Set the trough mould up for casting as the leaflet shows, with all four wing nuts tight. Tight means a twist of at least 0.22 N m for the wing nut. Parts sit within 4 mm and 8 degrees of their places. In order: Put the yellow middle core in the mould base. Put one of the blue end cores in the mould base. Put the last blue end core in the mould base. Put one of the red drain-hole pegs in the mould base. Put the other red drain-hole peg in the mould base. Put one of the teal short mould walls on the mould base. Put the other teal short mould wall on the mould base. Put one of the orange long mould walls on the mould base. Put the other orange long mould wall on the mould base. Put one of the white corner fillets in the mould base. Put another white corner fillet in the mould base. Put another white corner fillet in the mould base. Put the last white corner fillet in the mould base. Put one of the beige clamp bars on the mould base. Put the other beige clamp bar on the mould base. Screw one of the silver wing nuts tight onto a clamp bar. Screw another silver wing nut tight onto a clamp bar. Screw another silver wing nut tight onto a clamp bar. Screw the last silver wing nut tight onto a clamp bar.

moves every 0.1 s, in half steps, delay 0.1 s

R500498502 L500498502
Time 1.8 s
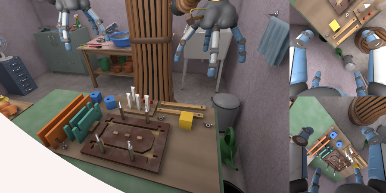C536 R428539424500600500597500477195t500390679i609500679m500609679r391500679e371495507 L551557385500600500403500523196t500610679i610500679m500390679r390500679e543521484

R500492504 L503498508e484498497
R500484506e487482489 L506498520e460498505
R500478506e481470485 L504498528e451498512
R498476506e481470485 L504498530e455498512
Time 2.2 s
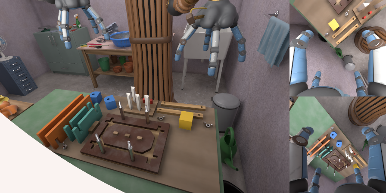C536 R429537424500600500597500477195t500390679i609500679m500609679r391500679e369494506 L552557387500600500403500523196t500610679i610500679m500390679r390500679e539521485

R500476506e483472485 L506500530e459498511
R503474508e481470487 L508500531e461498511
R503470516e477468490 L511498537e457496515
R502468526e472464496 L512498547e454498522
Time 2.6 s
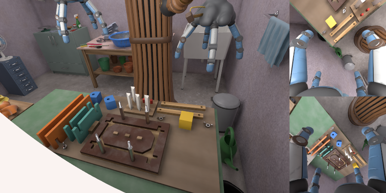C536 R428531426500600500597500477195t500390679i609500679m500609679r391500679e365488504 L553557394500600500403500523196t500610679i610500679m500390679r390500679e530522489

R503466532e470462496 L512498553e452498524
R503466534e470460496 L512498555e456496524
R503466534e470458498 L513500557e458496525
R501474544e464454505 L517500565e456496530
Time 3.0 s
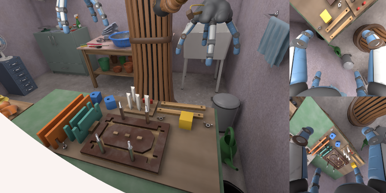C536 R429524432500600499597500477195t500390679i609500679m500609679r391500679e358480504 L556557405500600499403500523196t500610679i610500679m500390679r390500679e521522496

R502480554e459450511 L520500577e455496536
R505482560e459448513 L521498583e455496540
R504488554e465452511 L523498590e449490540
R504494546e473458510 L524498600e433480535
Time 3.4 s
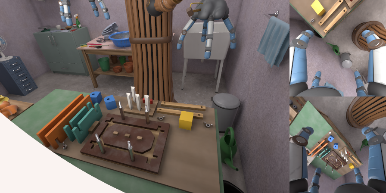C536 R429520443500600499597500477195t500390679i609500679m500609679r391500679e349469506 L560557422500600499403500523196t500610679i610500679m500390679r390500679e513522506

R503496534e481468508 L526500606e412464527
R503498518e490484503 L527500610e398446508
L524500604e403438494
L521500583e429450488
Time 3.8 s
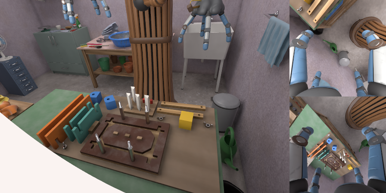C536 R429520449500600500597500477195t500390679i609500679m500609679r391500679e345462508 L566557445499600498403500523196t500610679i610500679m500390679r390500679e494515513

L514500553e459468487
L508500525e483486491
Le496496494
hold
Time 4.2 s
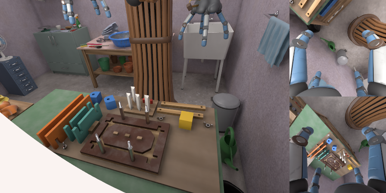C536 R429520449500600500597500477195t500390679i609500679m500609679r391500679e345463508 L568557455500600499403500523196t500610679i610500679m500390679r390500679e483507512

hold
hold
hold
R504498504 L504500502
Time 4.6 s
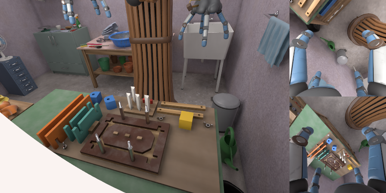C536 R429520449500600500597500477195t500390679i609500679m500609679r391500679e345463508 L568557455500600500403500523196t500610679i610500679m500390679r390500679e483507511

hold
R504498504
hold
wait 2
B504503505
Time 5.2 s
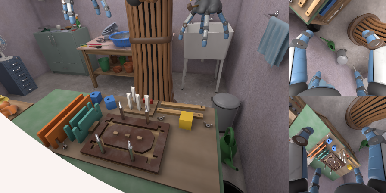C536 R429520449500600500597500477195t500390679i609500679m500609679r391500679e345463508 L568557455500600500403500523196t500610679i610500679m500390679r390500679e483507511

B512510514
B522518525
B531526535
B537531542
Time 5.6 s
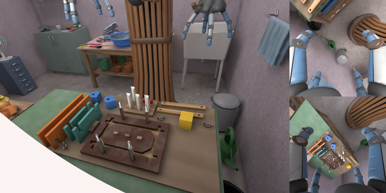C536 R436519443501600499598499481195t500390679i609500679m500609679r391500679e350463496 L574556453501600500402501519196t500610679i610500679m500390679r390500679e489507505

R510500494 B540534545
B539534545
B536531542
B530526536
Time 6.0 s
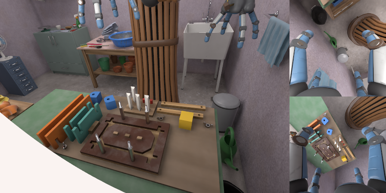C536 R466520413500600501600500494195t500390679i609500679m500609679r391500679e372463457 L601558443500600501400500506196t500610679i610500679m500390679r390500679e508508484

B522519527
B513511517
L495496505
hold
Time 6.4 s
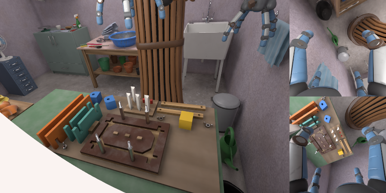C536 R485520400499600500600501503195t500390679i609500679m500609679r391500679e387463436 L618557441500600500400500497196t500610679i610500679m500390679r390500679e520507474

hold
hold
hold
hold
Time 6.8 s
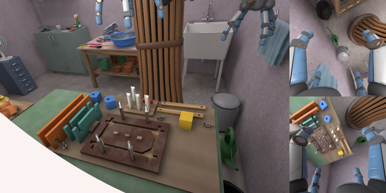C536 R484519401500600500600500503195t500390679i609500679m500609679r391500679e387463435 L616556442500600500400500497196t500610679i610500679m500390679r390500679e521507474

hold
hold
hold
hold
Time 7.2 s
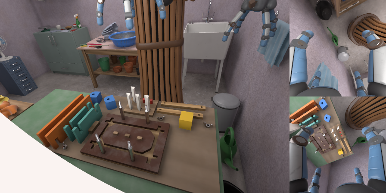C536 R485520400500600500600500503195t500390679i609500679m500609679r391500679e388463435 L617557441500600500400500497196t500610679i610500679m500390679r390500679e521507474

R501500504 L502500502
R504506501e503508496 L502508500e502508498
R504516501e503518496 L504518501e502518498
R504526501e502528498 L504528503e502530498
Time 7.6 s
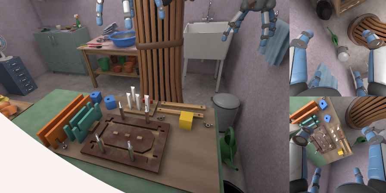C536 R484520400500600500600500503195t500390679i609500679m500609679r391500679e388463435 L617557441500600500400500497196t500610679i610500679m500390679r390500679e521508474

R504536503e500536498 L504536503e500536498
R501544504e502544500 L502546502e500540500
R501548504e502546502 L501550504e498540500
R502546502e502544500 L501546504e500540500
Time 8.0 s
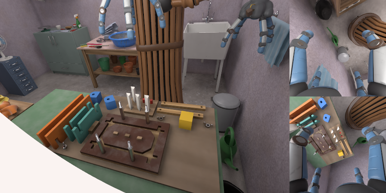C536 R485529400500600500600500503195t500390679i609500679m500609679r391500679e388471435 L617566441500600500400500497196t500610679i610500679m500390679r390500679e521515474

R502540500e502540498 L502542502e500540498
R504538503e502540498 L502540500e500540498
R504536503e502540498 L502538502e502540498
R504536503e502540498 L502538502e502540498
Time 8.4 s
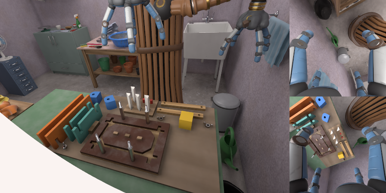C536 R484539400500600500600500503195t500390679i609500679m500609679r391500679e388481436 L617576441500600500400500497196t500610679i610500679m500390679r390500679e520524474

R502536502e500538498 L502538502e502540498
R502538502e500540498 L502540502e500540498
R502538502e500540498 L502538502e502542498
R502540502e502542498 L502540502e502542498
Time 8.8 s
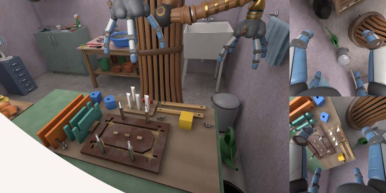C536 R484547400500600500600500503195t500390679i609500679m500609679r391500679e388489436 L617584441500600500400500497196t500610679i610500679m500390679r390500679e520533474

R504540503e502542498 L502542502e502542498
R504540503e502542498 L502542502e502542498
R502538502e502540498 L502540502e502542498
R502540502e500542498 L502542502e500542498
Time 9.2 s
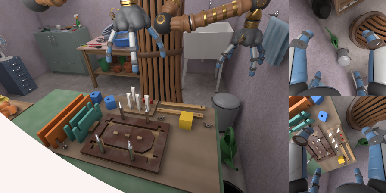C536 R485556400500600500600500503195t500390679i609500679m500609679r391500679e388499435 L617594441500600500400500497196t500610679i610500679m500390679r390500679e521542474

R502542502e502542498 L502542502e500542498
R502540502e502542498 L502540502e502542498
R502538502e502540498 L504538503e502542498
R504538503e502542498 L504540503e502542498
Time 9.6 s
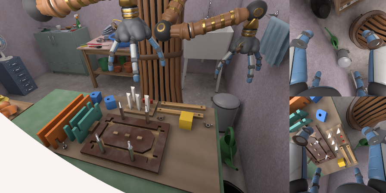C536 R484566400500600500600500503195t500390679i609500679m500609679r391500679e388508435 L617603441500600500400500497196t500610679i610500679m500390679r390500679e520551474

R504536503e502540498 L502538502e502542498
R502528502e501536496 L502530502e503542496
R502518502e501524496 L502520502e503530496
Le502514498
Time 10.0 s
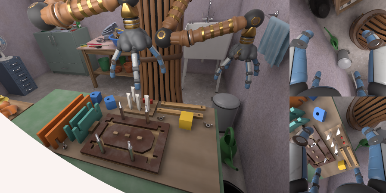C536 R484574400500600500600500503195t500390679i609500679m500609679r391500679e388516435 L617611441500600500400500497196t500610679i610500679m500390679r390500679e521561474

hold
hold
hold
hold
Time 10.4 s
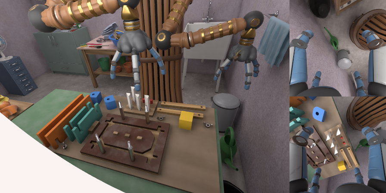C536 R485574400500600500600500503195t500390679i609500679m500609679r391500679e388518435 L617612441500600500400500497196t500610679i610500679m500390679r390500679e521562474

E495500
R502500502 E474499
E443498
E415497
E402497
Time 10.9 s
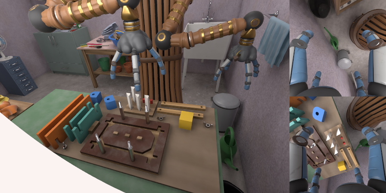C536 R484575400500600500600500503195t500390679i609500679m500609679r391500679e388518435 L617612441500600500400500497196t500610679i610500679m500390679r390500679e521562474

E411497
E439498
hold
hold
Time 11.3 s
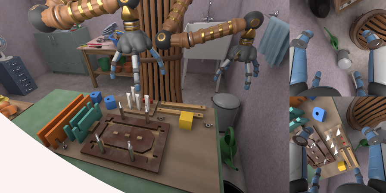C536 R484575400500600500600500503195t500390679i609500679m500609679r391500679e388518435 L617612441500600500400500497196t500610679i610500679m500390679r390500679e521562474

hold
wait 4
Ri505500498r495500498
Ri515500494r485500494
Ri526500487r474500487
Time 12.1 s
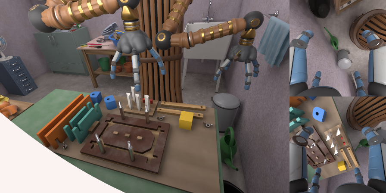C536 R484575400500600500600500503195t500390679i610500679m500609679r390500679e388518435 L617612441500600500400500497196t500610679i610500679m500390679r390500679e521562474

Ri530500482r470500482
Ri523500484r477500484
Ri512500490r488500490
Ri505500495r495500495
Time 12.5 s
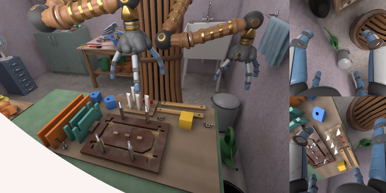C536 R484575400500600500600500503195t500390679i641500662m500609679r359500662e388518435 L617612441500600500400500497196t500610679i610500679m500390679r390500679e521562474

Ri502500498r498500498
R504500501t500502500m500499500
R522508490500504500500t500507500m500493500
R544518474500508500500t500512500m500488500
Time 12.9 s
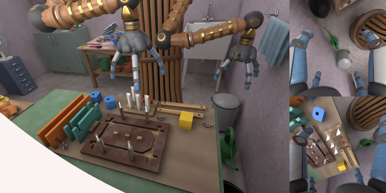C536 R485575400500600500600500503195t500391679i646500657m500609679r354500657e388518435 L617612441500600500400500497196t500610679i610500679m500390679r390500679e521562474

R570530457500512500500t500511500m500489500
R586538444498516501500t500509500m500489500
R596542441498520501500t500506500m500489500
R598542440498524501500t500505500m500489500e597516449
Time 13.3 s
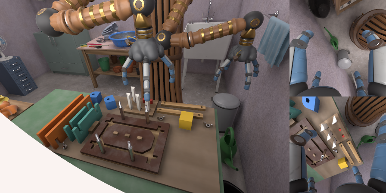C536 R498581391500600501600500494172t500404679i646500657m500596679r354500657e401522426 L617612441500600500400500497196t500610679i610500679m500390679r390500679e521562474

R597542438497524499500t500505500m500489500e598512453
R597542438496524499500t500507500m500489500e599514461 L501500502
R592544442496522499500t500508500m500489500e598516470
R585548447495520498500t500508500m500489500e591514476
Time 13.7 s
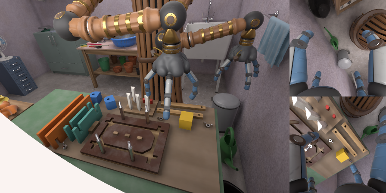C536 R519591377499600502597501476152t500411679i646500657m500583679r354500657e424525415 L617612441500600500400500497196t500610679i610500679m500390679r390500679e521562474

R559550462495514498500t500508500m500489500e564516490
R529550481497510499500t500508500m500489500e537520502
R509534495t500508500m500488500e513516506
R500512500t500508500m500488500
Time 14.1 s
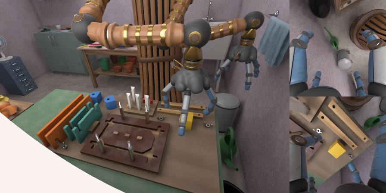C536 R533602369499600502593502464129t500421679i646500657m500570679r354500657e439528413 L617612441500600500400500497196t500610679i610500679m500390679r390500679e521562474

Rt500508500m500488500
R499498503497500499500t500510500m500487500
Rt500512500m500487500
Rt500512500m500487500
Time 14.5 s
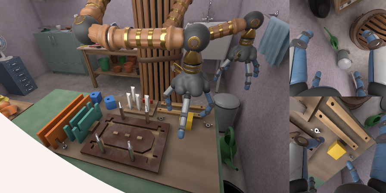C536 R533604369500600500593500464104t500432679i646500657m500556679r354500657e439529413 L617612441500600500400500497196t500610679i610500679m500390679r390500679e521562474

Rt500512500m500494500
R501498502t500513500m500494500
Rt500513500m500496500
Rt500506499m500498499
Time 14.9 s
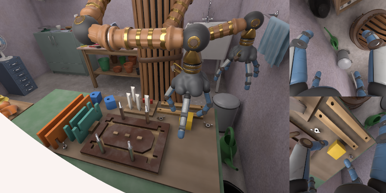C536 R533604369500600500593500464078t500447679i646500657m500545679r354500657e439529413 L617612441500600500400500497196t500610679i610500679m500390679r390500679e521562474

Rt500506498i498500502m500489497r502500502
Rt500502500i499500500m500499500r501500500
R499502496t500503500i499500500m500496499r501500500
R497506491t500509497i495500504m500490496r505500504
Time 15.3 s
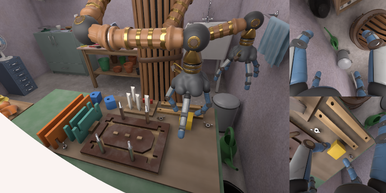C536 R533604369500600500593500464061t500456678i645500658m500537678r355500658e439529413 L617612441500600500400500497196t500610679i610500679m500390679r390500679e521562474

R497514492499500498500t500502500i502500499m500503500r498500499
R500524500
R499528503t500497502m500508503
R501522502
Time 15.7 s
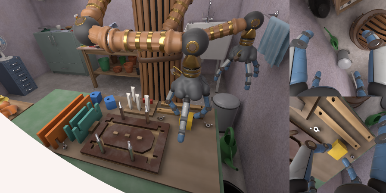C536 R532608367501600500593499464058t500460678i646500658m500537677r354500658e439531414 L617612441500600500400500497196t500610679i610500679m500390679r390500679e521562474

R501512502
hold
hold
hold
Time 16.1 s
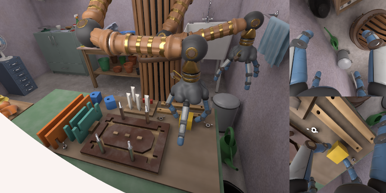C536 R532611367501600500593499464063t500459679i646500657m500541679r354500657e440532415 L617612441500600500400500497196t500610679i610500679m500390679r390500679e521562474

hold
Rt500504500m500496500
Rm500495500
Rt500504500m500495500
Rt500504500m500495500
Rt500504500m500495500
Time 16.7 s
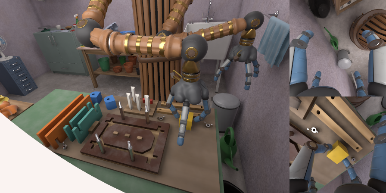C536 R532611367501600500593499464055t500462679i646500657m500537679r354500657e439532415 L617612441500600500400500497196t500610679i610500679m500390679r390500679e521562474

Rt500504500m500495500
Rt500505500m500495500
Rt500502500m500497499
Rt500510495i497500502m500484492r503500502
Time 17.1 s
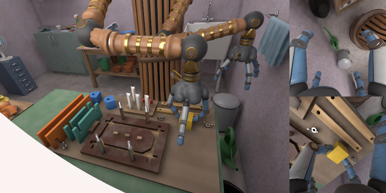C536 R532611367501600500593499464047t500466679i646500657m500533680r354500657e439532415 L617612441500600500400500497196t500610679i610500679m500390679r390500679e521562474

Rt500518490i494500506m500473485r506500506
R501490502t500523488i492500507m500467481r508500507
R501466502i492500506m500469482r508500506
R498438501i492500506m500468482r508500506e495470485
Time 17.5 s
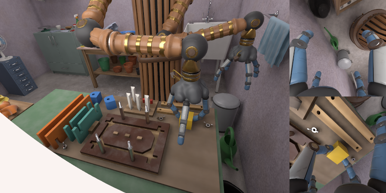C536 R532610367501600500593499464043t500468678i640500663m500531678r360500663e439532415 L617612441500600500400500497196t500610679i610500679m500390679r390500679e521562474

R496412499i492500506r508500506e490456478
R484400497i492500505r508500505
R459402493501498502500i492500505r508500505
R434418487i493500504r507500504
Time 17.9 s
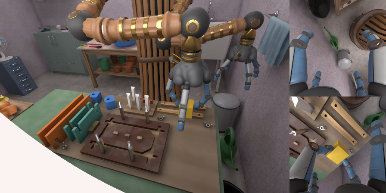C536 R530591366501600499593499464043t500468678i630500670m500531678r370500670e436524411 L617612441500600500400500497196t500610679i610500679m500390679r390500679e521562474

R412444480i492500504r508500504e437472507
R400464476502498499500e431474514
R394476476i494500503r506500503
R393480474501498502500i494500503r506500503
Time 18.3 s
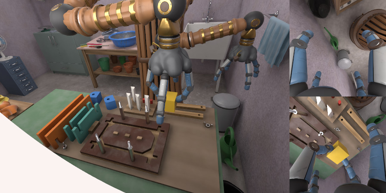C536 R511580361501600500594499466043t500468678i621500674m500531678r379500674e422518413 L617612441500600500400500497196t500610679i610500679m500390679r390500679e521562474

R394482476
R395484478501498502500e440486527
R397494477e444486528
R403514477501498502500e454494527
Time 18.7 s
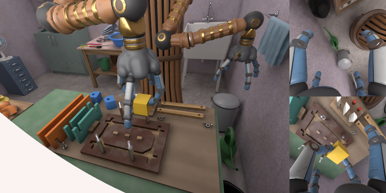C536 R487577355500600500594500467043t500468678i617500677m500531678r383500677e407516419 L617612441500600500400500497196t500610679i610500679m500390679r390500679e521562474

R421548481e469514528
R445574488499498503500e485530524
R475588494e502538518
R494584500e512536511
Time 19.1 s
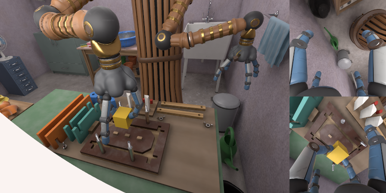C536 R471589351500600500595500469043t500468678i616500677m500531678r384500677e399518426 L617612441500600500400500497196t500610679i610500679m500390679r390500679e521562474

R503564503e513528506
R503538503498500501500e510518503
R504514505
hold
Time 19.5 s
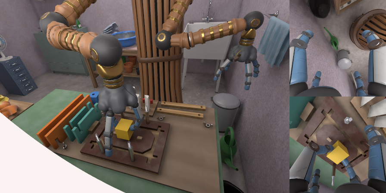C536 R471602351500600500595500469043t500468678i616500677m500531678r384500677e401525428 L617612441500600500400500497196t500610679i610500679m500390679r390500679e521563474

R503498501
R503498501
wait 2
R503496501
R504494501
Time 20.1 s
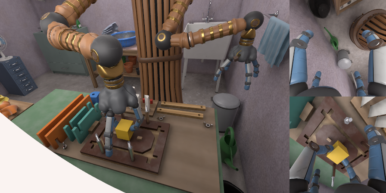C536 R471602351500600500595500469043t500468678i616500677m500531678r384500677e401525428 L617612441500600500400500497196t500610679i610500679m500390679r390500679e521562474

hold
hold
hold
R501500504
R503504503500498500500
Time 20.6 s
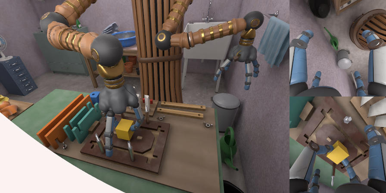C536 R471602351500600500595500469043t500468678i616500677m500531678r384500677e401525428 L617612441500600500400500497196t500610679i610500679m500390679r390500679e521562474

R503506503
R503508503
R503508501
R503508501
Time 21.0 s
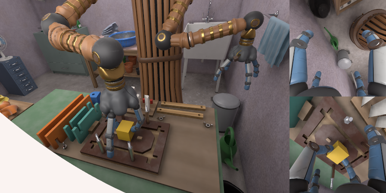C536 R471604351500600500595500470043t500468678i616500677m500531678r384500677e401526428 L617612441500600500400500497196t500610679i610500679m500390679r390500679e521562474

R503508503
R501508504
R501506502
R503502501
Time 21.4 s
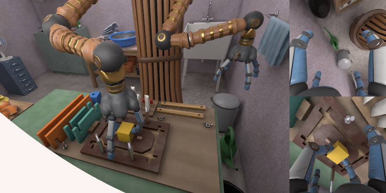C536 R471606351500600500595500470043t500468678i616500677m500531678r384500677e402527429 L617612441500600500400500497196t500610679i610500679m500390679r390500679e521562474

R503500503
hold
hold
R503498501
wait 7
Rt500519491i499500500m500473486r501500500
Rt500508496m500488495
Rt500499500i501500500m500500501r499500500
Rt500499500i501500500m500501500r499500500
Rt500499500m500502500
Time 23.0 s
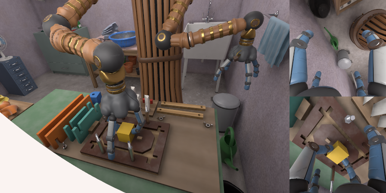C536 R471606351500600500595500470046t500466678i616500677m500532679r384500677e402527428 L617612441500600500400500497196t500610679i610500679m500390679r390500679e521562474

Rt500499499m500502499
Rt500496500i502500499m500505500r498500499
Rt500489500i515500492m500512500r485500492
Rt500491501i517500490m500510501r483500490
Ri517500490m500507500r483500490
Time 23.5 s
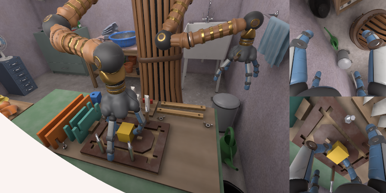C536 R471606351500600500595500470061t500459678i624500673m500540679r376500673e402527428 L617612441500600500400500497196t500610679i610500679m500390679r390500679e521562474

R501496502t500499500i514500490r486500490
R501474504i513500490r487500490
R500448506500502500500i507500494r493500494
R486436526501512502500
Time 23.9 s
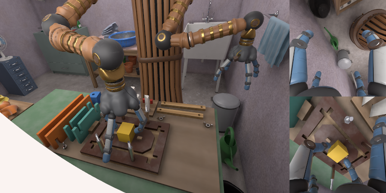C536 R471603351500600500595500469069t500456679i641500662m500544679r359500662e401526428 L617612441500600500400500497196t500610679i610500679m500390679r390500679e521563474

R466438554501524504500i503500497r497500497
R447458578499534504500e442502552
R438480594499542504500i502500498r498500498e439516568
R433494600502546506500e444526577
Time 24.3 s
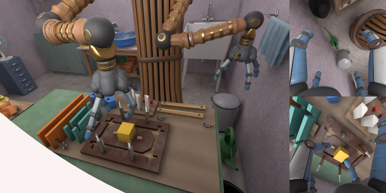C536 R462592364497600499587502451069t500456679i645500658m500544679r355500658e392525435 L617612441500600500400500497196t500610679i610500679m500390679r390500679e521562474

R433496600501548508500e450526581
R435496599501550508500e442496576
R437496598498552507500e436474571
R435496599498554507500e437466573
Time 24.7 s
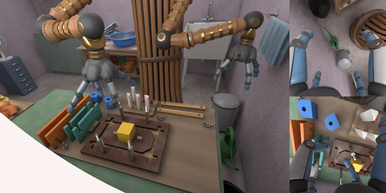C536 R447591385492600499563504422069t500456679i646500658m500544679r354500658e378528454 L617612441500600500400500497196t500610679i610500679m500390679r390500679e521562474

R433496600498552507500e443468579
R433498600498550507500e445464585
R433502600498548507500e456480594
R442524588498542507500e474508596
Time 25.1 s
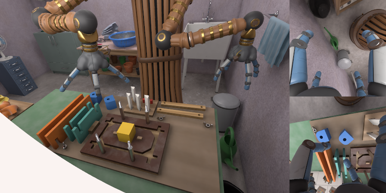C536 R432591406487599499528502404069t500456679i646500658m500544679r354500658e365521473 L617612441500600500400500497196t500610679i610500679m500390679r390500679e521563474

R456550573498536505500e491528588
R473560545498526505500
R488554521499518504500
R498532507
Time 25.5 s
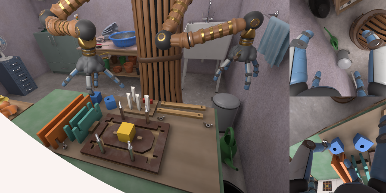C536 R423601419484599499505500400069t500456679i646500658m500544679r354500658e361525492 L617612442500600500400500497196t500610679i610500679m500390679r390500679e521563474

R503510503
R503500503500500500500
hold
hold
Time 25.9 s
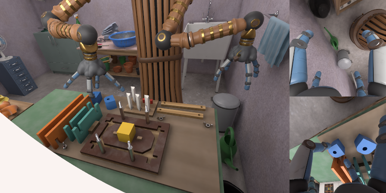C536 R423604419483599500502501400069t500456679i646500658m500544679r354500658e362528493 L617612441500600500400500497196t500610679i610500679m500390679r390500679e521563474

hold
hold
R501498502
hold
R501498502
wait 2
R503512503498500501500
R503528503
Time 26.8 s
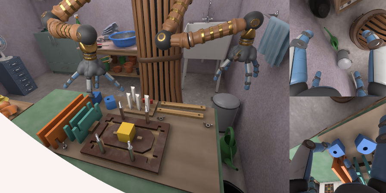C536 R423604419483599500502501400069t500456679i646500658m500544679r354500658e362528493 L617612441500600500400500497196t500610679i610500679m500390679r390500679e521563474

R503530503
R501522502
R501512502
hold
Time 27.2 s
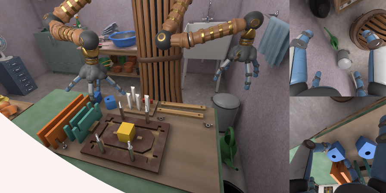C536 R423610419483599500502500400069t500456679i646500658m500544679r354500658e363530494 L617612441500600500400500497196t500610679i610500679m500390679r390500679e521563474

hold
hold
Rt500504500m500496500
hold
Rt500504500m500496500
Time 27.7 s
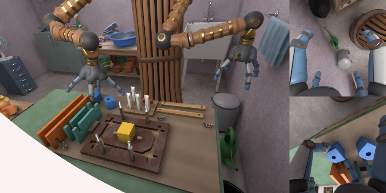C536 R423611419483599500502500400068t500456679i646500658m500544679r354500658e363530494 L617612441500600500400500497196t500610679i610500679m500390679r390500679e521563474

Rt500504500m500496500
Rt500504500m500496500
Rt500504500m500496500
Rt500504500m500496500
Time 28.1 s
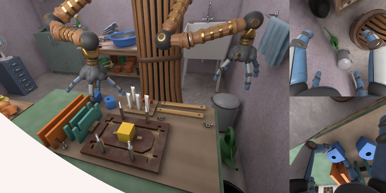C536 R423611419483599500502500400057t500462678i646500658m500539679r354500658e363530494 L617612441500600500400500497196t500610679i610500679m500390679r390500679e521563474

Rt500504500m500496500
Rt500501500m500499500
Rt500508497i497500503m500487495r503500503
Rt500516492i492500506m500475488r508500506
Rt500523488m500467482
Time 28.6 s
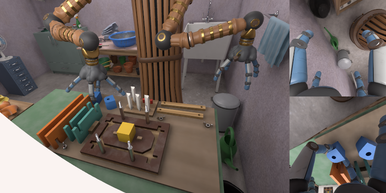C536 R423611419483599500502500400052t500464679i646500658m500536679r354500658e363530494 L617612441500600500400500497196t500610679i610500679m500390679r390500679e521563474

R503484501i492500506m500469483r508500506
R503460503t500522489i492500506m499468483r508500506
R503432501500502500500i492500505r508500505e487468486
R503408501501504502500i492500505r508500505e471430466
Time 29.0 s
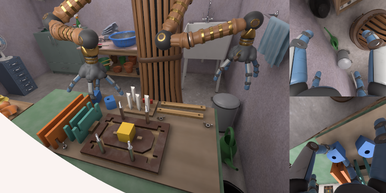C536 R423607419483599500502500400049t500466678i636500665m501534678r364500665e363529494 L617612441500600500400500497196t500610679i610500679m500390679r390500679e521563474

R511398488501504502500i492500505r508500505e473422446
R522402467500504500500i492500505r508500505e483414421
R535424443500504500500i492500505r508500505e502434402
R546458420500506500500i491500504r509500504e525466390
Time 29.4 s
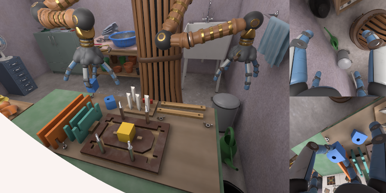C536 R425587416483598500499499400048t500466678i626500672m501534678r374500672e358513483 L617612441500600500400500497196t500610679i610500679m500390679r390500679e521563474

R555488409502506499500i492500504r508500504e536466379
R557502404500504500500e546470382
R557506404498504501500e554496399
R556508406498506501500e559510409
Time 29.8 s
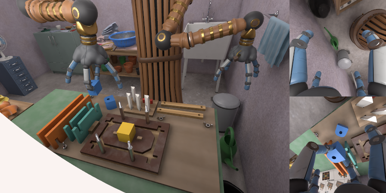C536 R436582396482598501495501400048t500466678i617500676m501534678r383500676e365505458 L617612441500600500400500497196t500610679i610500679m500390679r390500679e521563474

R554510407497506499500e565510414
R556510406497504499500e565508420
R556514406498504501500e570508422
R554518407496504501500e574508427
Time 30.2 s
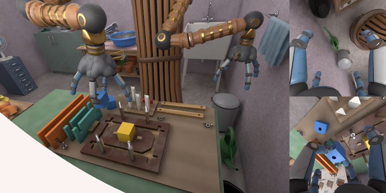C536 R448585375483598503491501400048t500466678i616500677m501534678r384500677e379507438 L617612441500600500400500497196t500610679i610500679m500390679r390500679e521563474

R547534418496504499500e571516441
R538556438496504499500e560526460
R523564462e543532478
R509554484e526528491
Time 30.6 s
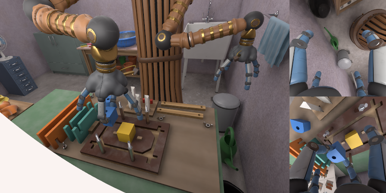C536 R458593357482598503487501401048t500466678i616500677m501534678r384500677e395510425 L617612441500600500400500497196t500610679i610500679m500390679r390500679e521562474

R501534497
R501514502498500501500
hold
hold
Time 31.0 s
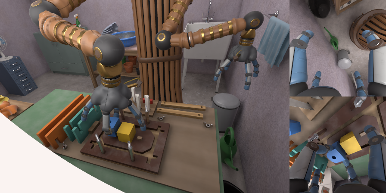C536 R459601355482598503487500401048t500466678i616500677m501534678r384500677e398514425 L617612441500600500400500497196t500610679i610500679m500390679r390500679e521563474

hold
R506500500498502501500
R511502500499504503500
R513502500499504504500m497468483
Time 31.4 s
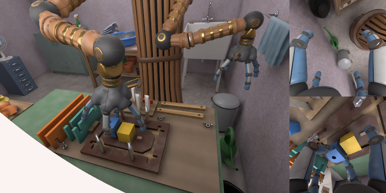C536 R460602355482598502486500401048t500466678i616500677m501534678r384500677e398514424 L617612441500600500400500497196t500610679i610500679m500390679r390500679e521563474

R512502498499504504500
R510502499499504503500
R507506502m500468483
R503508503
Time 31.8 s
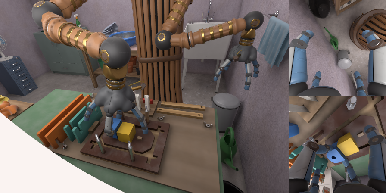C536 R462603354480598502483499401048t500466678i616500677m499534678r384500677e401515423 L617612441500600500400500497196t500610679i610500679m500390679r390500679e521563474

R501508502
R501508502
R501508502
R503506501
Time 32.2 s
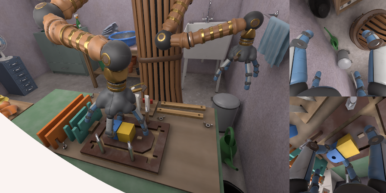C536 R462605354480598502483499402048t500466678i616500677m500534678r384500677e402516423 L617612441500600500400500497196t500610679i610500679m500390679r390500679e521563474

hold
hold
R501500502500500500500t500520490m499471485
Rt500509496m500486494
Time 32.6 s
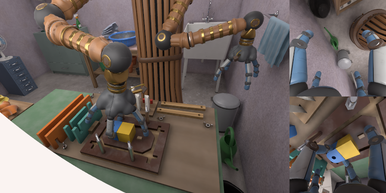C536 R462606354480598502483499401048t500466678i616500677m500534678r384500677e402517423 L617612441500600500400500497196t500610679i610500679m500390679r390500679e521563474

Rt500499500m500500501
Rt500499500m500501500
Rt500499500m500501500
Rt500498500m500502499
Rt500496500m500503500
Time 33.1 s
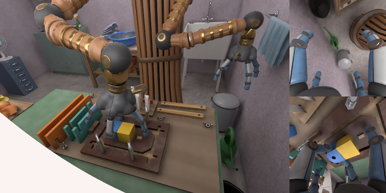C536 R462606354480598503483499401053t500464678i616500677m500536679r384500677e402517423 L617612441500600500400500497196t500610679i610500679m500390679r390500679e521563474

Rt500492500i515500492m500508500r485500492
Ri520500489r480500489
Ri520500488m500505500r480500488
R503496503i516500489r484500489
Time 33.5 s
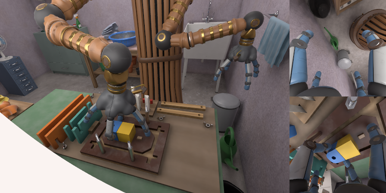C536 R462606354480598503483499401066t500457678i627500672m500542678r373500672e402517423 L617612441500600500400500497196t500610679i610500679m500390679r390500679e521563474

R503478503i512500491r488500491
R501450504i508500493r492500493e495474491
R496426514501496496500i504500496r496500496e475464502
R490412531503490490500i503500497r497500497e457466517
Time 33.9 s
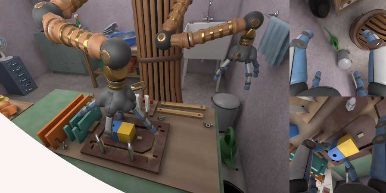C536 R462601354480598502483499402069t500455678i643500660m500544678r357500660e401514423 L617612441500600500400500497196t500610679i610500679m500390679r390500679e521563474

R479426560505484485500i503500497r497500497e435480544
R470454589504480482500i503500497r497500497e419498571
R462480604503478478500i503500497r497500497e413512592
R460496609505478477500i503500497r497500497e418524605
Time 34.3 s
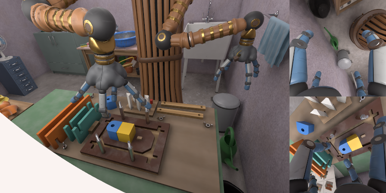C536 R458586366489599502494502400069t500456678i641500662m500544678r359500662e386510433 L617612441500600500400500497196t500610679i610500679m500390679r390500679e521562474

R460502609505478477500i503500497r497500497e425526613
R464504608503478478500e433524619
R465506606502480480500i503500497r494500494e442520620
R467506600502482482500i503500497e451516619
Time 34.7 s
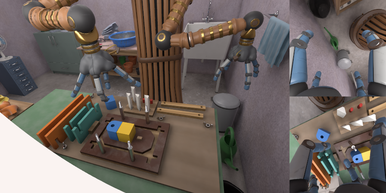C536 R449586389506600503512502401069t500456678i639500664m500544678r361500664e368514458 L617612441500600500400500497196t500610679i610500679m500390679r390500679e521563474

R475512579501486485500e470516595
R486524550501492491500i505500496
R496522525502496495500
R499510509
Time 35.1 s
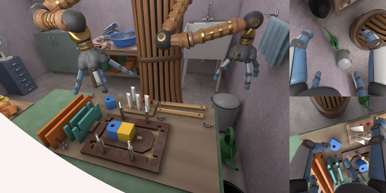C536 R443589406516599503522499402069t500455678i637500665m500544678r360500663e361518479 L617612442500600500400500497196t500610679i610500679m500390679r390500679e521563474

Ri505500496
Ri504500496
hold
Ri504500496
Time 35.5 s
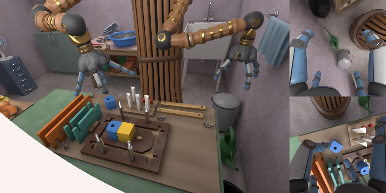C536 R443591407517598504523500403069t500455678i643500660m500544678r360500663e361518480 L617612441500600500400500497196t500610679i610500679m500390679r390500679e521563474

Rr495500496
R503498501i502500498
Ri492500507r507500505
Ri493500506r512500509
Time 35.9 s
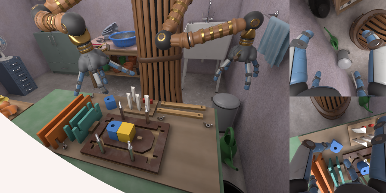C536 R443591407517598504523501403069t500455678i642500661m500544678r358500661e361518480 L617612441500600500400500497196t500610679i610500679m500390679r390500679e521563474

Ri495500504r512500509
Ri498500501r513500508
Ri497500502r513500508
Ri496500502r513500507
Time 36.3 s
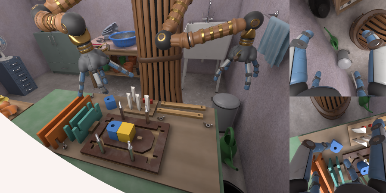C536 R443591407517598505523501403069t500455678i634500667m500544678r374500673e361518480 L617612441500600500400500497196t500610679i610500679m500390679r390500679e521563474

Ri494500504r514500506
Ri494500504r514500506
Ri493500504r514500505
Ri496500502r514500505
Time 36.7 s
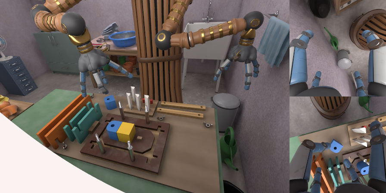C536 R443591407517598505523501403069t500455678i628500671m500544678r392500682e361518480 L617612441500600500400500497196t500610679i610500679m500390679r390500679e521563474

Rr510500503
Ri498500501r495500497
Ri497500501r499500499
Rr507500501
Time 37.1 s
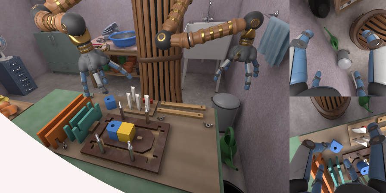C536 R443591407517598504523501403069t500455678i624500673m500544678r404500686e361518480 L617612441500600500400500497196t500610679i610500679m500390679r390500679e521563474

Ri497500501r514500503
Ri496500501r513500503
Ri495500502r509500501
Ri495500502r507500501
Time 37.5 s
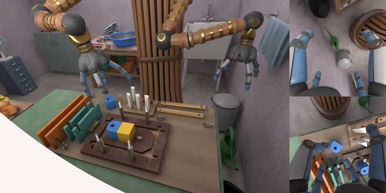C536 R443591407517598504523501403069t500455678i620500675m500544678r413500687e361518480 L617612441500600500400500497196t500610679i610500679m500390679r390500679e521563474

Ri495500502r505500500
Rr505500500
Ri496500501r504500500
Ri497500500r504500500
Ri497500500r504500500
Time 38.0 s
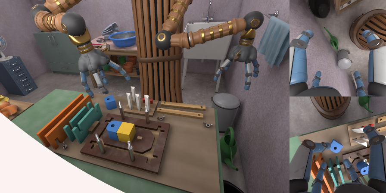C536 R443591407517598504523501403069t500456678i611500678m500544678r422500688e361518480 L617612441500600500400500497196t500610679i610500679m500390679r390500679e521563474

Ri496500500r504500499
Ri495500501r494500498
Ri495500501r504500499
Ri494500501r506500499
Rr509500500
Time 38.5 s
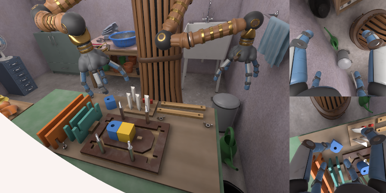C536 R443591407517598504523501403069t500456678i606500678m500544678r424500687e361518480 L617612441500600500400500497196t500610679i610500679m500390679r390500679e521563474

Ri495500500r507500499
Ri495500500r506500499
Ri495500500r505500499
Ri495500500r505500499
Rr505500499
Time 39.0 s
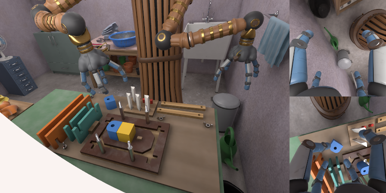C536 R443591407517598504523501403069t500455678i597500679m500544678r435500685e361518480 L617612441500600500400500497196t500610679i610500679m500390679r390500679e521563474

Rr505500499
Rr504500498
Rr504500498
Rr504500498
Rr504500498
Rr504500498
Rr504500498
Rr504500498
Rr504500498
hold
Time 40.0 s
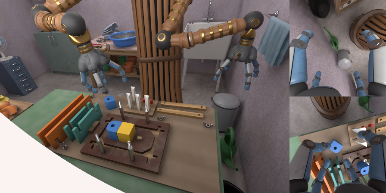C536 R443591407517598504523501403069t500455678i595500679m500544678r449500680e361518480 L617612441500600500400500497196t500610679i610500679m500390679r390500679e521563474

hold
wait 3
R501520502
R501542502
R503556503
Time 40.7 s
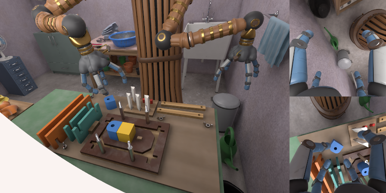C536 R443594407517598505523501403069t500455678i595500679m500544678r450500679e361519480 L617612441500600500400500497196t500610679i610500679m500390679r390500679e521563474

R503558503498500501500
R503554503
R503546501
R501534502e506512500
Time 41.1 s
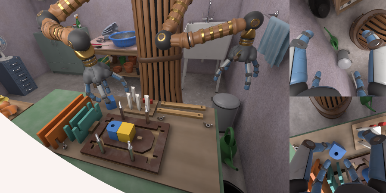C536 R443607407517598504523500403069t500455678i595500679m500544678r450500679e363526482 L617612441500600500400500497196t500610679i610500679m500390679r390500679e521563474

R501524504e504506499
R503512501
hold
hold
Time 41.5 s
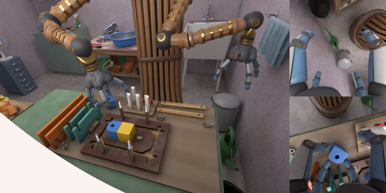C536 R443612407517598504523500403069t500455678i595500679m500544678r450500679e364528482 L617612441500600500400500497196t500610679i610500679m500390679r390500679e521563474

hold
R501498504t500510501m500494501
hold
Rt500511500
Rm500494501
Rm500493500
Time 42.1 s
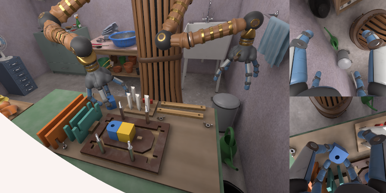C536 R443612407517599504523500403054t500465679i595500679m500539679r450500679e364528483 L617612441500600500400500497196t500610679i610500679m500390679r390500679e521563474

Rt500504499m500493500
Rt500505499m500492499
Rt500507499m501492499
Rt500508498
Rt500509497
Rt500509495
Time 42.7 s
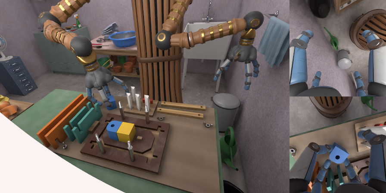C536 R443611407517599504523500403050t500467680i595500679m500537682r450500679e364527483 L617612441500600500400500497196t500610679i610500679m500390679r390500679e521563474

hold
R503498501
R503488501
R503476501
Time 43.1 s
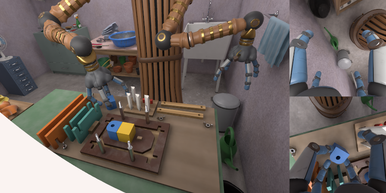C536 R443611407517599504523500403050t500469678i595500679m500539683r450500679e364527483 L617612441500600500400500497196t500610679i610500679m500390679r390500679e521563474

R503462501
R501454502
R501450504
R501448502
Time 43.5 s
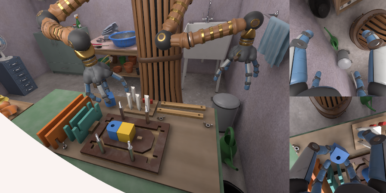C536 R443604407517599504523500403050t500470678i595500679m500539683r450500679e363525482 L617612441500600500400500497196t500610679i610500679m500390679r390500679e521563474

R503446501
R503446501e492472488
R503466501
R503488501
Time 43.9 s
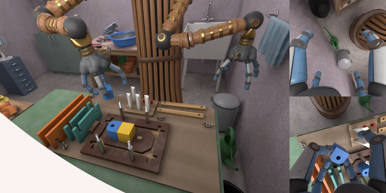C536 R443593407517599504523500403050t500470678i595500679m500539683r450500679e361519481 L617612441500600500400500497196t500610679i610500679m500390679r390500679e521563474

hold
hold
R506472498498488501500t500501500i529500493m500484494r461500504
R511448490496474501500t500510496i545500483m500471487r410500483
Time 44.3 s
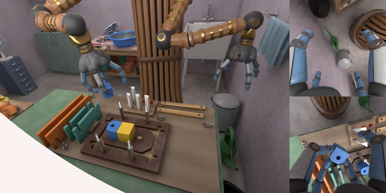C536 R443592407517599504523500403050t500470678i595500679m500539683r450500679e361519480 L617612441500600500400500497196t500610679i610500679m500390679r390500679e521562474

R528442465495460504500t500519490i534500489m500460478r422500486
R547448439494446506500t500525486i508500497m500460477r459500488
R559462420494434506500m501461479r499500500e541454374
R565476414494428506500t500524487i492500505m501462479r508500505e553458373
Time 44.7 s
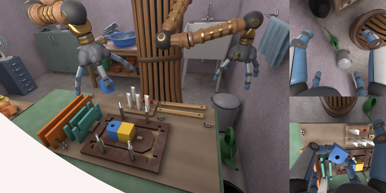C536 R448580399513599505550497414048t500467679i634500667m500535681r370500669e363510466 L617612442500600500400500497196t500610679i610500679m500390679r390500679e521562474

R565482414494424506500i492500505r509500505e563458378
R564482416494420506500i493500504r507500504e567458390
R562482417495418504500i491500504r506500503e574460398
R563482419498420505500
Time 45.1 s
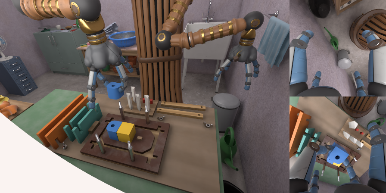C536 R462577380505600507590499456048t500468678i623500674m499535681r380500675e377501439 L617612441500600500400500497196t500610679i610500679m500390679r390500679e521563474

R560482417498420505500i495500502r503500501
R560486417499420504500
R560500417502420506500e599478425
R560520422502420506500e605490431
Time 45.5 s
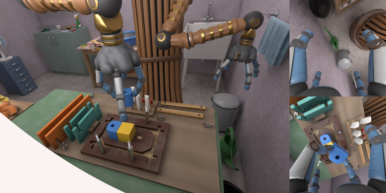C536 R475573361497600508598501517048t500468678i616500676m499535681r384500677e395494420 L617612441500600500400500497196t500610679i610500679m500390679r390500679e521563474

R547554439503424503500e589510452
R529586462503428503500e574530468
R511598483503436503500t500524487m502462480e552540484
R501594497503446503500e538544493
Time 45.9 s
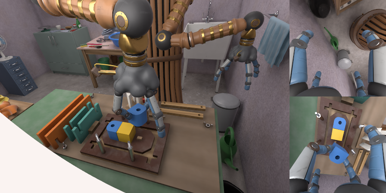C536 R486584347489599509572501569048t500468678i616500676m499535681r385500677e415495409 L617612441500600500400500497196t500610679i610500679m500390679r390500679e521563474

R497574503503462503500e525536500
R499552504501478502500e519526500
R499526503498490501500e510512499
Re503508501
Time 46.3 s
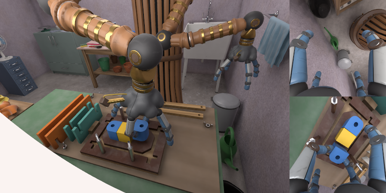C536 R486601346485598509547499588048t500468678i616500676m500535681r385500677e422502408 L617612441500600500400500497196t500610679i610500679m500390679r390500679e521562474

R499498504
hold
hold
hold
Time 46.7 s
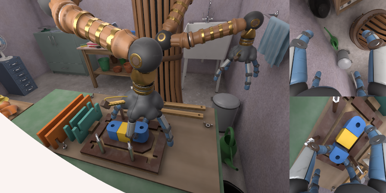C536 R486602347485599508546500589048t500468678i616500676m500535681r385500677e422503408 L617612441500600500400500497196t500610679i610500679m500390679r390500679e521562474

Ri509500495m501463480r493500496
Ri510500494r492500495
Ri510500494r492500495
Ri510500494r491500495
Ri510500493r490500494
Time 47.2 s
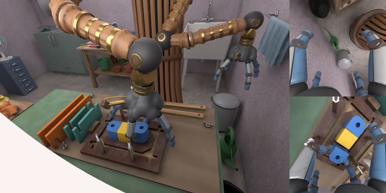C536 R486602347485599508546500589048t500468678i624500671m500535681r378500673e421503408 L617612441500600500400500497196t500610679i610500679m500390679r390500679e521563474

Ri510500493r491500494
Ri509500493r493500495
Ri507500495r493500494
hold
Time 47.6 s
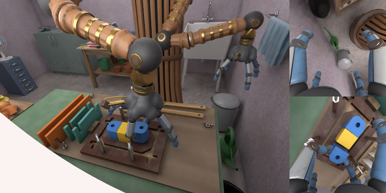C536 R486602347485599508546500589048t500468678i635500664m500535681r368500667e421503408 L617612441500600500400500497196t500610679i610500679m500390679r390500679e521563474

hold
R499498503502500499500
R494500502
R492500503504498499500
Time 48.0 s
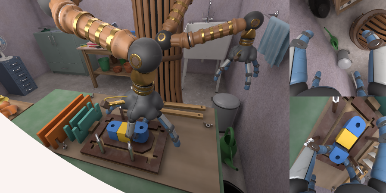C536 R485602347485599509546499589048t500468678i640500661m500535681r363500662e421503408 L617612441500600500400500497196t500610679i610500679m500390679r390500679e521563474

R491500503504498499500
R492502501504500501500
R496506501
R501508502
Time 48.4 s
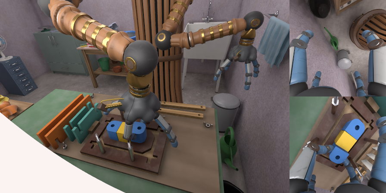C536 R483603347486598512546496589048t500468678i640500661m500535681r363500662e421504408 L617612441500600500400500497196t500610679i610500679m500390679r390500679e521563474

R501508502
R501508502
R501508504
R503506503
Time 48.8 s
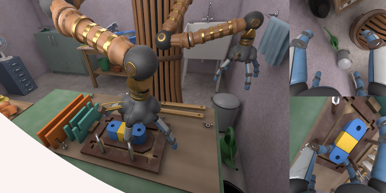C536 R483606347485598512546496589048t500468678i640500661m500535681r363500662e422505408 L617612441500600500400500497196t500610679i610500679m500390679r390500679e521563474

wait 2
R501500502t500522489m501466483r497500498
Rt500510496m500484494r499500499
Rt500499500m500499500r501500500
Rt500499500m500501500r502500501
Rt500498500m500501500r501500501
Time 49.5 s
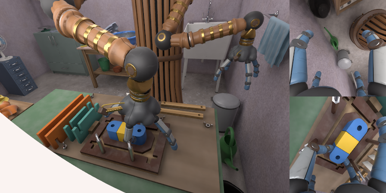C536 R483606347485598512546496589050t500467679i640500661m501537682r363500662e422506408 L617612441500600500400500497196t500610679i610500679m500390679r390500679e521562474

Rt500498499m500502499
Rt500496500m500503499r499500500
Rt500490500i503500499m499507498r495500498
Rt500489500i505500498m499505498
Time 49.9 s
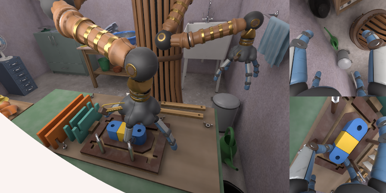C536 R483607347485598511546497589055t500464678i640500661m501539681r362500662e422506408 L617612441500600500400500497196t500610679i610500679m500390679r390500679e521563474

Rt500489500i504500498m499502498r498500500
R502496499500498500500t500492500i502500498m500499499r497500498
R502488499t500495501r497500498
R502476499t500498501i504500496r497500497e504484494
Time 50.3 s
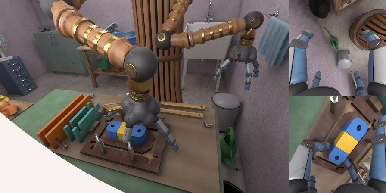C536 R483607347486598511546497589069t500454678i642500661m500542679r357500660e422506409 L617612441500600500400500497196t500610679i610500679m500390679r390500679e521563474

R502468499i505500496m500499500
R503468501t500501500r499500499
R501478504t500504500i504500496
Rt500506500i501500499
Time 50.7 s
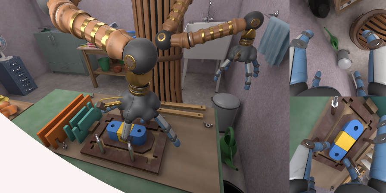C536 R483601347486598511545497589069t500453679i645500658m500541679r354500657e421502408 L617612441500600500400500497196t500610679i610500679m500390679r390500679e521562474

hold
Rt500503500
Rm500499500
R504478505498504501500t500506500m500493500
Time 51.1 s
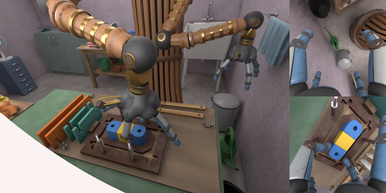C536 R483601347485598511545496589063t500458679i646500658m500541679r354500657e420502408 L617612441500600500400500497196t500610679i610500679m500390679r390500679e521562474

R503452509496510499500t500512500m500488500
R505432528493518498500t500512500m500488500e467470507
R512426553492526496500t500513500m500488500e459466510
R520444580490532497500t500507499m500494499
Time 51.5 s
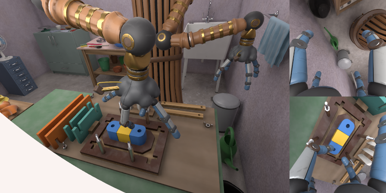C536 R484590351487599508554500584041t500470679i646500658m500531679r354500657e416498409 L617612441500600500400500497196t500610679i610500679m500390679r390500679e521562474

R524470600490536497500t500508496i498500502m500489495r503500503
R528492609490540495500t500503500i500500499m500497500r500500501e457516528
R528502611489542493500t500503501m500497501
R529508613491542493500t500501502
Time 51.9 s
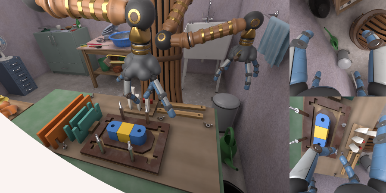C536 R489584372492600502576505565025t500478678i644500659m500522677r354500658e404496415 L617612441500600500400500497196t500610679i610500679m500390679r390500679e521563474

R529510613493540492500t500503499i503500498m500495498
R528524609493540492500t500511494i501500499m500483491r503500502e480546528
R524542600493538492500t500501500i504500496m500499500r499500499
R520564576494534494500t500503498i500500499m500495498r500500499
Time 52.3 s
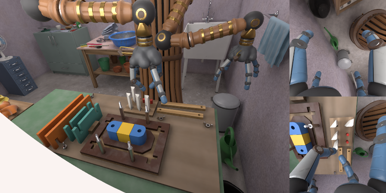C536 R494589395498600495592504538009t500484676i643500660m500514674r358500661e396505422 L617612441500600500400500497196t500610679i610500679m500390679r390500679e521563474

R513580549495528493500t500494503m500509505r495500496
R507576525498522494500t500496502i502500498m500505503r495500496
R504558511499514496500
R502534506497506499500i502500499
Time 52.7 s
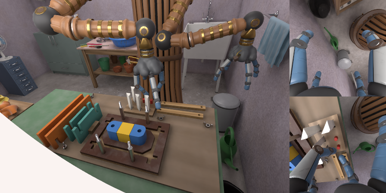C536 R497605404501600492598500519020t500480678i644500658m500519678r356500660e395519429 L617612441500600500400500497196t500610679i610500679m500390679r390500679e521563474

Ri501500499
R501500502500500500500
hold
hold
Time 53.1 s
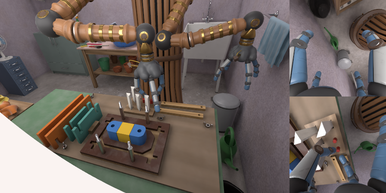C536 R496608404501600492599500517021t500479679i645500657m500520679r354500658e395523431 L617612441500600500400500497196t500610679i610500679m500390679r390500679e521563474

R503508501
R503524501
R503530501
R501524502
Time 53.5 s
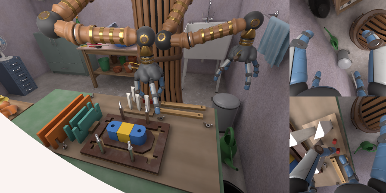C536 R497611404502600492599500517021t500479679i646500657m500520679r354500658e395524431 L617612441500600500400500497196t500610679i610500679m500390679r390500679e521563474

R501514504
hold
hold
Rt500501500m500499500
Rt500505500m500495500
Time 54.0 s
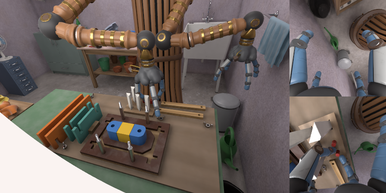C536 R497614404502600492599500517021t500479679i646500657m500520679r354500658e396526432 L617612441500600500400500497196t500610679i610500679m500390679r390500679e521563474

hold
Rt500505500m500495500
Rt500505500m500495500
Rt500505500m500495500
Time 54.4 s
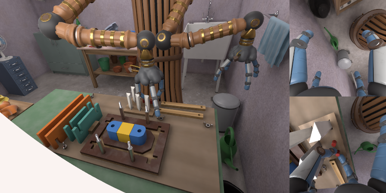C536 R497614404502600492599500517012t500484679i646500657m500516679r354500658e396525432 L617612441500600500400500497196t500610679i610500679m500390679r390500679e521563474

Rt500504497i499500501m500494496r501500501
Rt500509493i497500503m500485490r505500504
Rt500514490i494500505m500478484r507500506
R503484501i492500506m500479486r508500506
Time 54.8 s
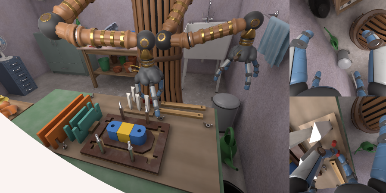C536 R497614404502600492599500517008t500486678i644500659m500514678r357500660e396525432 L617612441500600500400500497196t500610679i610500679m500390679r390500679e521563474

R501458502i492500506r508500506e497478491
R500432500i492500506m500480488r508500506e493464486
R501412496i492500505r508500505e492458484
R497404480i492500505r508500505e493454481
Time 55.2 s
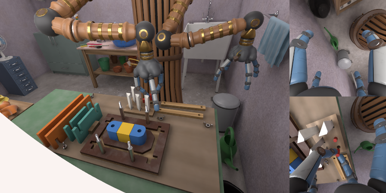C536 R496603404502600491599500517008t500486678i635500666m500513678r366500667e395521431 L617612441500600500400500497196t500610679i610500679m500390679r390500679e521562474

R492408458i492500505r508500505e495448479
R485428433i494500504r508500505e497452480
R482450413500502500500i494500504r509500505e502460482
R479468404i493500504r507500504e507468483
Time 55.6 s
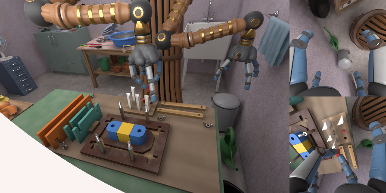C536 R494586392502600492599500517008t500486678i626500671m500513678r376500673e393510427 L617612441500600500400500497196t500610679i610500679m500390679r390500679e521563474

R478478400i493500504r505500502
R480482399i493500504r504500502
R480482399498500501500
R478492400e524482477
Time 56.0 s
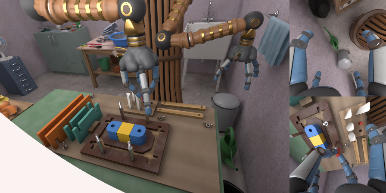C536 R489581370502600492599500516008t500486678i618500676m500513678r382500676e395505423 L617612441500600500400500497196t500610679i610500679m500390679r390500679e521563474

R478506402e528490477
R482532419i498500501r501500500e531508481
R487560445e530526488
R494564470
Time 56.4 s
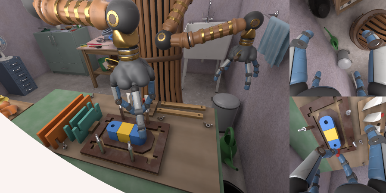C536 R485585350502600493599500516008t500486678i616500677m500513678r384500677e401503419 L617612441500600500400500497196t500610679i610500679m500390679r390500679e521562474

R499550490
R500530500
R501510504
hold
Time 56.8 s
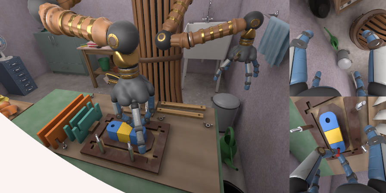C536 R484595347501600492599500516008t500486678i616500677m500513678r384500677e404508418 L617612441500600500400500497196t500610679i610500679m500390679r390500679e521563474

hold
hold
R504502501
R506504500499500503500
R507506502
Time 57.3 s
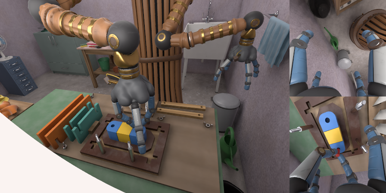C536 R484595347501600491599500516008t500486678i616500677m500513678r384500677e404509419 L617612441500600500400500497196t500610679i610500679m500390679r390500679e521563474

R505506502
R503506501
R501506502
R501508504
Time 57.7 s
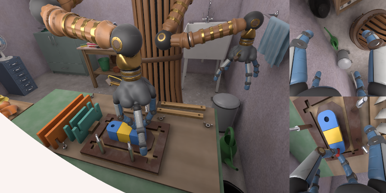C536 R485597347500600491599501516008t500486678i616500677m500513678r384500677e405510418 L617612441500600500400500497196t500610679i610500679m500390679r390500679e521563474

R501510502
R503510501
R503510501
R501508504
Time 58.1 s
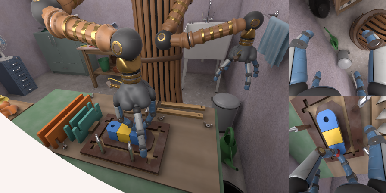C536 R485600347500600491599501516008t500486678i616500677m500513678r384500677e405511418 L617612441500600500400500497196t500610679i610500679m500390679r390500679e521563474

R501506504
hold
hold
R503498501
hold
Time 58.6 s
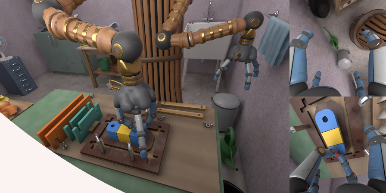C536 R485601347500600491599501516008t500486678i616500677m500513678r384500677e405512419 L617612441500600500400500497196t500610679i610500679m500390679r390500679e521562474

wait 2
Rt500511494m500484491
Rt500504498m500494497
Rt500499500m500501500
Rt500499500m500501500
Rt500498500m500502500
Rt500498499m500502499
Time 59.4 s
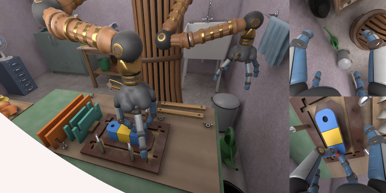C536 R485601346500600491599501516011t500484679i616500677m500515678r384500677e405512419 L617612441500600500400500497196t500610679i610500679m500390679r390500679e521563474

Rt500497499m500503499
hold
R501496504t500498501i513500493m500503501r487500494
R501474504i517500491m500503501r483500491
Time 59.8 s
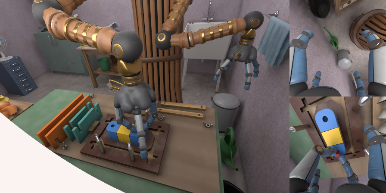C536 R485601347500600491599501516017t500481678i616500677m500518677r384500677e405512419 L617612441500600500400500497196t500610679i610500679m500390679r390500679e521563474

R502448506500498500500t500499501i517500490r483500490
R504430528500496500500i516500489r485500490
R503426558500492500500t500499500i514500489r486500489e467466509
R504450585500490500500i512500491r489500491e457476522
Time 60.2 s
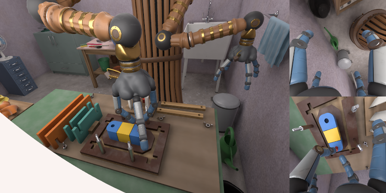C536 R485589351501600491598501518020t500480679i636500665m500520678r363500665e402508419 L617612441500600500400500497196t500610679i610500679m500390679r390500679e521562474

R503480607499490498500e454498533
R505500617499488498500r497500497
R506504619499486498500
R508506620499486498500
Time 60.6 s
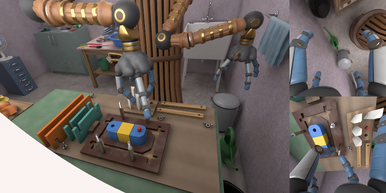C536 R485585373503599488596501527021t500479679i646500658m500520678r360500662e392506426 L617612441500600500400500497196t500610679i610500679m500390679r390500679e521563474

R507508618500488500500r497500497e470514534
R506524614500488500500r494500494e475516532
R507542606500488500500r493500494e480528533
R506566578499488498500i500500499e491536529
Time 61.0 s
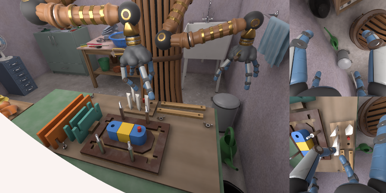C536 R486589398505599487593500536021t500479679i646500658m500520678r361500664e384510435 L617612441500600500400500497196t500610679i610500679m500390679r390500679e521562474

R504582547499490498500e497542527
R500576525500494500500i501500499
R502556512500496500500i505500496
R501530504i505500496
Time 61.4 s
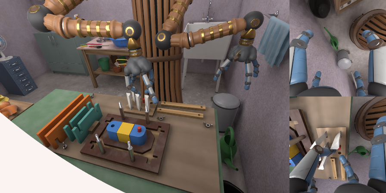C536 R486605407506599486591500542021t500479679i642500661m500520678r354500658e383518441 L617612441500600500400500497196t500610679i610500679m500390679r390500679e521563474

Ri503500497
hold
hold
R505514502i503500497
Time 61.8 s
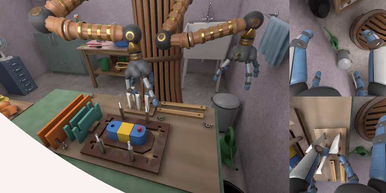C536 R486608407506599486591500542021t500479679i644500660m500520678r354500658e383520441 L617612441500600500400500497196t500610679i610500679m500390679r390500679e521563474

R507528502
R504528501
R503522501
R501512504
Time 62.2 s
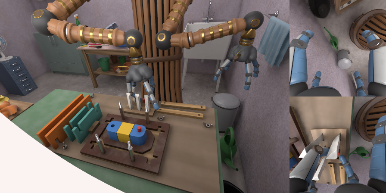C536 R487613407506599487591500542021t500479679i644500660m500520678r354500658e384522442 L617612441500600500400500497196t500610679i610500679m500390679r390500679e521563474

R501502504498502501500
R501498502
hold
Rt500502500i502500498m500498500
Rt500505500m500496500
hold
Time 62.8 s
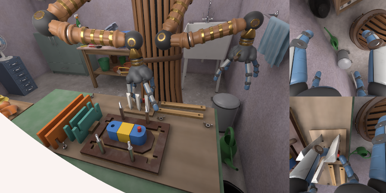C536 R487614407506599486591500541021t500480679i644500660m500520678r354500658e384523442 L617612441500600500400500497196t500610679i610500679m500390679r390500679e521563474

Rt500505500m500496500
Rt500505500m500496500
Rt500505500m500495500
Rt500502498m500496497
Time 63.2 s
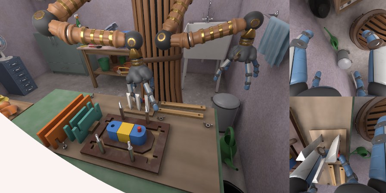C536 R487614407506599486591500541011t500485679i643500661m500516679r354500658e384523442 L617612441500600500400500497196t500610679i610500679m500390679r390500679e521563474

Rt500507495i500500499m500487492r503500503
Rt500513491i496500503m500480487r507500506
Rt500514491i493500506m500480487r510500508
R503494501i493500505r508500507
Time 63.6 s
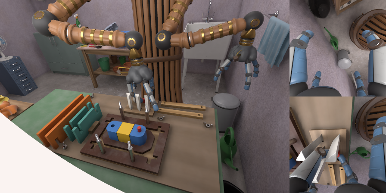C536 R487614407506599486591500541008t500486678i639500664m500514678r357500660e384523442 L617612441500600500400500497196t500610679i610500679m500390679r390500679e521563474

R503474501t500514492i495500503r508500506
R501450502i496500503r508500506
R500424500i493500504r508500505
R497406492
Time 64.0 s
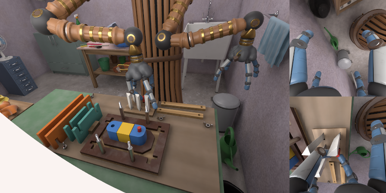C536 R487609407506599486591500542008t500487678i631500669m500514678r367500668e383521441 L617612441500600500400500497196t500610679i610500679m500390679r390500679e521563474

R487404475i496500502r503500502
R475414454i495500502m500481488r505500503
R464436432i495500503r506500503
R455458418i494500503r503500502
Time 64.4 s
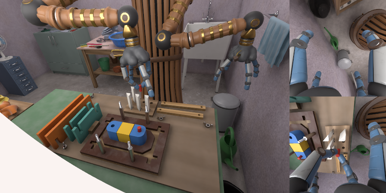C536 R484589401506599485591501542008t500487678i625500673m500514678r373500672e380510439 L617612441500600500400500497196t500610679i610500679m500390679r390500679e521563474

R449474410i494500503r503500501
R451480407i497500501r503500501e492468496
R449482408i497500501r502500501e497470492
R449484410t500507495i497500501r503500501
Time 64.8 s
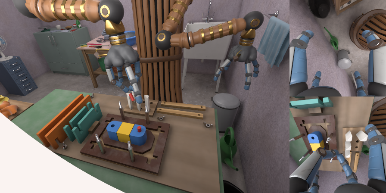C536 R473582382506599486591500542000t500493675i618500676m500507674r379500675e377501439 L617612441500600500400500497196t500610679i610500679m500390679r390500679e521563474

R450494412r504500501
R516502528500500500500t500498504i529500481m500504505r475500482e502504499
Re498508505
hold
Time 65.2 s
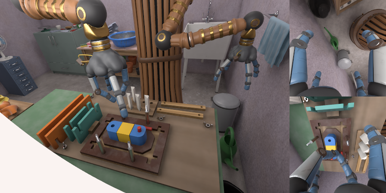C536 R467581371507599488591499542000t500492676i620500675m500507674r378500674e377499438 L617612441500600500400500497196t500610679i610500679m500390679r390500679e521563474

Rt500503501m500498502r491500493
Rm500496500
R508502497500504500500t500494500m500504500
R527506486503516501500t500494497m500510499
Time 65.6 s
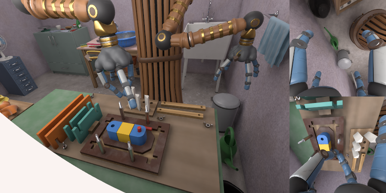C536 R469581375506599487591500542000t500492679i645500658m500510680r354500657e377499439 L617612441500600500400500497196t500610679i610500679m500390679r390500679e521563474

R546514473504532501500t500489498m500518501
R563520461506550500500t500483501m500519501
R571524456506564500500t500480502m500516501e583534435
R575524455507566502500m500510500e590532437
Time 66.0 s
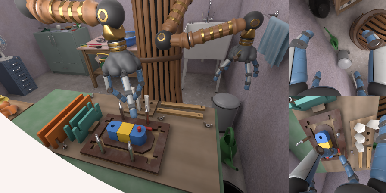C536 R477584369504599489598499519023t500481678i645500658m500524679r354500657e386504430 L617612441500600500400500497196t500610679i610500679m500390679r390500679e521563474

R566526460505560502500t500493500e585530447
R546530473503546501500
R526530489500528500500
R509514497498512501500
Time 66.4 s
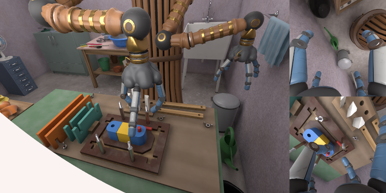C536 R491591360498600494597500474047t500466679i645500658m500534679r354500657e403511419 L617612441500600500400500497196t500610679i610500679m500390679r390500679e521563474

hold
hold
hold
Ri502500497r498500497
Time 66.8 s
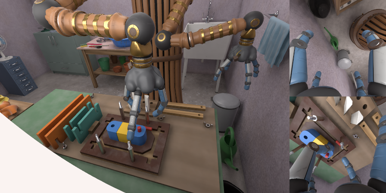C536 R492593359498600493595500469048t500466679i645500658m500534679r354500657e405512419 L617612441500600500400500497196t500610679i610500679m500390679r390500679e521563474

Rr510500508
Ri501500499r512500509
Ri497500502r512500509
Ri496500503r512500508
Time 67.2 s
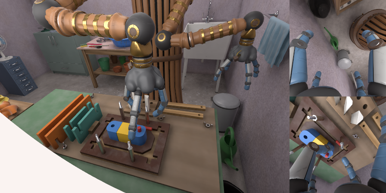C536 R492593359498600493595500469048t500466679i647500656m500534679r363500664e405512419 L617612441500600500400500497196t500610679i610500679m500390679r390500679e521563474

Ri497500502r511500507
Ri497500502r510500506
Rr508500504
Ri498500501r505500502
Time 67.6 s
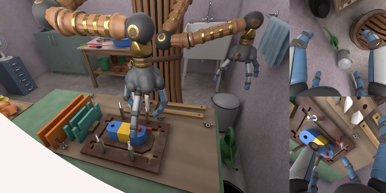C536 R492593359498600493595500469048t500466679i642500659m500534679r375500672e405512419 L617612441500600500400500497196t500610679i610500679m500390679r390500679e521563474

Rr503500501
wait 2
R501524502
R501548504
R501560504
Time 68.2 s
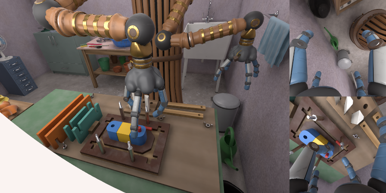C536 R492595359498600493595500469048t500466679i640500660m500534679r379500673e405514419 L617612441500600500400500497196t500610679i610500679m500390679r390500679e521563474

R501558502e512524504
R501552502
R501544502
R501532504
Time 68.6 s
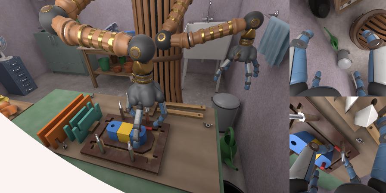C536 R491608359498600494595500469048t500466679i640500660m500534679r379500673e408519421 L617612441500600500400500497196t500610679i610500679m500390679r390500679e521563474

R501522502
R501512502
R501506504
R503504503
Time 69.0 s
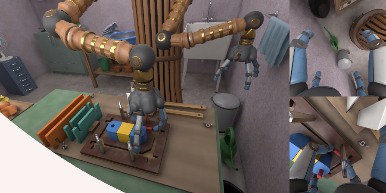C536 R491614359498600493595500469047t500467679i640500660m500534679r379500673e409522422 L617612441500600500400500497196t500610679i610500679m500390679r390500679e521563474

R503504503
hold
hold
hold
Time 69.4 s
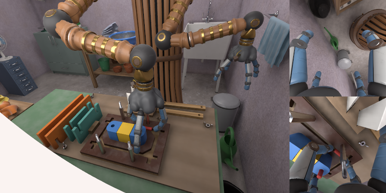C536 R491614359497600493595501469047t500467678i640500660m500534679r379500673e409522421 L617612441500600500400500497196t500610679i610500679m500390679r390500679e521563474

R504504505
hold
hold
Rt500505501m500496500
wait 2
Rm500496500
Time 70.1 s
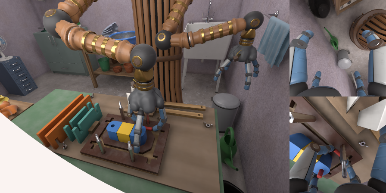C536 R491614360497600493595501469041t500470679i640500660m500531679r379500673e409522421 L617612441500600500400500497196t500610679i610500679m500390679r390500679e521563474

Rm500496500
Rm500496500
Rm500496500
Rm500496500
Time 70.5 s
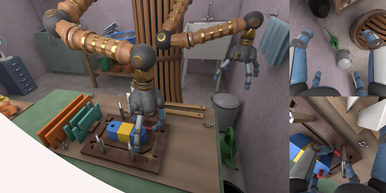C536 R491614360496600493595501469037t500470679i640500660m500527679r379500673e409522421 L617612441500600500400500497196t500610679i610500679m500390679r390500679e521563474

Rm500496500
Rm500496500
Rm500496500
Rm500496500
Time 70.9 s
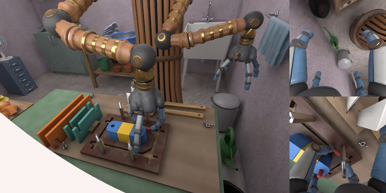C536 R491614360496600493595501469033t500470680i640500660m500523680r379500673e409522421 L617612441500600500400500497196t500610679i610500679m500390679r390500679e521563474

Rm500496500
Rm500496500
Rm499495499
R504506505502500499500m499494498
R504508505504500505500m499492496
R503506503503500509500m500492496
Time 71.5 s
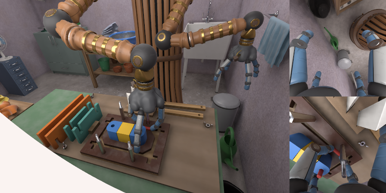C536 R492614360496600494595502469030t500470680i640500660m500520681r379500673e409522421 L617612441500600500400500497196t500610679i610500679m500390679r390500679e521563474

R503502503t500504500m502492496
Rm503492496
Rt500505500m504492496
Rm505492496
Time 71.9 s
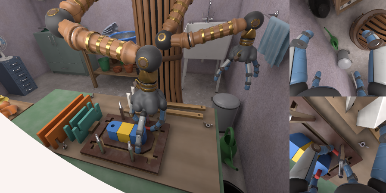C536 R492614360492600495595506469029t500469681i640500660m499518679r379500673e412522419 L617612441500600500400500497196t500610679i610500679m500390679r390500679e521563474

R501500504t500505500m506492496
R501496504
R501492504
R501488504
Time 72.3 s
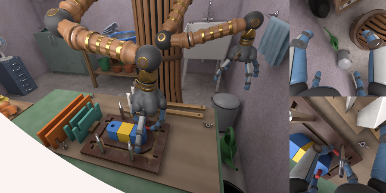C536 R492614360492600495595506469029t500469683i640500660m500518679r379500673e412521419 L617612441500600500400500497196t500610679i610500679m500390679r390500679e521563474

R501482504
R501476504e501484491
R501476502m495499500
R501486502t500505499m493499499
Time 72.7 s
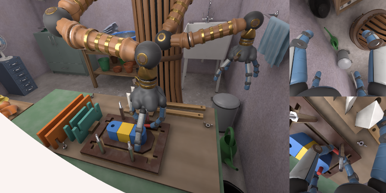C536 R492611360492600495595506469029t500469683i640500660m505518679r379500673e411519419 L617612441500600500400500497196t500610679i610500679m500390679r390500679e521563474

hold
Rt500504500m494496497
Rt500504500m497493496
Rt500515494m500495499
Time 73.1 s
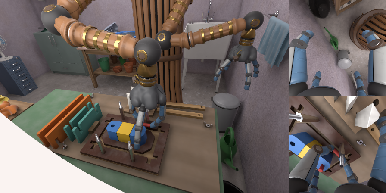C536 R492609360492600495595506469030t500470684i640500660m497520680r379500673e411518418 L617612441500600500400500497196t500610679i610500679m500390679r390500679e521563474

Rt500517493m506496500
Rt500517493
Rt500517492m507494499
Rt500517491m505492497
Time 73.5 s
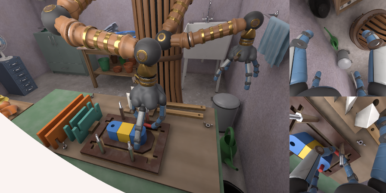C536 R492609360492600495595506469029t500478681i640500660m500526684r379500673e411518418 L617612441500600500400500497196t500610679i610500679m500390679r390500679e521563474

Rt500516491
hold
hold
hold
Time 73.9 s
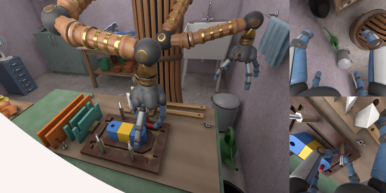C536 R492609360492600495595506469027t500487677i640500660m506534686r379500673e411518418 L617612441500600500400500497196t500610679i610500679m500390679r390500679e521563474

hold
R501474502
R501450502t500485508m501493498
R503430501500508500500t500485508m502497499
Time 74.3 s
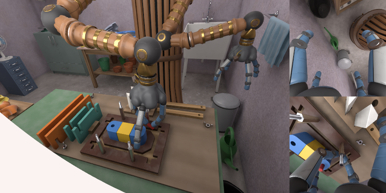C536 R492607360492600495595506470006t500495672i640500660m505521682r379500673e410518418 L617612441500600500400500497196t500610679i610500679m500390679r390500679e521563474

R507418502500520500500t500488506e498468488
R501520502500496500500t500499500e506508500
hold
hold
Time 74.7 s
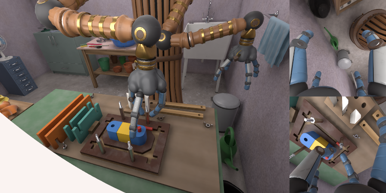C536 R492599360492600495594506466018t500481680i640500660m507519681r379500673e409514417 L617612441500600500400500497196t500610679i610500679m500390679r390500679e521563474

hold
hold
R501478504498498494500
R501458504496498489500
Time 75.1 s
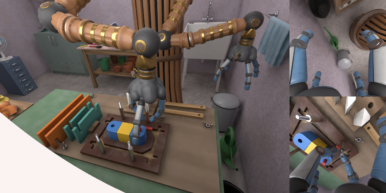C536 R492602360492600495595506469017t500482679i640500660m507518681r379500673e410516418 L617612441500600500400500497196t500610679i610500679m500390679r390500679e521563474

R501454502
R503462501
R503478501
hold
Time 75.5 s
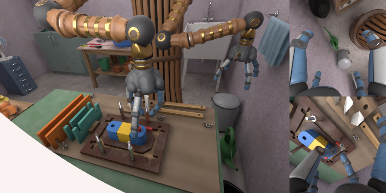C536 R492594360498600493595500470017t500482679i640500660m507518681r379500673e405514419 L617612441500600500400500497196t500610679i610500679m500390679r390500679e521563474

R503498501
hold
Rt500499500i502500500m493500498r480500488
Rt500494500m493506498
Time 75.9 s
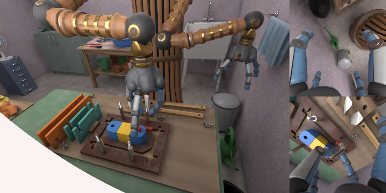C536 R492593360497600493595500470017t500482679i640500660m507518681r379500673e405513419 L617612441500600500400500497196t500610679i610500679m500390679r390500679e521563474

Rt500488500i502500500m494512499
Rt500486500i502500499m498515500r492500494
Ri503500498r494500495
Rr495500496
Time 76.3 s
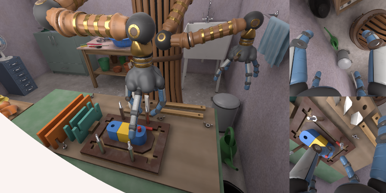C536 R492593360497600493595500470036t500472679i643500660m500527679r359500661e405513419 L617612441500600500400500497196t500610679i610500679m500390679r390500679e521563474

Rt500498500
Ri504500496r499500499
Rr509500507
Ri504500496r512500509
Ri504500496r512500509
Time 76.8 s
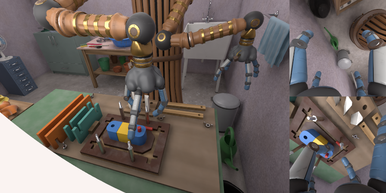C536 R492593360497600493595500470047t500466679i647500656m500533679r356500659e405513419 L617612441500600500400500497196t500610679i610500679m500390679r390500679e521563474

Ri504500496r513500508
Ri504500496r513500508
Ri503500496r513500507
Rr513500507
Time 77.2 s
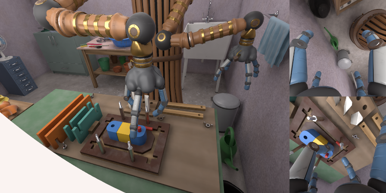C536 R492593360497600493595500470047t500466679i651500652m500533679r372500670e405513419 L617612441500600500400500497196t500610679i610500679m500390679r390500679e521563474

Ri502500498
Ri504500495
Ri504500496r503500501
Ri503500497
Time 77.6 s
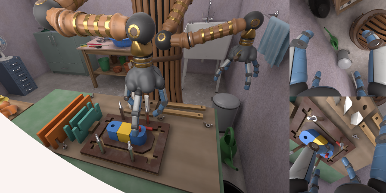C536 R492593360497600493595500470047t500466679i651500652m500533679r384500676e405513419 L617612441500600500400500497196t500610679i610500679m500390679r390500679e521563474

Ri504500496
R501502502i502500498
R503522501499502498500
R504546501499504498500i498500502e510522503
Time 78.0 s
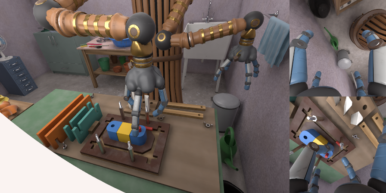C536 R492593360497600493595500470047t500466679i654500649m500533679r386500677e405513419 L617612441500600500400500497196t500610679i610500679m500390679r390500679e521563474

R503558503i499500501e514526504
R503560503i499500501e515530505
R503552503i498500502e512526504
R501544504
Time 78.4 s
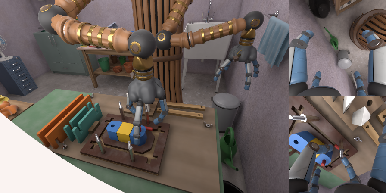C536 R492605360498600494595500468047t500466679i653500651m500533679r386500677e407519421 L617612441500600500400500497196t500610679i610500679m500390679r390500679e521562474

R501532502
R501522502i498500502
R501514504
R501506504
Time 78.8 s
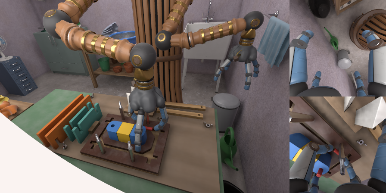C536 R492613360498600493595500468047t500466679i651500653m500533679r386500677e409523422 L617612441500600500400500497196t500610679i610500679m500390679r390500679e521563474

R503502503i499500501
Ri499500501
hold
hold
Rt500505500i497500503m500495500r468500481
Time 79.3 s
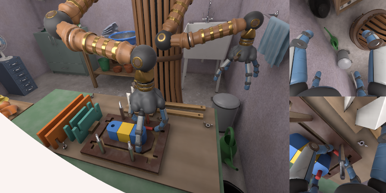C536 R492614360498600493595500468047t500466679i649500654m500533679r386500677e409523422 L617612441500600500400500497196t500610679i610500679m500390679r390500679e521563474

hold
Rt500505500m500494500
Rt500506500m500494500
Rt500506500m500494500
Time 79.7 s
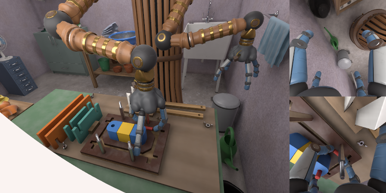C536 R493614360498600493595500469038t500470679i647500657m500528679r360502663e409523422 L617612441500600500400500497196t500610679i610500679m500390679r390500679e521563474

Rt500506500m500494500
Rt500506499m501494499
Rt500504498i499500501m501495497
Rt500507496i494500505m501490494r498498498
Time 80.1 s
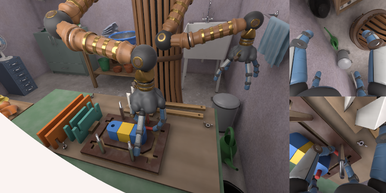C536 R493614360498600494595500469030t500475680i646500657m499525680r359502662e409523421 L617612441500600500400500497196t500610679i610500679m500390679r390500679e521563474

Rt500510494i493500506m501485492r503498502
Ri492500506m500486493r507498505
R501500502501504502500i492500506r507498506
R501500502503504508500i492500506m500486493r505498503
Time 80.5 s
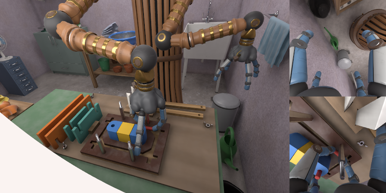C536 R493614360498600493595500469028t500476679i639500663m500524679r367502668e409523422 L617612441500600500400500497196t500610679i610500679m500390679r390500679e521563474

R503500501503504509500i492500505r501499501
Ri492500505r502499501
Rt500508496i492500505m500488494r506500503
R501500502t500510496i492500505m500487494r504499502
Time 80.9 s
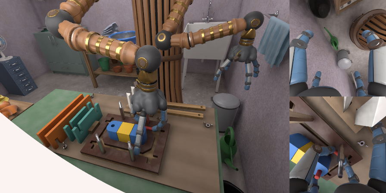C536 R493614360493600495594505467028t500475679i629500670m500523678r371500671e412522419 L617612441500600500400500497196t500610679i610500679m500390679r390500679e521563474

Ri492500505r505500503
R501498502i491500504r506500503
R501494502t500510495i493500503
R503490501
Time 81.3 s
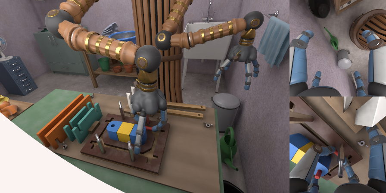C536 R492614360493600495594505467028t500475679i619500675m500524679r378500674e412522419 L617612441500600500400500497196t500610679i610500679m500390679r390500679e521563474

R506484500t500507497i497500501m499490496r504500501
R510482499t500504498i501500500m499494497r502500500
R512480498i504500498m500493497r498500499
R510482499i507500497r494500497
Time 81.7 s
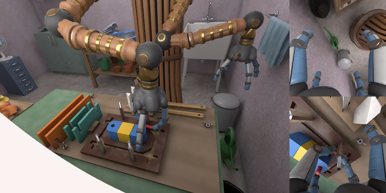C536 R494611359493600495594505467029t500475679i617500676m499524679r383500676e412522419 L617612441500600500400500497196t500610679i610500679m500390679r390500679e521563474

Ri506500497r494500497
R503496501
Ri503500498r497500498
hold
R513498500
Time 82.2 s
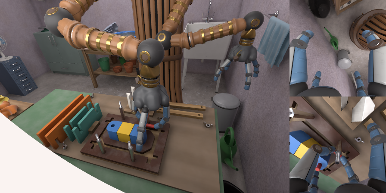C536 R495610359493600495594505467030t500475679i624500673m499524679r376500673e413521418 L617612441500600500400500497196t500610679i610500679m500390679r390500679e521563474

R536496494e534494482
R558494490e554494473
R572492488e566496471
R578492492500510500500e569502474
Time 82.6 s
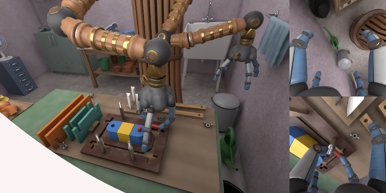C536 R501609357493600495594505467030t500475679i625500672m499524679r375500672e419520415 L617612441500600500400500497196t500610679i610500679m500390679r390500679e521562474

R574490500499528498500e565508479
R562492508499548498500r499500500e554516490
R549494513499564496500t500506497i499500501m500491496r501500501e544522497
R541496515499570496500t500507496i496500503m500490495r505500503e537524502
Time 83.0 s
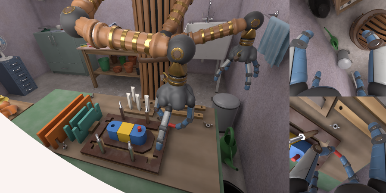C536 R517608357493600497585505448030t500475679i625500672m499524679r375500672e433521411 L617612441500600500400500497196t500610679i610500679m500390679r390500679e521563474

R536496517499572498500t500508496i494500503m500488494r507500504e534526505
R534496518499574498500t500509496i493500503m500487494r507500504e532526506
R532498518500574500500i495500502m500486493e532524506
R527498522500572500500i497500502r504500502e526526508
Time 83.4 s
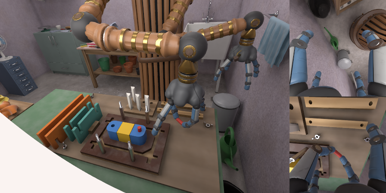C536 R525607360494600501545503411029t500475679i619500675m499524679r380500675e440527412 L617612441500600500400500497196t500610679i610500679m500390679r390500679e521563474

R519498525501572502500i498500501e519528512
R502500523501572502500e507528514
R477504512501572502500e490528518
R451508505501562502500e472526523
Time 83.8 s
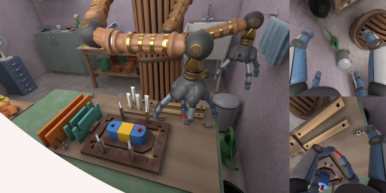C536 R529607365494600504490504401029t500475679i616500677m499524679r384500677e443533414 L617612441500600500400500497196t500610679i610500679m500390679r390500679e521563474

R434508500501542502500e459520523
R432508500503524501500e457514522
R443506501e464508517
R463504502t500507497i499500501m500490496r501500500e476504510
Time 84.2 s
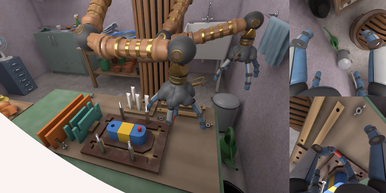C536 R516609365495600507457505410029t500475679i616500677m499524679r384500677e434538420 L617612441500600500400500497196t500610679i610500679m500390679r390500679e521563474

R484502502t500504498i502500499m500494497r498500499
Ri505500498r495500497
Ri507500496r492500496
Ri507500497r493500496
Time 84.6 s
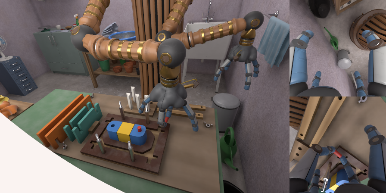C536 R511610365495600508456505410030t500475679i617500676m499524679r383500676e431538421 L617612441500600500400500497196t500610679i610500679m500390679r390500679e521563474

R501500504
R501504504i504500498r497500498
R501508504
R501510502
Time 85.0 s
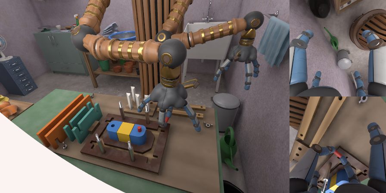C536 R511610365495600508456505410030t500475679i624500673m499524679r376500673e431539421 L617612441500600500400500497196t500610679i610500679m500390679r390500679e521563474

R501510502
R501506502498502501500
R501504502
R499502503
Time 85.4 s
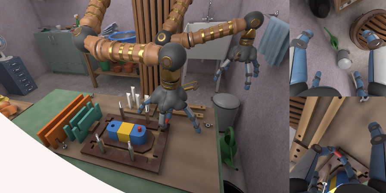C536 R512613365495600507456505410030t500475679i626500672m499524679r375500672e431540422 L617612441500600500400500497196t500610679i610500679m500390679r390500679e521563474

hold
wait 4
R501500502
hold
hold
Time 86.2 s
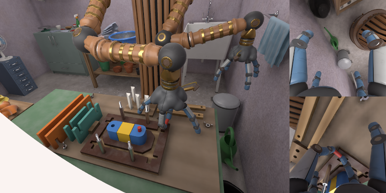C536 R511613365495600507456504411029t500475679i626500672m499524678r375500672e431540422 L617612441500600500400500497196t500610679i610500679m500390679r390500679e521563474

Rt500503499m500497499
Rt500501500m500499500
Rt500499500m500501500
Rt500499500m500502500
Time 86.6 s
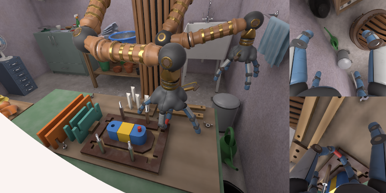C536 R511613365495600507456504411030t500474680i626500672m499524679r375500672e431540422 L617612441500600500400500497196t500610679i610500679m500390679r390500679e521563474

Rt500498499m500503500
R499500503t500498499m500504500
Rt500494499i508500495m500509501r492500496
Ri513500491m500510501r486500491
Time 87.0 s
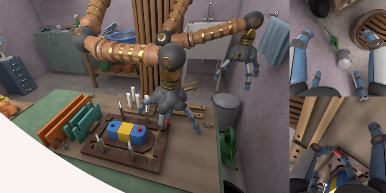C536 R511613365495600507456504411035t500471679i626500672m499526678r375500672e431540422 L617612441500600500400500497196t500610679i610500679m500390679r390500679e521563474

Rt500497500i515500490m501510501r484500489
Ri512500491m501508501r488500491
Ri508500494m501507502r492500493
Ri505500496r495500496
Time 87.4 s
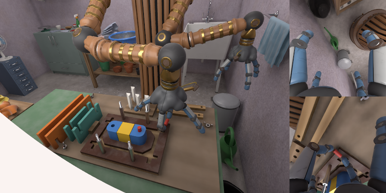C536 R511613365495600507456504411047t500467679i642500661m500534678r358500661e431540422 L617612441500600500400500497196t500610679i610500679m500390679r390500679e521563474

hold
Ri501500499m500504502
hold
R501490502m500503503
R501468502i502500498
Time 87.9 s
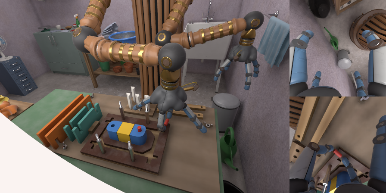C536 R511613365495600507456504411047t500467679i644500659m500534678r354500658e431540422 L617612441500600500400500497196t500610679i610500679m500390679r390500679e521563474

R501450502m500498501e495478487
R502446499m500496499e497474484
R503458501502500499500m500496498
R503480501
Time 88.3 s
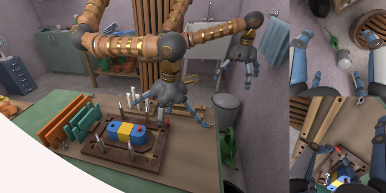C536 R511605365495600507455504411049t500467679i643500660m500536680r354500658e430536420 L617612441500600500400500497196t500610679i610500679m500390679r390500679e521562474

hold
hold
hold
Rt500505500m500495500
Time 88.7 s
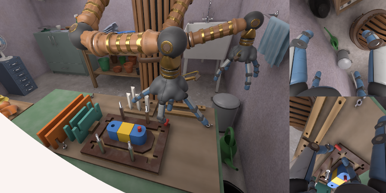C536 R511602364495600508456505411046t500467679i643500660m500533679r354500658e430536420 L617612441500600500400500497196t500610679i610500679m500390679r390500679e521562474

hold
Rt500505500m500495500
Rt500504500m500495500
Rt500505498i502500498m500493497r501500501
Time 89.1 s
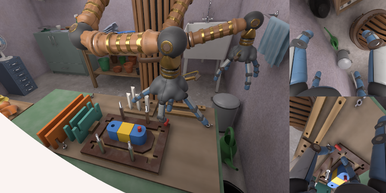C536 R511602365495600508456505411036t500472679i643500660m500528679r354500658e430536420 L617612441500600500400500497196t500610679i610500679m500390679r390500679e521562474

Rt500502500i503500497m500498500r499500500
Rt500503499i502500498m500495498r501500500
Rt500508497i499500500m500489495r504500504
Rt500501500i503500497m500499500r500499500
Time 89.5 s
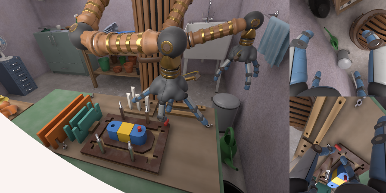C536 R511602365495600508456505411027t500476678i642500661m500523678r356500659e430536420 L617612441500600500400500497196t500610679i610500679m500390679r390500679e521562474

Rt500497501i505500496m500503502r496500496
Ri503500497m500507504r496500496
Ri505500496
hold
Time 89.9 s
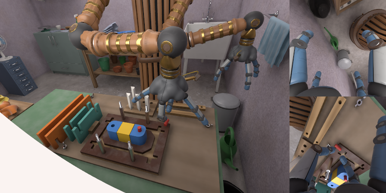C536 R511602365495600508456505411028t500475678i643500660m500524678r354500658e430536420 L617612441500600500400500497196t500610679i610500679m500390679r390500679e521562474

Ri504500496r498500498
Ri491500508
Ri488500509
Ri488500509r500500499
Ri488500509
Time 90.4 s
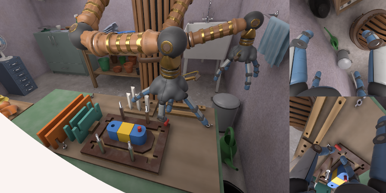C536 R511602365495600508456505411030t500475679i640500663m500524679r353500656e430536420 L617612441500600500400500497196t500610679i610500679m500390679r390500679e521562474

Ri487500508r501500501
Ri487500508r504500503
Ri487500507
Ri486500507r502500501
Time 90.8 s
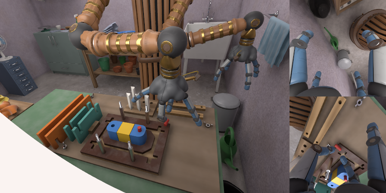C536 R511602365495600508456505411030t500475679i622500675m500524679r354500657e430536420 L617612441500600500400500497196t500610679i610500679m500390679r390500679e521562474

Ri486500506r503500501
Ri486500506r503500501
Ri486500505
Ri486500504
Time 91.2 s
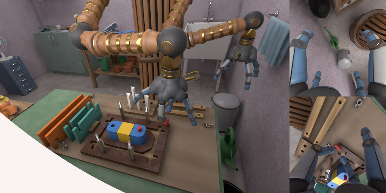C536 R511602365495600508456505411030t500475679i606500683m500524679r361500661e430536420 L617612441500600500400500497196t500610679i610500679m500390679r390500679e521562474

Ri505500498r498500499
Ri498500500
Ri485500503
Ri485500504
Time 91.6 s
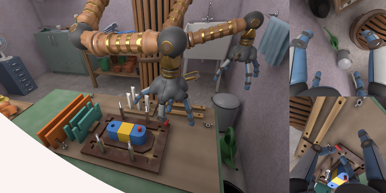C536 R511602365495600508456505411030t500475679i601500685m500524679r361500661e430536420 L617612441500600500400500497196t500610679i610500679m500390679r390500679e521562474

Ri485500503
Ri485500502
Ri485500502
Ri485500501
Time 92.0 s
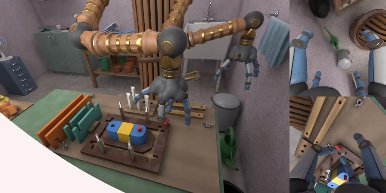C536 R511602365495600508456505411030t500475679i581500689m500524679r360500661e430536420 L617612441500600500400500497196t500610679i610500679m500390679r390500679e521562474

Ri485500500
Ri485500500
Ri485500499
Ri485500499
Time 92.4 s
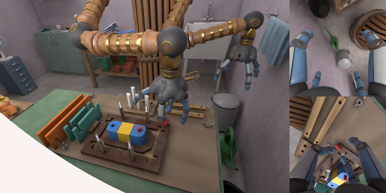C536 R511602365495600508456505411030t500475679i562500690m500524679r360500661e430536420 L617612441500600500400500497196t500610679i610500679m500390679r390500679e521562474

Ri485500498
Ri505500499
Ri486500497
Ri486500497
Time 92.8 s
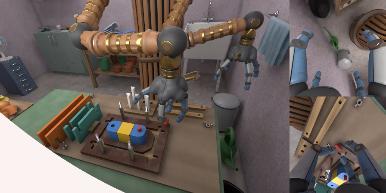C536 R511602365495600508456505411030t500475679i548500689m500524679r360500661e430536420 L617612441500600500400500497196t500610679i610500679m500390679r390500679e521562474

Ri486500497
Ri486500496
Ri486500495
Ri486500495
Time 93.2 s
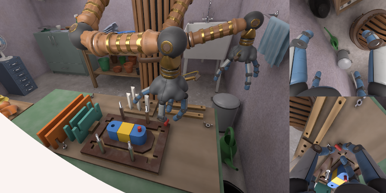C536 R511602365495600508456505411030t500475679i535500685m500524679r360500661e430536420 L617612441500600500400500497196t500610679i610500679m500390679r390500679e521562474

Ri487500495
Ri487500494
Ri487500494
Ri487500493
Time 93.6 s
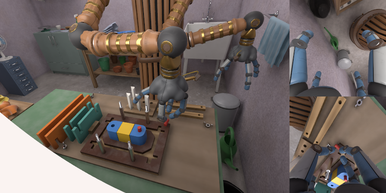C536 R511602365495600508456505411030t500475679i518500679m500524679r360500661e430536420 L617612441500600500400500497196t500610679i610500679m500390679r390500679e521562474

Ri488500493
Ri488500492
Ri488500492
Ri489500491
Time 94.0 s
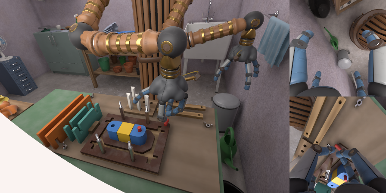C536 R511602365495600508456505411030t500475679i503500671m500524679r360500661e430536420 L617612441500600500400500497196t500610679i610500679m500390679r390500679e521562474

Ri489500491
Ri490500491
Ri490500490
Ri490500490
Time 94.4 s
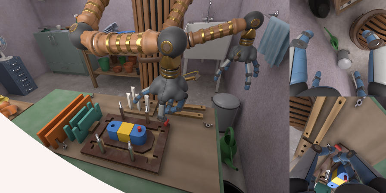C536 R511602365495600508456505411030t500475679i490500661m500524679r360500661e430536420 L617612441500600500400500497196t500610679i610500679m500390679r390500679e521562474

Ri491500490
Ri491500489
Ri493500491
Ri495500492
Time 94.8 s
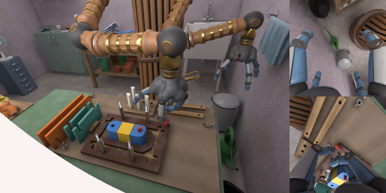C536 R511602365495600508456505411030t500475679i479500649m500524679r360500661e430536420 L617612441500600500400500497196t500610679i610500679m500390679r390500679e521562474

Ri497500494
Ri499500495
Ri499500496
Ri500500496
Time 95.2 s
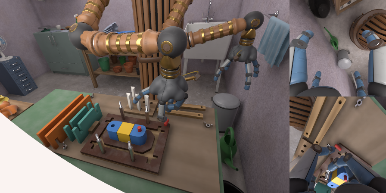C536 R511602365495600508456505411030t500475679i474500639m500524679r360500661e430536420 L617612441500600500400500497196t500610679i610500679m500390679r390500679e521562474

Ri499500496
Ri499500496
Ri499500495
hold
Ri500500496
Ri500500496
Ri500500496
Ri500500496
Ri500500496
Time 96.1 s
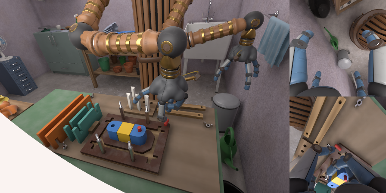C536 R511602365495600508456505411030t500475679i473500627m500524679r360500661e430536420 L617612441500600500400500497196t500610679i610500679m500390679r390500679e521562474

Ri500500496
Ri500500496
Ri500500496
R502500506494486502500i500500496
R504504511482458508500i501500496
R505508513474440516500i501500496e486480490
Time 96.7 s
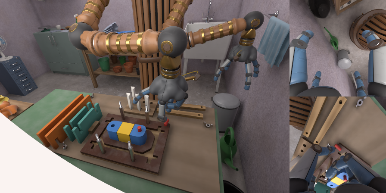C536 R512602365495600506459503409030t500475679i473500621m500524679r360500661e429536420 L617612441500600500400500497196t500610679i610500679m500390679r390500679e521562474

R507508514473434520500i501500496e488470485
R507506513476432523500i501500496e493466481
R505508513478434527500i501500496e501462478
R505508513479436531500e510460475
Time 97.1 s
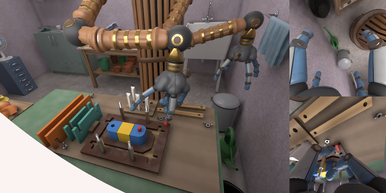C536 R512604366484597481508482402030t500475678i474500616m500525679r360500661e427530417 L617612441500600500400500497196t500610679i610500679m500390679r390500679e521563474

R506506511481436536500e524456471
R507508513482440540500e535454467
R507508513484442544500e547454465
R505510513485444548500e558458467
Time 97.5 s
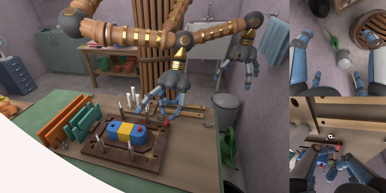C536 R513606368475586456558478422030t500475679i474500613m500525679r360500661e431520411 L617612441500600500400500497196t500610679i610500679m500390679r390500679e521562474

R505512513486448551500e572464470
R504508511490460544500
R505502507495482523500
hold
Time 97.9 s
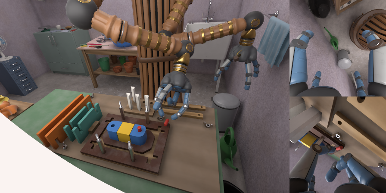C536 R514608369467570437588498453030t500475679i474500613m500525679r360500661e444512405 L617612441500600500400500497196t500610679i610500679m500390679r390500679e521562474

hold
hold
R497516503502496499500
R496530506502494499500
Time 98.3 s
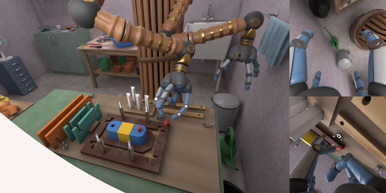C536 R514608369466569436589500454030t500475679i474500613m500525679r360500661e445512405 L617612441500600500400500497196t500610679i610500679m500390679r390500679e521562474

R498530505499496498500
R499524503
R499512503
R501502502
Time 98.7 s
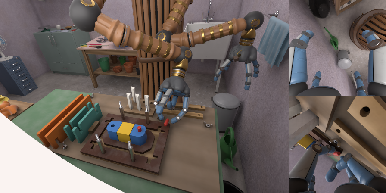C536 R513614370469569435590500456030t500475679i474500613m500525679r360500661e445515406 L617612441500600500400500497196t500610679i610500679m500390679r390500679e521562474

hold
hold
Rt500503501m500497500
hold
Rt500502502
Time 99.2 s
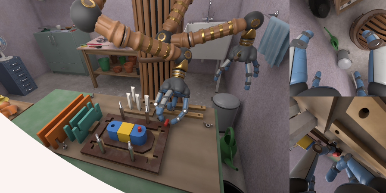C536 R513615370469570435590500456028t500476679i474500613m500524679r360500661e445516406 L617612441500600500400500497196t500610679i610500679m500390679r390500679e521562474

Rt500503501m500497500
Rt500504500m500497500
Rt500506499m500497500
Rt500507498m500497500
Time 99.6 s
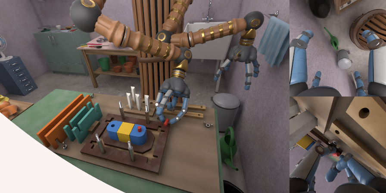C536 R513615370469570435590500456020t500480680i474500613m500520679r360500661e445516406 L617612441500600500400500497196t500610679i610500679m500390679r390500679e521562474

Rt500508497m500497500
Rt500508496m500497500
Rt500506497m500497500
Rt500509495
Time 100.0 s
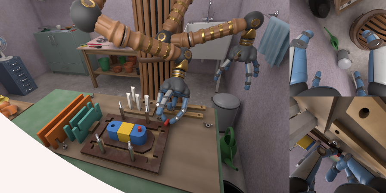C536 R513615370469570435590500456011t500488677i474500613m500519680r360500661e445516406 L617612441500600500400500497196t500610679i610500679m500390679r390500679e521562474

Rt500509495m500497500
Rt500509495m500497500
Rt500508495m500496499
Rm499494498
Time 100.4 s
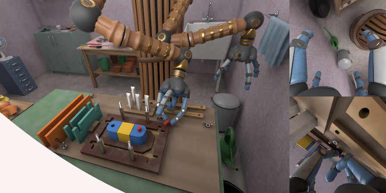C536 R513615370469570435590500456009t500494674i474500613m501523683r360500661e445516406 L617612441500600500400500497196t500610679i610500679m500390679r390500679e521562474

Rt500504497
Rt500502498
Rt500499500
Rt500498501
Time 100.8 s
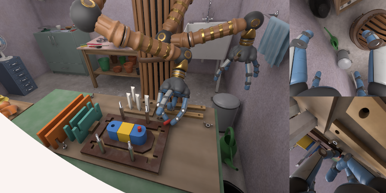C536 R513615370469570435590500456009t500495674i474500613m500523683r360500661e445516406 L617612441500600500400500497196t500610679i610500679m500390679r390500679e521562474

hold
hold
hold
Rt500500501
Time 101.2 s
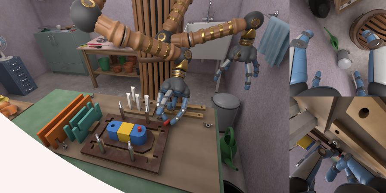C536 R513615370469570435590500456010t500492675i474500613m500521683r360500661e445516406 L617612441500600500400500497196t500610679i610500679m500390679r390500679e521562474

Rt500501500
Rt500503499
Rt500506497
Rt500507495
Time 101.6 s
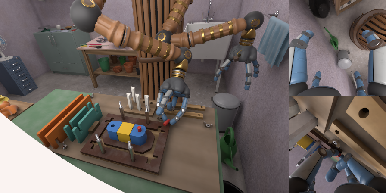C536 R513615370469570435590500456010t500491676i474500613m500521683r360500661e445516406 L617612441500600500400500497196t500610679i610500679m500390679r390500679e521562474

Rt500507494
Rt500498501m500491496
Rt500497502m500486494
Rt500496503
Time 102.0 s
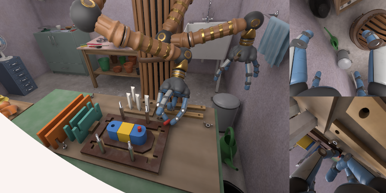C536 R513615370469570435590500456009t500492675i474500613m500521683r360500661e445516406 L617612441500600500400500497196t500610679i610500679m500390679r390500679e521562474

hold
Rt500505496
Rt500509494
Rt500512493
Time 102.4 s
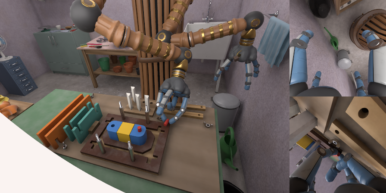C536 R513615370469570435590499456009t500488678i474500613m500516681r360500661e445515406 L617612441500600500400500497196t500610679i610500679m500390679r390500679e521562474

hold
hold
Rt500502500
Rt500503499
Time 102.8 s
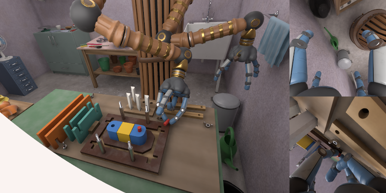C536 R513615370469570435590499456008t500491676i474500613m500519682r360500661e445515406 L617612441500600500400500497196t500610679i610500679m500390679r390500679e521562474

Rt500504497
Rt500507495
Rt500508495
R499496503t500509494
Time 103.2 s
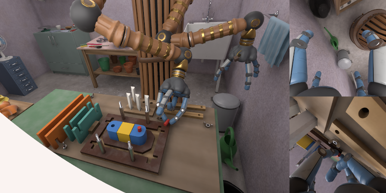C536 R513615370469570435590499456008t500491676i474500613m500519682r360500661e445515406 L617612441500600500400500497196t500610679i610500679m500390679r390500679e521562474

R499492503
R498488501
R501482502e500486494
R501474502e499480492
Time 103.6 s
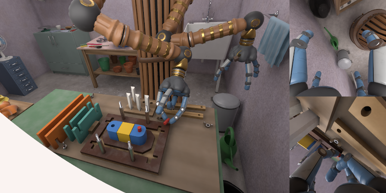C536 R513613370469570435590500456008t500493675i474500613m501520683r360500661e444515406 L617612441500600500400500497196t500610679i610500679m500390679r390500679e521562474

R501470502
R501480502
hold
hold
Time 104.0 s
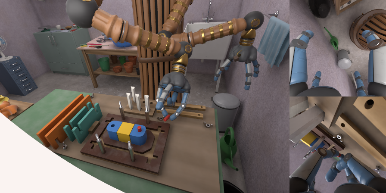C536 R513609370469570435590499456008t500493675i474500613m501520683r360500661e444511404 L617612441500600500400500497196t500610679i610500679m500390679r390500679e521563474

hold
R499472503506490511500
R496440506512480523500
R484418514518470534500e503414478
R468414524524460545500e501396478
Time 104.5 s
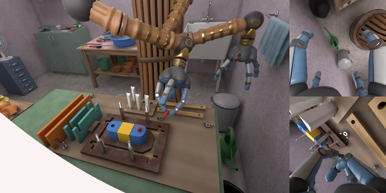C536 R512601370468570436593513467008t500493675i474500613m501520683r360500661e444506403 L617612441500600500400500497196t500610679i610500679m500390679r390500679e521563474

R446430538529452553500e490394484
R426456554533448558500e488404491
R417478559536446560500e494416496
R415492559536444561500e501426497
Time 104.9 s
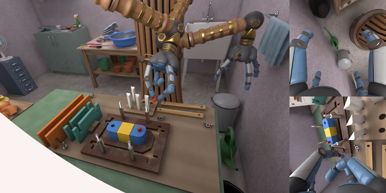C536 R499588379464570438585552509008t500493675i474500613m501520683r360500661e442483399 L617612441500600500400500497196t500610679i610500679m500390679r390500679e521563474

R416496557538444561500e508430499
R421498557540446560500
R421498557542446559500e495464504
R421498557544446559500e481484507
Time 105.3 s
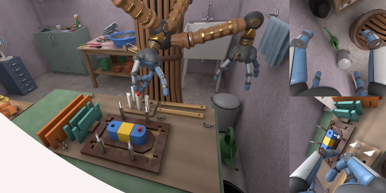C536 R481587391459569441541572556008t500493675i474500613m501520683r360500661e443468399 L617612441500600500400500497196t500610679i610500679m500390679r390500679e521562474

R420498556544446559500e472490505
R420498556543446557500e470496506
R419500558545446556500e465504508
R419506558544448554500e448518510
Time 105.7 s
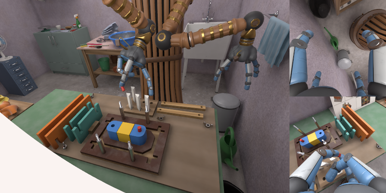C536 R462587403453568444481554582008t500493675i474500613m501520683r360500661e438465400 L617612441500600500400500497196t500610679i610500679m500390679r390500679e521562474

R429522552542452549500e420560520
R439540545539458544500e391600534
R452560534535460541500e384630549
R470580523534460537500e402642560
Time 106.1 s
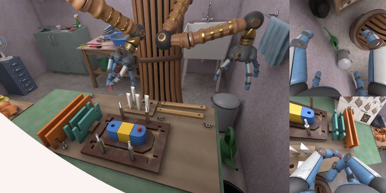C536 R447593414447567448439513578008t500493675i474500613m501520683r360500661e421477405 L617612441500600500400500497196t500610679i610500679m500390679r390500679e521563474

R486582513530466532500e432632560
R498568505523474524500e458600549
R505546502513484514500e477564531
R505520502504492505500e490526514
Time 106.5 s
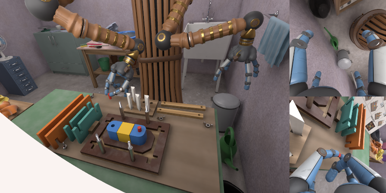C536 R444610416444566450423482562008t500493675i474500613m501520683r360500661e405504416 L617612441500600500400500497196t500610679i610500679m500390679r390500679e521563474

Re498506505
R501498502500500500500
R501498502500500500500
R503502501
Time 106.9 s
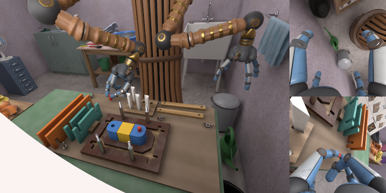C536 R444611416444566450423480560008t500493675i474500613m501520683r360500661e403508418 L617612441500600500400500497196t500610679i610500679m500390679r390500679e521563474

R504510501e498510505
R504516501e494516508
R503514503e493516509
R503510503501500497500e493510509
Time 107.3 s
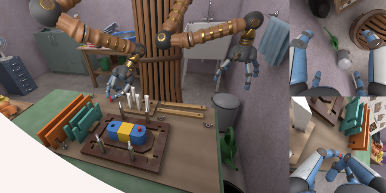C536 R444614416444566449423481560008t500493675i474500613m501520683r360500661e403510419 L617612441500600500400500497196t500610679i610500679m500390679r390500679e521563474

R503506501e494504506
R501504502500500500500e498506505
hold
hold
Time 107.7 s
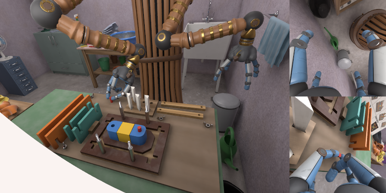C536 R444615416445566450423481560007t500493674i474500613m502520683r360500661e402512421 L617612441500600500400500497196t500610679i610500679m500390679r390500679e521563474

Rt500492500m500506500
Rt500491501
Rt500491501
Rt500490502m499506500
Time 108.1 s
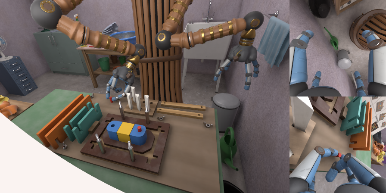C536 R444615416445566450422481560018t500486674i474500613m502524682r360500661e402512421 L617612441500600500400500497196t500610679i610500679m500390679r390500679e521563474

Rt500492501m499506500
Rt500495501m499506500
Rm499506500
Rm499506500
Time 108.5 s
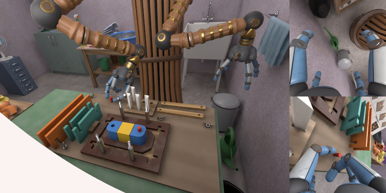C536 R444615416445566450422481560033t500478676i474500613m501530682r360500661e402512421 L617612441500600500400500497196t500610679i610500679m500390679r390500679e521563474

Rt500500501m499506500
Rm500506500
Rm500503499
Rm500501498
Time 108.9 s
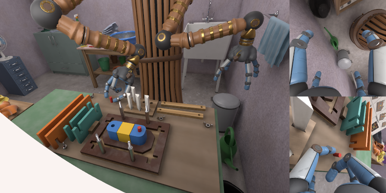C536 R444615416445566450422481560039t500478677i474500613m500537682r360500661e402512421 L617612441500600500400500497196t500610679i610500679m500390679r390500679e521563474

Rm500499498
Rm500498498
R503486501
R503464501
R501442502497508491500
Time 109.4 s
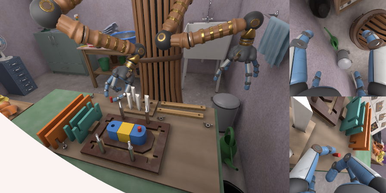C536 R444613416445567450422481560038t500478677i474500613m500535679r360500661e402512421 L617612441500600500400500497196t500610679i610500679m500390679r390500679e521563474

R501430502493524475500e432460535
R498430501490538459500e407468567
R496438499487550450500e396478589
R497448499488556447500e399496605
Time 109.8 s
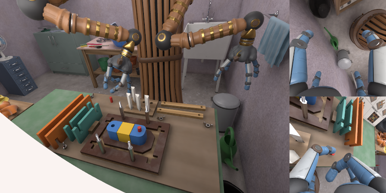C536 R444599416451576457435501576038t500478677i474500613m500535679r360500661e389504428 L617612441500600500400500497196t500610679i610500679m500390679r390500679e521563474

R497452499488560447500e411512616
R497454499491564450500e426526617
R497456499496566453500
R493470498499568456500
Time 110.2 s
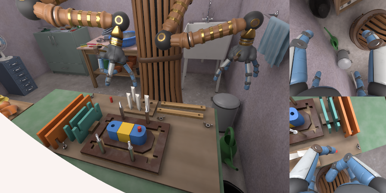C536 R444589416467590471482524595038t500478677i474500613m500535679r360500661e369506452 L617612441500600500400500497196t500610679i610500679m500390679r390500679e521563474

R489492498503570459500
R489516498506570462500
R490534497509570465500e506582585
R496544499512568468500
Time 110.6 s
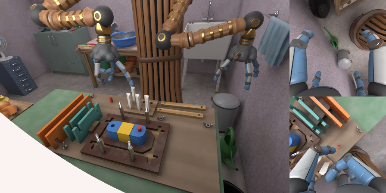C536 R442590416486598488540517590037t500478677i474500613m500535679r360500661e362518474 L617612441500600500400500497196t500610679i610500679m500390679r390500679e521563474

R500546500514564474500
R500536500511546483500
R500516500504520494500
hold
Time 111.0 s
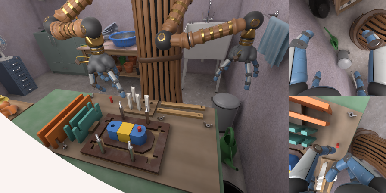C536 R442599416500600500574500567037t500478677i474500613m500535679r360500661e366533487 L617612441500600500400500497196t500610679i610500679m500390679r390500679e521563474

hold
hold
Rt500495502i514500531m500496500r494500497
Ri577500571m500494500
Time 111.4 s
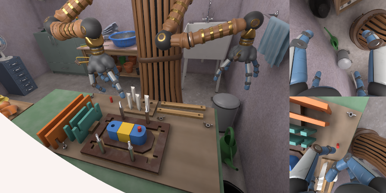C536 R442599416500600500574500567038t500478677i475500614m500535679r360500660e367534487 L617612441500600500400500497196t500610679i610500679m500390679r390500679e521563474

Ri657500550
Rt500499500i658500512m500497499
Rt500501499i604500481m500496499
Rt500501500i534500482
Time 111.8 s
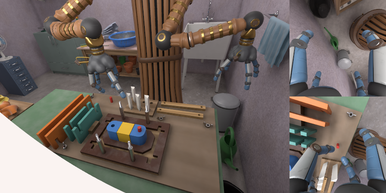C536 R442599416500600500574500567036t500473679i621500675m500530679r354500657e366533487 L617612441500600500400500497196t500610679i610500679m500390679r390500679e521563474

Rt500499500i513500490
Ri508500493
Rt500499500i508500494
R503498503
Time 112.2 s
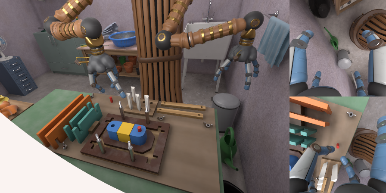C536 R442599416500600500574500567034t500473679i643500659m500527678r354500657e367533487 L617612441500600500400500497196t500610679i610500679m500390679r390500679e521563474

hold
hold
R503498501
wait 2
R503516501t500504500m500496500
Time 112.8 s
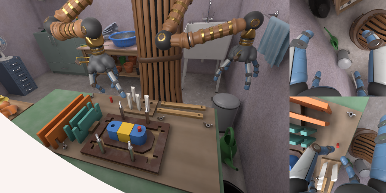C536 R442599416500600500574500567034t500473679i646500657m500527678r354500657e367534487 L617612441500600500400500497196t500610679i610500679m500390679r390500679e521563474

R503534501
R501540502t500504500m500496500
R499534503500500500500t500501500m500499500
R501518502t500506497i498500502m500492496r502500502
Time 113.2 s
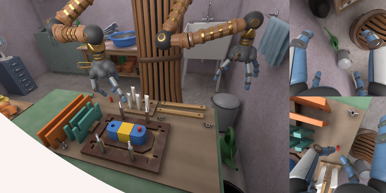C536 R442606416500600500574500567026t500477679i646500657m500523679r354500657e367535488 L617612441500600500400500497196t500610679i610500679m500390679r390500679e521563474

Rt500502500i499500500m500499500r500501500
R503498503t500503499m500495498r501500501
Rt500507496i497500503m500488494r504500503
R503502501t500499501i503500497m500501501r499500499
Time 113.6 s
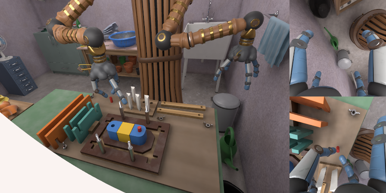C536 R442608416500600500574500567019t500480678i642500661m500519677r355500659e368536488 L617612441500600500400500497196t500610679i610500679m500390679r390500679e521563474

R503514501t500501500i504500497m500498500r499500499
R503526503500498500500t500504498i499500500m500495497r505500504
R503528503t500499501i502500498m500502502r499500499
R503522503t500496502m500506503r498500498e507514508
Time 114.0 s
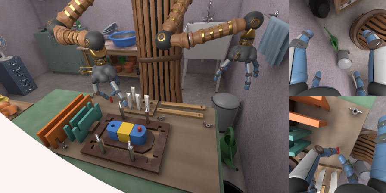C536 R442612416500600500574500568008t500485675i643500660m500513674r358500661e368537489 L617612441500600500400500497196t500610679i610500679m500390679r390500679e521563474

R501512504
Rt500497502m500505503
Ri501500499m500502501
hold
R503498501t500503500m500497500
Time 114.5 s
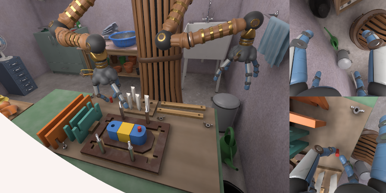C536 R442614416500600500574500568022t500479679i646500658m500521679r354500657e369539490 L617612441500600500400500497196t500610679i610500679m500390679r390500679e521563474

Rt500506500m500495500
Rm500495500
Rt500506500m500494500
Rt500506500m500494500
Rt500501499m500498499
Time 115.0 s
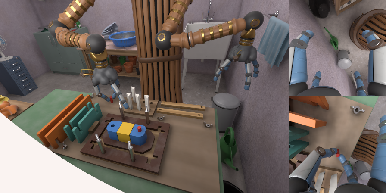C536 R442614416500600500574500568012t500485679i646500657m500516679r354500657e369539490 L617612441500600500400500497196t500610679i610500679m500390679r390500679e521563474

Rt500506496i498500502m500490494r502500502
Rt500511492i494500505m500482488r507500506
R503494501t500516490i492500506m500478485
R501474502i492500506m500479486r508500506
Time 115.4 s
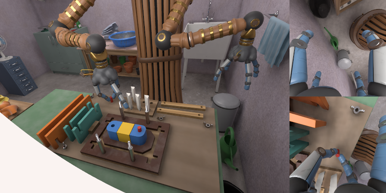C536 R442614416500600500574500568009t500486679i644500659m500514679r356500659e369539490 L617612441500600500400500497196t500610679i610500679m500390679r390500679e521563474

R501452502i492500506m500479487r508500506
R503426501i492500505r508500506
R504408499i492500505r508500505
R506404481i492500505r508500505
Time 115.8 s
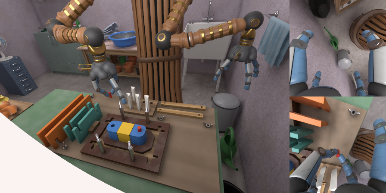C536 R442604416500600500574500568008t500487678i634500666m500514678r366500667e367535488 L617612441500600500400500497196t500610679i610500679m500390679r390500679e521563474

R511412460i493500504r508500505e491452431
R519440434i493500504r508500505e497442408
R524468411i493500504r509500505e514458402
R527492402e532484408
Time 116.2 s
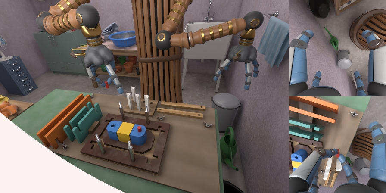C536 R444587407500600500574500568008t500487678i625500672m500514678r375500673e366525474 L617612441500600500400500497196t500610679i610500679m500390679r390500679e521563474

R529506401i495500503e539496417
R527510402497502499500i494500503r504500501e541494422
R527512402e546496425
R527512402e549496428
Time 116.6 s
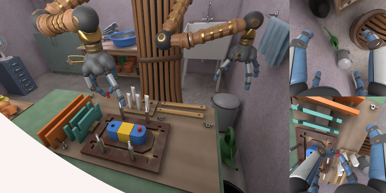C536 R450587385500600501574499567008t500487678i619500675m500514678r382500676e374522455 L617612441500600500400500497196t500610679i610500679m500390679r390500679e521563474

R527512402e551494429
R525512407e550492436
R522514416
R514520444
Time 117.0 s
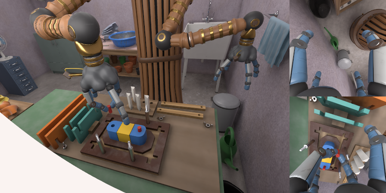C536 R456590363501600502574499567008t500487678i616500676m500514678r384500676e385521439 L617612441500600500400500497196t500610679i610500679m500390679r390500679e521563474

R508526474
R502518493
R500506500
hold
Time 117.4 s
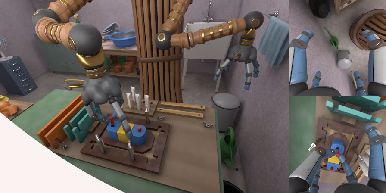C536 R458595355501600501574499567008t500487678i616500677m500514678r384500676e390521434 L617612441500600500400500497196t500610679i610500679m500390679r390500679e521563474

hold
hold
R503502503498500501500
R501506504
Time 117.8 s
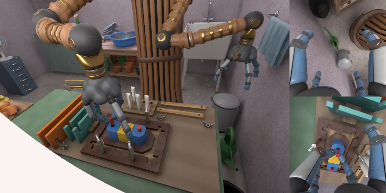C536 R458595355500600500574500567008t500487678i616500677m500514678r384500676e390522435 L617612441500600500400500497196t500610679i610500679m500390679r390500679e521563474

R501508502499500503500
R501510502
R503510501
R503508501
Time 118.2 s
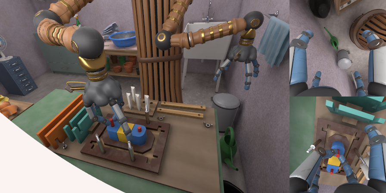C536 R458598355499600499574501567008t500487678i616500677m500514678r384500676e391523435 L617612441500600500400500497196t500610679i610500679m500390679r390500679e521563474

R503508503
R501510504
R501510502
R501508502
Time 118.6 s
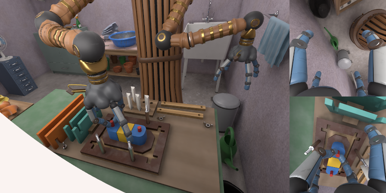C536 R458600355499600499574501567008t500487678i616500677m500514678r384500676e391524435 L617612441500600500400500497196t500610679i610500679m500390679r390500679e521563474

R503504503
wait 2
R501498502
hold
Rt500508495m500488493
Rt500501500m500499500
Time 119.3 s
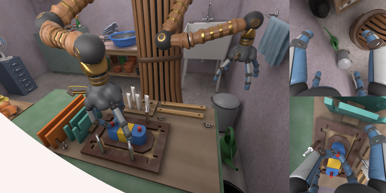C536 R458601355499600499574501567008t500487678i616500677m500514678r384500676e391524435 L617612441500600500400500497196t500610679i610500679m500390679r390500679e521563474

Rt500499500m500501500
Rt500499500m500502500
Rt500498499m500502499
Rt500498499m500502499
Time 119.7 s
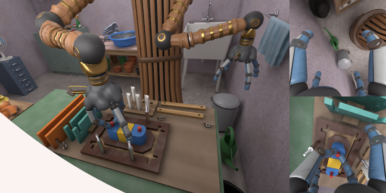C536 R458601355499600499574501567012t500485679i616500677m500516679r384500676e391524435 L617612441500600500400500497196t500610679i610500679m500390679r390500679e521563474

Rt500496500i502500499m500503500r498500499
Rt500497500i504500498r496500498
R501484504i513500493r487500494
R499456504r488500494
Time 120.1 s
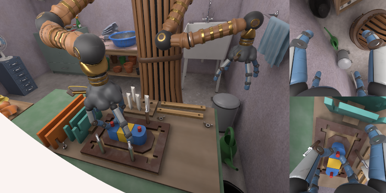C536 R458601355499600499574501567018t500481678i618500675m500519678r382500675e391524435 L617612441500600500400500497196t500610679i610500679m500390679r390500679e521563474

R482442510500508500500i514500492r486500492e480474503
R450452526500528500500i513500492r485500490e462486530
R428476538499552498500i512500492r486500490e457510553
R427500538501572497500i511500492r489500491e467530558
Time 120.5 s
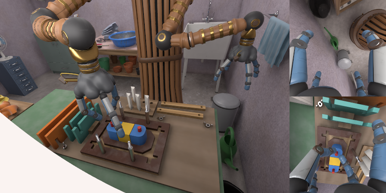C536 R450591358499600499583501555019t500481678i635500666m500519678r364500665e386521439 L617612441500600500400500497196t500610679i610500679m500390679r390500679e521563474

R432514535502582499500i508500493r493500495e479540556
R437518533502586499500t500499501i506500495e485542554
R441516531502580499500
R445516530502564499500r499500499
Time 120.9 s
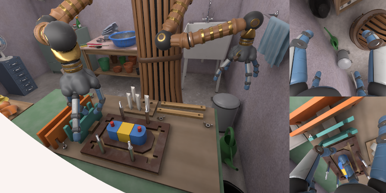C536 R435594366501600499600499496019t500480679i645500658m500519678r355500658e379529453 L617612441500600500400500497196t500610679i610500679m500390679r390500679e521563474

R458512525503542501500
R479504514501520502500
hold
hold
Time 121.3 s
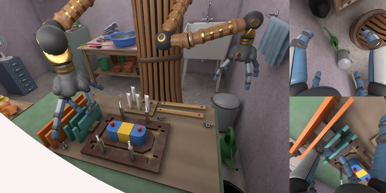C536 R427596369501600500595499469020t500480679i646500657m500519678r355500658e378535461 L617612441500600500400500497196t500610679i610500679m500390679r390500679e521563474

hold
hold
R503512503
R503526503501500502500
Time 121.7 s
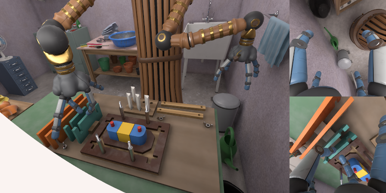C536 R428596369500600500595500470020t500480679i646500657m500519678r355500658e378535461 L617612441500600500400500497196t500610679i610500679m500390679r390500679e521563474

R503528503
R503522501
R503510503
R503502503
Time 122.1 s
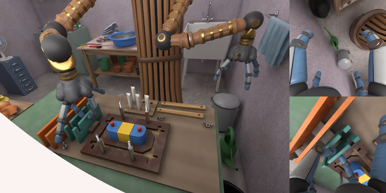C536 R428602369499600500595501469020t500480679i646500657m500519678r355500658e379537461 L617612441500600500400500497196t500610679i610500679m500390679r390500679e521563474

hold
hold
Rt500503500m500498501
Rt500506500m500496501
Rm500495500
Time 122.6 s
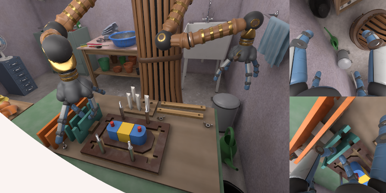C536 R428603369499600500595501470018t500481679i646500657m500519679r355500658e379537461 L617612441500600500400500497196t500610679i610500679m500390679r390500679e521563474

Rt500506500m500494500
Rt500506499m500494499
Rt500502499m500498499
Rt500509494i497500503m500486491r503500503
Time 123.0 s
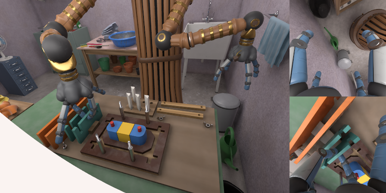C536 R428603369499600500595501470008t500487680i646500657m500515680r355500658e379537461 L617612441500600500400500497196t500610679i610500679m500390679r390500679e521563474

Rt500517489i493500506m500474482r506500505
R503494501t500523484m500467475r508500506
R503474501t500522485i492500506m500468477r508500506
R506452500i492500506r508500506
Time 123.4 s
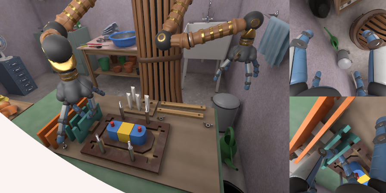C536 R428602369499600500595501470005t500488678i640500663m500513678r361500663e379537461 L617612441500600500400500497196t500610679i610500679m500390679r390500679e521563474

R524444490502500499500t500521486i492500506r508500505e503470465
R546448473504500499500i492500505r508500505
R565470460506498498500i492500505r508500505
R574496457506498498500i492500505r508500505
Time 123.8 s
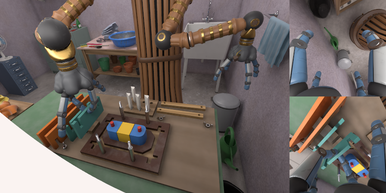C536 R434591365500600502595500470005t500488678i630500670m500513678r370500669e380532455 L617612441500600500400500497196t500610679i610500679m500390679r390500679e521562474

R556514468504500499500i492500505r508500504
R532522482i492500504r508500504
R511516496r507500504
hold
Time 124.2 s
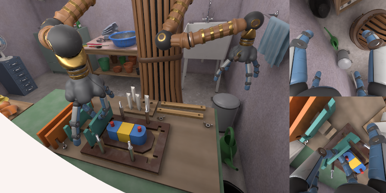C536 R445595359501600505595501470005t500488678i621500675m500513678r379500674e388532444 L617612441500600500400500497196t500610679i610500679m500390679r390500679e521563474

Ri496500502r504500502
hold
R504498501
R504502501
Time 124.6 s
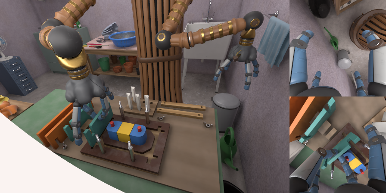C536 R445595359501600504595500470005t500488678i617500677m500513678r384500677e389532444 L617612441500600500400500497196t500610679i610500679m500390679r390500679e521562474

R503506501500502500500
R501508502
R501506504
R501504504
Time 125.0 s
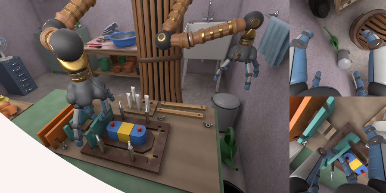C536 R445597359501600505595500469005t500488678i616500677m500513678r384500677e389533444 L617612441500600500400500497196t500610679i610500679m500390679r390500679e521563474

R503502501
R503502501
R502500499
R500500500
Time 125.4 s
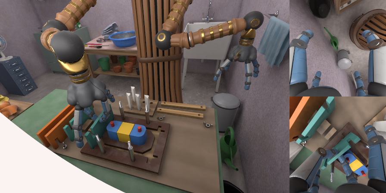C536 R445598359501600505595500469005t500488678i616500677m500513678r384500677e390534444 L617612441500600500400500497196t500610679i610500679m500390679r390500679e521562474

R500498500
R500498500498500501500
R503500501
R503502503498500501500
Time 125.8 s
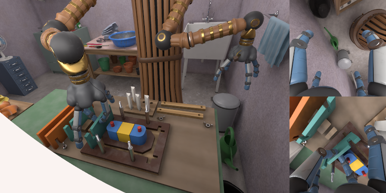C536 R445599358501600504595500469005t500488678i616500677m500513678r384500677e390534444 L617612441500600500400500497196t500610679i610500679m500390679r390500679e521562474

R503504503496500501500
R504504505494500502500
R505504509494500502500
R503504508
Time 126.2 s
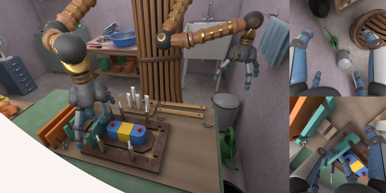C536 R445600359500600501595500469005t500488678i616500677m500513678r384500677e389535446 L617612441500600500400500497196t500610679i610500679m500390679r390500679e521562474

R502504506
R503502503
R503500503
hold
hold
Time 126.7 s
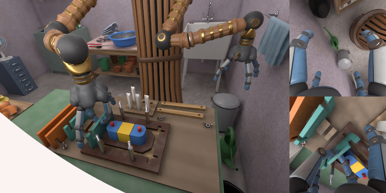C536 R445601359500600500595500469005t500488678i616500677m500513678r384500677e389536447 L617612441500600500400500497196t500610679i610500679m500390679r390500679e521562474

Rt500512493m500481489
Rt500501499m500498499
Rt500499500m500501500
Rt500499500m500502500
Rt500498499m500502499
Rt500498499m500502499
Rt500496499m500504499
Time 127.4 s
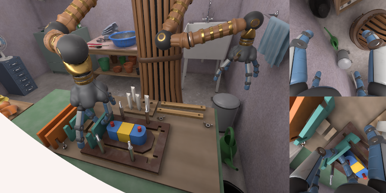C536 R445601359500600500595500469010t500486679i616500677m500516679r384500677e389536447 L617612441500600500400500497196t500610679i610500679m500390679r390500679e521563474

Rt500497500m500503500
Ri502500499r498500499
Rt500499501i516500491m500501501r485500492
R501484502t500499501i517500491r479500489e494488494
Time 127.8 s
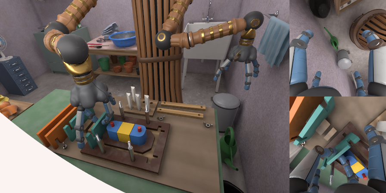C536 R445601359500600500595500469017t500482678i616500677m500519678r384500677e389536447 L617612441500600500400500497196t500610679i610500679m500390679r390500679e521562474

R499456503t500499501i517500490r482500490
R481442513t500499500i516500489r485500489
R445456532t500499500i512500491r493500494
R417482546i510500492r489500490
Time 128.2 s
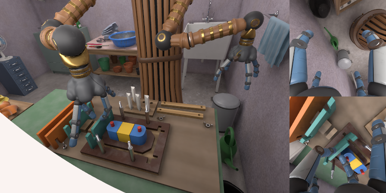C536 R443594360500600500595500469019t500481679i636500666m500520679r364500666e386533447 L617612441500600500400500497196t500610679i610500679m500390679r390500679e521563474

R403508551499500498500e452502574
R410522546i503500497
R430522537r492500493
R460514525r495500496
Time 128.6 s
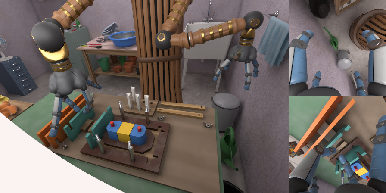C536 R423594370501600499595499469019t500480679i645500659m500519679r359500662e376533463 L617612441500600500400500497196t500610679i610500679m500390679r390500679e521563474

R485504512i503500497r495500496
Ri504500496
hold
hold
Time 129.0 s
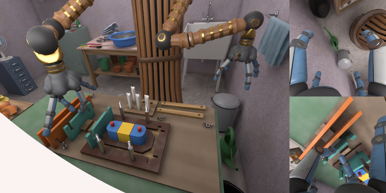C536 R418596373501600500595499469019t500480679i643500660m500519679r354500658e374534468 L617612441500600500400500497196t500610679i610500679m500390679r390500679e521563474

R501510502501500502500
R501524502
R503526501
R501520502499500503500
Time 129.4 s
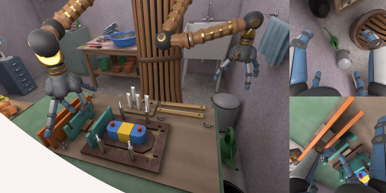C536 R418599373500600500595500469019t500480679i643500660m500519679r355500659e375535467 L617612441500600500400500497196t500610679i610500679m500390679r390500679e521563474

R501512502
hold
hold
hold
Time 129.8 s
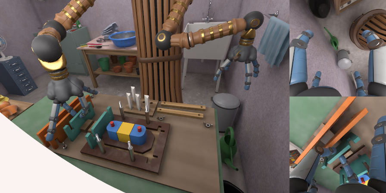C536 R417603373499600500595501469019t500480679i643500660m500519679r355500659e375536468 L617612441500600500400500497196t500610679i610500679m500390679r390500679e521563474

Rt500505500i503500497m500495500
hold
Rt500505500m500495500
Rt500505500m500495500
Rt500505500m500495500
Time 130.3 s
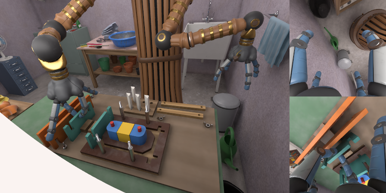C536 R418603373499600500595501469011t500485679i642500661m500515679r355500659e375536468 L617612441500600500400500497196t500610679i610500679m500390679r390500679e521563474

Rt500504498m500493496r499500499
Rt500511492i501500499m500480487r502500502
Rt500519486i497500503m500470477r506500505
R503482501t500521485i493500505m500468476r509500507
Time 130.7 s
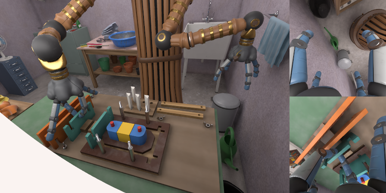C536 R418603373499600500595501469007t500487679i642500661m500514679r356500660e375536468 L617612441500600500400500497196t500610679i610500679m500390679r390500679e521563474

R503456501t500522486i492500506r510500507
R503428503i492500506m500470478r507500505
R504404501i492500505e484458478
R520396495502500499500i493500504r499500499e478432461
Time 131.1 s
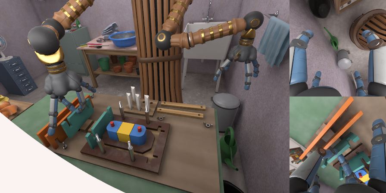C536 R418594373499600500595501469005t500487678i634500668m500512678r371500671e374533467 L617612441500600500400500497196t500610679i610500679m500390679r390500679e521563474

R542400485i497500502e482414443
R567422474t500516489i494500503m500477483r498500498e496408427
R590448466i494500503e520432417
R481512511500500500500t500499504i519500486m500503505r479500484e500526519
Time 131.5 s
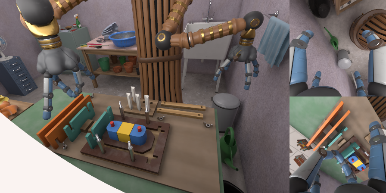C536 R426574369499600500595501469000t500493676i627500672m500506674r375500674e370516456 L617612441500600500400500497196t500610679i610500679m500390679r390500679e521563474

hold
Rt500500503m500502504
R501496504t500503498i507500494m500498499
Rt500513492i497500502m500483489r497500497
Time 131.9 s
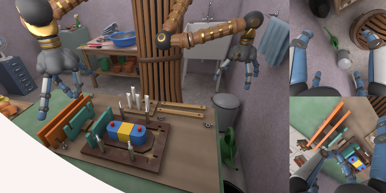C536 R423576371499600500595500469000t500491680i644500659m500509679r360500663e370519459 L617611442500600500400500497196t500610679i610500679m500390679r390500679e521563474

R504506501t500514491i495500504m500481487r498500498
R495526504t500506495i498500502m500491493r497500497
R486548507t500493500i503500498m500505499r497500497
R481566511t500488502i504500496m500512502
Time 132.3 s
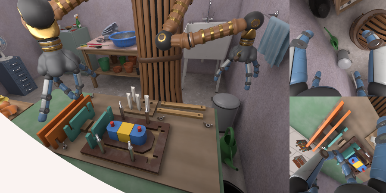C536 R423579370499600500595501469000t500493678i642500661m500507677r360500663e370521459 L617612441500600500400500497196t500610679i610500679m500390679r390500679e521563474

R482572510t500489501m500512502r497500497
R486562509500500500500i501500499r497500497e505522515
R491542505i505500496
R497520503t500499500i505500496r495500496
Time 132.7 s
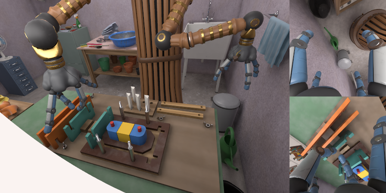C536 R419593372499600501595501469017t500481679i642500661m500518678r362500665e371527464 L617612441500600500400500497196t500610679i610500679m500390679r390500679e521563474

Ri503500497r494500495
hold
Ri501500499r495500496
Ri503500497r495500496
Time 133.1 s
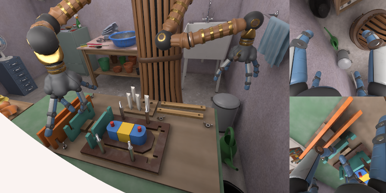C536 R418596372499600501595501469019t500480679i644500659m500519679r360500663e371528465 L617612441500600500400500497196t500610679i610500679m500390679r390500679e521563474

hold
R503508503r497500497
R501520504499500498500r497500497
R501526504
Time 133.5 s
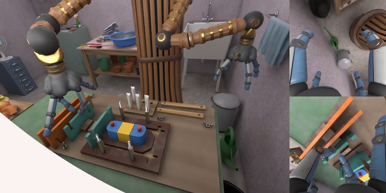C536 R418597372499600501595501469019t500480679i644500660m500519679r357500660e372528465 L617612441500600500400500497196t500610679i610500679m500390679r390500679e521563474

R501524502r496500496
R503516501
R503504503
Rr497500497
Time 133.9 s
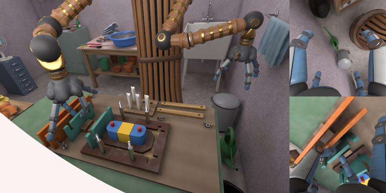C536 R418602372500600501595500469019t500480679i644500660m500519679r357500660e373531466 L617612441500600500400500497196t500610679i610500679m500390679r390500679e521563474

hold
Rt500501500i502500498m500499500
Rt500505500m500495500
hold
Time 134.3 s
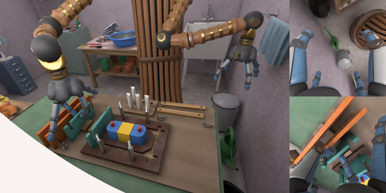C536 R418602373500600500595500469018t500481679i643500660m500519679r358500661e373531466 L617612441500600500400500497196t500610679i610500679m500390679r390500679e521563474

Rt500505500m500495500
Rt500505500m500495500
Rt500503500m500495500
Rt500506496i502500498m500491494r497500497
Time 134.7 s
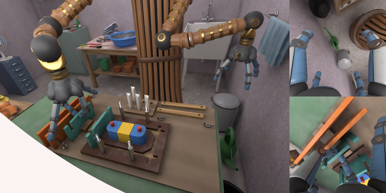C536 R418602373500600500595500469009t500486679i643500661m500515680r358500661e373531466 L617612441500600500400500497196t500610679i610500679m500390679r390500679e521563474

Rt500513491i499500501m500478485r501500500
Rt500521485i495500504m500468476r504500503
Rt500521485i493500506m500469477r506500505
Rt500521486i492500506r505500504
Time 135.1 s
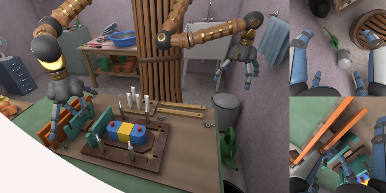C536 R418603373500600500595500469005t500488678i639500664m500513678r364500666e373531466 L617612441500600500400500497196t500610679i610500679m500390679r390500679e521563474

Ri492500506r504500503
Ri493500505r504500502
Rr503500502
R501478502
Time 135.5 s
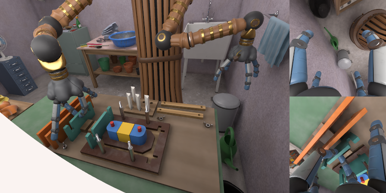C536 R418603373500600500595500469005t500488678i631500670m500513678r370500670e373531466 L617612441500600500400500497196t500610679i610500679m500390679r390500679e521563474

R501452502r505500503
R504422501t500520487r504500502
R508402499e486456477
R523396494m500469477r503500502e491450463
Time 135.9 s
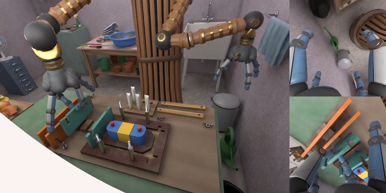C536 R418590372500600500595500469005t500488678i629500671m500513678r374500673e371528466 L617612441500600500400500497196t500610679i610500679m500390679r390500679e521563474

R545404484502500499500r505500502e500444447
R574426474e510432426
R594452465e528446416
R603472462502500499500r504500502e548476413
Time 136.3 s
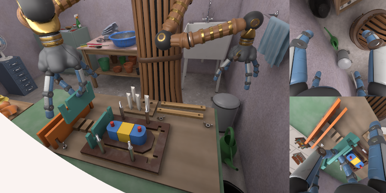C536 R430572368500600500595500469005t500488678i629500671m500513678r379500675e370515455 L617612441500600500400500497196t500610679i610500679m500390679r390500679e521563474

R605480461r505500502e558492418
R605484461e561492421
R606486463e567492424
R606486463501498497500e572492426
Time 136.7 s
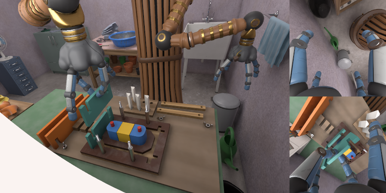C536 R453569359500600502595500469005t500488678i629500671m500513678r384500677e382511437 L617612441500600500400500497196t500610679i610500679m500390679r390500679e521563474

R608484462e577488429
R608486462500500500500e582488431
R605486461e584488437
R603498462e588492442
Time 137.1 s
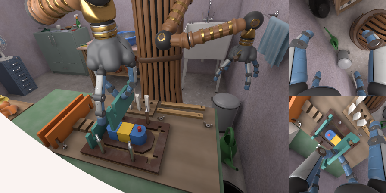C536 R476566350501600504595501469005t500488678i629500671m500513678r385500677e399508422 L617612441500600500400500497196t500610679i610500679m500390679r390500679e521563474

R599514463499500498500e587498451
R581546472e575514467
R555578481e556530485
R527598493
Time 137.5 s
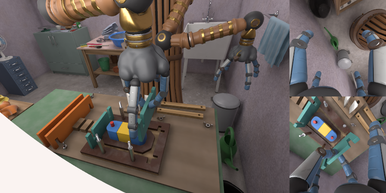C536 R496573343501600505595501469005t500488678i629500671m500513678r385500677e417508411 L617612441500600500400500497196t500610679i610500679m500390679r390500679e521563474

R508598499
R499580503
R497556503
R499530504500500500500
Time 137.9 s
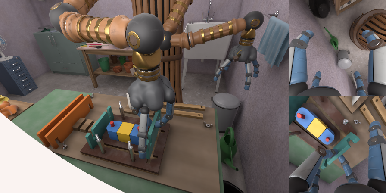C536 R498592342501600504595500469005t500488678i629500671m500513678r385500677e423517412 L617612441500600500400500497196t500610679i610500679m500390679r390500679e521563474

R499510504
hold
hold
hold
hold
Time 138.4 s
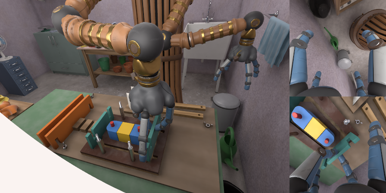C536 R498595342501600505595500469005t500488678i629500671m500513678r385500677e423519413 L617612441500600500400500497196t500610679i610500679m500390679r390500679e521563474

R501500502
R501504502497500499500
R499506504
R499506504
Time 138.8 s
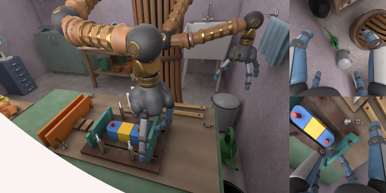C536 R498596342502600504595499469005t500488678i629500671m500513678r385500677e423520413 L617612441500600500400500497196t500610679i610500679m500390679r390500679e521563474

R501506502e505496496
R503504501
R503502501
R501502502
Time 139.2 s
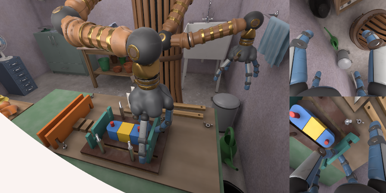C536 R497598342502600503595499469005t500488678i629500671m500513678r385500677e422520413 L617612441500600500400500497196t500610679i610500679m500390679r390500679e521563474

R500500500
hold
R500498500
R500500500
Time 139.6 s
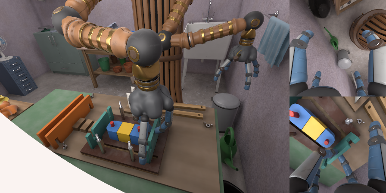C536 R497598342502600504595499469005t500488678i629500671m500513678r385500677e423520413 L617612441500600500400500497196t500610679i610500679m500390679r390500679e521563474

R501502502
R503504503496500501500
R502504506
R503504508496500501500
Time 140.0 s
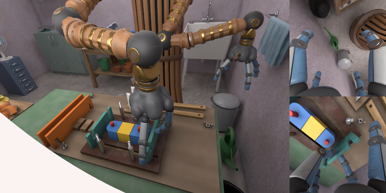C536 R497599342501600502595499469005t500488678i629500671m500513678r385500677e423521414 L617612441500600500400500497196t500610679i610500679m500390679r390500679e521563474

R503504508494500502500
R503504508
R501504504
hold
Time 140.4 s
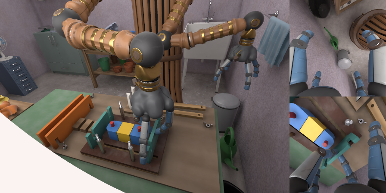C536 R498601343501600500595499469005t500488678i629500671m500513678r385500677e422522415 L617612441500600500400500497196t500610679i610500679m500390679r390500679e521563474

hold
R501500502t500518489m500471480
Rt500508495m500486492
Rt500499500m500501500
hold
Rt500499500m500502500
Rt500498499m500502499
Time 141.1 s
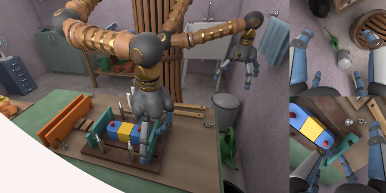C536 R498601342501600500595499469009t500486678i629500671m500515679r385500677e422522415 L617612441500600500400500497196t500610679i610500679m500390679r390500679e521563474

Rt500496499m500503499
Rt500494500i508500494m500505500r486500493
Ri512500491r483500491
Ri513500490m500503501r483500490
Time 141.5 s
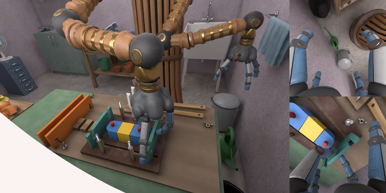C536 R498601342501600500595499469015t500482677i630500670m500517678r382500676e422522415 L617612441500600500400500497196t500610679i610500679m500390679r390500679e521563474

Rt500499501i510500492r484500489
Ri506500494r486500490
hold
Ri502500498r494500495
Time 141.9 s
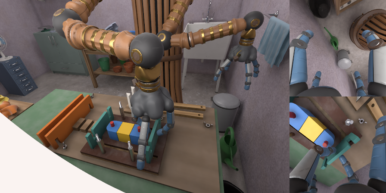C536 R498601342501600500595499469021t500479679i644500660m500520678r361500663e422522415 L617612441500600500400500497196t500610679i610500679m500390679r390500679e521563474

Ri505500496
Rt500501500i505500495r498500498
R501476504t500503499i503500497m500497499r500500499
R498446505t500501500i502500498m500500501r499500499
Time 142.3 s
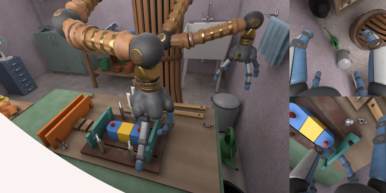C536 R498601342501600500595499469021t500479679i644500659m500520679r355500658e422522415 L617612441500600500400500497196t500610679i610500679m500390679r390500679e521563474

R469438513i501500499
R433450528m500501501e438482522
R408472539e418492539
R391494545e415504553
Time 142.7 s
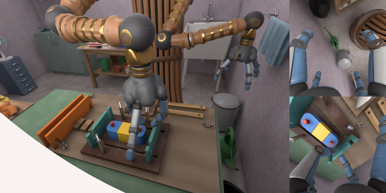C536 R491590345500600499595499469020t500481679i646500658m500520679r354500657e413518417 L617612441500600500400500497196t500610679i610500679m500390679r390500679e521563474

R387508546e418512563
R386510544e421510566
R389512545e426508568
R389510545e431506571
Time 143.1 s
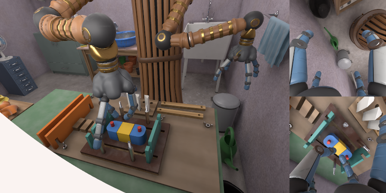C536 R466590354501600499595499469020t500480679i646500657m500520679r354500657e394520431 L617612441500600500400500497196t500610679i610500679m500390679r390500679e521563474

R389510547e436504571
R389510545e440502572
R389510545e445498572
R389508545e451496572
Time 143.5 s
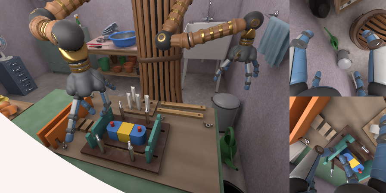C536 R441593364501600499595499470020t500480679i646500657m500520679r354500657e378521448 L617612441500600500400500497196t500610679i610500679m500390679r390500679e521563474

R392508544e457494570
R400508541
R416506534
R437504526
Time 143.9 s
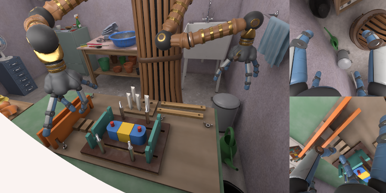C536 R417595373501600499595499470020t500480679i646500657m500520679r354500657e367520465 L617612441500600500400500497196t500610679i610500679m500390679r390500679e521563474

R465500516
R490498508
R501498502
hold
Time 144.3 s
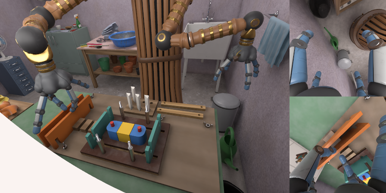C536 R408596376501600500595499469020t500480679i646500657m500520679r354500657e364520472 L617612441500600500400500497196t500610679i610500679m500390679r390500679e521563474

hold
R503508501501500502500
R504520501
R504526501
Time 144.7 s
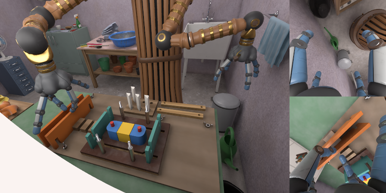C536 R407597376500600500595500469020t500480679i646500657m500520679r354500657e365520471 L617612441500600500400500497196t500610679i610500679m500390679r390500679e521563474

R503524501
R503514503
hold
hold
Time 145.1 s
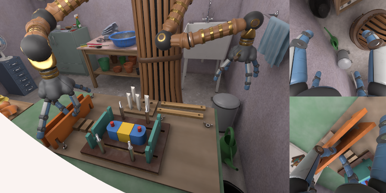C536 R408602376500600500595500469020t500480679i646500657m500520679r354500657e366523471 L617612441500600500400500497196t500610679i610500679m500390679r390500679e521563474

Rt500501500m500498499
R501498502t500505500m500494499
hold
Rt500505500m500495500
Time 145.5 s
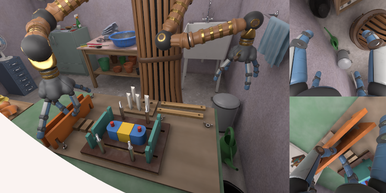C536 R408602376500600500595500469015t500483679i646500657m500517679r354500657e366523471 L617612441500600500400500497196t500610679i610500679m500390679r390500679e521563474

Rt500505500m500495500
Rt500501500m500495500
Rt500506496i498500502m500491494r502500502
Rt500514490i494500505m500479485r507500506
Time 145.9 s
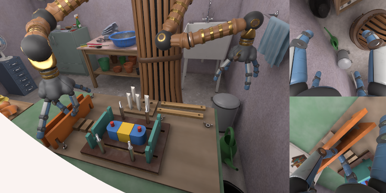C536 R408602376500600500595500469009t500486680i646500657m500514680r354500657e366523471 L617612441500600500400500497196t500610679i610500679m500390679r390500679e521563474

Rt500523485i492500506m500470477
Ri492500506m500470478r508500506
Ri492500506r508500506
Ri492500506r508500506
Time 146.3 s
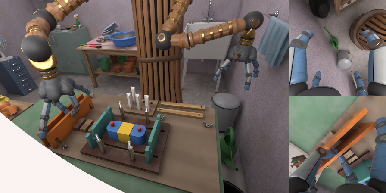C536 R408603376500600500595500469005t500488678i638500664m500513678r361500663e366523471 L617612441500600500400500497196t500610679i610500679m500390679r390500679e521563474

Rr508500506
Ri492500505
hold
hold
R503496501i492500505m500470478
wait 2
Ri503500498r499500500
Ri505500497r499500499
Ri508500494r498500499
Ri507500494m500476484
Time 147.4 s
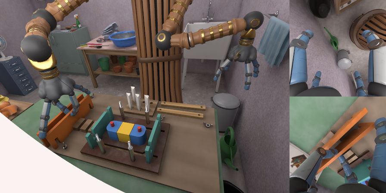C536 R408603376500600500595500469005t500488678i639500663m500513678r360500663e366523471 L617612441500600500400500497196t500610679i610500679m500390679r390500679e521563474

Ri501500499r501500500
Ri498500502r501500501
Ri496500503m500475483
hold
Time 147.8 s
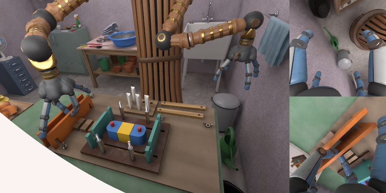C536 R408603376500600500595500469005t500488678i642500661m500513678r360500663e366523471 L617612441500600500400500497196t500610679i610500679m500390679r390500679e521563474

hold
R501468504e494480494
R503438503499502503500
R507408502498514501500
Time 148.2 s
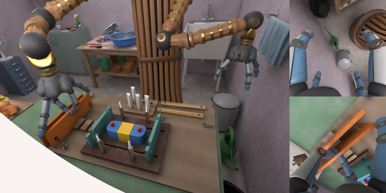C536 R408598376500600500595500469005t500488678i639500662m500513678r360500663e365521471 L617612441500600500400500497196t500610679i610500679m500390679r390500679e521563474

R515392499500528500500
R537394496500540500500e500472470
R564408490498550501500e510480456
R590434485498558501500e526496440
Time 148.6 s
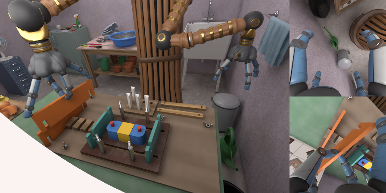C536 R413577375499600499585500447005t500488678i639500662m500513678r360500663e363515468 L617612441500600500400500497196t500610679i610500679m500390679r390500679e521563474

R609460483497564499500e541514430
R617478482497566499500e551524427
R619482484497566499500e557526427
R617484484497568497500e563526427
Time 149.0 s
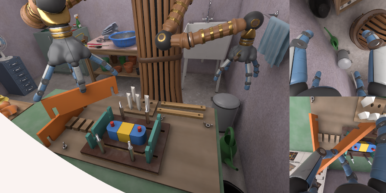C536 R436569371498600497550498413005t500488678i639500662m500513678r360500663e371516455 L617612441500600500400500497196t500610679i610500679m500390679r390500679e521563474

R617484484495568498500e563516427
R617486484495564498500e551474423
R615492483495560498500e541428418
R597520485497554497500e540444433
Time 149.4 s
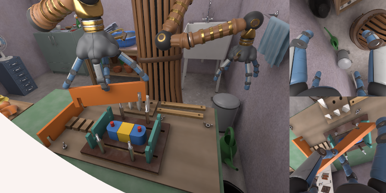C536 R462566367497600495502495400005t500488678i639500662m500514678r360500663e384517438 L617612441500600500400500497196t500610679i610500679m500390679r390500679e521563474

R577546490497544497500e543500459
R545554497497530497500e531534487
R517546500497520497500e516534503
R503526503
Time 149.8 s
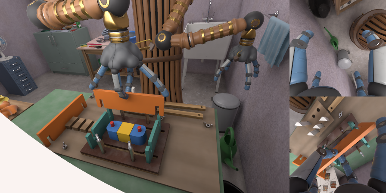C536 R476576365497600494472494404005t500488678i640500662m500514678r360500663e393514428 L617612441500600500400500497196t500610679i610500679m500390679r390500679e521563474

hold
R501496502
hold
hold
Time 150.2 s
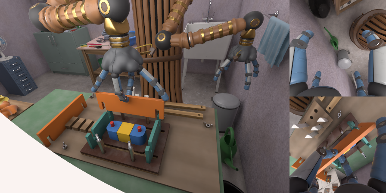C536 R476578365497600494470493405005t500488678i640500662m500514678r360500663e393516429 L617612441500600500400500497196t500610679i610500679m500390679r390500679e521563474

R499498503505500496500
R497500503508500493500
R497512503
R499526504
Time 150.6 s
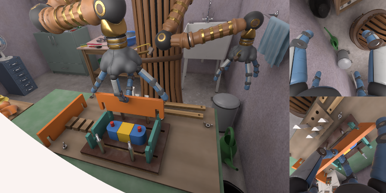C536 R475579365501600497470498405005t500488678i640500662m500514678r360500663e393517430 L617612441500600500400500497196t500610679i610500679m500390679r390500679e521563474

R503536503
R503536501
R501532502500500500500e505512502
R501526504e503510503
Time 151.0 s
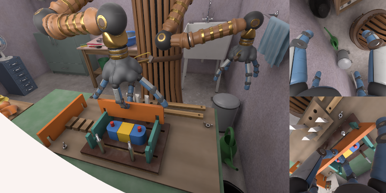C536 R475587365501600498470498405005t500488678i640500662m500514678r360500663e393521431 L617612441500600500400500497196t500610679i610500679m500390679r390500679e521563474

R503522503e505510502
R503520503e504508501
R501518502
R501516502499500498500
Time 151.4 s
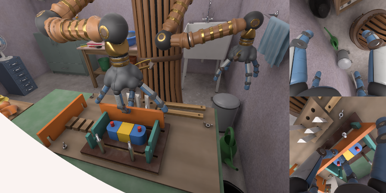C536 R475593365501600498470498405005t500488678i640500662m500514678r360500663e394523432 L617612441500600500400500497196t500610679i610500679m500390679r390500679e521563474

R501514502499500496500
R501512504
R501510504497500499500
R503508501
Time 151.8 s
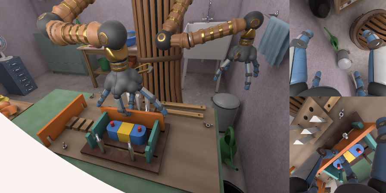C536 R475596365503600498470498405005t500488678i640500662m500514678r360500663e394525434 L617612441500600500400500497196t500610679i610500679m500390679r390500679e521563474

R501504502
hold
R499498504
R499498504
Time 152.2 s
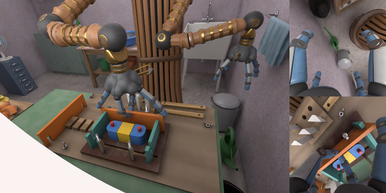C536 R475598365503600497470498405005t500489678i640500662m500514678r360500663e393526435 L617612441500600500400500497196t500610679i610500679m500390679r390500679e521563474

R499500503
R501502502
R503504501501500502500
R503504503
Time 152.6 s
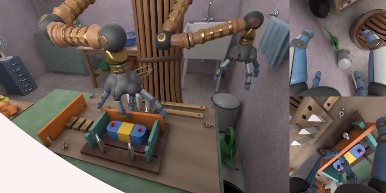C536 R475599365503600497470498405005t500489678i640500662m500514678r360500663e393527435 L617612441500600500400500497196t500610679i610500679m500390679r390500679e521563474

R505504502501500504500
R504504501
R504504501
R503502501
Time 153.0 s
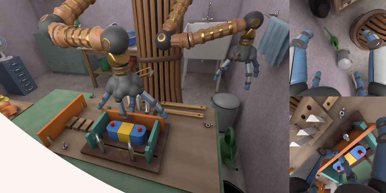C536 R475600365501600498470498405005t500489678i640500662m500514678r360500663e395527434 L617612441500600500400500497196t500610679i610500679m500390679r390500679e521563474

R503500503
hold
hold
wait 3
R501498502
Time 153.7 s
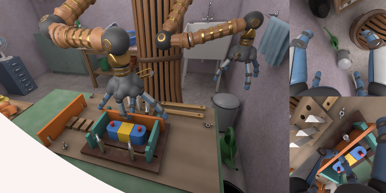C536 R475601365501600498470498405005t500489678i640500662m500514678r360500663e395527434 L617612441500600500400500497196t500610679i610500679m500390679r390500679e521563474

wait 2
R501500502t500515491m500480488r498500499
Rt500505497m500493496r499500500
Rt500499500m500501500r501500500
Rt500499500m500501500r501500501
Rt500498500m500502500r497500498
Rt500498499m500502499r500500501
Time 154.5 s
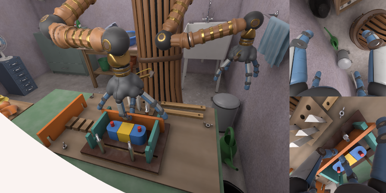C536 R475601365501600498470498405009t500487678i640500662m501516679r360500662e395527434 L617612441500600500400500497196t500610679i610500679m500390679r390500679e521563474

R503498503t500495500i501500499m500505500r500500501
Rt500494500i504500498r499500499
Rt500495501i504500497r496500497
Ri504500497r496500497
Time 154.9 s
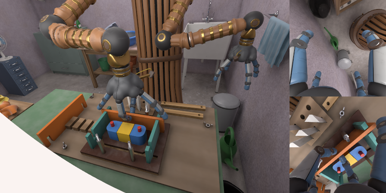C536 R475601365501600498470498405018t500482678i641500661m501519678r358500662e395528434 L617612441500600500400500497196t500610679i610500679m500390679r390500679e521563474

Rr496500496
hold
Ri503500497r498500498
Rr495500496
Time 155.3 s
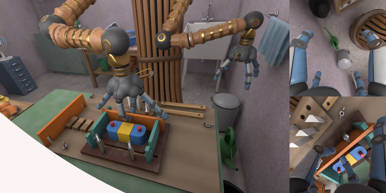C536 R475601365501600498470498405022t500479679i641500662m501521679r357500661e395528434 L617612441500600500400500497196t500610679i610500679m500390679r390500679e521563474

Rr495500496
R503494501i505500495m499499500r497500497
R501468502500498500500t500503498i505500496m499495497r501500501
R493440505500492500500t500501500i506500495m499500500r500500499e488466489
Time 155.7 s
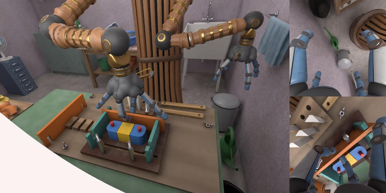C536 R475601365501600498470498405022t500479679i640500663m500521679r354500658e395527434 L617612441500600500400500497196t500610679i610500679m500390679r390500679e521563474

R465426508501476502500t500503499i505500496m500496498r499500499e466450499
R433430515501458502500t500504498i499500500m500493497r502500502e447446519
R405462520501444502500t500507497i493500506m500490495r506500505e434456542
R387494523503436501500t500498501i502500498m500503502r495500496e433466555
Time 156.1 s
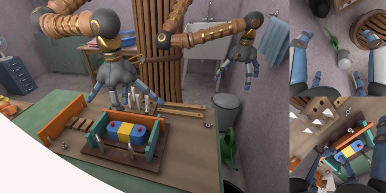C536 R468587367501600498487498401014t500482677i644500659m500517677r358500661e387518436 L617612441500600500400500497196t500610679i610500679m500390679r390500679e521563474

R381510523503432501500r495500496e435472563
R381510523501428502500r495500496e440468564
R385510523501428502500t500498501i504500496r496500496e445464562
R388510524501430502500e453466559
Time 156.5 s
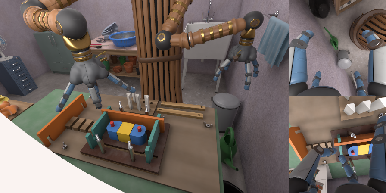C536 R442588371501600498539498408018t500481678i643500661m500518678r356500659e372511450 L617612441500600500400500497196t500610679i610500679m500390679r390500679e521563474

R386510525501430504500e458468557
R383510524501432504500i503500497r496500496e463472557
R387508523501440502500e468472554
R395510522503448501500
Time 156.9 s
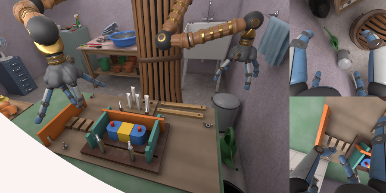C536 R416590376500600499580500441019t500480679i643500661m500519679r358500661e362504464 L617612441500600500400500497196t500610679i610500679m500390679r390500679e521563474

R423518516501460502500i503500497
R455526511501474502500
R481518507500488500500
Ri503500497
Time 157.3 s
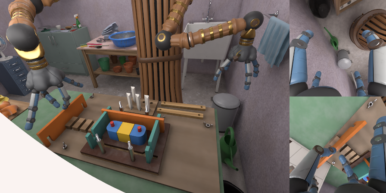C536 R398595379500600500595500468019t500480679i641500662m500519679r357500661e358502472 L617612441500600500400500497196t500610679i610500679m500390679r390500679e521563474

hold
Ri503500497
R503500503i503500497
R503514503499500503500i503500497
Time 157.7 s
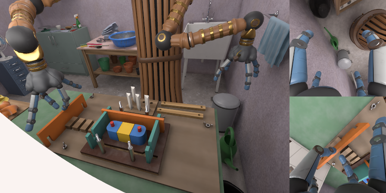C536 R398596379500600500595500469019t500480679i640500663m500519679r357500661e357502473 L617612441500600500400500497196t500610679i610500679m500390679r390500679e521563474

R505528502i503500497
R505528502
R503522503i505500496
R501512502
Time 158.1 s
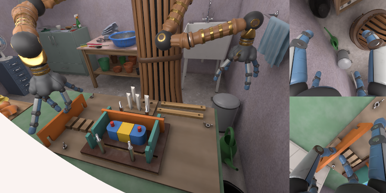C536 R398601379499600500595501469019t500480679i637500665m500519679r357500661e358505472 L617612441500600500400500497196t500610679i610500679m500390679r390500679e521563474

hold
Ri505500496
Ri505500496
Rt500502500m500498500r497500497
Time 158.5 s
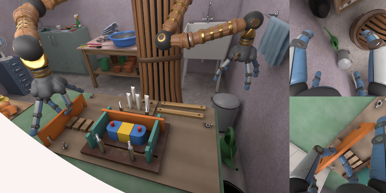C536 R398603379499600500595500470019t500480679i642500661m500519679r357500661e359506473 L617612441500600500400500497196t500610679i610500679m500390679r390500679e521563474

Rt500505500m500495500
hold
Rt500505500m500495500r496500496
Rt500505500m500495500
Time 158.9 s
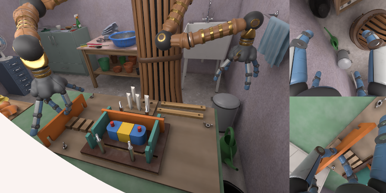C536 R398603379499600500595501469012t500484679i646500658m500516679r358500662e359506473 L617612441500600500400500497196t500610679i610500679m500390679r390500679e521563474

Rt500503500m500499500
Rt500507496i497500502m500488493r497500497
Rt500515490i494500505m500476484r501500500
Rt500521484i492500506m500467475r504500503
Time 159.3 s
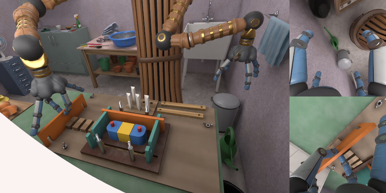C536 R398602379499600500595501469008t500487679i645500658m500515680r359500662e359506473 L617612441500600500400500497196t500610679i610500679m500390679r390500679e521563474

Ri492500506r506500504
Rt500521486i492500506m500468477r506500504
Ri492500506r506500505
R503498503r506500504
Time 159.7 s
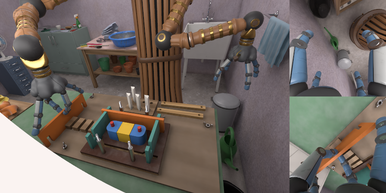C536 R398603379499600499595500470005t500488678i640500662m500513678r364500666e359506473 L617612441500600500400500497196t500610679i610500679m500390679r390500679e521563474

Ri504500496r499500500
Rm500473482r497500498
Rr495500496
Ri501500498r495500496
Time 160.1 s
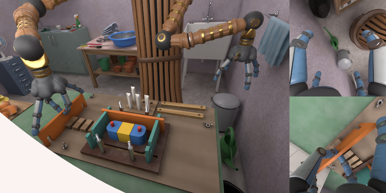C536 R398603379499600499595501469005t500488678i641500661m500513678r363500665e359506473 L617612441500600500400500497196t500610679i610500679m500390679r390500679e521563474

Ri499500500r497500498
Ri498500501r501500501
Ri498500501
hold
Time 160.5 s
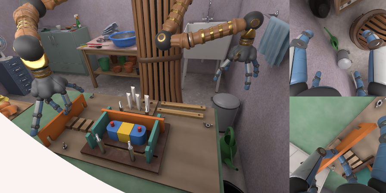C536 R398603379499600500595500469005t500488678i642500659m500513678r359500662e359506473 L617612441500600500400500497196t500610679i610500679m500390679r390500679e521563474

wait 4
R501494502
hold
hold
hold
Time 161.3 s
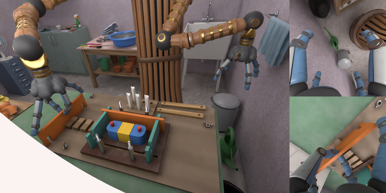C536 R398602379499600500595500469005t500488678i640500661m500513678r360500663e359506473 L617612441500600500400500497196t500610679i610500679m500390679r390500679e521563474

R503472501e497482492
R504446501500502500500e494468494
R506420500500510500500e494462494
R513406495500520500500e495462491
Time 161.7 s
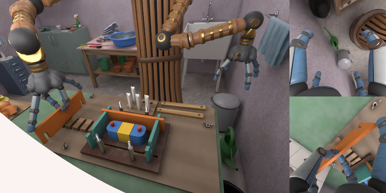C536 R398595379500600500595500468005t500488678i640500661m500513679r361500663e358502472 L617612441500600500400500497196t500610679i610500679m500390679r390500679e521563474

R534408482500532500500e504464469
R558424467500542500500
R577450454500550500500
R588476448500554500500
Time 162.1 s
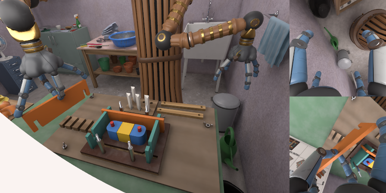C536 R407577374499600499583500444005t500488678i640500661m500513679r361500663e358495467 L617612441500600500400500497196t500610679i610500679m500390679r390500679e521563474

R593490446500558500500e547516416
R593494446497560499500e550514419
R592494447497560499500e553514422
R592494447497560499500e560516422
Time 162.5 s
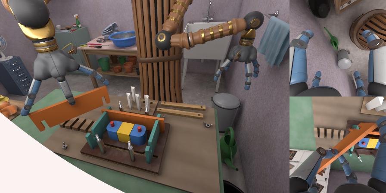C536 R427576361499600500550500413005t500488678i640500661m500513679r361500663e368497450 L617612441500600500400500497196t500610679i610500679m500390679r390500679e521563474

R593494446497560499500e563516425
R593496446497558499500e566514428
R593496446497556499500e572512428
R592496447497552499500e575508431
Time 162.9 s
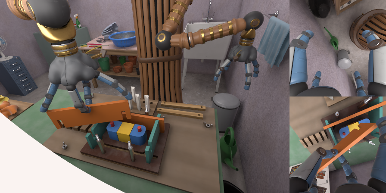C536 R447575349499600499506499400005t500488678i640500661m500513679r361500663e381500434 L617612441500600500400500497196t500610679i610500679m500390679r390500679e521563474

R587496451497544499500
R576498456496536501500
R551510471496526501500
R529518486497516499500
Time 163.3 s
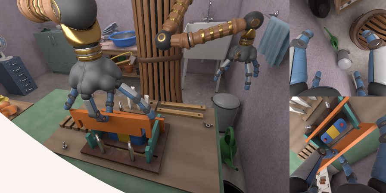C536 R465576338499600499474499403005t500488678i640500661m500513679r361500663e397502420 L617612441500600500400500497196t500610679i610500679m500390679r390500679e521563474

R509512497
hold
hold
R503498503498500501500
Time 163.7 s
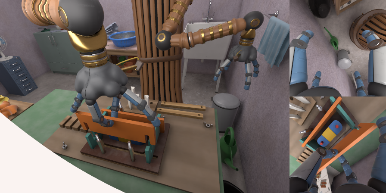C536 R467578337499600498469498405005t500488678i640500661m500513679r361500663e401504419 L617612441500600500400500497196t500610679i610500679m500390679r390500679e521563474

hold
hold
R502496506498498501500
R503500508498496501500
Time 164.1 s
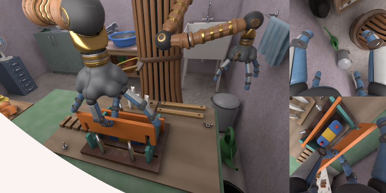C536 R467578337499600498470498405005t500488678i640500661m500513679r361500663e401504419 L617612441500600500400500497196t500610679i610500679m500390679r390500679e521563474

R502514506
R501526504
R503534503e508514499
R503536501e508512499
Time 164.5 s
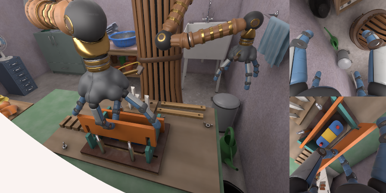C536 R467583337499600497471497404005t500488678i640500661m500513679r361500663e401506419 L617612441500600500400500497196t500610679i610500679m500390679r390500679e521563474

R501532502
R501524504
R501522504
R501520504
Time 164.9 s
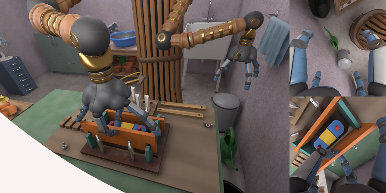C536 R467590337499600497471497404005t500488678i640500661m500513679r361500663e401509420 L617612441500600500400500497196t500610679i610500679m500390679r390500679e521563474

R503518503497500499500
R503516503
R501514504499500498500
R501512502499500498500
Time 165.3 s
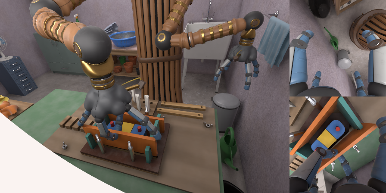C536 R467595337500600496471497404005t500488678i640500661m499513679r361500663e402512421 L617612441500600500400500497196t500610679i610500679m500390679r390500679e521563474

R501510502
R501508502
R501504502
R499500504
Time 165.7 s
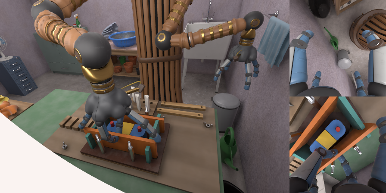C536 R467598337501600496471497404005t500488678i640500661m500513679r361500663e402514421 L617612441500600500400500497196t500610679i610500679m500390679r390500679e521563474

hold
R499498503
hold
R501500502
R501504504
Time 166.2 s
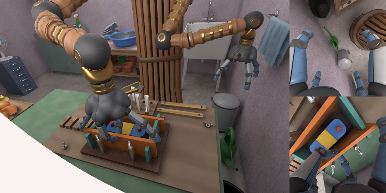C536 R466598337501600496471497404005t500488678i640500661m500513679r361500663e402514422 L617612441500600500400500497196t500610679i610500679m500390679r390500679e521563474

R503506503501500502500
R504504501e513494489
R504504501501500504500
R505502502
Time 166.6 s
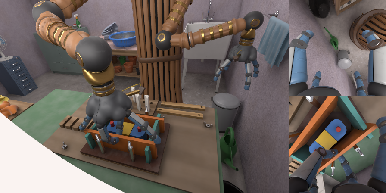C536 R466600337500600497471497404005t500488678i640500661m500513679r361500663e403514421 L617612441500600500400500497196t500610679i610500679m500390679r390500679e521563474

R503502503
hold
R501498504
hold
hold
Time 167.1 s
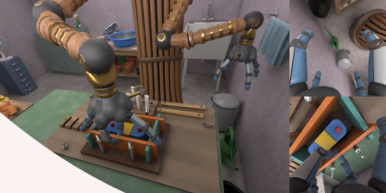C536 R467601337499600497471497404006t500488678i640500661m500514679r361500663e404514421 L617612441500600500400500497196t500610679i610500679m500390679r390500679e521563474

Rt500516490m500479487
Rt500505497m500492496
Rt500499500m500501500
Rt500499500m500501500
Rt500498500m500502500
R503500501t500498499m500502499
Rt500494499i501500500m500505499r499500499
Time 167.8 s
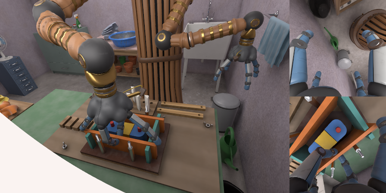C536 R467601337499600497471497404011t500486678i640500661m500516679r361500663e403514421 L617612441500600500400500497196t500610679i610500679m500390679r390500679e521563474

Rt500493500i504500498m500506499r496500497
Rt500494501m500505500r494500494
Ri504500498r496500496
R501492504t500499501r496500496
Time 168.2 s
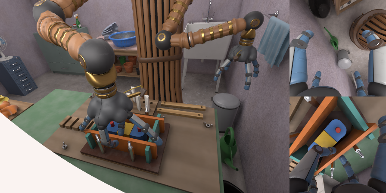C536 R467601337499600497471497404023t500479678i644500659m500522678r357500660e404514421 L617612441500600500400500497196t500610679i610500679m500390679r390500679e521563474

R501470504
R501444510500504500500
R505434539499514498500e474480509
R507440569499526498500e459488523
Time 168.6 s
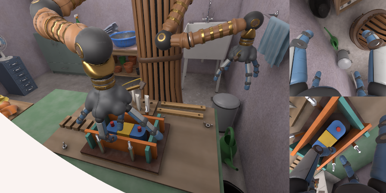C536 R467593339499600497468497405024t500478679i646500658m500522678r355500658e402512421 L617612441500600500400500497196t500610679i610500679m500390679r390500679e521563474

R508462597502536499500e456508537
R512484612504540499500e458524544
R512496619504542499500e462534549
R511496617504546499500e467538550
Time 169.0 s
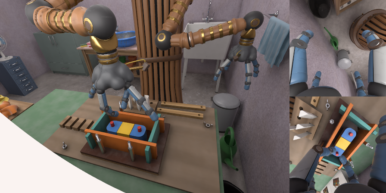C536 R468586360499600497444497417024t500478679i645500658m500522678r355500658e391513429 L617612441500600500400500497196t500610679i610500679m500390679r390500679e521563474

R513496616504546499500i501500500e471538550
R511498617506544498500e475540551
R512502612506538498500e479540550
R509510599504532499500e486540545
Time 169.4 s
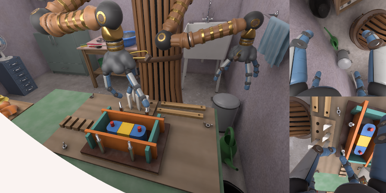C536 R470586385500600498420499441024t500478679i646500657m500522678r355500658e383521441 L617612441500600500400500497196t500610679i610500679m500390679r390500679e521563474

R509528567504524501500e497538533
R506538534504516501500e505530520
R505526513
hold
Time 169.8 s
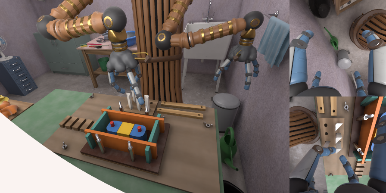C536 R471591397500600500411500454024t500478679i645500658m500522678r355500658e381529450 L617612441500600500400500497196t500610679i610500679m500390679r390500679e521563474

R503500503500500500500
hold
R501500504
R501512502500498500500
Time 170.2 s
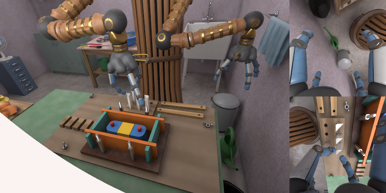C536 R471592397500600500411500454024t500478679i645500658m500522678r355500658e382530450 L617612441500600500400500497196t500610679i610500679m500390679r390500679e521563474

R501524502500496500500
R501526504
R501522504
hold
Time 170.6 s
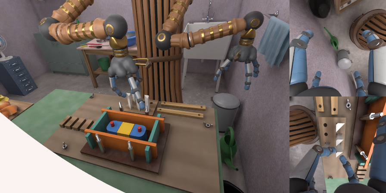C536 R471597398500600500412500453024t500478679i645500658m500522678r355500658e382531451 L617612441500600500400500497196t500610679i610500679m500390679r390500679e521563474

R503502501
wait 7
Rt500505500m500496500
hold
Rt500505500
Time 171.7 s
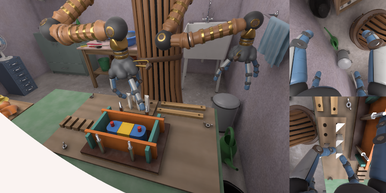C536 R471598398500600500412500453023t500479679i645500658m500522678r355500658e382532452 L617612441500600500400500497196t500610679i610500679m500390679r390500679e521563474

Rt500505500m500496500
Rt500505500m500496500
Rt500505500m500496500
Rt500501499m500499499
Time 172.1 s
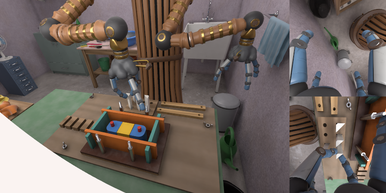C536 R471598398500600500412500453012t500486679i645500658m500517679r355500658e382532452 L617612441500600500400500497196t500610679i610500679m500390679r390500679e521563474

Rt500506496i499500501m500491495r503500502
Rt500511492i495500504m500483489r506500505
Rt500515491i491500507m500478487r508500506
R503486503i491500507m500479487r508500506
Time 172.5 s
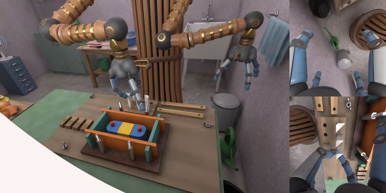C536 R471598397500600500412500453008t500488678i642500661m500516678r358500661e382532452 L617612441500600500400500497196t500610679i610500679m500390679r390500679e521563474

R503462503t500513492i492500506r508500506e495482487
R500434500500484500500i492500506r508500505e490460476
R497408497500458500500i492500505r508500505e486436467
R491400486501438502500i492500505r508500505e483422464
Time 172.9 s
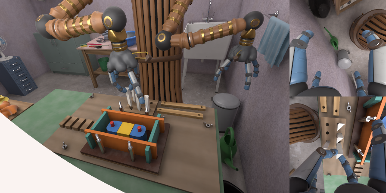C536 R471588397501600500417500445008t500488678i632500669m500515678r368500668e381528449 L617612441500600500400500497196t500610679i610500679m500390679r390500679e521563474

R484406472501424502500i493500504r507500504e483412464
R473420454500420500500i493500504r507500504e484416472
R463438443500420500500i494500503r507500504e487428481
R459456438500422500500e491442486
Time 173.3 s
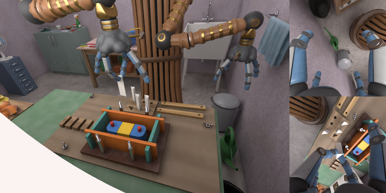C536 R466569389500600500460500408008t500488678i623500674m500515678r376500672e377510443 L617612441500600500400500497196t500610679i610500679m500390679r390500679e521563474

R459470436500426500500i496500502r505500503e495452487
R458482434501430502500i496500502r505500503e498464488
R459510436499430503500e504480488
R466538446498436501500e507498491
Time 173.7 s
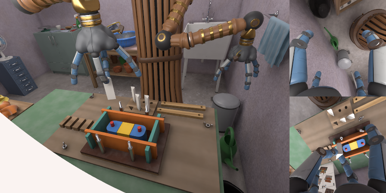C536 R456564375500600500515500401008t500488678i618500676m500515678r382500676e375499440 L617612441500600500400500497196t500610679i610500679m500390679r390500679e521563474

R481548469498452501500
R492542490498470501500
R499524503
R501506504498498501500
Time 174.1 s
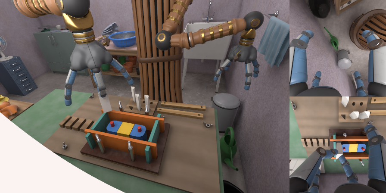C536 R452574368500600501546501411008t500488678i617500677m500515678r384500677e376500439 L617612441500600500400500497196t500610679i610500679m500390679r390500679e521563474

R503498503
hold
hold
R499500504497500499500
R498502507
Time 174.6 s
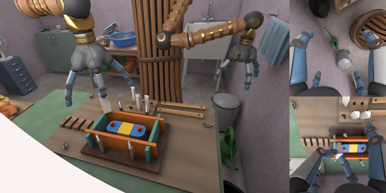C536 R452574368500600500546500411008t500488678i617500677m500515678r384500677e376500439 L617612441500600500400500497196t500610679i610500679m500390679r390500679e521563474

R500504506499498498500
R503508503
R503522501
R503534501
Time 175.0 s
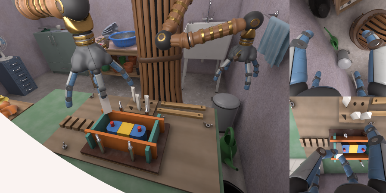C536 R452575369501600499547499412008t500488678i617500677m500515678r384500677e375502441 L617612441500600500400500497196t500610679i610500679m500390679r390500679e521563474

R503542503e506520500
R501544504e506518500
R500542506
R500536506
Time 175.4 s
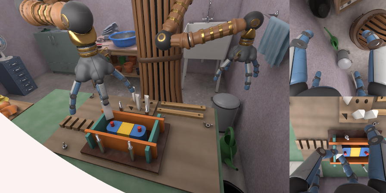C536 R452585369501600499547499412008t500488678i617500677m500515678r384500677e376506442 L617612441500600500400500497196t500610679i610500679m500390679r390500679e521563474

R500528506
R500520506
R501516504
R501512502
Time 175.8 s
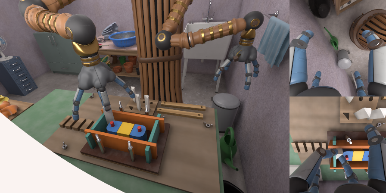C536 R451592370501600499547499412008t500488678i617500677m500515678r384500677e377510443 L617612441500600500400500497196t500610679i610500679m500390679r390500679e521563474

R501510502
R503510501
R503510501
R503508501
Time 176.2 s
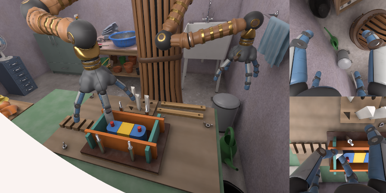C536 R451595369501600499547499412008t500488678i617500677m500515678r384500677e377512443 L617612441500600500400500497196t500610679i610500679m500390679r390500679e521563474

R503504501
R503502501
hold
hold
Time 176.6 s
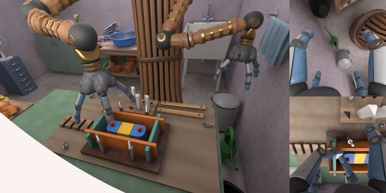C536 R451596369501600499547499412008t500488678i617500677m500515678r384500677e378513443 L617612441500600500400500497196t500610679i610500679m500390679r390500679e521563474

Rt500509495i499500500m500485492
Rt500503499m500496498
Rt500499500i501500500m500501500
Rt500498500i501500500m500501500
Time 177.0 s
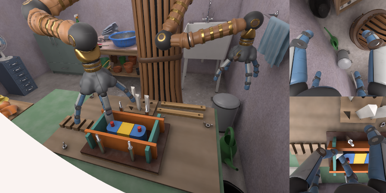C536 R451596369501600499547499412009t500488678i616500677m500516678r384500677e378513443 L617612441500600500400500497196t500610679i610500679m500390679r390500679e521563474

Rm500501499
Rt500497500m500501499
Rt500492500i506500497m500504499r493500497
Rt500490501i516500491m500505500r483500491
Rt500489502i521500487m500504501r481500489
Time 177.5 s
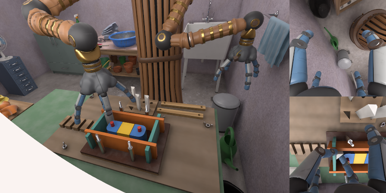C536 R451596369501600499547499412014t500485677i618500677m500519678r383500677e378513443 L617612441500600500400500497196t500610679i610500679m500390679r390500679e521563474

Rt500492503i519500487m500501501r484500489
R503494503t500493503r487500490
R503472503500498500500i509500493r489500491e497482492
R509448507498488501500e493468492
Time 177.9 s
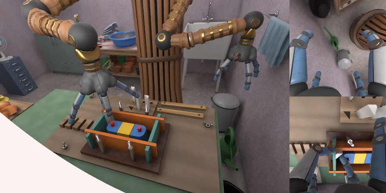C536 R451596369501600499547499412026t500476679i640500663m500522679r363500664e378512443 L617612441500600500400500497196t500610679i610500679m500390679r390500679e521563474

R532442518496464501500t500503500r495500496e497464486
R557456529496440499500t500504499i502500498e507470478
R568482536496428499500t500504499e513480476
R570504537496426501500i503500497e519490474
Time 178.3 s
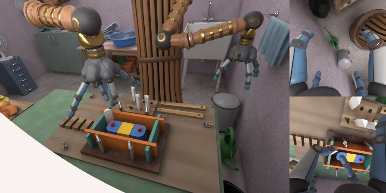C536 R458586373501600497568497427026t500476680i644500660m500522679r354500658e377505441 L617612441500600500400500497196t500610679i610500679m500390679r390500679e521563474

R565512534494426502500t500501500e520492474
R565512534494424502500e522490471
R563512535494426502500e524490471
R568512536494426502500e527494469
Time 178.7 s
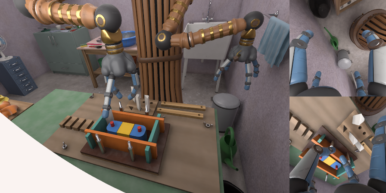C536 R472588380502600494597496476025t500477679i643500660m500522679r354500657e381502435 L617612441500600500400500497196t500610679i610500679m500390679r390500679e521563474

R570512537492428503500e534490465
R570512537493434505500
R561510534495448504500
R545508527498466501500
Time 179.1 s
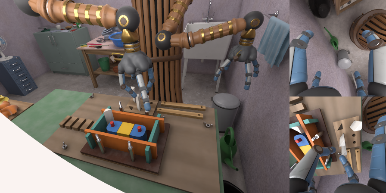C536 R487591388504600491595499531024t500478679i643500660m500522679r354500657e388500427 L617612441500600500400500497196t500610679i610500679m500390679r390500679e521563474

R524504515500484500500
hold
hold
hold
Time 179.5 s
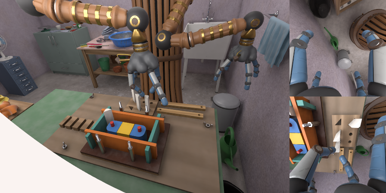C536 R493592391504599491589501546024t500478679i643500660m500522679r354500657e392500424 L617612441500600500400500497196t500610679i610500679m500390679r390500679e521563474

R503512501499500498500
R502524499
R501526502
R501520502
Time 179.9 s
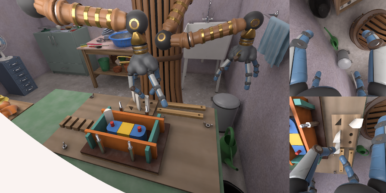C536 R493595391505599491589500546024t500478679i643500660m500522679r354500657e392502425 L617612441500600500400500497196t500610679i610500679m500390679r390500679e521563474

R501510502500500500500
R501502502
hold
hold
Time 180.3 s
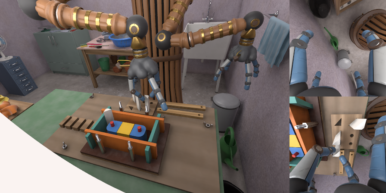C536 R492598390505599491589499546024t500478679i643500660m500522679r354500657e392504425 L617612441500600500400500497196t500610679i610500679m500390679r390500679e521563474

Rt500503500i503500497m500498500
Rt500505500m500496500
Rt500505500m500495500
Rt500506500i503500497m500495500
Rt500505500m500495500
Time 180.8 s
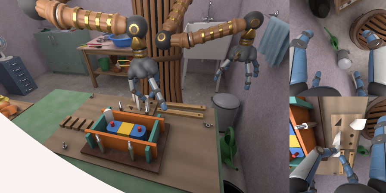C536 R492598390505599491589499546016t500482679i643500660m500518679r354500657e392504425 L617612441500600500400500497196t500610679i610500679m500390679r390500679e521563474

Rt500506500m500495500
Rt500501499m500499499
Rt500506496i502500498m500491495r502500502
Rt500511492i499500501m500483489r507500506
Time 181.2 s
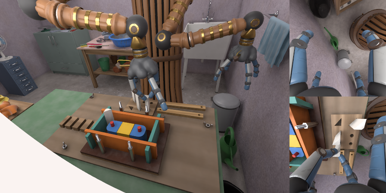C536 R492598391505599491589499546011t500486680i642500661m500516679r354500657e392504425 L617612441500600500400500497196t500610679i610500679m500390679r390500679e521563474

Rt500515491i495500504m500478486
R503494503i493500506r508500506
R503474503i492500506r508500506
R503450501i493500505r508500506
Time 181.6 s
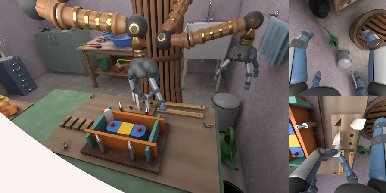C536 R493597391505599491589499546008t500487678i637500665m500515678r362500664e392504425 L617612441500600500400500497196t500610679i610500679m500390679r390500679e521563474

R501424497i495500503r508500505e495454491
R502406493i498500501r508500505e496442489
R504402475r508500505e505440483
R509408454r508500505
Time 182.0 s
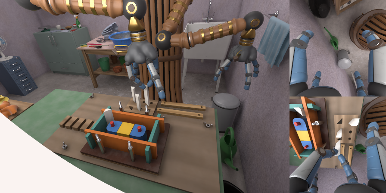C536 R492580389505599490589500546000t500492675i625500674m500508674r372500671e390494424 L617612441500600500400500497196t500610679i610500679m500390679r390500679e521563474

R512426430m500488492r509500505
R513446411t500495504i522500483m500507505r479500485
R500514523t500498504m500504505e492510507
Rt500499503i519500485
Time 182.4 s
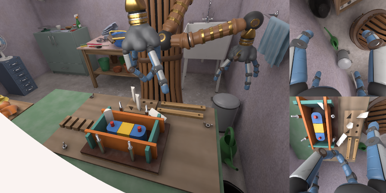C536 R495566374505599491589500546000t500491677i631500669m500509676r368500669e394485419 L617612441500600500400500497196t500610679i610500679m500390679r390500679e521563474

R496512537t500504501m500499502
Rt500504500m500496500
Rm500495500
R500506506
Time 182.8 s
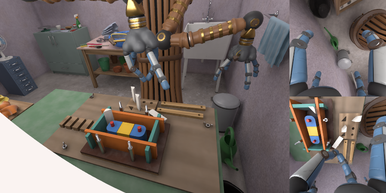C536 R493571383505599491589500546000t500493679i641500662m500510679r355500658e392488422 L617612442500600500400500497196t500610679i610500679m500390679r390500679e521562474

R486518526501500502500t500496500m500501500
R473534550503500503500t500490500m500509499
R461548569506500504500t500487500m500516501
R452556580508500504500t500489500m500512500e465526538
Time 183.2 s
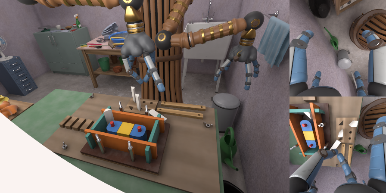C536 R489576390504600492589500546006t500487680i641500662m500512679r355500658e389490424 L617612441500600500400500497196t500610679i610500679m500390679r390500679e521563474

R451560583510500505500t500494499m500507500e463522539
R457556577510500505500
R465544559508500504500
R477528542
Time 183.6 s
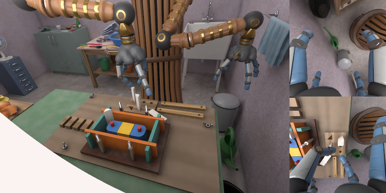C536 R478589407501600499589500546024t500478679i641500662m500522679r355500658e380495433 L617612441500600500400500497196t500610679i610500679m500390679r390500679e521563474

R491512522
R499502509501500502500
hold
R502498499
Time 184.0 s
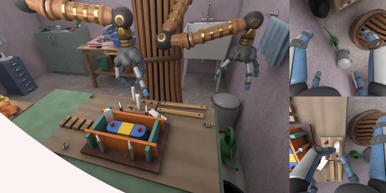C536 R476592411500600500589500546024t500478679i641500662m500522679r355500658e378497437 L617612441500600500400500497196t500610679i610500679m500390679r390500679e521563474

hold
hold
R501508502500504500500
R501522502502508499500
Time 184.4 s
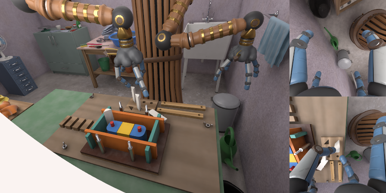C536 R476592411500600500589500545024t500478679i641500662m500522679r355500658e378497436 L617612441500600500400500497196t500610679i610500679m500390679r390500679e521563474

R501528502
R501524504
R501514504
hold
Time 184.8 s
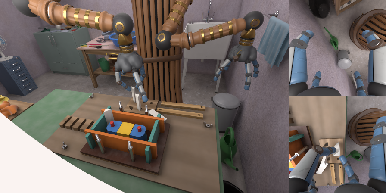C536 R475598411500600501591499543024t500478679i641500662m500522679r355500658e378501437 L617612441500600500400500497196t500610679i610500679m500390679r390500679e521563474

hold
R503498501t500501500m500499500
Rt500505500m500495500
hold
Rt500505500m500494500
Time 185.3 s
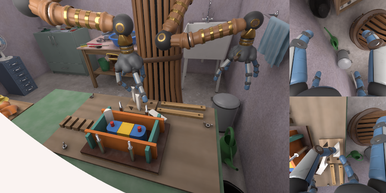C536 R475598411500600501591499542019t500481679i641500662m500520679r355500658e378501437 L617612441500600500400500497196t500610679i610500679m500390679r390500679e521563474

Rt500505500m500494499
Rt500504500m500494499
Rm500497500
Rt500504497i504500496m500492496
Rt500509493i500500499m500484490r504500503
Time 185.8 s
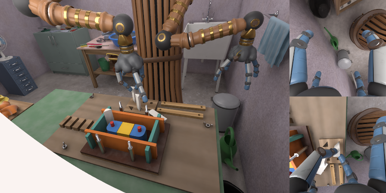C536 R475598411500600501591499542010t500485679i641500662m500516680r355500658e378501437 L617612441500600500400500497196t500610679i610500679m500390679r390500679e521563474

Rt500515490i496500503m500477484r508500507
Ri494500505m500479486r511500509
Ri495500504r508500506
Ri497500502m500480488r507500505
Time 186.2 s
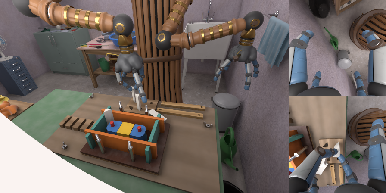C536 R475598411500600501591499542008t500486678i633500668m500513678r364500666e378501437 L617612441500600500400500497196t500610679i610500679m500390679r390500679e521563474

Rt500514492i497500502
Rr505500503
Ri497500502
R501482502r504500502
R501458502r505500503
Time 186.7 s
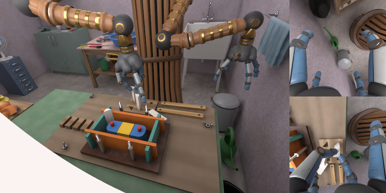C536 R475598411500600501591499542008t500486678i630500670m500513678r372500671e378501437 L617612441500600500400500497196t500610679i610500679m500390679r390500679e521563474

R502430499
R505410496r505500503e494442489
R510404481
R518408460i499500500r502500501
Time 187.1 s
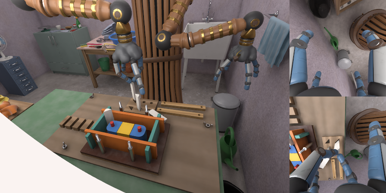C536 R475584410501600500591499542000t500492675i628500672m500506674r377500674e377493436 L617612441500600500400500497196t500610679i610500679m500390679r390500679e521563474

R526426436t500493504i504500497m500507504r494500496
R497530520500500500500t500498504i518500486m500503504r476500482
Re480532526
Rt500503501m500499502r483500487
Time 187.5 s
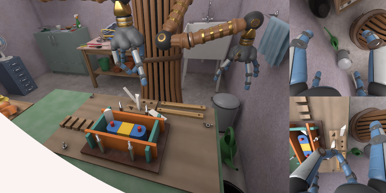C536 R477575405500600501591500542001t500488678i632500668m500509677r371500671e379488434 L617612441500600500400500497196t500610679i610500679m500390679r390500679e521563474

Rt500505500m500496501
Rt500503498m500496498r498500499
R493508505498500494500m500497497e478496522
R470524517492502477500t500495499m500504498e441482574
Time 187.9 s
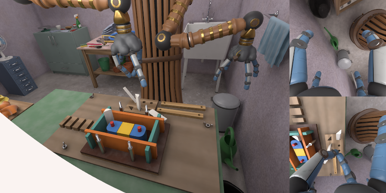C536 R476578408501600500591499542000t500491679i645500658m500508680r354500657e377489435 L617612441500600500400500497196t500610679i610500679m500390679r390500679e521563474

R454536527486506467500t500487501m500512500e413476615
R454534531484506461500t500484502m500515501e417482631
R459532527486504460500t500490501e425508643
R461532522486504460500t500496500e436534656
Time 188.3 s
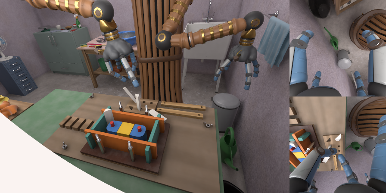C536 R469585412522597492590483540016t500480679i645500658m500516678r354500658e362485456 L617612441500600500400500497196t500610679i610500679m500390679r390500679e521563474

R463532521487506462500e451544657
R459534523487506464500
R467528520491504474500
R485512512
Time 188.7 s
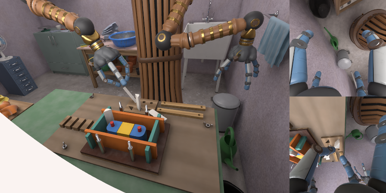C536 R461592416547586482584463540027t500477679i645500658m500523679r354500658e351493488 L617612441500600500400500497196t500610679i610500679m500390679r390500679e521563474

hold
hold
R503500501
hold
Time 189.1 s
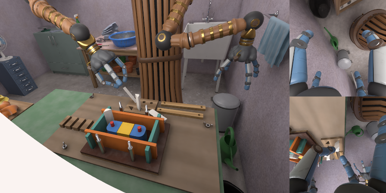C536 R459594417551584481582459540027t500476679i645500658m500523679r354500658e351493493 L617612441500600500400500497196t500610679i610500679m500390679r390500679e521563474

hold
R501498504
R501498504
hold
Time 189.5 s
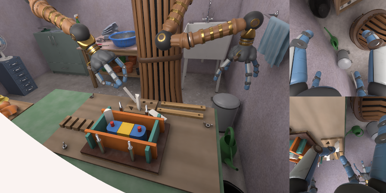C536 R459594417551584481582459540027t500476679i645500658m500523679r354500658e351494494 L617612441500600500400500497196t500610679i610500679m500390679r390500679e521563474

hold
R506506500499498498500
R511514496
R513518495499498498500
R516520497
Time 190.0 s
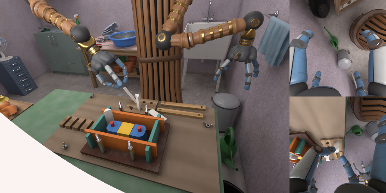C536 R460595417552583481581458541027t500476679i645500658m500523679r354500658e351495493 L617612441500600500400500497196t500610679i610500679m500390679r390500679e521563474

R516520498
R515516499
R506508500
hold
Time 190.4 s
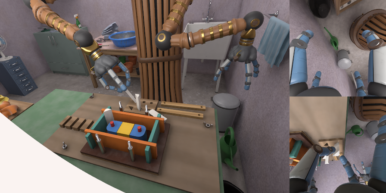C536 R463600416553583481581458541027t500476679i645500658m500523679r354500658e352500490 L617612441500600500400500497196t500610679i610500679m500390679r390500679e521563474

hold
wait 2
R503498501
R504498501
hold
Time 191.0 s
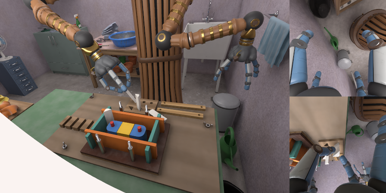C536 R463600416553583481581458541027t500476679i645500658m500523679r354500658e352500490 L617612441500600500400500497196t500610679i610500679m500390679r390500679e521563474

R503498501
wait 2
Rt500505500m500495500
hold
Rt500505500
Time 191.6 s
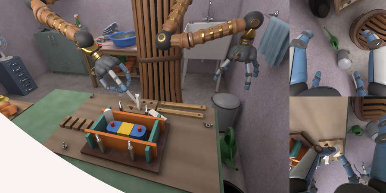C536 R463600416553583481581458541023t500479679i645500658m500522679r354500658e352500490 L617612441500600500400500497196t500610679i610500679m500390679r390500679e521563474

Rt500505500m500495500
Rt500505500m500495500
Rt500505500m500495500
Rt500506500m500494500
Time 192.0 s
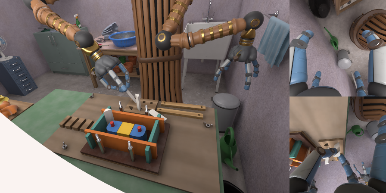C536 R463600416553583481581458541012t500485679i645500658m500516679r354500658e352500490 L617612441500600500400500497196t500610679i610500679m500390679r390500679e521563474

Rt500504498m500495497
Rt500508494i495500504m500486491r503500503
Rt500513490i492500506m500478485r507500506
Rt500515490i492500506m500478485r509500508
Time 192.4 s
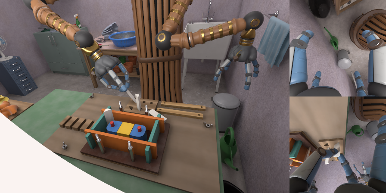C536 R463600416553583481581458541009t500486679i643500660m500515679r356500659e352500490 L617612441500600500400500497196t500610679i610500679m500390679r390500679e521563474

Ri492500506m500479487r508500507
Ri492500506r508500506
Ri492500505r507500505
Ri492500505r506500504
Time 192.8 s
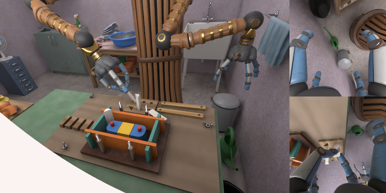C536 R463600416553583481581458541008t500487678i633500667m500514678r366500668e352500490 L617612441500600500400500497196t500610679i610500679m500390679r390500679e521563474

R501496502i492500505r506500504
R497492503i492500505r505500503
R495486504i491500505r504500503
R492480507i491500504r503500502
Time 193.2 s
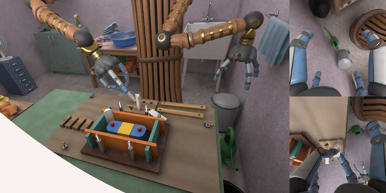C536 R462599416553583481581458541008t500487678i624500673m500514678r373500672e352500490 L617612441500600500400500497196t500610679i610500679m500390679r390500679e521563474

R490476508
R486470509i496500502r499500499
R490476508
R495488504t500514492r499500499
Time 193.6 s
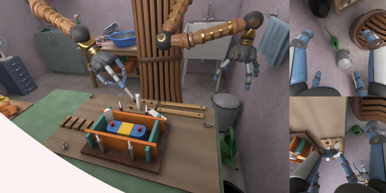C536 R459594417553583481581458541008t500487678i616500676m500514678r374500673e351494493 L617612441500600500400500497196t500610679i610500679m500390679r390500679e521563474

Rr502500501
Rr504500502
hold
R504484501501500502500r504500502
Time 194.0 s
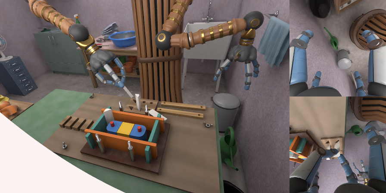C536 R459593417553583481581458541008t500486678i616500677m500514678r376500673e350493493 L617612441500600500400500497196t500610679i610500679m500390679r390500679e521563474

R506460498499498504500
R512436487501498510500r504500502
R524420471505498513500
R537422449505498515500
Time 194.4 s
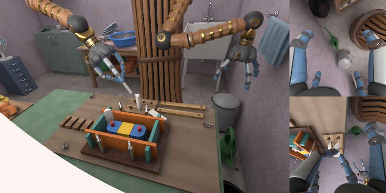C536 R460583415549586482582462542008t500487678i616500677m500514678r379500675e350487490 L617612441500600500400500497196t500610679i610500679m500390679r390500679e521563474

R549438428505496520500e538442366 Le500500500
R557456414505496521500r502500501e557448347
R559468409505496521500e571458350
R561474409505496521500e582462359
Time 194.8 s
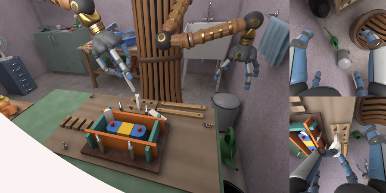C536 R470572398536592487586472542008t500487678i616500677m500514678r381500676e359474462 L617612441500600500400500497196t500610679i610500679m500390679r390500679e521563474

R561474409506496523500e597464364
R561474409506496523500e601470378
R561474409506496523500e606470391
R559476409505496521500e612478402
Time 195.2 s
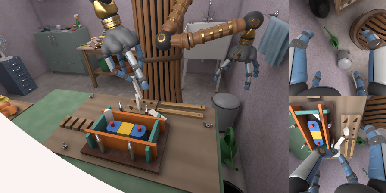C536 R483567378520598494589485544008t500487678i616500677m500514678r382500677e379466433 L617612441500600500400500497196t500610679i610500679m500390679r390500679e521563474

R561480409505496520500e617490410
R555498415505498520500e613502422
R546532431504498518500e601522437
R531552455500498513500e574532457
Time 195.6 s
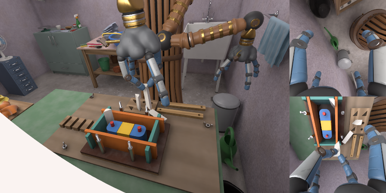C536 R495565358505600500589495546008t500486678i616500677m500514678r382500677e404463414 L617612441500600500400500497196t500610679i610500679m500390679r390500679e521563474

R514550480499498509500
R503534497
hold
R497502503498500501500
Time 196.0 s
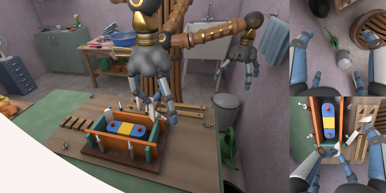C536 R498575354500600501588500547008t500486678i616500677m500514678r382500677e415469407 L617612441500600500400500497196t500610679i610500679m500390679r390500679e521563474

hold
hold
hold
R503500501500502500500
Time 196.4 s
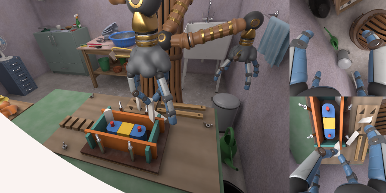C536 R497575354500600500588500547008t500486678i616500677m500514678r382500677e415469407 L617612441500600500400500497196t500610679i610500679m500390679r390500679e521563474

R503504501500504500500
R501518502
R501532502
R501542504e511526494
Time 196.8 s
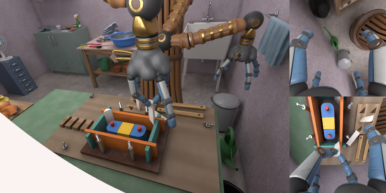C536 R498578353500600500589500545008t500486678i616500677m500514678r382500677e415471407 L617612441500600500400500497196t500610679i610500679m500390679r390500679e521563474

R501546504e513528493
R503544503e511530496
R506538504e514528493
R506528504 Le501500497
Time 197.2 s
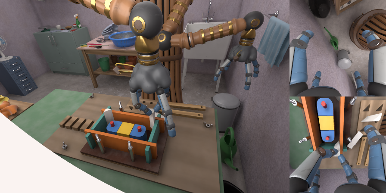C536 R498588354500600501589500545008t500486678i616500677m500514678r382500677e417477406 L617612441500600500400500497196t500610679i610500679m500390679r390500679e521563474

R506520504
R503514503
R501516504
R501510502
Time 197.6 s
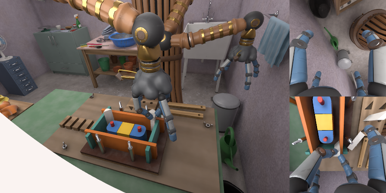C536 R499593354500600500589500545008t500487678i616500677m500514678r382500677e419479406 L617612441500600500400500497196t500610679i610500679m500390679r390500679e521563474

R501510502
R499512503
R499510503
R501504502
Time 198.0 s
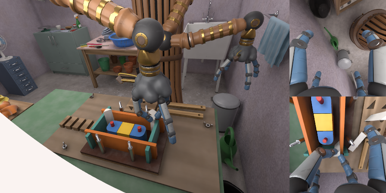C536 R498596354500600500589500545008t500487678i616500677m500514678r382500677e419481406 L617612441500600500400500497196t500610679i610500679m500390679r390500679e521563474

R501502502
hold
hold
R501498502
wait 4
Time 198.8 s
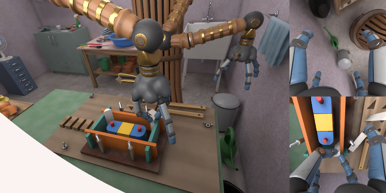C536 R498596354500600500589500545008t500487678i616500677m500514678r382500677e419482406 L617612441500600500400500497196t500610679i610500679m500390679r390500679e521563474

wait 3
Rt500511494m500486492
Rt500503498m500496498
Rt500499500m500501500
Rt500498500m500501500
Rt500498500m500502500
Rt500498500m500502500
Rt500494500i507500497m500506500r493500497
Ri517500491r484500491
Ri520500489r484500490
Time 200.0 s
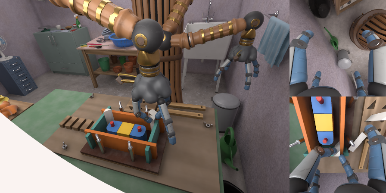C536 R498596354500600500589500545018t500481679i619500676m500519678r378500675e419482406 L617612441500600500400500497196t500610679i610500679m500390679r390500679e521563474

Ri516500489r488500492
R501492504i512500491r490500492
R501468504r489500491
R496446514r491500492
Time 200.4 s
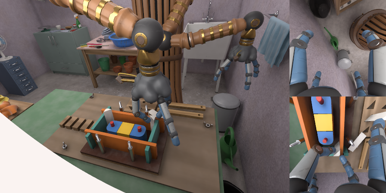C536 R498595354500600500589500545024t500478679i636500666m500522679r363500665e418482406 L617612441500600500400500497196t500610679i610500679m500390679r390500679e521563474

R482452551497500499500r493500494e460462518 Le499500498
R468470585495500498500i505500496e438460530
R459496606492498496500i505500496e427478540
R457516613492498496500i505500496e426496543 Le502502499
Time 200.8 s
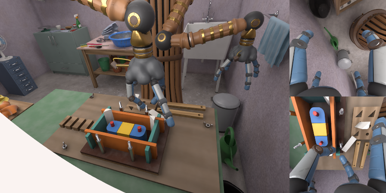C536 R493586366501600497589501545024t500478679i639500663m500522679r354500657e409473410 L617612441500600500400500497196t500610679i610500679m500390679r390500679e521563474

R458524610494500496500i505500496e430502543
R463520600494500496500i504500496
R472522584
R480512558500500500500i503500497
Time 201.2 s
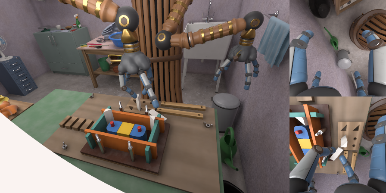C536 R484591389504599491589500546024t500478679i643500660m500522679r354500657e394472420 L617612441500600500400500497196t500610679i610500679m500390679r390500679e521563474

R492504530500500500500i505500496
Ri503500497
Ri503500497
hold
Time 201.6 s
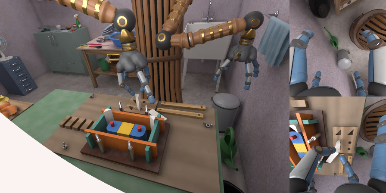C536 R482592394505599490589500546024t500478679i645500658m500522679r354500657e389474423 L617612441500600500400500497196t500610679i610500679m500390679r390500679e521563474

R501502502
R501512502502500499500
R501522502
R501526502
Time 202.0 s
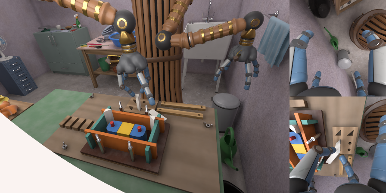C536 R482594394505600491589500546024t500478679i646500657m500522679r354500657e389475423 L617612441500600500400500497196t500610679i610500679m500390679r390500679e521563474

R503520501e506510494
R503510503
hold
hold
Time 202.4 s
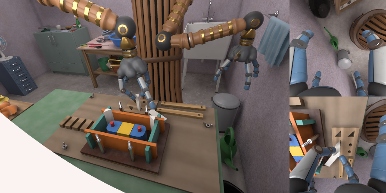C536 R482598394505600491589499546024t500478679i646500657m500522679r354500657e390477422 L617612441500600500400500497196t500610679i610500679m500390679r390500679e521564474

hold
R501498502t500503500m500497500
Rt500505500m500496500
Rm500495500
Rt500505500m500495500
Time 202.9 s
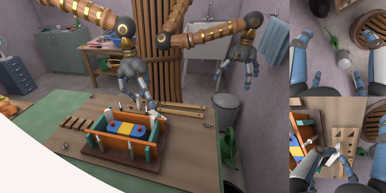C536 R482598394505600491589499546018t500481679i646500657m500519679r354500657e390477422 L617612441500600500400500497196t500610679i610500679m500390679r390500679e521564474

Rt500505500m500495500
Rt500505500m500495500
Rt500501500m500499500
Rt500505496i497500502m500491494r503500502
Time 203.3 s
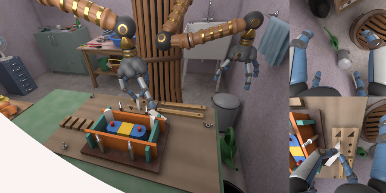C536 R482598394505600491589499546010t500486680i646500657m500516680r354500657e390477422 L617612441500600500400500497196t500610679i610500679m500390679r390500679e521564474

Rt500511493i493500506m500482489r507500506
Rt500515490i492500506m500478485r508500506
R503496501i492500506m500480487r508500506
R503484501i492500506r508500506
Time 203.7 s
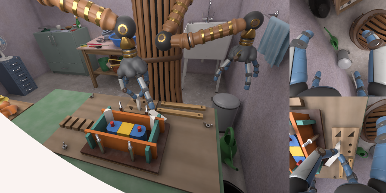C536 R482598394505600491589499546008t500486678i639500663m500514678r361500663e390477422 L617612441500600500400500497196t500610679i610500679m500390679r390500679e521564474

R501468502t500514492i492500505m500480488r508500505
R501450502500506500500i492500505r508500505
R503436497502516499500i492500505r508500505
R507424483503532501500i492500505r508500505e506456498
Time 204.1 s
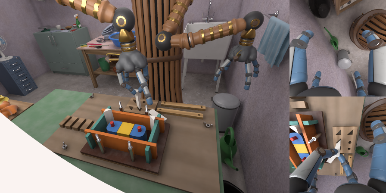C536 R481590394505599491591499542008t500487678i630500669m500514678r370500669e389473423 L617612441500600500400500497196t500610679i610500679m500390679r390500679e521564474

R508422463503546501500i492500504r507500504e513460493
R513434434503560501500i492500504r508500504e524474483
R517452409504570501500i493500504r507500504e542494468
R520472393503576501500e552504461
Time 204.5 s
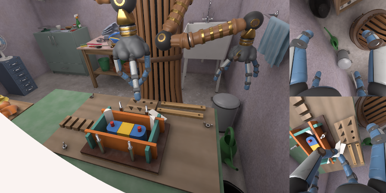C536 R483575383501600492600499505008t500487678i621500674m500514678r379500674e391465422 L617612441500600500400500497196t500610679i610500679m500390679r390500679e521563474

R521488389501580502500i496500502r505500502e563516455
R519492390499580503500e567518455
R519490392497578503500e573516455
R519494398495570504500e573516460
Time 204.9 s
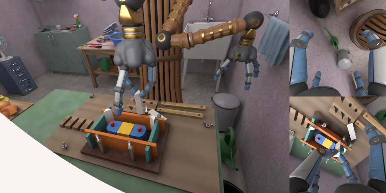C536 R487572358496600495584501446008t500487678i616500677m500514678r385500677e404467413 L617612441500600500400500497196t500610679i610500679m500390679r390500679e521563474

R516494406495560504500e568516465
R512496419495548504500e560518473
R511500435494534502500e552518478
R507512459496522501500
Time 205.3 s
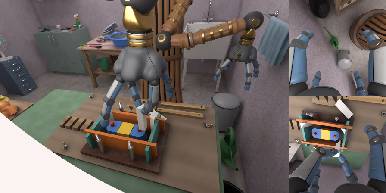C536 R490571338492600496554501416008t500487678i616500677m500514678r385500677e418470406 L617612441500600500400500497196t500610679i610500679m500390679r390500679e521563474

R503518480496514501500
R501514496496506501500
hold
R501500504498500501500
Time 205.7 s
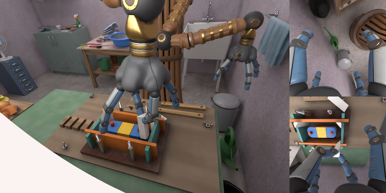C536 R491574333491599496546501411008t500487678i616500677m500514678r385500677e424473404 L617612441500600500400500497196t500610679i610500679m500390679r390500679e521563474

hold
hold
R501502502
R501510502501500502500
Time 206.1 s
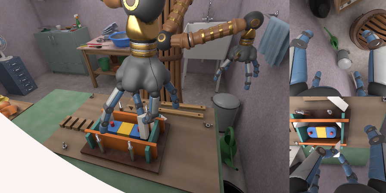C536 R491574333490599495546500411008t500487678i616500677m500514678r385500677e423473404 L617612441500600500400500497196t500610679i610500679m500390679r390500679e521563474

R501524504
R501534504
R501542502e513526495
R503546501e517530494
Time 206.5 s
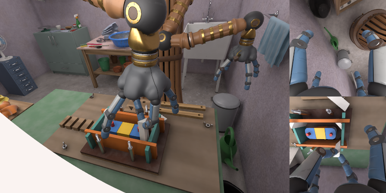C536 R491581333490599496546501411008t500487678i616500677m500514678r385500677e425476403 L617612441500600500400500497196t500610679i610500679m500390679r390500679e521563474

R502542499e514528497
R502536499
R504528499
R503524501
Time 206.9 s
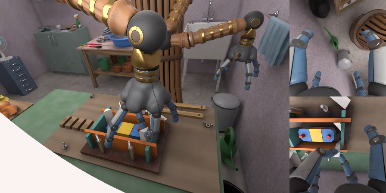C536 R491590333490599496546501411008t500487678i616500677m500514678r385500677e427481403 L617612441500600500400500497196t500610679i610500679m500390679r390500679e521562474

R503514501
R501514502
R501512502
R501510502
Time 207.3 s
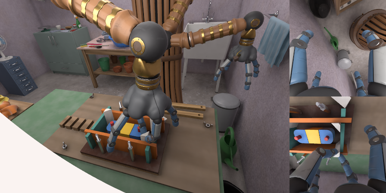C536 R491594333490599496546501411008t500487678i616500677m500514678r385500677e428485403 L617612441500600500400500497196t500610679i610500679m500390679r390500679e521562474

R501510502
R499508504
R499504504
R499504504
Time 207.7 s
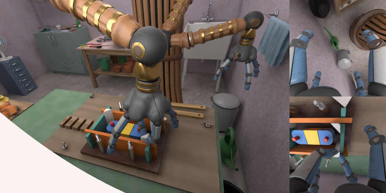C536 R491596333490599496546501411008t500487678i616500677m500514678r385500677e428487403 L617612441500600500400500497196t500610679i610500679m500390679r390500679e521562474

hold
hold
R501498502500500500500
hold
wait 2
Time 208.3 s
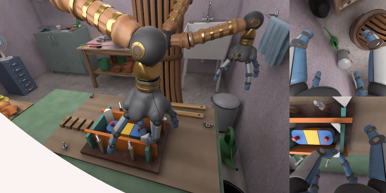C536 R491596333490599495546501411008t500487678i616500677m500514678r385500677e428487403 L617612441500600500400500497196t500610679i610500679m500390679r390500679e521562474

Rt500513492m500482489
Rt500506497m500492496
Rt500499500m500501500
Rt500499500
Rt500499500m500502500
Rt500499499m500503500
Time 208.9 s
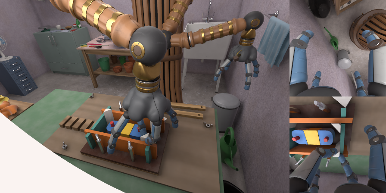C536 R491596333490599496546501411011t500484679i616500677m500515678r385500677e428487403 L617612441500600500400500497196t500610679i610500679m500390679r390500679e521562474

Rt500497499i504500498m500504500r496500498
Rt500496499m500505500
Rt500497500m500505501
Rt500499500
Rm500503501
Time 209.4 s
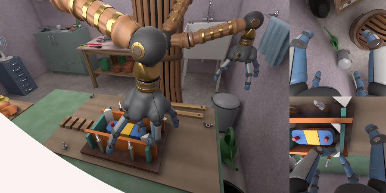C536 R491596333490599496546501411019t500480678i619500675m500519677r382500675e428487403 L617612441500600500400500497196t500610679i610500679m500390679r390500679e521562474

R501494502m500503501
R501486502
R501480504i509500496m500500501r491500496
R499476504t500499501i518500490r483500491
R499480503i520500488r484500491
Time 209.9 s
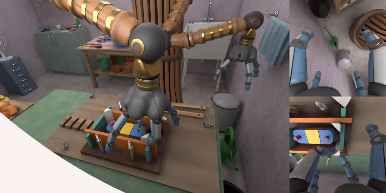C536 R491594333490599495546501411021t500481678i621500674m500522678r380500674e427485403 L617612441500600500400500497196t500610679i610500679m500390679r390500679e521562474

R501490502i516500489r483500488
Ri510500492r488500491
Ri506500495r491500493
Rt500499500m500501500r495500496
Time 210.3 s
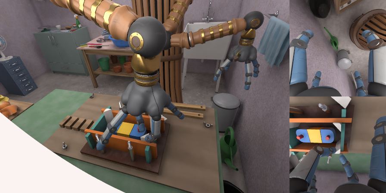C536 R491592333490599496546501411021t500479679i642500661m500521679r359500662e427484403 L617612441500600500400500497196t500610679i610500679m500390679r390500679e521562474

R504480511500490500500t500493500i503500497m500507500
R507458525503474501500t500488500m500512500e490474501
R510458554503454501500t500489500r499500499e475468507
R515478584504434501500m500508500e462474513
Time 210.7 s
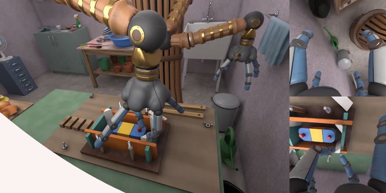C536 R492588335490599495554501416032t500474679i645500658m500526679r355500658e425481403 L617612441500600500400500497196t500610679i610500679m500390679r390500679e521563474

R516496600504424501500e462480513
R517500598505422502500e469486513
R518504593505420502500e476494510
R517504591505420502500e482490508
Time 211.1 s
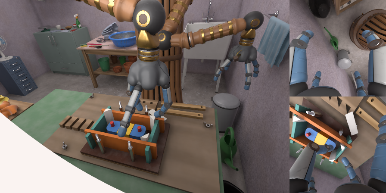C536 R495585355492599492590504456046t500467679i646500658m500533679r354500658e416475407 L617612441500600500400500497196t500610679i610500679m500390679r390500679e521563474

R517516590505420502500e486498507
R517532585505420502500e494506502 Le502502499
R512556570504424505500e503520497
R509576550501428504500e513534493 Le499494498
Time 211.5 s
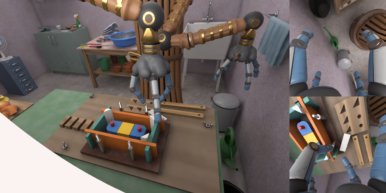C536 R498589374495599491598506517047t500467679i646500658m500533679r354500658e412474408 L617612441500600500400500497196t500610679i610500679m500390679r390500679e521563474

R507580532503442503500e513540493
R502562512501462502500e515534495 Le502500499
R501538504500480500500
hold
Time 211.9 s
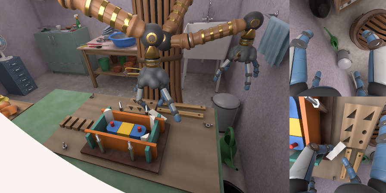C536 R499606381497599491581508558047t500467679i646500658m500533679r354500658e415481407 L617612441500600500400500497196t500610679i610500679m500390679r390500679e521563474

hold
hold
R500514500498500501500
R499532498496500501500
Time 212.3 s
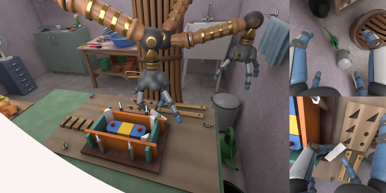C536 R499607381497599490579508560047t500467679i646500658m500533679r354500658e415482407 L617612441500600500400500497196t500610679i610500679m500390679r390500679e521562474

R500534500
R501524502498500501500
R501512504
hold
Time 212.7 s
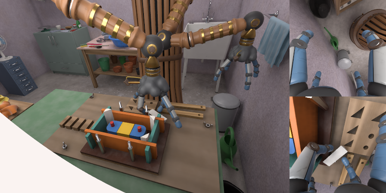C536 R499614380497599489579509560047t500467679i646500658m500533679r354500657e416487407 L617612441500600500400500497196t500610679i610500679m500390679r390500679e521562474

hold
Rt500503500m500498500
Rt500505500m500495500
Rt500505500
Rt500505500m500495500
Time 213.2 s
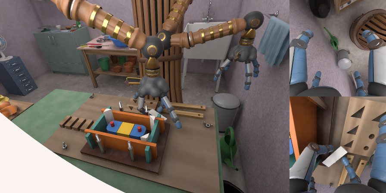C536 R499614380497599489579510560043t500469679i646500658m500532679r354500657e416487407 L617612441500600500400500497196t500610679i610500679m500390679r390500679e521562474

Rt500505500m500495500
Rt500505500m500495500
Rt500505500m500495500
Rt500501499m500498499
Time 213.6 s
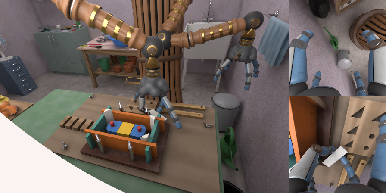C536 R499614380497599489579510560032t500475679i646500658m500527679r354500657e416487407 L617612441500600500400500497196t500610679i610500679m500390679r390500679e521562474

Rt500506496i497500503m500490495r503500503
Rt500511493i492500506m500482490r508500506
Rt500515492m500478488
Ri492500506r508500506
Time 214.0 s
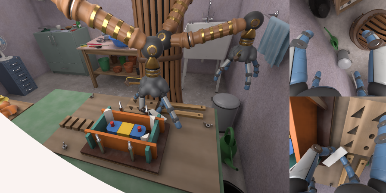C536 R499614380497599489579510560028t500477678i643500660m500525678r357500660e416487407 L617612441500600500400500497196t500610679i610500679m500390679r390500679e521562474

Ri492500506m500490495r508500506
Ri492500505r508500505
Rt500498502i492500505m500504503r508500505
Rt500490507i513500490m500514510r487500490
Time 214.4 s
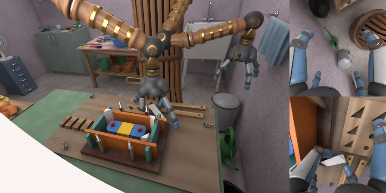C536 R499614380497599489579510560000t500490672i633500668m500506669r367500667e416487407 L617612441500600500400500497196t500610679i610500679m500390679r390500679e521562474

R507498502t500495507m500511510
R513498502t500501505m500507507
R517498500t500508501m500499502
R518498498t500510500m500495500
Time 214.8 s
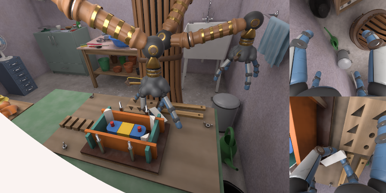C536 R500614380497599489579510560015t500484679i644500659m500518679r356500659e417487407 L617612441500600500400500497196t500610679i610500679m500390679r390500679e521562474

R520498497t500508499m500494499e522498490
R522498497m500494499e522498490
R521498495t500501499m500498499
R521498495t500505496i498500502m500492495r502500502
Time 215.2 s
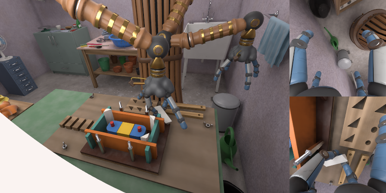C536 R504614379497599489579510560001t500493679i646500658m500514679r354500658e421487405 L617612441500600500400500497196t500610679i610500679m500390679r390500679e521563474

R521498495t500510494i492500506m500485491r508500506
R524498496t500513492m500482488
R523498494i492500506m500484490r508500506
R521498495i492500506r508500506
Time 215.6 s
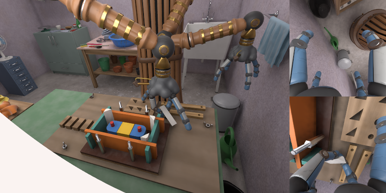C536 R509614378497599489579510560000t500497677i639500663m500509676r361500663e425488404 L617612441500600500400500497196t500610679i610500679m500390679r390500679e521563474

R522500497i492500505r508500505
R524500496t500509494i492500505m500485491r508500505
R525498491i492500505r508500505
R526498489t500510494i492500505r508500505
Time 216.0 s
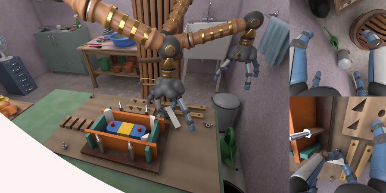C536 R514614376496599489579510560000t500497676i630500669m500507675r370500669e430490403 L617612441500600500400500497196t500610679i610500679m500390679r390500679e521563474

R526498491t500508495i492500505m499489493r508500504
R523498494i491500504r508500504e530504494
R516498498t500510494i492500504m499487492r507500504
Rr505500503
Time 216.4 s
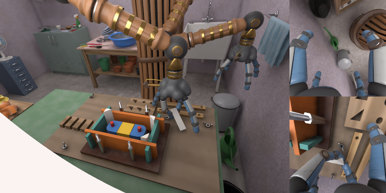C536 R519614374496599489579510560000t500496677i621500674m501508676r379500674e435491401 L617612441500600500400500497196t500610679i610500679m500390679r390500679e521563474

Rt500511493m499486491r504500502
Rt500509494i498500501m499489493
Rt500506497i498500501m499494497r502500501
hold
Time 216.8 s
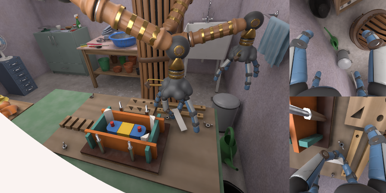C536 R520614374496599489579510560000t500495678i617500677m501509677r384500677e436491401 L617612441500600500400500497196t500610679i610500679m500390679r390500679e521562474

Rt500506497
R498500501
hold
hold
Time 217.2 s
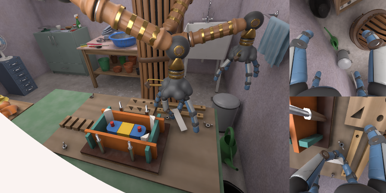C536 R520614373496599489579510560000t500495678i616500677m501510677r385500677e435491401 L617612441500600500400500497196t500610679i610500679m500390679r390500679e521562474

Rt500508495i499500500m499490494r499500500
Rt500510494m499488493
R501498502501500502500t500512493m499485491
R502496499509502507500t500507496i499500501m499492495r501500500
R505494496512502509500t500506497m499493496
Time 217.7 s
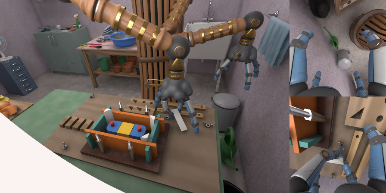C536 R520614373495599490579510560000t500495678i616500677m501509677r384500677e436491401 L617612441500600500400500497196t500610679i610500679m500390679r390500679e521562474

R509496490512500509500t500506496
R511498483509500507500t500507496m500492495
R514500478503498503500m500491495
R512500475500494500500r499500500
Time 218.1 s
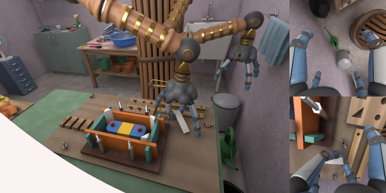C536 R522614370489599498579510560000t500495678i615500677m501510677r385500677e443492400 L617612441500600500400500497196t500610679i610500679m500390679r390500679e521562474

R512498473500492500500e524502496
R512498473498492501500
R511498471498492501500
R511500471500490500500
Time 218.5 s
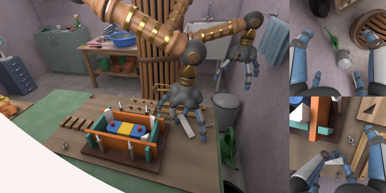C536 R524614364489599498575510565000t500495678i615500677m501510677r384500677e447492399 L617612441500600500400500497196t500610679i610500679m500390679r390500679e521563474

R511500471500490500500
R511498471497492499500t500509495m499489494
R511500471497492499500t500510494m499487492
R511504471500492500500e528508501
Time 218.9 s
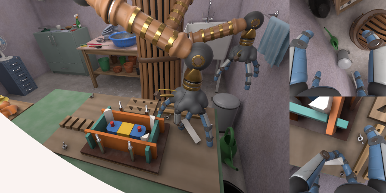C536 R527614357489599497571510570000t500495678i615500677m501510677r384500677e451494399 L617612441500600500400500497196t500610679i610500679m500390679r390500679e521563474

R510506473500494500500t500511493m499486491
R507506478498496501500
R506508487m499485491
R502504493t500511493
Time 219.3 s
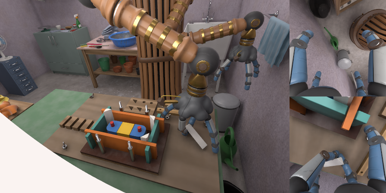C536 R529616351489599497568510573000t500495678i615500677m501509677r384500677e456496399 L617612441500600500400500497196t500610679i610500679m500390679r390500679e521562474

R499500498
hold
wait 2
Rt500508494i503500498m499488492r497500498
Rt500492500i515500492m499503498r486500492
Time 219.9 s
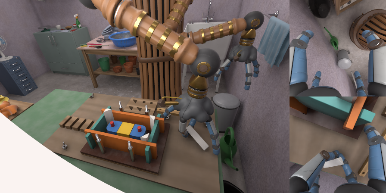C536 R529617350489599497568510573000t500495678i615500677m501509677r384500677e457497399 L617612441500600500400500497196t500610679i610500679m500390679r390500679e521562474

Rt500478501i521500488m499520501r480500489
Rt500471501i522500486m500525503r478500486
Rt500479501i517500488r483500488
Rt500488500i512500490m500512502r493500494
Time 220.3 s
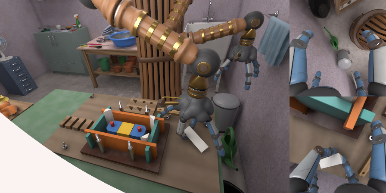C536 R529617350489599496568510573026t500477679i634500667m500523677r365500667e457497399 L617612441500600500400500497196t500610679i610500679m500390679r390500679e521562474

Rr495500495
Rt500498500r495500496
hold
Rr495500496
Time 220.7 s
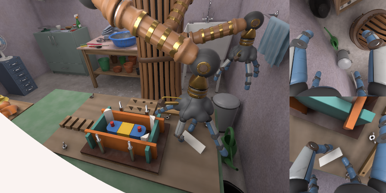C536 R529617350489599496568510573050t500465679i645500658m500534679r361500664e457497399 L617612441500600500400500497196t500610679i610500679m500390679r390500679e521562474

Rr495500496
Rr496500496
Rr497500497
R504494499499518496500t500495500m500506500r497500497
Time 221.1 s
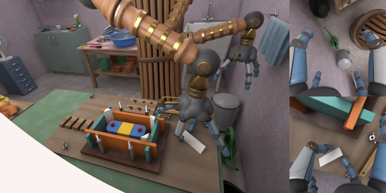C536 R529617350489599496568510573050t500465679i646500657m500535679r356500660e457497399 L617612441500600500400500497196t500610679i610500679m500390679r390500679e521562474

R506488494496550495500t500489500m500511500r496500496
R507486491495570493500t500484500m500516500e504502501
R509486490495576491500t500483500m500518500e504500499
R508486493495578493500t500482500m500519500e499504503
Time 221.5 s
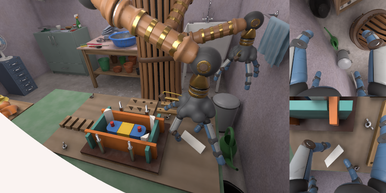C536 R530615349492600497591508541074t500452679i646500657m500546679r357500660e457497400 L617612441500600500400500497196t500610679i610500679m500390679r390500679e521562474

R506486494495578493500t500485500m500517500e500508500
R506488492497578492500e502506499
R506488494499578492500e502506499
R507486491500576494500e499506504
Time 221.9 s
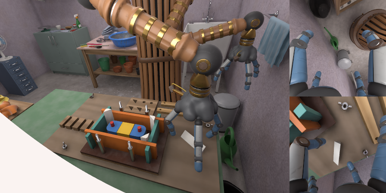C536 R532612347496600499598503481110t500435679i646500657m500565679r357500660e456497399 L617612441500600500400500497196t500610679i610500679m500390679r390500679e521563474

R507490491500576494500e501508504
R508498493500576494500e505512502
R507508495500576494500e505518502
R504510499501560496500e507518502
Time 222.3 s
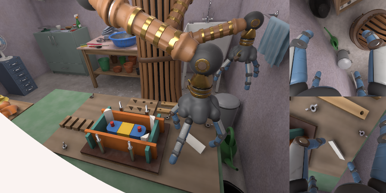C536 R534611344501600500571499429111t500435679i646500657m500566679r357500660e455498400 L617612441500600500400500497196t500610679i610500679m500390679r390500679e521562474

R500506500501528497500
hold
hold
R501496502
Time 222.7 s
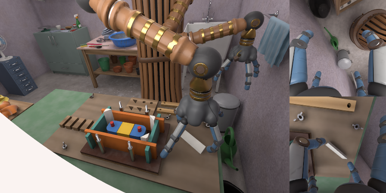C536 R534613344502600500555499417111t500435679i646500657m500566679r357500660e455500400 L617612441500600500400500497196t500610679i610500679m500390679r390500679e521563474

hold
hold
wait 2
R499510503499500503500
R499524503498498505500
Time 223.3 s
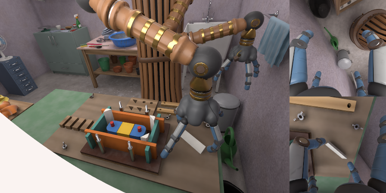C536 R534612344502600500556499417111t500435679i646500657m500566679r357500660e455499400 L617612441500600500400500497196t500610679i610500679m500390679r390500679e521563474

R501528502
R499522503
R499512503
hold
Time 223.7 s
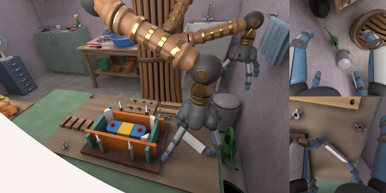C536 R534618344500600499556500417111t500435679i646500657m500566679r357500660e458503401 L617612441500600500400500497196t500610679i610500679m500390679r390500679e521563474

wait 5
R499500503
hold
hold
Rt500505500m500495500r497500497
hold
hold
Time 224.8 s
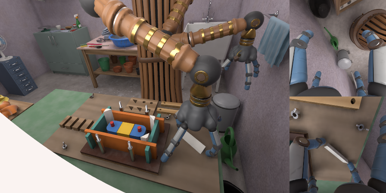C536 R534618344500600499556499417111t500435679i646500657m500566679r357500660e458503401 L617612441500600500400500497196t500610679i610500679m500390679r390500679e521563474

Rt500505500m500495500
Rt500505500m500495500
Rt500505500m500495500
Rt500505500m500495500
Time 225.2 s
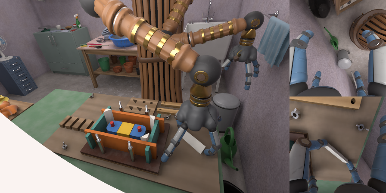C536 R534618344500600499556499417099t500441679i646500657m500560679r358500661e458503401 L617612441500600500400500497196t500610679i610500679m500390679r390500679e521563474

Rt500505500m500494500
Rt500501500m500499500
Rt500506498i498500502m500491498r498500498
Rt500512496i495500504m500482495r502500501
Rt500517495i492500506m500475493r506500504
Ri492500506r507500505
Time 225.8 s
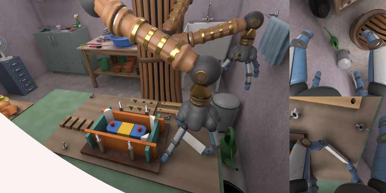C536 R534619344500600499556499417093t500445678i643500660m500557679r361500664e458503401 L617612441500600500400500497196t500610679i610500679m500390679r390500679e521563474

Ri492500506r505500504
R501494504i492500505r502500501
R501486504i492500505
R501474502i492500505r501500500e502484495
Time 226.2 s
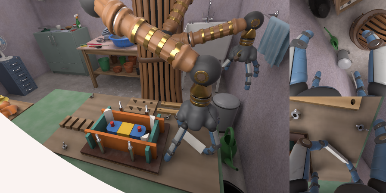C536 R534618344500600499556499417092t500445678i633500667m500557679r370500671e458503401 L617612441500600500400500497196t500610679i610500679m500390679r390500679e521563474

R499464503i494500504r504500503
R508458523i495500504r507500504
R522460556i494500503r506500503
R531470582i494500504r501500500e490478497
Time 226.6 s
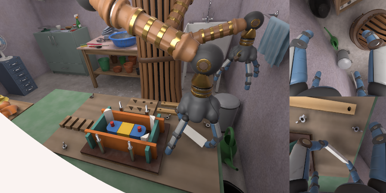C536 R536611347500600499556499417092t500445678i626500671m500557679r375500673e456498400 L617612441500600500400500497196t500610679i610500679m500390679r390500679e521563474

R536486596i493500504r502500501e499484498
R534496598500504500500i495500503r504500502e501490497
R531500601502510499500i494500503e506500498
R516498594502522499500e494498500
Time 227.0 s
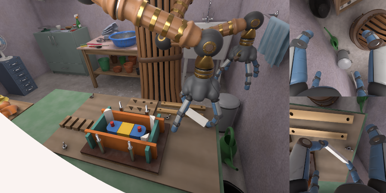C536 R543608368500600498554498416092t500445678i619500675m500557679r379500675e453493399 L617612441500600500400500497196t500610679i610500679m500390679r390500679e521562474

R494498579502538499500r503500501e484502502
R471500563502548499500e463506504
R457498547502552499500e451504506
R447498536502552499500r502500501e446504508
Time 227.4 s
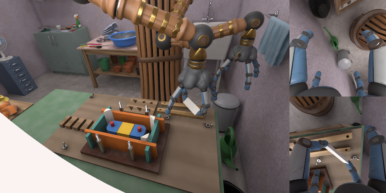C536 R540608384500600498527498404092t500445678i616500677m500557679r382500676e449492399 L617612441500600500400500497196t500610679i610500679m500390679r390500679e521562474

R444500528502552499500e445508511
R441500525502552499500e443510514
R435498525503552501500e436506516
R423498527503542501500e429502521
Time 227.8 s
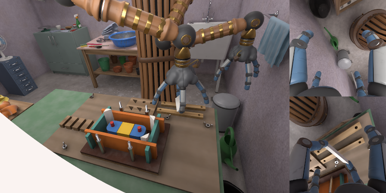C536 R527608389500600499487499401092t500445678i616500677m500557679r384500677e436493402 L617612441500600500400500497196t500610679i610500679m500390679r390500679e521562474

R411500531502526499500e418496527
R404500534500512500500e411488531
R401498537e413484535
R401498537e416480538
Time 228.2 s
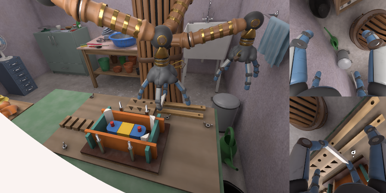C536 R507608396500600499469499405092t500445678i616500677m500557679r384500677e417492407 L617612441500600500400500497196t500610679i610500679m500390679r390500679e521563474

R402500536e418484544
R403500536e419480547
R404498536e422476550
R402498536e427474553
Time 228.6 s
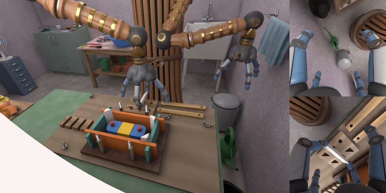C536 R485608403500600499470499405092t500445678i616500677m500557679r384500677e398487417 L617612441500600500400500497196t500610679i610500679m500390679r390500679e521562474

R402498536e429472557
R404500536e431476562
R403500536e434470566
R403498536e437466569
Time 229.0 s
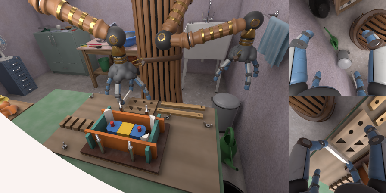C536 R463608411500600499470499405092t500445678i616500677m500557679r384500677e381482431 L617612441500600500400500497196t500610679i610500679m500390679r390500679e521563474

R405498537e442468569
R407500543503502501500e449470571
R410502551e453468572
R421506559e446492589
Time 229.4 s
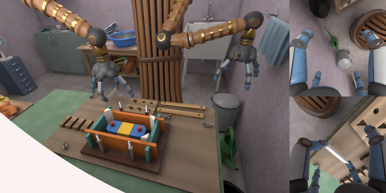C536 R442609419500600500469500405092t500445678i616500677m500557679r384500677e367474447 L617612441500600500400500497196t500610679i610500679m500390679r390500679e521563474

R435512569e440538619
R455520560e450558611
R478528535
R494526513
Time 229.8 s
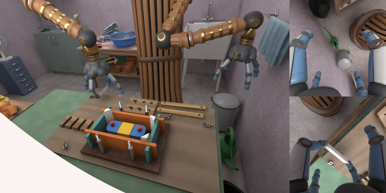C536 R429612432500600500469500405092t500445678i616500677m500557679r384500677e355479470 L617612442500600500400500497196t500610679i610500679m500390679r390500679e521562474

hold
hold
hold
hold
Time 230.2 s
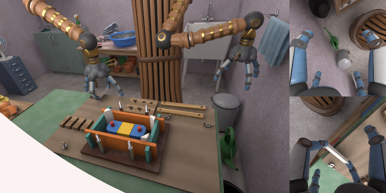C536 R429615432500600501469500405092t500445678i616500677m500557679r384500677e355483471 L617612441500600500400500497196t500610679i610500679m500390679r390500679e521562474

hold
R501500502
R503504501
R504508501
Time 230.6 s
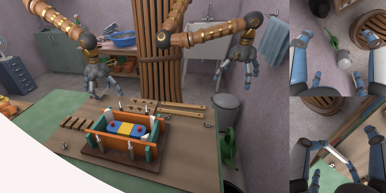C536 R428615432500600501469500405092t500445678i616500677m500557679r384500677e355483472 L617612441500600500400500497196t500610679i610500679m500390679r390500679e521562474

R503508501
R501508502
R501510502e496520512
R503508501e496524514
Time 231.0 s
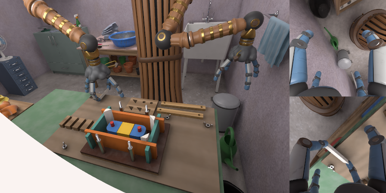C536 R428618432500600501469500405092t500445678i616500677m500557679r384500677e355485471 L617612441500600500400500497196t500610679i610500679m500390679r390500679e521562474

R503504501
hold
hold
hold
Rt500511497m500483496
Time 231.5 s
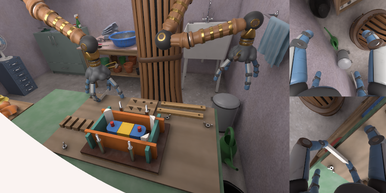C536 R428619432500600500469500405093t500444678i616500677m500556678r384500677e355488473 L617612441500600500400500497196t500610679i610500679m500390679r390500679e521562474

Rt500503499m500495499
Rt500499500m500501500
Rt500499500m500502500
Rt500499500m500502500
Rt500498500m500503500
Rt500494500i507500497m500507500r493500497
Rt500491500i517500491m500511500r483500491
Rt500493500i517500490m501511500r483500490
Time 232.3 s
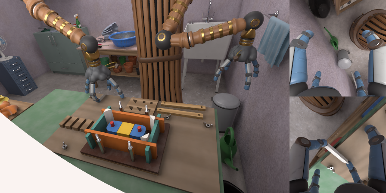C536 R428619432500600500469500405102t500439679i619500676m500561678r381500676e355488473 L617612441500600500400500497196t500610679i610500679m500390679r390500679e521562474

Ri516500490m501510501r484500490
Ri515500489r487500490
Ri512500491r488500490
Ri508500493r494500495
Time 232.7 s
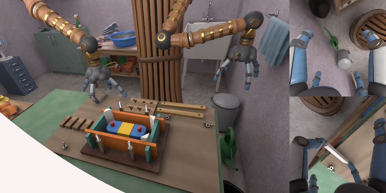C536 R428618432500600500469500405116t500433678i639500663m500570679r361500664e355488473 L617612441500600500400500497196t500610679i610500679m500390679r390500679e521562474

Ri504500496m500502500r491500492
Rm500501500r492500493
R503494501t500501500i502500499m500498500r496500496
R503474503t500502500i501500500m500496500r499500499
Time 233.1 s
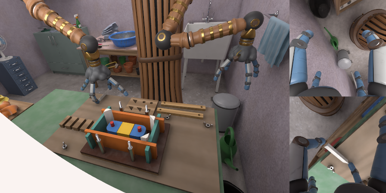C536 R428618432499600500469500405117t500433678i645500658m500570679r355500658e355488473 L617612441500600500400500497196t500610679i610500679m500390679r390500679e521562474

R501454504t500508499i496500504m500487499r503500502
R501448502t500515498i493500506m500478497r508500506
R501454502t500501500i500499500m500498500r499500499
R503474501t500493501i505500496m500507501
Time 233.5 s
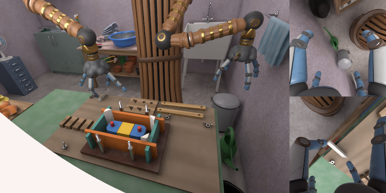C536 R428609432500600500469500405091t500444677i640500663m500555677r359500661e354482475 L617612441500600500400500497196t500610679i610500679m500390679r390500679e521562474

Ri508500493
Ri503500497
Rt500499500i501500499
hold
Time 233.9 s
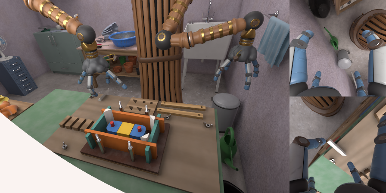C536 R428608432500600501469500405111t500434679i646500658m500565679r354500658e354480475 L617612441500600500400500497196t500610679i610500679m500390679r390500679e521562474

hold
hold
R503498501
hold
R503498501
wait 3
Re501494496 L501494502
R503500503 L501488502
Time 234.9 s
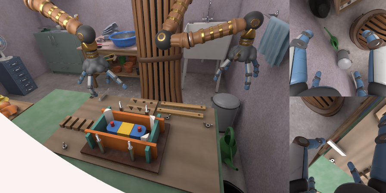C536 R429607432500600501469500405111t500434679i646500657m500566679r354500658e354480475 L617612441500600500400500497196t500610679i610500679m500390679r390500679e521562474

Re502496495 L503482501e499484498
Re501496497 L503478503e499478498
R501498502e503494497 L503474501e498470501
Re503494497 L501470502e498468501
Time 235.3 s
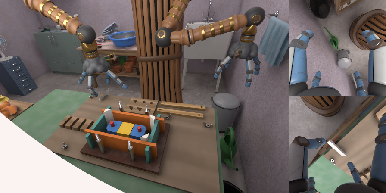C536 R429608432500600501469501405111t500435679i646500657m500566679r354500658e354479474 L617607441500600500400500497196t500610679i610500679m500390679r390500679e521559474

Re503494497 L501466502e498464501
Re505494496 L503462501e498462501
Re505492496 L503460501e500460500
Re505492496 L503458503e500458500
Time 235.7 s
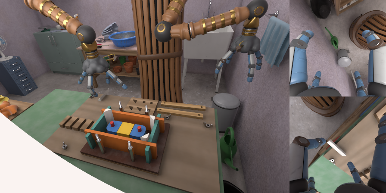C536 R429608432500600501469501405111t500435679i646500657m500566679r354500658e355477473 L617599441500600500400500497196t500610679i610500679m500390679r390500679e521551474

Re506492498 L503458503e498456501
Re508490497 L501458502e498456501
Re508490497 L501458502e498458501
Re508490497 L503460501e498458501
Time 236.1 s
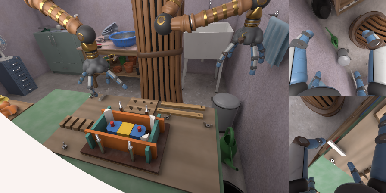C536 R429608432500600501469501405111t500435679i646500657m500566679r354500658e356475473 L617590441500600500400500497196t500610679i610500679m500390679r390500679e521542474

Re508490497 L503462503e498460501
Re508490497 L501466504e498464501
Re506490498 L501470502e498468501
Re506492498 L503472501e497472499
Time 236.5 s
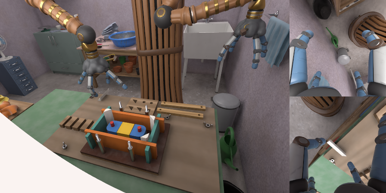C536 R429608432500600501469501405111t500435679i646500657m500566679r354500658e358473472 L617582441500600500400500497196t500610679i610500679m500390679r390500679e521533474

R503496501e504492499 L503476501e499476498
Re504494499 L503482503e500482500
R501496502 L503488503e498488501
hold
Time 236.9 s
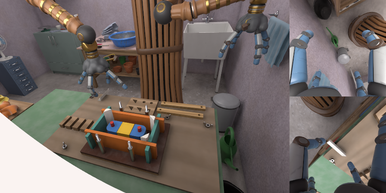C536 R429608432500600501469501405111t500435679i646500657m500566679r354500658e359472472 L617577441500600500400500497196t500610679i610500679m500390679r390500679e521528474

L501498502
hold
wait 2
B498498500
B492492500
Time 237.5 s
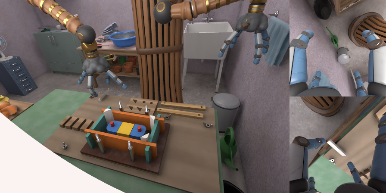C536 R429608432500600501469500405111t500435679i646500657m500566679r354500658e359472472 L617577441500600500400500497196t500610679i610500679m500390679r390500679e521528474

L501498504 B483485500
B474477500
B467471500
B462465500
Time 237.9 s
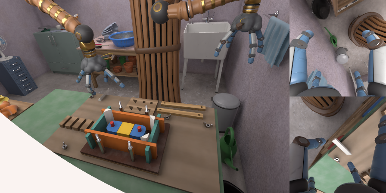C536 R423607438499600501469501405111t500435679i646500657m500566679r354500658e353471479 L612577447500600501400500497196t500610679i610500679m500390679r390500679e515528481

B457461499
B454458500
B452457500
B452456500
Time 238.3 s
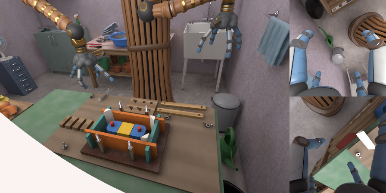C536 R405608457500600501469500405111t500435679i646500657m500566679r354500658e335471497 L593577466500600500400500497196t500610679i610500679m500390679r390500679e497528499

B453458499
B456460500
B460464500
B466469500
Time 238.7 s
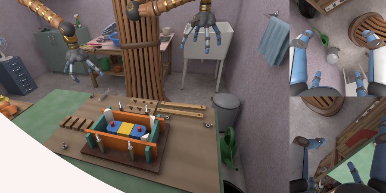C536 R386607477500600500469500405111t500435679i646500657m500566679r354500658e316472517 L574577486500600500400500497196t500610679i610500679m500390679r390500679e479528518

B473476499
B481483500
B489490500
hold
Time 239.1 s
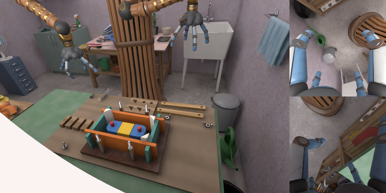C536 R374608489500600500469500405111t500435679i646500657m500566679r354500658e305472529 L562577498500600500400500497196t500610679i610500679m500390679r390500679e467528530

R504498501
hold
hold
hold
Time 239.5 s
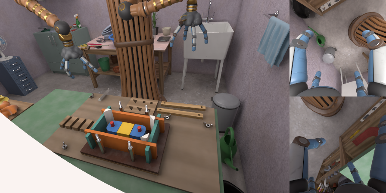C536 R374607489500600501469500405111t500435679i646500657m500566679r354500658e304472530 L562577498500600500400500497196t500610679i610500679m500390679r390500679e466528531

hold
hold
hold
hold
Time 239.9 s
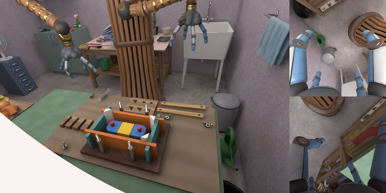C536 R373607490500600500469500405111t500435679i646500657m500566679r354500658e304471530 L562577499500600500400500497196t500610679i610500679m500390679r390500679e466528531

hold
R510468499t500504500m500496500e493506524
R520440491t500510500m500490500e492500524
R550440474t500512500m500488500e509502478
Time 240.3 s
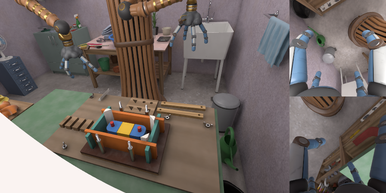C536 R374605489500600501469500405110t500435679i646500657m500565679r354500658e303472532 L562577498500600500400500497196t500610679i610500679m500390679r390500679e466528531

R583456454498496501500t500512500m500488500e529514432
R600472446486476507500t500512500m500488500e545524410
R598484448473454514500t500512500m500488500
R587488457465440521500t500512500m500488500
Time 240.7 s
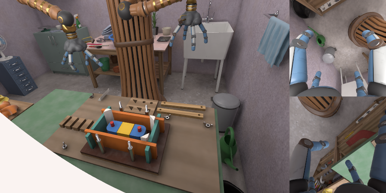C536 R389595481498600496476496403082t500450679i646500657m500552679r354500657e309474522 L562577499500600500400500497196t500610679i610500679m500390679r390500679e466528531

R575488467461434528500t500512500m500488500
R567490474461430535500t500512500m500488500e579514398
R563492474461432541500t500512500m500488500e591520398
R562494472463436545500t500511500m500487500e587556435
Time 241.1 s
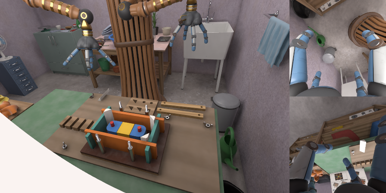C536 R406593471488593466527471408053t500465679i646500657m500538679r354500657e323478501 L562577499500600500400500497196t500610679i610500679m500390679r390500679e466528531

R560496472467438550500t500503499m500495498e576590480
R556496474467442558500t500510495i496500503m500485493r505500504e575604501
R555498476467448563500t500502500i499500500m500496500r500499500e579604508
R557506476470452566500t500506498i498500502m500491497r502500502e584602515
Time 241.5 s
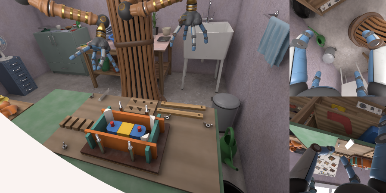C536 R418591463479575437576471441031t500475677i645500658m500526677r355500658e340494493 L562577499500600500400500497196t500610679i610500679m500390679r390500679e466528532

R555516476471456569500t500510495i495500505m500484492r506500505e586598521
R551530478471462574500t500497501i502500499m500503501r499500499e587596531
R546544480472468578500t500502500i499500501m500496499r501500501e587594543
R535558485476474576500t500492505i504500496m500511507r495500496e582592558
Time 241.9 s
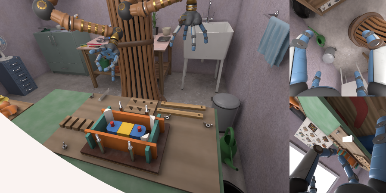C536 R430594456472546416596509473009t500484674i642500661m500513672r359500662e358515497 L562577499500600500400500497196t500610679i610500679m500390679r390500679e466528532

R523566494477480574500t500500501i501500499m500500501r499500499e573586570
R513570500481486566500t500496502i502500498m500507503r498500498e567576576
R505570502484490557500t500498501i505500496m500504502e562568580
R501568504486494550500e560560581
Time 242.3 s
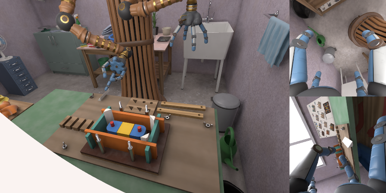C536 R435606453468515406581555481022t500478678i642500661m500520677r356500659e375533511 L562577499500600500400500497196t500610679i610500679m500390679r390500679e466527532

R499564504492496532500i503500497e549548572
R499556504e533532558
R499534503501498502500e516516535
hold
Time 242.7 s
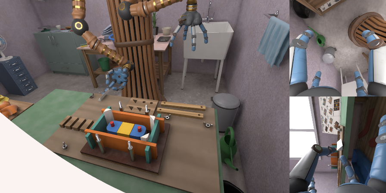C536 R435619453469500405566572478027t500476679i646500657m500524679r354500658e386544527 L562577499500600500400500497196t500610679i610500679m500390679r390500679e466528531

hold
R498500501
hold
hold
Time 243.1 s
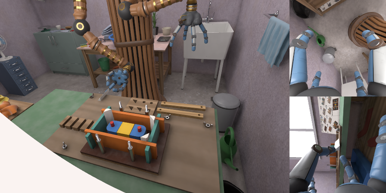C536 R435621453469500405566572479027t500476679i646500657m500524679r354500658e387545529 L562577499500600500400500497196t500610679i610500679m500390679r390500679e466528531

R499498503
R496498501
hold
hold
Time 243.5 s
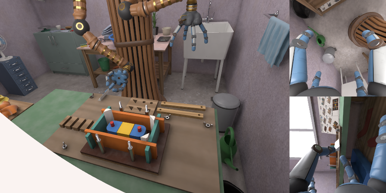C536 R435621453470500405566572479027t500476679i646500657m500524679r354500658e386545528 L562577499500600500400500497196t500610679i610500679m500390679r390500679e466528531

hold
R499500492500502500500
R497502480
R493500473498502501500
R490498472
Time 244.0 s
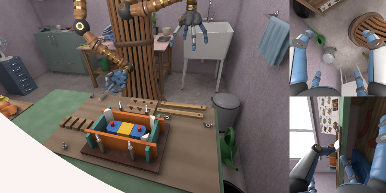C536 R434621451469500405566572478027t500476679i646500657m500524679r354500658e387545528 L562577499500600500400500497196t500610679i610500679m500390679r390500679e466528531

R491498474
R493500479
R496498489
hold
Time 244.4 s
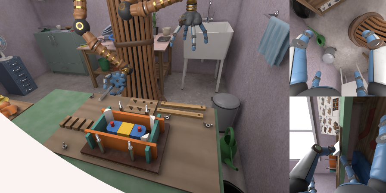C536 R432622445468499405566572477027t500476679i646500657m500524679r354500658e388544526 L562577499500600500400500497196t500610679i610500679m500390679r390500679e466528531

hold
hold
Rt500502500m500497500
Rt500505500m500495500
Rm500495500
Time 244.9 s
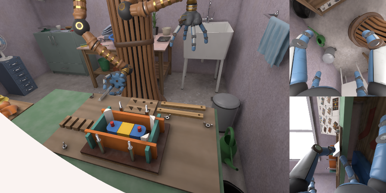C536 R432621444468500405566572478027t500477679i646500657m500523679r354500658e387544526 L562577499500600500400500497196t500610679i610500679m500390679r390500679e466528531

Rt500505500m500494500
Rt500505500m500494500
Rt500505500m500494500
Rt500505500m500494499
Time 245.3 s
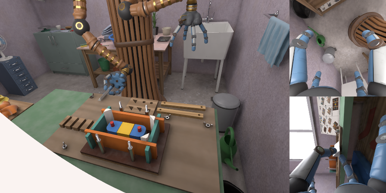C536 R432621444468500405566572478014t500483679i646500657m500517679r354500658e387544526 L562577499500600500400500497196t500610679i610500679m500390679r390500679e466528531

Rt500501499m500497498
Rt500506496i497500503m500489494r503500503
Rt500511492i493500506m500482488r508500506
Rt500515491m500478486
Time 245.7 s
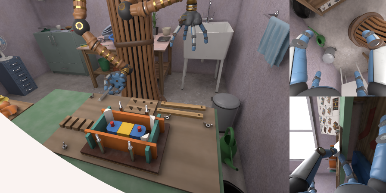C536 R432621444468500405566572478010t500485679i646500657m500514679r354500658e387544526 L562577499500600500400500497196t500610679i610500679m500390679r390500679e466528531

Ri492500506r508500506
Ri492500506r508500506
Ri492500506r508500505
Ri492500505r508500505
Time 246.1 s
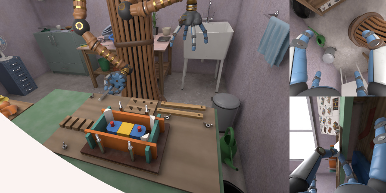C536 R432621444468500405566572478008t500486678i637500665m501513678r364500665e387544526 L562577499500600500400500497196t500610679i610500679m500390679r390500679e466528531

R501496502i492500505r508500505
R501486502i492500505r508500505
R500472500501500496500i492500505m499479487r508500505
R497452492502500480500i491500505r509500504
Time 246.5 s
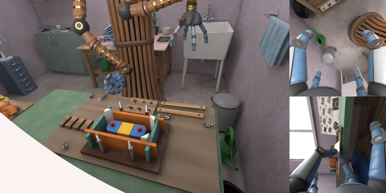C536 R432620445468500405566572478008t500486678i627500671m501513678r374500672e386544526 L562577499500600500400500497196t500610679i610500679m500390679r390500679e466528531

R495440487504502463500r508500504
R491434480506506445500
R489434476506508434500i497500501
R489438474508512432500
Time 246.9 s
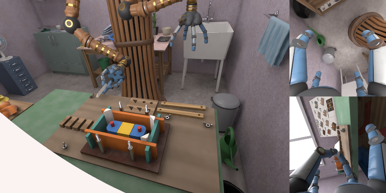C536 R431609442468512406582552479008t500486678i619500676m500513678r383500676e372538522 L562577499500600500400500497196t500610679i610500679m500390679r390500679e466528531

R487444475508514433500i497500501
R482450474509518435500
R479454476509522435500
R475458477510526437500
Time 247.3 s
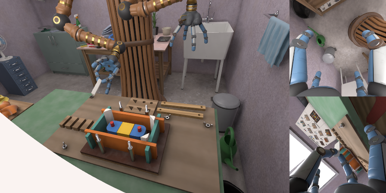C536 R428598436470536412595507470008t500486678i616500677m500513678r384500677e357533526 L562577499500600500400500497196t500610679i610500679m500390679r390500679e466528531

R471462476510530439500
R469466477510532439500
R469468477511534441500
R466470476512538445500
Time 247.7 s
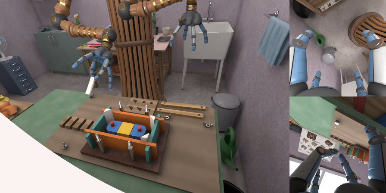C536 R422591431474557422579467449008t500486678i616500677m500513678r384500677e351534536 L562577499500600500400500497196t500610679i610500679m500390679r390500679e466528531

R464472477514542449500e534530541
R465474478514544450500
R465476478515546452500
R466474476514548457500
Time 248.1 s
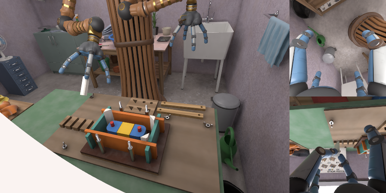C536 R414585426479575438541449424008t500486678i616500677m500513678r384500677e357540545 L562577499500600500400500497196t500610679i610500679m500390679r390500679e466528531

R465476478516550461500e551516476
R466478480516552462500e518494449
R462476477518552466500e508486438
R460474476520554467500e506482432
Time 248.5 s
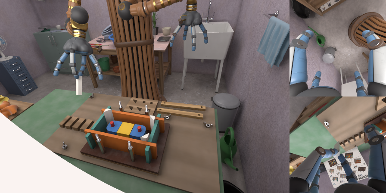C536 R406581421485588456492454411008t500486678i616500677m500513678r384500677e367543541 L562577499500600500400500497196t500610679i610500679m500390679r390500679e466528532

R460474476521558469500e499474426
R458470472522560473500e491464420
R456468471524560477500e488458417
R453468470523558481500e487454420
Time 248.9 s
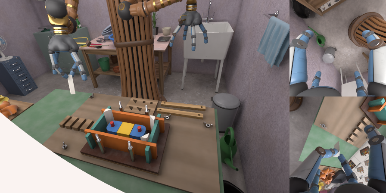C536 R397576416492597477445476420008t500486678i616500677m500513678r384500677e367538525 L562577499500600500400500497196t500610679i610500679m500390679r390500679e466528532

R451470470523554486500e488452424
R460472476519544489500e490458436
R471478483514532493500e493466451
R484486491508518497500
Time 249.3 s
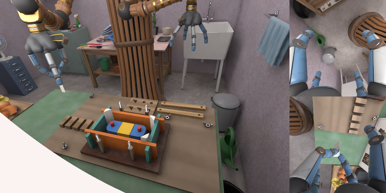C536 R388570410499600496416497446008t500486678i616500677m500513678r384500677e365528510 L562577499500600500400500497196t500610679i610500679m500390679r390500679e466528532

R496492499
hold
hold
hold
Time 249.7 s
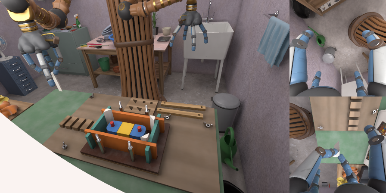C536 R385569408500600500412500453008t500486678i616500677m500513678r384500677e364526507 L562577499500600500400500497196t500610679i610500679m500390679r390500679e466528532

B503502500
B509508500
R504498501500500500500 B516515500
B523522500
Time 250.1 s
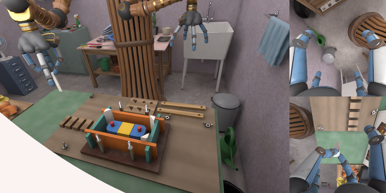C536 R386568407500600500412500453008t500486678i616500677m500513678r384500677e366526505 L563576498500600500400500497196t500610679i610500679m500390679r390500679e467528530

B530528500
B535534500
B540538500
B543540500
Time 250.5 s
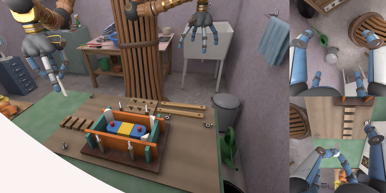C536 R399569395500600500412500453008t500486678i616500677m500513678r384500677e378526493 L576577485500600500400500497196t500610679i610500679m500390679r390500679e480528518

B545542500
R499498503 B546543500
B546543500
B544542501
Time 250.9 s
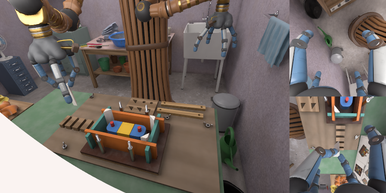C536 R418569375500600500412500453008t500486678i616500677m500513678r384500677e397526474 L594577466500600500400500497196t500610679i610500679m500390679r390500679e498528499

B541540501
B538536500
B533531500
B528526500
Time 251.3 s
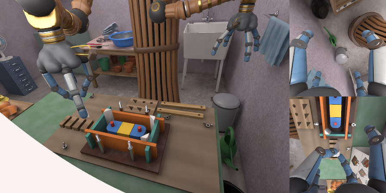C536 R437569357500600500412500453008t500486678i616500677m500513678r384500677e415526456 L613577448500600500400500497196t500610679i610500679m500390679r390500679e516528481

B521520500
Rm501480488 B514513500
B507506500
hold
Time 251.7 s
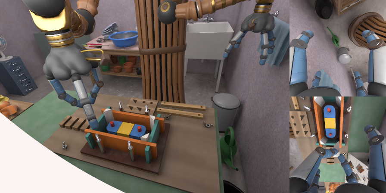C536 R446569348500600500412500453008t500486678i616500677m500513678r384500677e424526447 L622577438500600500400500497196t500610679i610500679m500390679r390500679e526528471

hold
hold
hold
hold
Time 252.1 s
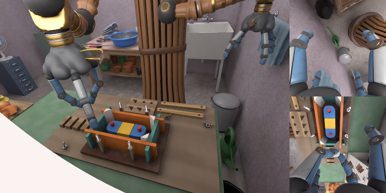C536 R445569348500600500412500453008t500486678i616500677m501513678r384500677e424526446 L622577439500600500400500497196t500610679i610500679m500390679r390500679e526528471

hold
hold
hold
hold
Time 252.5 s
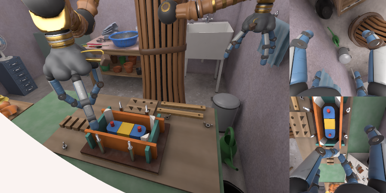C536 R446569347500600500412500453008t500486678i616500677m501513678r384500677e424526446 L622577438500600500400500497196t500610679i610500679m500390679r390500679e526528471

R499508504501500502500
R499520504503502503500
R499524504503502503500
R499520503
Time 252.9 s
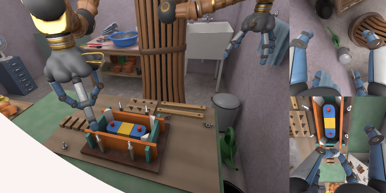C536 R445571348499600501412500453008t500486678i616500677m501513678r384500677e425526446 L622577438500600500400500497196t500610679i610500679m500390679r390500679e526528471

R501510504501500502500m500479487
hold
hold
hold
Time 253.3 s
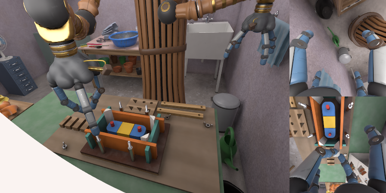C536 R445574348498600502411499454008t500486678i616500677m501513678r384500677e425527446 L622577438500600500400500497196t500610679i610500679m500390679r390500679e526528471

hold
hold
R504498501
R504496501
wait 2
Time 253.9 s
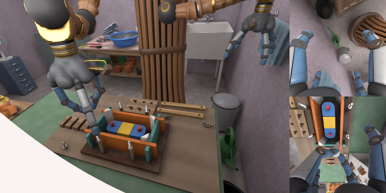C536 R445574348498600502411499454008t500486678i616500677m501513678r384500677e426527446 L622577438500600500400500497196t500610679i610500679m500390679r390500679e526528471

R503498503
hold
R503500501
R503502501500502500500
R503512501
R503526503500502500500
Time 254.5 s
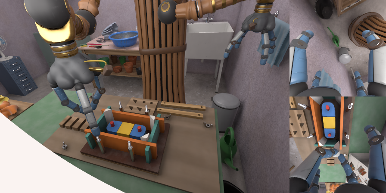C536 R445575348498600502411499454008t500486678i616500677m501513678r384500677e426527446 L622577438500600500400500497196t500610679i610500679m500390679r390500679e526528471

R503538503
R501544502
R499544503
R498540501e501502502
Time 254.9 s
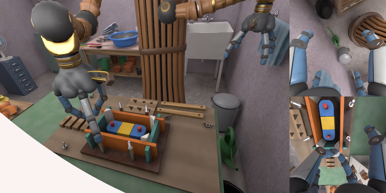C536 R445583348498600503411499455008t500486678i616500677m501513678r384500677e428528447 L622577438500600500400500497196t500610679i610500679m500390679r390500679e526528471

R498532501e498500501
R498524501
R500518500
R501514502
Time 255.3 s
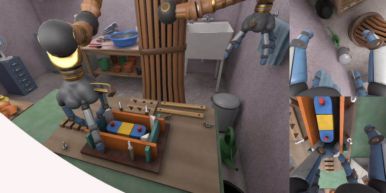C536 R445591347498600503411499455008t500486678i616500677m501513678r384500677e428529448 L622577438500600500400500497196t500610679i610500679m500390679r390500679e526528471

R501512504
R503510503
R503510503498500501500
R503510503
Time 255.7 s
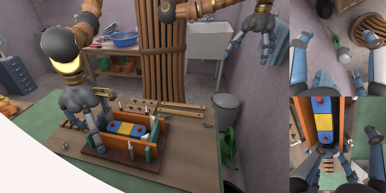C536 R445594347498600503411499455008t500486678i616500677m501513678r384500677e428530449 L622577438500600500400500497196t500610679i610500679m500390679r390500679e526528471

R503506503
R503502503
hold
hold
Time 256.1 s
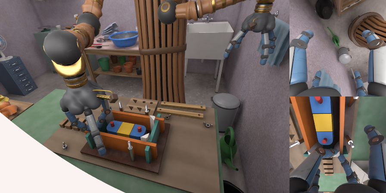C536 R445596347498600502411499455008t500486678i616500677m501513678r384500677e429530449 L622577438500600500400500497196t500610679i610500679m500390679r390500679e526528471

hold
Rt500507496m499489494
Rt500499500m500499500
Rm500501500
Rt500499500m500502500
Rt500498499m500502499
Rt500498500m500503500
Rt500491500i512500494m500510500r487500494
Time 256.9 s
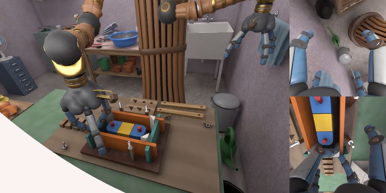C536 R445596347498600502411499455012t500483678i616500677m500515678r384500677e429530449 L622577438500600500400500497196t500610679i610500679m500390679r390500679e526528471

Ri517500491m500512501r481500489
Rt500494501i517500490m500513501r481500489
Ri516500489m500507501r485500490
Ri514500489r487500490
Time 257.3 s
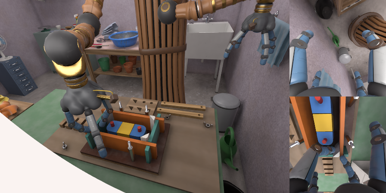C536 R445596347498600502411499455030t500475678i630500670m500525678r368500669e429531449 L622577438500600500400500497196t500610679i610500679m500390679r390500679e526528471

Ri511500491
Ri507500494m499500501r495500495
Rr495500496
Ri502500499m499499501
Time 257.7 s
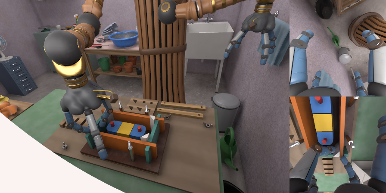C536 R445596347498600502411499455033t500475679i644500659m500527678r359500662e429531449 L622577438500600500400500497196t500610679i610500679m500390679r390500679e526528471

R501494502
R501482502r496500496
R501474502m500499500
R503472503
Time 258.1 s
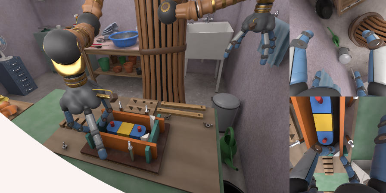C536 R445595347498600502411499455032t500475679i646500657m499526679r356500660e429530449 L622577438500600500400500497196t500610679i610500679m500390679r390500679e526528471

R503480503r496500496
Rm501499500
hold
hold
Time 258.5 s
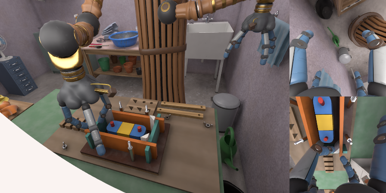C536 R445591347498600502411499455031t500475679i646500658m500525679r357500660e428530449 L622577438500600500400500497196t500610679i610500679m500390679r390500679e526528471

R520482510500496500500t500499500m500502500
R543470521500492500500
R573476534500486500500e513510508
R596488543500482500500t500499500e521514512
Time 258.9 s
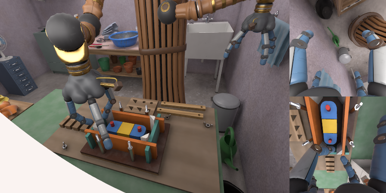C536 R451587350498600502413499451033t500474679i646500658m500527679r357500660e429531450 L622577438500600500400500497196t500610679i610500679m500390679r390500679e526528471

R605494546501480497500
R608496547501476497500
R608496547500474500500
R608496549502474499500e529510503
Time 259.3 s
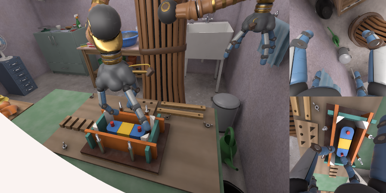C536 R474586360498600501422499437034t500473679i646500658m500527679r357500660e436535454 L622577438500600500400500497196t500610679i610500679m500390679r390500679e526527471

R608496549501474497500e527506497
R608494547499472498500e528506496
R608494547499472498500e532504493
R608496547501472497500e532502489
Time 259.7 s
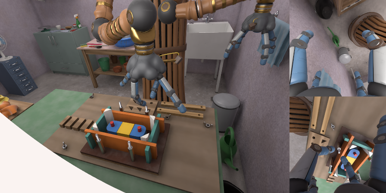C536 R497585370499600500437499422034t500473679i646500658m500527679r357500660e442538456 L622577438500600500400500497196t500610679i610500679m500390679r390500679e526528471

R608502547501472497500e533500486
R603512546499474498500e534500488
R589540541499476498500e531504498
R569572533499478498500e525506506
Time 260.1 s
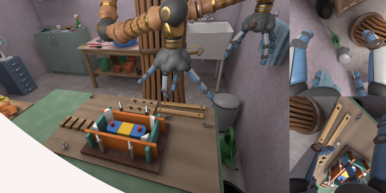C536 R520587380499600500454500411034t500473679i646500658m500527679r357500660e449539454 L622577438500600500400500497196t500610679i610500679m500390679r390500679e526528471

R541590521499480498500
R515594507499482498500
R501578502499488496500
R496556501499492496500
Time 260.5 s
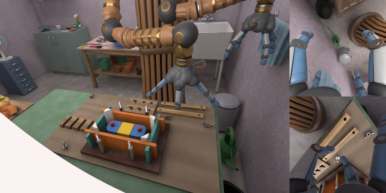C536 R528607384499600501468500405034t500473679i646500658m500527679r357500660e454540456 L622577438500600500400500497196t500610679i610500679m500390679r390500679e526527471

R497528503
R499508503
hold
hold
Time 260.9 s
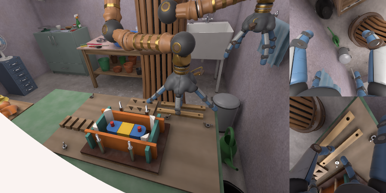C536 R528612384500600500470501405034t500473679i646500658m500527679r357500660e454541458 L622577438500600500400500497196t500610679i610500679m500390679r390500679e526527471

hold
hold
R498498501
hold
hold
R499500503
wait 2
R500514500501500502500
R502528499e502494487
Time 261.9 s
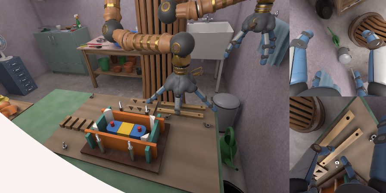C536 R527613384501600500470500405034t500473679i646500658m500527679r357500660e454542458 L622577438500600500400500497196t500610679i610500679m500390679r390500679e526527471

R503528501
R501520502498500501500
R501510502
hold
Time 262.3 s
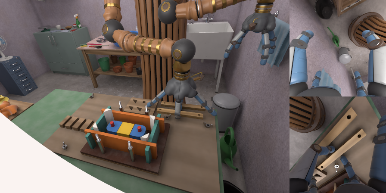C536 R528618383499600500470500405034t500473679i646500658m500527679r357500660e455541457 L622577438500600500400500497196t500610679i610500679m500390679r390500679e526527471

hold
hold
Rt500505500m500495500r497500497
hold
Rt500505500m500494500
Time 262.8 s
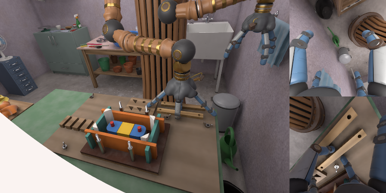C536 R528618383499600500470500405033t500474679i646500658m500526679r357500660e455541457 L622577438500600500400500497196t500610679i610500679m500390679r390500679e526527471

Rt500505500m500494500
Rt500505500m500495500
R499502503t500503500m500494500
Rt500508495i499500501m500488493r498500498
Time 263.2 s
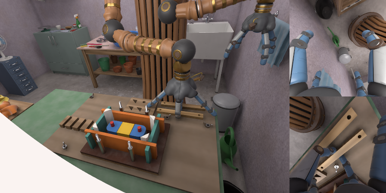C536 R528618383499600500470500405021t500480680i646500658m500521680r358500661e455541457 L622577438500600500400500497196t500610679i610500679m500390679r390500679e526527471

Rt500516490i495500504m500476485r501500501
Rt500523484i491500507m500467476r505500504
Rt500522486i492500507m500469478r507500505
Rt500522486i492500506r508500506
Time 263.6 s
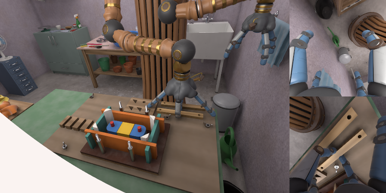C536 R528619383499600500470500405017t500481678i641500662m500518678r360500663e455541457 L622577438500600500400500497196t500610679i610500679m500390679r390500679e526528471

Rt500522487i492500506m500469479r508500506
Ri492500506r508500505
Ri492500505r506500504
R501486502500496500500i493500504r504500502
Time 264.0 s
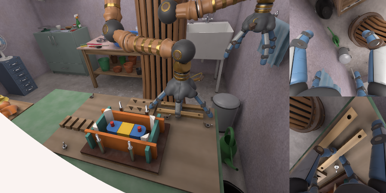C536 R528619383499600500470500405017t500482678i632500669m500518678r367500669e455541457 L622577438500600500400500497196t500610679i610500679m500390679r390500679e526527471

R501462502499488498500i497500502r506500504
R498430501499474498500i496500502r506500503
R499404503500460500500i496500502r506500503e474480467
R492392496500448500500i498500501r504500502e466468451
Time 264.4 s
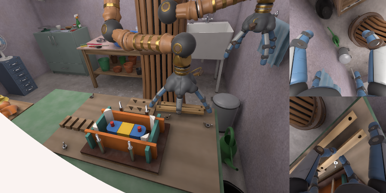C536 R528610383500600500480500402017t500481678i626500672m500518678r373500672e453541456 L622577438500600500400500497196t500610679i610500679m500390679r390500679e526528471

R479390484502440499500i497500501r505500502e460458442
R460408465503434501500i497500501r505500502e452450436
R437436446503430501500e442446438
R419464433503428501500i496500502r504500502e438444445
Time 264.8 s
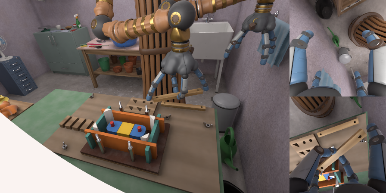C536 R523588379500600499524499403017t500481678i621500675m500518678r380500675e444533446 L622577438500600500400500497196t500610679i610500679m500390679r390500679e526527471

R413482427502428499500i496500502m499469479e439442454
R411494427502430499500e443442459
R411496427500434500500e449444463
R414496431500440500500e456446467
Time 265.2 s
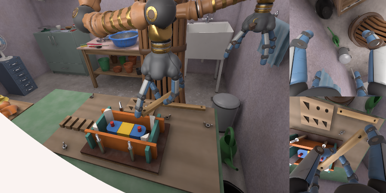C536 R505584363500600500571500430017t500481678i617500677m500518678r384500677e430521436 L622577438500600500400500497196t500610679i610500679m500390679r390500679e526528471

R419496431500448500500e466450470
R434504445500460500500e479462476
R459518468498474501500
R483520487498486501500
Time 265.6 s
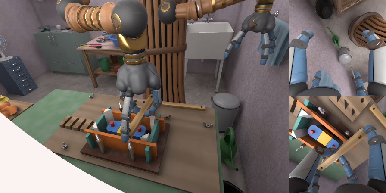C536 R487585348500600501593500463017t500481678i616500677m500518678r384500677e423511430 L622577438500600500400500497196t500610679i610500679m500390679r390500679e526528471

R495508498
hold
R503498503498500501500
R503498503
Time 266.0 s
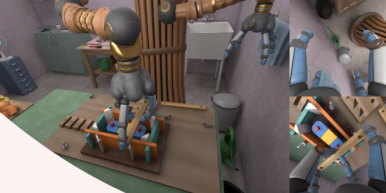C536 R485587346500600500595500469017t500481678i616500677m500518678r384500677e422510430 L622577438500600500400500497196t500610679i610500679m500390679r390500679e526528471

R503498503
R505500502499498504500
R508502504
R505502502499498503500
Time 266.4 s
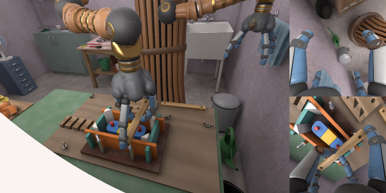C536 R485588346499600500595501470017t500481678i616500677m500518678r384500677e423510429 L622577438500600500400500497196t500610679i610500679m500390679r390500679e526528471

R501502502
R501502502
R501504504
R501506504
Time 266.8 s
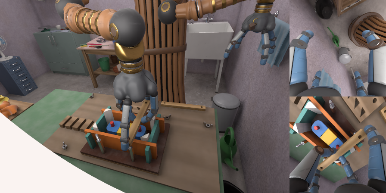C536 R485589346498600499596502471017t500481678i616500677m500518678r384500677e423510429 L622577438500600500400500497196t500610679i610500679m500390679r390500679e526528471

R501506502
R503506501
R503506503
R501508504
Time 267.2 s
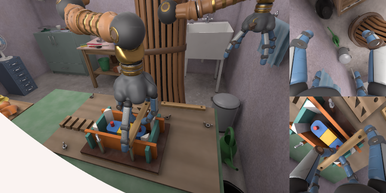C536 R485590346498600499596502471017t500481678i616500677m500518678r384500677e424511429 L622577438500600500400500497196t500610679i610500679m500390679r390500679e526528471

R501508504
R503510503
R503510503
R501508502t500522486i499500500m501469479
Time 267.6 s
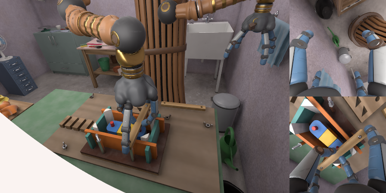C536 R485593346498600499596502471017t500481678i616500677m500518678r384500677e424512430 L622577438500600500400500497196t500610679i610500679m500390679r390500679e526528471

R501508502
R501508502
R503508501
R503506501
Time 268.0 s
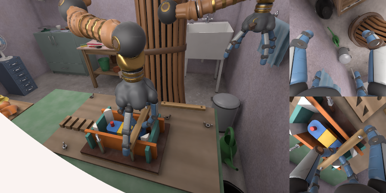C536 R485595346498600500596502471017t500481678i615500677m500518678r384500677e425512430 L622577438500600500400500497196t500610679i610500679m500390679r390500679e526528471

R501504504
hold
hold
R501498502
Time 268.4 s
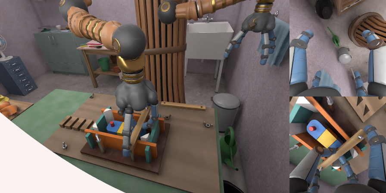C536 R485596346498600499596502471017t500481678i616500677m500518678r384500677e425513430 L622577438500600500400500497196t500610679i610500679m500390679r390500679e526528471

hold
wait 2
Rt500519489m501473483
Rt500508496m500488494
Rt500499500m500501500
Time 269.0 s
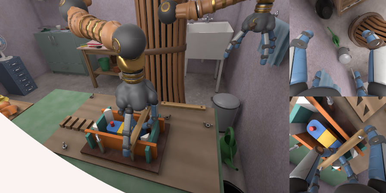C536 R485596346498600499596502471017t500481678i616500677m500518678r384500677e425513430 L622577438500600500400500497196t500610679i610500679m500390679r390500679e526528471

Rt500499500
Rt500499500m500502500
Rt500498499m500502499
Rt500496499i502500499m500504499r498500499
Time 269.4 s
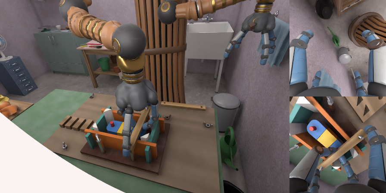C536 R485596346498600499596502471022t500479679i616500677m500521679r384500677e425513430 L622577438500600500400500497196t500610679i610500679m500390679r390500679e526528471

Rt500489500i516500492m500511500r484500491
Ri517500491r480500488
Ri517500490m500507501r480500487
Rt500498500i515500489r485500490
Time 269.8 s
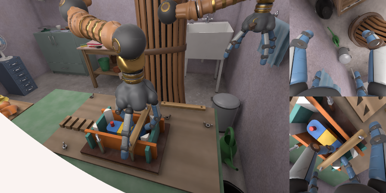C536 R485596346498600499596502471041t500469679i630500670m500530678r369500669e425513430 L622577438500600500400500497196t500610679i610500679m500390679r390500679e526528471

Ri513500490r490500493
Ri510500492r492500494
hold
Rr497500497
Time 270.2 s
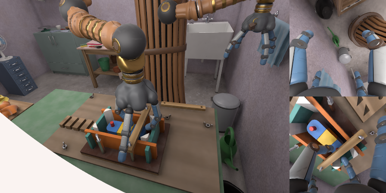C536 R485596346498600499596502471043t500468679i644500659m500531679r356500660e425513430 L622577438500600500400500497196t500610679i610500679m500390679r390500679e526528471

Ri502500499
hold
Rr497500497
hold
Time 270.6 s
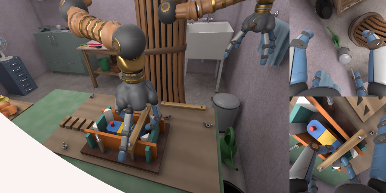C536 R485596346498600499596502471043t500468679i646500658m500531679r357500660e425513430 L622577438500600500400500497196t500610679i610500679m500390679r390500679e526528471

R503498503
hold
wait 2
R501488504
R501480504
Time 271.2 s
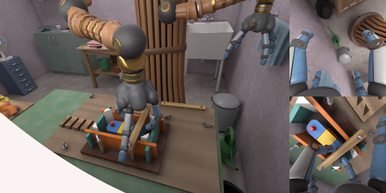C536 R486596346498600499596502471043t500468679i645500659m500531679r357500660e425513430 L622577438500600500400500497196t500610679i610500679m500390679r390500679e526528471

R501476502
R501478502
R503486501
hold
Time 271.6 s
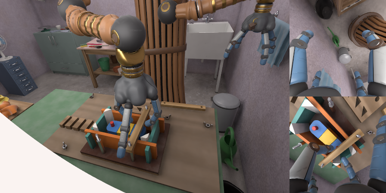C536 R485592346498600499596502471043t500468679i645500659m500531679r357500660e424512430 L622577438500600500400500497196t500610679i610500679m500390679r390500679e526528471

hold
hold
R507470508500510500500t500502500m500497500r497500497
R517448519500522500500t500504500m500496500
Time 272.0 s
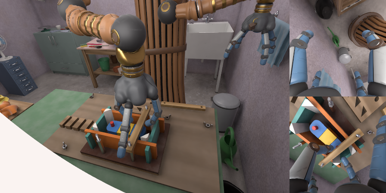C536 R486591346498600500595502470043t500468679i645500659m500531679r357500660e424512430 L622577438500600500400500497196t500610679i610500679m500390679r390500679e526528471

R541462543499536498500t500504500m500496500
R564488567499548498500t500502499m500496498r497500497
R577510579500556500500t500507497i498500501m500488495r500500499e536548530
R582522582500562500500t500501500i501500499m500498499r497500497e546552535
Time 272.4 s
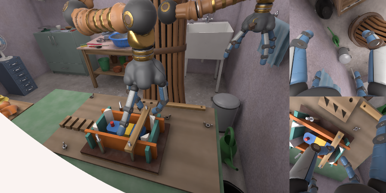C536 R496585357499600499582500442034t500472678i645500659m500526678r357500661e426517434 L622577438500600500400500497196t500610679i610500679m500390679r390500679e526528471

R582528582500566500500t500505498i499500501m500493497r498500499e553558543
R582528582500568500500t500507497i498500502m500490495r501500501e559558547
R580528582499570498500t500499501i504500496m500502502r495500496e562556550
R578530583499570498500t500500501i501500499m500500501r499500499
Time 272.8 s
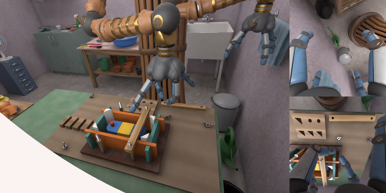C536 R513591374499600500543500410017t500479675i641500662m500516674r359500662e436529444 L622577438500600500400500497196t500610679i610500679m500390679r390500679e526528471

R579532580499566498500t500494503i505500496m500511505r496500496
R574538578502562499500r496500496
R560556564500554500500r495500496
R544570546500546500500e539526544
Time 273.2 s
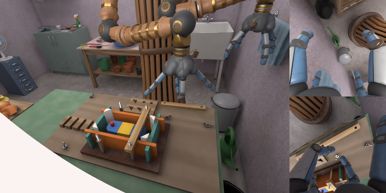C536 R529599391500600501494500400031t500474678i645500659m500525678r358500661e450541458 L622577438500600500400500497196t500610679i610500679m500390679r390500679e526528471

R524566527499532498500t500499501i502500498r496500496e523516528
R510552511499520498500r499500499
R501528504499510498500
hold
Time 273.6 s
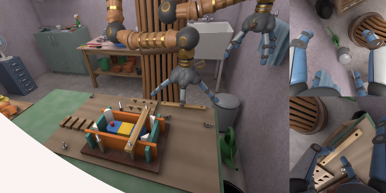C536 R534612396500600501472501404034t500473679i644500659m500527678r354500657e456545465 L622577438500600500400500497196t500610679i610500679m500390679r390500679e526528471

hold
hold
R503514501498498501500
R502528499
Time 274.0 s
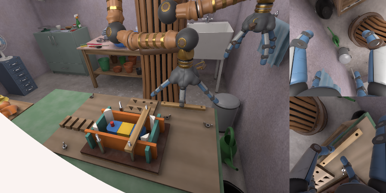C536 R534613396500600500472500404034t500473679i644500659m500527678r354500658e456545466 L622577438500600500400500497196t500610679i610500679m500390679r390500679e526528471

R502528499
R501520502498500501500
R499510503
R499504503
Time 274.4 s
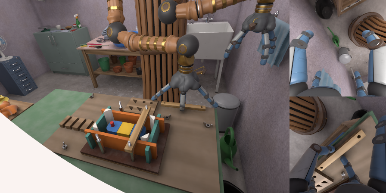C536 R535619396500600500472500404034t500473679i644500659m500527678r354500658e457545466 L622577438500600500400500497196t500610679i610500679m500390679r390500679e526528471

hold
hold
Rt500506500i502500498m500497501
hold
Rt500506500m500496501
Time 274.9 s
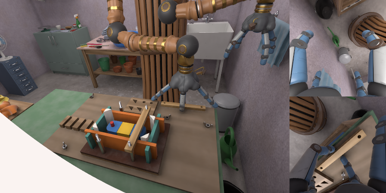C536 R534619396500600499472499404032t500474679i644500659m500526678r354500658e457546466 L622577438500600500400500497196t500610679i610500679m500390679r390500679e526528471

Rt500501499m500495500
Rm500495500
Rm500495500
Rm500495500
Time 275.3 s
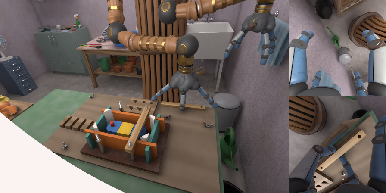C536 R534618396500600499472499404025t500476680i643500660m500521679r354500658e457546466 L622577438500600500400500497196t500610679i610500679m500390679r390500679e526528471

Rm500495500
Rm500495500
Rt500502499m500499499
Rt500511495i500500499m500488493r503500503
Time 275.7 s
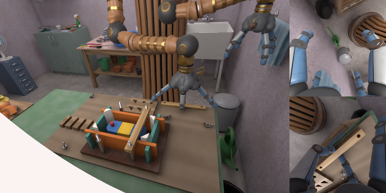C536 R534618395500600499472499404022t500475680i643500660m500517679r354500658e457546466 L622577438500600500400500497196t500610679i610500679m500390679r390500679e526528471

Rt500519489i497500503m500476484r507500506
Rt500524485i493500505m500469478r507500506
Rt500523486i493500506m500470479r508500506
Ri492500506m500471480r508500506
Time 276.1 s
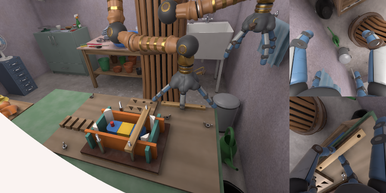C536 R535619396500600499472499404018t500477678i639500664m500515677r359500662e457546467 L622577438500600500400500497196t500610679i610500679m500390679r390500679e526528471

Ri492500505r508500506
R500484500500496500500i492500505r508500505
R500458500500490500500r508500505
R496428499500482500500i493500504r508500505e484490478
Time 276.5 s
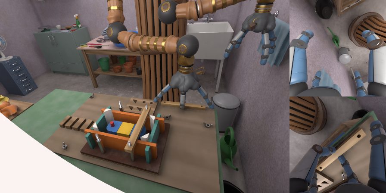C536 R535618396500600500473499404017t500478678i629500671m500515677r367500668e457545466 L622577438500600500400500497196t500610679i610500679m500390679r390500679e526528471

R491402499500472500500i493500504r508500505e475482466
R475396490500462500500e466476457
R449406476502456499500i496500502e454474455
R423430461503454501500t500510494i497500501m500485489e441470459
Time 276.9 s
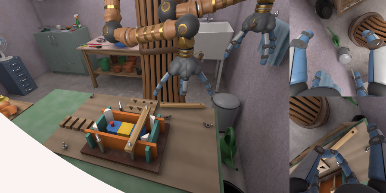C536 R532599395500600499494499400000t500489672i622500675m500502670r377500674e452543461 L622577438500600500400500497196t500610679i610500679m500390679r390500679e526527471

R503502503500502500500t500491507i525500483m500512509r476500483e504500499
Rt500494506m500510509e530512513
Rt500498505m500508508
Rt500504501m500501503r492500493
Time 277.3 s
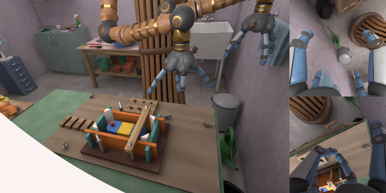C536 R529595393501600499502499400005t500483677i638500664m500508676r362500664e450542459 L622577438500600500400500497196t500610679i610500679m500390679r390500679e526528471

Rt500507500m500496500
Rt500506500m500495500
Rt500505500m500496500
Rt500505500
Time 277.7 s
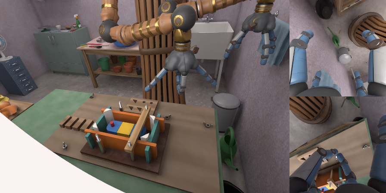C536 R529594393500600499501499400000t500489679i645500658m500509679r356500659e450542459 L622577438500600500400500497196t500610679i610500679m500390679r390500679e526528471

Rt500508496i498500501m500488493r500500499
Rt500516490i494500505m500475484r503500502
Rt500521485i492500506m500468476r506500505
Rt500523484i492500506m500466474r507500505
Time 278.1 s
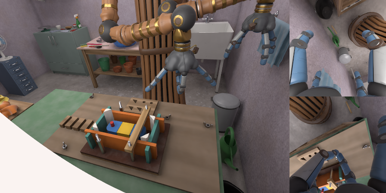C536 R529594393500600499501499400000t500492679i643500660m500507679r359500662e450542459 L622577438500600500400500497196t500610679i610500679m500390679r390500679e526528471

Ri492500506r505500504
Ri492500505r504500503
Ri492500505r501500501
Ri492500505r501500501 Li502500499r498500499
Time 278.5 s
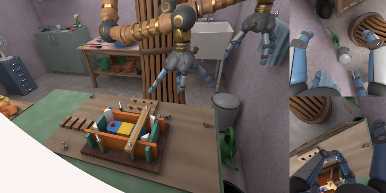C536 R529594393501600499501499400000t500493678i634500667m500506679r369500670e450542459 L622577438500600500400500497196t500610679i610500679m500390679r390500679e526528471

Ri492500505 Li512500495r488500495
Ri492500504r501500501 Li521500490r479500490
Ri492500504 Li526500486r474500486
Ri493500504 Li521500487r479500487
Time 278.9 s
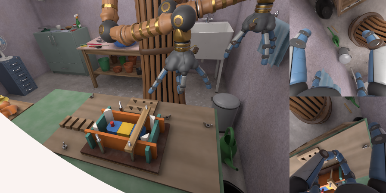C536 R529594393500600499501499400000t500493678i624500672m500506679r371500671e450542459 L622577438500600500400500497196t500610679i620500675m500390679r380500675e526528471

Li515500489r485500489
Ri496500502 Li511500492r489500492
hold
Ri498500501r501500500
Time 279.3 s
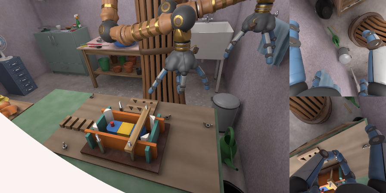C536 R529594393500600499501499400000t500493678i618500676m500506679r371500671e450542459 L622577438500600500400500497196t500610679i642500661m500390679r358500661e526528471

R486498507500502500500t500519487i502500499m500471478r499500499 L498516501t500495500m500506500e492488488
R458496515500504500500t500506494i513500493m500487489r492500494 L496548499t500489500m500511500e479472476
R435496521500508500500t500489502i522500488m500507498r487500491e488524563 L492570496t500488500m500512500e478478486
R421496523500510500500t500488502i519500488m500515501r487500490e514536593 L490576495t500490500m500511500
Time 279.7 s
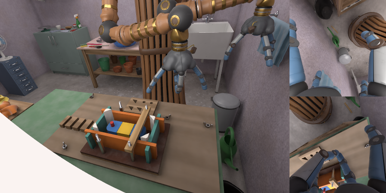C536 R525594394501600499500499400000t500493678i619500675m500506678r370500670e448543463 L622582438500600500400500497189t500604679i646500658m500396679r354500658e524525468

R418496527500512500500t500488502i516500489m500514502r489500491e542540608 L488578496t500494500m500511500
R422496525501512502500t500494500i510500491e568532603 L490574497t500495500m500511500
R431496522501512504500i511500490e586522588 L494566496t500495500m500511500
R436498523499512504500i508500493 L496562495t500493500m500511500
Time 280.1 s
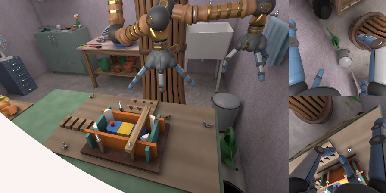C536 R508593398503600498492499400019t500480679i639500664m500519679r356500659e457551487 L620599436500600500400500497164t500593679i646500658m500410679r354500658e522524470

R425500527500514506500i503500497 L494572494t500492500m500511500
R403498532502520506500i503500497e575498556 L489588493500502500500t500492500m500504500e510516518
R389496535501522504500i502500498e555496542 L487600492t500492500m500505500e518526532
R385496536501522504500 L485604493497502499500t500492500e520526527
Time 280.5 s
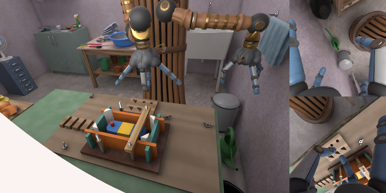C536 R490593403502600499480499402021t500480679i644500659m500520679r354500658e478553503 L618616434499600501400499498143t500584679i646500658m500422679r354500658e524527472

R384496537501524504500 L487604492t500496500m500501500e522520514
R385496534501524504500 L487604492t500498500i498500502m500510500r502500502e526520508
R386496532501524504500 L487604492t500502500i501500500m500501500r499500500e530520506
R387496533503524503500 L488604491t500498500e535522504
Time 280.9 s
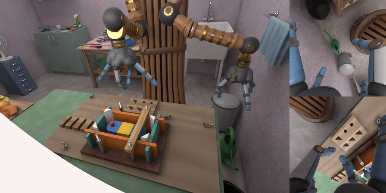C536 R465592410502600498464499407021t500480679i646500657m500520679r354500658e486552509 L615640432500600501400500499134t500578679i646500658m500425679r354500658e529532476

R385496534503522501500 L488602491t500501500m500498500e539524503
R385496534501522502500 L488600491t500496500m500498500e544526504
R387496535501522502500 L489588493
R387494535503520501500 L492568496
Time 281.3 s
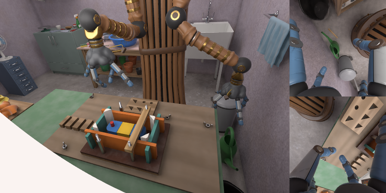C536 R440591417501600499448500414021t500480679i646500657m500520679r354500658e483552507 L612663430500600501400500499132t500578679i645500659m500426679r355500658e538537477

R390494532503518501500 L495542498
R396496530501516502500
R412496527501512502500
R433496521501508502500
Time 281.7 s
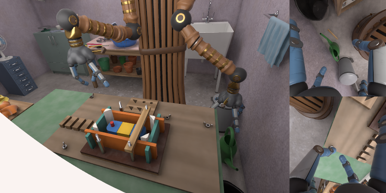C536 R416590423501600499437500422021t500480679i646500657m500520679r354500658e474553503 L611673429500600500400500499130t500575679i645500659m500425679r355500659e543540477

R460496514501504502500
hold
hold
hold
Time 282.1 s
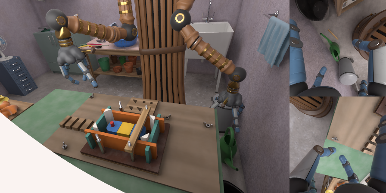C536 R406590426501600500434500425021t500480679i646500657m500520679r354500658e469553502 L611673429500600500400500499130t500575679i645500659m500425679r355500659e543540477

hold
L501500502e500496489
Le495486468
R501500502 L502500499e494480451
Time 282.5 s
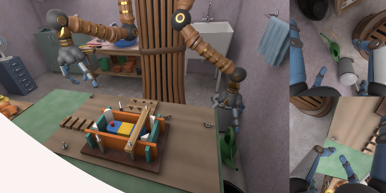C536 R406590426500600500434500425021t500480679i646500657m500520679r354500658e469553502 L611673429500600500400500499130t500575679i645500659m500425679r355500659e543539476

Le494476447
Le496474446
Le499474448
Le502474446
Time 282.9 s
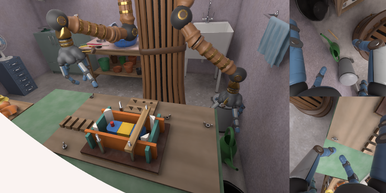C536 R406590426500600500434500425021t500480679i646500657m500520679r354500658e469553502 L611673429500600500400500499130t500575679i645500659m500425679r355500659e542534465

Le507472447
Le509472448
Le511472447
Le516472448
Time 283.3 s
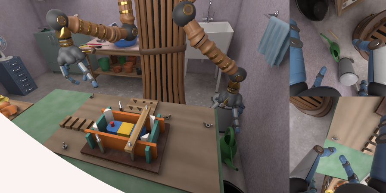C536 R406590426500600500434500425021t500480679i646500657m500520679r354500658e469553502 L611673429500600500400500499130t500575679i645500659m500425679r355500659e543529454

Le518472449
Le520474455
hold
hold
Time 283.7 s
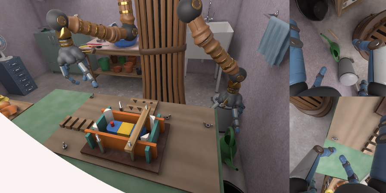C536 R406590426500600500434500425021t500480679i646500657m500520679r354500658e469553502 L611673429500600499400500499130t500575679i645500659m500425679r355500659e546523444

hold
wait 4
L501500502
hold
L501502502
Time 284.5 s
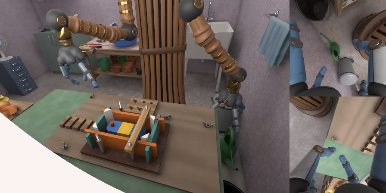C536 R406590426500600500434500425021t500480679i646500657m500520679r354500658e469553502 L611673429500600500400500499130t500575679i645500659m500425679r355500659e547522443

hold
hold
hold
Re497506497 L501502502e502502493
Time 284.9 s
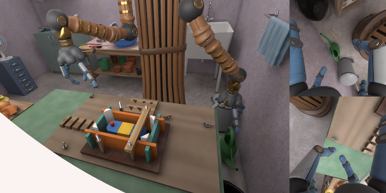C536 R406590426500600500434500425021t500480679i646500657m500520679r354500658e469553502 L611674429500600500400500499130t500575679i645500659m500425679r355500659e547523443

hold
hold
Re504500492
hold
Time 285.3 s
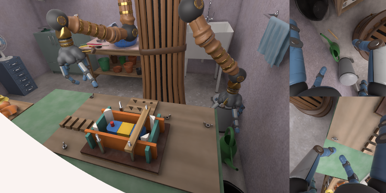C536 R406590426500600500434500425021t500480679i646500657m500520679r354500658e469554502 L611674429500600500400500499130t500575679i645500659m500425679r355500659e547523443

hold
hold
hold
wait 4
Re489500506
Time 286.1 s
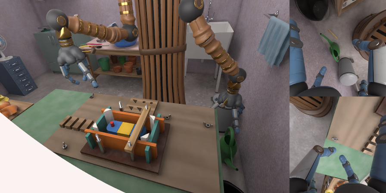C536 R406590426500600500434500425021t500480679i646500657m500520679r354500658e470554501 L611674429500600500400500499130t500575679i645500659m500425679r355500659e547523443

hold
hold
hold
Re491500505
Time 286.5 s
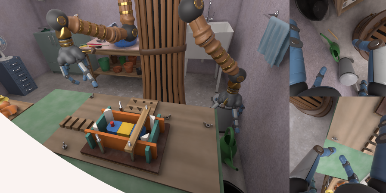C536 R406590426500600500434500425021t500480679i646500657m500520679r354500658e469554502 L611674429500600500400500499130t500575679i645500659m500425679r355500659e547523443

hold
hold
hold
hold
Re491502503
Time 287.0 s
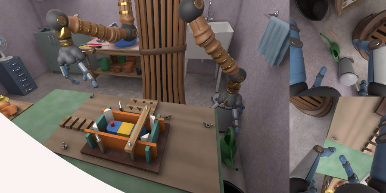C536 R406590426500600500434500425021t500480679i646500657m500520679r354500658e468554502 L611674429500600500400500499130t500575679i645500659m500425679r355500659e547523443

hold
hold
hold
Re491500505
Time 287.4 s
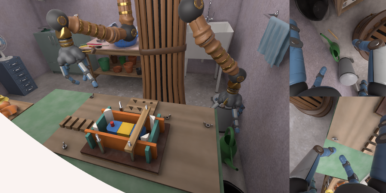C536 R406590426500600500434500425021t500480679i646500657m500520679r354500658e468554503 L611674429500600500400500499130t500575679i645500659m500425679r355500659e547523443

hold
hold
hold
hold
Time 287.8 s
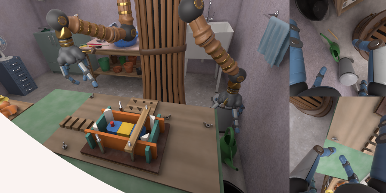C536 R406590426500600500434500425021t500480679i646500657m500520679r354500658e467554504 L611674429500600500400500499130t500575679i645500659m500425679r355500659e547523443

Re491500503
hold
hold
hold
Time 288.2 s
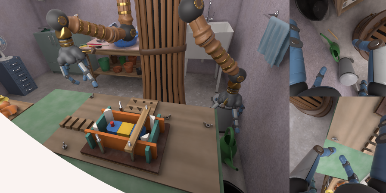C536 R406590426500600500434500425021t500480679i646500657m500520679r354500658e466554504 L611674429500600500400500499130t500575679i645500659m500425679r355500659e547523443

hold
Re491500505
hold
hold
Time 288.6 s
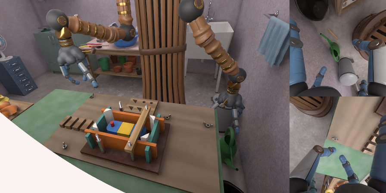C536 R406590426500600500434500425021t500480679i646500657m500520679r354500658e465554505 L611674429500600500400500499130t500575679i645500659m500425679r355500659e547523443

hold
Re492500503
hold
hold
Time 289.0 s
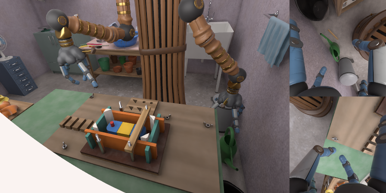C536 R406590426500600500434500425021t500480679i646500657m500520679r354500658e464554506 L611674429500600500400500499130t500575679i645500659m500425679r355500659e547523443

hold
Re491502503
hold
hold
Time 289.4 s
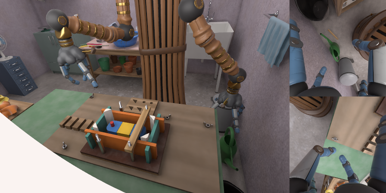C536 R406590426500600500434500425021t500480679i646500657m500520679r354500658e463554506 L611674429500600500400500499130t500575679i645500659m500425679r355500659e547523443

Re492498503
hold
hold
R499498504e492500503
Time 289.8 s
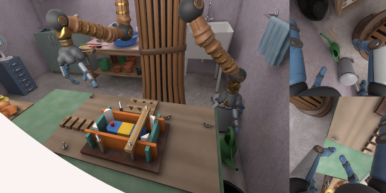C536 R406590426500600500434500425021t500480679i646500657m500520679r354500658e462554507 L611674429500600500400500499130t500575679i645500659m500425679r355500659e547523443

Re489500504
R503498501
hold
Re492500503
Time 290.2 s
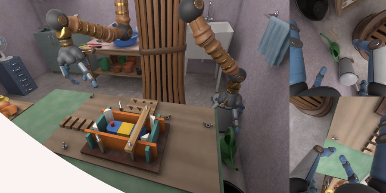C536 R406590426500600500434500425021t500480679i646500657m500520679r354500658e461554508 L611674429500600500400500499130t500575679i645500659m500425679r355500659e547523443

hold
hold
Re492500503
hold
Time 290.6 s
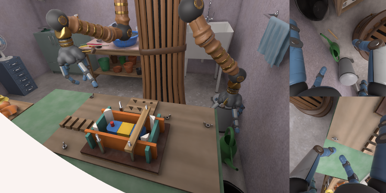C536 R406590426500600500434500425021t500480679i646500657m500520679r354500658e460554509 L611674429500600500400500499130t500575679i645500659m500425679r355500659e547523443

Re491500503
hold
hold
Re491498503
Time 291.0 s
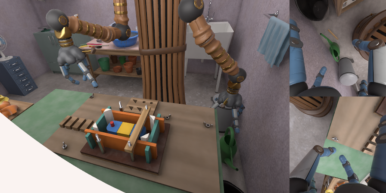C536 R406590426500600500434500425021t500480679i646500657m500520679r354500658e458554510 L611674429500600500400500499130t500575679i645500659m500425679r355500659e547523443

hold
Re489498504
hold
R496498506e491500503
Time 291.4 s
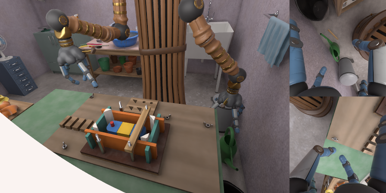C536 R406590426500600500434500425021t500480679i646500657m500520679r354500658e455554511 L611674429500600500400500499130t500575679i645500659m500425679r355500659e547523443

R472504518e492500501
R447510529
R423514540
R407518548
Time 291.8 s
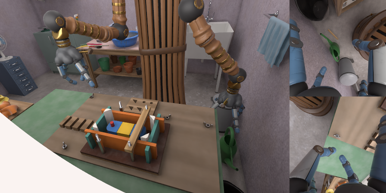C536 R400591429500600500434500425021t500480679i646500657m500520679r354500658e454554512 L611674429500600500400500499130t500575679i645500659m500425679r355500659e547523443

R402518552
R405512550
R417490542 L503500501
R434468530
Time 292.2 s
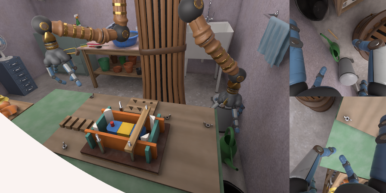C536 R378595439502600499434501425021t500480679i646500657m500520679r354500658e457554500 L611674429500600500400500499130t500575679i645500659m500425679r355500659e547523443

R466456512e507486417
R497452497e522484422
R516452490e543476400
R523454488e550466389
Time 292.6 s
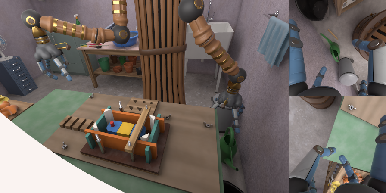C536 R369588442501600499434500425021t500480679i646500657m500520679r354500658e460551480 L611674429500600500400500499130t500575679i645500659m500425679r355500659e547523443

R524452485e544460391
R526442483e541450388
R529432481e539442389
R533426478e539434393
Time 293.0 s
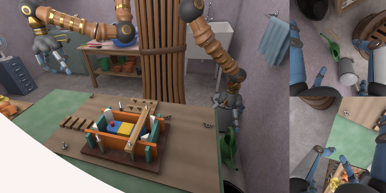C536 R374577439500600499434499425021t500480679i646500657m500520679r354500658e470542457 L611674429500600500400500499130t500575679i645500659m500425679r355500659e547523443

R538414474e539424393
R543402470e539414395
R544396470e538408402
R544394470e537406413
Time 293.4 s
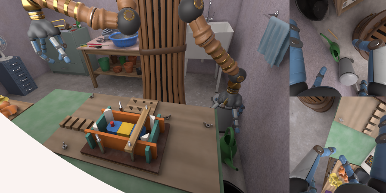C536 R382560433500600499434499425021t500480679i646500657m500520679r354500658e479526434 L611674429500600500400500499130t500575679i645500659m500425679r355500659e547523443

R544394470e537406424
R546394469e538406434
R546392469e539406442
R544394470e539402448
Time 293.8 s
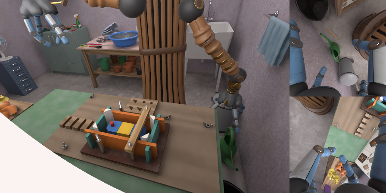C536 R392537426500600499434499425021t500480679i646500657m500520679r354500658e487506417 L611674429500600500400500499130t500575679i645500659m500425679r355500659e547523443

R541402471e537402455
R538412474e546394461
R529428481e544394468
R521444488e536406477
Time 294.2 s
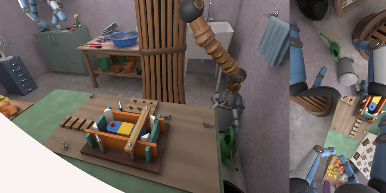C536 R401517420500600499434500425021t500480679i646500657m500520679r354500658e496485407 L611674429500600500400500499130t500575679i645500659m500425679r355500659e547523443

R513468493e524446489
R504486499
R501496502
hold
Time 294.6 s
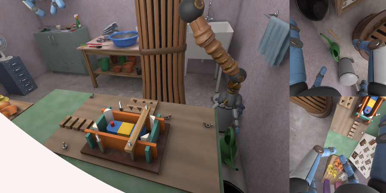C536 R404509418500600500434500425021t500480679i646500657m500520679r354500658e501472404 L611674429500600500400500499130t500575679i645500659m500425679r355500659e547523443

hold
R501502504 L501502502
R501508504e503510501 L501508502e502510499
R501516504e503518501 L501516502e501520497
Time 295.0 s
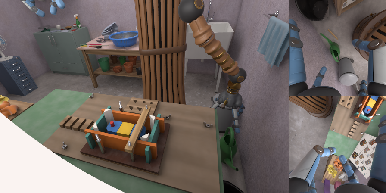C536 R404510418500600500434500425021t500480679i646500657m500520679r354500658e501472404 L611674429500600500400500499130t500575679i645500659m500425679r355500659e547523443

R501522502e503526501 L501524502e501526497
R501530502e503534501 L500530500e503532497
R501538502e503540501 L501538502e504538499
R501544502e503544503 L501544502e506544500
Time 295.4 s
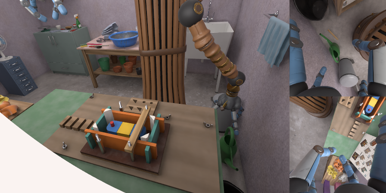C536 R404515418500600500434500425021t500480679i646500657m500520679r354500658e501477404 L611680429500600500400500499130t500575679i645500659m500425679r355500659e547528443

R501548504e506548504 L501550502e510546503
R501544504e505544502 L501544502e507544502
R503536503e503540501 L501538502e504540499
R503536503e503540501 L501536502e501538497
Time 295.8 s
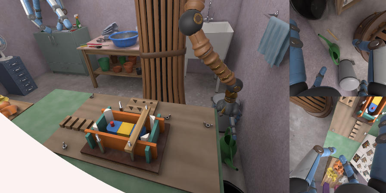C536 R403526418500600500434500425021t500480679i646500657m500520679r354500658e501487405 L611690429500600500400500499130t500575679i645500659m500425679r355500659e548538443

R501538504e503542501 L501538502e503540497
R501538502e503542501 L501540502e504542499
R501540502e503542501 L501542502e504542501
R501538502e503540501 L501538502e502540499
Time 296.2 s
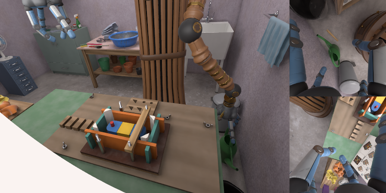C536 R404534418500600500434500425021t500480679i646500657m500520679r354500658e501496405 L611699429500600500400500499130t500575679i645500659m500425679r355500659e548547443

R501536502e502538499 L501536502e501538497
R501538504e503540501 L500540500e504540499
R501538504e503542501 L500540500e504540499
R501538502e503540501 L501536502e501540497
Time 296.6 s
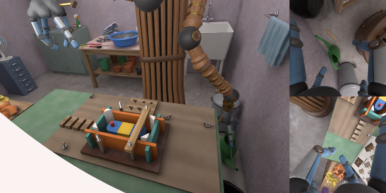C536 R404543418500600500434500425021t500480679i646500657m500520679r354500658e501505405 L611708429500600500400500499130t500575679i645500659m500425679r355500659e548556443

R501536502e502540499 L501536502e499540498
R501540504e503544501 L501540502e502542499
R501540504e503542501 L501540502e504542499
R501540502e503542501 L501542502e504542499
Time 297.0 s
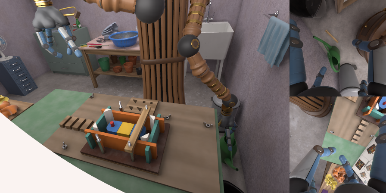C536 R404552418500600500434500425021t500480679i646500657m500520679r354500658e501514405 L611716429500600500400500499130t500575679i645500659m500425679r355500659e548565443

R501538502e503542501 L500540500e502542499
R501540502e503544501 L500540500e502542499
R501540502e503544501 L500540500e504542499
R501538504e503542501 L501538502e503540497
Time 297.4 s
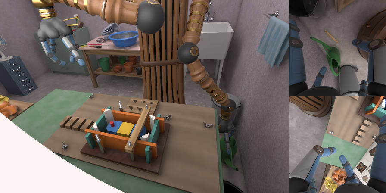C536 R404561418500600500434500425021t500480679i646500657m500520679r354500658e501523405 L611726429500600500400500499130t500575679i645500659m500425679r355500659e548574443

R501536504e503540501 L501538502e501540497
R501540502e503542501 L501542502e504542499
R501540502e503542501 L501542502e502542499
R501540502e503542501 L501540502e502542499
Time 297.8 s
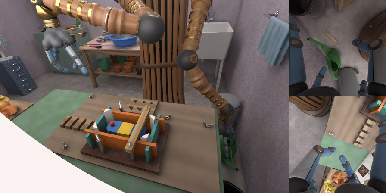C536 R404570418500600500434500425021t500480679i646500657m500520679r354500658e501532405 L611735429500600500400500499130t500575679i645500659m500425679r355500659e548583443

R501538502e503542501 L500538500e502540499
R501536502e503542501 L500536500e502540499
R501538504e503542501 L498538501e502540499
R501538504e503540501 L501540502e502540499
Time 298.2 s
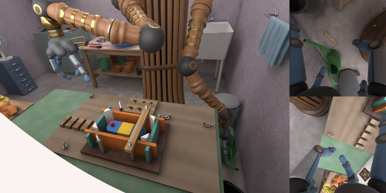C536 R404579418500600500434500425021t500480679i646500657m500520679r354500658e501541405 L611743429500600500400500499130t500575679i645500659m500425679r355500659e548592443

R501536502e502538499 L501536502e501540497
R501530502e500536500 L501530502e496536495
R501524502e499532498 L500524500e496530495
R501516502e502522499 L500516500e499520498
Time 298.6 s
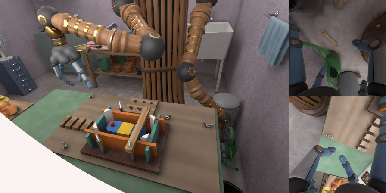C536 R404587418500600500434500425021t500480679i646500657m500520679r354500658e501549404 L611752429500600500400500499130t500575679i645500659m500425679r355500659e547600443

L500508500e504510499
hold
hold
hold
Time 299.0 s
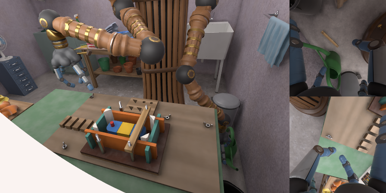C536 R404589418500600500434500425021t500480679i646500657m500520679r354500658e501551404 L611754429500600500400500499130t500575679i645500659m500425679r355500659e547603443

R501474502e509452490
R501444502e517396481
R501422502e511384483
R501412504e505410490
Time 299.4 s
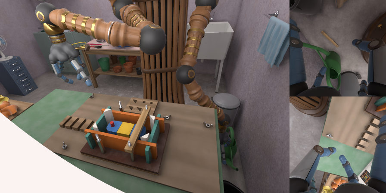C536 R404582418500600499434500425021t500480679i646500657m500520679r354500658e502540402 L611754429500600500400500499130t500575679i645500659m500425679r355500659e547603443

R501402502
R501394502
R501390502
R501390502
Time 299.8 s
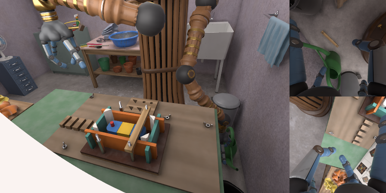C536 R404560418500600499434500425021t500480679i646500657m500520679r354500658e501523400 L611754429500600500400500499130t500575679i645500659m500425679r355500659e547603443

R501390502e485430501
R501390502e489428504
R501394502
R501402504e493434509
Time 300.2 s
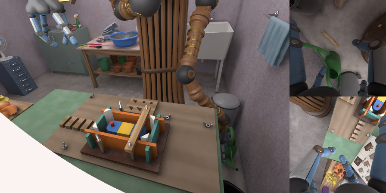C536 R404536418500600500434500425021t500480679i646500657m500520679r354500658e498507400 L611754429500600500400500499130t500575679i645500659m500425679r355500659e547603443

R501420504e507422519
R503438501e517420526
R503462501e516448520
R501484504e510480509
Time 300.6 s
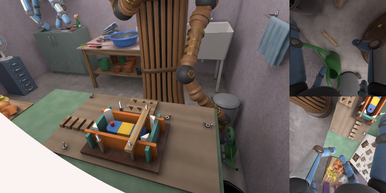C536 R404520418500600500434500425021t500480679i646500657m500520679r354500658e498490404 L611754429500600500400500499130t500575679i645500659m500425679r355500659e547603443

R501498502
hold
hold
hold
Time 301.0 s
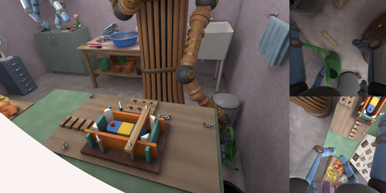C536 R404520418500600500434500425021t500480679i646500657m500520679r354500658e499487406 L611754429500600500400500499130t500575679i645500659m500425679r355500659e547603443

L501500502
R501504504 L501504502
R501512502e502518499 L500512500e504514499
R501522502e502530499 L500522500e501524497
R501530502e502538499 L501530502e499534498
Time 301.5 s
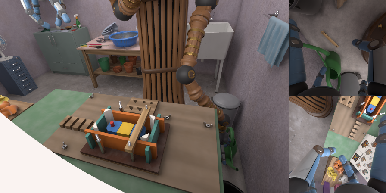C536 R404521418500600500434500425021t500480679i646500657m500520679r354500658e499488405 L611755429500600500400500499130t500575679i645500659m500425679r355500659e547604443

R501536502e502542499 L501538502e502540499
R501544504e502548499 L501546502e506544500
R501550504e503552497 L500552500e510548503
R501548502e503552497 L500548500e508546504
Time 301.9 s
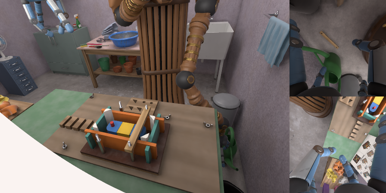C536 R404530418500600500434500425021t500480679i646500657m500520679r354500658e499496405 L611764429500600500400500499130t500575679i645500659m500425679r355500659e547613443

R501542502e502546499 L500542500e504542501
R501538502e502544499 L501538502e502540499
R501534504e502544499 L501536502e500540500
R501536504e502544499 L501538502e502540499
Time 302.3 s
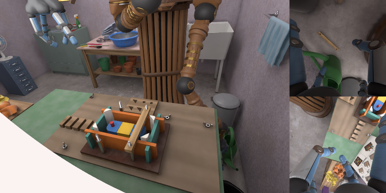C536 R404540418500600500434500425021t500480679i646500657m500520679r354500658e499506405 L611774429500600500400500499130t500575679i645500659m500425679r355500659e548622443

R501538502e502544499 L500538500e501540497
R501540502e502546499 L500540500e502542499
R501542502e502546499 L500542500e503542501
R501540502e502546499 L501540502e504542499
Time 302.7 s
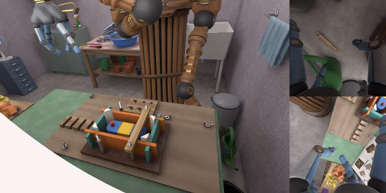C536 R404549418500600500434500425021t500480679i646500657m500520679r354500658e499515405 L611783429500600500400500499130t500575679i645500659m500425679r355500659e548631443

R501538502e502546499 L501540502e502542499
R501538504e502546499 L500540500e502542499
R501540504e502546499 L500540500e502542499
R501540502e502546499 L500542500e502542499
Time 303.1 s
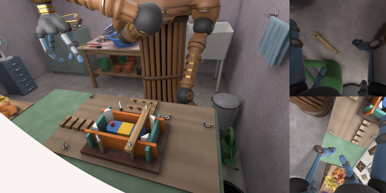C536 R404558418500600500434500425021t500480679i646500657m500520679r354500658e499524405 L611792429500600500400500499130t500575679i645500659m500425679r355500659e548640443

R501540502e502546499 L500542500e502544499
R501540502e502546499 L500540500e502542499
R501540502e502546499 L501540502e502540499
R501538502e502544499 L499538503e502540499
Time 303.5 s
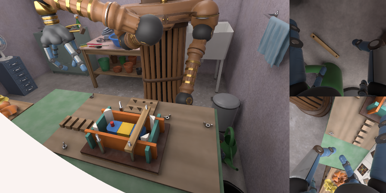C536 R404567418500600500434500425021t500480679i646500657m500520679r354500658e499534405 L611801429500600500400500499130t500575679i645500659m500425679r355500659e548650443

R501538504e502544499 L498538501e502540499
R501538504e502544499 L500538500e502540499
R501538502e502546499 L502540499e503542501
R501538502e502546499 L500540500e503542501
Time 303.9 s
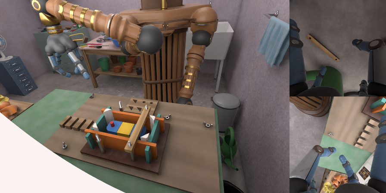C536 R404576418500600500434500425021t500480679i646500657m500520679r354500658e499542405 L611810429500600500400500499130t500575679i645500659m500425679r355500659e548658443

R501538502e502544499 L500538500e502540499
R501532502e500540500 L500532500e499538496
R501524502e501536502 L500526500e494532496
R501516504e500524500 L500516500e497522497
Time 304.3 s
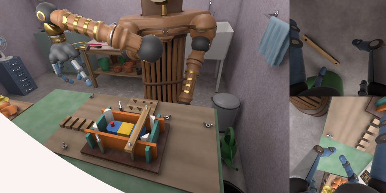C536 R404584418500600500434500425021t500480679i646500657m500520679r354500658e499551405 L611819429500600500400500499130t500575679i645500659m500425679r355500659e547667443

L501506502e502510499
hold
hold
hold
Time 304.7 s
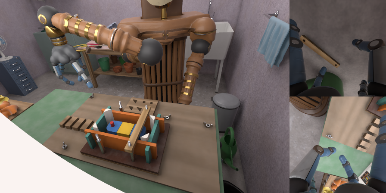C536 R404586418500600500434500425021t500480679i646500657m500520679r354500658e499554405 L611821429500600500400500499130t500575679i645500659m500425679r355500659e547670443

hold
L513508476500502500500e514520514
L524518453500504500500e526538531
L521526459e535540534
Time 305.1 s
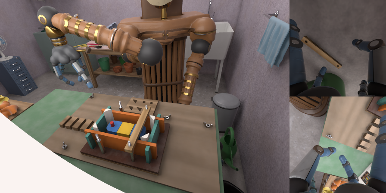C536 R404586418500600500434500425021t500480679i646500657m500520679r354500658e499554405 L613822426500600500400500500130t500575679i645500659m500425679r355500659e548671444

L515530469e539530520
L509534484
L504536494
L501530502
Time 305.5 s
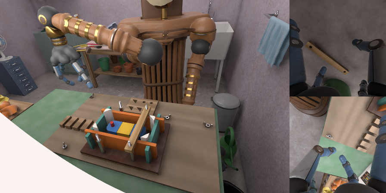C536 R404586418500600500434500425021t500480679i646500657m500520679r354500658e499554405 L616829420500600501400500500130t500575679i645500659m500425679r355500659e556678448

L498520501
L501510502
L500502500
hold
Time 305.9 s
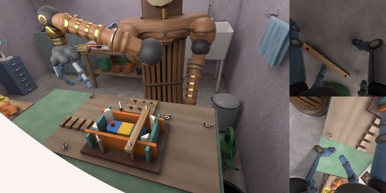C536 R404586418500600500434500425021t500480679i646500657m500520679r354500658e499554405 L616833420500600500400500500130t500575679i645500659m500425679r355500659e560680450

hold
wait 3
L499500498
hold
L500498500
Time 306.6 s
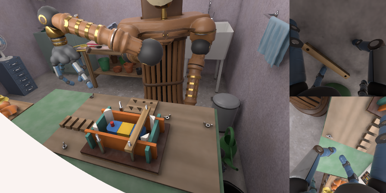C536 R404586418500600500434500425021t500480679i646500657m500520679r354500658e499554405 L616833420500600500400500500130t500575679i645500659m500425679r355500659e560680450

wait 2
Lt500496500m500505500r499500499
hold
Lt500496500
Lt500495500m500505500
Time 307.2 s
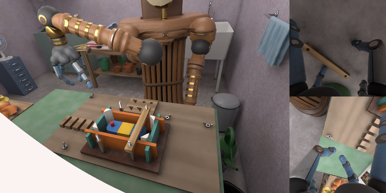C536 R404586418500600500434500425021t500480679i646500657m500520679r354500658e499554405 L616833420500600500400500500123t500572679i645500659m500429679r356500659e560680450

Lt500495500m500505500
Lt500495500m500505500
Lt500495500m500505500
Lt500495500m500505500
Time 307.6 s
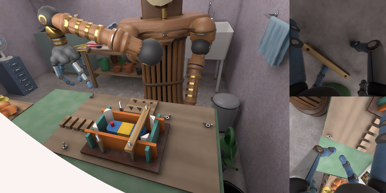C536 R404586418500600500434500425021t500480679i646500657m500520679r354500658e499554405 L616833420500600500400500500113t500566679i645500659m500434679r356500659e560680450

Lt500495500m500505500
Lt500494500m500505500
Lt500494500m500505500
Lt500494500m500506500
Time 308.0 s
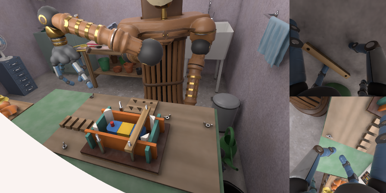C536 R404586418500600500434500425021t500480679i646500657m500520679r354500658e499554405 L616833420500600500400500500101t500559679i645500659m500439679r356500659e560680450

Lt500494500m500506500
Lt500494500m500506500
Lt500494500m500506500
Lt500494500m500506500
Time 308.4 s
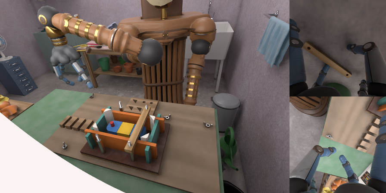C536 R404586418500600500434500425021t500480679i646500657m500520679r354500658e499554405 L616833420500600500400500500087t500552679i645500659m500445679r356500659e560680450

Lt500494500m500506500
Lt500494500m500506500
Lt500494500m500506500
Lt500494500m500506500
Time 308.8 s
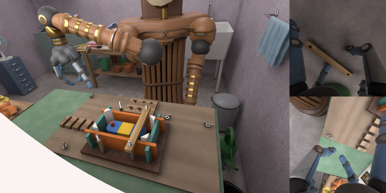C536 R404586418500600500434500425021t500480679i646500657m500520679r354500658e499554405 L616833420500600500400500500074t500544679i645500659m500451679r356500659e560680450

Lt500494499m500506499
Lt500494499m500507499
Lt500494500m500506500
Lm500505500
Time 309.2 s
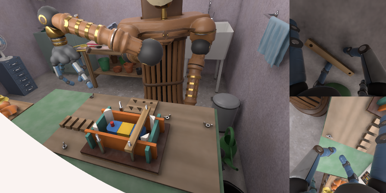C536 R404586418500600500434500425021t500480679i646500657m500520679r354500658e499554405 L616833420500600500400500500060t500537678i645500659m500458679r356500659e560680450

Lt500496500m500505500
Lt500495500m500506500
Lt500495500m500506500
Lt500495500m500506500
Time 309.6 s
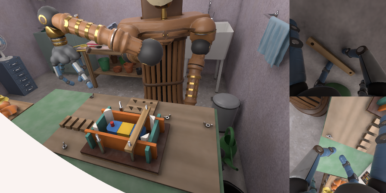C536 R404586418500600500434500425021t500480679i646500657m500520679r354500658e499554405 L616833420500600500400500500048t500531679i645500659m500464679r356500659e560680450

Lt500495500m500501500
Lt500495500
Lt500495500
Lt500495500
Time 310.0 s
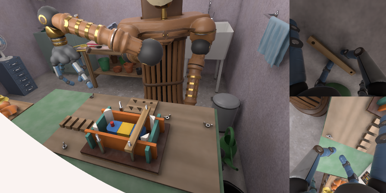C536 R404586418500600500434500425021t500480679i646500657m500520679r354500658e499554405 L616833420500600500400500500040t500525679i645500659m500466679r356500659e560680450

Lt500495500
Lt500495500
Lt500495500
Lt500494500
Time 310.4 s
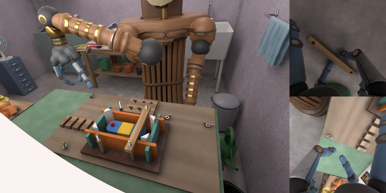C536 R404586418500600500434500425021t500480679i646500657m500520679r354500658e499554405 L616833420500600500400500500034t500519679i645500659m500466679r356500659e560680450

Lt500494500
Lt500494500
Lt500494499m500500499
Lt500494499
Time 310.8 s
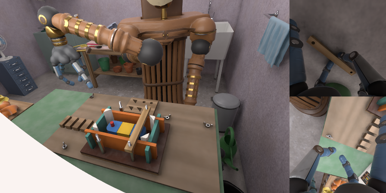C536 R404586418500600500434500425021t500480679i646500657m500520679r354500658e499554405 L616833420500600500400500500027t500512679i645500659m500466679r356500659e560680450

Lt500494500
Lt500496497i500500499m500509497r499500499
Lt500489492i497500502m500521491r503500502
Lt500482486i494500505m500532484r506500505
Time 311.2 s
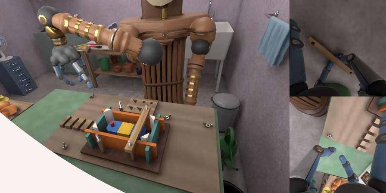C536 R404586418500600500434500425021t500480679i646500657m500520679r354500658e499554405 L616833420500600500400500500021t500507678i643500660m500467678r356500660e560680450

Lt500480485i493500505m500531483r508500507
Lt500481486i494500504r507500505
Li496500503r505500504
Lt500482487i499500501r505500503
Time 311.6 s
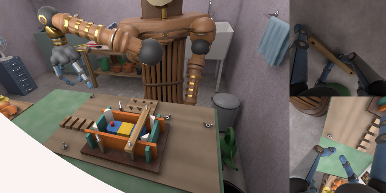C536 R404586418500600500434500425021t500480679i646500657m500520679r354500658e499554405 L616833420500600500400500500018t500506676i629500671m500469678r367500668e560680450

Lr506500504
L500492500
L499480503t500482488r505500503
L496466508
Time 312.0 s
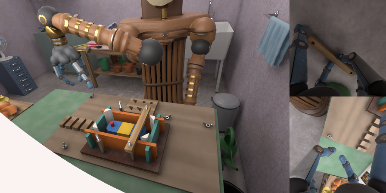C536 R404586418500600500434500425021t500480679i646500657m500520679r354500658e499554405 L616832420500600500400500500018t500506676i630500671m500469678r373500672e559680450

L491456518
L487452528i499500500r502500501
L483454536
L485462535
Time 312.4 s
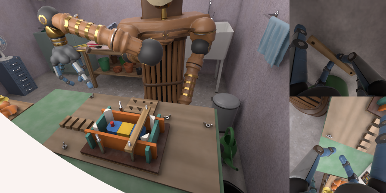C536 R404586418500600500434500425021t500480679i646500657m500520679r354500658e499554405 L614823424500600499400500500018t500506677i629500671m500469678r376500674e549676450

L487470530i495500502m500531483r502500501
L492480520i493500504
hold
L499498503i493500504r502500501
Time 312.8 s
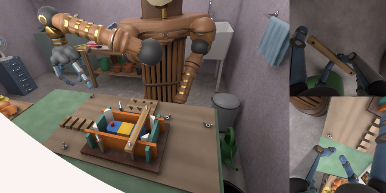C536 R404587418500600500434500425021t500480679i646500657m500520679r354500658e499554405 L611817430500600500400500500018t500507677i623500674m500470678r378500675e540673451

hold
Lt500482488i497500501r502500501
R501496502
R501492502e502498499 L500494500e504492494
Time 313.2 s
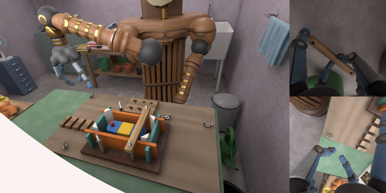C536 R404586418500600500434500425021t500480679i646500657m500520679r354500658e499554405 L611817430500600500400500500018t500507677i618500676m500470678r379500675e540673451

R501486502e502492499 L500486500i498500501r501500500e504484494
R501480502e502484499 L500478500e503478497
R501474502e502480499 L501474502e504474499
R503468501e502472499 L500468500m500531482r503500501e504470499
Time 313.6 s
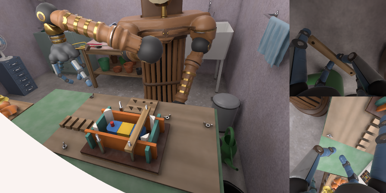C536 R404583418500600500434500425021t500480679i646500657m500520679r354500658e499551405 L611813430500600500400500501018t500507677i617500677m500470678r381500676e541670450

R503462503e502468499 L500462500e502464499
R501456504e500462500 L500456500e500460500
R501450502e500458500 L500452500e497456499
R501448502e500458500 L500448500e497454497
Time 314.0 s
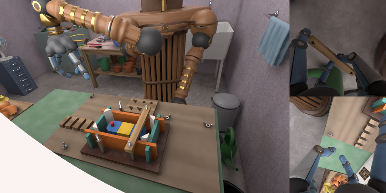C536 R404574418500600500434500425021t500480679i646500657m500520679r354500658e499543406 L611805430500600500400500500018t500507677i616500677m500470677r383500677e540662450

R501452502e500460500 L500452500e499456498
R501458502e499462498 L500458500e502460499
R501460502e501464497 L501462502e504462499
R501458502e502466499 L501460502e504460499
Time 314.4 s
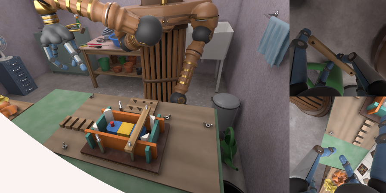C536 R404564418500600500434500425021t500480679i646500657m500520679r354500658e499533406 L611795430500600500400500500018t500507677i616500677m500470677r383500677e540652450

R501458504e502464499 L500458500e502460499
R501456504e502464499 L500456500e502460499
R501458502e502464499 L501460502e502460499
R501458502e502464499 L500460500e502460499
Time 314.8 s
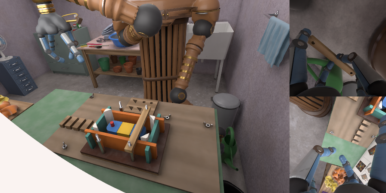C536 R404555418500600500434500425021t500480679i646500657m500520679r354500658e499524406 L611786430500600500400500500018t500507677i616500677m500470677r383500677e540643450

R503460501e502464499 L500460500e502460499
R501460502e502464499 L500460500t500483489i499500500r501500500e504460499
R501458504e502464499 L501458502e502460499
R501456504e502464499 L501456502e502460499
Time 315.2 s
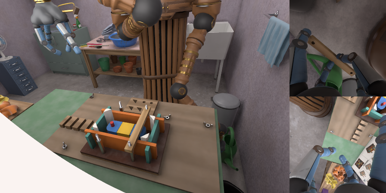C536 R404546418500600500434500425021t500480679i646500657m500520679r354500658e499515406 L611777430500600500400500500018t500507677i616500677m500470677r384500677e540635450

R501458502e502464499 L500458500e502460499
R501460502e501466497 L500460500e504462499
R501460502e501466497 L501460502e504462499
R501460504e502464499 L501460502e504460499
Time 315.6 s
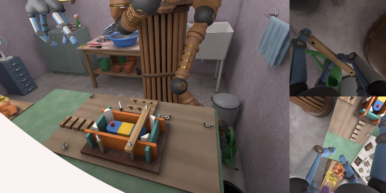C536 R404538418500600500434500425021t500480679i646500657m500520679r354500658e499507406 L611768430500600500400500500018t500507677i616500677m500470677r384500677e540626450

R501456504e502462499 L500458500e502460499
R503456503e502462499 L500458500e502460499
R501458502e502464499 L500458500e504460499
R501456502e502464499 L501458502e502458499
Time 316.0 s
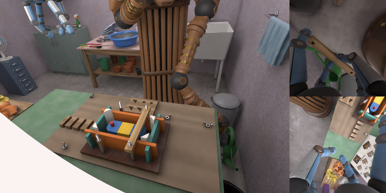C536 R404528418500600500434500425021t500480679i646500657m500520679r354500658e499498406 L611759430500600500400500500018t500507677i616500677m500470677r384500677e540617450

R501458502e502464499 L501458502e502460499
R501460504e502466499 L500460500e504462499
R501458504e502464499 L500458500e502460499
R501458504e502464499 L501460502e504460499
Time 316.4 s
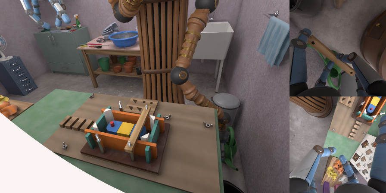C536 R404520418500600500434500425021t500480679i646500657m500520679r354500658e499489406 L611750430500600500400500500018t500507677i616500677m500470677r384500677e540608450

R501458502e502464499 L501460502e504460499
R503458501e502466499 L501458502e502460499
R503458503e502464499 L500458500e502460499
R501460504e502464499 L500460500e504460499
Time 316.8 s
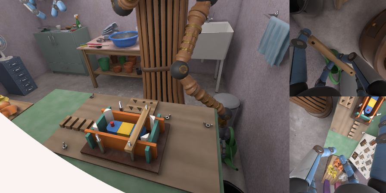C536 R404511418500600500434500425021t500480679i646500657m500520679r354500658e499480406 L611741430500600500400500500018t500507677i616500677m500470677r384500677e540599450

R501458502e501464497 L501458502e504460499
R501456502e501464497 L501458502e504458499
R501456504e502462499 L500456500t500483489m500531481e504458499
R501454504e502460499 L500454500e501458497
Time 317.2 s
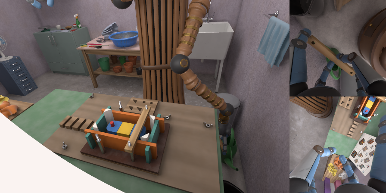C536 R404502418500600500434500425021t500480679i646500657m500520679r354500658e499471406 L611732430500600500400500500018t500507677i616500677m500470677r384500677e540590450

R501456504e502462499 L500456500e501458497
R501458504e502464499 L501460502e504460499
R501462502e502466499 L501462502e504462501
R501466502e503468497 L501466502e506464500
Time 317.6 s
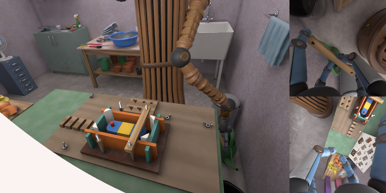C536 R404492418500600500434500425021t500480679i646500657m500520679r354500658e499461406 L611723430500600500400500500018t500508678i616500677m500471677r384500677e540580450

R503472503e503472497 L500472500e509466501
R503478503e504482499 L501478502e508476499
R501484504e502490499 L501484502e504486499
hold
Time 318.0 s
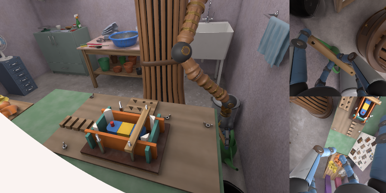C536 R404487418500600500434500425021t500480679i646500657m500520679r354500658e499455405 L611718430500600500400500500018t500508678i616500677m500471677r384500677e541573450

R501494502
hold
R501496504
hold
hold
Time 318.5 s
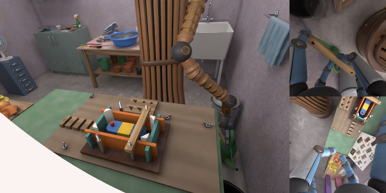C536 R404487418500600500434500425021t500480679i646500657m500520679r354500658e499454405 L611717430500600500400500500018t500508678i616500677m500471677r384500677e541573450

L500480500
L499454498
L499426496
L501404496
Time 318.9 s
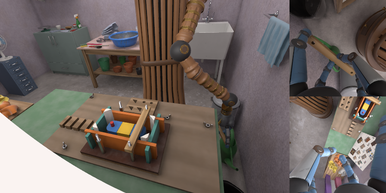C536 R404487418500600500434500425021t500480679i646500657m500520679r354500658e499454405 L611712429500600500400500500018t500508678i616500677m500471677r384500677e538571450

L500386494
L500376494
L500372494
L500372494
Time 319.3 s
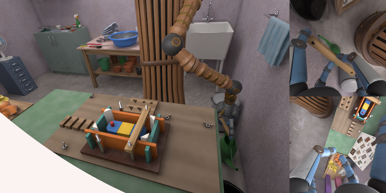C536 R404487418500600500434500425021t500480679i646500657m500520679r354500658e499454405 L611689428500600499400500500018t500508678i616500677m500471677r384500677e527559445

L501370496e464432470
L501370496
L500372494
L502372493
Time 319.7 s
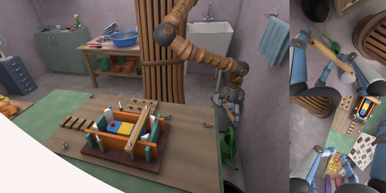C536 R404487418500600500434500425021t500480679i646500657m500520679r354500658e499454405 L611660427500600499400500500018t500508678i616500677m500471677r384500677e517545441

L502370493
L502370495
L501370496
L500370494e486426477
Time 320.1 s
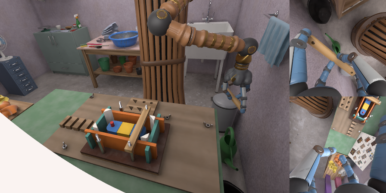C536 R404487418500600500434500425021t500480679i646500657m500520679r354500658e499454405 L610632425500600499400500500018t500508678i616500677m500471677r384500677e512531437

L497372491501502502500t500482488m501530483e484424480
L490372489501504502500e481426490
L473378484503506501500e468424507
L455386475503506501500e459416521
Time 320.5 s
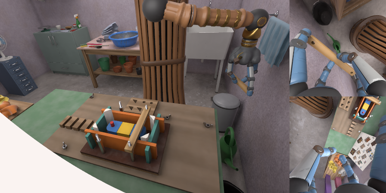C536 R404487418500600500434500425021t500480679i646500657m500520679r354500658e499454405 L609604423500600499400500502018t500508678i616500677m500471677r384500677e507515434

L434400468500506500500e448426546
L414418460500506500500e438482577
L399442455501506502500e437522592
L390464454501506502500e450546594
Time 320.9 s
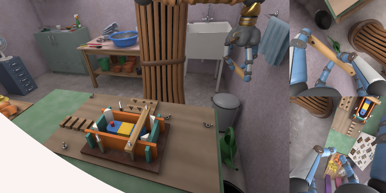C536 R404487418500600500434500425021t500480679i646500657m500520679r354500658e499454405 L594582416500600499400500506018t500508678i616500677m500471677r384500677e495502445

L385482451501508502500e462552590
L383494450501508502500e467538581
L381498451499508503500e475522568
L382498453499508503500e480514558
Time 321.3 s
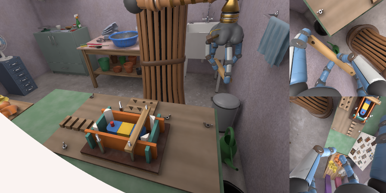C536 R404487418500600500434500425021t500480679i646500657m500520679r354500658e499454405 L569577405500600500401500511018t500508678i616500677m500471677r384500677e485511466

L382498453499508503500e488514544
L381498451499508503500e489504536
L381498451499508503500e493502524
L381498451499508503500e497508516
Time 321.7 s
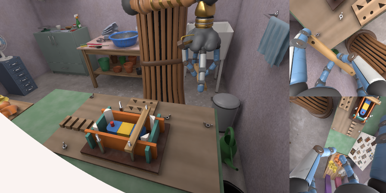C536 R404487418500600500434500425021t500480679i646500657m500520679r354500658e499454406 L543577394499600500401499517018t500508678i616500677m500471677r384500677e482514477

L382500453499508503500e497500510
L380498453497508503500e497490503
L379496451497508503500e502500493
L381498451497508503500
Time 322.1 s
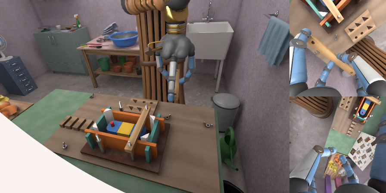C536 R404487418500600500434500425021t500480679i646500657m500520679r354500658e500454406 L517577383499600500402499522018t500508678i616500677m500471677r384500677e480513480

L383498452497508503500
L382496453497508503500
L382498453497506503500
L381498451497506503500
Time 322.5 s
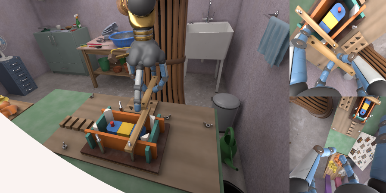C536 R404487418500600500434500425021t500480679i646500657m500520679r354500658e500454406 L491576372498600500404498528018t500508678i616500677m500471677r384500677e481512476

L383498452497506503500
L387502455497506503500
L404516462
L434538474498502505500
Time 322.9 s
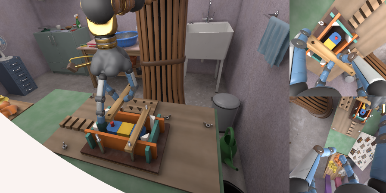C536 R404487418500600500434500425021t500480679i646500657m500520679r354500658e500454406 L465577361499600500405499531018t500508678i616500677m500471677r384500677e485509464

L463546485498502505500
L486540496
L498524501
hold
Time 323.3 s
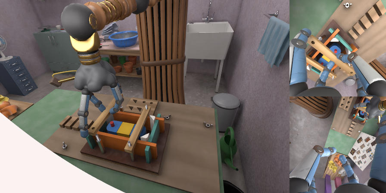C536 R404487418500600500434500425021t500480679i646500657m500520679r354500658e500454406 L455585356498600500405498532018t500508678i616500677m500471677r384500677e489511457

hold
hold
hold
hold
hold
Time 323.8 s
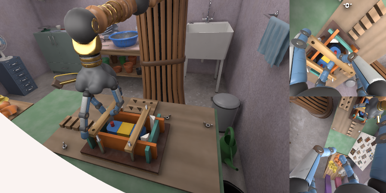C536 R404487418500600500434500425021t500480679i646500657m500520679r354500658e500454406 L455587356497600499405497533018t500508678i616500677m500471677r384500677e489512457

L504498505
L504496505
hold
hold
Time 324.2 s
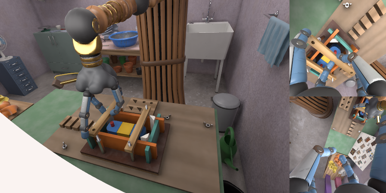C536 R404487418500600500434500425021t500480679i646500657m500520679r354500658e500454406 L455587357496600499406497533018t500508678i616500677m500471677r384500677e489512458

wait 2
L505502502503500501500
L505504502503498501500
L503504503503498501500
L501504504
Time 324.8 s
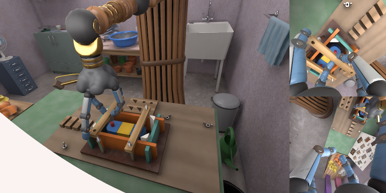C536 R404487418500600500434500425021t500480679i646500657m500520679r354500658e500454406 L455587356496600500405496532018t500508678i616500677m500471677r384500677e490512457

L503504503
L503504503
L501504504
L501504504
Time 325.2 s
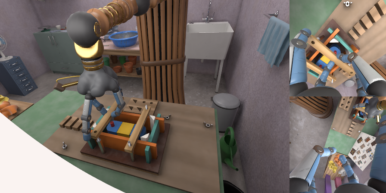C536 R404487418500600500434500425021t500480679i646500657m500520679r354500658e500454406 L455589357496600501405496532018t500508678i616500677m500471677r384500677e490513456

L503504501
L503506501
L503508503
L503508503
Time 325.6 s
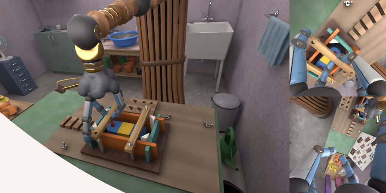C536 R404487418500600500434500425021t500480679i646500657m500520679r354500658e500454406 L455591357496600501405496532018t500508678i616500677m500471677r384500677e491514456

L503508503
L503508503t500481487m501529483
L503508503
L503510503
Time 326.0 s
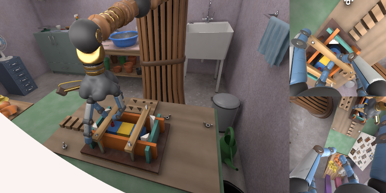C536 R404487418500600500434500425021t500480679i646500657m500520679r354500658e500454406 L455593357496600501405496532018t500508678i616500677m500471677r384500677e491515456

L503510503
L503508503
L503506501
L501504502
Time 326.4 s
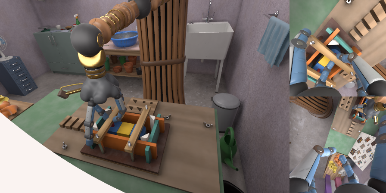C536 R404487418500600500434500425021t500480679i646500657m500520679r354500658e500454406 L455596357496600501405496532018t500508678i616500677m500471677r384500677e491516456

hold
hold
L503500503t500487491m501521489
Lt500496498i499500500m500507498
Lt500501500i499500500m500499500
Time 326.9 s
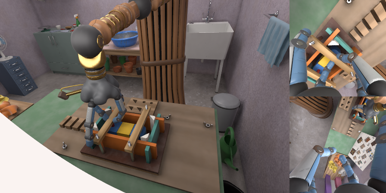C536 R404487418500600500434500425021t500480679i646500657m500520679r354500658e500454406 L455596357496600501405496532018t500508678i616500677m500471677r384500677e492517456

Lt500501500i500500501
Lt500501500i500500501m500498500
Lt500502500i499500500m500498500
Lt500510500i507500496m500493500r491500496
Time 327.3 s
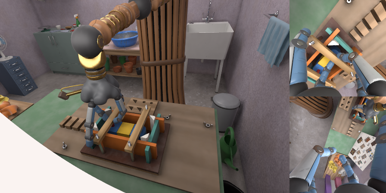C536 R404487418500600500434500425021t500480679i646500657m500520679r354500658e500454406 L455597357496600501405496532022t500510678i618500677m500469677r384500677e492517456

Lt500520500i512500493m500486501r484500491
Lt500521500i518500490m500486501r483500491
Lt500518500i517500489m500491501r484500490
Lt500510501i515500489m500497501r487500491
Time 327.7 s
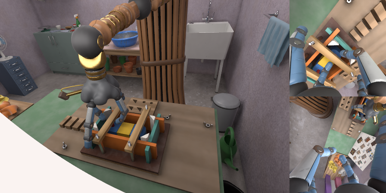C536 R404487418500600500434500425021t500480679i646500657m500520679r354500658e500454406 L455597357496600501405496532051t500527678i628500671m500457678r371500670e492517456

Li512500491m500501501r488500491
Li508500494m500503500
Lt500501500i504500496m500504500r495500496
Li501500499m500505500
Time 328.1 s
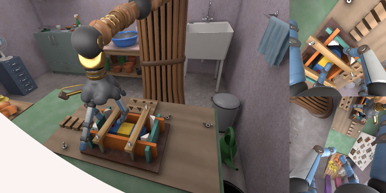C536 R404487418500600500434500425021t500480679i646500657m500520679r354500658e500454406 L455597357496600501405496532063t500537679i645500659m500455679r356500659e492517456

Lm500505500
Li504500496m500505500
Li504500496m500503500
hold
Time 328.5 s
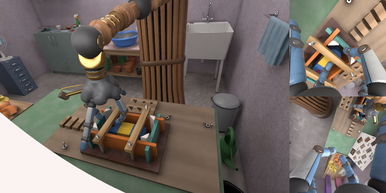C536 R404487418500600500434500425021t500480679i646500657m500520679r354500658e500454406 L455597357496600501405496532058t500538679i643500660m500461679r354500658e492517456

Li504500496
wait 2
L503468503
L508438506
L534426518500498500500
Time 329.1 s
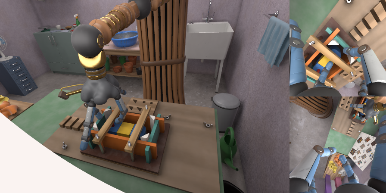C536 R404487418500600500434500425021t500480679i646500657m500520679r354500658e500454406 L456594357496600501405496532056t500538679i643500660m500462679r354500658e491516456

L565434534500496500500e475488543
L591456547499496498500e474500554
L608484553501494497500e482518553
L617500556503494497500e491530546
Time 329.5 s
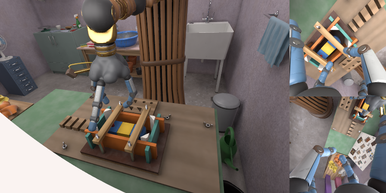C536 R404487418500600500434500425021t500480679i646500657m500520679r354500658e500454406 L468581363495600499405495530056t500538679i643500660m500462679r354500658e485513467

L620502558503494497500e493526541
L620502558503494497500e496526537
L621502559502492495500e500528530
L622502559502492495500e503528520
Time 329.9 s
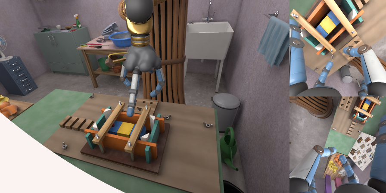C536 R404487418500600500434500425021t500480679i646500657m500520679r354500658e500454406 L493581375495600499403495525056t500538679i643500660m500462679r354500658e482519479

R503500503 L620500558503492497500e502518512
R504522494497496503500e520488510 L622500557503492497500e493490505
R505548483493492505500e536488517 L622502559502492495500e496486499
R508570474489488506500e534516507 L622502559502492495500e504506492
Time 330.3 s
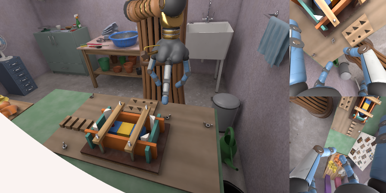C536 R404489417500600499435499424021t500480679i646500657m500520679r354500658e501453407 L519581387496600499402496519056t500538679i643500660m500462679r354500658e482522484

R508588468488486508500e533544497 L622500559503490497500e504500482
R508596463488486508500e535554496 L622500557501490497500e501478472
R508598463486486509500 L622502557501492497500e506490464
R507598466486484509500 L621502559503492497500e514512457
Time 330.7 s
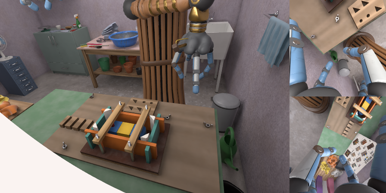C536 R405507410496600491443491418021t500480679i646500657m500520679r354500658e509459407 L545581400497600499401497513056t500538679i643500660m500462679r354500658e482519482

R507596466487484511500 L622500559503492497500e519516447
R509596465487484511500 L622500559501492497500e520484429
R509598465487484511500 L622502559501492497500e530482415
R506598464487484511500 L622502557503492497500e541508411
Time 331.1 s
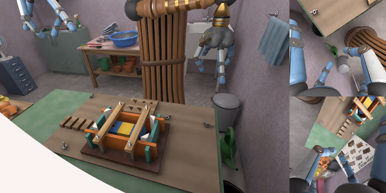C536 R406529401492598481454480414021t500480679i646500657m500520679r354500658e515471407 L571581413498600499400498507056t500538679i643500660m500462679r354500658e485519470

R506598464488486513500 L622502559503492497500e555530409
R507598466488486513500 L622500559501492497500e565512396
R509596465488484513500 L622500557501494497500e578506390
R508592468487486511500 L612500554501494497500e586524402
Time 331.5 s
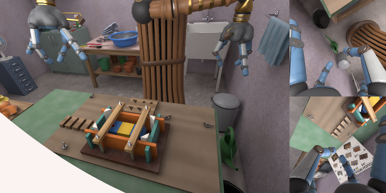C536 R407551392487595472466469411021t500480679i646500657m500520679r354500658e520486409 L596581425498600499400498502056t500538679i643500660m500462679r354500658e497521449

R506586470489488510500 L600502550501494497500e592554425
R506568475491490510500e517582519 L580500540e583568452
R504550482493492509500e515574518 L559500530e568570476
R502528493e508542512 L532500518e540548492
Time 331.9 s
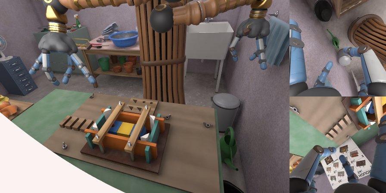C536 R408569384483592464477461411021t500480679i646500657m500520679r354500658e524502411 L618581435499600500400499499056t500538679i643500660m500462679r354500658e517530432

R500510500 L512500509500498500500e512518498
R499500503498498501500
hold
hold
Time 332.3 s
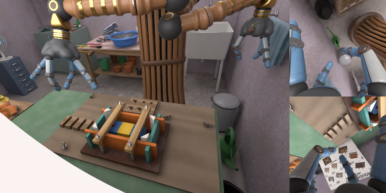C536 R408573383482591462480459411021t500480679i646500657m500520679r354500658e525507413 L622582438499600500400499498056t500538679i643500660m500462679r354500658e522536430

hold
hold
hold
L499500503
hold
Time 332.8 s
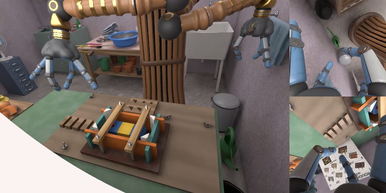C536 R408573383482591462480458411021t500480679i646500657m500520679r354500658e525507413 L622582438499600500400499498056t500538679i643500660m500462679r354500658e522536430

hold
R475502507498506501500 L498526501e485490505
R445506513498510501500 L496556501e478500516
R419510518497514503500 L490582501e477520531
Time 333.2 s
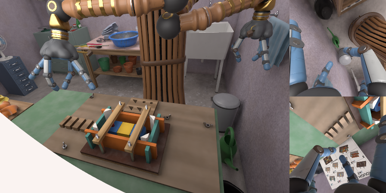C536 R404574384480590462478458412021t500480679i646500657m500520679r354500658e523507412 L622586437499600500400499498056t500538679i643500660m500462679r354500658e521535431

R403510519497516503500 L490600501
R397510521497516503500e416516466 L490610501
R398510523495516504500e417514470 L490616501
R404510521494518506500e422516478 L490618501
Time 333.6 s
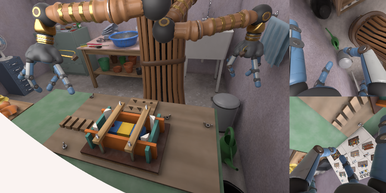C536 R383576387474589463469456416021t500480679i646500657m500520679r354500658e506510404 L619609437499600500400499497056t500538679i643500660m500462679r354500658e517541438

R410508521496516506500e430516482 L492618501
R429506516495512504500e445514488 L492618501
R451504513497510503500e459506493 L491616499
R475500507e482504498 L494608500
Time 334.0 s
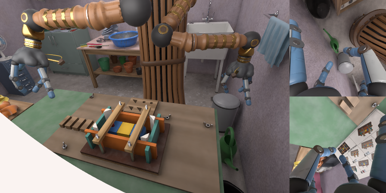C536 R364579391468587463461452421021t500480679i646500657m500520679r354500658e490513400 L617635437499600500400499497056t500538679i643500660m500462679r354500658e516549445

R495496504499502503500 L494596502
L496572501
L496548501
L499524503
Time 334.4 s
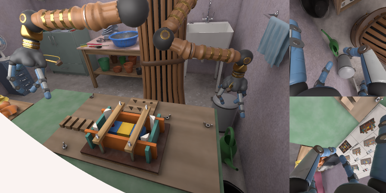C536 R362579391467587463460451422021t500480679i646500657m500520679r354500658e488513399 L616654437499600500400499497056t500538679i643500660m500462679r354500658e517554450

R501498502
hold
hold
hold
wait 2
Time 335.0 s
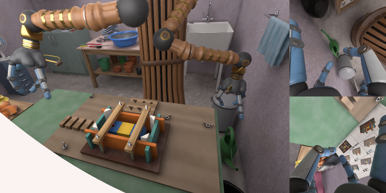C536 R362579391467587463460451422021t500480679i646500657m500520679r354500658e488513399 L615656437500600500400500498056t500538679i643500660m500462679r354500658e518555450

R503496501
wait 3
Re504520505
Re505550513
Re505574521
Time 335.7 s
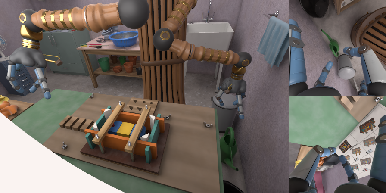C536 R362578391467587463460451422021t500480679i646500657m500520679r354500658e488515400 L615656437500600500400500498056t500538679i643500660m500462679r354500658e518555450

Re500578525
Re497578529
Re494576530
Re490574533
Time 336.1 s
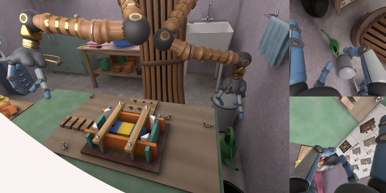C536 R362578391467587463460452422021t500480679i646500657m500520679r354500658e488531405 L615656437500600500400500498056t500538679i643500660m500462679r354500658e518555450

Re487572534
Re485568535
Re484566538
Re480564539
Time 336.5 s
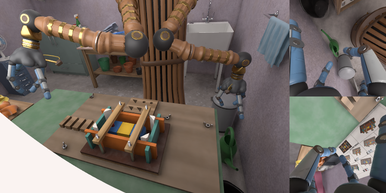C536 R362578391467587464460452422021t500480679i646500657m500520679r354500658e485547412 L615656437500600500400500498056t500538679i643500660m500462679r354500658e518555450

Re478562540
Re476558540
Re475556543
Re471552544
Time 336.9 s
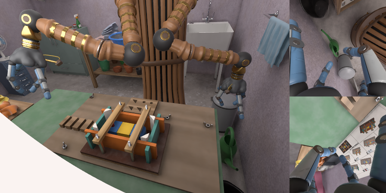C536 R362578391467587464460452422021t500480679i646500657m500520679r354500658e480560421 L615656437500600500400500498056t500538679i643500660m500462679r354500658e518555450

Re470548542
Re470546542
Re468542543
Re468538541
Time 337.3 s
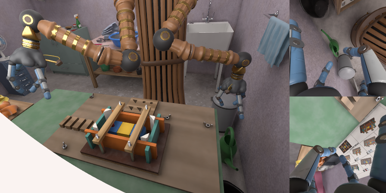C536 R362578391466587464460452422021t500480679i646500657m500520679r354500658e474571430 L615656437500600500400500498056t500538679i643500660m500462679r354500658e518555450

Re468536541
Re468534541
Re467530539
Re469526538
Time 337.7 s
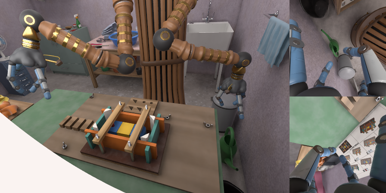C536 R362578391466587464460452422021t500480679i646500657m500520679r354500658e467579439 L615656437499600500400499498056t500538679i643500660m500462679r354500658e518555450

Re468524537
Re470522534
Re471520533
Re471516533
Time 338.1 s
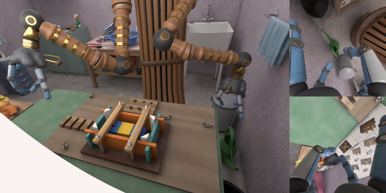C536 R362578391467587463460452422021t500480679i646500657m500520679r354500658e459584447 L615656437500600500400500498056t500538679i643500660m500462679r354500658e518555450

Re473514531
Re472514529
Re474512528
Re476510528
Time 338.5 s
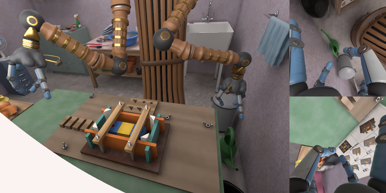C536 R362578391467587464460452422021t500480679i646500657m500520679r354500658e453587454 L615656437500600500400499498056t500538679i643500660m500462679r354500658e518555450

R503498501e475510526
Re477510525
Re478506522
hold
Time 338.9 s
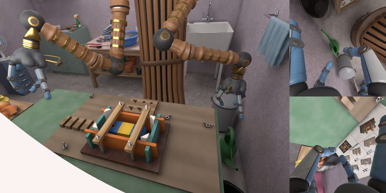C536 R362578391466587463460452422021t500480679i646500657m500520679r354500658e448589460 L615656437500600500400500498056t500538679i643500660m500462679r354500658e518555450

hold
hold
R525494504486490486500
R548492504472480469500
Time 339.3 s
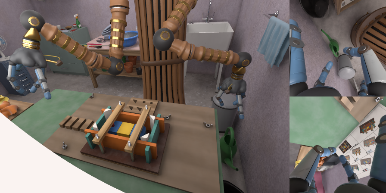C536 R363579391468587462460451422021t500480679i646500657m500520679r354500658e446590462 L616656437500600500400500498056t500538679i643500660m500462679r354500658e518555450

R558490503464476464500
R557490499465476466500
R541492496477482476500e487510528
R524494496493490487500e470506530
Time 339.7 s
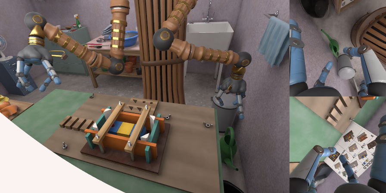C536 R376577390497579439460443428021t500480679i646500657m500520679r354500658e446592466 L615656437500600500400500498056t500538679i643500660m500462679r354500658e518555450

R516498498502494493500e467502526
R516496498504496494500e467500526
R516496498504496494500e463500528
R516498498502496493500e464500530
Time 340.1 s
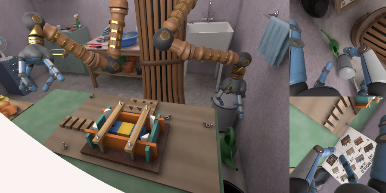C536 R379576389503580441460447426021t500480679i646500657m500520679r354500658e440593472 L615656437499600500400499498056t500538679i643500660m500462679r354500658e518555450

R516498498502496493500e465500527
R516496497502496495500e466496523
R516496497504496494500e466494523
R520496495506496492500e459492523
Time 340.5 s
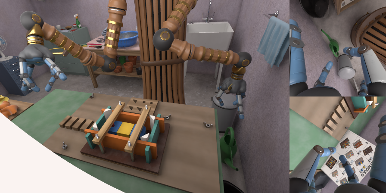C536 R383576388508582443460450423021t500480679i646500657m500520679r354500658e432592478 L615656437499600500400499498056t500538679i643500660m500462679r354500658e518555450

R521498495506496492500e454488525
R523498494507494491500e452486521
R525498493507494491500e452484515
R525498493507494491500e455482511
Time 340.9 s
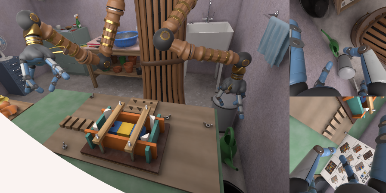C536 R388577387515584448459457419021t500480679i646500657m500520679r354500658e423590483 L615656437499600500400499498056t500538679i643500660m500462679r354500658e518555450

R530496489511492488500e450476507
R537496485514490485500e441470502
R530500489511492488500e455476499
R514498497e480488498
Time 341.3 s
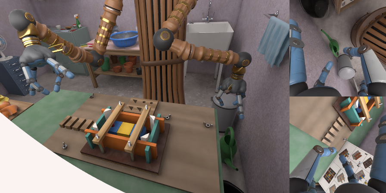C536 R395577384525587457461469414021t500480679i646500657m500520679r354500658e412585485 L615656437500600500400500498056t500538679i643500660m500462679r354500658e518555450

hold
hold
R503496501500500500500
Re491494503
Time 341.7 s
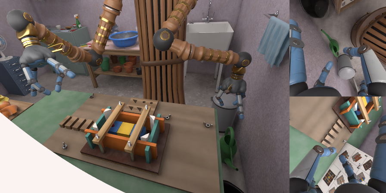C536 R395577384526587458461470413021t500480679i646500657m500520679r354500658e410584485 L615656437500600500400500498056t500538679i643500660m500462679r354500658e518555450

Re479490514
Re473488520
Re470486523
Re468482524
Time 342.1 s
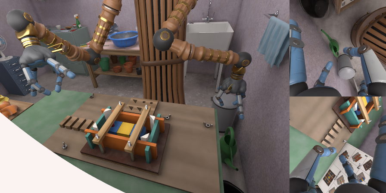C536 R395577384526587458461470413021t500480679i646500657m500520679r354500658e406582488 L615656437500600500400500498056t500538679i643500660m500462679r354500658e518555450

Re468482524
Re466480523
Re466478525
Re466476525
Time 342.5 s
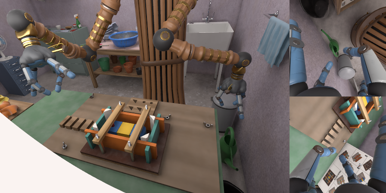C536 R395577384526587458461470413021t500480679i646500657m500520679r354500658e399579493 L615656437500600500400500498056t500538679i643500660m500462679r354500658e518555450

Re464474525
Re464472523
Re464470523
Re462468524
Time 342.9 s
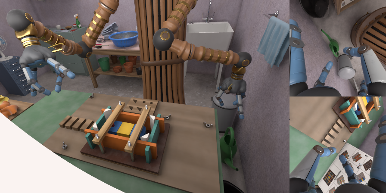C536 R396577384526587458461470413021t500480679i646500657m500520679r354500658e392573499 L615656437500600500400500498056t500538679i643500660m500462679r354500658e518555450

Re462464524
Re464462523
Re464460523
Re463458521
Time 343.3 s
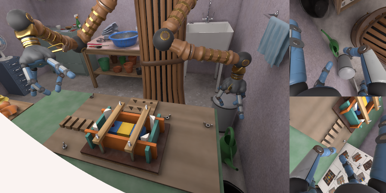C536 R395577384526587458461470413021t500480679i646500657m500520679r354500658e383565504 L615656437500600500400500498056t500538679i643500660m500462679r354500658e518555450

Re463456521
Re464454519
Re464452519
Re465448516
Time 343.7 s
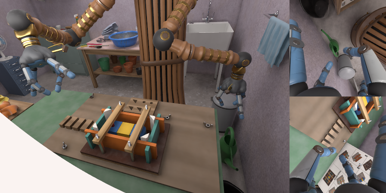C536 R396577384526587458461470413021t500480679i646500657m500520679r354500658e375556509 L615656437500600500400500498056t500538679i643500660m500462679r354500658e518555450

Re467448516
Re469446513
Re470444512
Re472442510
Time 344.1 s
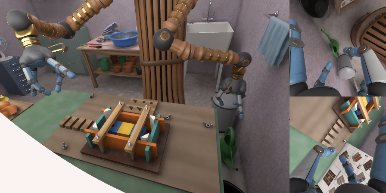C536 R395577384526587458461470413021t500480679i646500657m500520679r354500658e368544513 L615656437500600500400500498056t500538679i643500660m500462679r354500658e518555450

Re473442507
Re475442507
Re476440504
Re477438502
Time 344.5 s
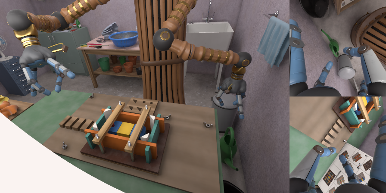C536 R395577384526587458461470413021t500480679i646500657m500520679r354500658e362531515 L615656437500600500400500498056t500538679i643500660m500462679r354500658e518555450

Re480440498
Re482436496
Re483436495
Re485436495
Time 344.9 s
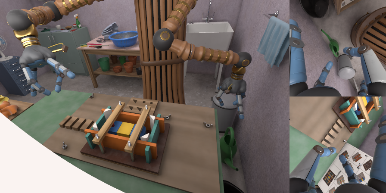C536 R395577384526587458461470413021t500480679i646500657m500520679r354500658e357517515 L615656437500600500400500498056t500538679i643500660m500462679r354500658e518555450

Re488436489
Re490436489
Re492436488
Re493438487
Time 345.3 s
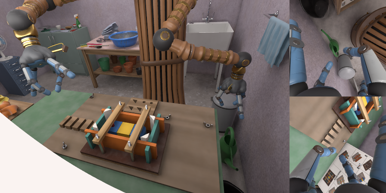C536 R395577384526587458461470413021t500480679i646500657m500520679r354500658e354502514 L615656437500600500400500498056t500538679i643500660m500462679r354500658e518555450

Re496440482
R502500506500498500500e497442486
R509512520499486509500e499462492
R516526539500472519500e500486500
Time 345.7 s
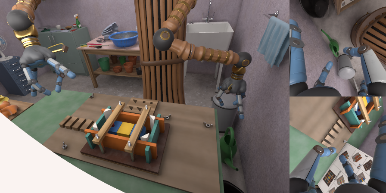C536 R395578384526587459463469412021t500480679i646500657m500520679r354500658e353488511 L615656437500600500400500498056t500538679i643500660m500462679r354500658e518555450

R521538554503458527500e501494496
R521542558504446530500e500468483
R522544558505438532500e501456468
R522544558507434533500e501464466
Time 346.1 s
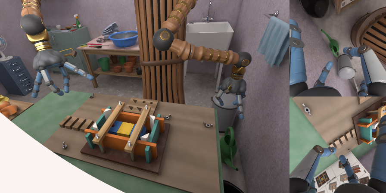C536 R399587396520593468502467406021t500480679i646500657m500520679r354500658e353483510 L615656437500600500400500498056t500538679i643500660m500462679r354500658e518555450

R524542555509434531500e501474461
R522540556510432528500e504480452
R522542556513430525500e504480446
R522544558514430523500
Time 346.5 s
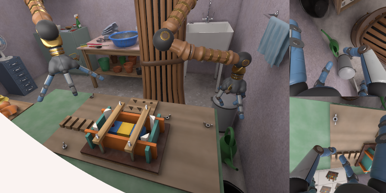C536 R403597409512598482556478420021t500480679i646500657m500520679r354500658e354476503 L615656437500600500400500498056t500538679i643500660m500462679r354500658e518555450

R523544560516432520500e503508454
R524546562515436518500e503512454
R522540556513448512500e504510458
R518530545512464509500e504504463
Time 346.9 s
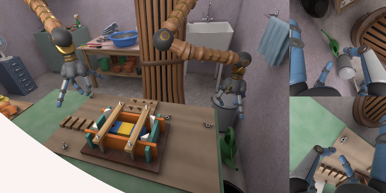C536 R408608422503600496590495457021t500480679i646500657m500520679r354500658e355476494 L615656437500600500400500498056t500538679i643500660m500462679r354500658e518555450

R512518528506482504500e503504478
R506506511503494501500e501506491
Re501506496
hold
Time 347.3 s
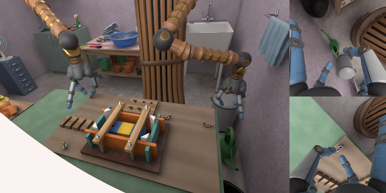C536 R409611427501600500595499468021t500480679i646500657m500520679r354500658e355477489 L615656437500600500400500498056t500538679i643500660m500462679r354500658e518556450

hold
R503510501501502502500
R503524503
R503528503
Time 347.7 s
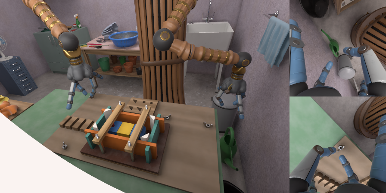C536 R409613426500600500595500468021t500480679i646500657m500520679r354500658e355478489 L615656437500600500400500498056t500538679i643500660m500462679r354500658e518556450

R501524504
R501514502
R503504501
hold
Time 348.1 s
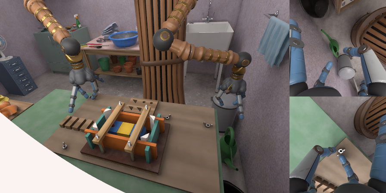C536 R409618427500600500595500467021t500480679i646500657m500520679r354500658e355483488 L615656437500600500400500498056t500538679i643500660m500462679r354500658e518556450

hold
Rt500502500m500498500
Rt500505500m500495500
Rt500505500m500494500
Rt500505500m500494500
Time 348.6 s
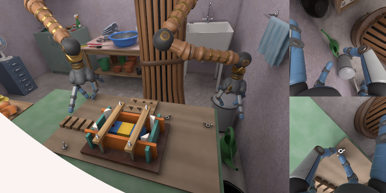C536 R409618427500600500595500467016t500483679i646500657m500518679r354500658e355483488 L615656437500600500400500498056t500538679i643500660m500462679r354500658e518556450

Rt500505500m500494500
Rt500505500m500494500
Rt500505500m500494499
Rt500505500m500493499
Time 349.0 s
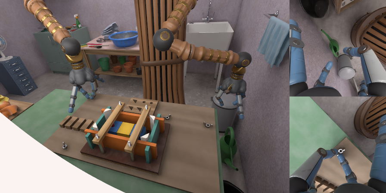C536 R409618427500600500595500467003t500489679i646500657m500512680r354500658e355483488 L615656437500600500400500498056t500538679i643500660m500462679r354500658e518556450

R503496501t500502499m500497498
R511482494t500506496i496500503m500490494r502500502
R522464484t500510493i493500506m500484489r506500505
R542454462t500512492i492500506m500482488r507500506
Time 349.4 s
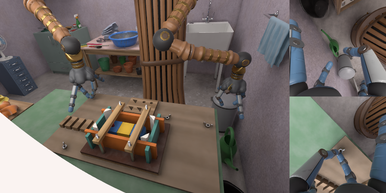C536 R411615425500600500595500467000t500490679i644500659m500509679r355500658e355482487 L615656437500600500400500498056t500538679i643500660m500462679r354500658e518556450

R562454440i492500506r508500506e518486424
R572456428500498500500i492500506r508500506e525492409
R576454427i492500505r508500506e530494409
R578454426i492500505r508500505e534494410
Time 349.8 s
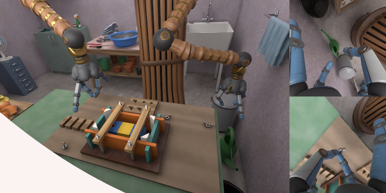C536 R424605412500600500595500468000t500491678i635500666m500508678r365500666e359479473 L616656437500600500400500498056t500538679i643500660m500462679r354500658e518555450

R576452427i492500505r508500505
R577454429500498500500i492500505r508500505
R577454429i492500505r508500505
R578454426499498498500i491500504m500483490r508500504e548492420
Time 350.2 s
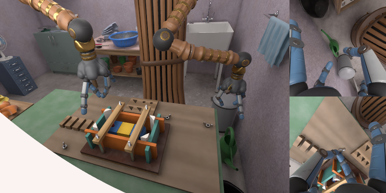C536 R441596396500600501595501469000t500491678i625500672m500508678r374500672e367477454 L615656437500600500400500498056t500538679i643500660m500462679r354500658e518555450

R578454426i492500504r505500502e551490423
R575454429e553492428
R569458436i497500502r504500502e553496435
R553478452
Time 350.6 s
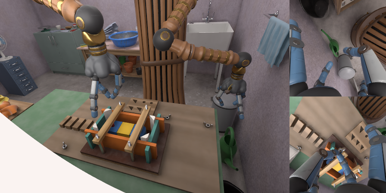C536 R457586380500600501595500469000t500491678i617500676m500508679r380500675e378474437 L616656437500600500400500498056t500538679i643500660m500462679r354500658e518555450

R534502469
R515510488
R504504499
hold
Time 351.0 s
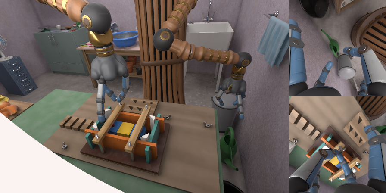C536 R463586373500600501595500469000t500491678i616500677m500508679r384500677e385476430 L615656437500600500400500498056t500538679i643500660m500462679r354500658e518555450

hold
hold
R503502501496500499500
R504506501492500501500
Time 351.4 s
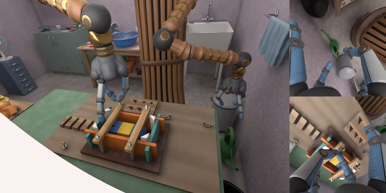C536 R463586373501600500595499469000t500491678i616500677m500508679r384500677e385476430 L615656437500600500400500498056t500538679i643500660m500462679r354500658e518555450

R503506501
R503506501
R503508501498500501500
R503508501
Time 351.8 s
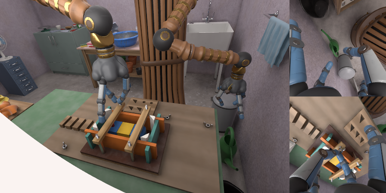C536 R463588373500600497595499470000t500491678i616500677m500508679r384500677e384477430 L615656437500600500400500498056t500538679i643500660m500462679r354500658e518555450

R503506501
R503506501
R503506501
R503506501
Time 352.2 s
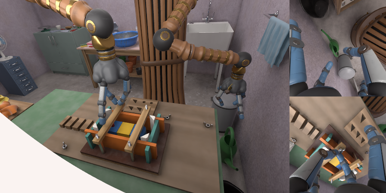C536 R463590373500600496595499470000t500491678i616500677m500508679r384500677e384478430 L615656437500600500400500498056t500538679i643500660m500462679r354500658e518555450

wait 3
Rt500509495m500487493
Rt500503498m500496497
Rt500499500m500501500
Rt500499500m500501500
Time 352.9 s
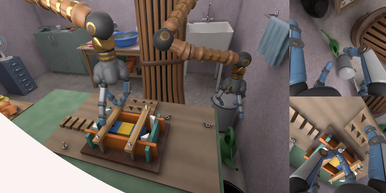C536 R463591373500600496595499470000t500490679i616500677m500509679r384500677e385479430 L615656437500600500400500498056t500538679i643500660m500462679r354500658e518555450

Rt500499500m500502500
Rt500498499m500502499
R501500504t500495499i506500497m500507499r495500497
Rt500488499i517500491m500512500r483500491
Rt500484501i520500489m500517501r483500490
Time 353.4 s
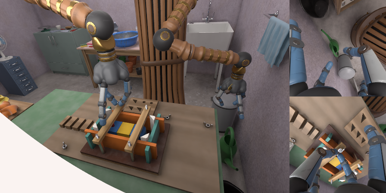C536 R464591373500600496595499470005t500486678i616500677m500511678r383500677e385479430 L615656437500600500400500498056t500538679i643500660m500462679r354500658e518555450

Ri518500488m500515501r484500490
Ri513500491r487500490
Rt500498500i509500493r487500490
Ri508500494
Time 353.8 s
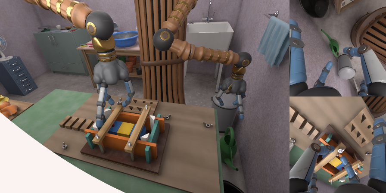C536 R463591373500600496595499470037t500471679i638500664m500528679r364500665e384479430 L615656437500600500400500498056t500538679i643500660m500462679r354500658e518555450

hold
Ri502500498r498500498
Ri502500498
hold
R503496503
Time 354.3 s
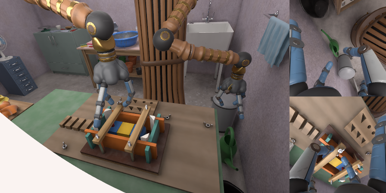C536 R463591373500600496595499470039t500471679i643500660m500530679r355500658e384479430 L615656437500600500400500498056t500538679i643500660m500462679r354500658e518555450

R515492505502500495500e498500501
R525490510505500490500e498506501
R521492516504500492500
R514496521
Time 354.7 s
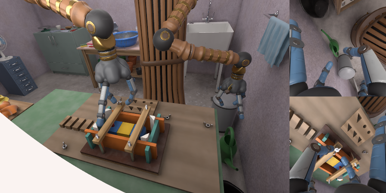C536 R467590374504600499595495469039t500471679i643500660m500530679r354500658e384479430 L615656437500600500400500498056t500538679i643500660m500462679r354500658e518555450

R514498523
R519498519
R523498511
R525498506
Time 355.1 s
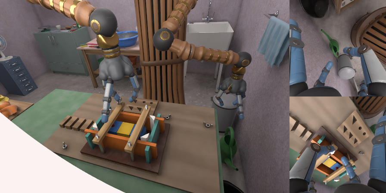C536 R470589378505600499595495469040t500470679i643500660m500530679r354500658e384479430 L615656437500600500400500498056t500538679i643500660m500462679r354500658e518555450

R527498499
R525498493
R521498486t500504498
R517498481e516502484
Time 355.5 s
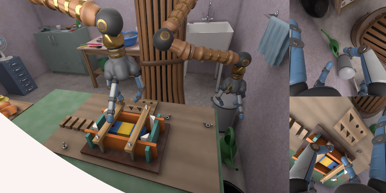C536 R474590377505600499595495469042t500468680i643500660m500530679r354500658e387480427 L615656437500600500400500498056t500538679i643500660m500462679r354500658e518555450

R509498478t500505498e512500487
R500498475e511500490
R491498475e501506497
R487498481e498508501
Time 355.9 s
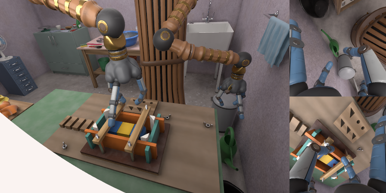C536 R475590372505600499595495469037t500473678i643500660m500530679r354500658e390480424 L616656437500600500400500498056t500538679i643500660m500462679r354500658e518555450

R481498488e497500503
R476500493t500498501e494502506
R477500500t500496502
R477500506t500495502
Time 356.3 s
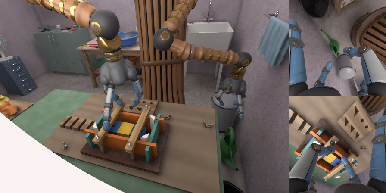C536 R471589370505600499595495469035t500475677i643500660m500530679r354500658e388481425 L616656437500600500400500498056t500538679i643500660m500462679r354500658e518555450

R479500514t500494503
R482500521t500493503
R488500525t500492503
R497498527t500493503
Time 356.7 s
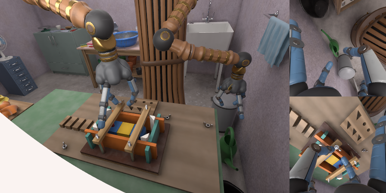C536 R467590372505600499595495470038t500472679i644500660m500530679r354500658e385480429 L615656437500600500400500498056t500538679i643500660m500462679r354500658e518555450

R507498527
R513498525t500498501
R517498519e506498494
R522498514t500501499i503500497e512498487
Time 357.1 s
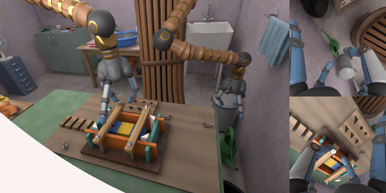C536 R468590377505600499595495470044t500466681i644500660m500530679r354500658e383480431 L615656437500600500400500498056t500538679i643500660m500462679r354500658e518555450

R526498508t500503498
R529500503t500504498
R526498495t500506498i504500496
R521498488t500506498i504500496
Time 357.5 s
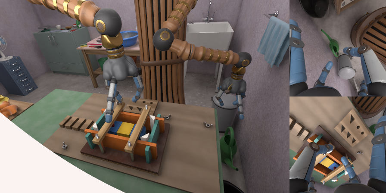C536 R473590378505600499595495470044t500466680i643500660m500530679r354500658e386480428 L615656437500600500400500498056t500538679i643500660m500462679r354500658e518555450

R517498481t500507498
R511498477
R502498476t500506498
R494498477t500504498
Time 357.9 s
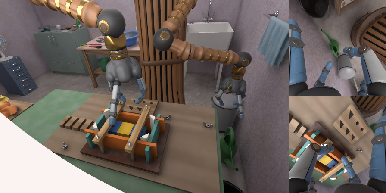C536 R476590374505600499595495469039t500471679i643500660m500530679r354500658e389481425 L616656437500600500400500498056t500538679i643500660m500462679r354500658e518555450

R486498479e500498500
R481498483
R478498491t500498501
R476498498t500496502
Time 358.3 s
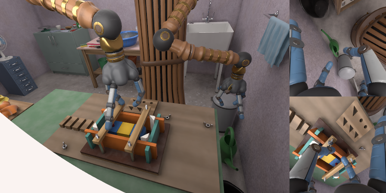C536 R473590370505600499595495469034t500476676i643500660m500530679r354500658e389481425 L616656437500600500400500498056t500538679i643500660m500462679r354500658e518556450

R476500504t500494502
R479500512t500493503
R481500519t500492503
R486500522t500492503
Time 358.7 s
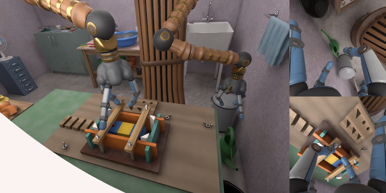C536 R469590371505600499595495470035t500475677i643500660m500530679r354500658e386481428 L616656437500600500400500498056t500538679i643500660m500462679r354500658e518555450

R493500515t500492503
R499500509t500495502
hold
hold
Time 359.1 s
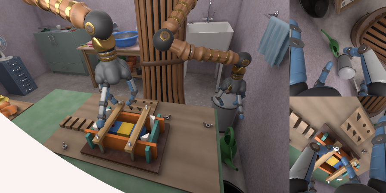C536 R467590373505600499595495470042t500468680i643500660m500530679r354500658e384481430 L615656437500600500400500498056t500538679i643500660m500462679r354500658e518555450

R503498514t500499501
R505498521t500500501e497494503
R509498525t500501500 L501500502
R516498522t500502499
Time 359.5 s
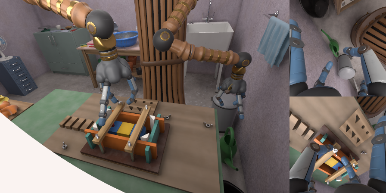C536 R467590376505600499595495470043t500467681i643500660m500530679r354500658e384480430 L615656437500600500400500498056t500538679i643500660m500462679r354500658e518556450

R522498515t500503499
R527498510t500503499
R527498503t500504498
R527498497
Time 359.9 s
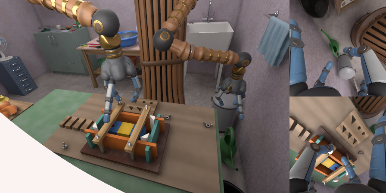C536 R471590378505600499595495470043t500467680i643500660m500530679r354500658e385480429 L615656437500600500400500498056t500538679i643500660m500462679r354500658e518556450

R524498489t500505498
R519498483t500505498
R513498476t500506498
R506498475e512502487
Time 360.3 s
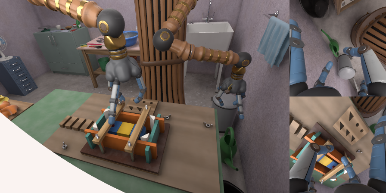C536 R475590376505600499595495469040t500469679i643500660m500530679r354500658e388481426 L615656437500600500400500498056t500538679i643500660m500462679r354500658e518556450

R496498476e506496494
R488498479e503500497
R484498484
R479498488t500498501
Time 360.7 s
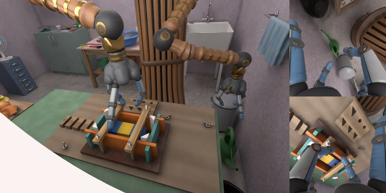C536 R474590371505600499595495469035t500475677i643500660m500530679r354500658e390481424 L616656437499600500400499498056t500538679i643500660m500462679r354500658e518555450

R477500495t500496501
R475500502t500495502
R478500510t500494502
R481500517t500493503
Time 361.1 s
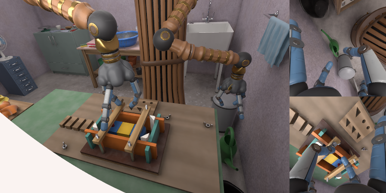C536 R470590370505600499595495469034t500476677i643500660m500530679r354500658e387481427 L615656437499600500400499498056t500538679i643500660m500462679r354500658e518555450

R486500522t500492503
R492500526t500492503
R501498527t500494502
R507498527
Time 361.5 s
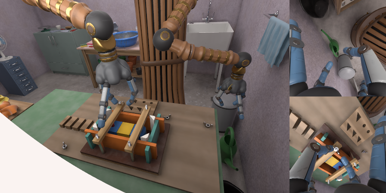C536 R467590374505600499595495470041t500469679i643500660m500530679r354500658e384481430 L615656437500600500400500498056t500538679i643500660m500462679r354500658e518555450

R514498523t500499501e503496497
R521498518t500501500
R525498510t500503499
R527498505t500504499
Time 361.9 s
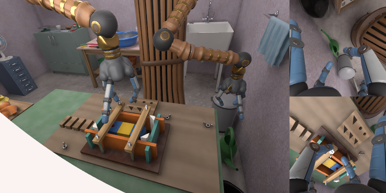C536 R470590378505600499595495470045t500465681i643500660m500530679r354500658e384480430 L615656437500600500400500498056t500538679i643500660m500462679r354500658e518555450

R527498497t500505498
R525498491t500506498
R518498485t500506498
R514498480t500506498
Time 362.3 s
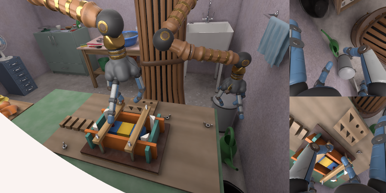C536 R474591377505600499595495469043t500467680i643500660m500530679r354500658e387481427 L615656437500600500400500498056t500538679i643500660m500462679r354500658e518555450

R507498476t500506498
R499498473t500505498e511498490
R489498476e503498497
R485498482
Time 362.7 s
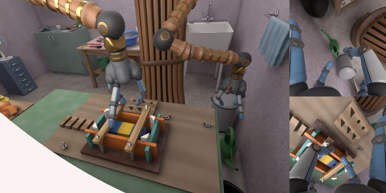C536 R475590372505600499595495469036t500474678i643500660m500530679r354500658e390481424 L616656437500600500400500498056t500538679i643500660m500462679r354500658e518555450

R481498488t500499500
R476498493t500497501
R475500502t500495502
R477500508t500494503
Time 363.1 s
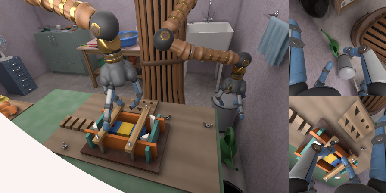C536 R471590370505600499595495469034t500476676i643500660m500530679r354500658e388481426 L615656437500600500400499498056t500538679i643500660m500462679r354500658e518555450

R480500515t500492503
R484500520t500492503
R492500526t500491503
R497498527e491494510
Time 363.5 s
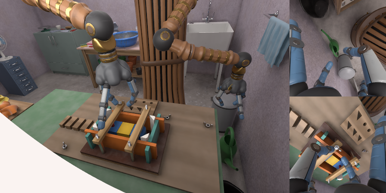C536 R467590372505600499595495470039t500471678i643500660m500530679r354500658e385481429 L615656437500600500400500498056t500538679i643500660m500462679r354500658e518555450

R490492519t500496502e489490512
R484488508e489492512
R488490502t500502500
Rt500504499
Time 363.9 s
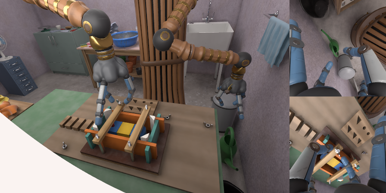C536 R464589375505600499595495470044t500466681i643500660m500530679r354500658e382479432 L615656437500600500400500498056t500538679i643500660m500462679r354500658e518555450

Rt500504498
hold
R503498503500498500500t500505499i503500497m500497500
R504490505499488503500t500509500m500492500
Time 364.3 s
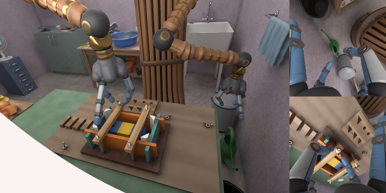C536 R464589375505600499595495470040t500470679i643500660m500530679r354500658e382479432 L615656437500600500400500498056t500538679i643500660m500462679r354500658e518555450

R505484507499474504500t500504500m500497500
R505488507500452506500t500504498i502500498m500493497r502500502
R505496507501442508500t500502500i503500497m500498500r499500500e516490484
R503498503500460506500t500504501m500496501e517490483
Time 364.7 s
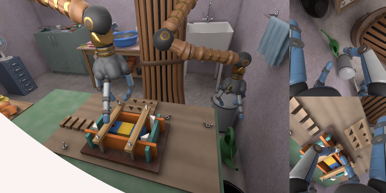C536 R464587376502600500600498496027t500477678i642500661m500523678r355500658e383477431 L615656437500600500400500498056t500538679i643500660m500462679r354500658e518555450

hold
Rt500503500m500496500
R501498504t500505498i503500497m500493497r501500500
Rt500501500i504500496m500497500r499500499
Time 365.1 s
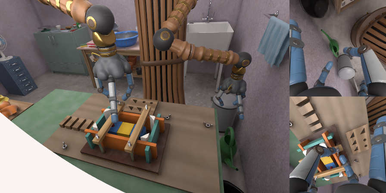C536 R464587376500600500600500508020t500481679i642500661m500520679r355500658e385476430 L615656437500600500400500498056t500538679i643500660m500462679r354500658e518555450

Rt500504498i504500497m500495497r500500499
Rt500499501i503500497m500501501r497500497
Ri505500496r495500496
Rr495500496
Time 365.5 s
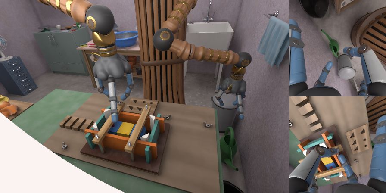C536 R464587376500600500600500508013t500483678i643500660m500516677r359500662e385476430 L615656437500600500400500498056t500538679i643500660m500462679r354500658e518555450

hold
hold
R503498503500540500500
R503498503500580500500e503504497
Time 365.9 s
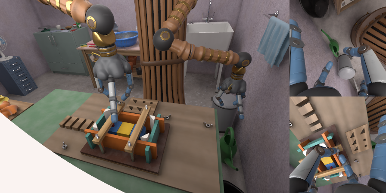C536 R464587376500600500600500504016t500482679i646500658m500518679r355500659e385476430 L615656437500600500400500498056t500538679i643500660m500462679r354500658e518555450

R501498502500592500500
R501498502500586500500
R501498502500552500500e501508497
R501498502500518500500
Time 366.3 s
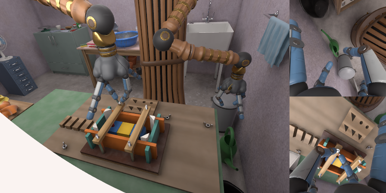C536 R464587376500600500582500443016t500482679i646500658m500518679r355500659e384477430 L615656437500600500400500498056t500538679i643500660m500462679r354500658e518555450

hold
hold
R503508503
R501518504500498500500
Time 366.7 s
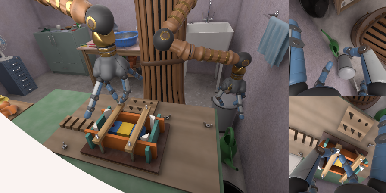C536 R464587376500600500580500440016t500482679i646500658m500518679r355500659e384477430 L615656437500600500400500498056t500538679i643500660m500462679r354500658e518555450

R501522504
R501528502501506502500m500501501
R501530502500538500500e507518491
R499530504502572499500m500502502e502518495
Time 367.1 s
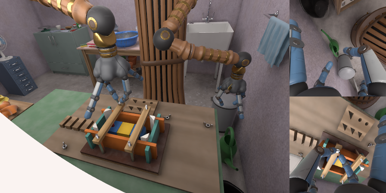C536 R465588376500600499577500436016t500481679i646500658m501517677r355500659e385478430 L616656437499600500400499498056t500538679i643500660m500462679r354500658e518555450

R499528504502588499500t500503498i499500501m499500500r499500499e497526499
R499528504502592499500t500506497i496500503m500495498r502500501e497528499
R499528504500592500500t500509496i493500506m500491496r506500505e499528498
R502528506500586500500t500512494i492500506m500486494r509500507e499526498
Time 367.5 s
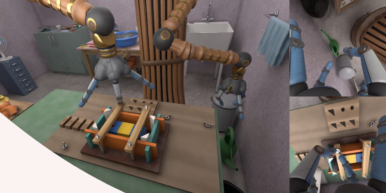C536 R464588376500600500522500402017t500481678i643500660m501517676r358500661e384479430 L615656437500600500400499498056t500538679i643500660m500462679r354500658e518555450

R502526506500554500500t500513494i492500506m499486493r507500505
Ri492500506m500485493r505500504
R500520494i492500505m500494497r502500501
Rt500505498i492500505m500499500
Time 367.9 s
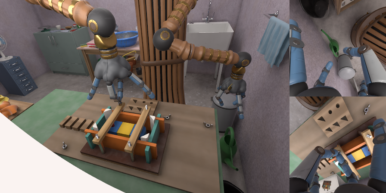C536 R464589378500600501489501401000t500488675i634500667m500505671r371500671e384481430 L615656437500600500400500498056t500538679i643500660m500462679r354500658e518555450

R499516490t500503499i492500505m500502501r499500499
R499506490t500502500i492500505m500503502
R499494492t500493505i518500487m500513508r482500486
R500486494t500493504i518500487
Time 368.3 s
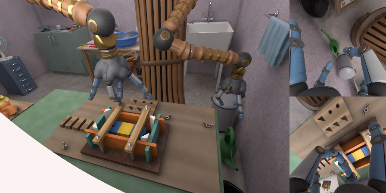C536 R464589377500600501489501401001t500486676i625500673m500507672r375500674e384481430 L615656437500600500400500498056t500538679i643500660m500462679r354500658e518555450

R501480497t500494503i516500489
R501484504i507500494r490500492
Rt500501500
Rt500502499
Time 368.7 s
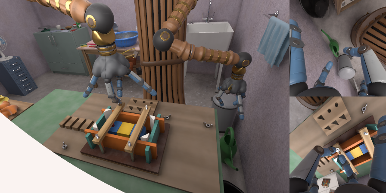C536 R464586376500600500490500401019t500479680i644500659m500518679r362500664e383479431 L615656436500600500400500498056t500538679i643500660m500462679r354500658e518555450

Rr495500496
Rr495500496
Rr495500496
Rr496500496
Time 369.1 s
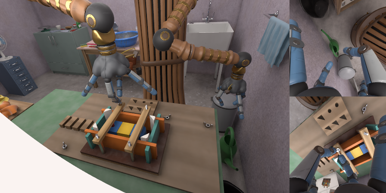C536 R464586376500600500490500401017t500481679i646500658m500518679r357500661e383479431 L615656437500600500400500498056t500538679i643500660m500462679r354500658e518555450

R503500501
Rr497500497
hold
Rr497500497
Rr496500496
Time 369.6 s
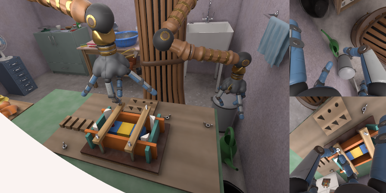C536 R464586376500600500490500401017t500481679i646500658m500518679r357500660e383479431 L615656437500600500400500498056t500538679i643500660m500462679r354500658e518555450

R503500503500486500500e501500497
R503502503500460500500r497500497
R503502501500440500500e506502494
R503502501500428500500
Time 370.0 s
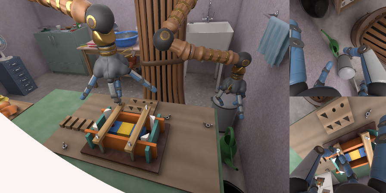C536 R464587376500600500510500400017t500481679i646500658m500518679r358500661e384479431 L615656437500600500400500498056t500538679i643500660m500462679r354500658e518555450

R503500501500422500500r497500497e503498497
R503498503500420500500
R503498503500440500500r497500497
R501498504500472500500r497500497
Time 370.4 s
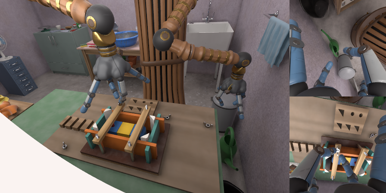C536 R465587376500600500563500422017t500481679i646500658m500518679r360500662e384478430 L615656437500600500400500498056t500538679i643500660m500462679r354500658e518555450

R501498502r497500497
Rr497500497
Rr497500497
R503504503
R503514503e507508491
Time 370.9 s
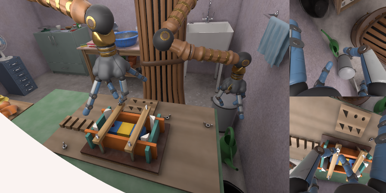C536 R464587376500600500568500427017t500481679i646500658m500518679r362500665e384478430 L615656437500600500400500498056t500538679i643500660m500462679r354500658e518555450

R503520501r494500495
R503518501
R503512501500522500500
R501504502500558500500r495500496e503510497
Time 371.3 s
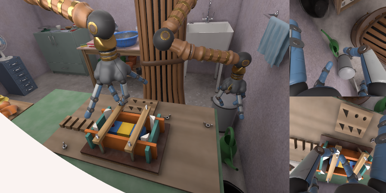C536 R465591376500600500568500426017t500481679i646500658m500518679r361500664e384480429 L615656437500600500400500498056t500538679i643500660m500462679r354500658e518555450

R501500502500584500500r495500496
R503498503500592500500t500501500r495500496e498510501
R503498503500592500500r496500496
R505498502500592500500e503512497
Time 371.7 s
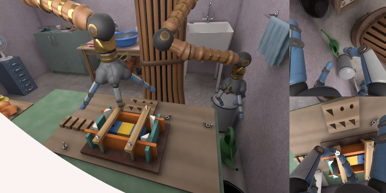C536 R464592376500600500518500402018t500481679i646500658m500518679r357500660e384482430 L615656437500600500400500498056t500538679i643500660m500462679r354500658e518555450

R504498501500592500500t500501499
R504498501498590501500m499499499e498510501
R504498501498590501500
R504498501500592500500e503514497
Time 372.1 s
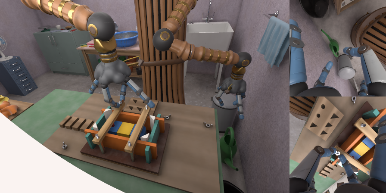C536 R464592376500600500450500413018t500481679i646500658m501519679r354500658e383484430 L615656437500600500400500498056t500538679i643500660m500462679r354500658e518555450

R504498501500592500500
R506498498500572500500t500502499m495498499e498512501
R506498498497534499500m494497499
hold
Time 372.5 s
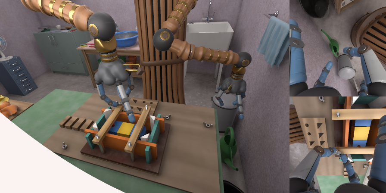C536 R464592377500600501408500460020t500481679i646500658m506520679r354500657e383486431 L615656437500600500400500498056t500538679i643500660m500462679r354500658e518555450

R505498496500502500500m492496499
R503498501500500500500t500503499
Rm491495498
Rm490495498
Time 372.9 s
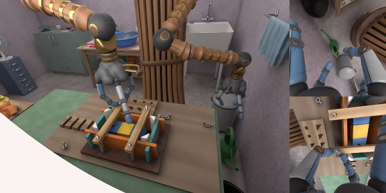C536 R464592377500600500407500463020t500481679i646500658m507520680r354500657e383486431 L615656437500600500400500498056t500538679i643500660m500462679r354500658e518555450

Rm489495498
Rm488494497
R503498501500510500500m487494497
R503498501500530500500t500504498
R504498501500538500500m486493497
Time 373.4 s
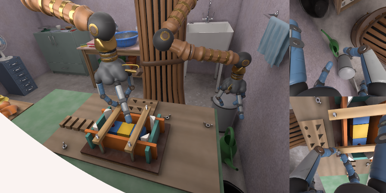C536 R464592377500600500406500465019t500481679i646500658m507520679r354500657e382487431 L615656437500600500400500498056t500538679i643500660m500462679r354500658e518555450

R503498501498524501500m485493497
R502498499m484492496
R502500499500504500500m483492496
Rm482492496
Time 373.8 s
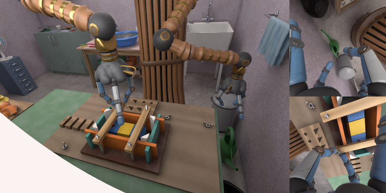C536 R464592377500600500402500481019t500481679i646500658m508520679r354500657e382488431 L615656437500600500400500498056t500538679i643500660m500462679r354500658e518555450

R502498499m481492496
R502498499498490501500m480491495e503498497
R502498499498462501500t500505498m479491495e506490494
R503498501500440500500t500505497m478491494
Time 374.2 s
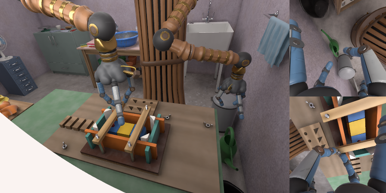C536 R464592377500600500403500477019t500481679i646500658m506520679r354500657e382488431 L615656437500600500400500498056t500538679i643500660m500462679r354500658e518556450

R503498503500430500500m478491494
R502498506500428500500m482491494e503490497
R500498506500428500500
R499490509501440502500t500502499m487492494
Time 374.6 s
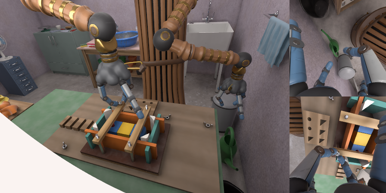C536 R465592376500600500426500432014t500484678i646500658m493518678r354500657e383485431 L616656436500600500400500497056t500538679i643500660m500462679r354500658e518555450

R499472509501468502500t500501500m490493495
R501464508t500498502m494493496
R502476506t500497502m501495497
Rm512504504
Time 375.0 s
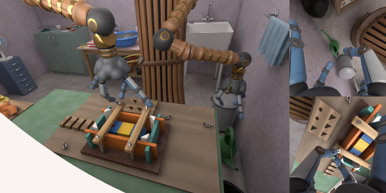C536 R464587377500600500448499414007t500485677i646500658m481512674r354500657e382482431 L615656437500600500400500498056t500538679i643500660m500462679r354500658e517555450

Rt500498501m514507505
hold
R507490502t500497500m509506502e506494494
R521468499e514482486
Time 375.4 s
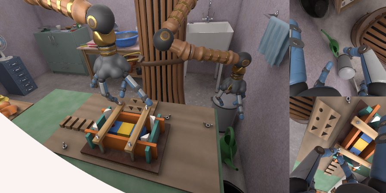C536 R464587377500600500448500415015t500482679i646500658m494516678r354500657e383482431 L615656437500600500400500498056t500538679i643500660m500462679r354500658e518555450

R545460495e527482474
R581482489e552500448
R609506483e573516430
R619516482e584526426
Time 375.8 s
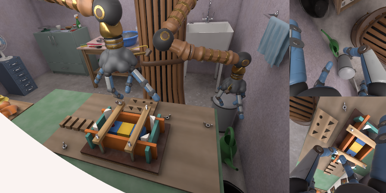C536 R474581375500600500448500415021t500480679i646500658m500520679r354500657e389479425 L615656437500600500400500498056t500538679i643500660m500462679r354500658e518555450

R619518484500498500500e588528431
R617516484e594528435
R618518486e596530443
R617516484e598528448 Le499504498
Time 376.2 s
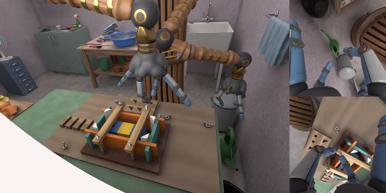C536 R500586371499600501448500414021t500480679i646500658m500520679r354500657e409484410 L615656436500600500400499498056t500538679i643500660m500462679r354500658e518555450

R617518484e600530454
R619516482e604524459
R617524484499498498500e609532466
R616530485e607538473
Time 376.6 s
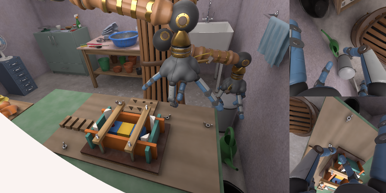C536 R525590367499600501448500414021t500480679i646500658m500520679r354500657e432490399 L615656437500600500400500498056t500538679i643500660m500462679r354500658e517556450

R601544486e602544481
R577570490e580552491
R550576493
R523570500
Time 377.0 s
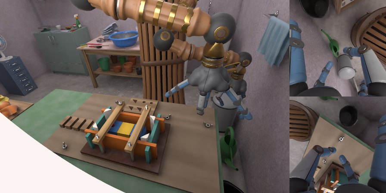C536 R548600364499600502449501414021t500480679i646500658m500520679r354500657e454498395 L616656436499600500400499498056t500538679i643500660m500462679r354500658e517555450

R506546500
R498524501
hold
hold
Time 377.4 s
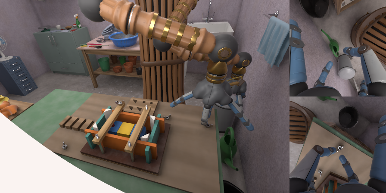C536 R551612364500600501449501414021t500480679i646500658m500520679r354500657e459506396 L616656437499600500400499498056t500538679i643500660m500462679r354500658e517556450

hold
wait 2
R499498503
R497496503
hold
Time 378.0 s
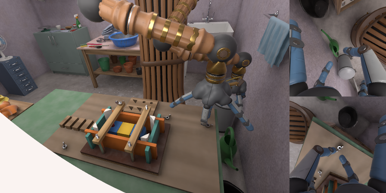C536 R551612363500600501449500414021t500480679i646500658m500520679r354500657e458506396 L616656437499600500400499498056t500538679i643500660m500462679r354500658e517556450

hold
R501500502
hold
R501512504
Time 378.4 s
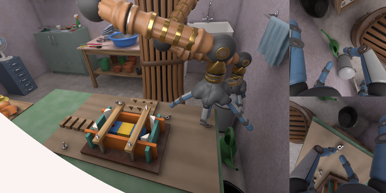C536 R551611363500600501449500414021t500480679i646500658m500520679r354500657e458506396 L616656437499600500400499498056t500538679i643500660m500462679r354500658e517556450

R499526504498500501500e510514503
R499530504e510514503
R499524504e507514502
R499514504
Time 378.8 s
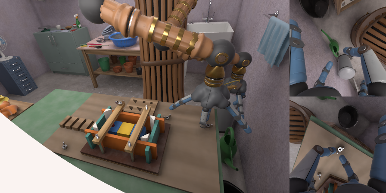C536 R551616364500600500449500414021t500480679i646500658m500520679r354500657e459508396 L616656437499600500400499498056t500538679i643500660m500462679r354500658e518555450

hold
hold
hold
Rt500504500m500496500
Rt500505500m500495500
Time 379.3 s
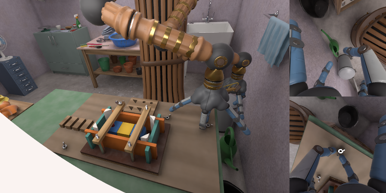C536 R551618364500600500449500414021t500480679i646500658m500520679r354500657e459509396 L616656437499600500400499498056t500538679i643500660m500462679r354500658e517555450

Rt500505500m500495500
Rt500505500m500494500
Rt500505500m500495500
Rt500505500m500494500
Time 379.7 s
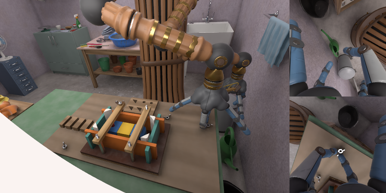C536 R551618364500600500449500414010t500485679i646500658m500515679r354500657e459509396 L616656437499600500400499498056t500538679i643500660m500462679r354500658e517555450

Rt500505500m500494499
Rt500505500m500494499
R501490502500494500500t500502499m500497498
R501466502500484500500t500506496i497500503m500490494r504500503
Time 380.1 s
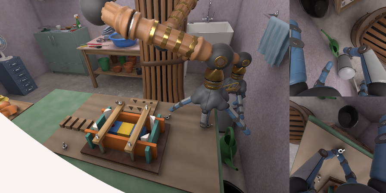C536 R551618364500600500449500414001t500490680i646500658m500510680r354500657e459509396 L616656437499600500400499498056t500538679i643500660m500462679r354500658e517555450

R496436501500470500500t500510493i493500506m500483489r507500506
R485410501500448500500t500512492m500482488r508500506e477446495
R469402502500430500500i492500506m500482489r508500506e461438497
R444414503500420500500i492500506r508500506e444446503
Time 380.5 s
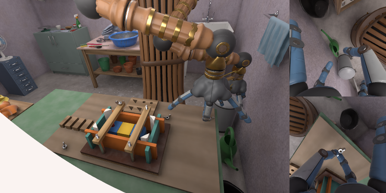C536 R549605364500600499472499404000t500491678i640500662m500509679r360500662e456501395 L616656437499600500400499498056t500538679i643500660m500462679r354500658e517555450

R423434504503416501500i492500506r508500505e427458509
R411454500503416501500i492500505r508500505e422466515 Le501498497
R406476503503416501500i492500505r508500505e417482518
R404476500501414502500i493500505r508500505e419482524
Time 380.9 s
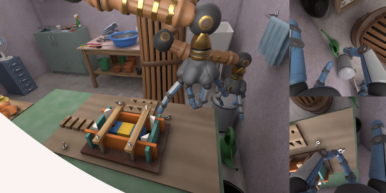C536 R534591364500600499534499406000t500491678i632500669m500509678r370500669e440490397 L616656437499600500400499498056t500538679i643500660m500462679r354500658e517556450

R402484505501416502500i492500505r508500504e421484528
R401480503501418502500i495500503r508500504e420480532
R401480501501420502500i501500499r507500504e423482535
R401480501501426502500i501500499e425484539
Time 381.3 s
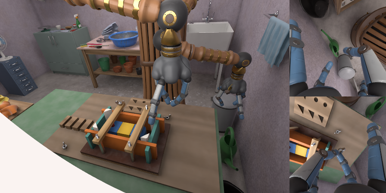C536 R512586364500600499584499445000t500491678i622500675m500509679r379500674e421485404 L616656437499600500400499498056t500538679i643500660m500462679r354500658e517555450

R408486503501436502500i499500500r504500502e433490538
R436502504503456501500e459502523
R467514503503474501500i496500502
R490512501501488502500
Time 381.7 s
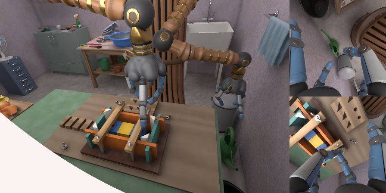C536 R493584364501600500599499490000t500491678i622500674m500509679r384500677e406483412 L615656437500600500400500498056t500538679i643500660m500462679r354500658e517555450

Ri496500502
hold
hold
hold
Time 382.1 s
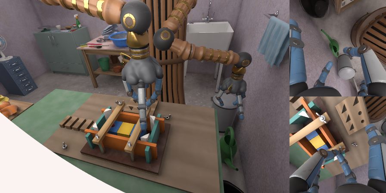C536 R492586364500600500600500495000t500491678i619500676m500509679r385500677e405484412 L616656437499600500400499498056t500538679i643500660m500462679r354500658e518555450

hold
R503498503
R505498502
hold
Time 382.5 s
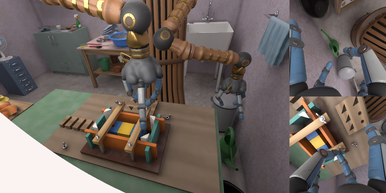C536 R491586364500600500600500495000t500491678i618500676m500509679r385500677e405484412 L615656437500600500400500498056t500538679i643500660m500462679r354500658e518555450

hold
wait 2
R503502501504500501500
R503506501509500501500
R503508501
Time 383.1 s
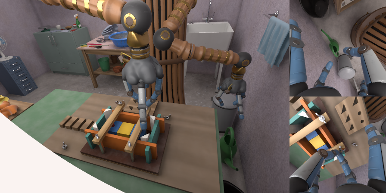C536 R492586364500600501600500495000t500491678i618500676m500509679r385500677e406484412 L615656437500600500400500498056t500538679i643500660m500462679r354500658e518555450

R503508501
R503508501
R501506502
R501506504
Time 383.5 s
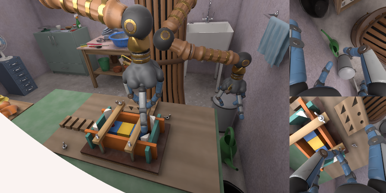C536 R492589363500600504600501495000t500491678i618500676m500509679r385500677e407486411 L615656437500600500400500498056t500538679i643500660m500462679r354500658e518555450

R501506504
R503506501
R503504501
hold
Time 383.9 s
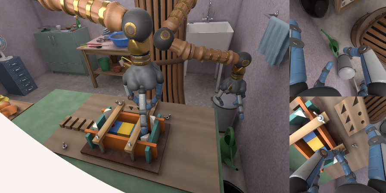C536 R492590363500600504600501495000t500491678i618500676m500509679r385500677e407487411 L615656437500600500400500498056t500538679i643500660m500462679r354500658e518555450

hold
Rt500510494i499500500m500484491
Rt500505497m500493496
Rt500499500i501500500m500501500
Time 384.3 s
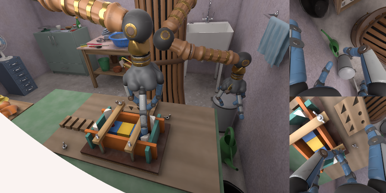C536 R492591363500600504600501495000t500491678i618500677m500509679r385500677e407487411 L615656437500600500400500498056t500538679i643500660m500462679r354500658e518555450

Rt500499500i501500500
Rt500498500m500502500
Rt500498499m500502499
Rt500496499m500504499
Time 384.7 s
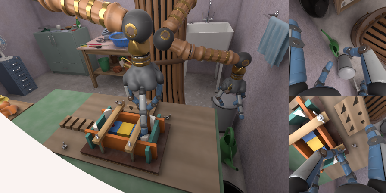C536 R492591363500600504600501495002t500489679i618500677m500511679r385500677e407487411 L615656437500600500400500498056t500538679i643500660m500462679r354500658e518555450

Rt500491500i513500492m500509500r486500493
Rt500486501i520500487m500514501r483500491
Rt500485501i520500487m500515501r479500488
Ri515500489r482500487
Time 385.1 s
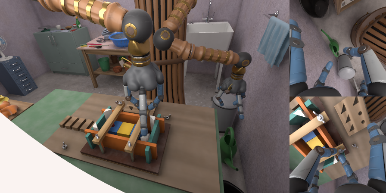C536 R492591363500600504600501495018t500481678i627500671m500518678r375500672e407487411 L615656437500600500400500498056t500538679i643500660m500462679r354500658e518555450

Ri510500492r486500490
Ri507500494r491500493
hold
hold
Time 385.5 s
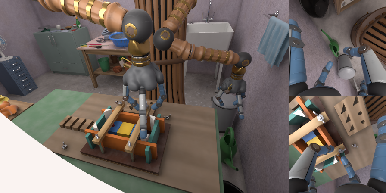C536 R492591363500600504600501495039t500470679i643500659m500529679r356500659e407487411 L615656437500600500400500498056t500538679i643500660m500462679r354500658e518555450

hold
R515494512495500493500
R524492521490500489500r500500499
R519494525e487502507
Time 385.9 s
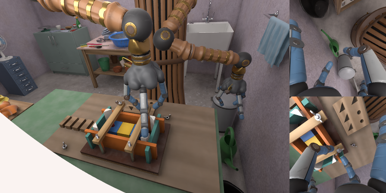C536 R494590365503600502600497495039t500470679i645500658m500529679r354500658e406488412 L615656436499600500400499498056t500538679i643500660m500462679r354500658e518555450

R509496525r499500499e493498505
R510498522r495500496e498500501
R516500520r495500496e505502496
R521500516r497500497e508504493
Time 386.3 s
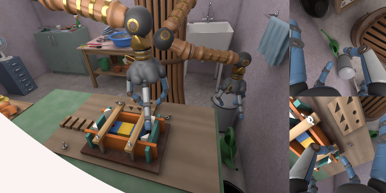C536 R496590369505600499600495495039t500470679i645500658m500529679r355500659e403487413 L615656437500600500400500498056t500538679i643500660m500462679r354500658e518555450

R523498511e514504491
R525498506e517506488
R527498499t500503499r497500497e521506486
R525498491t500504499e521506486
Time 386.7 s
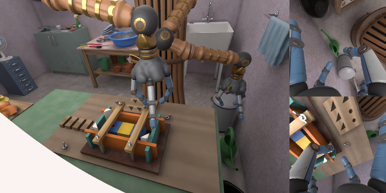C536 R500590371504600500600496495042t500467680i645500658m500529679r357500660e406487411 L615656437500600500400500498056t500538679i643500660m500462679r354500658e518555450

R523498486499500498500t500505499e519506489
R515498478
R508498474t500504499
R498500477t500503499
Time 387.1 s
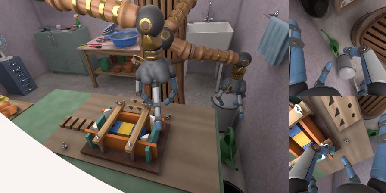C536 R504590368505600500600495495038t500471679i645500658m500529679r356500660e410488409 L616656437500600500400500498056t500538679i643500660m500462679r354500658e518554450

R492498477t500501499
R485498480
R480498486t500497501
R476500493
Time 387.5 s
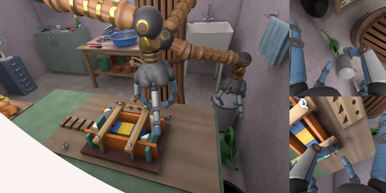C536 R502590363505600500600495495034t500476677i645500658m500529679r356500660e410489409 L616656437499600500400499498056t500538679i643500660m500462679r354500658e518554450

R475500500t500494502
R475500509t500493503e482494510
R477500514t500492503
R484500520t500492503
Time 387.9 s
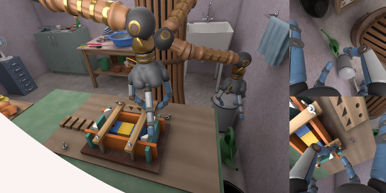C536 R497590363505600499600495495036t500473678i645500658m500529679r356500660e407488411 L616656437499600500400499498056t500538679i643500660m500462679r354500658e518554450

R490500527
R499498528
R507498527
R514498523t500501500
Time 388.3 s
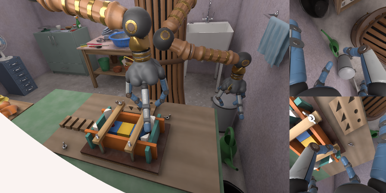C536 R495590368505600499600495495043t500466680i645500658m500529679r356500660e403488413 L615656437500600500400500498056t500538679i643500660m500462679r354500658e518555450

R519500519
R524500513t500503499
R526498508t500504499
R527498499t500505498e524498483
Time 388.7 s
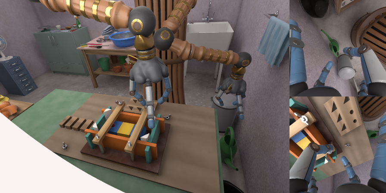C536 R499590371505600500600495495044t500466681i645500658m500529679r356500660e404488412 L615656437500600500400500498056t500538679i643500660m500462679r354500658e518555450

R525498491t500506498e524500485
R521498486t500507498
R516498479t500506498
R508498476t500505498
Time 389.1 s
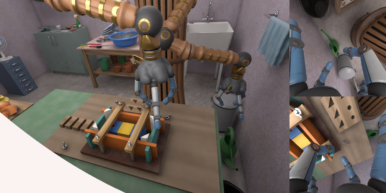C536 R503590369505600500600495495039t500470679i645500658m500529679r356500660e409488410 L615656437500600500400500498056t500538679i643500660m500462679r354500658e518555451

R501498474t500503498
R494498477
R486498479
R480498484t500498501
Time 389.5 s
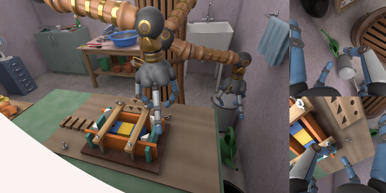C536 R503590364505600500600495495034t500475677i645500658m500529679r356500660e410489409 L616656437500600500400500498056t500538679i643500660m500462679r354500658e518554451

R475498490t500496502
R476500498t500495503
R477500506t500493503e486492507
R477500512t500493503e484490508
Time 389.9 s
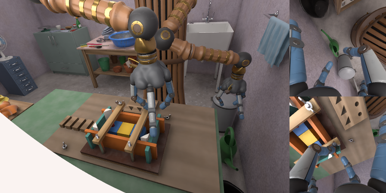C536 R499590363505600500600495495034t500476677i645500658m500529679r356500660e408489410 L616656437499600500400499498056t500538679i643500660m500462679r354500658e518554450

R481500517t500492503e484498510
R488500515t500493503e491504505
Rt500495502e498504501
hold
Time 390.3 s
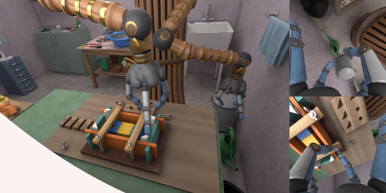C536 R495590365505600500600495495041t500469680i645500658m500529679r356500659e405488412 L615656437500600500400500498056t500538679i643500660m500462679r354500658e518555450

hold
R502498512t500499500
R502498523t500500499
R505498526t500501499
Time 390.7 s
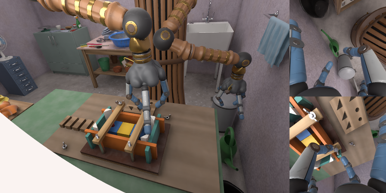C536 R495590366505600500600495495042t500467680i645500658m500529679r356500659e404488413 L615656437499600500400499498056t500538679i643500660m500462679r354500658e518555450

R511498524t500502499
R518498521t500503500
R524500515t500504499
R526500508
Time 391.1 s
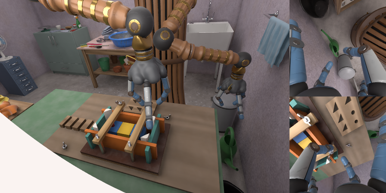C536 R497590371505600499600495495042t500467680i645500658m500529679r356500659e404488413 L615656437500600500400500498056t500538679i643500660m500462679r354500658e518555450

R528498501t500505498
R525498493t500505498
R523498486t500506498
R517498481
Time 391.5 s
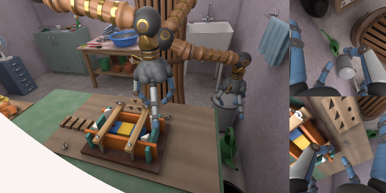C536 R502591370505600500600495495041t500469679i645500658m500529679r356500659e407489411 L615656437500600500400500498056t500538679i643500660m500462679r354500658e518555450

R511498477t500505498
R501498474e512496492
R496498476e509496495 Le499502498
R488496479t500499501
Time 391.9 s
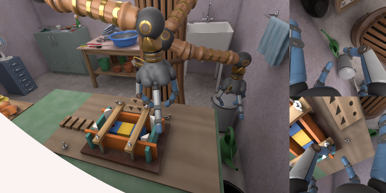C536 R504591366505600500600495495034t500475677i645500658m500529679r356500659e410489409 L615656437500600500400500498056t500538679i643500660m500462679r354500658e518555450

R482498485t500497501
R478500491t500495502
R476500498t500494502
R476500504t500493503
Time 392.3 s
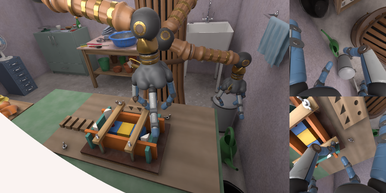C536 R500591363505600500600495495034t500475677i645500658m500529679r356500659e409489410 L616656437499600500400499498056t500538679i643500660m500462679r354500658e518555450

R477500512t500493503
R481500519t500493503
R487500524t500494503
R496500525
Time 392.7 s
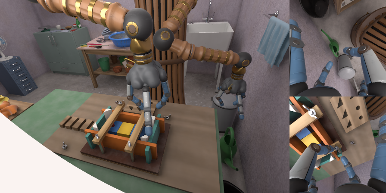C536 R496591365505600500600495495039t500470679i645500658m500529679r356500659e405489412 L615656437500600500400500498056t500538679i643500660m500462679r354500658e518555450

R506498528t500497501e500496500
R511498526t500499500
R518498521t500501499
R522500515t500503499
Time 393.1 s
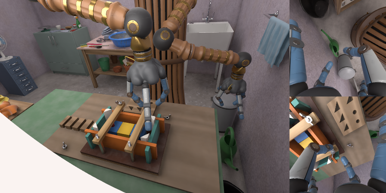C536 R496591370505600499600495495044t500465681i645500658m500529679r356500659e403488413 L615656437500600500400500498056t500538679i643500660m500462679r354500658e518555450

R525500510t500504498
R527498503t500505498
R526498495t500506498
R523498488t500506498
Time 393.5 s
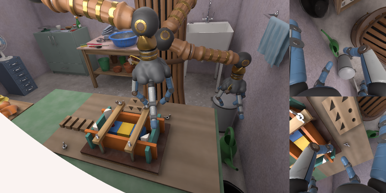C536 R501591371505600500600495495043t500466680i645500658m500529679r356500659e406489411 L615656437500600500400500498056t500538679i643500660m500462679r354500658e518555450

R519498481t500506497
R511498477t500506497
R504496475e514496491
R496496476
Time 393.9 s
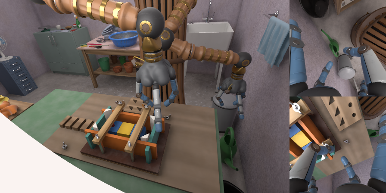C536 R504591367505600500600495495037t500473677i645500658m500529679r356500659e410490409 L615656437500600500400500498056t500538679i643500660m500462679r354500658e518555450

R490498476
R483498483t500498501
R480500490t500496502
R475500496t500495503
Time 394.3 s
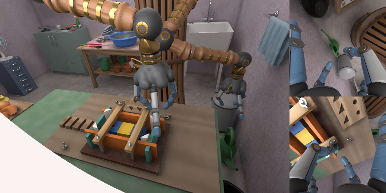C536 R502591363505600500600495495033t500476676i645500658m500529679r356500659e410489409 L616656437499600500400499498056t500538679i643500660m500462679r354500658e517555450

R475500502t500493504
R476500510
R481500517t500492503
R487500524
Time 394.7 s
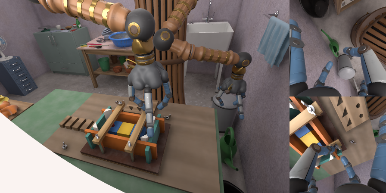C536 R497591364505600500600495495037t500472679i645500658m500529679r356500659e406489411 L616656437499600500400499498056t500538679i643500660m500462679r354500658e518555450

R492498524t500495502
R488492515t500497501e491492505
R482488504t500499500
R487490500t500501499
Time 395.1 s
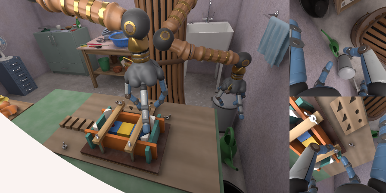C536 R494590367505600499600495495043t500467681i645500658m500529679r356500659e403488414 L615656437499600500400499498056t500538679i643500660m500462679r354500658e518555450

Rt500503499
Rt500503499
Rt500503499
Rt500504500m500497500r498500498
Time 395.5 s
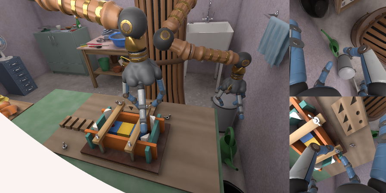C536 R492590367505600500600495495040t500469679i645500658m500529679r356500659e401487414 L615656437500600500400500498056t500538679i643500660m500462679r354500658e518555450

R501490504499492503500t500509500m500491500
R501482504499480504500t500505499m500497499
R503484503500462506500t500505498i498500502m500492497r499500499
R503492503499450509500t500503500i501500500m500497500r498500498e521486486
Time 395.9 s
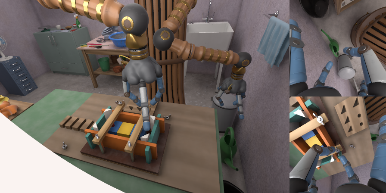C536 R492588367503600500600497506027t500476679i645500658m500524679r356500660e402486414 L615656437500600500400500498056t500538679i643500660m500462679r354500658e518555450

R501496504498466507500t500504501m500497501
R503498501499488503500t500503501m500498501r497500497
Rt500502499m500496498
Rt500507496i496500503m500489494r500500499
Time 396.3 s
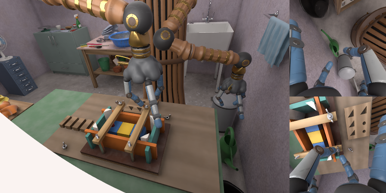C536 R492587367500600499596500527020t500480679i646500657m500520679r358500661e404484413 L616656437500600500400500498056t500538679i643500660m500462679r354500658e518555450

R501498504t500502499i499500500m500498499r496500497
Rt500505498i497500503m500495498r498500498
Rt500506497i493500505m500492496r501500500
Rt500509495m500488493r506500504
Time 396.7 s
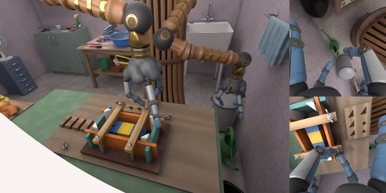C536 R492587367500600499596500526010t500485677i644500659m500514676r359500662e404484413 L615656437500600500400500498056t500538679i643500660m500462679r354500658e518555450

Rt500506497i491500507m500491495r507500505
Rt500501500i494500504m500498499r504500503
Rt500492505i513500489m500510506r486500488
Rt500492505i513500490m500511507r486500489
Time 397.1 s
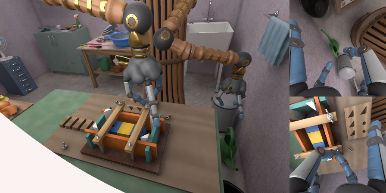C536 R492587367500600499596500526000t500490674i629500671m500507672r371500671e404484413 L615656437500600500400500498056t500538679i643500660m500462679r354500658e518555450

Rt500493504
Rr494500495
Ri505500496
Ri504500496
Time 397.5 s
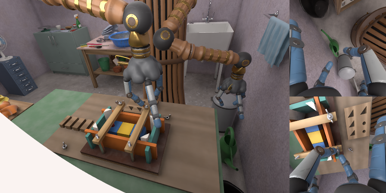C536 R492587367500600499596500526016t500482679i643500660m500518679r361500664e404484413 L615656437500600500400500498056t500538679i643500660m500462679r354500658e518555450

Ri503500497r495500496
Ri503500497
Ri504500496r495500496
Rr495500496
hold
Ri505500496
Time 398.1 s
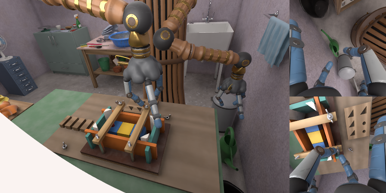C536 R492587367500600499596500526016t500482679i643500660m500518679r356500660e404484413 L615656437500600500400500498056t500538679i643500660m500462679r354500658e518555450

Rr498500498
Ri503500497
R501508504502494499500
R501518504502488499500r497500497
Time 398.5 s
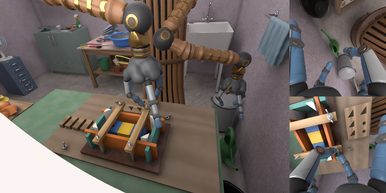C536 R492587367500600500596500527016t500482679i646500657m500518679r356500660e404484413 L615656437500600500400500498056t500538679i643500660m500462679r354500658e518555450

R501520504500486500500
R501516504
R501508502501530502500e507506495
R503500501501572502500e505506496
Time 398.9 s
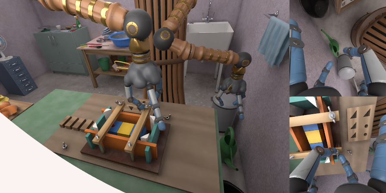C536 R492592367500600500595500531016t500482679i646500657m500518679r356500660e404487412 L615656437500600500400500498056t500538679i643500660m500462679r354500658e518555450

R503498501500590500500
R501498504498592501500e498510501
R501498504500592500500e505504496
R503498503500590500500m498500500
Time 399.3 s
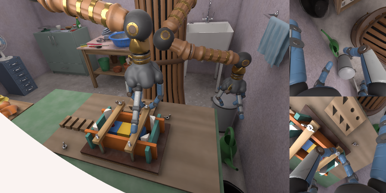C536 R492592367500600500594500465017t500481679i646500657m501519679r356500660e404488412 L615656437500600500400500498056t500538679i643500660m500462679r354500658e518555450

R503498503500590500500e500510500
R503498503500592500500t500501499
R503498501500592500500e502512499
R503498501501590502500m499499499
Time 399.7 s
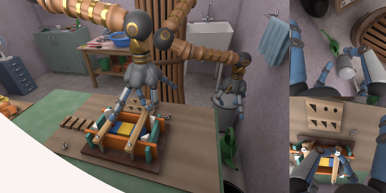C536 R492592367500600501549500413017t500481679i646500657m500519679r356500660e404489413 L615656437500600500400500498056t500538679i643500660m500462679r354500658e518554450

R503498501501590502500e503508497
R503500503498592501500m498499499
R503498503498592501500e500508500
R503496501500592500500
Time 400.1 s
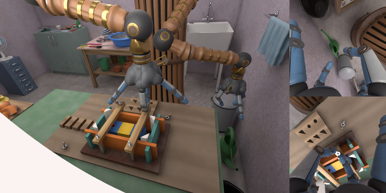C536 R492592367499600500481500402018t500481679i646500657m501519679r356500660e404491413 L615656437500600500400500498056t500538679i643500660m500462679r354500658e517556450

R503498501500592500500t500502499m497498499e502510499
R503498501498590501500m496498499
R504498501498580501500t500503499m494498499
R504498501500546500500m493497499
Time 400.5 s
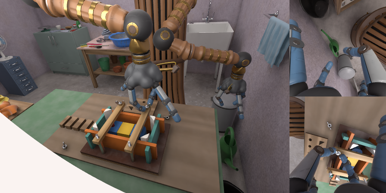C536 R492592368499600501423500436020t500480679i646500657m505520679r356500660e403493413 L615656437500600500400500498056t500538679i643500660m500462679r354500658e518555450

hold
Rt500503499m491495499
Rm490495498
R503498497497492499500t500504499m489495498e502496499
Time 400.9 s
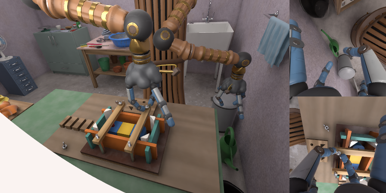C536 R492592368499600501416500446020t500481679i646500657m507520680r356500660e403494413 L615656437500600500400500498056t500538679i643500660m500462679r354500658e518555450

R503498497497460499500t500504498m488494497
R504498499498432501500m488494497e505494496
R503498501501420502500m488494497
R501492502501428502500e503488497
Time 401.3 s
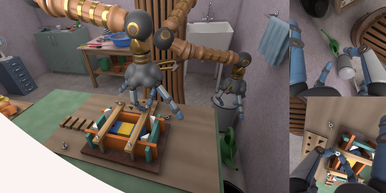C536 R492592367499600500441500419017t500482679i646500657m498519679r356500660e404493413 L616656437500600500400500497056t500538679i643500660m500462679r354500658e518554451

R501474502500460500500e503476497
R501464504m496497498
R501474504t500499500
Rt500498501m506502501
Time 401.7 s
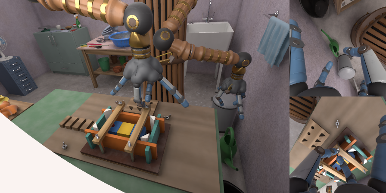C536 R492587367499600500464500407010t500484678i646500657m491515677r356500660e403488413 L615656437500600500400500498056t500538679i643500660m500462679r354500658e518555450

Rt500497501m509503502
hold
Rm504502501
R501498504t500499500m501503500
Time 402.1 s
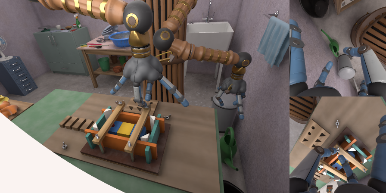C536 R492587367499600500463500407016t500482679i646500657m499517678r356500660e403488413 L615656437500600500400500498056t500538679i643500660m500462679r354500658e518555450

R487490500498504501500t500498500m501504500
R466480495498510501500
R435486489500516500500
R407500484500522500500e450500539
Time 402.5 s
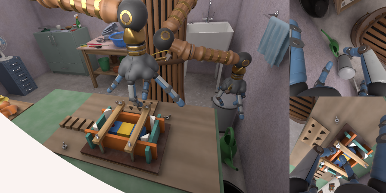C536 R487584366499600500459499409021t500480679i646500657m500520678r356500660e401487415 L616656437499600500400499498056t500538679i643500660m500462679r354500658e518555450

R393510478500528500500e446504545
R388512478500532500500e448508546
R388514478500536500500e452508544
R388512478498538501500e458506542
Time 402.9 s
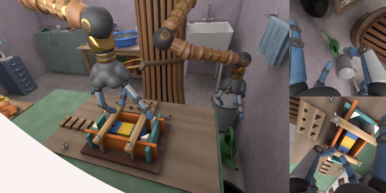C536 R463587361500600500439500420022t500480679i646500657m500521678r356500660e388487425 L615656437500600500400500498056t500538679i643500660m500462679r354500658e518554450

R388510478498538501500e463506539
R388510478498538501500e468508537
R389512480500538500500e473514533
R389512480500538500500e475516532
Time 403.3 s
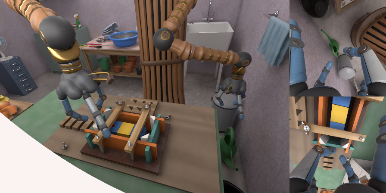C536 R438590355500600500419500441022t500480679i646500657m500521678r356500660e379488435 L615656437500600500400500498056t500538679i643500660m500462679r354500658e518555450

R391520479499536503500e483520525 Le499500498
R393530480499534503500e489526517
R413548482498530501500e496536508
R437572488498526501500e504548499
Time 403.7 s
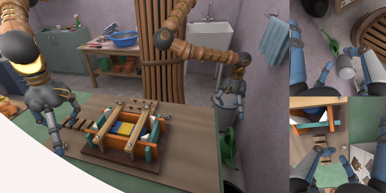C536 R414596350500600500406500466022t500480679i646500657m500521678r356500660e374492441 L615656437500600500400500498056t500538679i643500660m500462679r354500658e518554450

R466574493499518503500
R487558498499512503500
R500534500
R503510503496502501500
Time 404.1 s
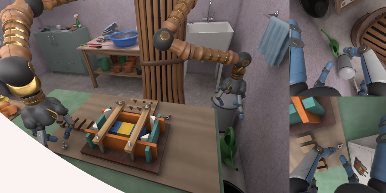C536 R406611348500600501402501478022t500480679i646500657m500521678r356500660e375502441 L615656436500600500400500498056t500538679i643500660m500462679r354500658e518555450

R503498503
hold
hold
hold
hold
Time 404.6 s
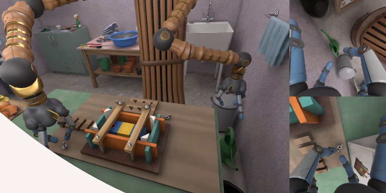C536 R406611348500600499402500479022t500480679i646500657m500521678r356500660e375503442 L615656437500600500400500498056t500538679i643500660m500462679r354500658e518555450

R504498501
hold
hold
hold
R499500504503472501500
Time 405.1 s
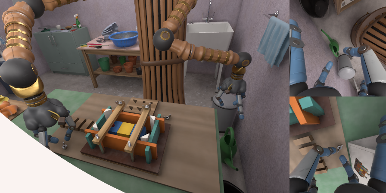C536 R407611348500600499402500478022t500480679i646500657m500521678r356500660e375503441 L615656437500600500400500498056t500538679i643500660m500462679r354500658e518555450

R498506505503446501500e509500488
R499516503500460500500
R499522503
R501522504
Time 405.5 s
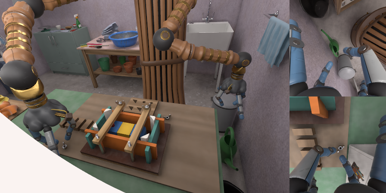C536 R406613348500600500411500454022t500480679i646500657m500521678r356500660e376503441 L615656437500600500400500498056t500538679i643500660m500462679r354500658e518555450

R501516502
R503508501
hold
hold
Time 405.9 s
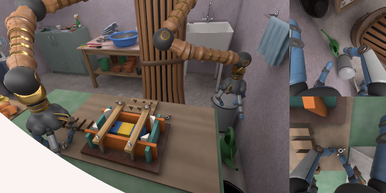C536 R406618348500600500411500454022t500480679i646500657m500521678r356500660e377506441 L615656437500600500400500498056t500538679i643500660m500462679r354500658e518555450

hold
hold
R501498502
hold
R501498504
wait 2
R501496502
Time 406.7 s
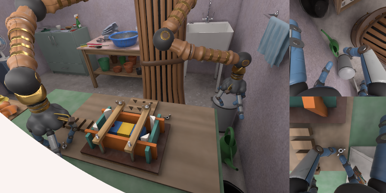C536 R406618349500600500411500454022t500480679i646500657m500521678r356500660e376506441 L615656437500600500400500498056t500538679i643500660m500462679r354500658e518555450

Rt500502500m500498500r498500498
Rt500505500m500496500
hold
Rt500505500m500496500r497500497
Rt500505500m500495500
hold
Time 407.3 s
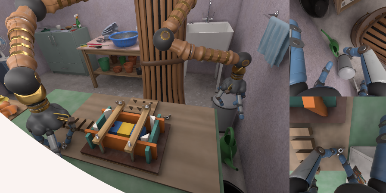C536 R406618349500600500411500454013t500485679i646500657m500517679r358500661e376506441 L615656437500600500400500498056t500538679i643500660m500462679r354500658e518555450

Rt500505500m500495500
Rt500505500m500495500
Rt500505500m500495500
Rt500504500m500495500
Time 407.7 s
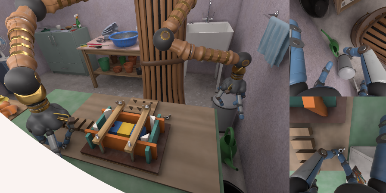C536 R406618349500600500411500454002t500490679i646500657m500513679r358500661e376506441 L615656437500600500400500498056t500538679i643500660m500462679r354500658e518555450

Rt500503498i499500501m500495497
Rt500507495i494500505m500488492r499500499
Rt500512491i493500506m500482487r504500503
Ri492500506r507500506
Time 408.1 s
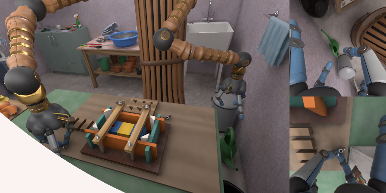C536 R406618349500600500411500454000t500492679i645500658m500511679r358500661e376506441 L615656437500600500400500498056t500538679i643500660m500462679r354500658e518555450

R503494501t500512493i492500506m500483489r507500506
R506472500500500500500i492500506r507500505
R513446500i492500505r507500505
R530422496i492500505e502458487
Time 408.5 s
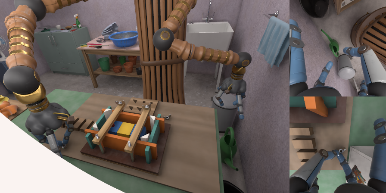C536 R406615348500600500411500454000t500493678i635500666m500510678r367500668e376505441 L615656437500600500400500498056t500538679i643500660m500462679r354500658e518555450

R553412488i492500505e512450475
R578420481i492500505r499500499e525462462
R598436476502500499500i491500505e539474448
R603448474i491500504e545480446
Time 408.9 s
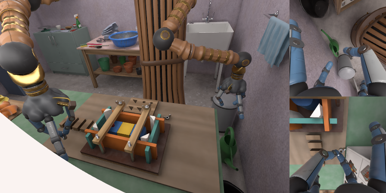C536 R417598346500600500411500454000t500493678i626500672m500510678r373500672e378495437 L615656437500600500400500498056t500538679i643500660m500462679r354500658e518555450

R603446472i493500503e548478445
R600450478e548484449
R592454478e549486451
R569478484
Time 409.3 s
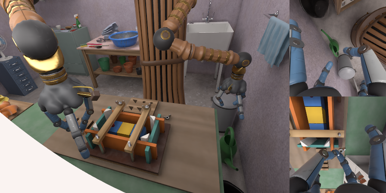C536 R439587340500600501411500454000t500493678i617500676m500510678r376500674e387489426 L615656437500600500400500498056t500538679i643500660m500462679r354500658e518555450

R543500491500500500500
R520508497
hold
hold
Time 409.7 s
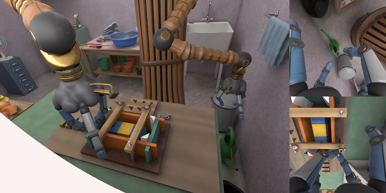C536 R449586337499600501411500454000t500493678i617500676m500510678r376500674e393489421 L615656437500600500400500498056t500538679i643500660m500462679r354500658e518555450

hold
R503498503
R505498507498504501500
R505498509494506502500
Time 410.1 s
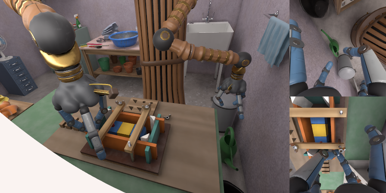C536 R449586337500600501411500454000t500493678i617500676m500510678r376500674e393490421 L615656437500600500400500498056t500538679i643500660m500462679r354500658e518555450

R505502507
R501504504498502501500
R501506502
R501508502
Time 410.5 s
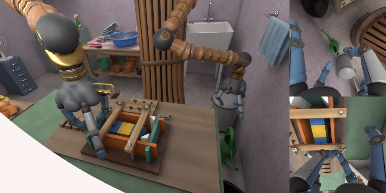C536 R450587338499600498410498457000t500493678i617500676m500510678r376500674e392490422 L615656437500600500400500498056t500538679i643500660m500462679r354500658e518555450

R503508503
R503506503
R503506501
R501506502
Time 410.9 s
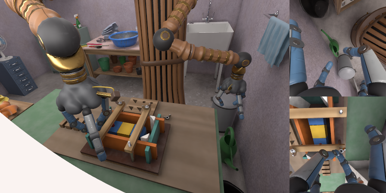C536 R450589338499600499410498457000t500493678i617500676m500510678r376500674e392491422 L615656437500600500400500498056t500538679i643500660m500462679r354500658e518555450

R501506502
R503504501
hold
R503498503
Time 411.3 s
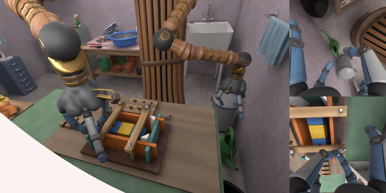C536 R449591338499600499410498457000t500493678i617500676m500510678r376500674e392492422 L615656437500600500400500498056t500538679i643500660m500462679r354500658e518555450

hold
hold
Rt500509495m500487493r496500498
Rt500503499m500495498r499500499
Rt500499500m500501500r501500500
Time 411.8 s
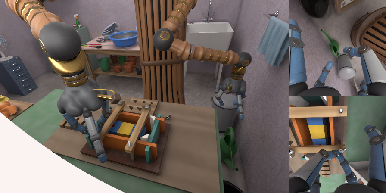C536 R449591338499600498410498457000t500493678i617500676m500511678r375500674e392492422 L615656437500600500400500498056t500538679i643500660m500462679r354500658e518555450

Rt500498500r501500501
Rt500498499m500501499
Rt500498499m500502499
Rt500493500i508500496m500506499r494500497
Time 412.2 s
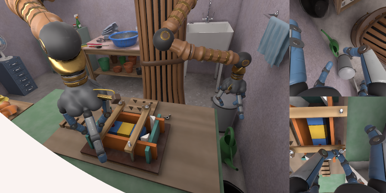C536 R450591338499600498410498457002t500491678i617500676m500513679r375500674e392492422 L615656437500600500400500498056t500538679i643500660m500462679r354500658e518555450

Rt500487501i519500490m500513500r488500492
Rt500483501i520500488m500516501r491500494
Rt500486501i519500487r486500489
Ri513500490m500507501r490500492
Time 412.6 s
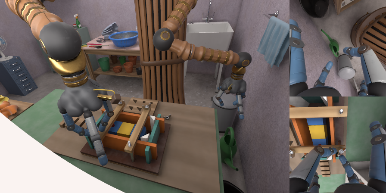C536 R450591338499600498410498457024t500479679i632500669m500523678r368500669e392492422 L615656437500600500400500498056t500538679i643500660m500462679r354500658e518555450

Rr494500495
Ri505500496r495500496
Rr495500496
hold
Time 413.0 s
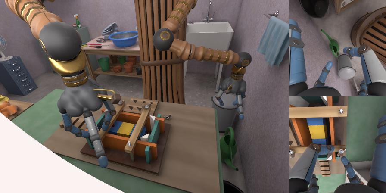C536 R450591338499600498410498457039t500471679i645500659m500529679r362500664e392492422 L615656437500600500400500498056t500538679i643500660m500462679r354500658e518555450

Rr495500495
Rr496500496
R500496500
R493492487499500504500r495500496e516494486
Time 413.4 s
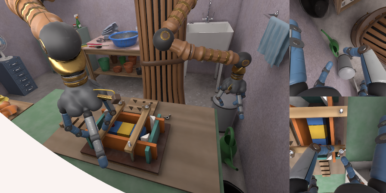C536 R450591338499600498410498457039t500471679i645500658m500529679r358500661e392492422 L615656437500600500400500498056t500538679i643500660m500462679r354500658e518555450

R489490474498500507500e524492479
R499492473e526494478
R505496479e523502481
R506496481e520508484
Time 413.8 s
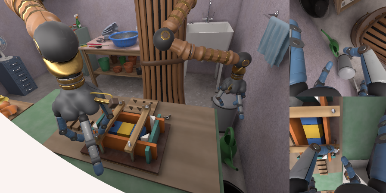C536 R448590333496600498410496457039t500471679i645500658m500530679r354500658e395490419 L615656437500600500400500498056t500538679i643500660m500462679r354500658e518555450

R500498483
R494498483
R488496483
R483498487499500503500
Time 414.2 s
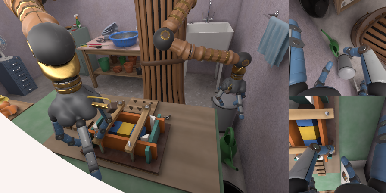C536 R448589328496600498410496457041t500469680i645500658m500530679r354500657e398491417 L615656437500600500400500498056t500538679i643500660m500462679r354500658e518554450

R479498495t500503498
R477498502
R477498508t500504498
R480498515500500500500t500504498
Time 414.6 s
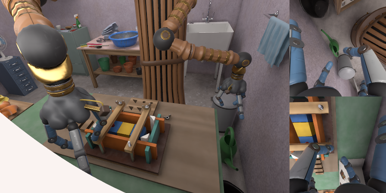C536 R443590327495600498410495457041t500468679i645500658m500530679r354500657e398492417 L616656437500600500400499498056t500538679i643500660m500462679r354500658e518554450

R485498522
R490498527t500503499
R497498529e490496508
R506498528e495492504
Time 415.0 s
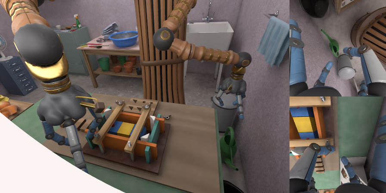C536 R440590331496600498410495458036t500474677i645500658m500530679r354500657e394492420 L615656437500600500400500498056t500538679i643500660m500462679r354500658e518554450

R513498525t500498501
R520500521t500496502
R525500517t500495502
R526500508t500494503
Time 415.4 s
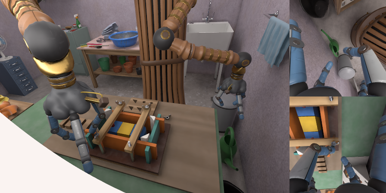C536 R442589335495600498410495457034t500475677i645500658m500530679r354500657e392490422 L615656437500600500400500498056t500538679i643500660m500462679r354500658e518554450

R528500501t500493503
R528500494t500492503
R526500489t500493503
R519498483t500495502
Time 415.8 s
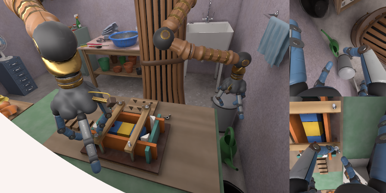C536 R447590334495600498410495457040t500470679i645500658m500530679r354500657e394491420 L615656437500600500400500498056t500538679i643500660m500462679r354500658e518554450

R512496479
R503496478
R495498479t500502499
R490498482t500503499
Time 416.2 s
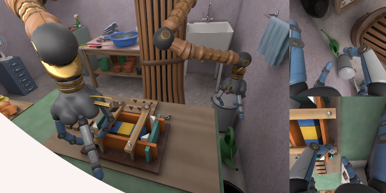C536 R448590330495600498410495457045t500465681i645500658m500530679r354500657e398492417 L616656437500600500400500498056t500538679i643500660m500462679r354500658e518554450

R485498486t500504498e510498492
R480498492t500505498e502498499
R476496498t500506498
R477496506t500506498
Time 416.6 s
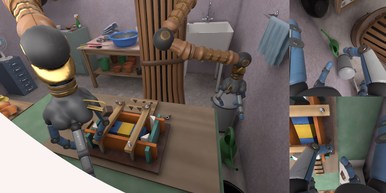C536 R445590327496600498410495457043t500466680i645500658m500530679r354500657e399492416 L615656437499600500400499498056t500538679i643500660m500462679r354500658e518555450

R479496514t500507498
R485498522t500506498
R488498525
R495498527
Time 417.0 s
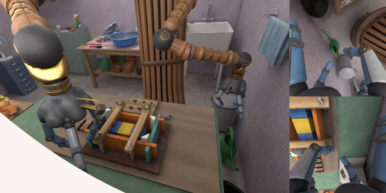C536 R440590329496600498410495457037t500473678i645500658m500530679r354500657e395492419 L615656437500600500400500498056t500538679i643500660m500462679r354500658e518555450

R504498528
R511500526t500498500
R518500521t500496501e503494497
R522500515t500494502e508496493
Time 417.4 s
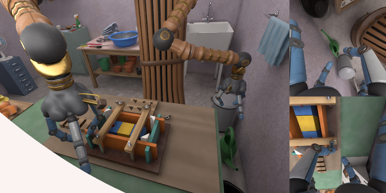C536 R441590334496600498410495457033t500477676i645500658m500530679r354500657e392491422 L615656437500600500400500498056t500538679i643500660m500462679r354500658e518555450

R527498510t500493503
R529498503t500492503
R527498497t500492503
R518498496t500492503
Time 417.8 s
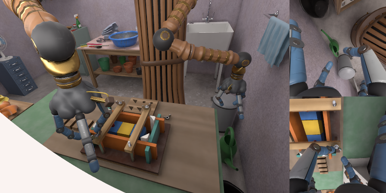C536 R445590335495600498410495457037t500472678i645500658m500530679r354500657e393490421 L615656437500600500400500498056t500538679i643500660m500462679r354500658e518555450

hold
R503498501
hold
R503498501t500500501
R508498493t500501500
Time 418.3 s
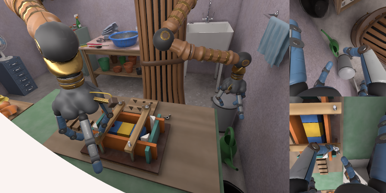C536 R447590335495600498410495457043t500467680i645500658m500530679r354500657e394491420 L615656437500600500400500498056t500538679i643500660m500462679r354500658e518555450

R514498485
R512498479t500502500
R505498477t500502500
R497498480t500503499
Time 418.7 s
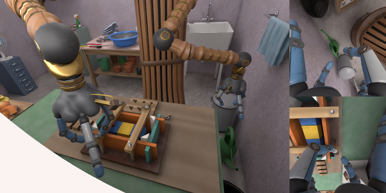C536 R449590332496600498410495457042t500467680i645500658m500530679r354500657e397492418 L615656437500600500400500498056t500538679i643500660m500462679r354500658e518555450

R490498482
R485498486t500503498
R480496490t500504498e504500499
R478496497e500498500
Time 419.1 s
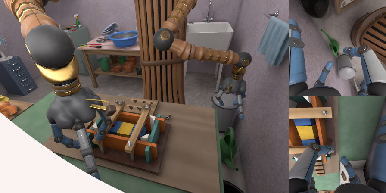C536 R447590327496600498410495457042t500468680i645500658m500530679r354500657e399493416 L615656437500600500400500498056t500538679i643500660m500462679r354500658e518555450

R477498506t500505498e496500501
R479500514t500505498
R481496517
R487496524t500504498
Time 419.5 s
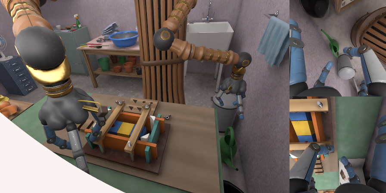C536 R442590327496600498410495457039t500470679i645500658m500530679r354500657e397492418 L616656437500600500400499498056t500538679i643500660m500462679r354500658e518555450

R495498527t500502499
R504498528
R509498526t500498501
R516500522t500497502
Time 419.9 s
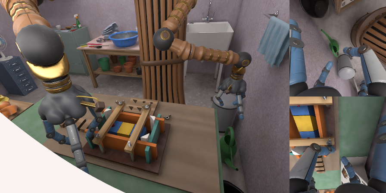C536 R440590332495600498410495457035t500475677i645500658m500530679r354500657e393491421 L615656437500600500400500498056t500538679i643500660m500462679r354500658e518555450

R521500518t500495502
R526500512t500494503
R527500505t500493503e516502486
R529500498t500492503e521500482
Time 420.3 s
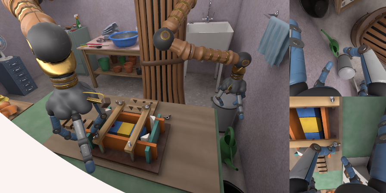C536 R443590335495600498410495458034t500475677i645500658m500530679r354500657e392491422 L615656437500600500400500498056t500538679i643500660m500462679r354500658e518555450

R526498491t500492503
R522498484t500494502
R514498480
R507498476
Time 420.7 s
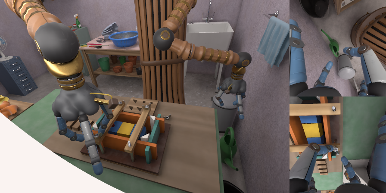C536 R448590333495600498410495457042t500468680i645500658m500530679r354500657e396491419 L615656437500600500400500498056t500538679i643500660m500462679r354500658e518555450

R498498477
R491496480t500502500
R486496484t500503499
R481498490t500505499
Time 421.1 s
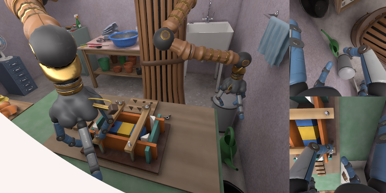C536 R448590328496600498410495457045t500465681i645500658m500530679r354500657e399492416 L616656437500600500400500498056t500538679i643500660m500462679r354500658e518554450

R479498495t500506498
R478498504t500507498
R478498510t500507497e493496505
R481498517t500507497
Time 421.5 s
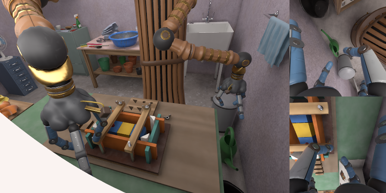C536 R443590327496600498410495457043t500467680i645500658m500530679r354500657e398493417 L616656437500600500400499498056t500538679i643500660m500462679r354500658e518554450

R485498524
R493498528
R499498528
R507498527t500499501
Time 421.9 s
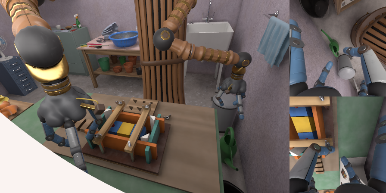C536 R440590330496600498410495457035t500475677i645500658m500530679r354500657e394492420 L615656437500600500400500498056t500538679i643500660m500462679r354500658e518554450

R515498524t500497501
R521500518t500495502
R526500512t500494502
R528500507t500493503
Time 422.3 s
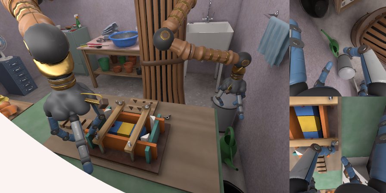C536 R442590335495600498410495457034t500476676i645500658m500530679r354500657e392491422 L615656437500600500400500498056t500538679i643500660m500462679r354500658e518555450

R528500501t500492503e518498485
R527498493t500491504
R523496488
R523494498
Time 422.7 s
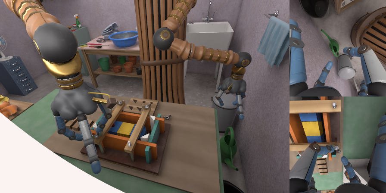C536 R446591335495600498410495457039t500470679i645500658m500530679r354500657e394491420 L615656437500600500400500498056t500538679i643500660m500462679r354500658e518554450

R520488510
R512488511t500501500
Rt500503499
Rt500504498
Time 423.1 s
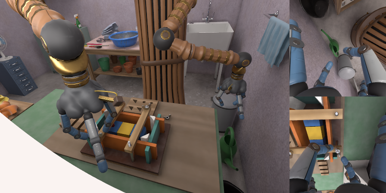C536 R450589335495600498410495457043t500467681i645500658m500530679r354500657e396490419 L616656437500600500400500498056t500538679i643500660m500462679r354500658e518554450

hold
R503498501500496500500t500505499m500497500
R504490501500476500500t500509500m500491500
R504484501503454501500t500502500m500498499r501500500
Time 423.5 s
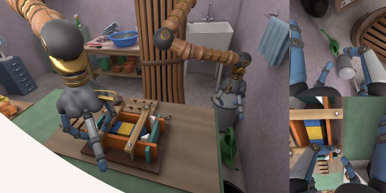C536 R450589335495600498410495456038t500471679i645500658m500529679r354500657e396490419 L615656437500600500400500498056t500538679i643500660m500462679r354500658e518554450

R503488501503432501500t500505498i498500502m500491496r503500502e509496490
R503494501504416501500t500503500i501500499m500496500r501500500e508500493
R503496501504410501500m500497501r499500499
R503496501504408501500t500503501i501500499m500499502e505506496
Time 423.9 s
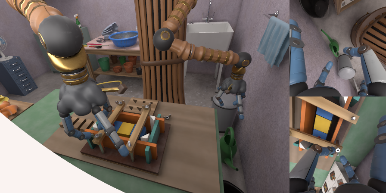C536 R450587335496600498442496419024t500477678i645500659m500521677r356500659e396489419 L615656437500600500400500498056t500538679i643500660m500462679r354500658e518555450

R501498502503408501500t500501499m500498499r499500500
R503498501503410501500t500501500m500499500r499500500e505504496
R503498503504410501500t500502499m500497498r501500501
R503498501504410501500t500507497i495500504m500491495r504500504e507504495
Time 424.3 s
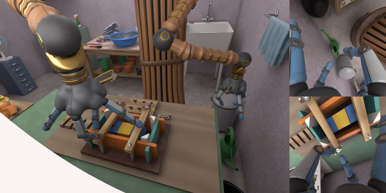C536 R451587334497600498508499400020t500480678i646500657m500520678r353500657e395490419 L615656437500600500400500498056t500538679i643500660m500462679r354500658e518555450

R503498501502410499500t500511495i493500506m500485492r507500506
R503496501502410499500t500510495i492500506m500485492r508500506e505502496
R501498504502410499500i492500506m500491495r508500506
R503498501502408499500t500493504i506500495m500510506r495500495e505506496
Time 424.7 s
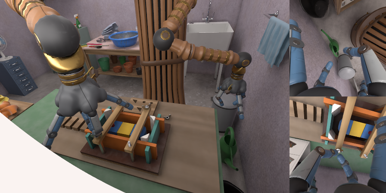C536 R451587334498600499570501429000t500490674i640500662m500508672r360500662e395490419 L615656437500600500400500498056t500538679i643500660m500462679r354500658e518555450

R503500503503408501500t500496502i505500496m500506504r495500496
R503496501501410502500t500493504i508500494m500510506r492500493e504504499
R503496501500410500500m500506504
R501498504502410499500e505504496
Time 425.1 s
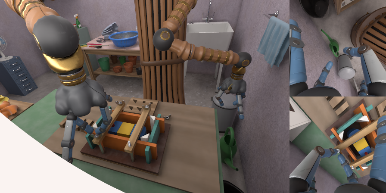C536 R451587334499600499600501491008t500485677i643500660m500513676r357500660e395491419 L615656437500600500400500498056t500538679i643500660m500462679r354500658e518554450

R501500504502410499500t500498501i501500499
R502496499500410500500e505506496
R503498501499418498500
R503496501500452500500
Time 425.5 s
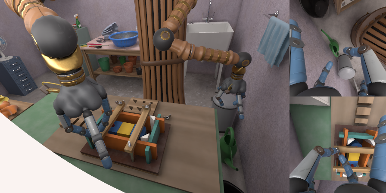C536 R451587334500600500582500558016t500482679i646500658m500518679r354500657e395491419 L615656437500600500400500498056t500538679i643500660m500462679r354500658e518555450

R501496502500486500500
hold
hold
R501508504498494501500e505500496
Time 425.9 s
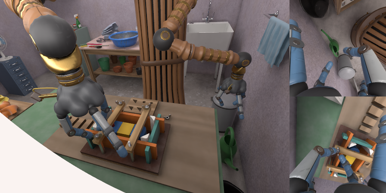C536 R451587334500600500567500574017t500482679i646500657m500518679r354500657e395492419 L615656437500600500400500498056t500538679i643500660m500462679r354500658e518555450

R502518506498488501500
R503520503498486501500
R501518504501494502500
R501508502500532500500
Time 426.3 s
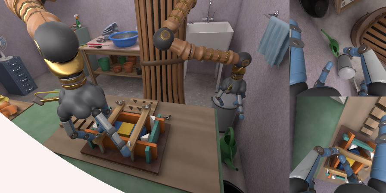C536 R451590334500600499562501579017t500482679i646500657m500518679r354500657e395493419 L615656437500600500400500498056t500538679i643500660m500462679r354500658e518554450

R503500503500572500500e504506499
R503498503500590500500
R503498503500592500500e508502493
R501498504500590500500t500501500
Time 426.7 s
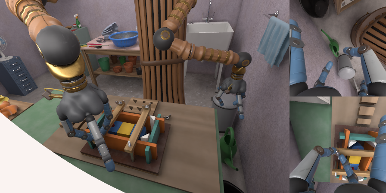C536 R451592334500600500589500545018t500481679i646500657m501519679r354500657e395494419 L615656437500600500400500498056t500538679i643500660m500462679r354500658e518554450

R503496503500590500500e505502496
R503498501500592500500m498499499
R503498501500592500500e507504495
R501496504500590500500t500501499
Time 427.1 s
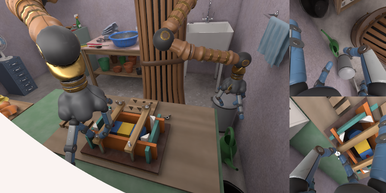C536 R451592334500600500597500476018t500481679i646500657m501519679r354500657e395494419 L615656437500600500400500498056t500538679i643500660m500462679r354500658e518555450

R501496504500590500500t500502499e505502496
R503498501498592501500
R503498501498592501500m498498499e505502496
R501498502499590498500
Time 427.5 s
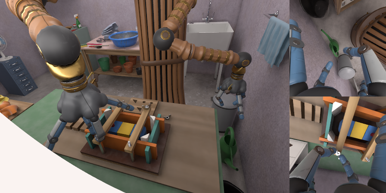C536 R451592334499600500559500419018t500481679i646500657m501519679r354500657e396494419 L615656437500600500400500498056t500538679i643500660m500462679r354500658e518554450

R503496501499590498500m497498499e505504496
R503498501500592500500
R503498503500592500500m495498499e508502493
R503498503500580500500m493497499
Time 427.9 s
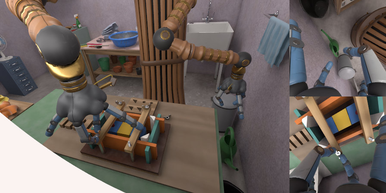C536 R450592334499600500493500400019t500480680i646500657m504519679r354500657e395494419 L615656437500600500400500498056t500538679i643500660m500462679r354500658e518554450

R504498501498544501500t500503498
R504498501497514499500t500504498m491496499
hold
Rt500505498m490496498
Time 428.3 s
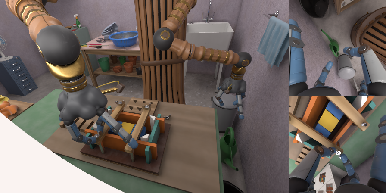C536 R450592335499600500457499410020t500480679i646500657m507519679r354500657e395494419 L615656437500600500400500498056t500538679i643500660m500462679r354500658e518554450

R506498500500506500500m489496498
R506498500500522500500m488496498
R506498500500532500500t500506497m487495498
Rm486495498
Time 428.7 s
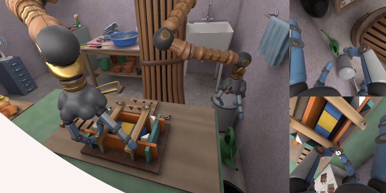C536 R450592335499600500451500413020t500480680i646500657m507519679r354500657e395494419 L615656437500600500400500498056t500538679i643500660m500462679r354500658e518554450

hold
Rt500506497m485495497
Rt500507497m484494497
R504498499499492498500m483494497e505498496
R504498501500456500500e505498496
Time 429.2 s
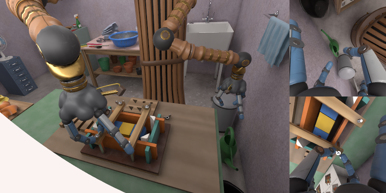C536 R450592335499600500445500417019t500480679i646500657m506520679r354500657e395494419 L615656437500600500400500498056t500538679i643500660m500462679r354500658e518555450

R504498501498422501500t500507496m482494496
R503498501498410501500m483494496e502504499
R499496503500412500500m488494496
R499480503500440500500t500504498m490495497
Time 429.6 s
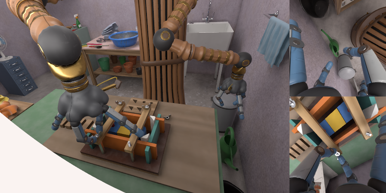C536 R451592334500600499492499400014t500484678i646500657m494518678r354500657e395494419 L616656437499600500400499497056t500538679i643500660m500462679r354500658e518555450

R499466503t500502499m497496498e501482497
R499468503499498503500t500499501m500496498e504480494
R503484503t500496502m505500500
Rt500495502m510503502
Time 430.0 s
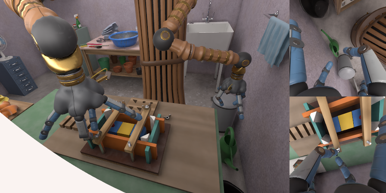C536 R450587334500600499519499402007t500487676i646500657m487514676r354500657e394491420 L615656437500600500400500498056t500538679i643500660m500462679r354500658e518555450

Rt500496502m511504503
Rm509503502
hold
R512496509500492500500t500495500m502506500
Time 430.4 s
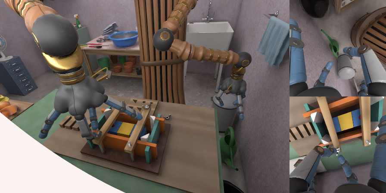C536 R451587334499600499519499402015t500482679i646500657m498517678r354500657e395491420 L615656437500600500400500498056t500538679i643500660m500462679r354500658e518555450

R536496525500476500500t500493500m501508500
R561494542500456500500
R583492556500434500500e513494489
R591492561500420500500e521492482
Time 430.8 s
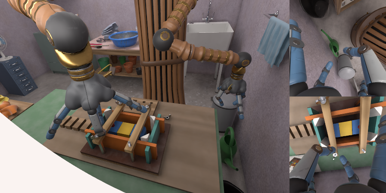C536 R458586339500600499536499407028t500476679i646500657m500523678r354500657e395491419 L615656437500600500400500498056t500538679i643500660m500462679r354500658e518555450

R591494559501416502500e523496481
R583494556503416501500e527500480
R578494553502416499500e527502480
R575494552502414499500e529502479
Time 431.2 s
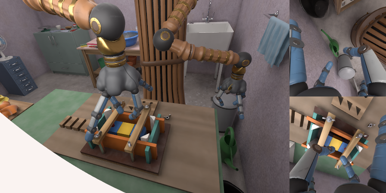C536 R477585352499600499584500446031t500475679i646500657m500525679r354500657e399488416 L616656437499600500400499498056t500538679i643500660m500462679r354500658e518555450

R575494552502414499500e531500479
R575494550502416499500e533498478
R575494550500416500500e536498477
R575496550500414500500e540502475
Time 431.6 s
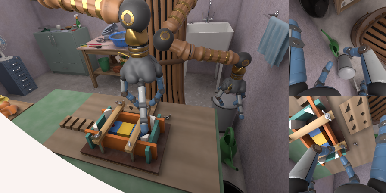C536 R493584363500600499600500510031t500475679i646500657m500525679r354500657e405487412 L615656437500600500400500498056t500538679i643500660m500462679r354500658e517555450

R575502550500414500500e546506473
R572518549502416499500e548516473
R566542544502416499500e550526474
R553568536500416500500e543538478
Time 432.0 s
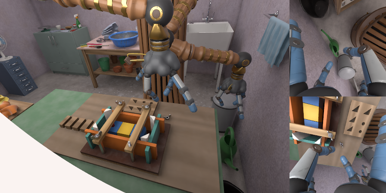C536 R509586373500600500573500569031t500475679i646500657m500525679r354500657e414488407 L615656437500600500400500498056t500538679i643500660m500462679r354500658e517555450

R531588523500420500500e535554486
R514592510500430500500e525550491
R504578505499448498500
R501554504499468498500
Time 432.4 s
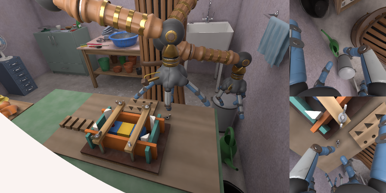C536 R517604378500600501520499598031t500475679i646500657m500525679r354500657e423497403 L615656436499600500400499498056t500538679i643500660m500462679r354500658e517555450

R501522502497486499500
R501504502
hold
hold
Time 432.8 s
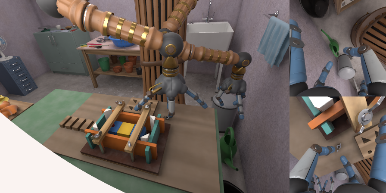C536 R517611379500600500505500600031t500475679i646500657m500525679r354500657e423501403 L615656437500600500400500498056t500538679i643500660m500462679r354500658e517555450

R501516502
R503532501
R503532501
R501522502
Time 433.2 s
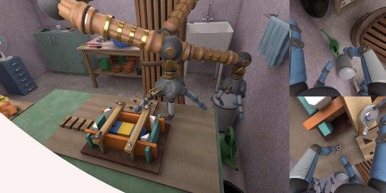C536 R517615379500600500505500600031t500475679i646500657m500525679r354500657e424503403 L615656437500600500400500498056t500538679i643500660m500462679r354500658e517555450

R501512504
R501502502
hold
hold
Rt500503500m500498500
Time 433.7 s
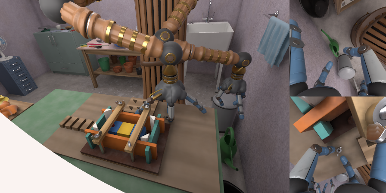C536 R517618379500600500505500600031t500475679i646500657m500525679r354500657e424506403 L615656437500600500400500498056t500538679i643500660m500462679r354500658e517555450

Rt500505500m500496500
Rt500505500
Rt500505500m500495500
Rt500505500m500495500
Rt500505500m500495500
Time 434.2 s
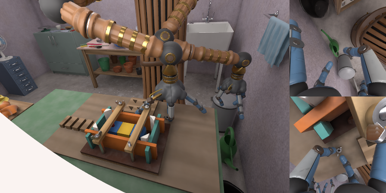C536 R517618379500600500505500600022t500480679i646500657m500522679r354500657e424506403 L615656437499600500400499498056t500538679i643500660m500462679r354500658e517555450

Rt500505500m500495500
Rt500505500m500495500
Rt500505500m500495500
Rt500506500m500495500
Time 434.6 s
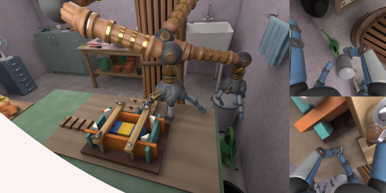C536 R517618379500600500505500600010t500486679i646500657m500516679r354500657e424506403 L615656437500600500400499498056t500538679i643500660m500462679r354500658e517555450

R501494502t500506500m500494500
R501476502501504502500m500494500e503484497
R501450502501508502500t500502499m500497499e499466496
R502424499500514500500t500506496i497500503m500491494r501500502e491458499
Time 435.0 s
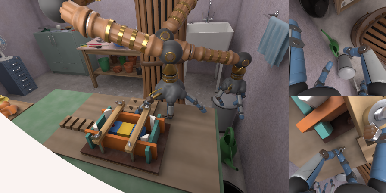C536 R516616378500600500507500600001t500491680i646500657m500512680r354500657e424504403 L615656437499600500400499498056t500538679i643500660m500462679r354500658e517555450

R496408495500520500500t500510493i493500506m500484489r504500504e484452502
R486406479500524500500t500513492i493500506m500482488r508500506e480450505 Le501500497
R473414459503526501500t500511493i492500506r508500506e479456507 Le502494499
R458434436503528501500t500511493i492500506r508500506e479466507
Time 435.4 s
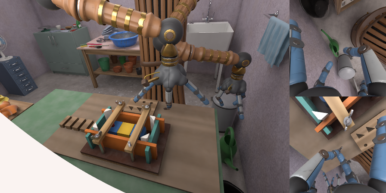C536 R515598376500600499521501598000t500493678i641500662m501509678r358500661e420493404 L616656437500600500400500498056t500538679i643500660m500462679r354500658e517556450

R449462422500530500500i492500506m499483489r508500506e484488508
R444476414500532500500t500512493i492500505r508500505e486498507
R442484412501532502500i492500505r508500505e492502503
R444486414501532502500i492500505r508500505e498504501
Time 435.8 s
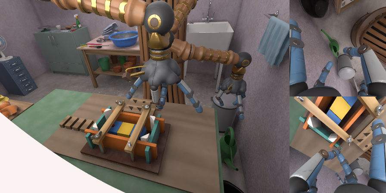C536 R504587360500600500542500591000t500493678i632500669m501510679r368500668e416488406 L615656437499600500400499498056t500538679i643500660m500462679r354500658e518555450

R444486414498530501500i492500505r508500505e502504499
R442486414498528501500i492500504r508500504e511504494
R443484416498528501500r509500504e518504490
R448486419498524501500r507500504e520506491
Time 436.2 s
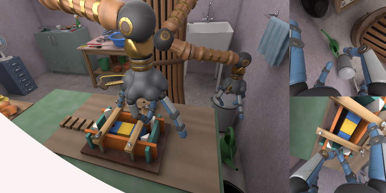C536 R492585340500600501562499578000t500493679i622500674m501510679r377500673e416488406 L615656437500600500400500498056t500538679i643500660m500462679r354500658e518555450

R453490427496520501500i496500502e524508485
R468504452497514503500
R483518476499508503500
R495514491
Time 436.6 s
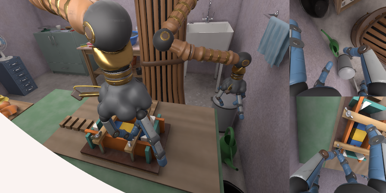C536 R481584324500600501574499568000t500493679i617500677m501510679r383500677e419490404 L615656437500600500400500498056t500538679i643500660m500462679r354500658e517555450

hold
R501498502496500501500
hold
hold
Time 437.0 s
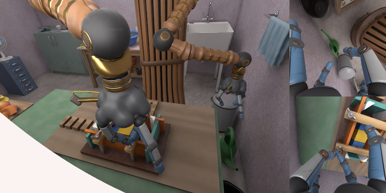C536 R481586323500600501575500567000t500493679i616500677m499511679r384500677e420491404 L616656437500600500400500498056t500538679i643500660m500462679r354500658e517555450

R501488497514498516500
R505478496531496534500
R509484495531496534500m504481488
R508496497524498527500
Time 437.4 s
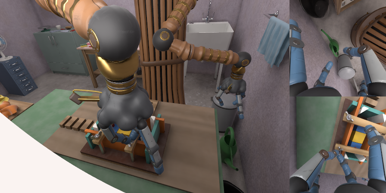C536 R480584322489599512574501567000t500493679i616500677m498511679r384500677e432491399 L615656437500600500400500497056t500538679i643500660m500462679r354500658e517555450

R504506501521498522500
R504508501518496521500
R503506503515498518500
hold
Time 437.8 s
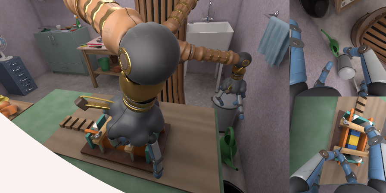C536 R480584322472592528573501569000t500493678i616500677m500511679r384500677e456496395 L615656437500600500400500498056t500538679i643500660m500462679r354500658e517555450

R504498505502498506500
hold
hold
R499498504498500501500
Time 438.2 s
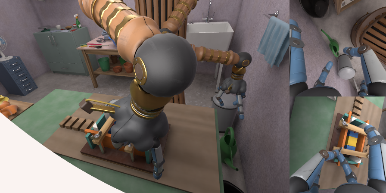C536 R481585322468589531572502569000t500493678i616500677m500511679r384500677e464498395 L616656437499600500400499498056t500538679i643500660m500462679r354500658e517555450

hold
hold
R501484504
R505468502498504501500
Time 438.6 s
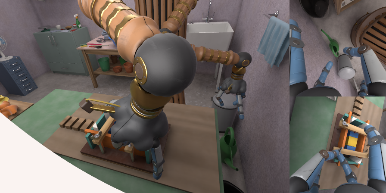C536 R481585322468590530572503569000t500493678i616500677m500511679r384500677e463498395 L616656437499600500400499498056t500538679i643500660m500462679r354500658e517555450

R520462502491512499500
R540470499487520498500
R559484494485526499500
R575498491480532498500
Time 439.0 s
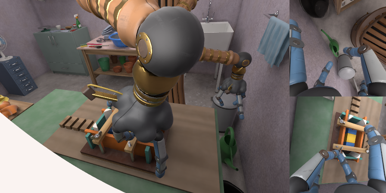C536 R485578321470591528578506563000t500493678i616500677m500511679r384500677e461494395 L615656437500600500400500498056t500538679i643500660m500462679r354500658e517555450

R580508493478538497500
R578514500477540495500e517500500
R574520510476542493500
R571526520478544491500
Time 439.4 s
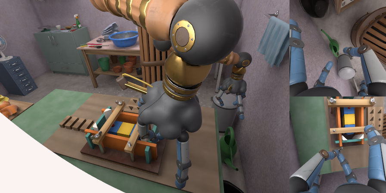C536 R502580319478596520592513537000t500493678i616500677m500511679r384500677e466494394 L616656437499600500400499498056t500538679i643500660m500462679r354500658e517555450

R565534528480546490500
R561538534480546490500
R556542540483542489500e467516503
R553546543485540488500e472518504
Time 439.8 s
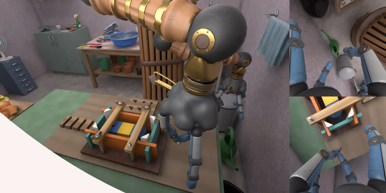C536 R517588323489599509599511502000t500493678i616500677m500511679r384500677e459495395 L616656437499600500400499498056t500538679i643500660m500462679r354500658e517555450

R547554538487536488500e480528503
R539560533490530489500e487536505
R524560521493520492500e499538503
R511556513e508536504
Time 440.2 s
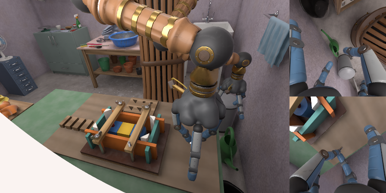C536 R528600331498600501596502474000t500493678i616500677m500511679r384500677e453500396 L616656437499600500400499498056t500538679i643500660m500462679r354500658e517555450

R505544507499502498500
R501528504
R499514504
R499502503
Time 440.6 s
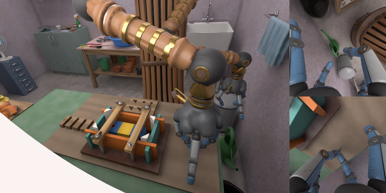C536 R530610332500600500595500470000t500493678i616500677m500511679r384500677e454505396 L616656437499600500400499498056t500538679i643500660m500462679r354500658e517555450

hold
hold
R501506502
R501512502
R501512502
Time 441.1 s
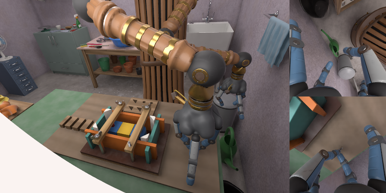C536 R530611332500600500595500470000t500493678i616500677m500511679r384500677e454506396 L616656437499600500400499498056t500538679i643500660m500462679r354500658e517555450

R501508502
R500506500
R499504496
R498502494
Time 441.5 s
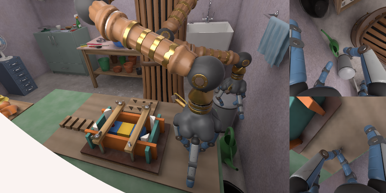C536 R530614332500600500595500470000t500493678i616500677m500511679r384500677e455508396 L616656437499600500400499498056t500538679i643500660m500462679r354500658e517555450

R497502492
R497504492
R495506493
R495506493
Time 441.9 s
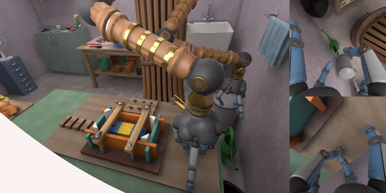C536 R529614330500600500595500470000t500493678i616500677m501511678r384500677e457509397 L616656437499600500400499498056t500538679i643500660m500462679r354500658e517555450

R498508494
R498508494
R499508496
R499508498t500511493m499482489
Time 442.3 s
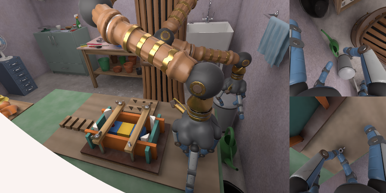C536 R528616327500600500595500470000t500493679i616500677m502510678r384500677e458511397 L616656437499600500400499498056t500538679i643500660m500462679r354500658e517555450

R499508498
R498506501
hold
hold
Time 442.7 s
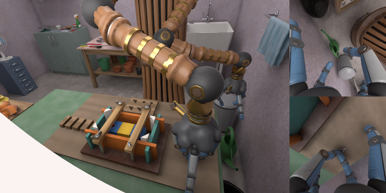C536 R528617326500600500595500470000t500493678i616500677m502510678r384500677e459512397 L616656437499600500400499498056t500538679i643500660m500462679r354500658e517555450

hold
Rt500506497m499491495
Rt500501500m500499500
Rt500499500m500501500
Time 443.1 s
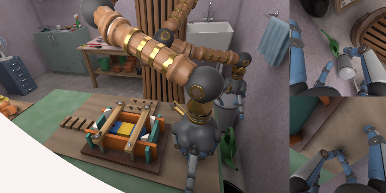C536 R528617326500600500595500470000t500493679i616500677m502510678r384500677e459512397 L616656437499600500400499498056t500538679i643500660m500462679r354500658e517555450

Rt500499499m500502499
Rt500498499m500502499
R501498502t500497499m500503499
Rt500489500i512500493m499509500r488500493
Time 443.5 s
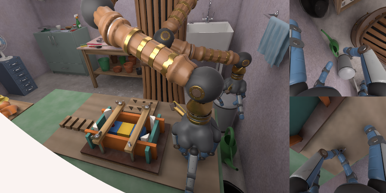C536 R528618327500600500595500470002t500490679i616500677m502513678r384500677e459512397 L616656437499600500400499498056t500538679i643500660m500462679r354500658e517555450

Ri517500491m499508501r483500491
Ri523500485m499506501r483500490
Ri518500488r484500489
Ri513500490r488500491
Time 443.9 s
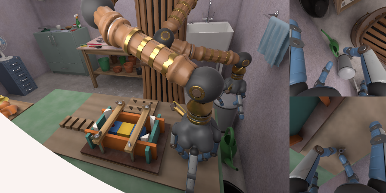C536 R528618326500600500595500470020t500480679i632500669m501520678r369500669e459512397 L616656437499600500400499498056t500538679i643500660m500462679r354500658e517555450

Ri508500494r489500491
Rr493500494
Ri502500498
Rm499500500
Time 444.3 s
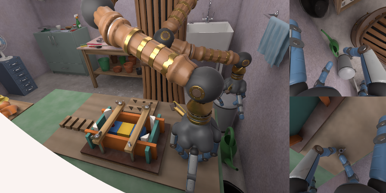C536 R528618326500600500595500470021t500480679i645500658m501521679r356500660e459512397 L616656437499600500400499498056t500538679i643500660m500462679r354500658e517555450

R501498504500498500500i502500498r499500499
R502496506500494500500
R503496508499494498500i504500496
R501496504
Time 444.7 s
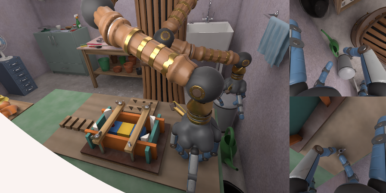C536 R528618327500600500596500472021t500480679i643500660m500521679r354500658e459512397 L616656437499600500400499498056t500538679i643500660m500462679r354500658e517555450

Re510498499
Ri504500496
hold
hold
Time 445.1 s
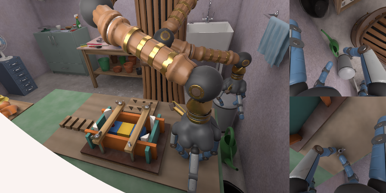C536 R528617327501600500596499473021t500480679i643500660m500520679r354500657e458511397 L616656437499600500400499498056t500538679i643500660m500462679r354500658e517555450

Rt500504500i503500497m500496500
hold
Rt500505500m500496500
Rt500505500m500495500
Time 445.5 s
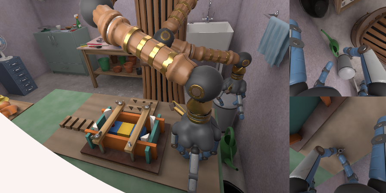C536 R528617327501600500596499473015t500483679i642500661m500518679r354500657e458511397 L616656437499600500400499498056t500538679i643500660m500462679r354500658e517555450

Rt500504500m500495500
Rt500505500m500495500
Rt500505500m500495500
Rt500505500m500495500
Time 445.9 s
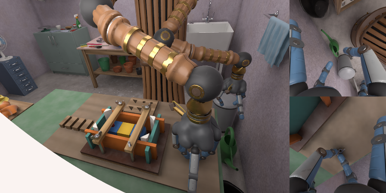C536 R528617327501600500596499473005t500488679i642500661m500513679r354500657e458511397 L616656437499600500400499498056t500538679i643500660m500462679r354500658e517555450

Rt500505500m500495500
Rt500502499m500496498
Rt500506496i501500499m500489493r504500504
Rt500510492i497500502m500483488r508500506
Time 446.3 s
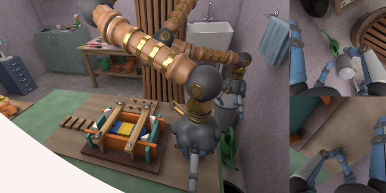C536 R528617327501600500596499473000t500491680i642500661m500511680r354500658e458511397 L616656437499600500400499498056t500538679i643500660m500462679r354500658e517555450

R499486503t500512492i493500505m500482488
R497464503t500513492i493500506r508500506
R485440501t500512493i495500503r508500506
R468422499i498500501r508500505e465458497
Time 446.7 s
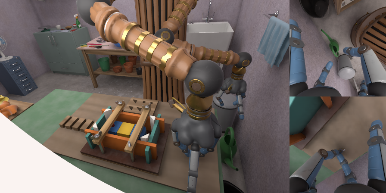C536 R528613327501600500596499473000t500492678i632500669m500509678r363500665e457509396 L616656437499600500400499498056t500538679i643500660m500462679r354500658e517555450

R442422497501502502500i497500502r508500505e453452499
R420436496i493500504r508500505e441462506
R407448495502502499500r508500505e432474511
R402454492502502499500i496500502r508500505e433476515
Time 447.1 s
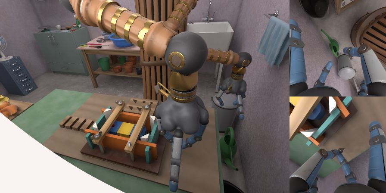C536 R514597326500600499596500472000t500492678i627500672m500509678r373500671e444499397 L616656437499600500400499498056t500538679i643500660m500462679r354500658e517555450

R399456491501504502500i496500502r509500504e441476514
R402458492i496500502r508500504e443478518
R406458493e445486519
R411460495503502501500i496500502e453486518
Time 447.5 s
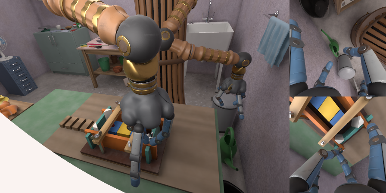C536 R492588323500600499596500470000t500492678i621500675m500509678r383500676e428492401 L615656437499600500400499498056t500538679i643500660m500462679r354500658e518555450

R429476497e470492512
R454498497e486504507
R477510500e498512501
Re506508498
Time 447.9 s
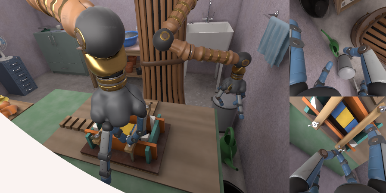C536 R478585322500600500595500470000t500492678i619500676m500509678r385500677e419490404 L615656437500600500400500498056t500538679i643500660m500462679r354500658e517555450

hold
hold
hold
hold
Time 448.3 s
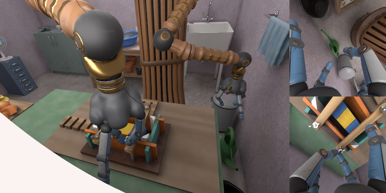C536 R477586322499600501595501470000t500492678i619500676m500509678r385500677e419490405 L616656437499600500400499498056t500538679i643500660m500462679r354500658e518555450

hold
R503502503497502499500
R501504504497502497500
R501504504497502499500
R501506502
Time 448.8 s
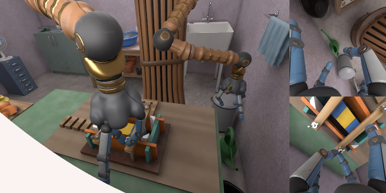C536 R477587322500600499595499469000t500492678i619500676m500509678r385500677e417491405 L615656437500600500400499498056t500538679i643500660m500462679r354500658e517555450

R503508503
R501506504
R501506502
R501506502
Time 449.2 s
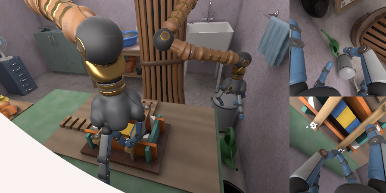C536 R477588322500600499595499468000t500492678i619500676m500509678r385500677e417492405 L615656437500600500400500498056t500538679i643500660m500462679r354500658e517555450

R503506503
R503504503
hold
hold
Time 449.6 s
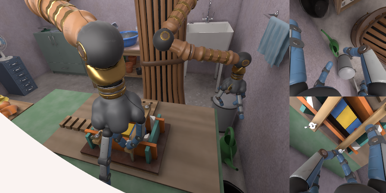C536 R477590322500600499595499468000t500492678i619500676m500509678r385500677e418493405 L615656437500600500400500498056t500538679i643500660m500462679r354500658e517555450

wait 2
Rt500509495i499500500m501487493
Rt500503499m500496498
Rt500499500i501500500m500501500
Rt500499500i501500500
Rt500498499m500502499
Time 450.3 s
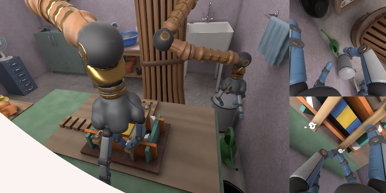C536 R477590322500600499595499468001t500490679i619500676m500511679r385500677e418493405 L615656437500600500400500498056t500538679i643500660m500462679r354500658e517555450

Rt500498499m500502499
Rt500494499i505500497m500506499r494500497
Rt500489500i515500491m500511500r483500491
Rt500485501i516500490m500516501r480500488
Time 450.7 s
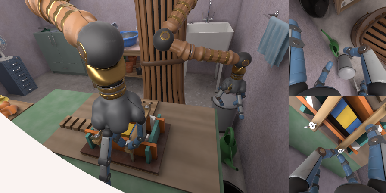C536 R477590322500600499595499468008t500486678i621500675m500514678r382500676e418493405 L615656437500600500400500498056t500538679i643500660m500462679r354500658e517555450

Rt500487501i516500489m500514501r484500490
Ri514500489r485500489
Ri511500491r489500492
Rr491500493
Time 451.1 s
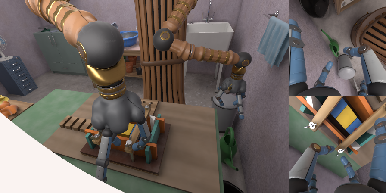C536 R477590322500600499595499468037t500471679i640500662m500528678r361500663e418493405 L615656437500600500400500498056t500538679i643500660m500462679r354500658e517555450

Ri504500497
hold
hold
R515496505498500494500
R527494512499500490500
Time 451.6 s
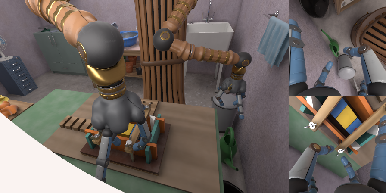C536 R477590322500600499595499468039t500471679i646500657m500529679r355500658e418493405 L615656437500600500400500498056t500538679i643500660m500462679r354500658e517555450

R523494517
R516496522
R516498522e502496499
R519498519
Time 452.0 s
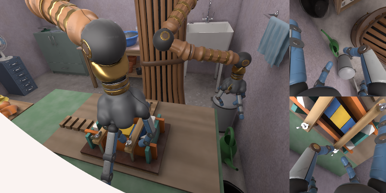C536 R482590325505600498595495468039t500471679i646500658m500529679r355500658e415494406 L615656437500600500400500498056t500538679i643500660m500462679r354500658e517555450

R523498511
R525500504
R527498497
R525498493t500502499
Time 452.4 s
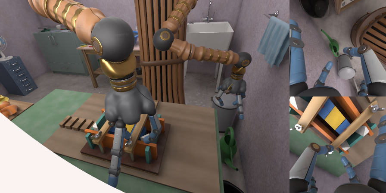C536 R486590327505600498595495468041t500469680i646500658m500529679r355500658e417493406 L615656437500600500400500498056t500538679i643500660m500462679r354500658e518555450

R521498486
R514498480t500504498
R507498478t500504498
R500498475t500504498
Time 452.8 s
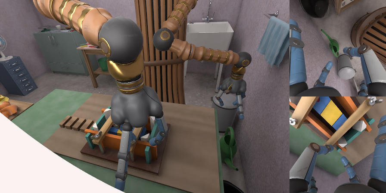C536 R490590325505600499595495468041t500469679i646500658m500529679r355500658e421494404 L615656437500600500400500498056t500538679i643500660m500462679r354500658e518555450

R492498477e517506494
R487498481e513500495
R481498488t500499501
R476498493
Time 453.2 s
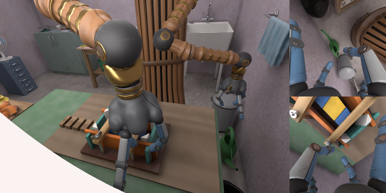C536 R489590320505600499595495468036t500474677i646500658m500529679r355500658e424495402 L616656437500600500400500498056t500538679i643500660m500462679r354500658e518555450

R473500501t500497502
R473500507t500495502
R477500514t500494503
R484500520t500492503
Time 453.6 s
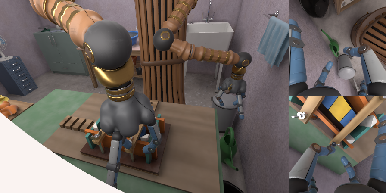C536 R484590319505600498595495468034t500476677i646500658m500529679r355500658e421495404 L616656437499600500400499498056t500538679i643500660m500462679r354500658e518555450

R490500525t500492503
R497500529
R506498528t500496502e491496505
R513498525e500494500
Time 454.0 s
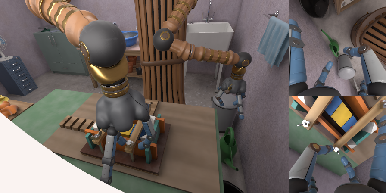C536 R481590323505600498595495468041t500469679i646500658m500529679r355500658e416494406 L615656436500600500400500498056t500538679i643500660m500462679r354500658e517555450

R519498519
R524498513t500502499
R526498508t500503499
R526498501t500504498
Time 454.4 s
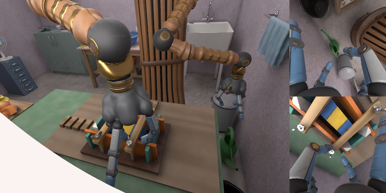C536 R484590327505600498595495468044t500465681i646500658m500529679r355500658e416493406 L615656437500600500400500498056t500538679i643500660m500462679r354500658e517555450

R525498493t500505498
R523498488t500506498
R517498481t500506497
R509498478t500506497
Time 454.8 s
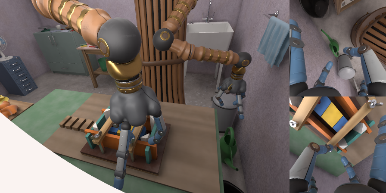C536 R489590326505600499595495468043t500467680i646500658m500529679r355500658e420494404 L615656437500600500400500498056t500538679i643500660m500462679r354500658e517555450

R500498477t500505498
R492498477t500504499
R485498482
R480498486e508500497
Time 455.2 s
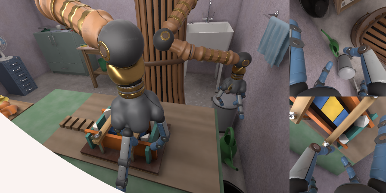C536 R490590321505600499595495468036t500474677i646500658m500529679r355500658e424495403 L616656437499600500400499498056t500538679i643500660m500462679r354500658e517555450

R478498491t500497501
R476498498t500496502
R475500509t500494502
R477500514t500493503
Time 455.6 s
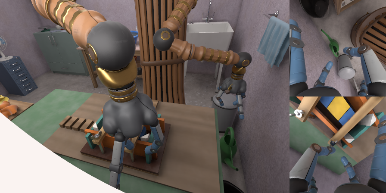C536 R485590319505600499595495468033t500476676i646500658m500529679r355500658e423495403 L616656437499600500400499498056t500538679i643500660m500462679r354500658e518555450

R481500519t500492503
R487500524t500492503
Rt500493503
R499498509
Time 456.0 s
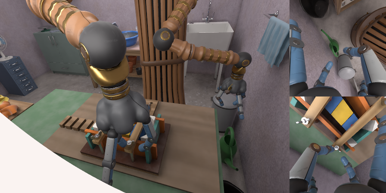C536 R481590322505600498595495468039t500471679i646500658m500529679r355500658e418494405 L615656437499600500400499498056t500538679i643500660m500462679r354500658e518555450

hold
hold
R505498513t500499500
R508498523t500501500
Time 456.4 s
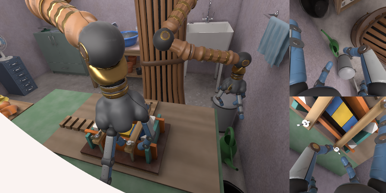C536 R481590322505600498595495468042t500467680i646500658m500529679r355500658e417494406 L615656437500600500400500498056t500538679i643500660m500462679r354500658e518555450

R513498525e498500501
R516498522t500502499e502498499
R522498515t500503499e509498497
R526498508
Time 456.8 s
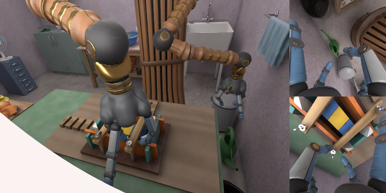C536 R483590327505600498595495468042t500467680i646500658m500529679r355500658e415493406 L615656437500600500400500498056t500538679i643500660m500462679r354500658e517556450

R528498501t500504498
R526498495
R521498488t500505498
R517498483t500505498
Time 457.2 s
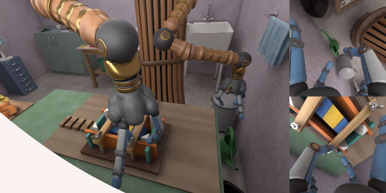C536 R488590327505600499595495468042t500468680i646500658m500529679r355500658e418493405 L615656437500600500400500498056t500538679i643500660m500462679r354500658e518555450

R512498479t500505498
R504498475t500505498
R494498477
R489498481
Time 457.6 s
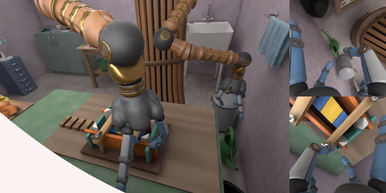C536 R490591322505600499595495468038t500472678i646500658m500529679r355500658e423495403 L616656437500600500400500498056t500538679i643500660m500462679r354500658e518555450

R482498485t500499500
R480498490t500497501
R476498498t500496502e494500502
R474498505t500495502e489498504
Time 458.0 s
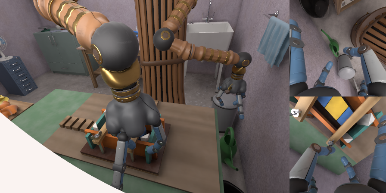C536 R487590319505600499595495468034t500476676i646500658m500529679r355500658e424496403 L616656437499600500400499498056t500538679i643500660m500462679r354500658e518555450

R477498512t500493503e484498508
R481500519t500493503
R487502524t500492503
R493502528t500493503
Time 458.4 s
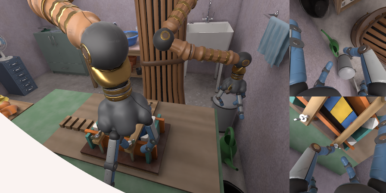C536 R482590320505600498595495468036t500474677i646500658m500529679r355500658e419494404 L615656436499600500400499498056t500538679i643500660m500462679r354500658e518555450

R502498529t500495502
R509498526
R518498521t500499500
R522498515t500501500
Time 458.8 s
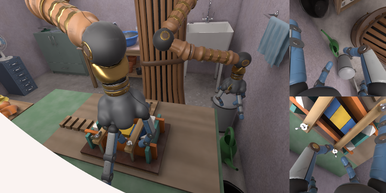C536 R482591325505600498595495468043t500466680i646500658m500529679r355500658e415494406 L615656437500600500400500498056t500538679i643500660m500462679r354500658e518555450

R524498508t500503499
R527498503t500504499e520502491
R527498497t500505498e524502489
R525496491t500506498e528502488
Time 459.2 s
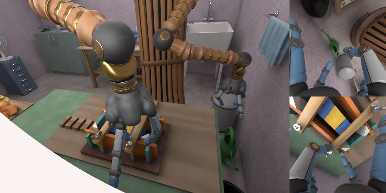C536 R486591327505600498595495468044t500465681i646500658m500529679r355500658e417494406 L615656437500600500400500498056t500538679i643500660m500462679r354500658e517555450

R518496485t500507498
R514498478t500507498
R505498477t500506498
R496498476t500504498
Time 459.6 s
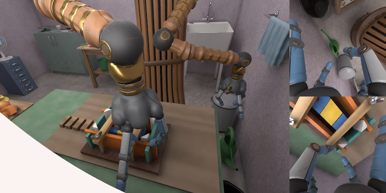C536 R490591324505600499595495468039t500470679i646500658m500529679r355500658e422494403 L615656437499600500400499498056t500538679i643500660m500462679r354500658e518555450

R489498481
R484498484
R479498488t500498500
R477500495t500497501
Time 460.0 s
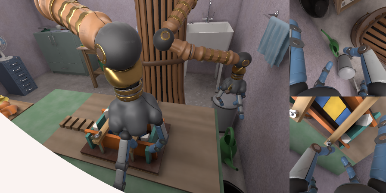C536 R488591320505600499595495468034t500475677i646500658m500529679r355500658e424495402 L616656437499600500400499498056t500538679i643500660m500462679r354500658e518555450

R475500502t500495502
R478500510t500493503
R481500517t500492503e482500509
R485500522t500492504e482496509
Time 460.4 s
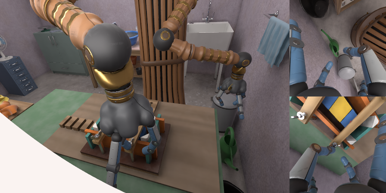C536 R484591319505600498595495468034t500476676i646500658m500529679r355500658e421496404 L616656437499600500400499498056t500538679i643500660m500462679r354500658e518555450

R492498526t500492504e484500508
R499496528e487498507
R492492520e489496506
R484488510
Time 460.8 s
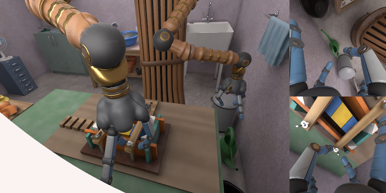C536 R481591324505600498595495468042t500468680i646500658m500529679r355500659e416494406 L615656437500600500400500498056t500538679i643500660m500462679r354500658e517555450

R489492504t500501499
R496494501t500503498
hold
Rt500502499
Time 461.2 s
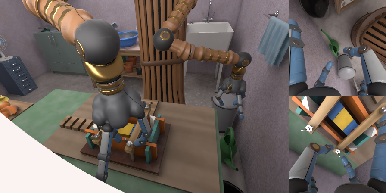C536 R478590325505600498595495468042t500468680i646500658m500529679r355500659e414493407 L615656437500600500400500498056t500538679i643500660m500462679r354500658e518555450

R503496501500498500500t500503500m500498500
R503488503500490500500t500509500m500492500
R504482505499478503500t500507500m500494500
R502484506500460506500t500504498i498500501m500494498r501500500
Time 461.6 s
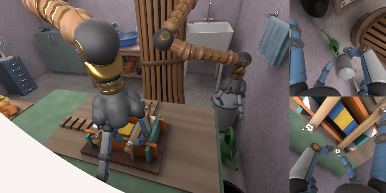C536 R479589325505600499596495471035t500472679i646500658m500528679r355500659e414493407 L615656437500600500400500498056t500538679i643500660m500462679r354500658e518555450

R504492505501448508500t500502500i500500499m500498500r499500499e523492488
R505498502502462506500t500504500i501500499m500496500e523498488
Rt500503501
Rt500504500m500496500
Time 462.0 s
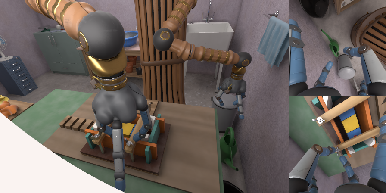C536 R479587325501600500600499502024t500478679i645500658m500522678r357500661e416491406 L615656437500600500400500498056t500538679i643500660m500462679r354500658e517555450

Rt500504498i498500502m500494497r499500499
Rt500501500i499500501m500499500r498500498
Rt500503499i499500501m500496498r499500499
Rt500506497i494500505m500492496r501500501
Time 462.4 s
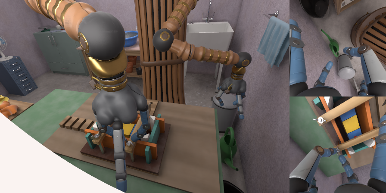C536 R479587325501600500600499502014t500483678i645500658m500517677r357500660e416491406 L615656437500600500400500498056t500538679i643500660m500462679r354500658e517556450

Rt500499500i501500500m500501501r497500497
hold
Rt500496503
Rr496500496
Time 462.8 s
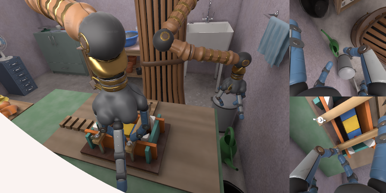C536 R479587325501600500600499502013t500483677i644500659m500516677r357500661e416491406 L615656437500600500400500498056t500538679i643500660m500462679r354500658e517556450

Rr495500496
hold
hold
R501506504498494501500r499500499
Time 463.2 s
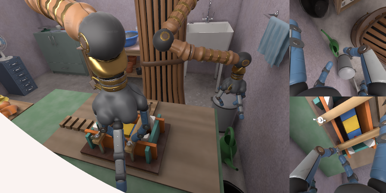C536 R479587325501600500600499502016t500482679i646500657m500518678r354500658e416491406 L615656437500600500400500498056t500538679i643500660m500462679r354500658e517556450

R499516504499488503500
R499520504499484503500
R503516503
R503508503500530500500
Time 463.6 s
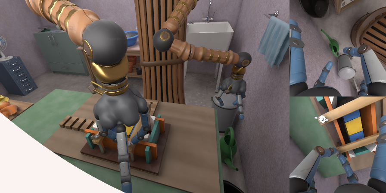C536 R478591325500600500599500511016t500482679i646500657m500518678r353500657e416493406 L615656437500600500400500498056t500538679i643500660m500462679r354500658e517556450

R503502501500572500500e509504497
R501498502500590500500
R503496503500592500500e508500497
R503498503498592501500
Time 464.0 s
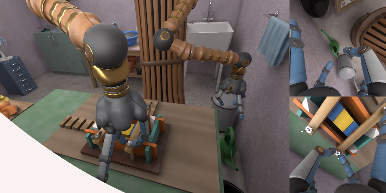C536 R478592325500600500591500459017t500482679i646500657m501519679r354500657e417493406 L615656437499600500400499498056t500538679i643500660m500462679r354500658e517555450

R503496501498592501500t500500499e508496497
R501498502499592498500
R501498504499592498500e507502495
R501498504500592500500
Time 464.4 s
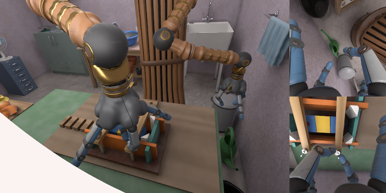C536 R478592325500600500543500409018t500481679i646500657m501519679r354500657e417492406 L615656437499600500400499498056t500538679i643500660m500462679r354500658e518555450

R503496501500590500500m498499500e508498497
R503498501499590498500
R503496503499592498500t500501500e509498495
R501496504500592500500m498499500
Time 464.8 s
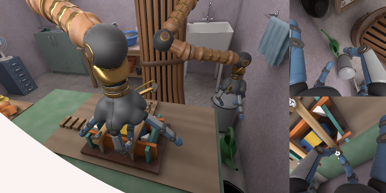C536 R478592325500600500474500403018t500481679i646500657m501519679r354500657e417492405 L615656437500600500400500498056t500538679i643500660m500462679r354500658e517556450

R503498503500592500500m498498500e511500494
R503500501500592500500t500503499
R503498501500592500500m496497499e508500497
R503498501497580499500
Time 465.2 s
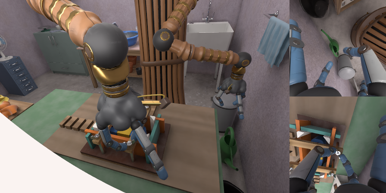C536 R478591326500600500418500443020t500480680i646500657m504520680r354500657e418491405 L615656437500600500400500498056t500538679i643500660m500462679r354500658e517556450

R502500499498546501500m493496498
Rt500504498
hold
Rt500505498m490495498
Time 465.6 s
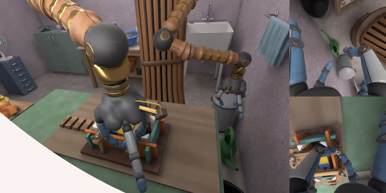C536 R478591326499600500405499469020t500480680i646500657m506520680r354500657e418490405 L615656437500600500400500498056t500538679i643500660m500462679r354500658e517555450

R503498497499490498500t500505498m490495497
R503498497499458498500m489494497e506502498
R502500499498430501500t500505497m488494496
R503498501498418501500m489494496
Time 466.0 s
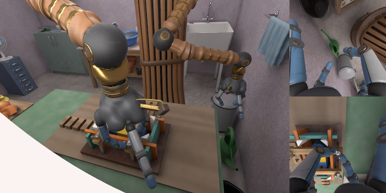C536 R478591325500600500414500449018t500481679i646500657m501519679r354500657e418490405 L615656437500600500400500498056t500538679i643500660m500462679r354500658e518555450

R501492502500426500500m492495497e502508499
R499472504500460500500m496496498e501488497
R501462504498490501500t500501500m497497499
R503472503t500498501
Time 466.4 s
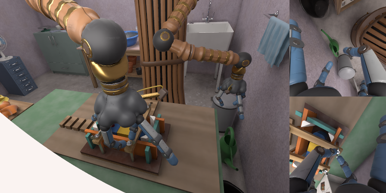C536 R478588325500600499443499418011t500485677i646500657m492516677r354500657e417489405 L615656436500600500400500498056t500538679i643500660m500462679r354500658e517556450

R503492503t500497502m506502502
Rm508504502
Rt500498501
hold
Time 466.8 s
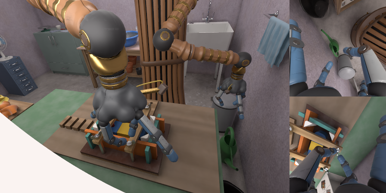C536 R478587325500600499443499418014t500483679i646500657m498517678r354500657e416487406 L615656437500600500400500498056t500538679i643500660m500462679r354500658e517555450

Rt500498500m501502500
R500484517t500493500m501507500
R496466535t500488500m501512500
R492448556502498499500t500484500m500517500
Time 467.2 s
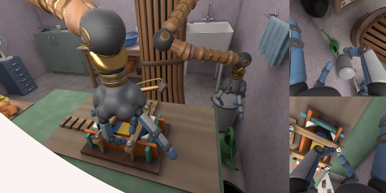C536 R478585327500600499443499418023t500478679i646500657m500521678r354500657e415487406 L615656437499600500400499498056t500538679i643500660m500462679r354500658e517555450

R490436574t500483500m500519501e457454528
R489430578t500482500m500519501e456444532
R491430577503500501500t500482500m500519500
R493442566t500482500m500519500
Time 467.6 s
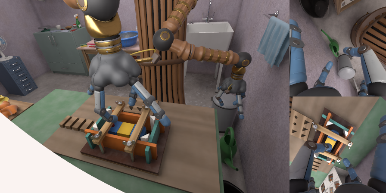C536 R475571342500600499443499418065t500457679i646500657m500542679r354500657e404476413 L615656437499600500400499498056t500538679i643500660m500462679r354500658e517555450

R496456548t500482500m500519500
R497474529t500482500m500519500
R500490513t500482500m500519500
Rt500482500m500519500
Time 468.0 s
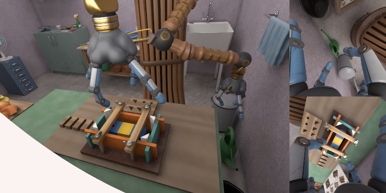C536 R474563351500600499444499417110t500434679i646500657m500564679r354500657e398469419 L615656437499600500400499498056t500538679i643500660m500462679r354500658e518555450

Rt500482500m500519500
Rt500482500m500519500
Rt500484500m500519500
Rt500484500m500519500
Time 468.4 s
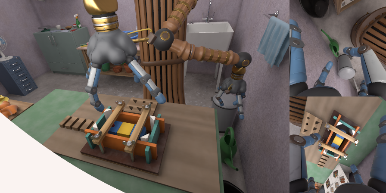C536 R474563351500600500443500418156t500412679i646500657m500587679r354500657e398469419 L615656437500600500400500498056t500538679i643500660m500462679r354500658e518555450

Rt500487500m500515500
Rt500491500
Rt500495500
hold
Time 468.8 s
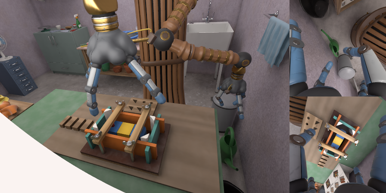C536 R474563351500600500443500418189t500396679i646500657m500605679r354500657e398469419 L615656437500600500400500498056t500538679i643500660m500462679r354500658e518555450

Rt500500499
Rt500501500
hold
hold
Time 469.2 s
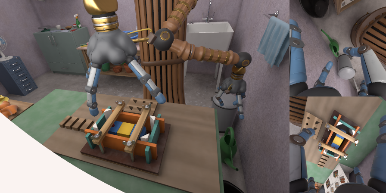C536 R474563351500600500443500418190t500395679i646500657m500605679r354500657e398469419 L615656437500600500400500498056t500538679i643500660m500462679r354500658e518555450

hold
hold
hold
hold
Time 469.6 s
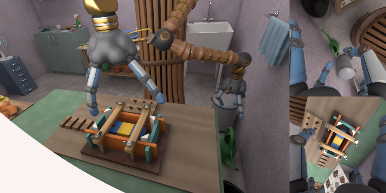C536 R474563351500600500443500418190t500396679i646500657m500605679r354500657e398469419 L615656437500600500400500498056t500538679i643500660m500462679r354500658e518555450

hold
hold
hold
hold
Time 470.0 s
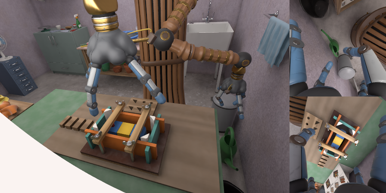C536 R474563351500600500443500418190t500396679i646500657m500605679r354500657e398469419 L615656437500600500400500498056t500538679i643500660m500462679r354500658e518555450

done
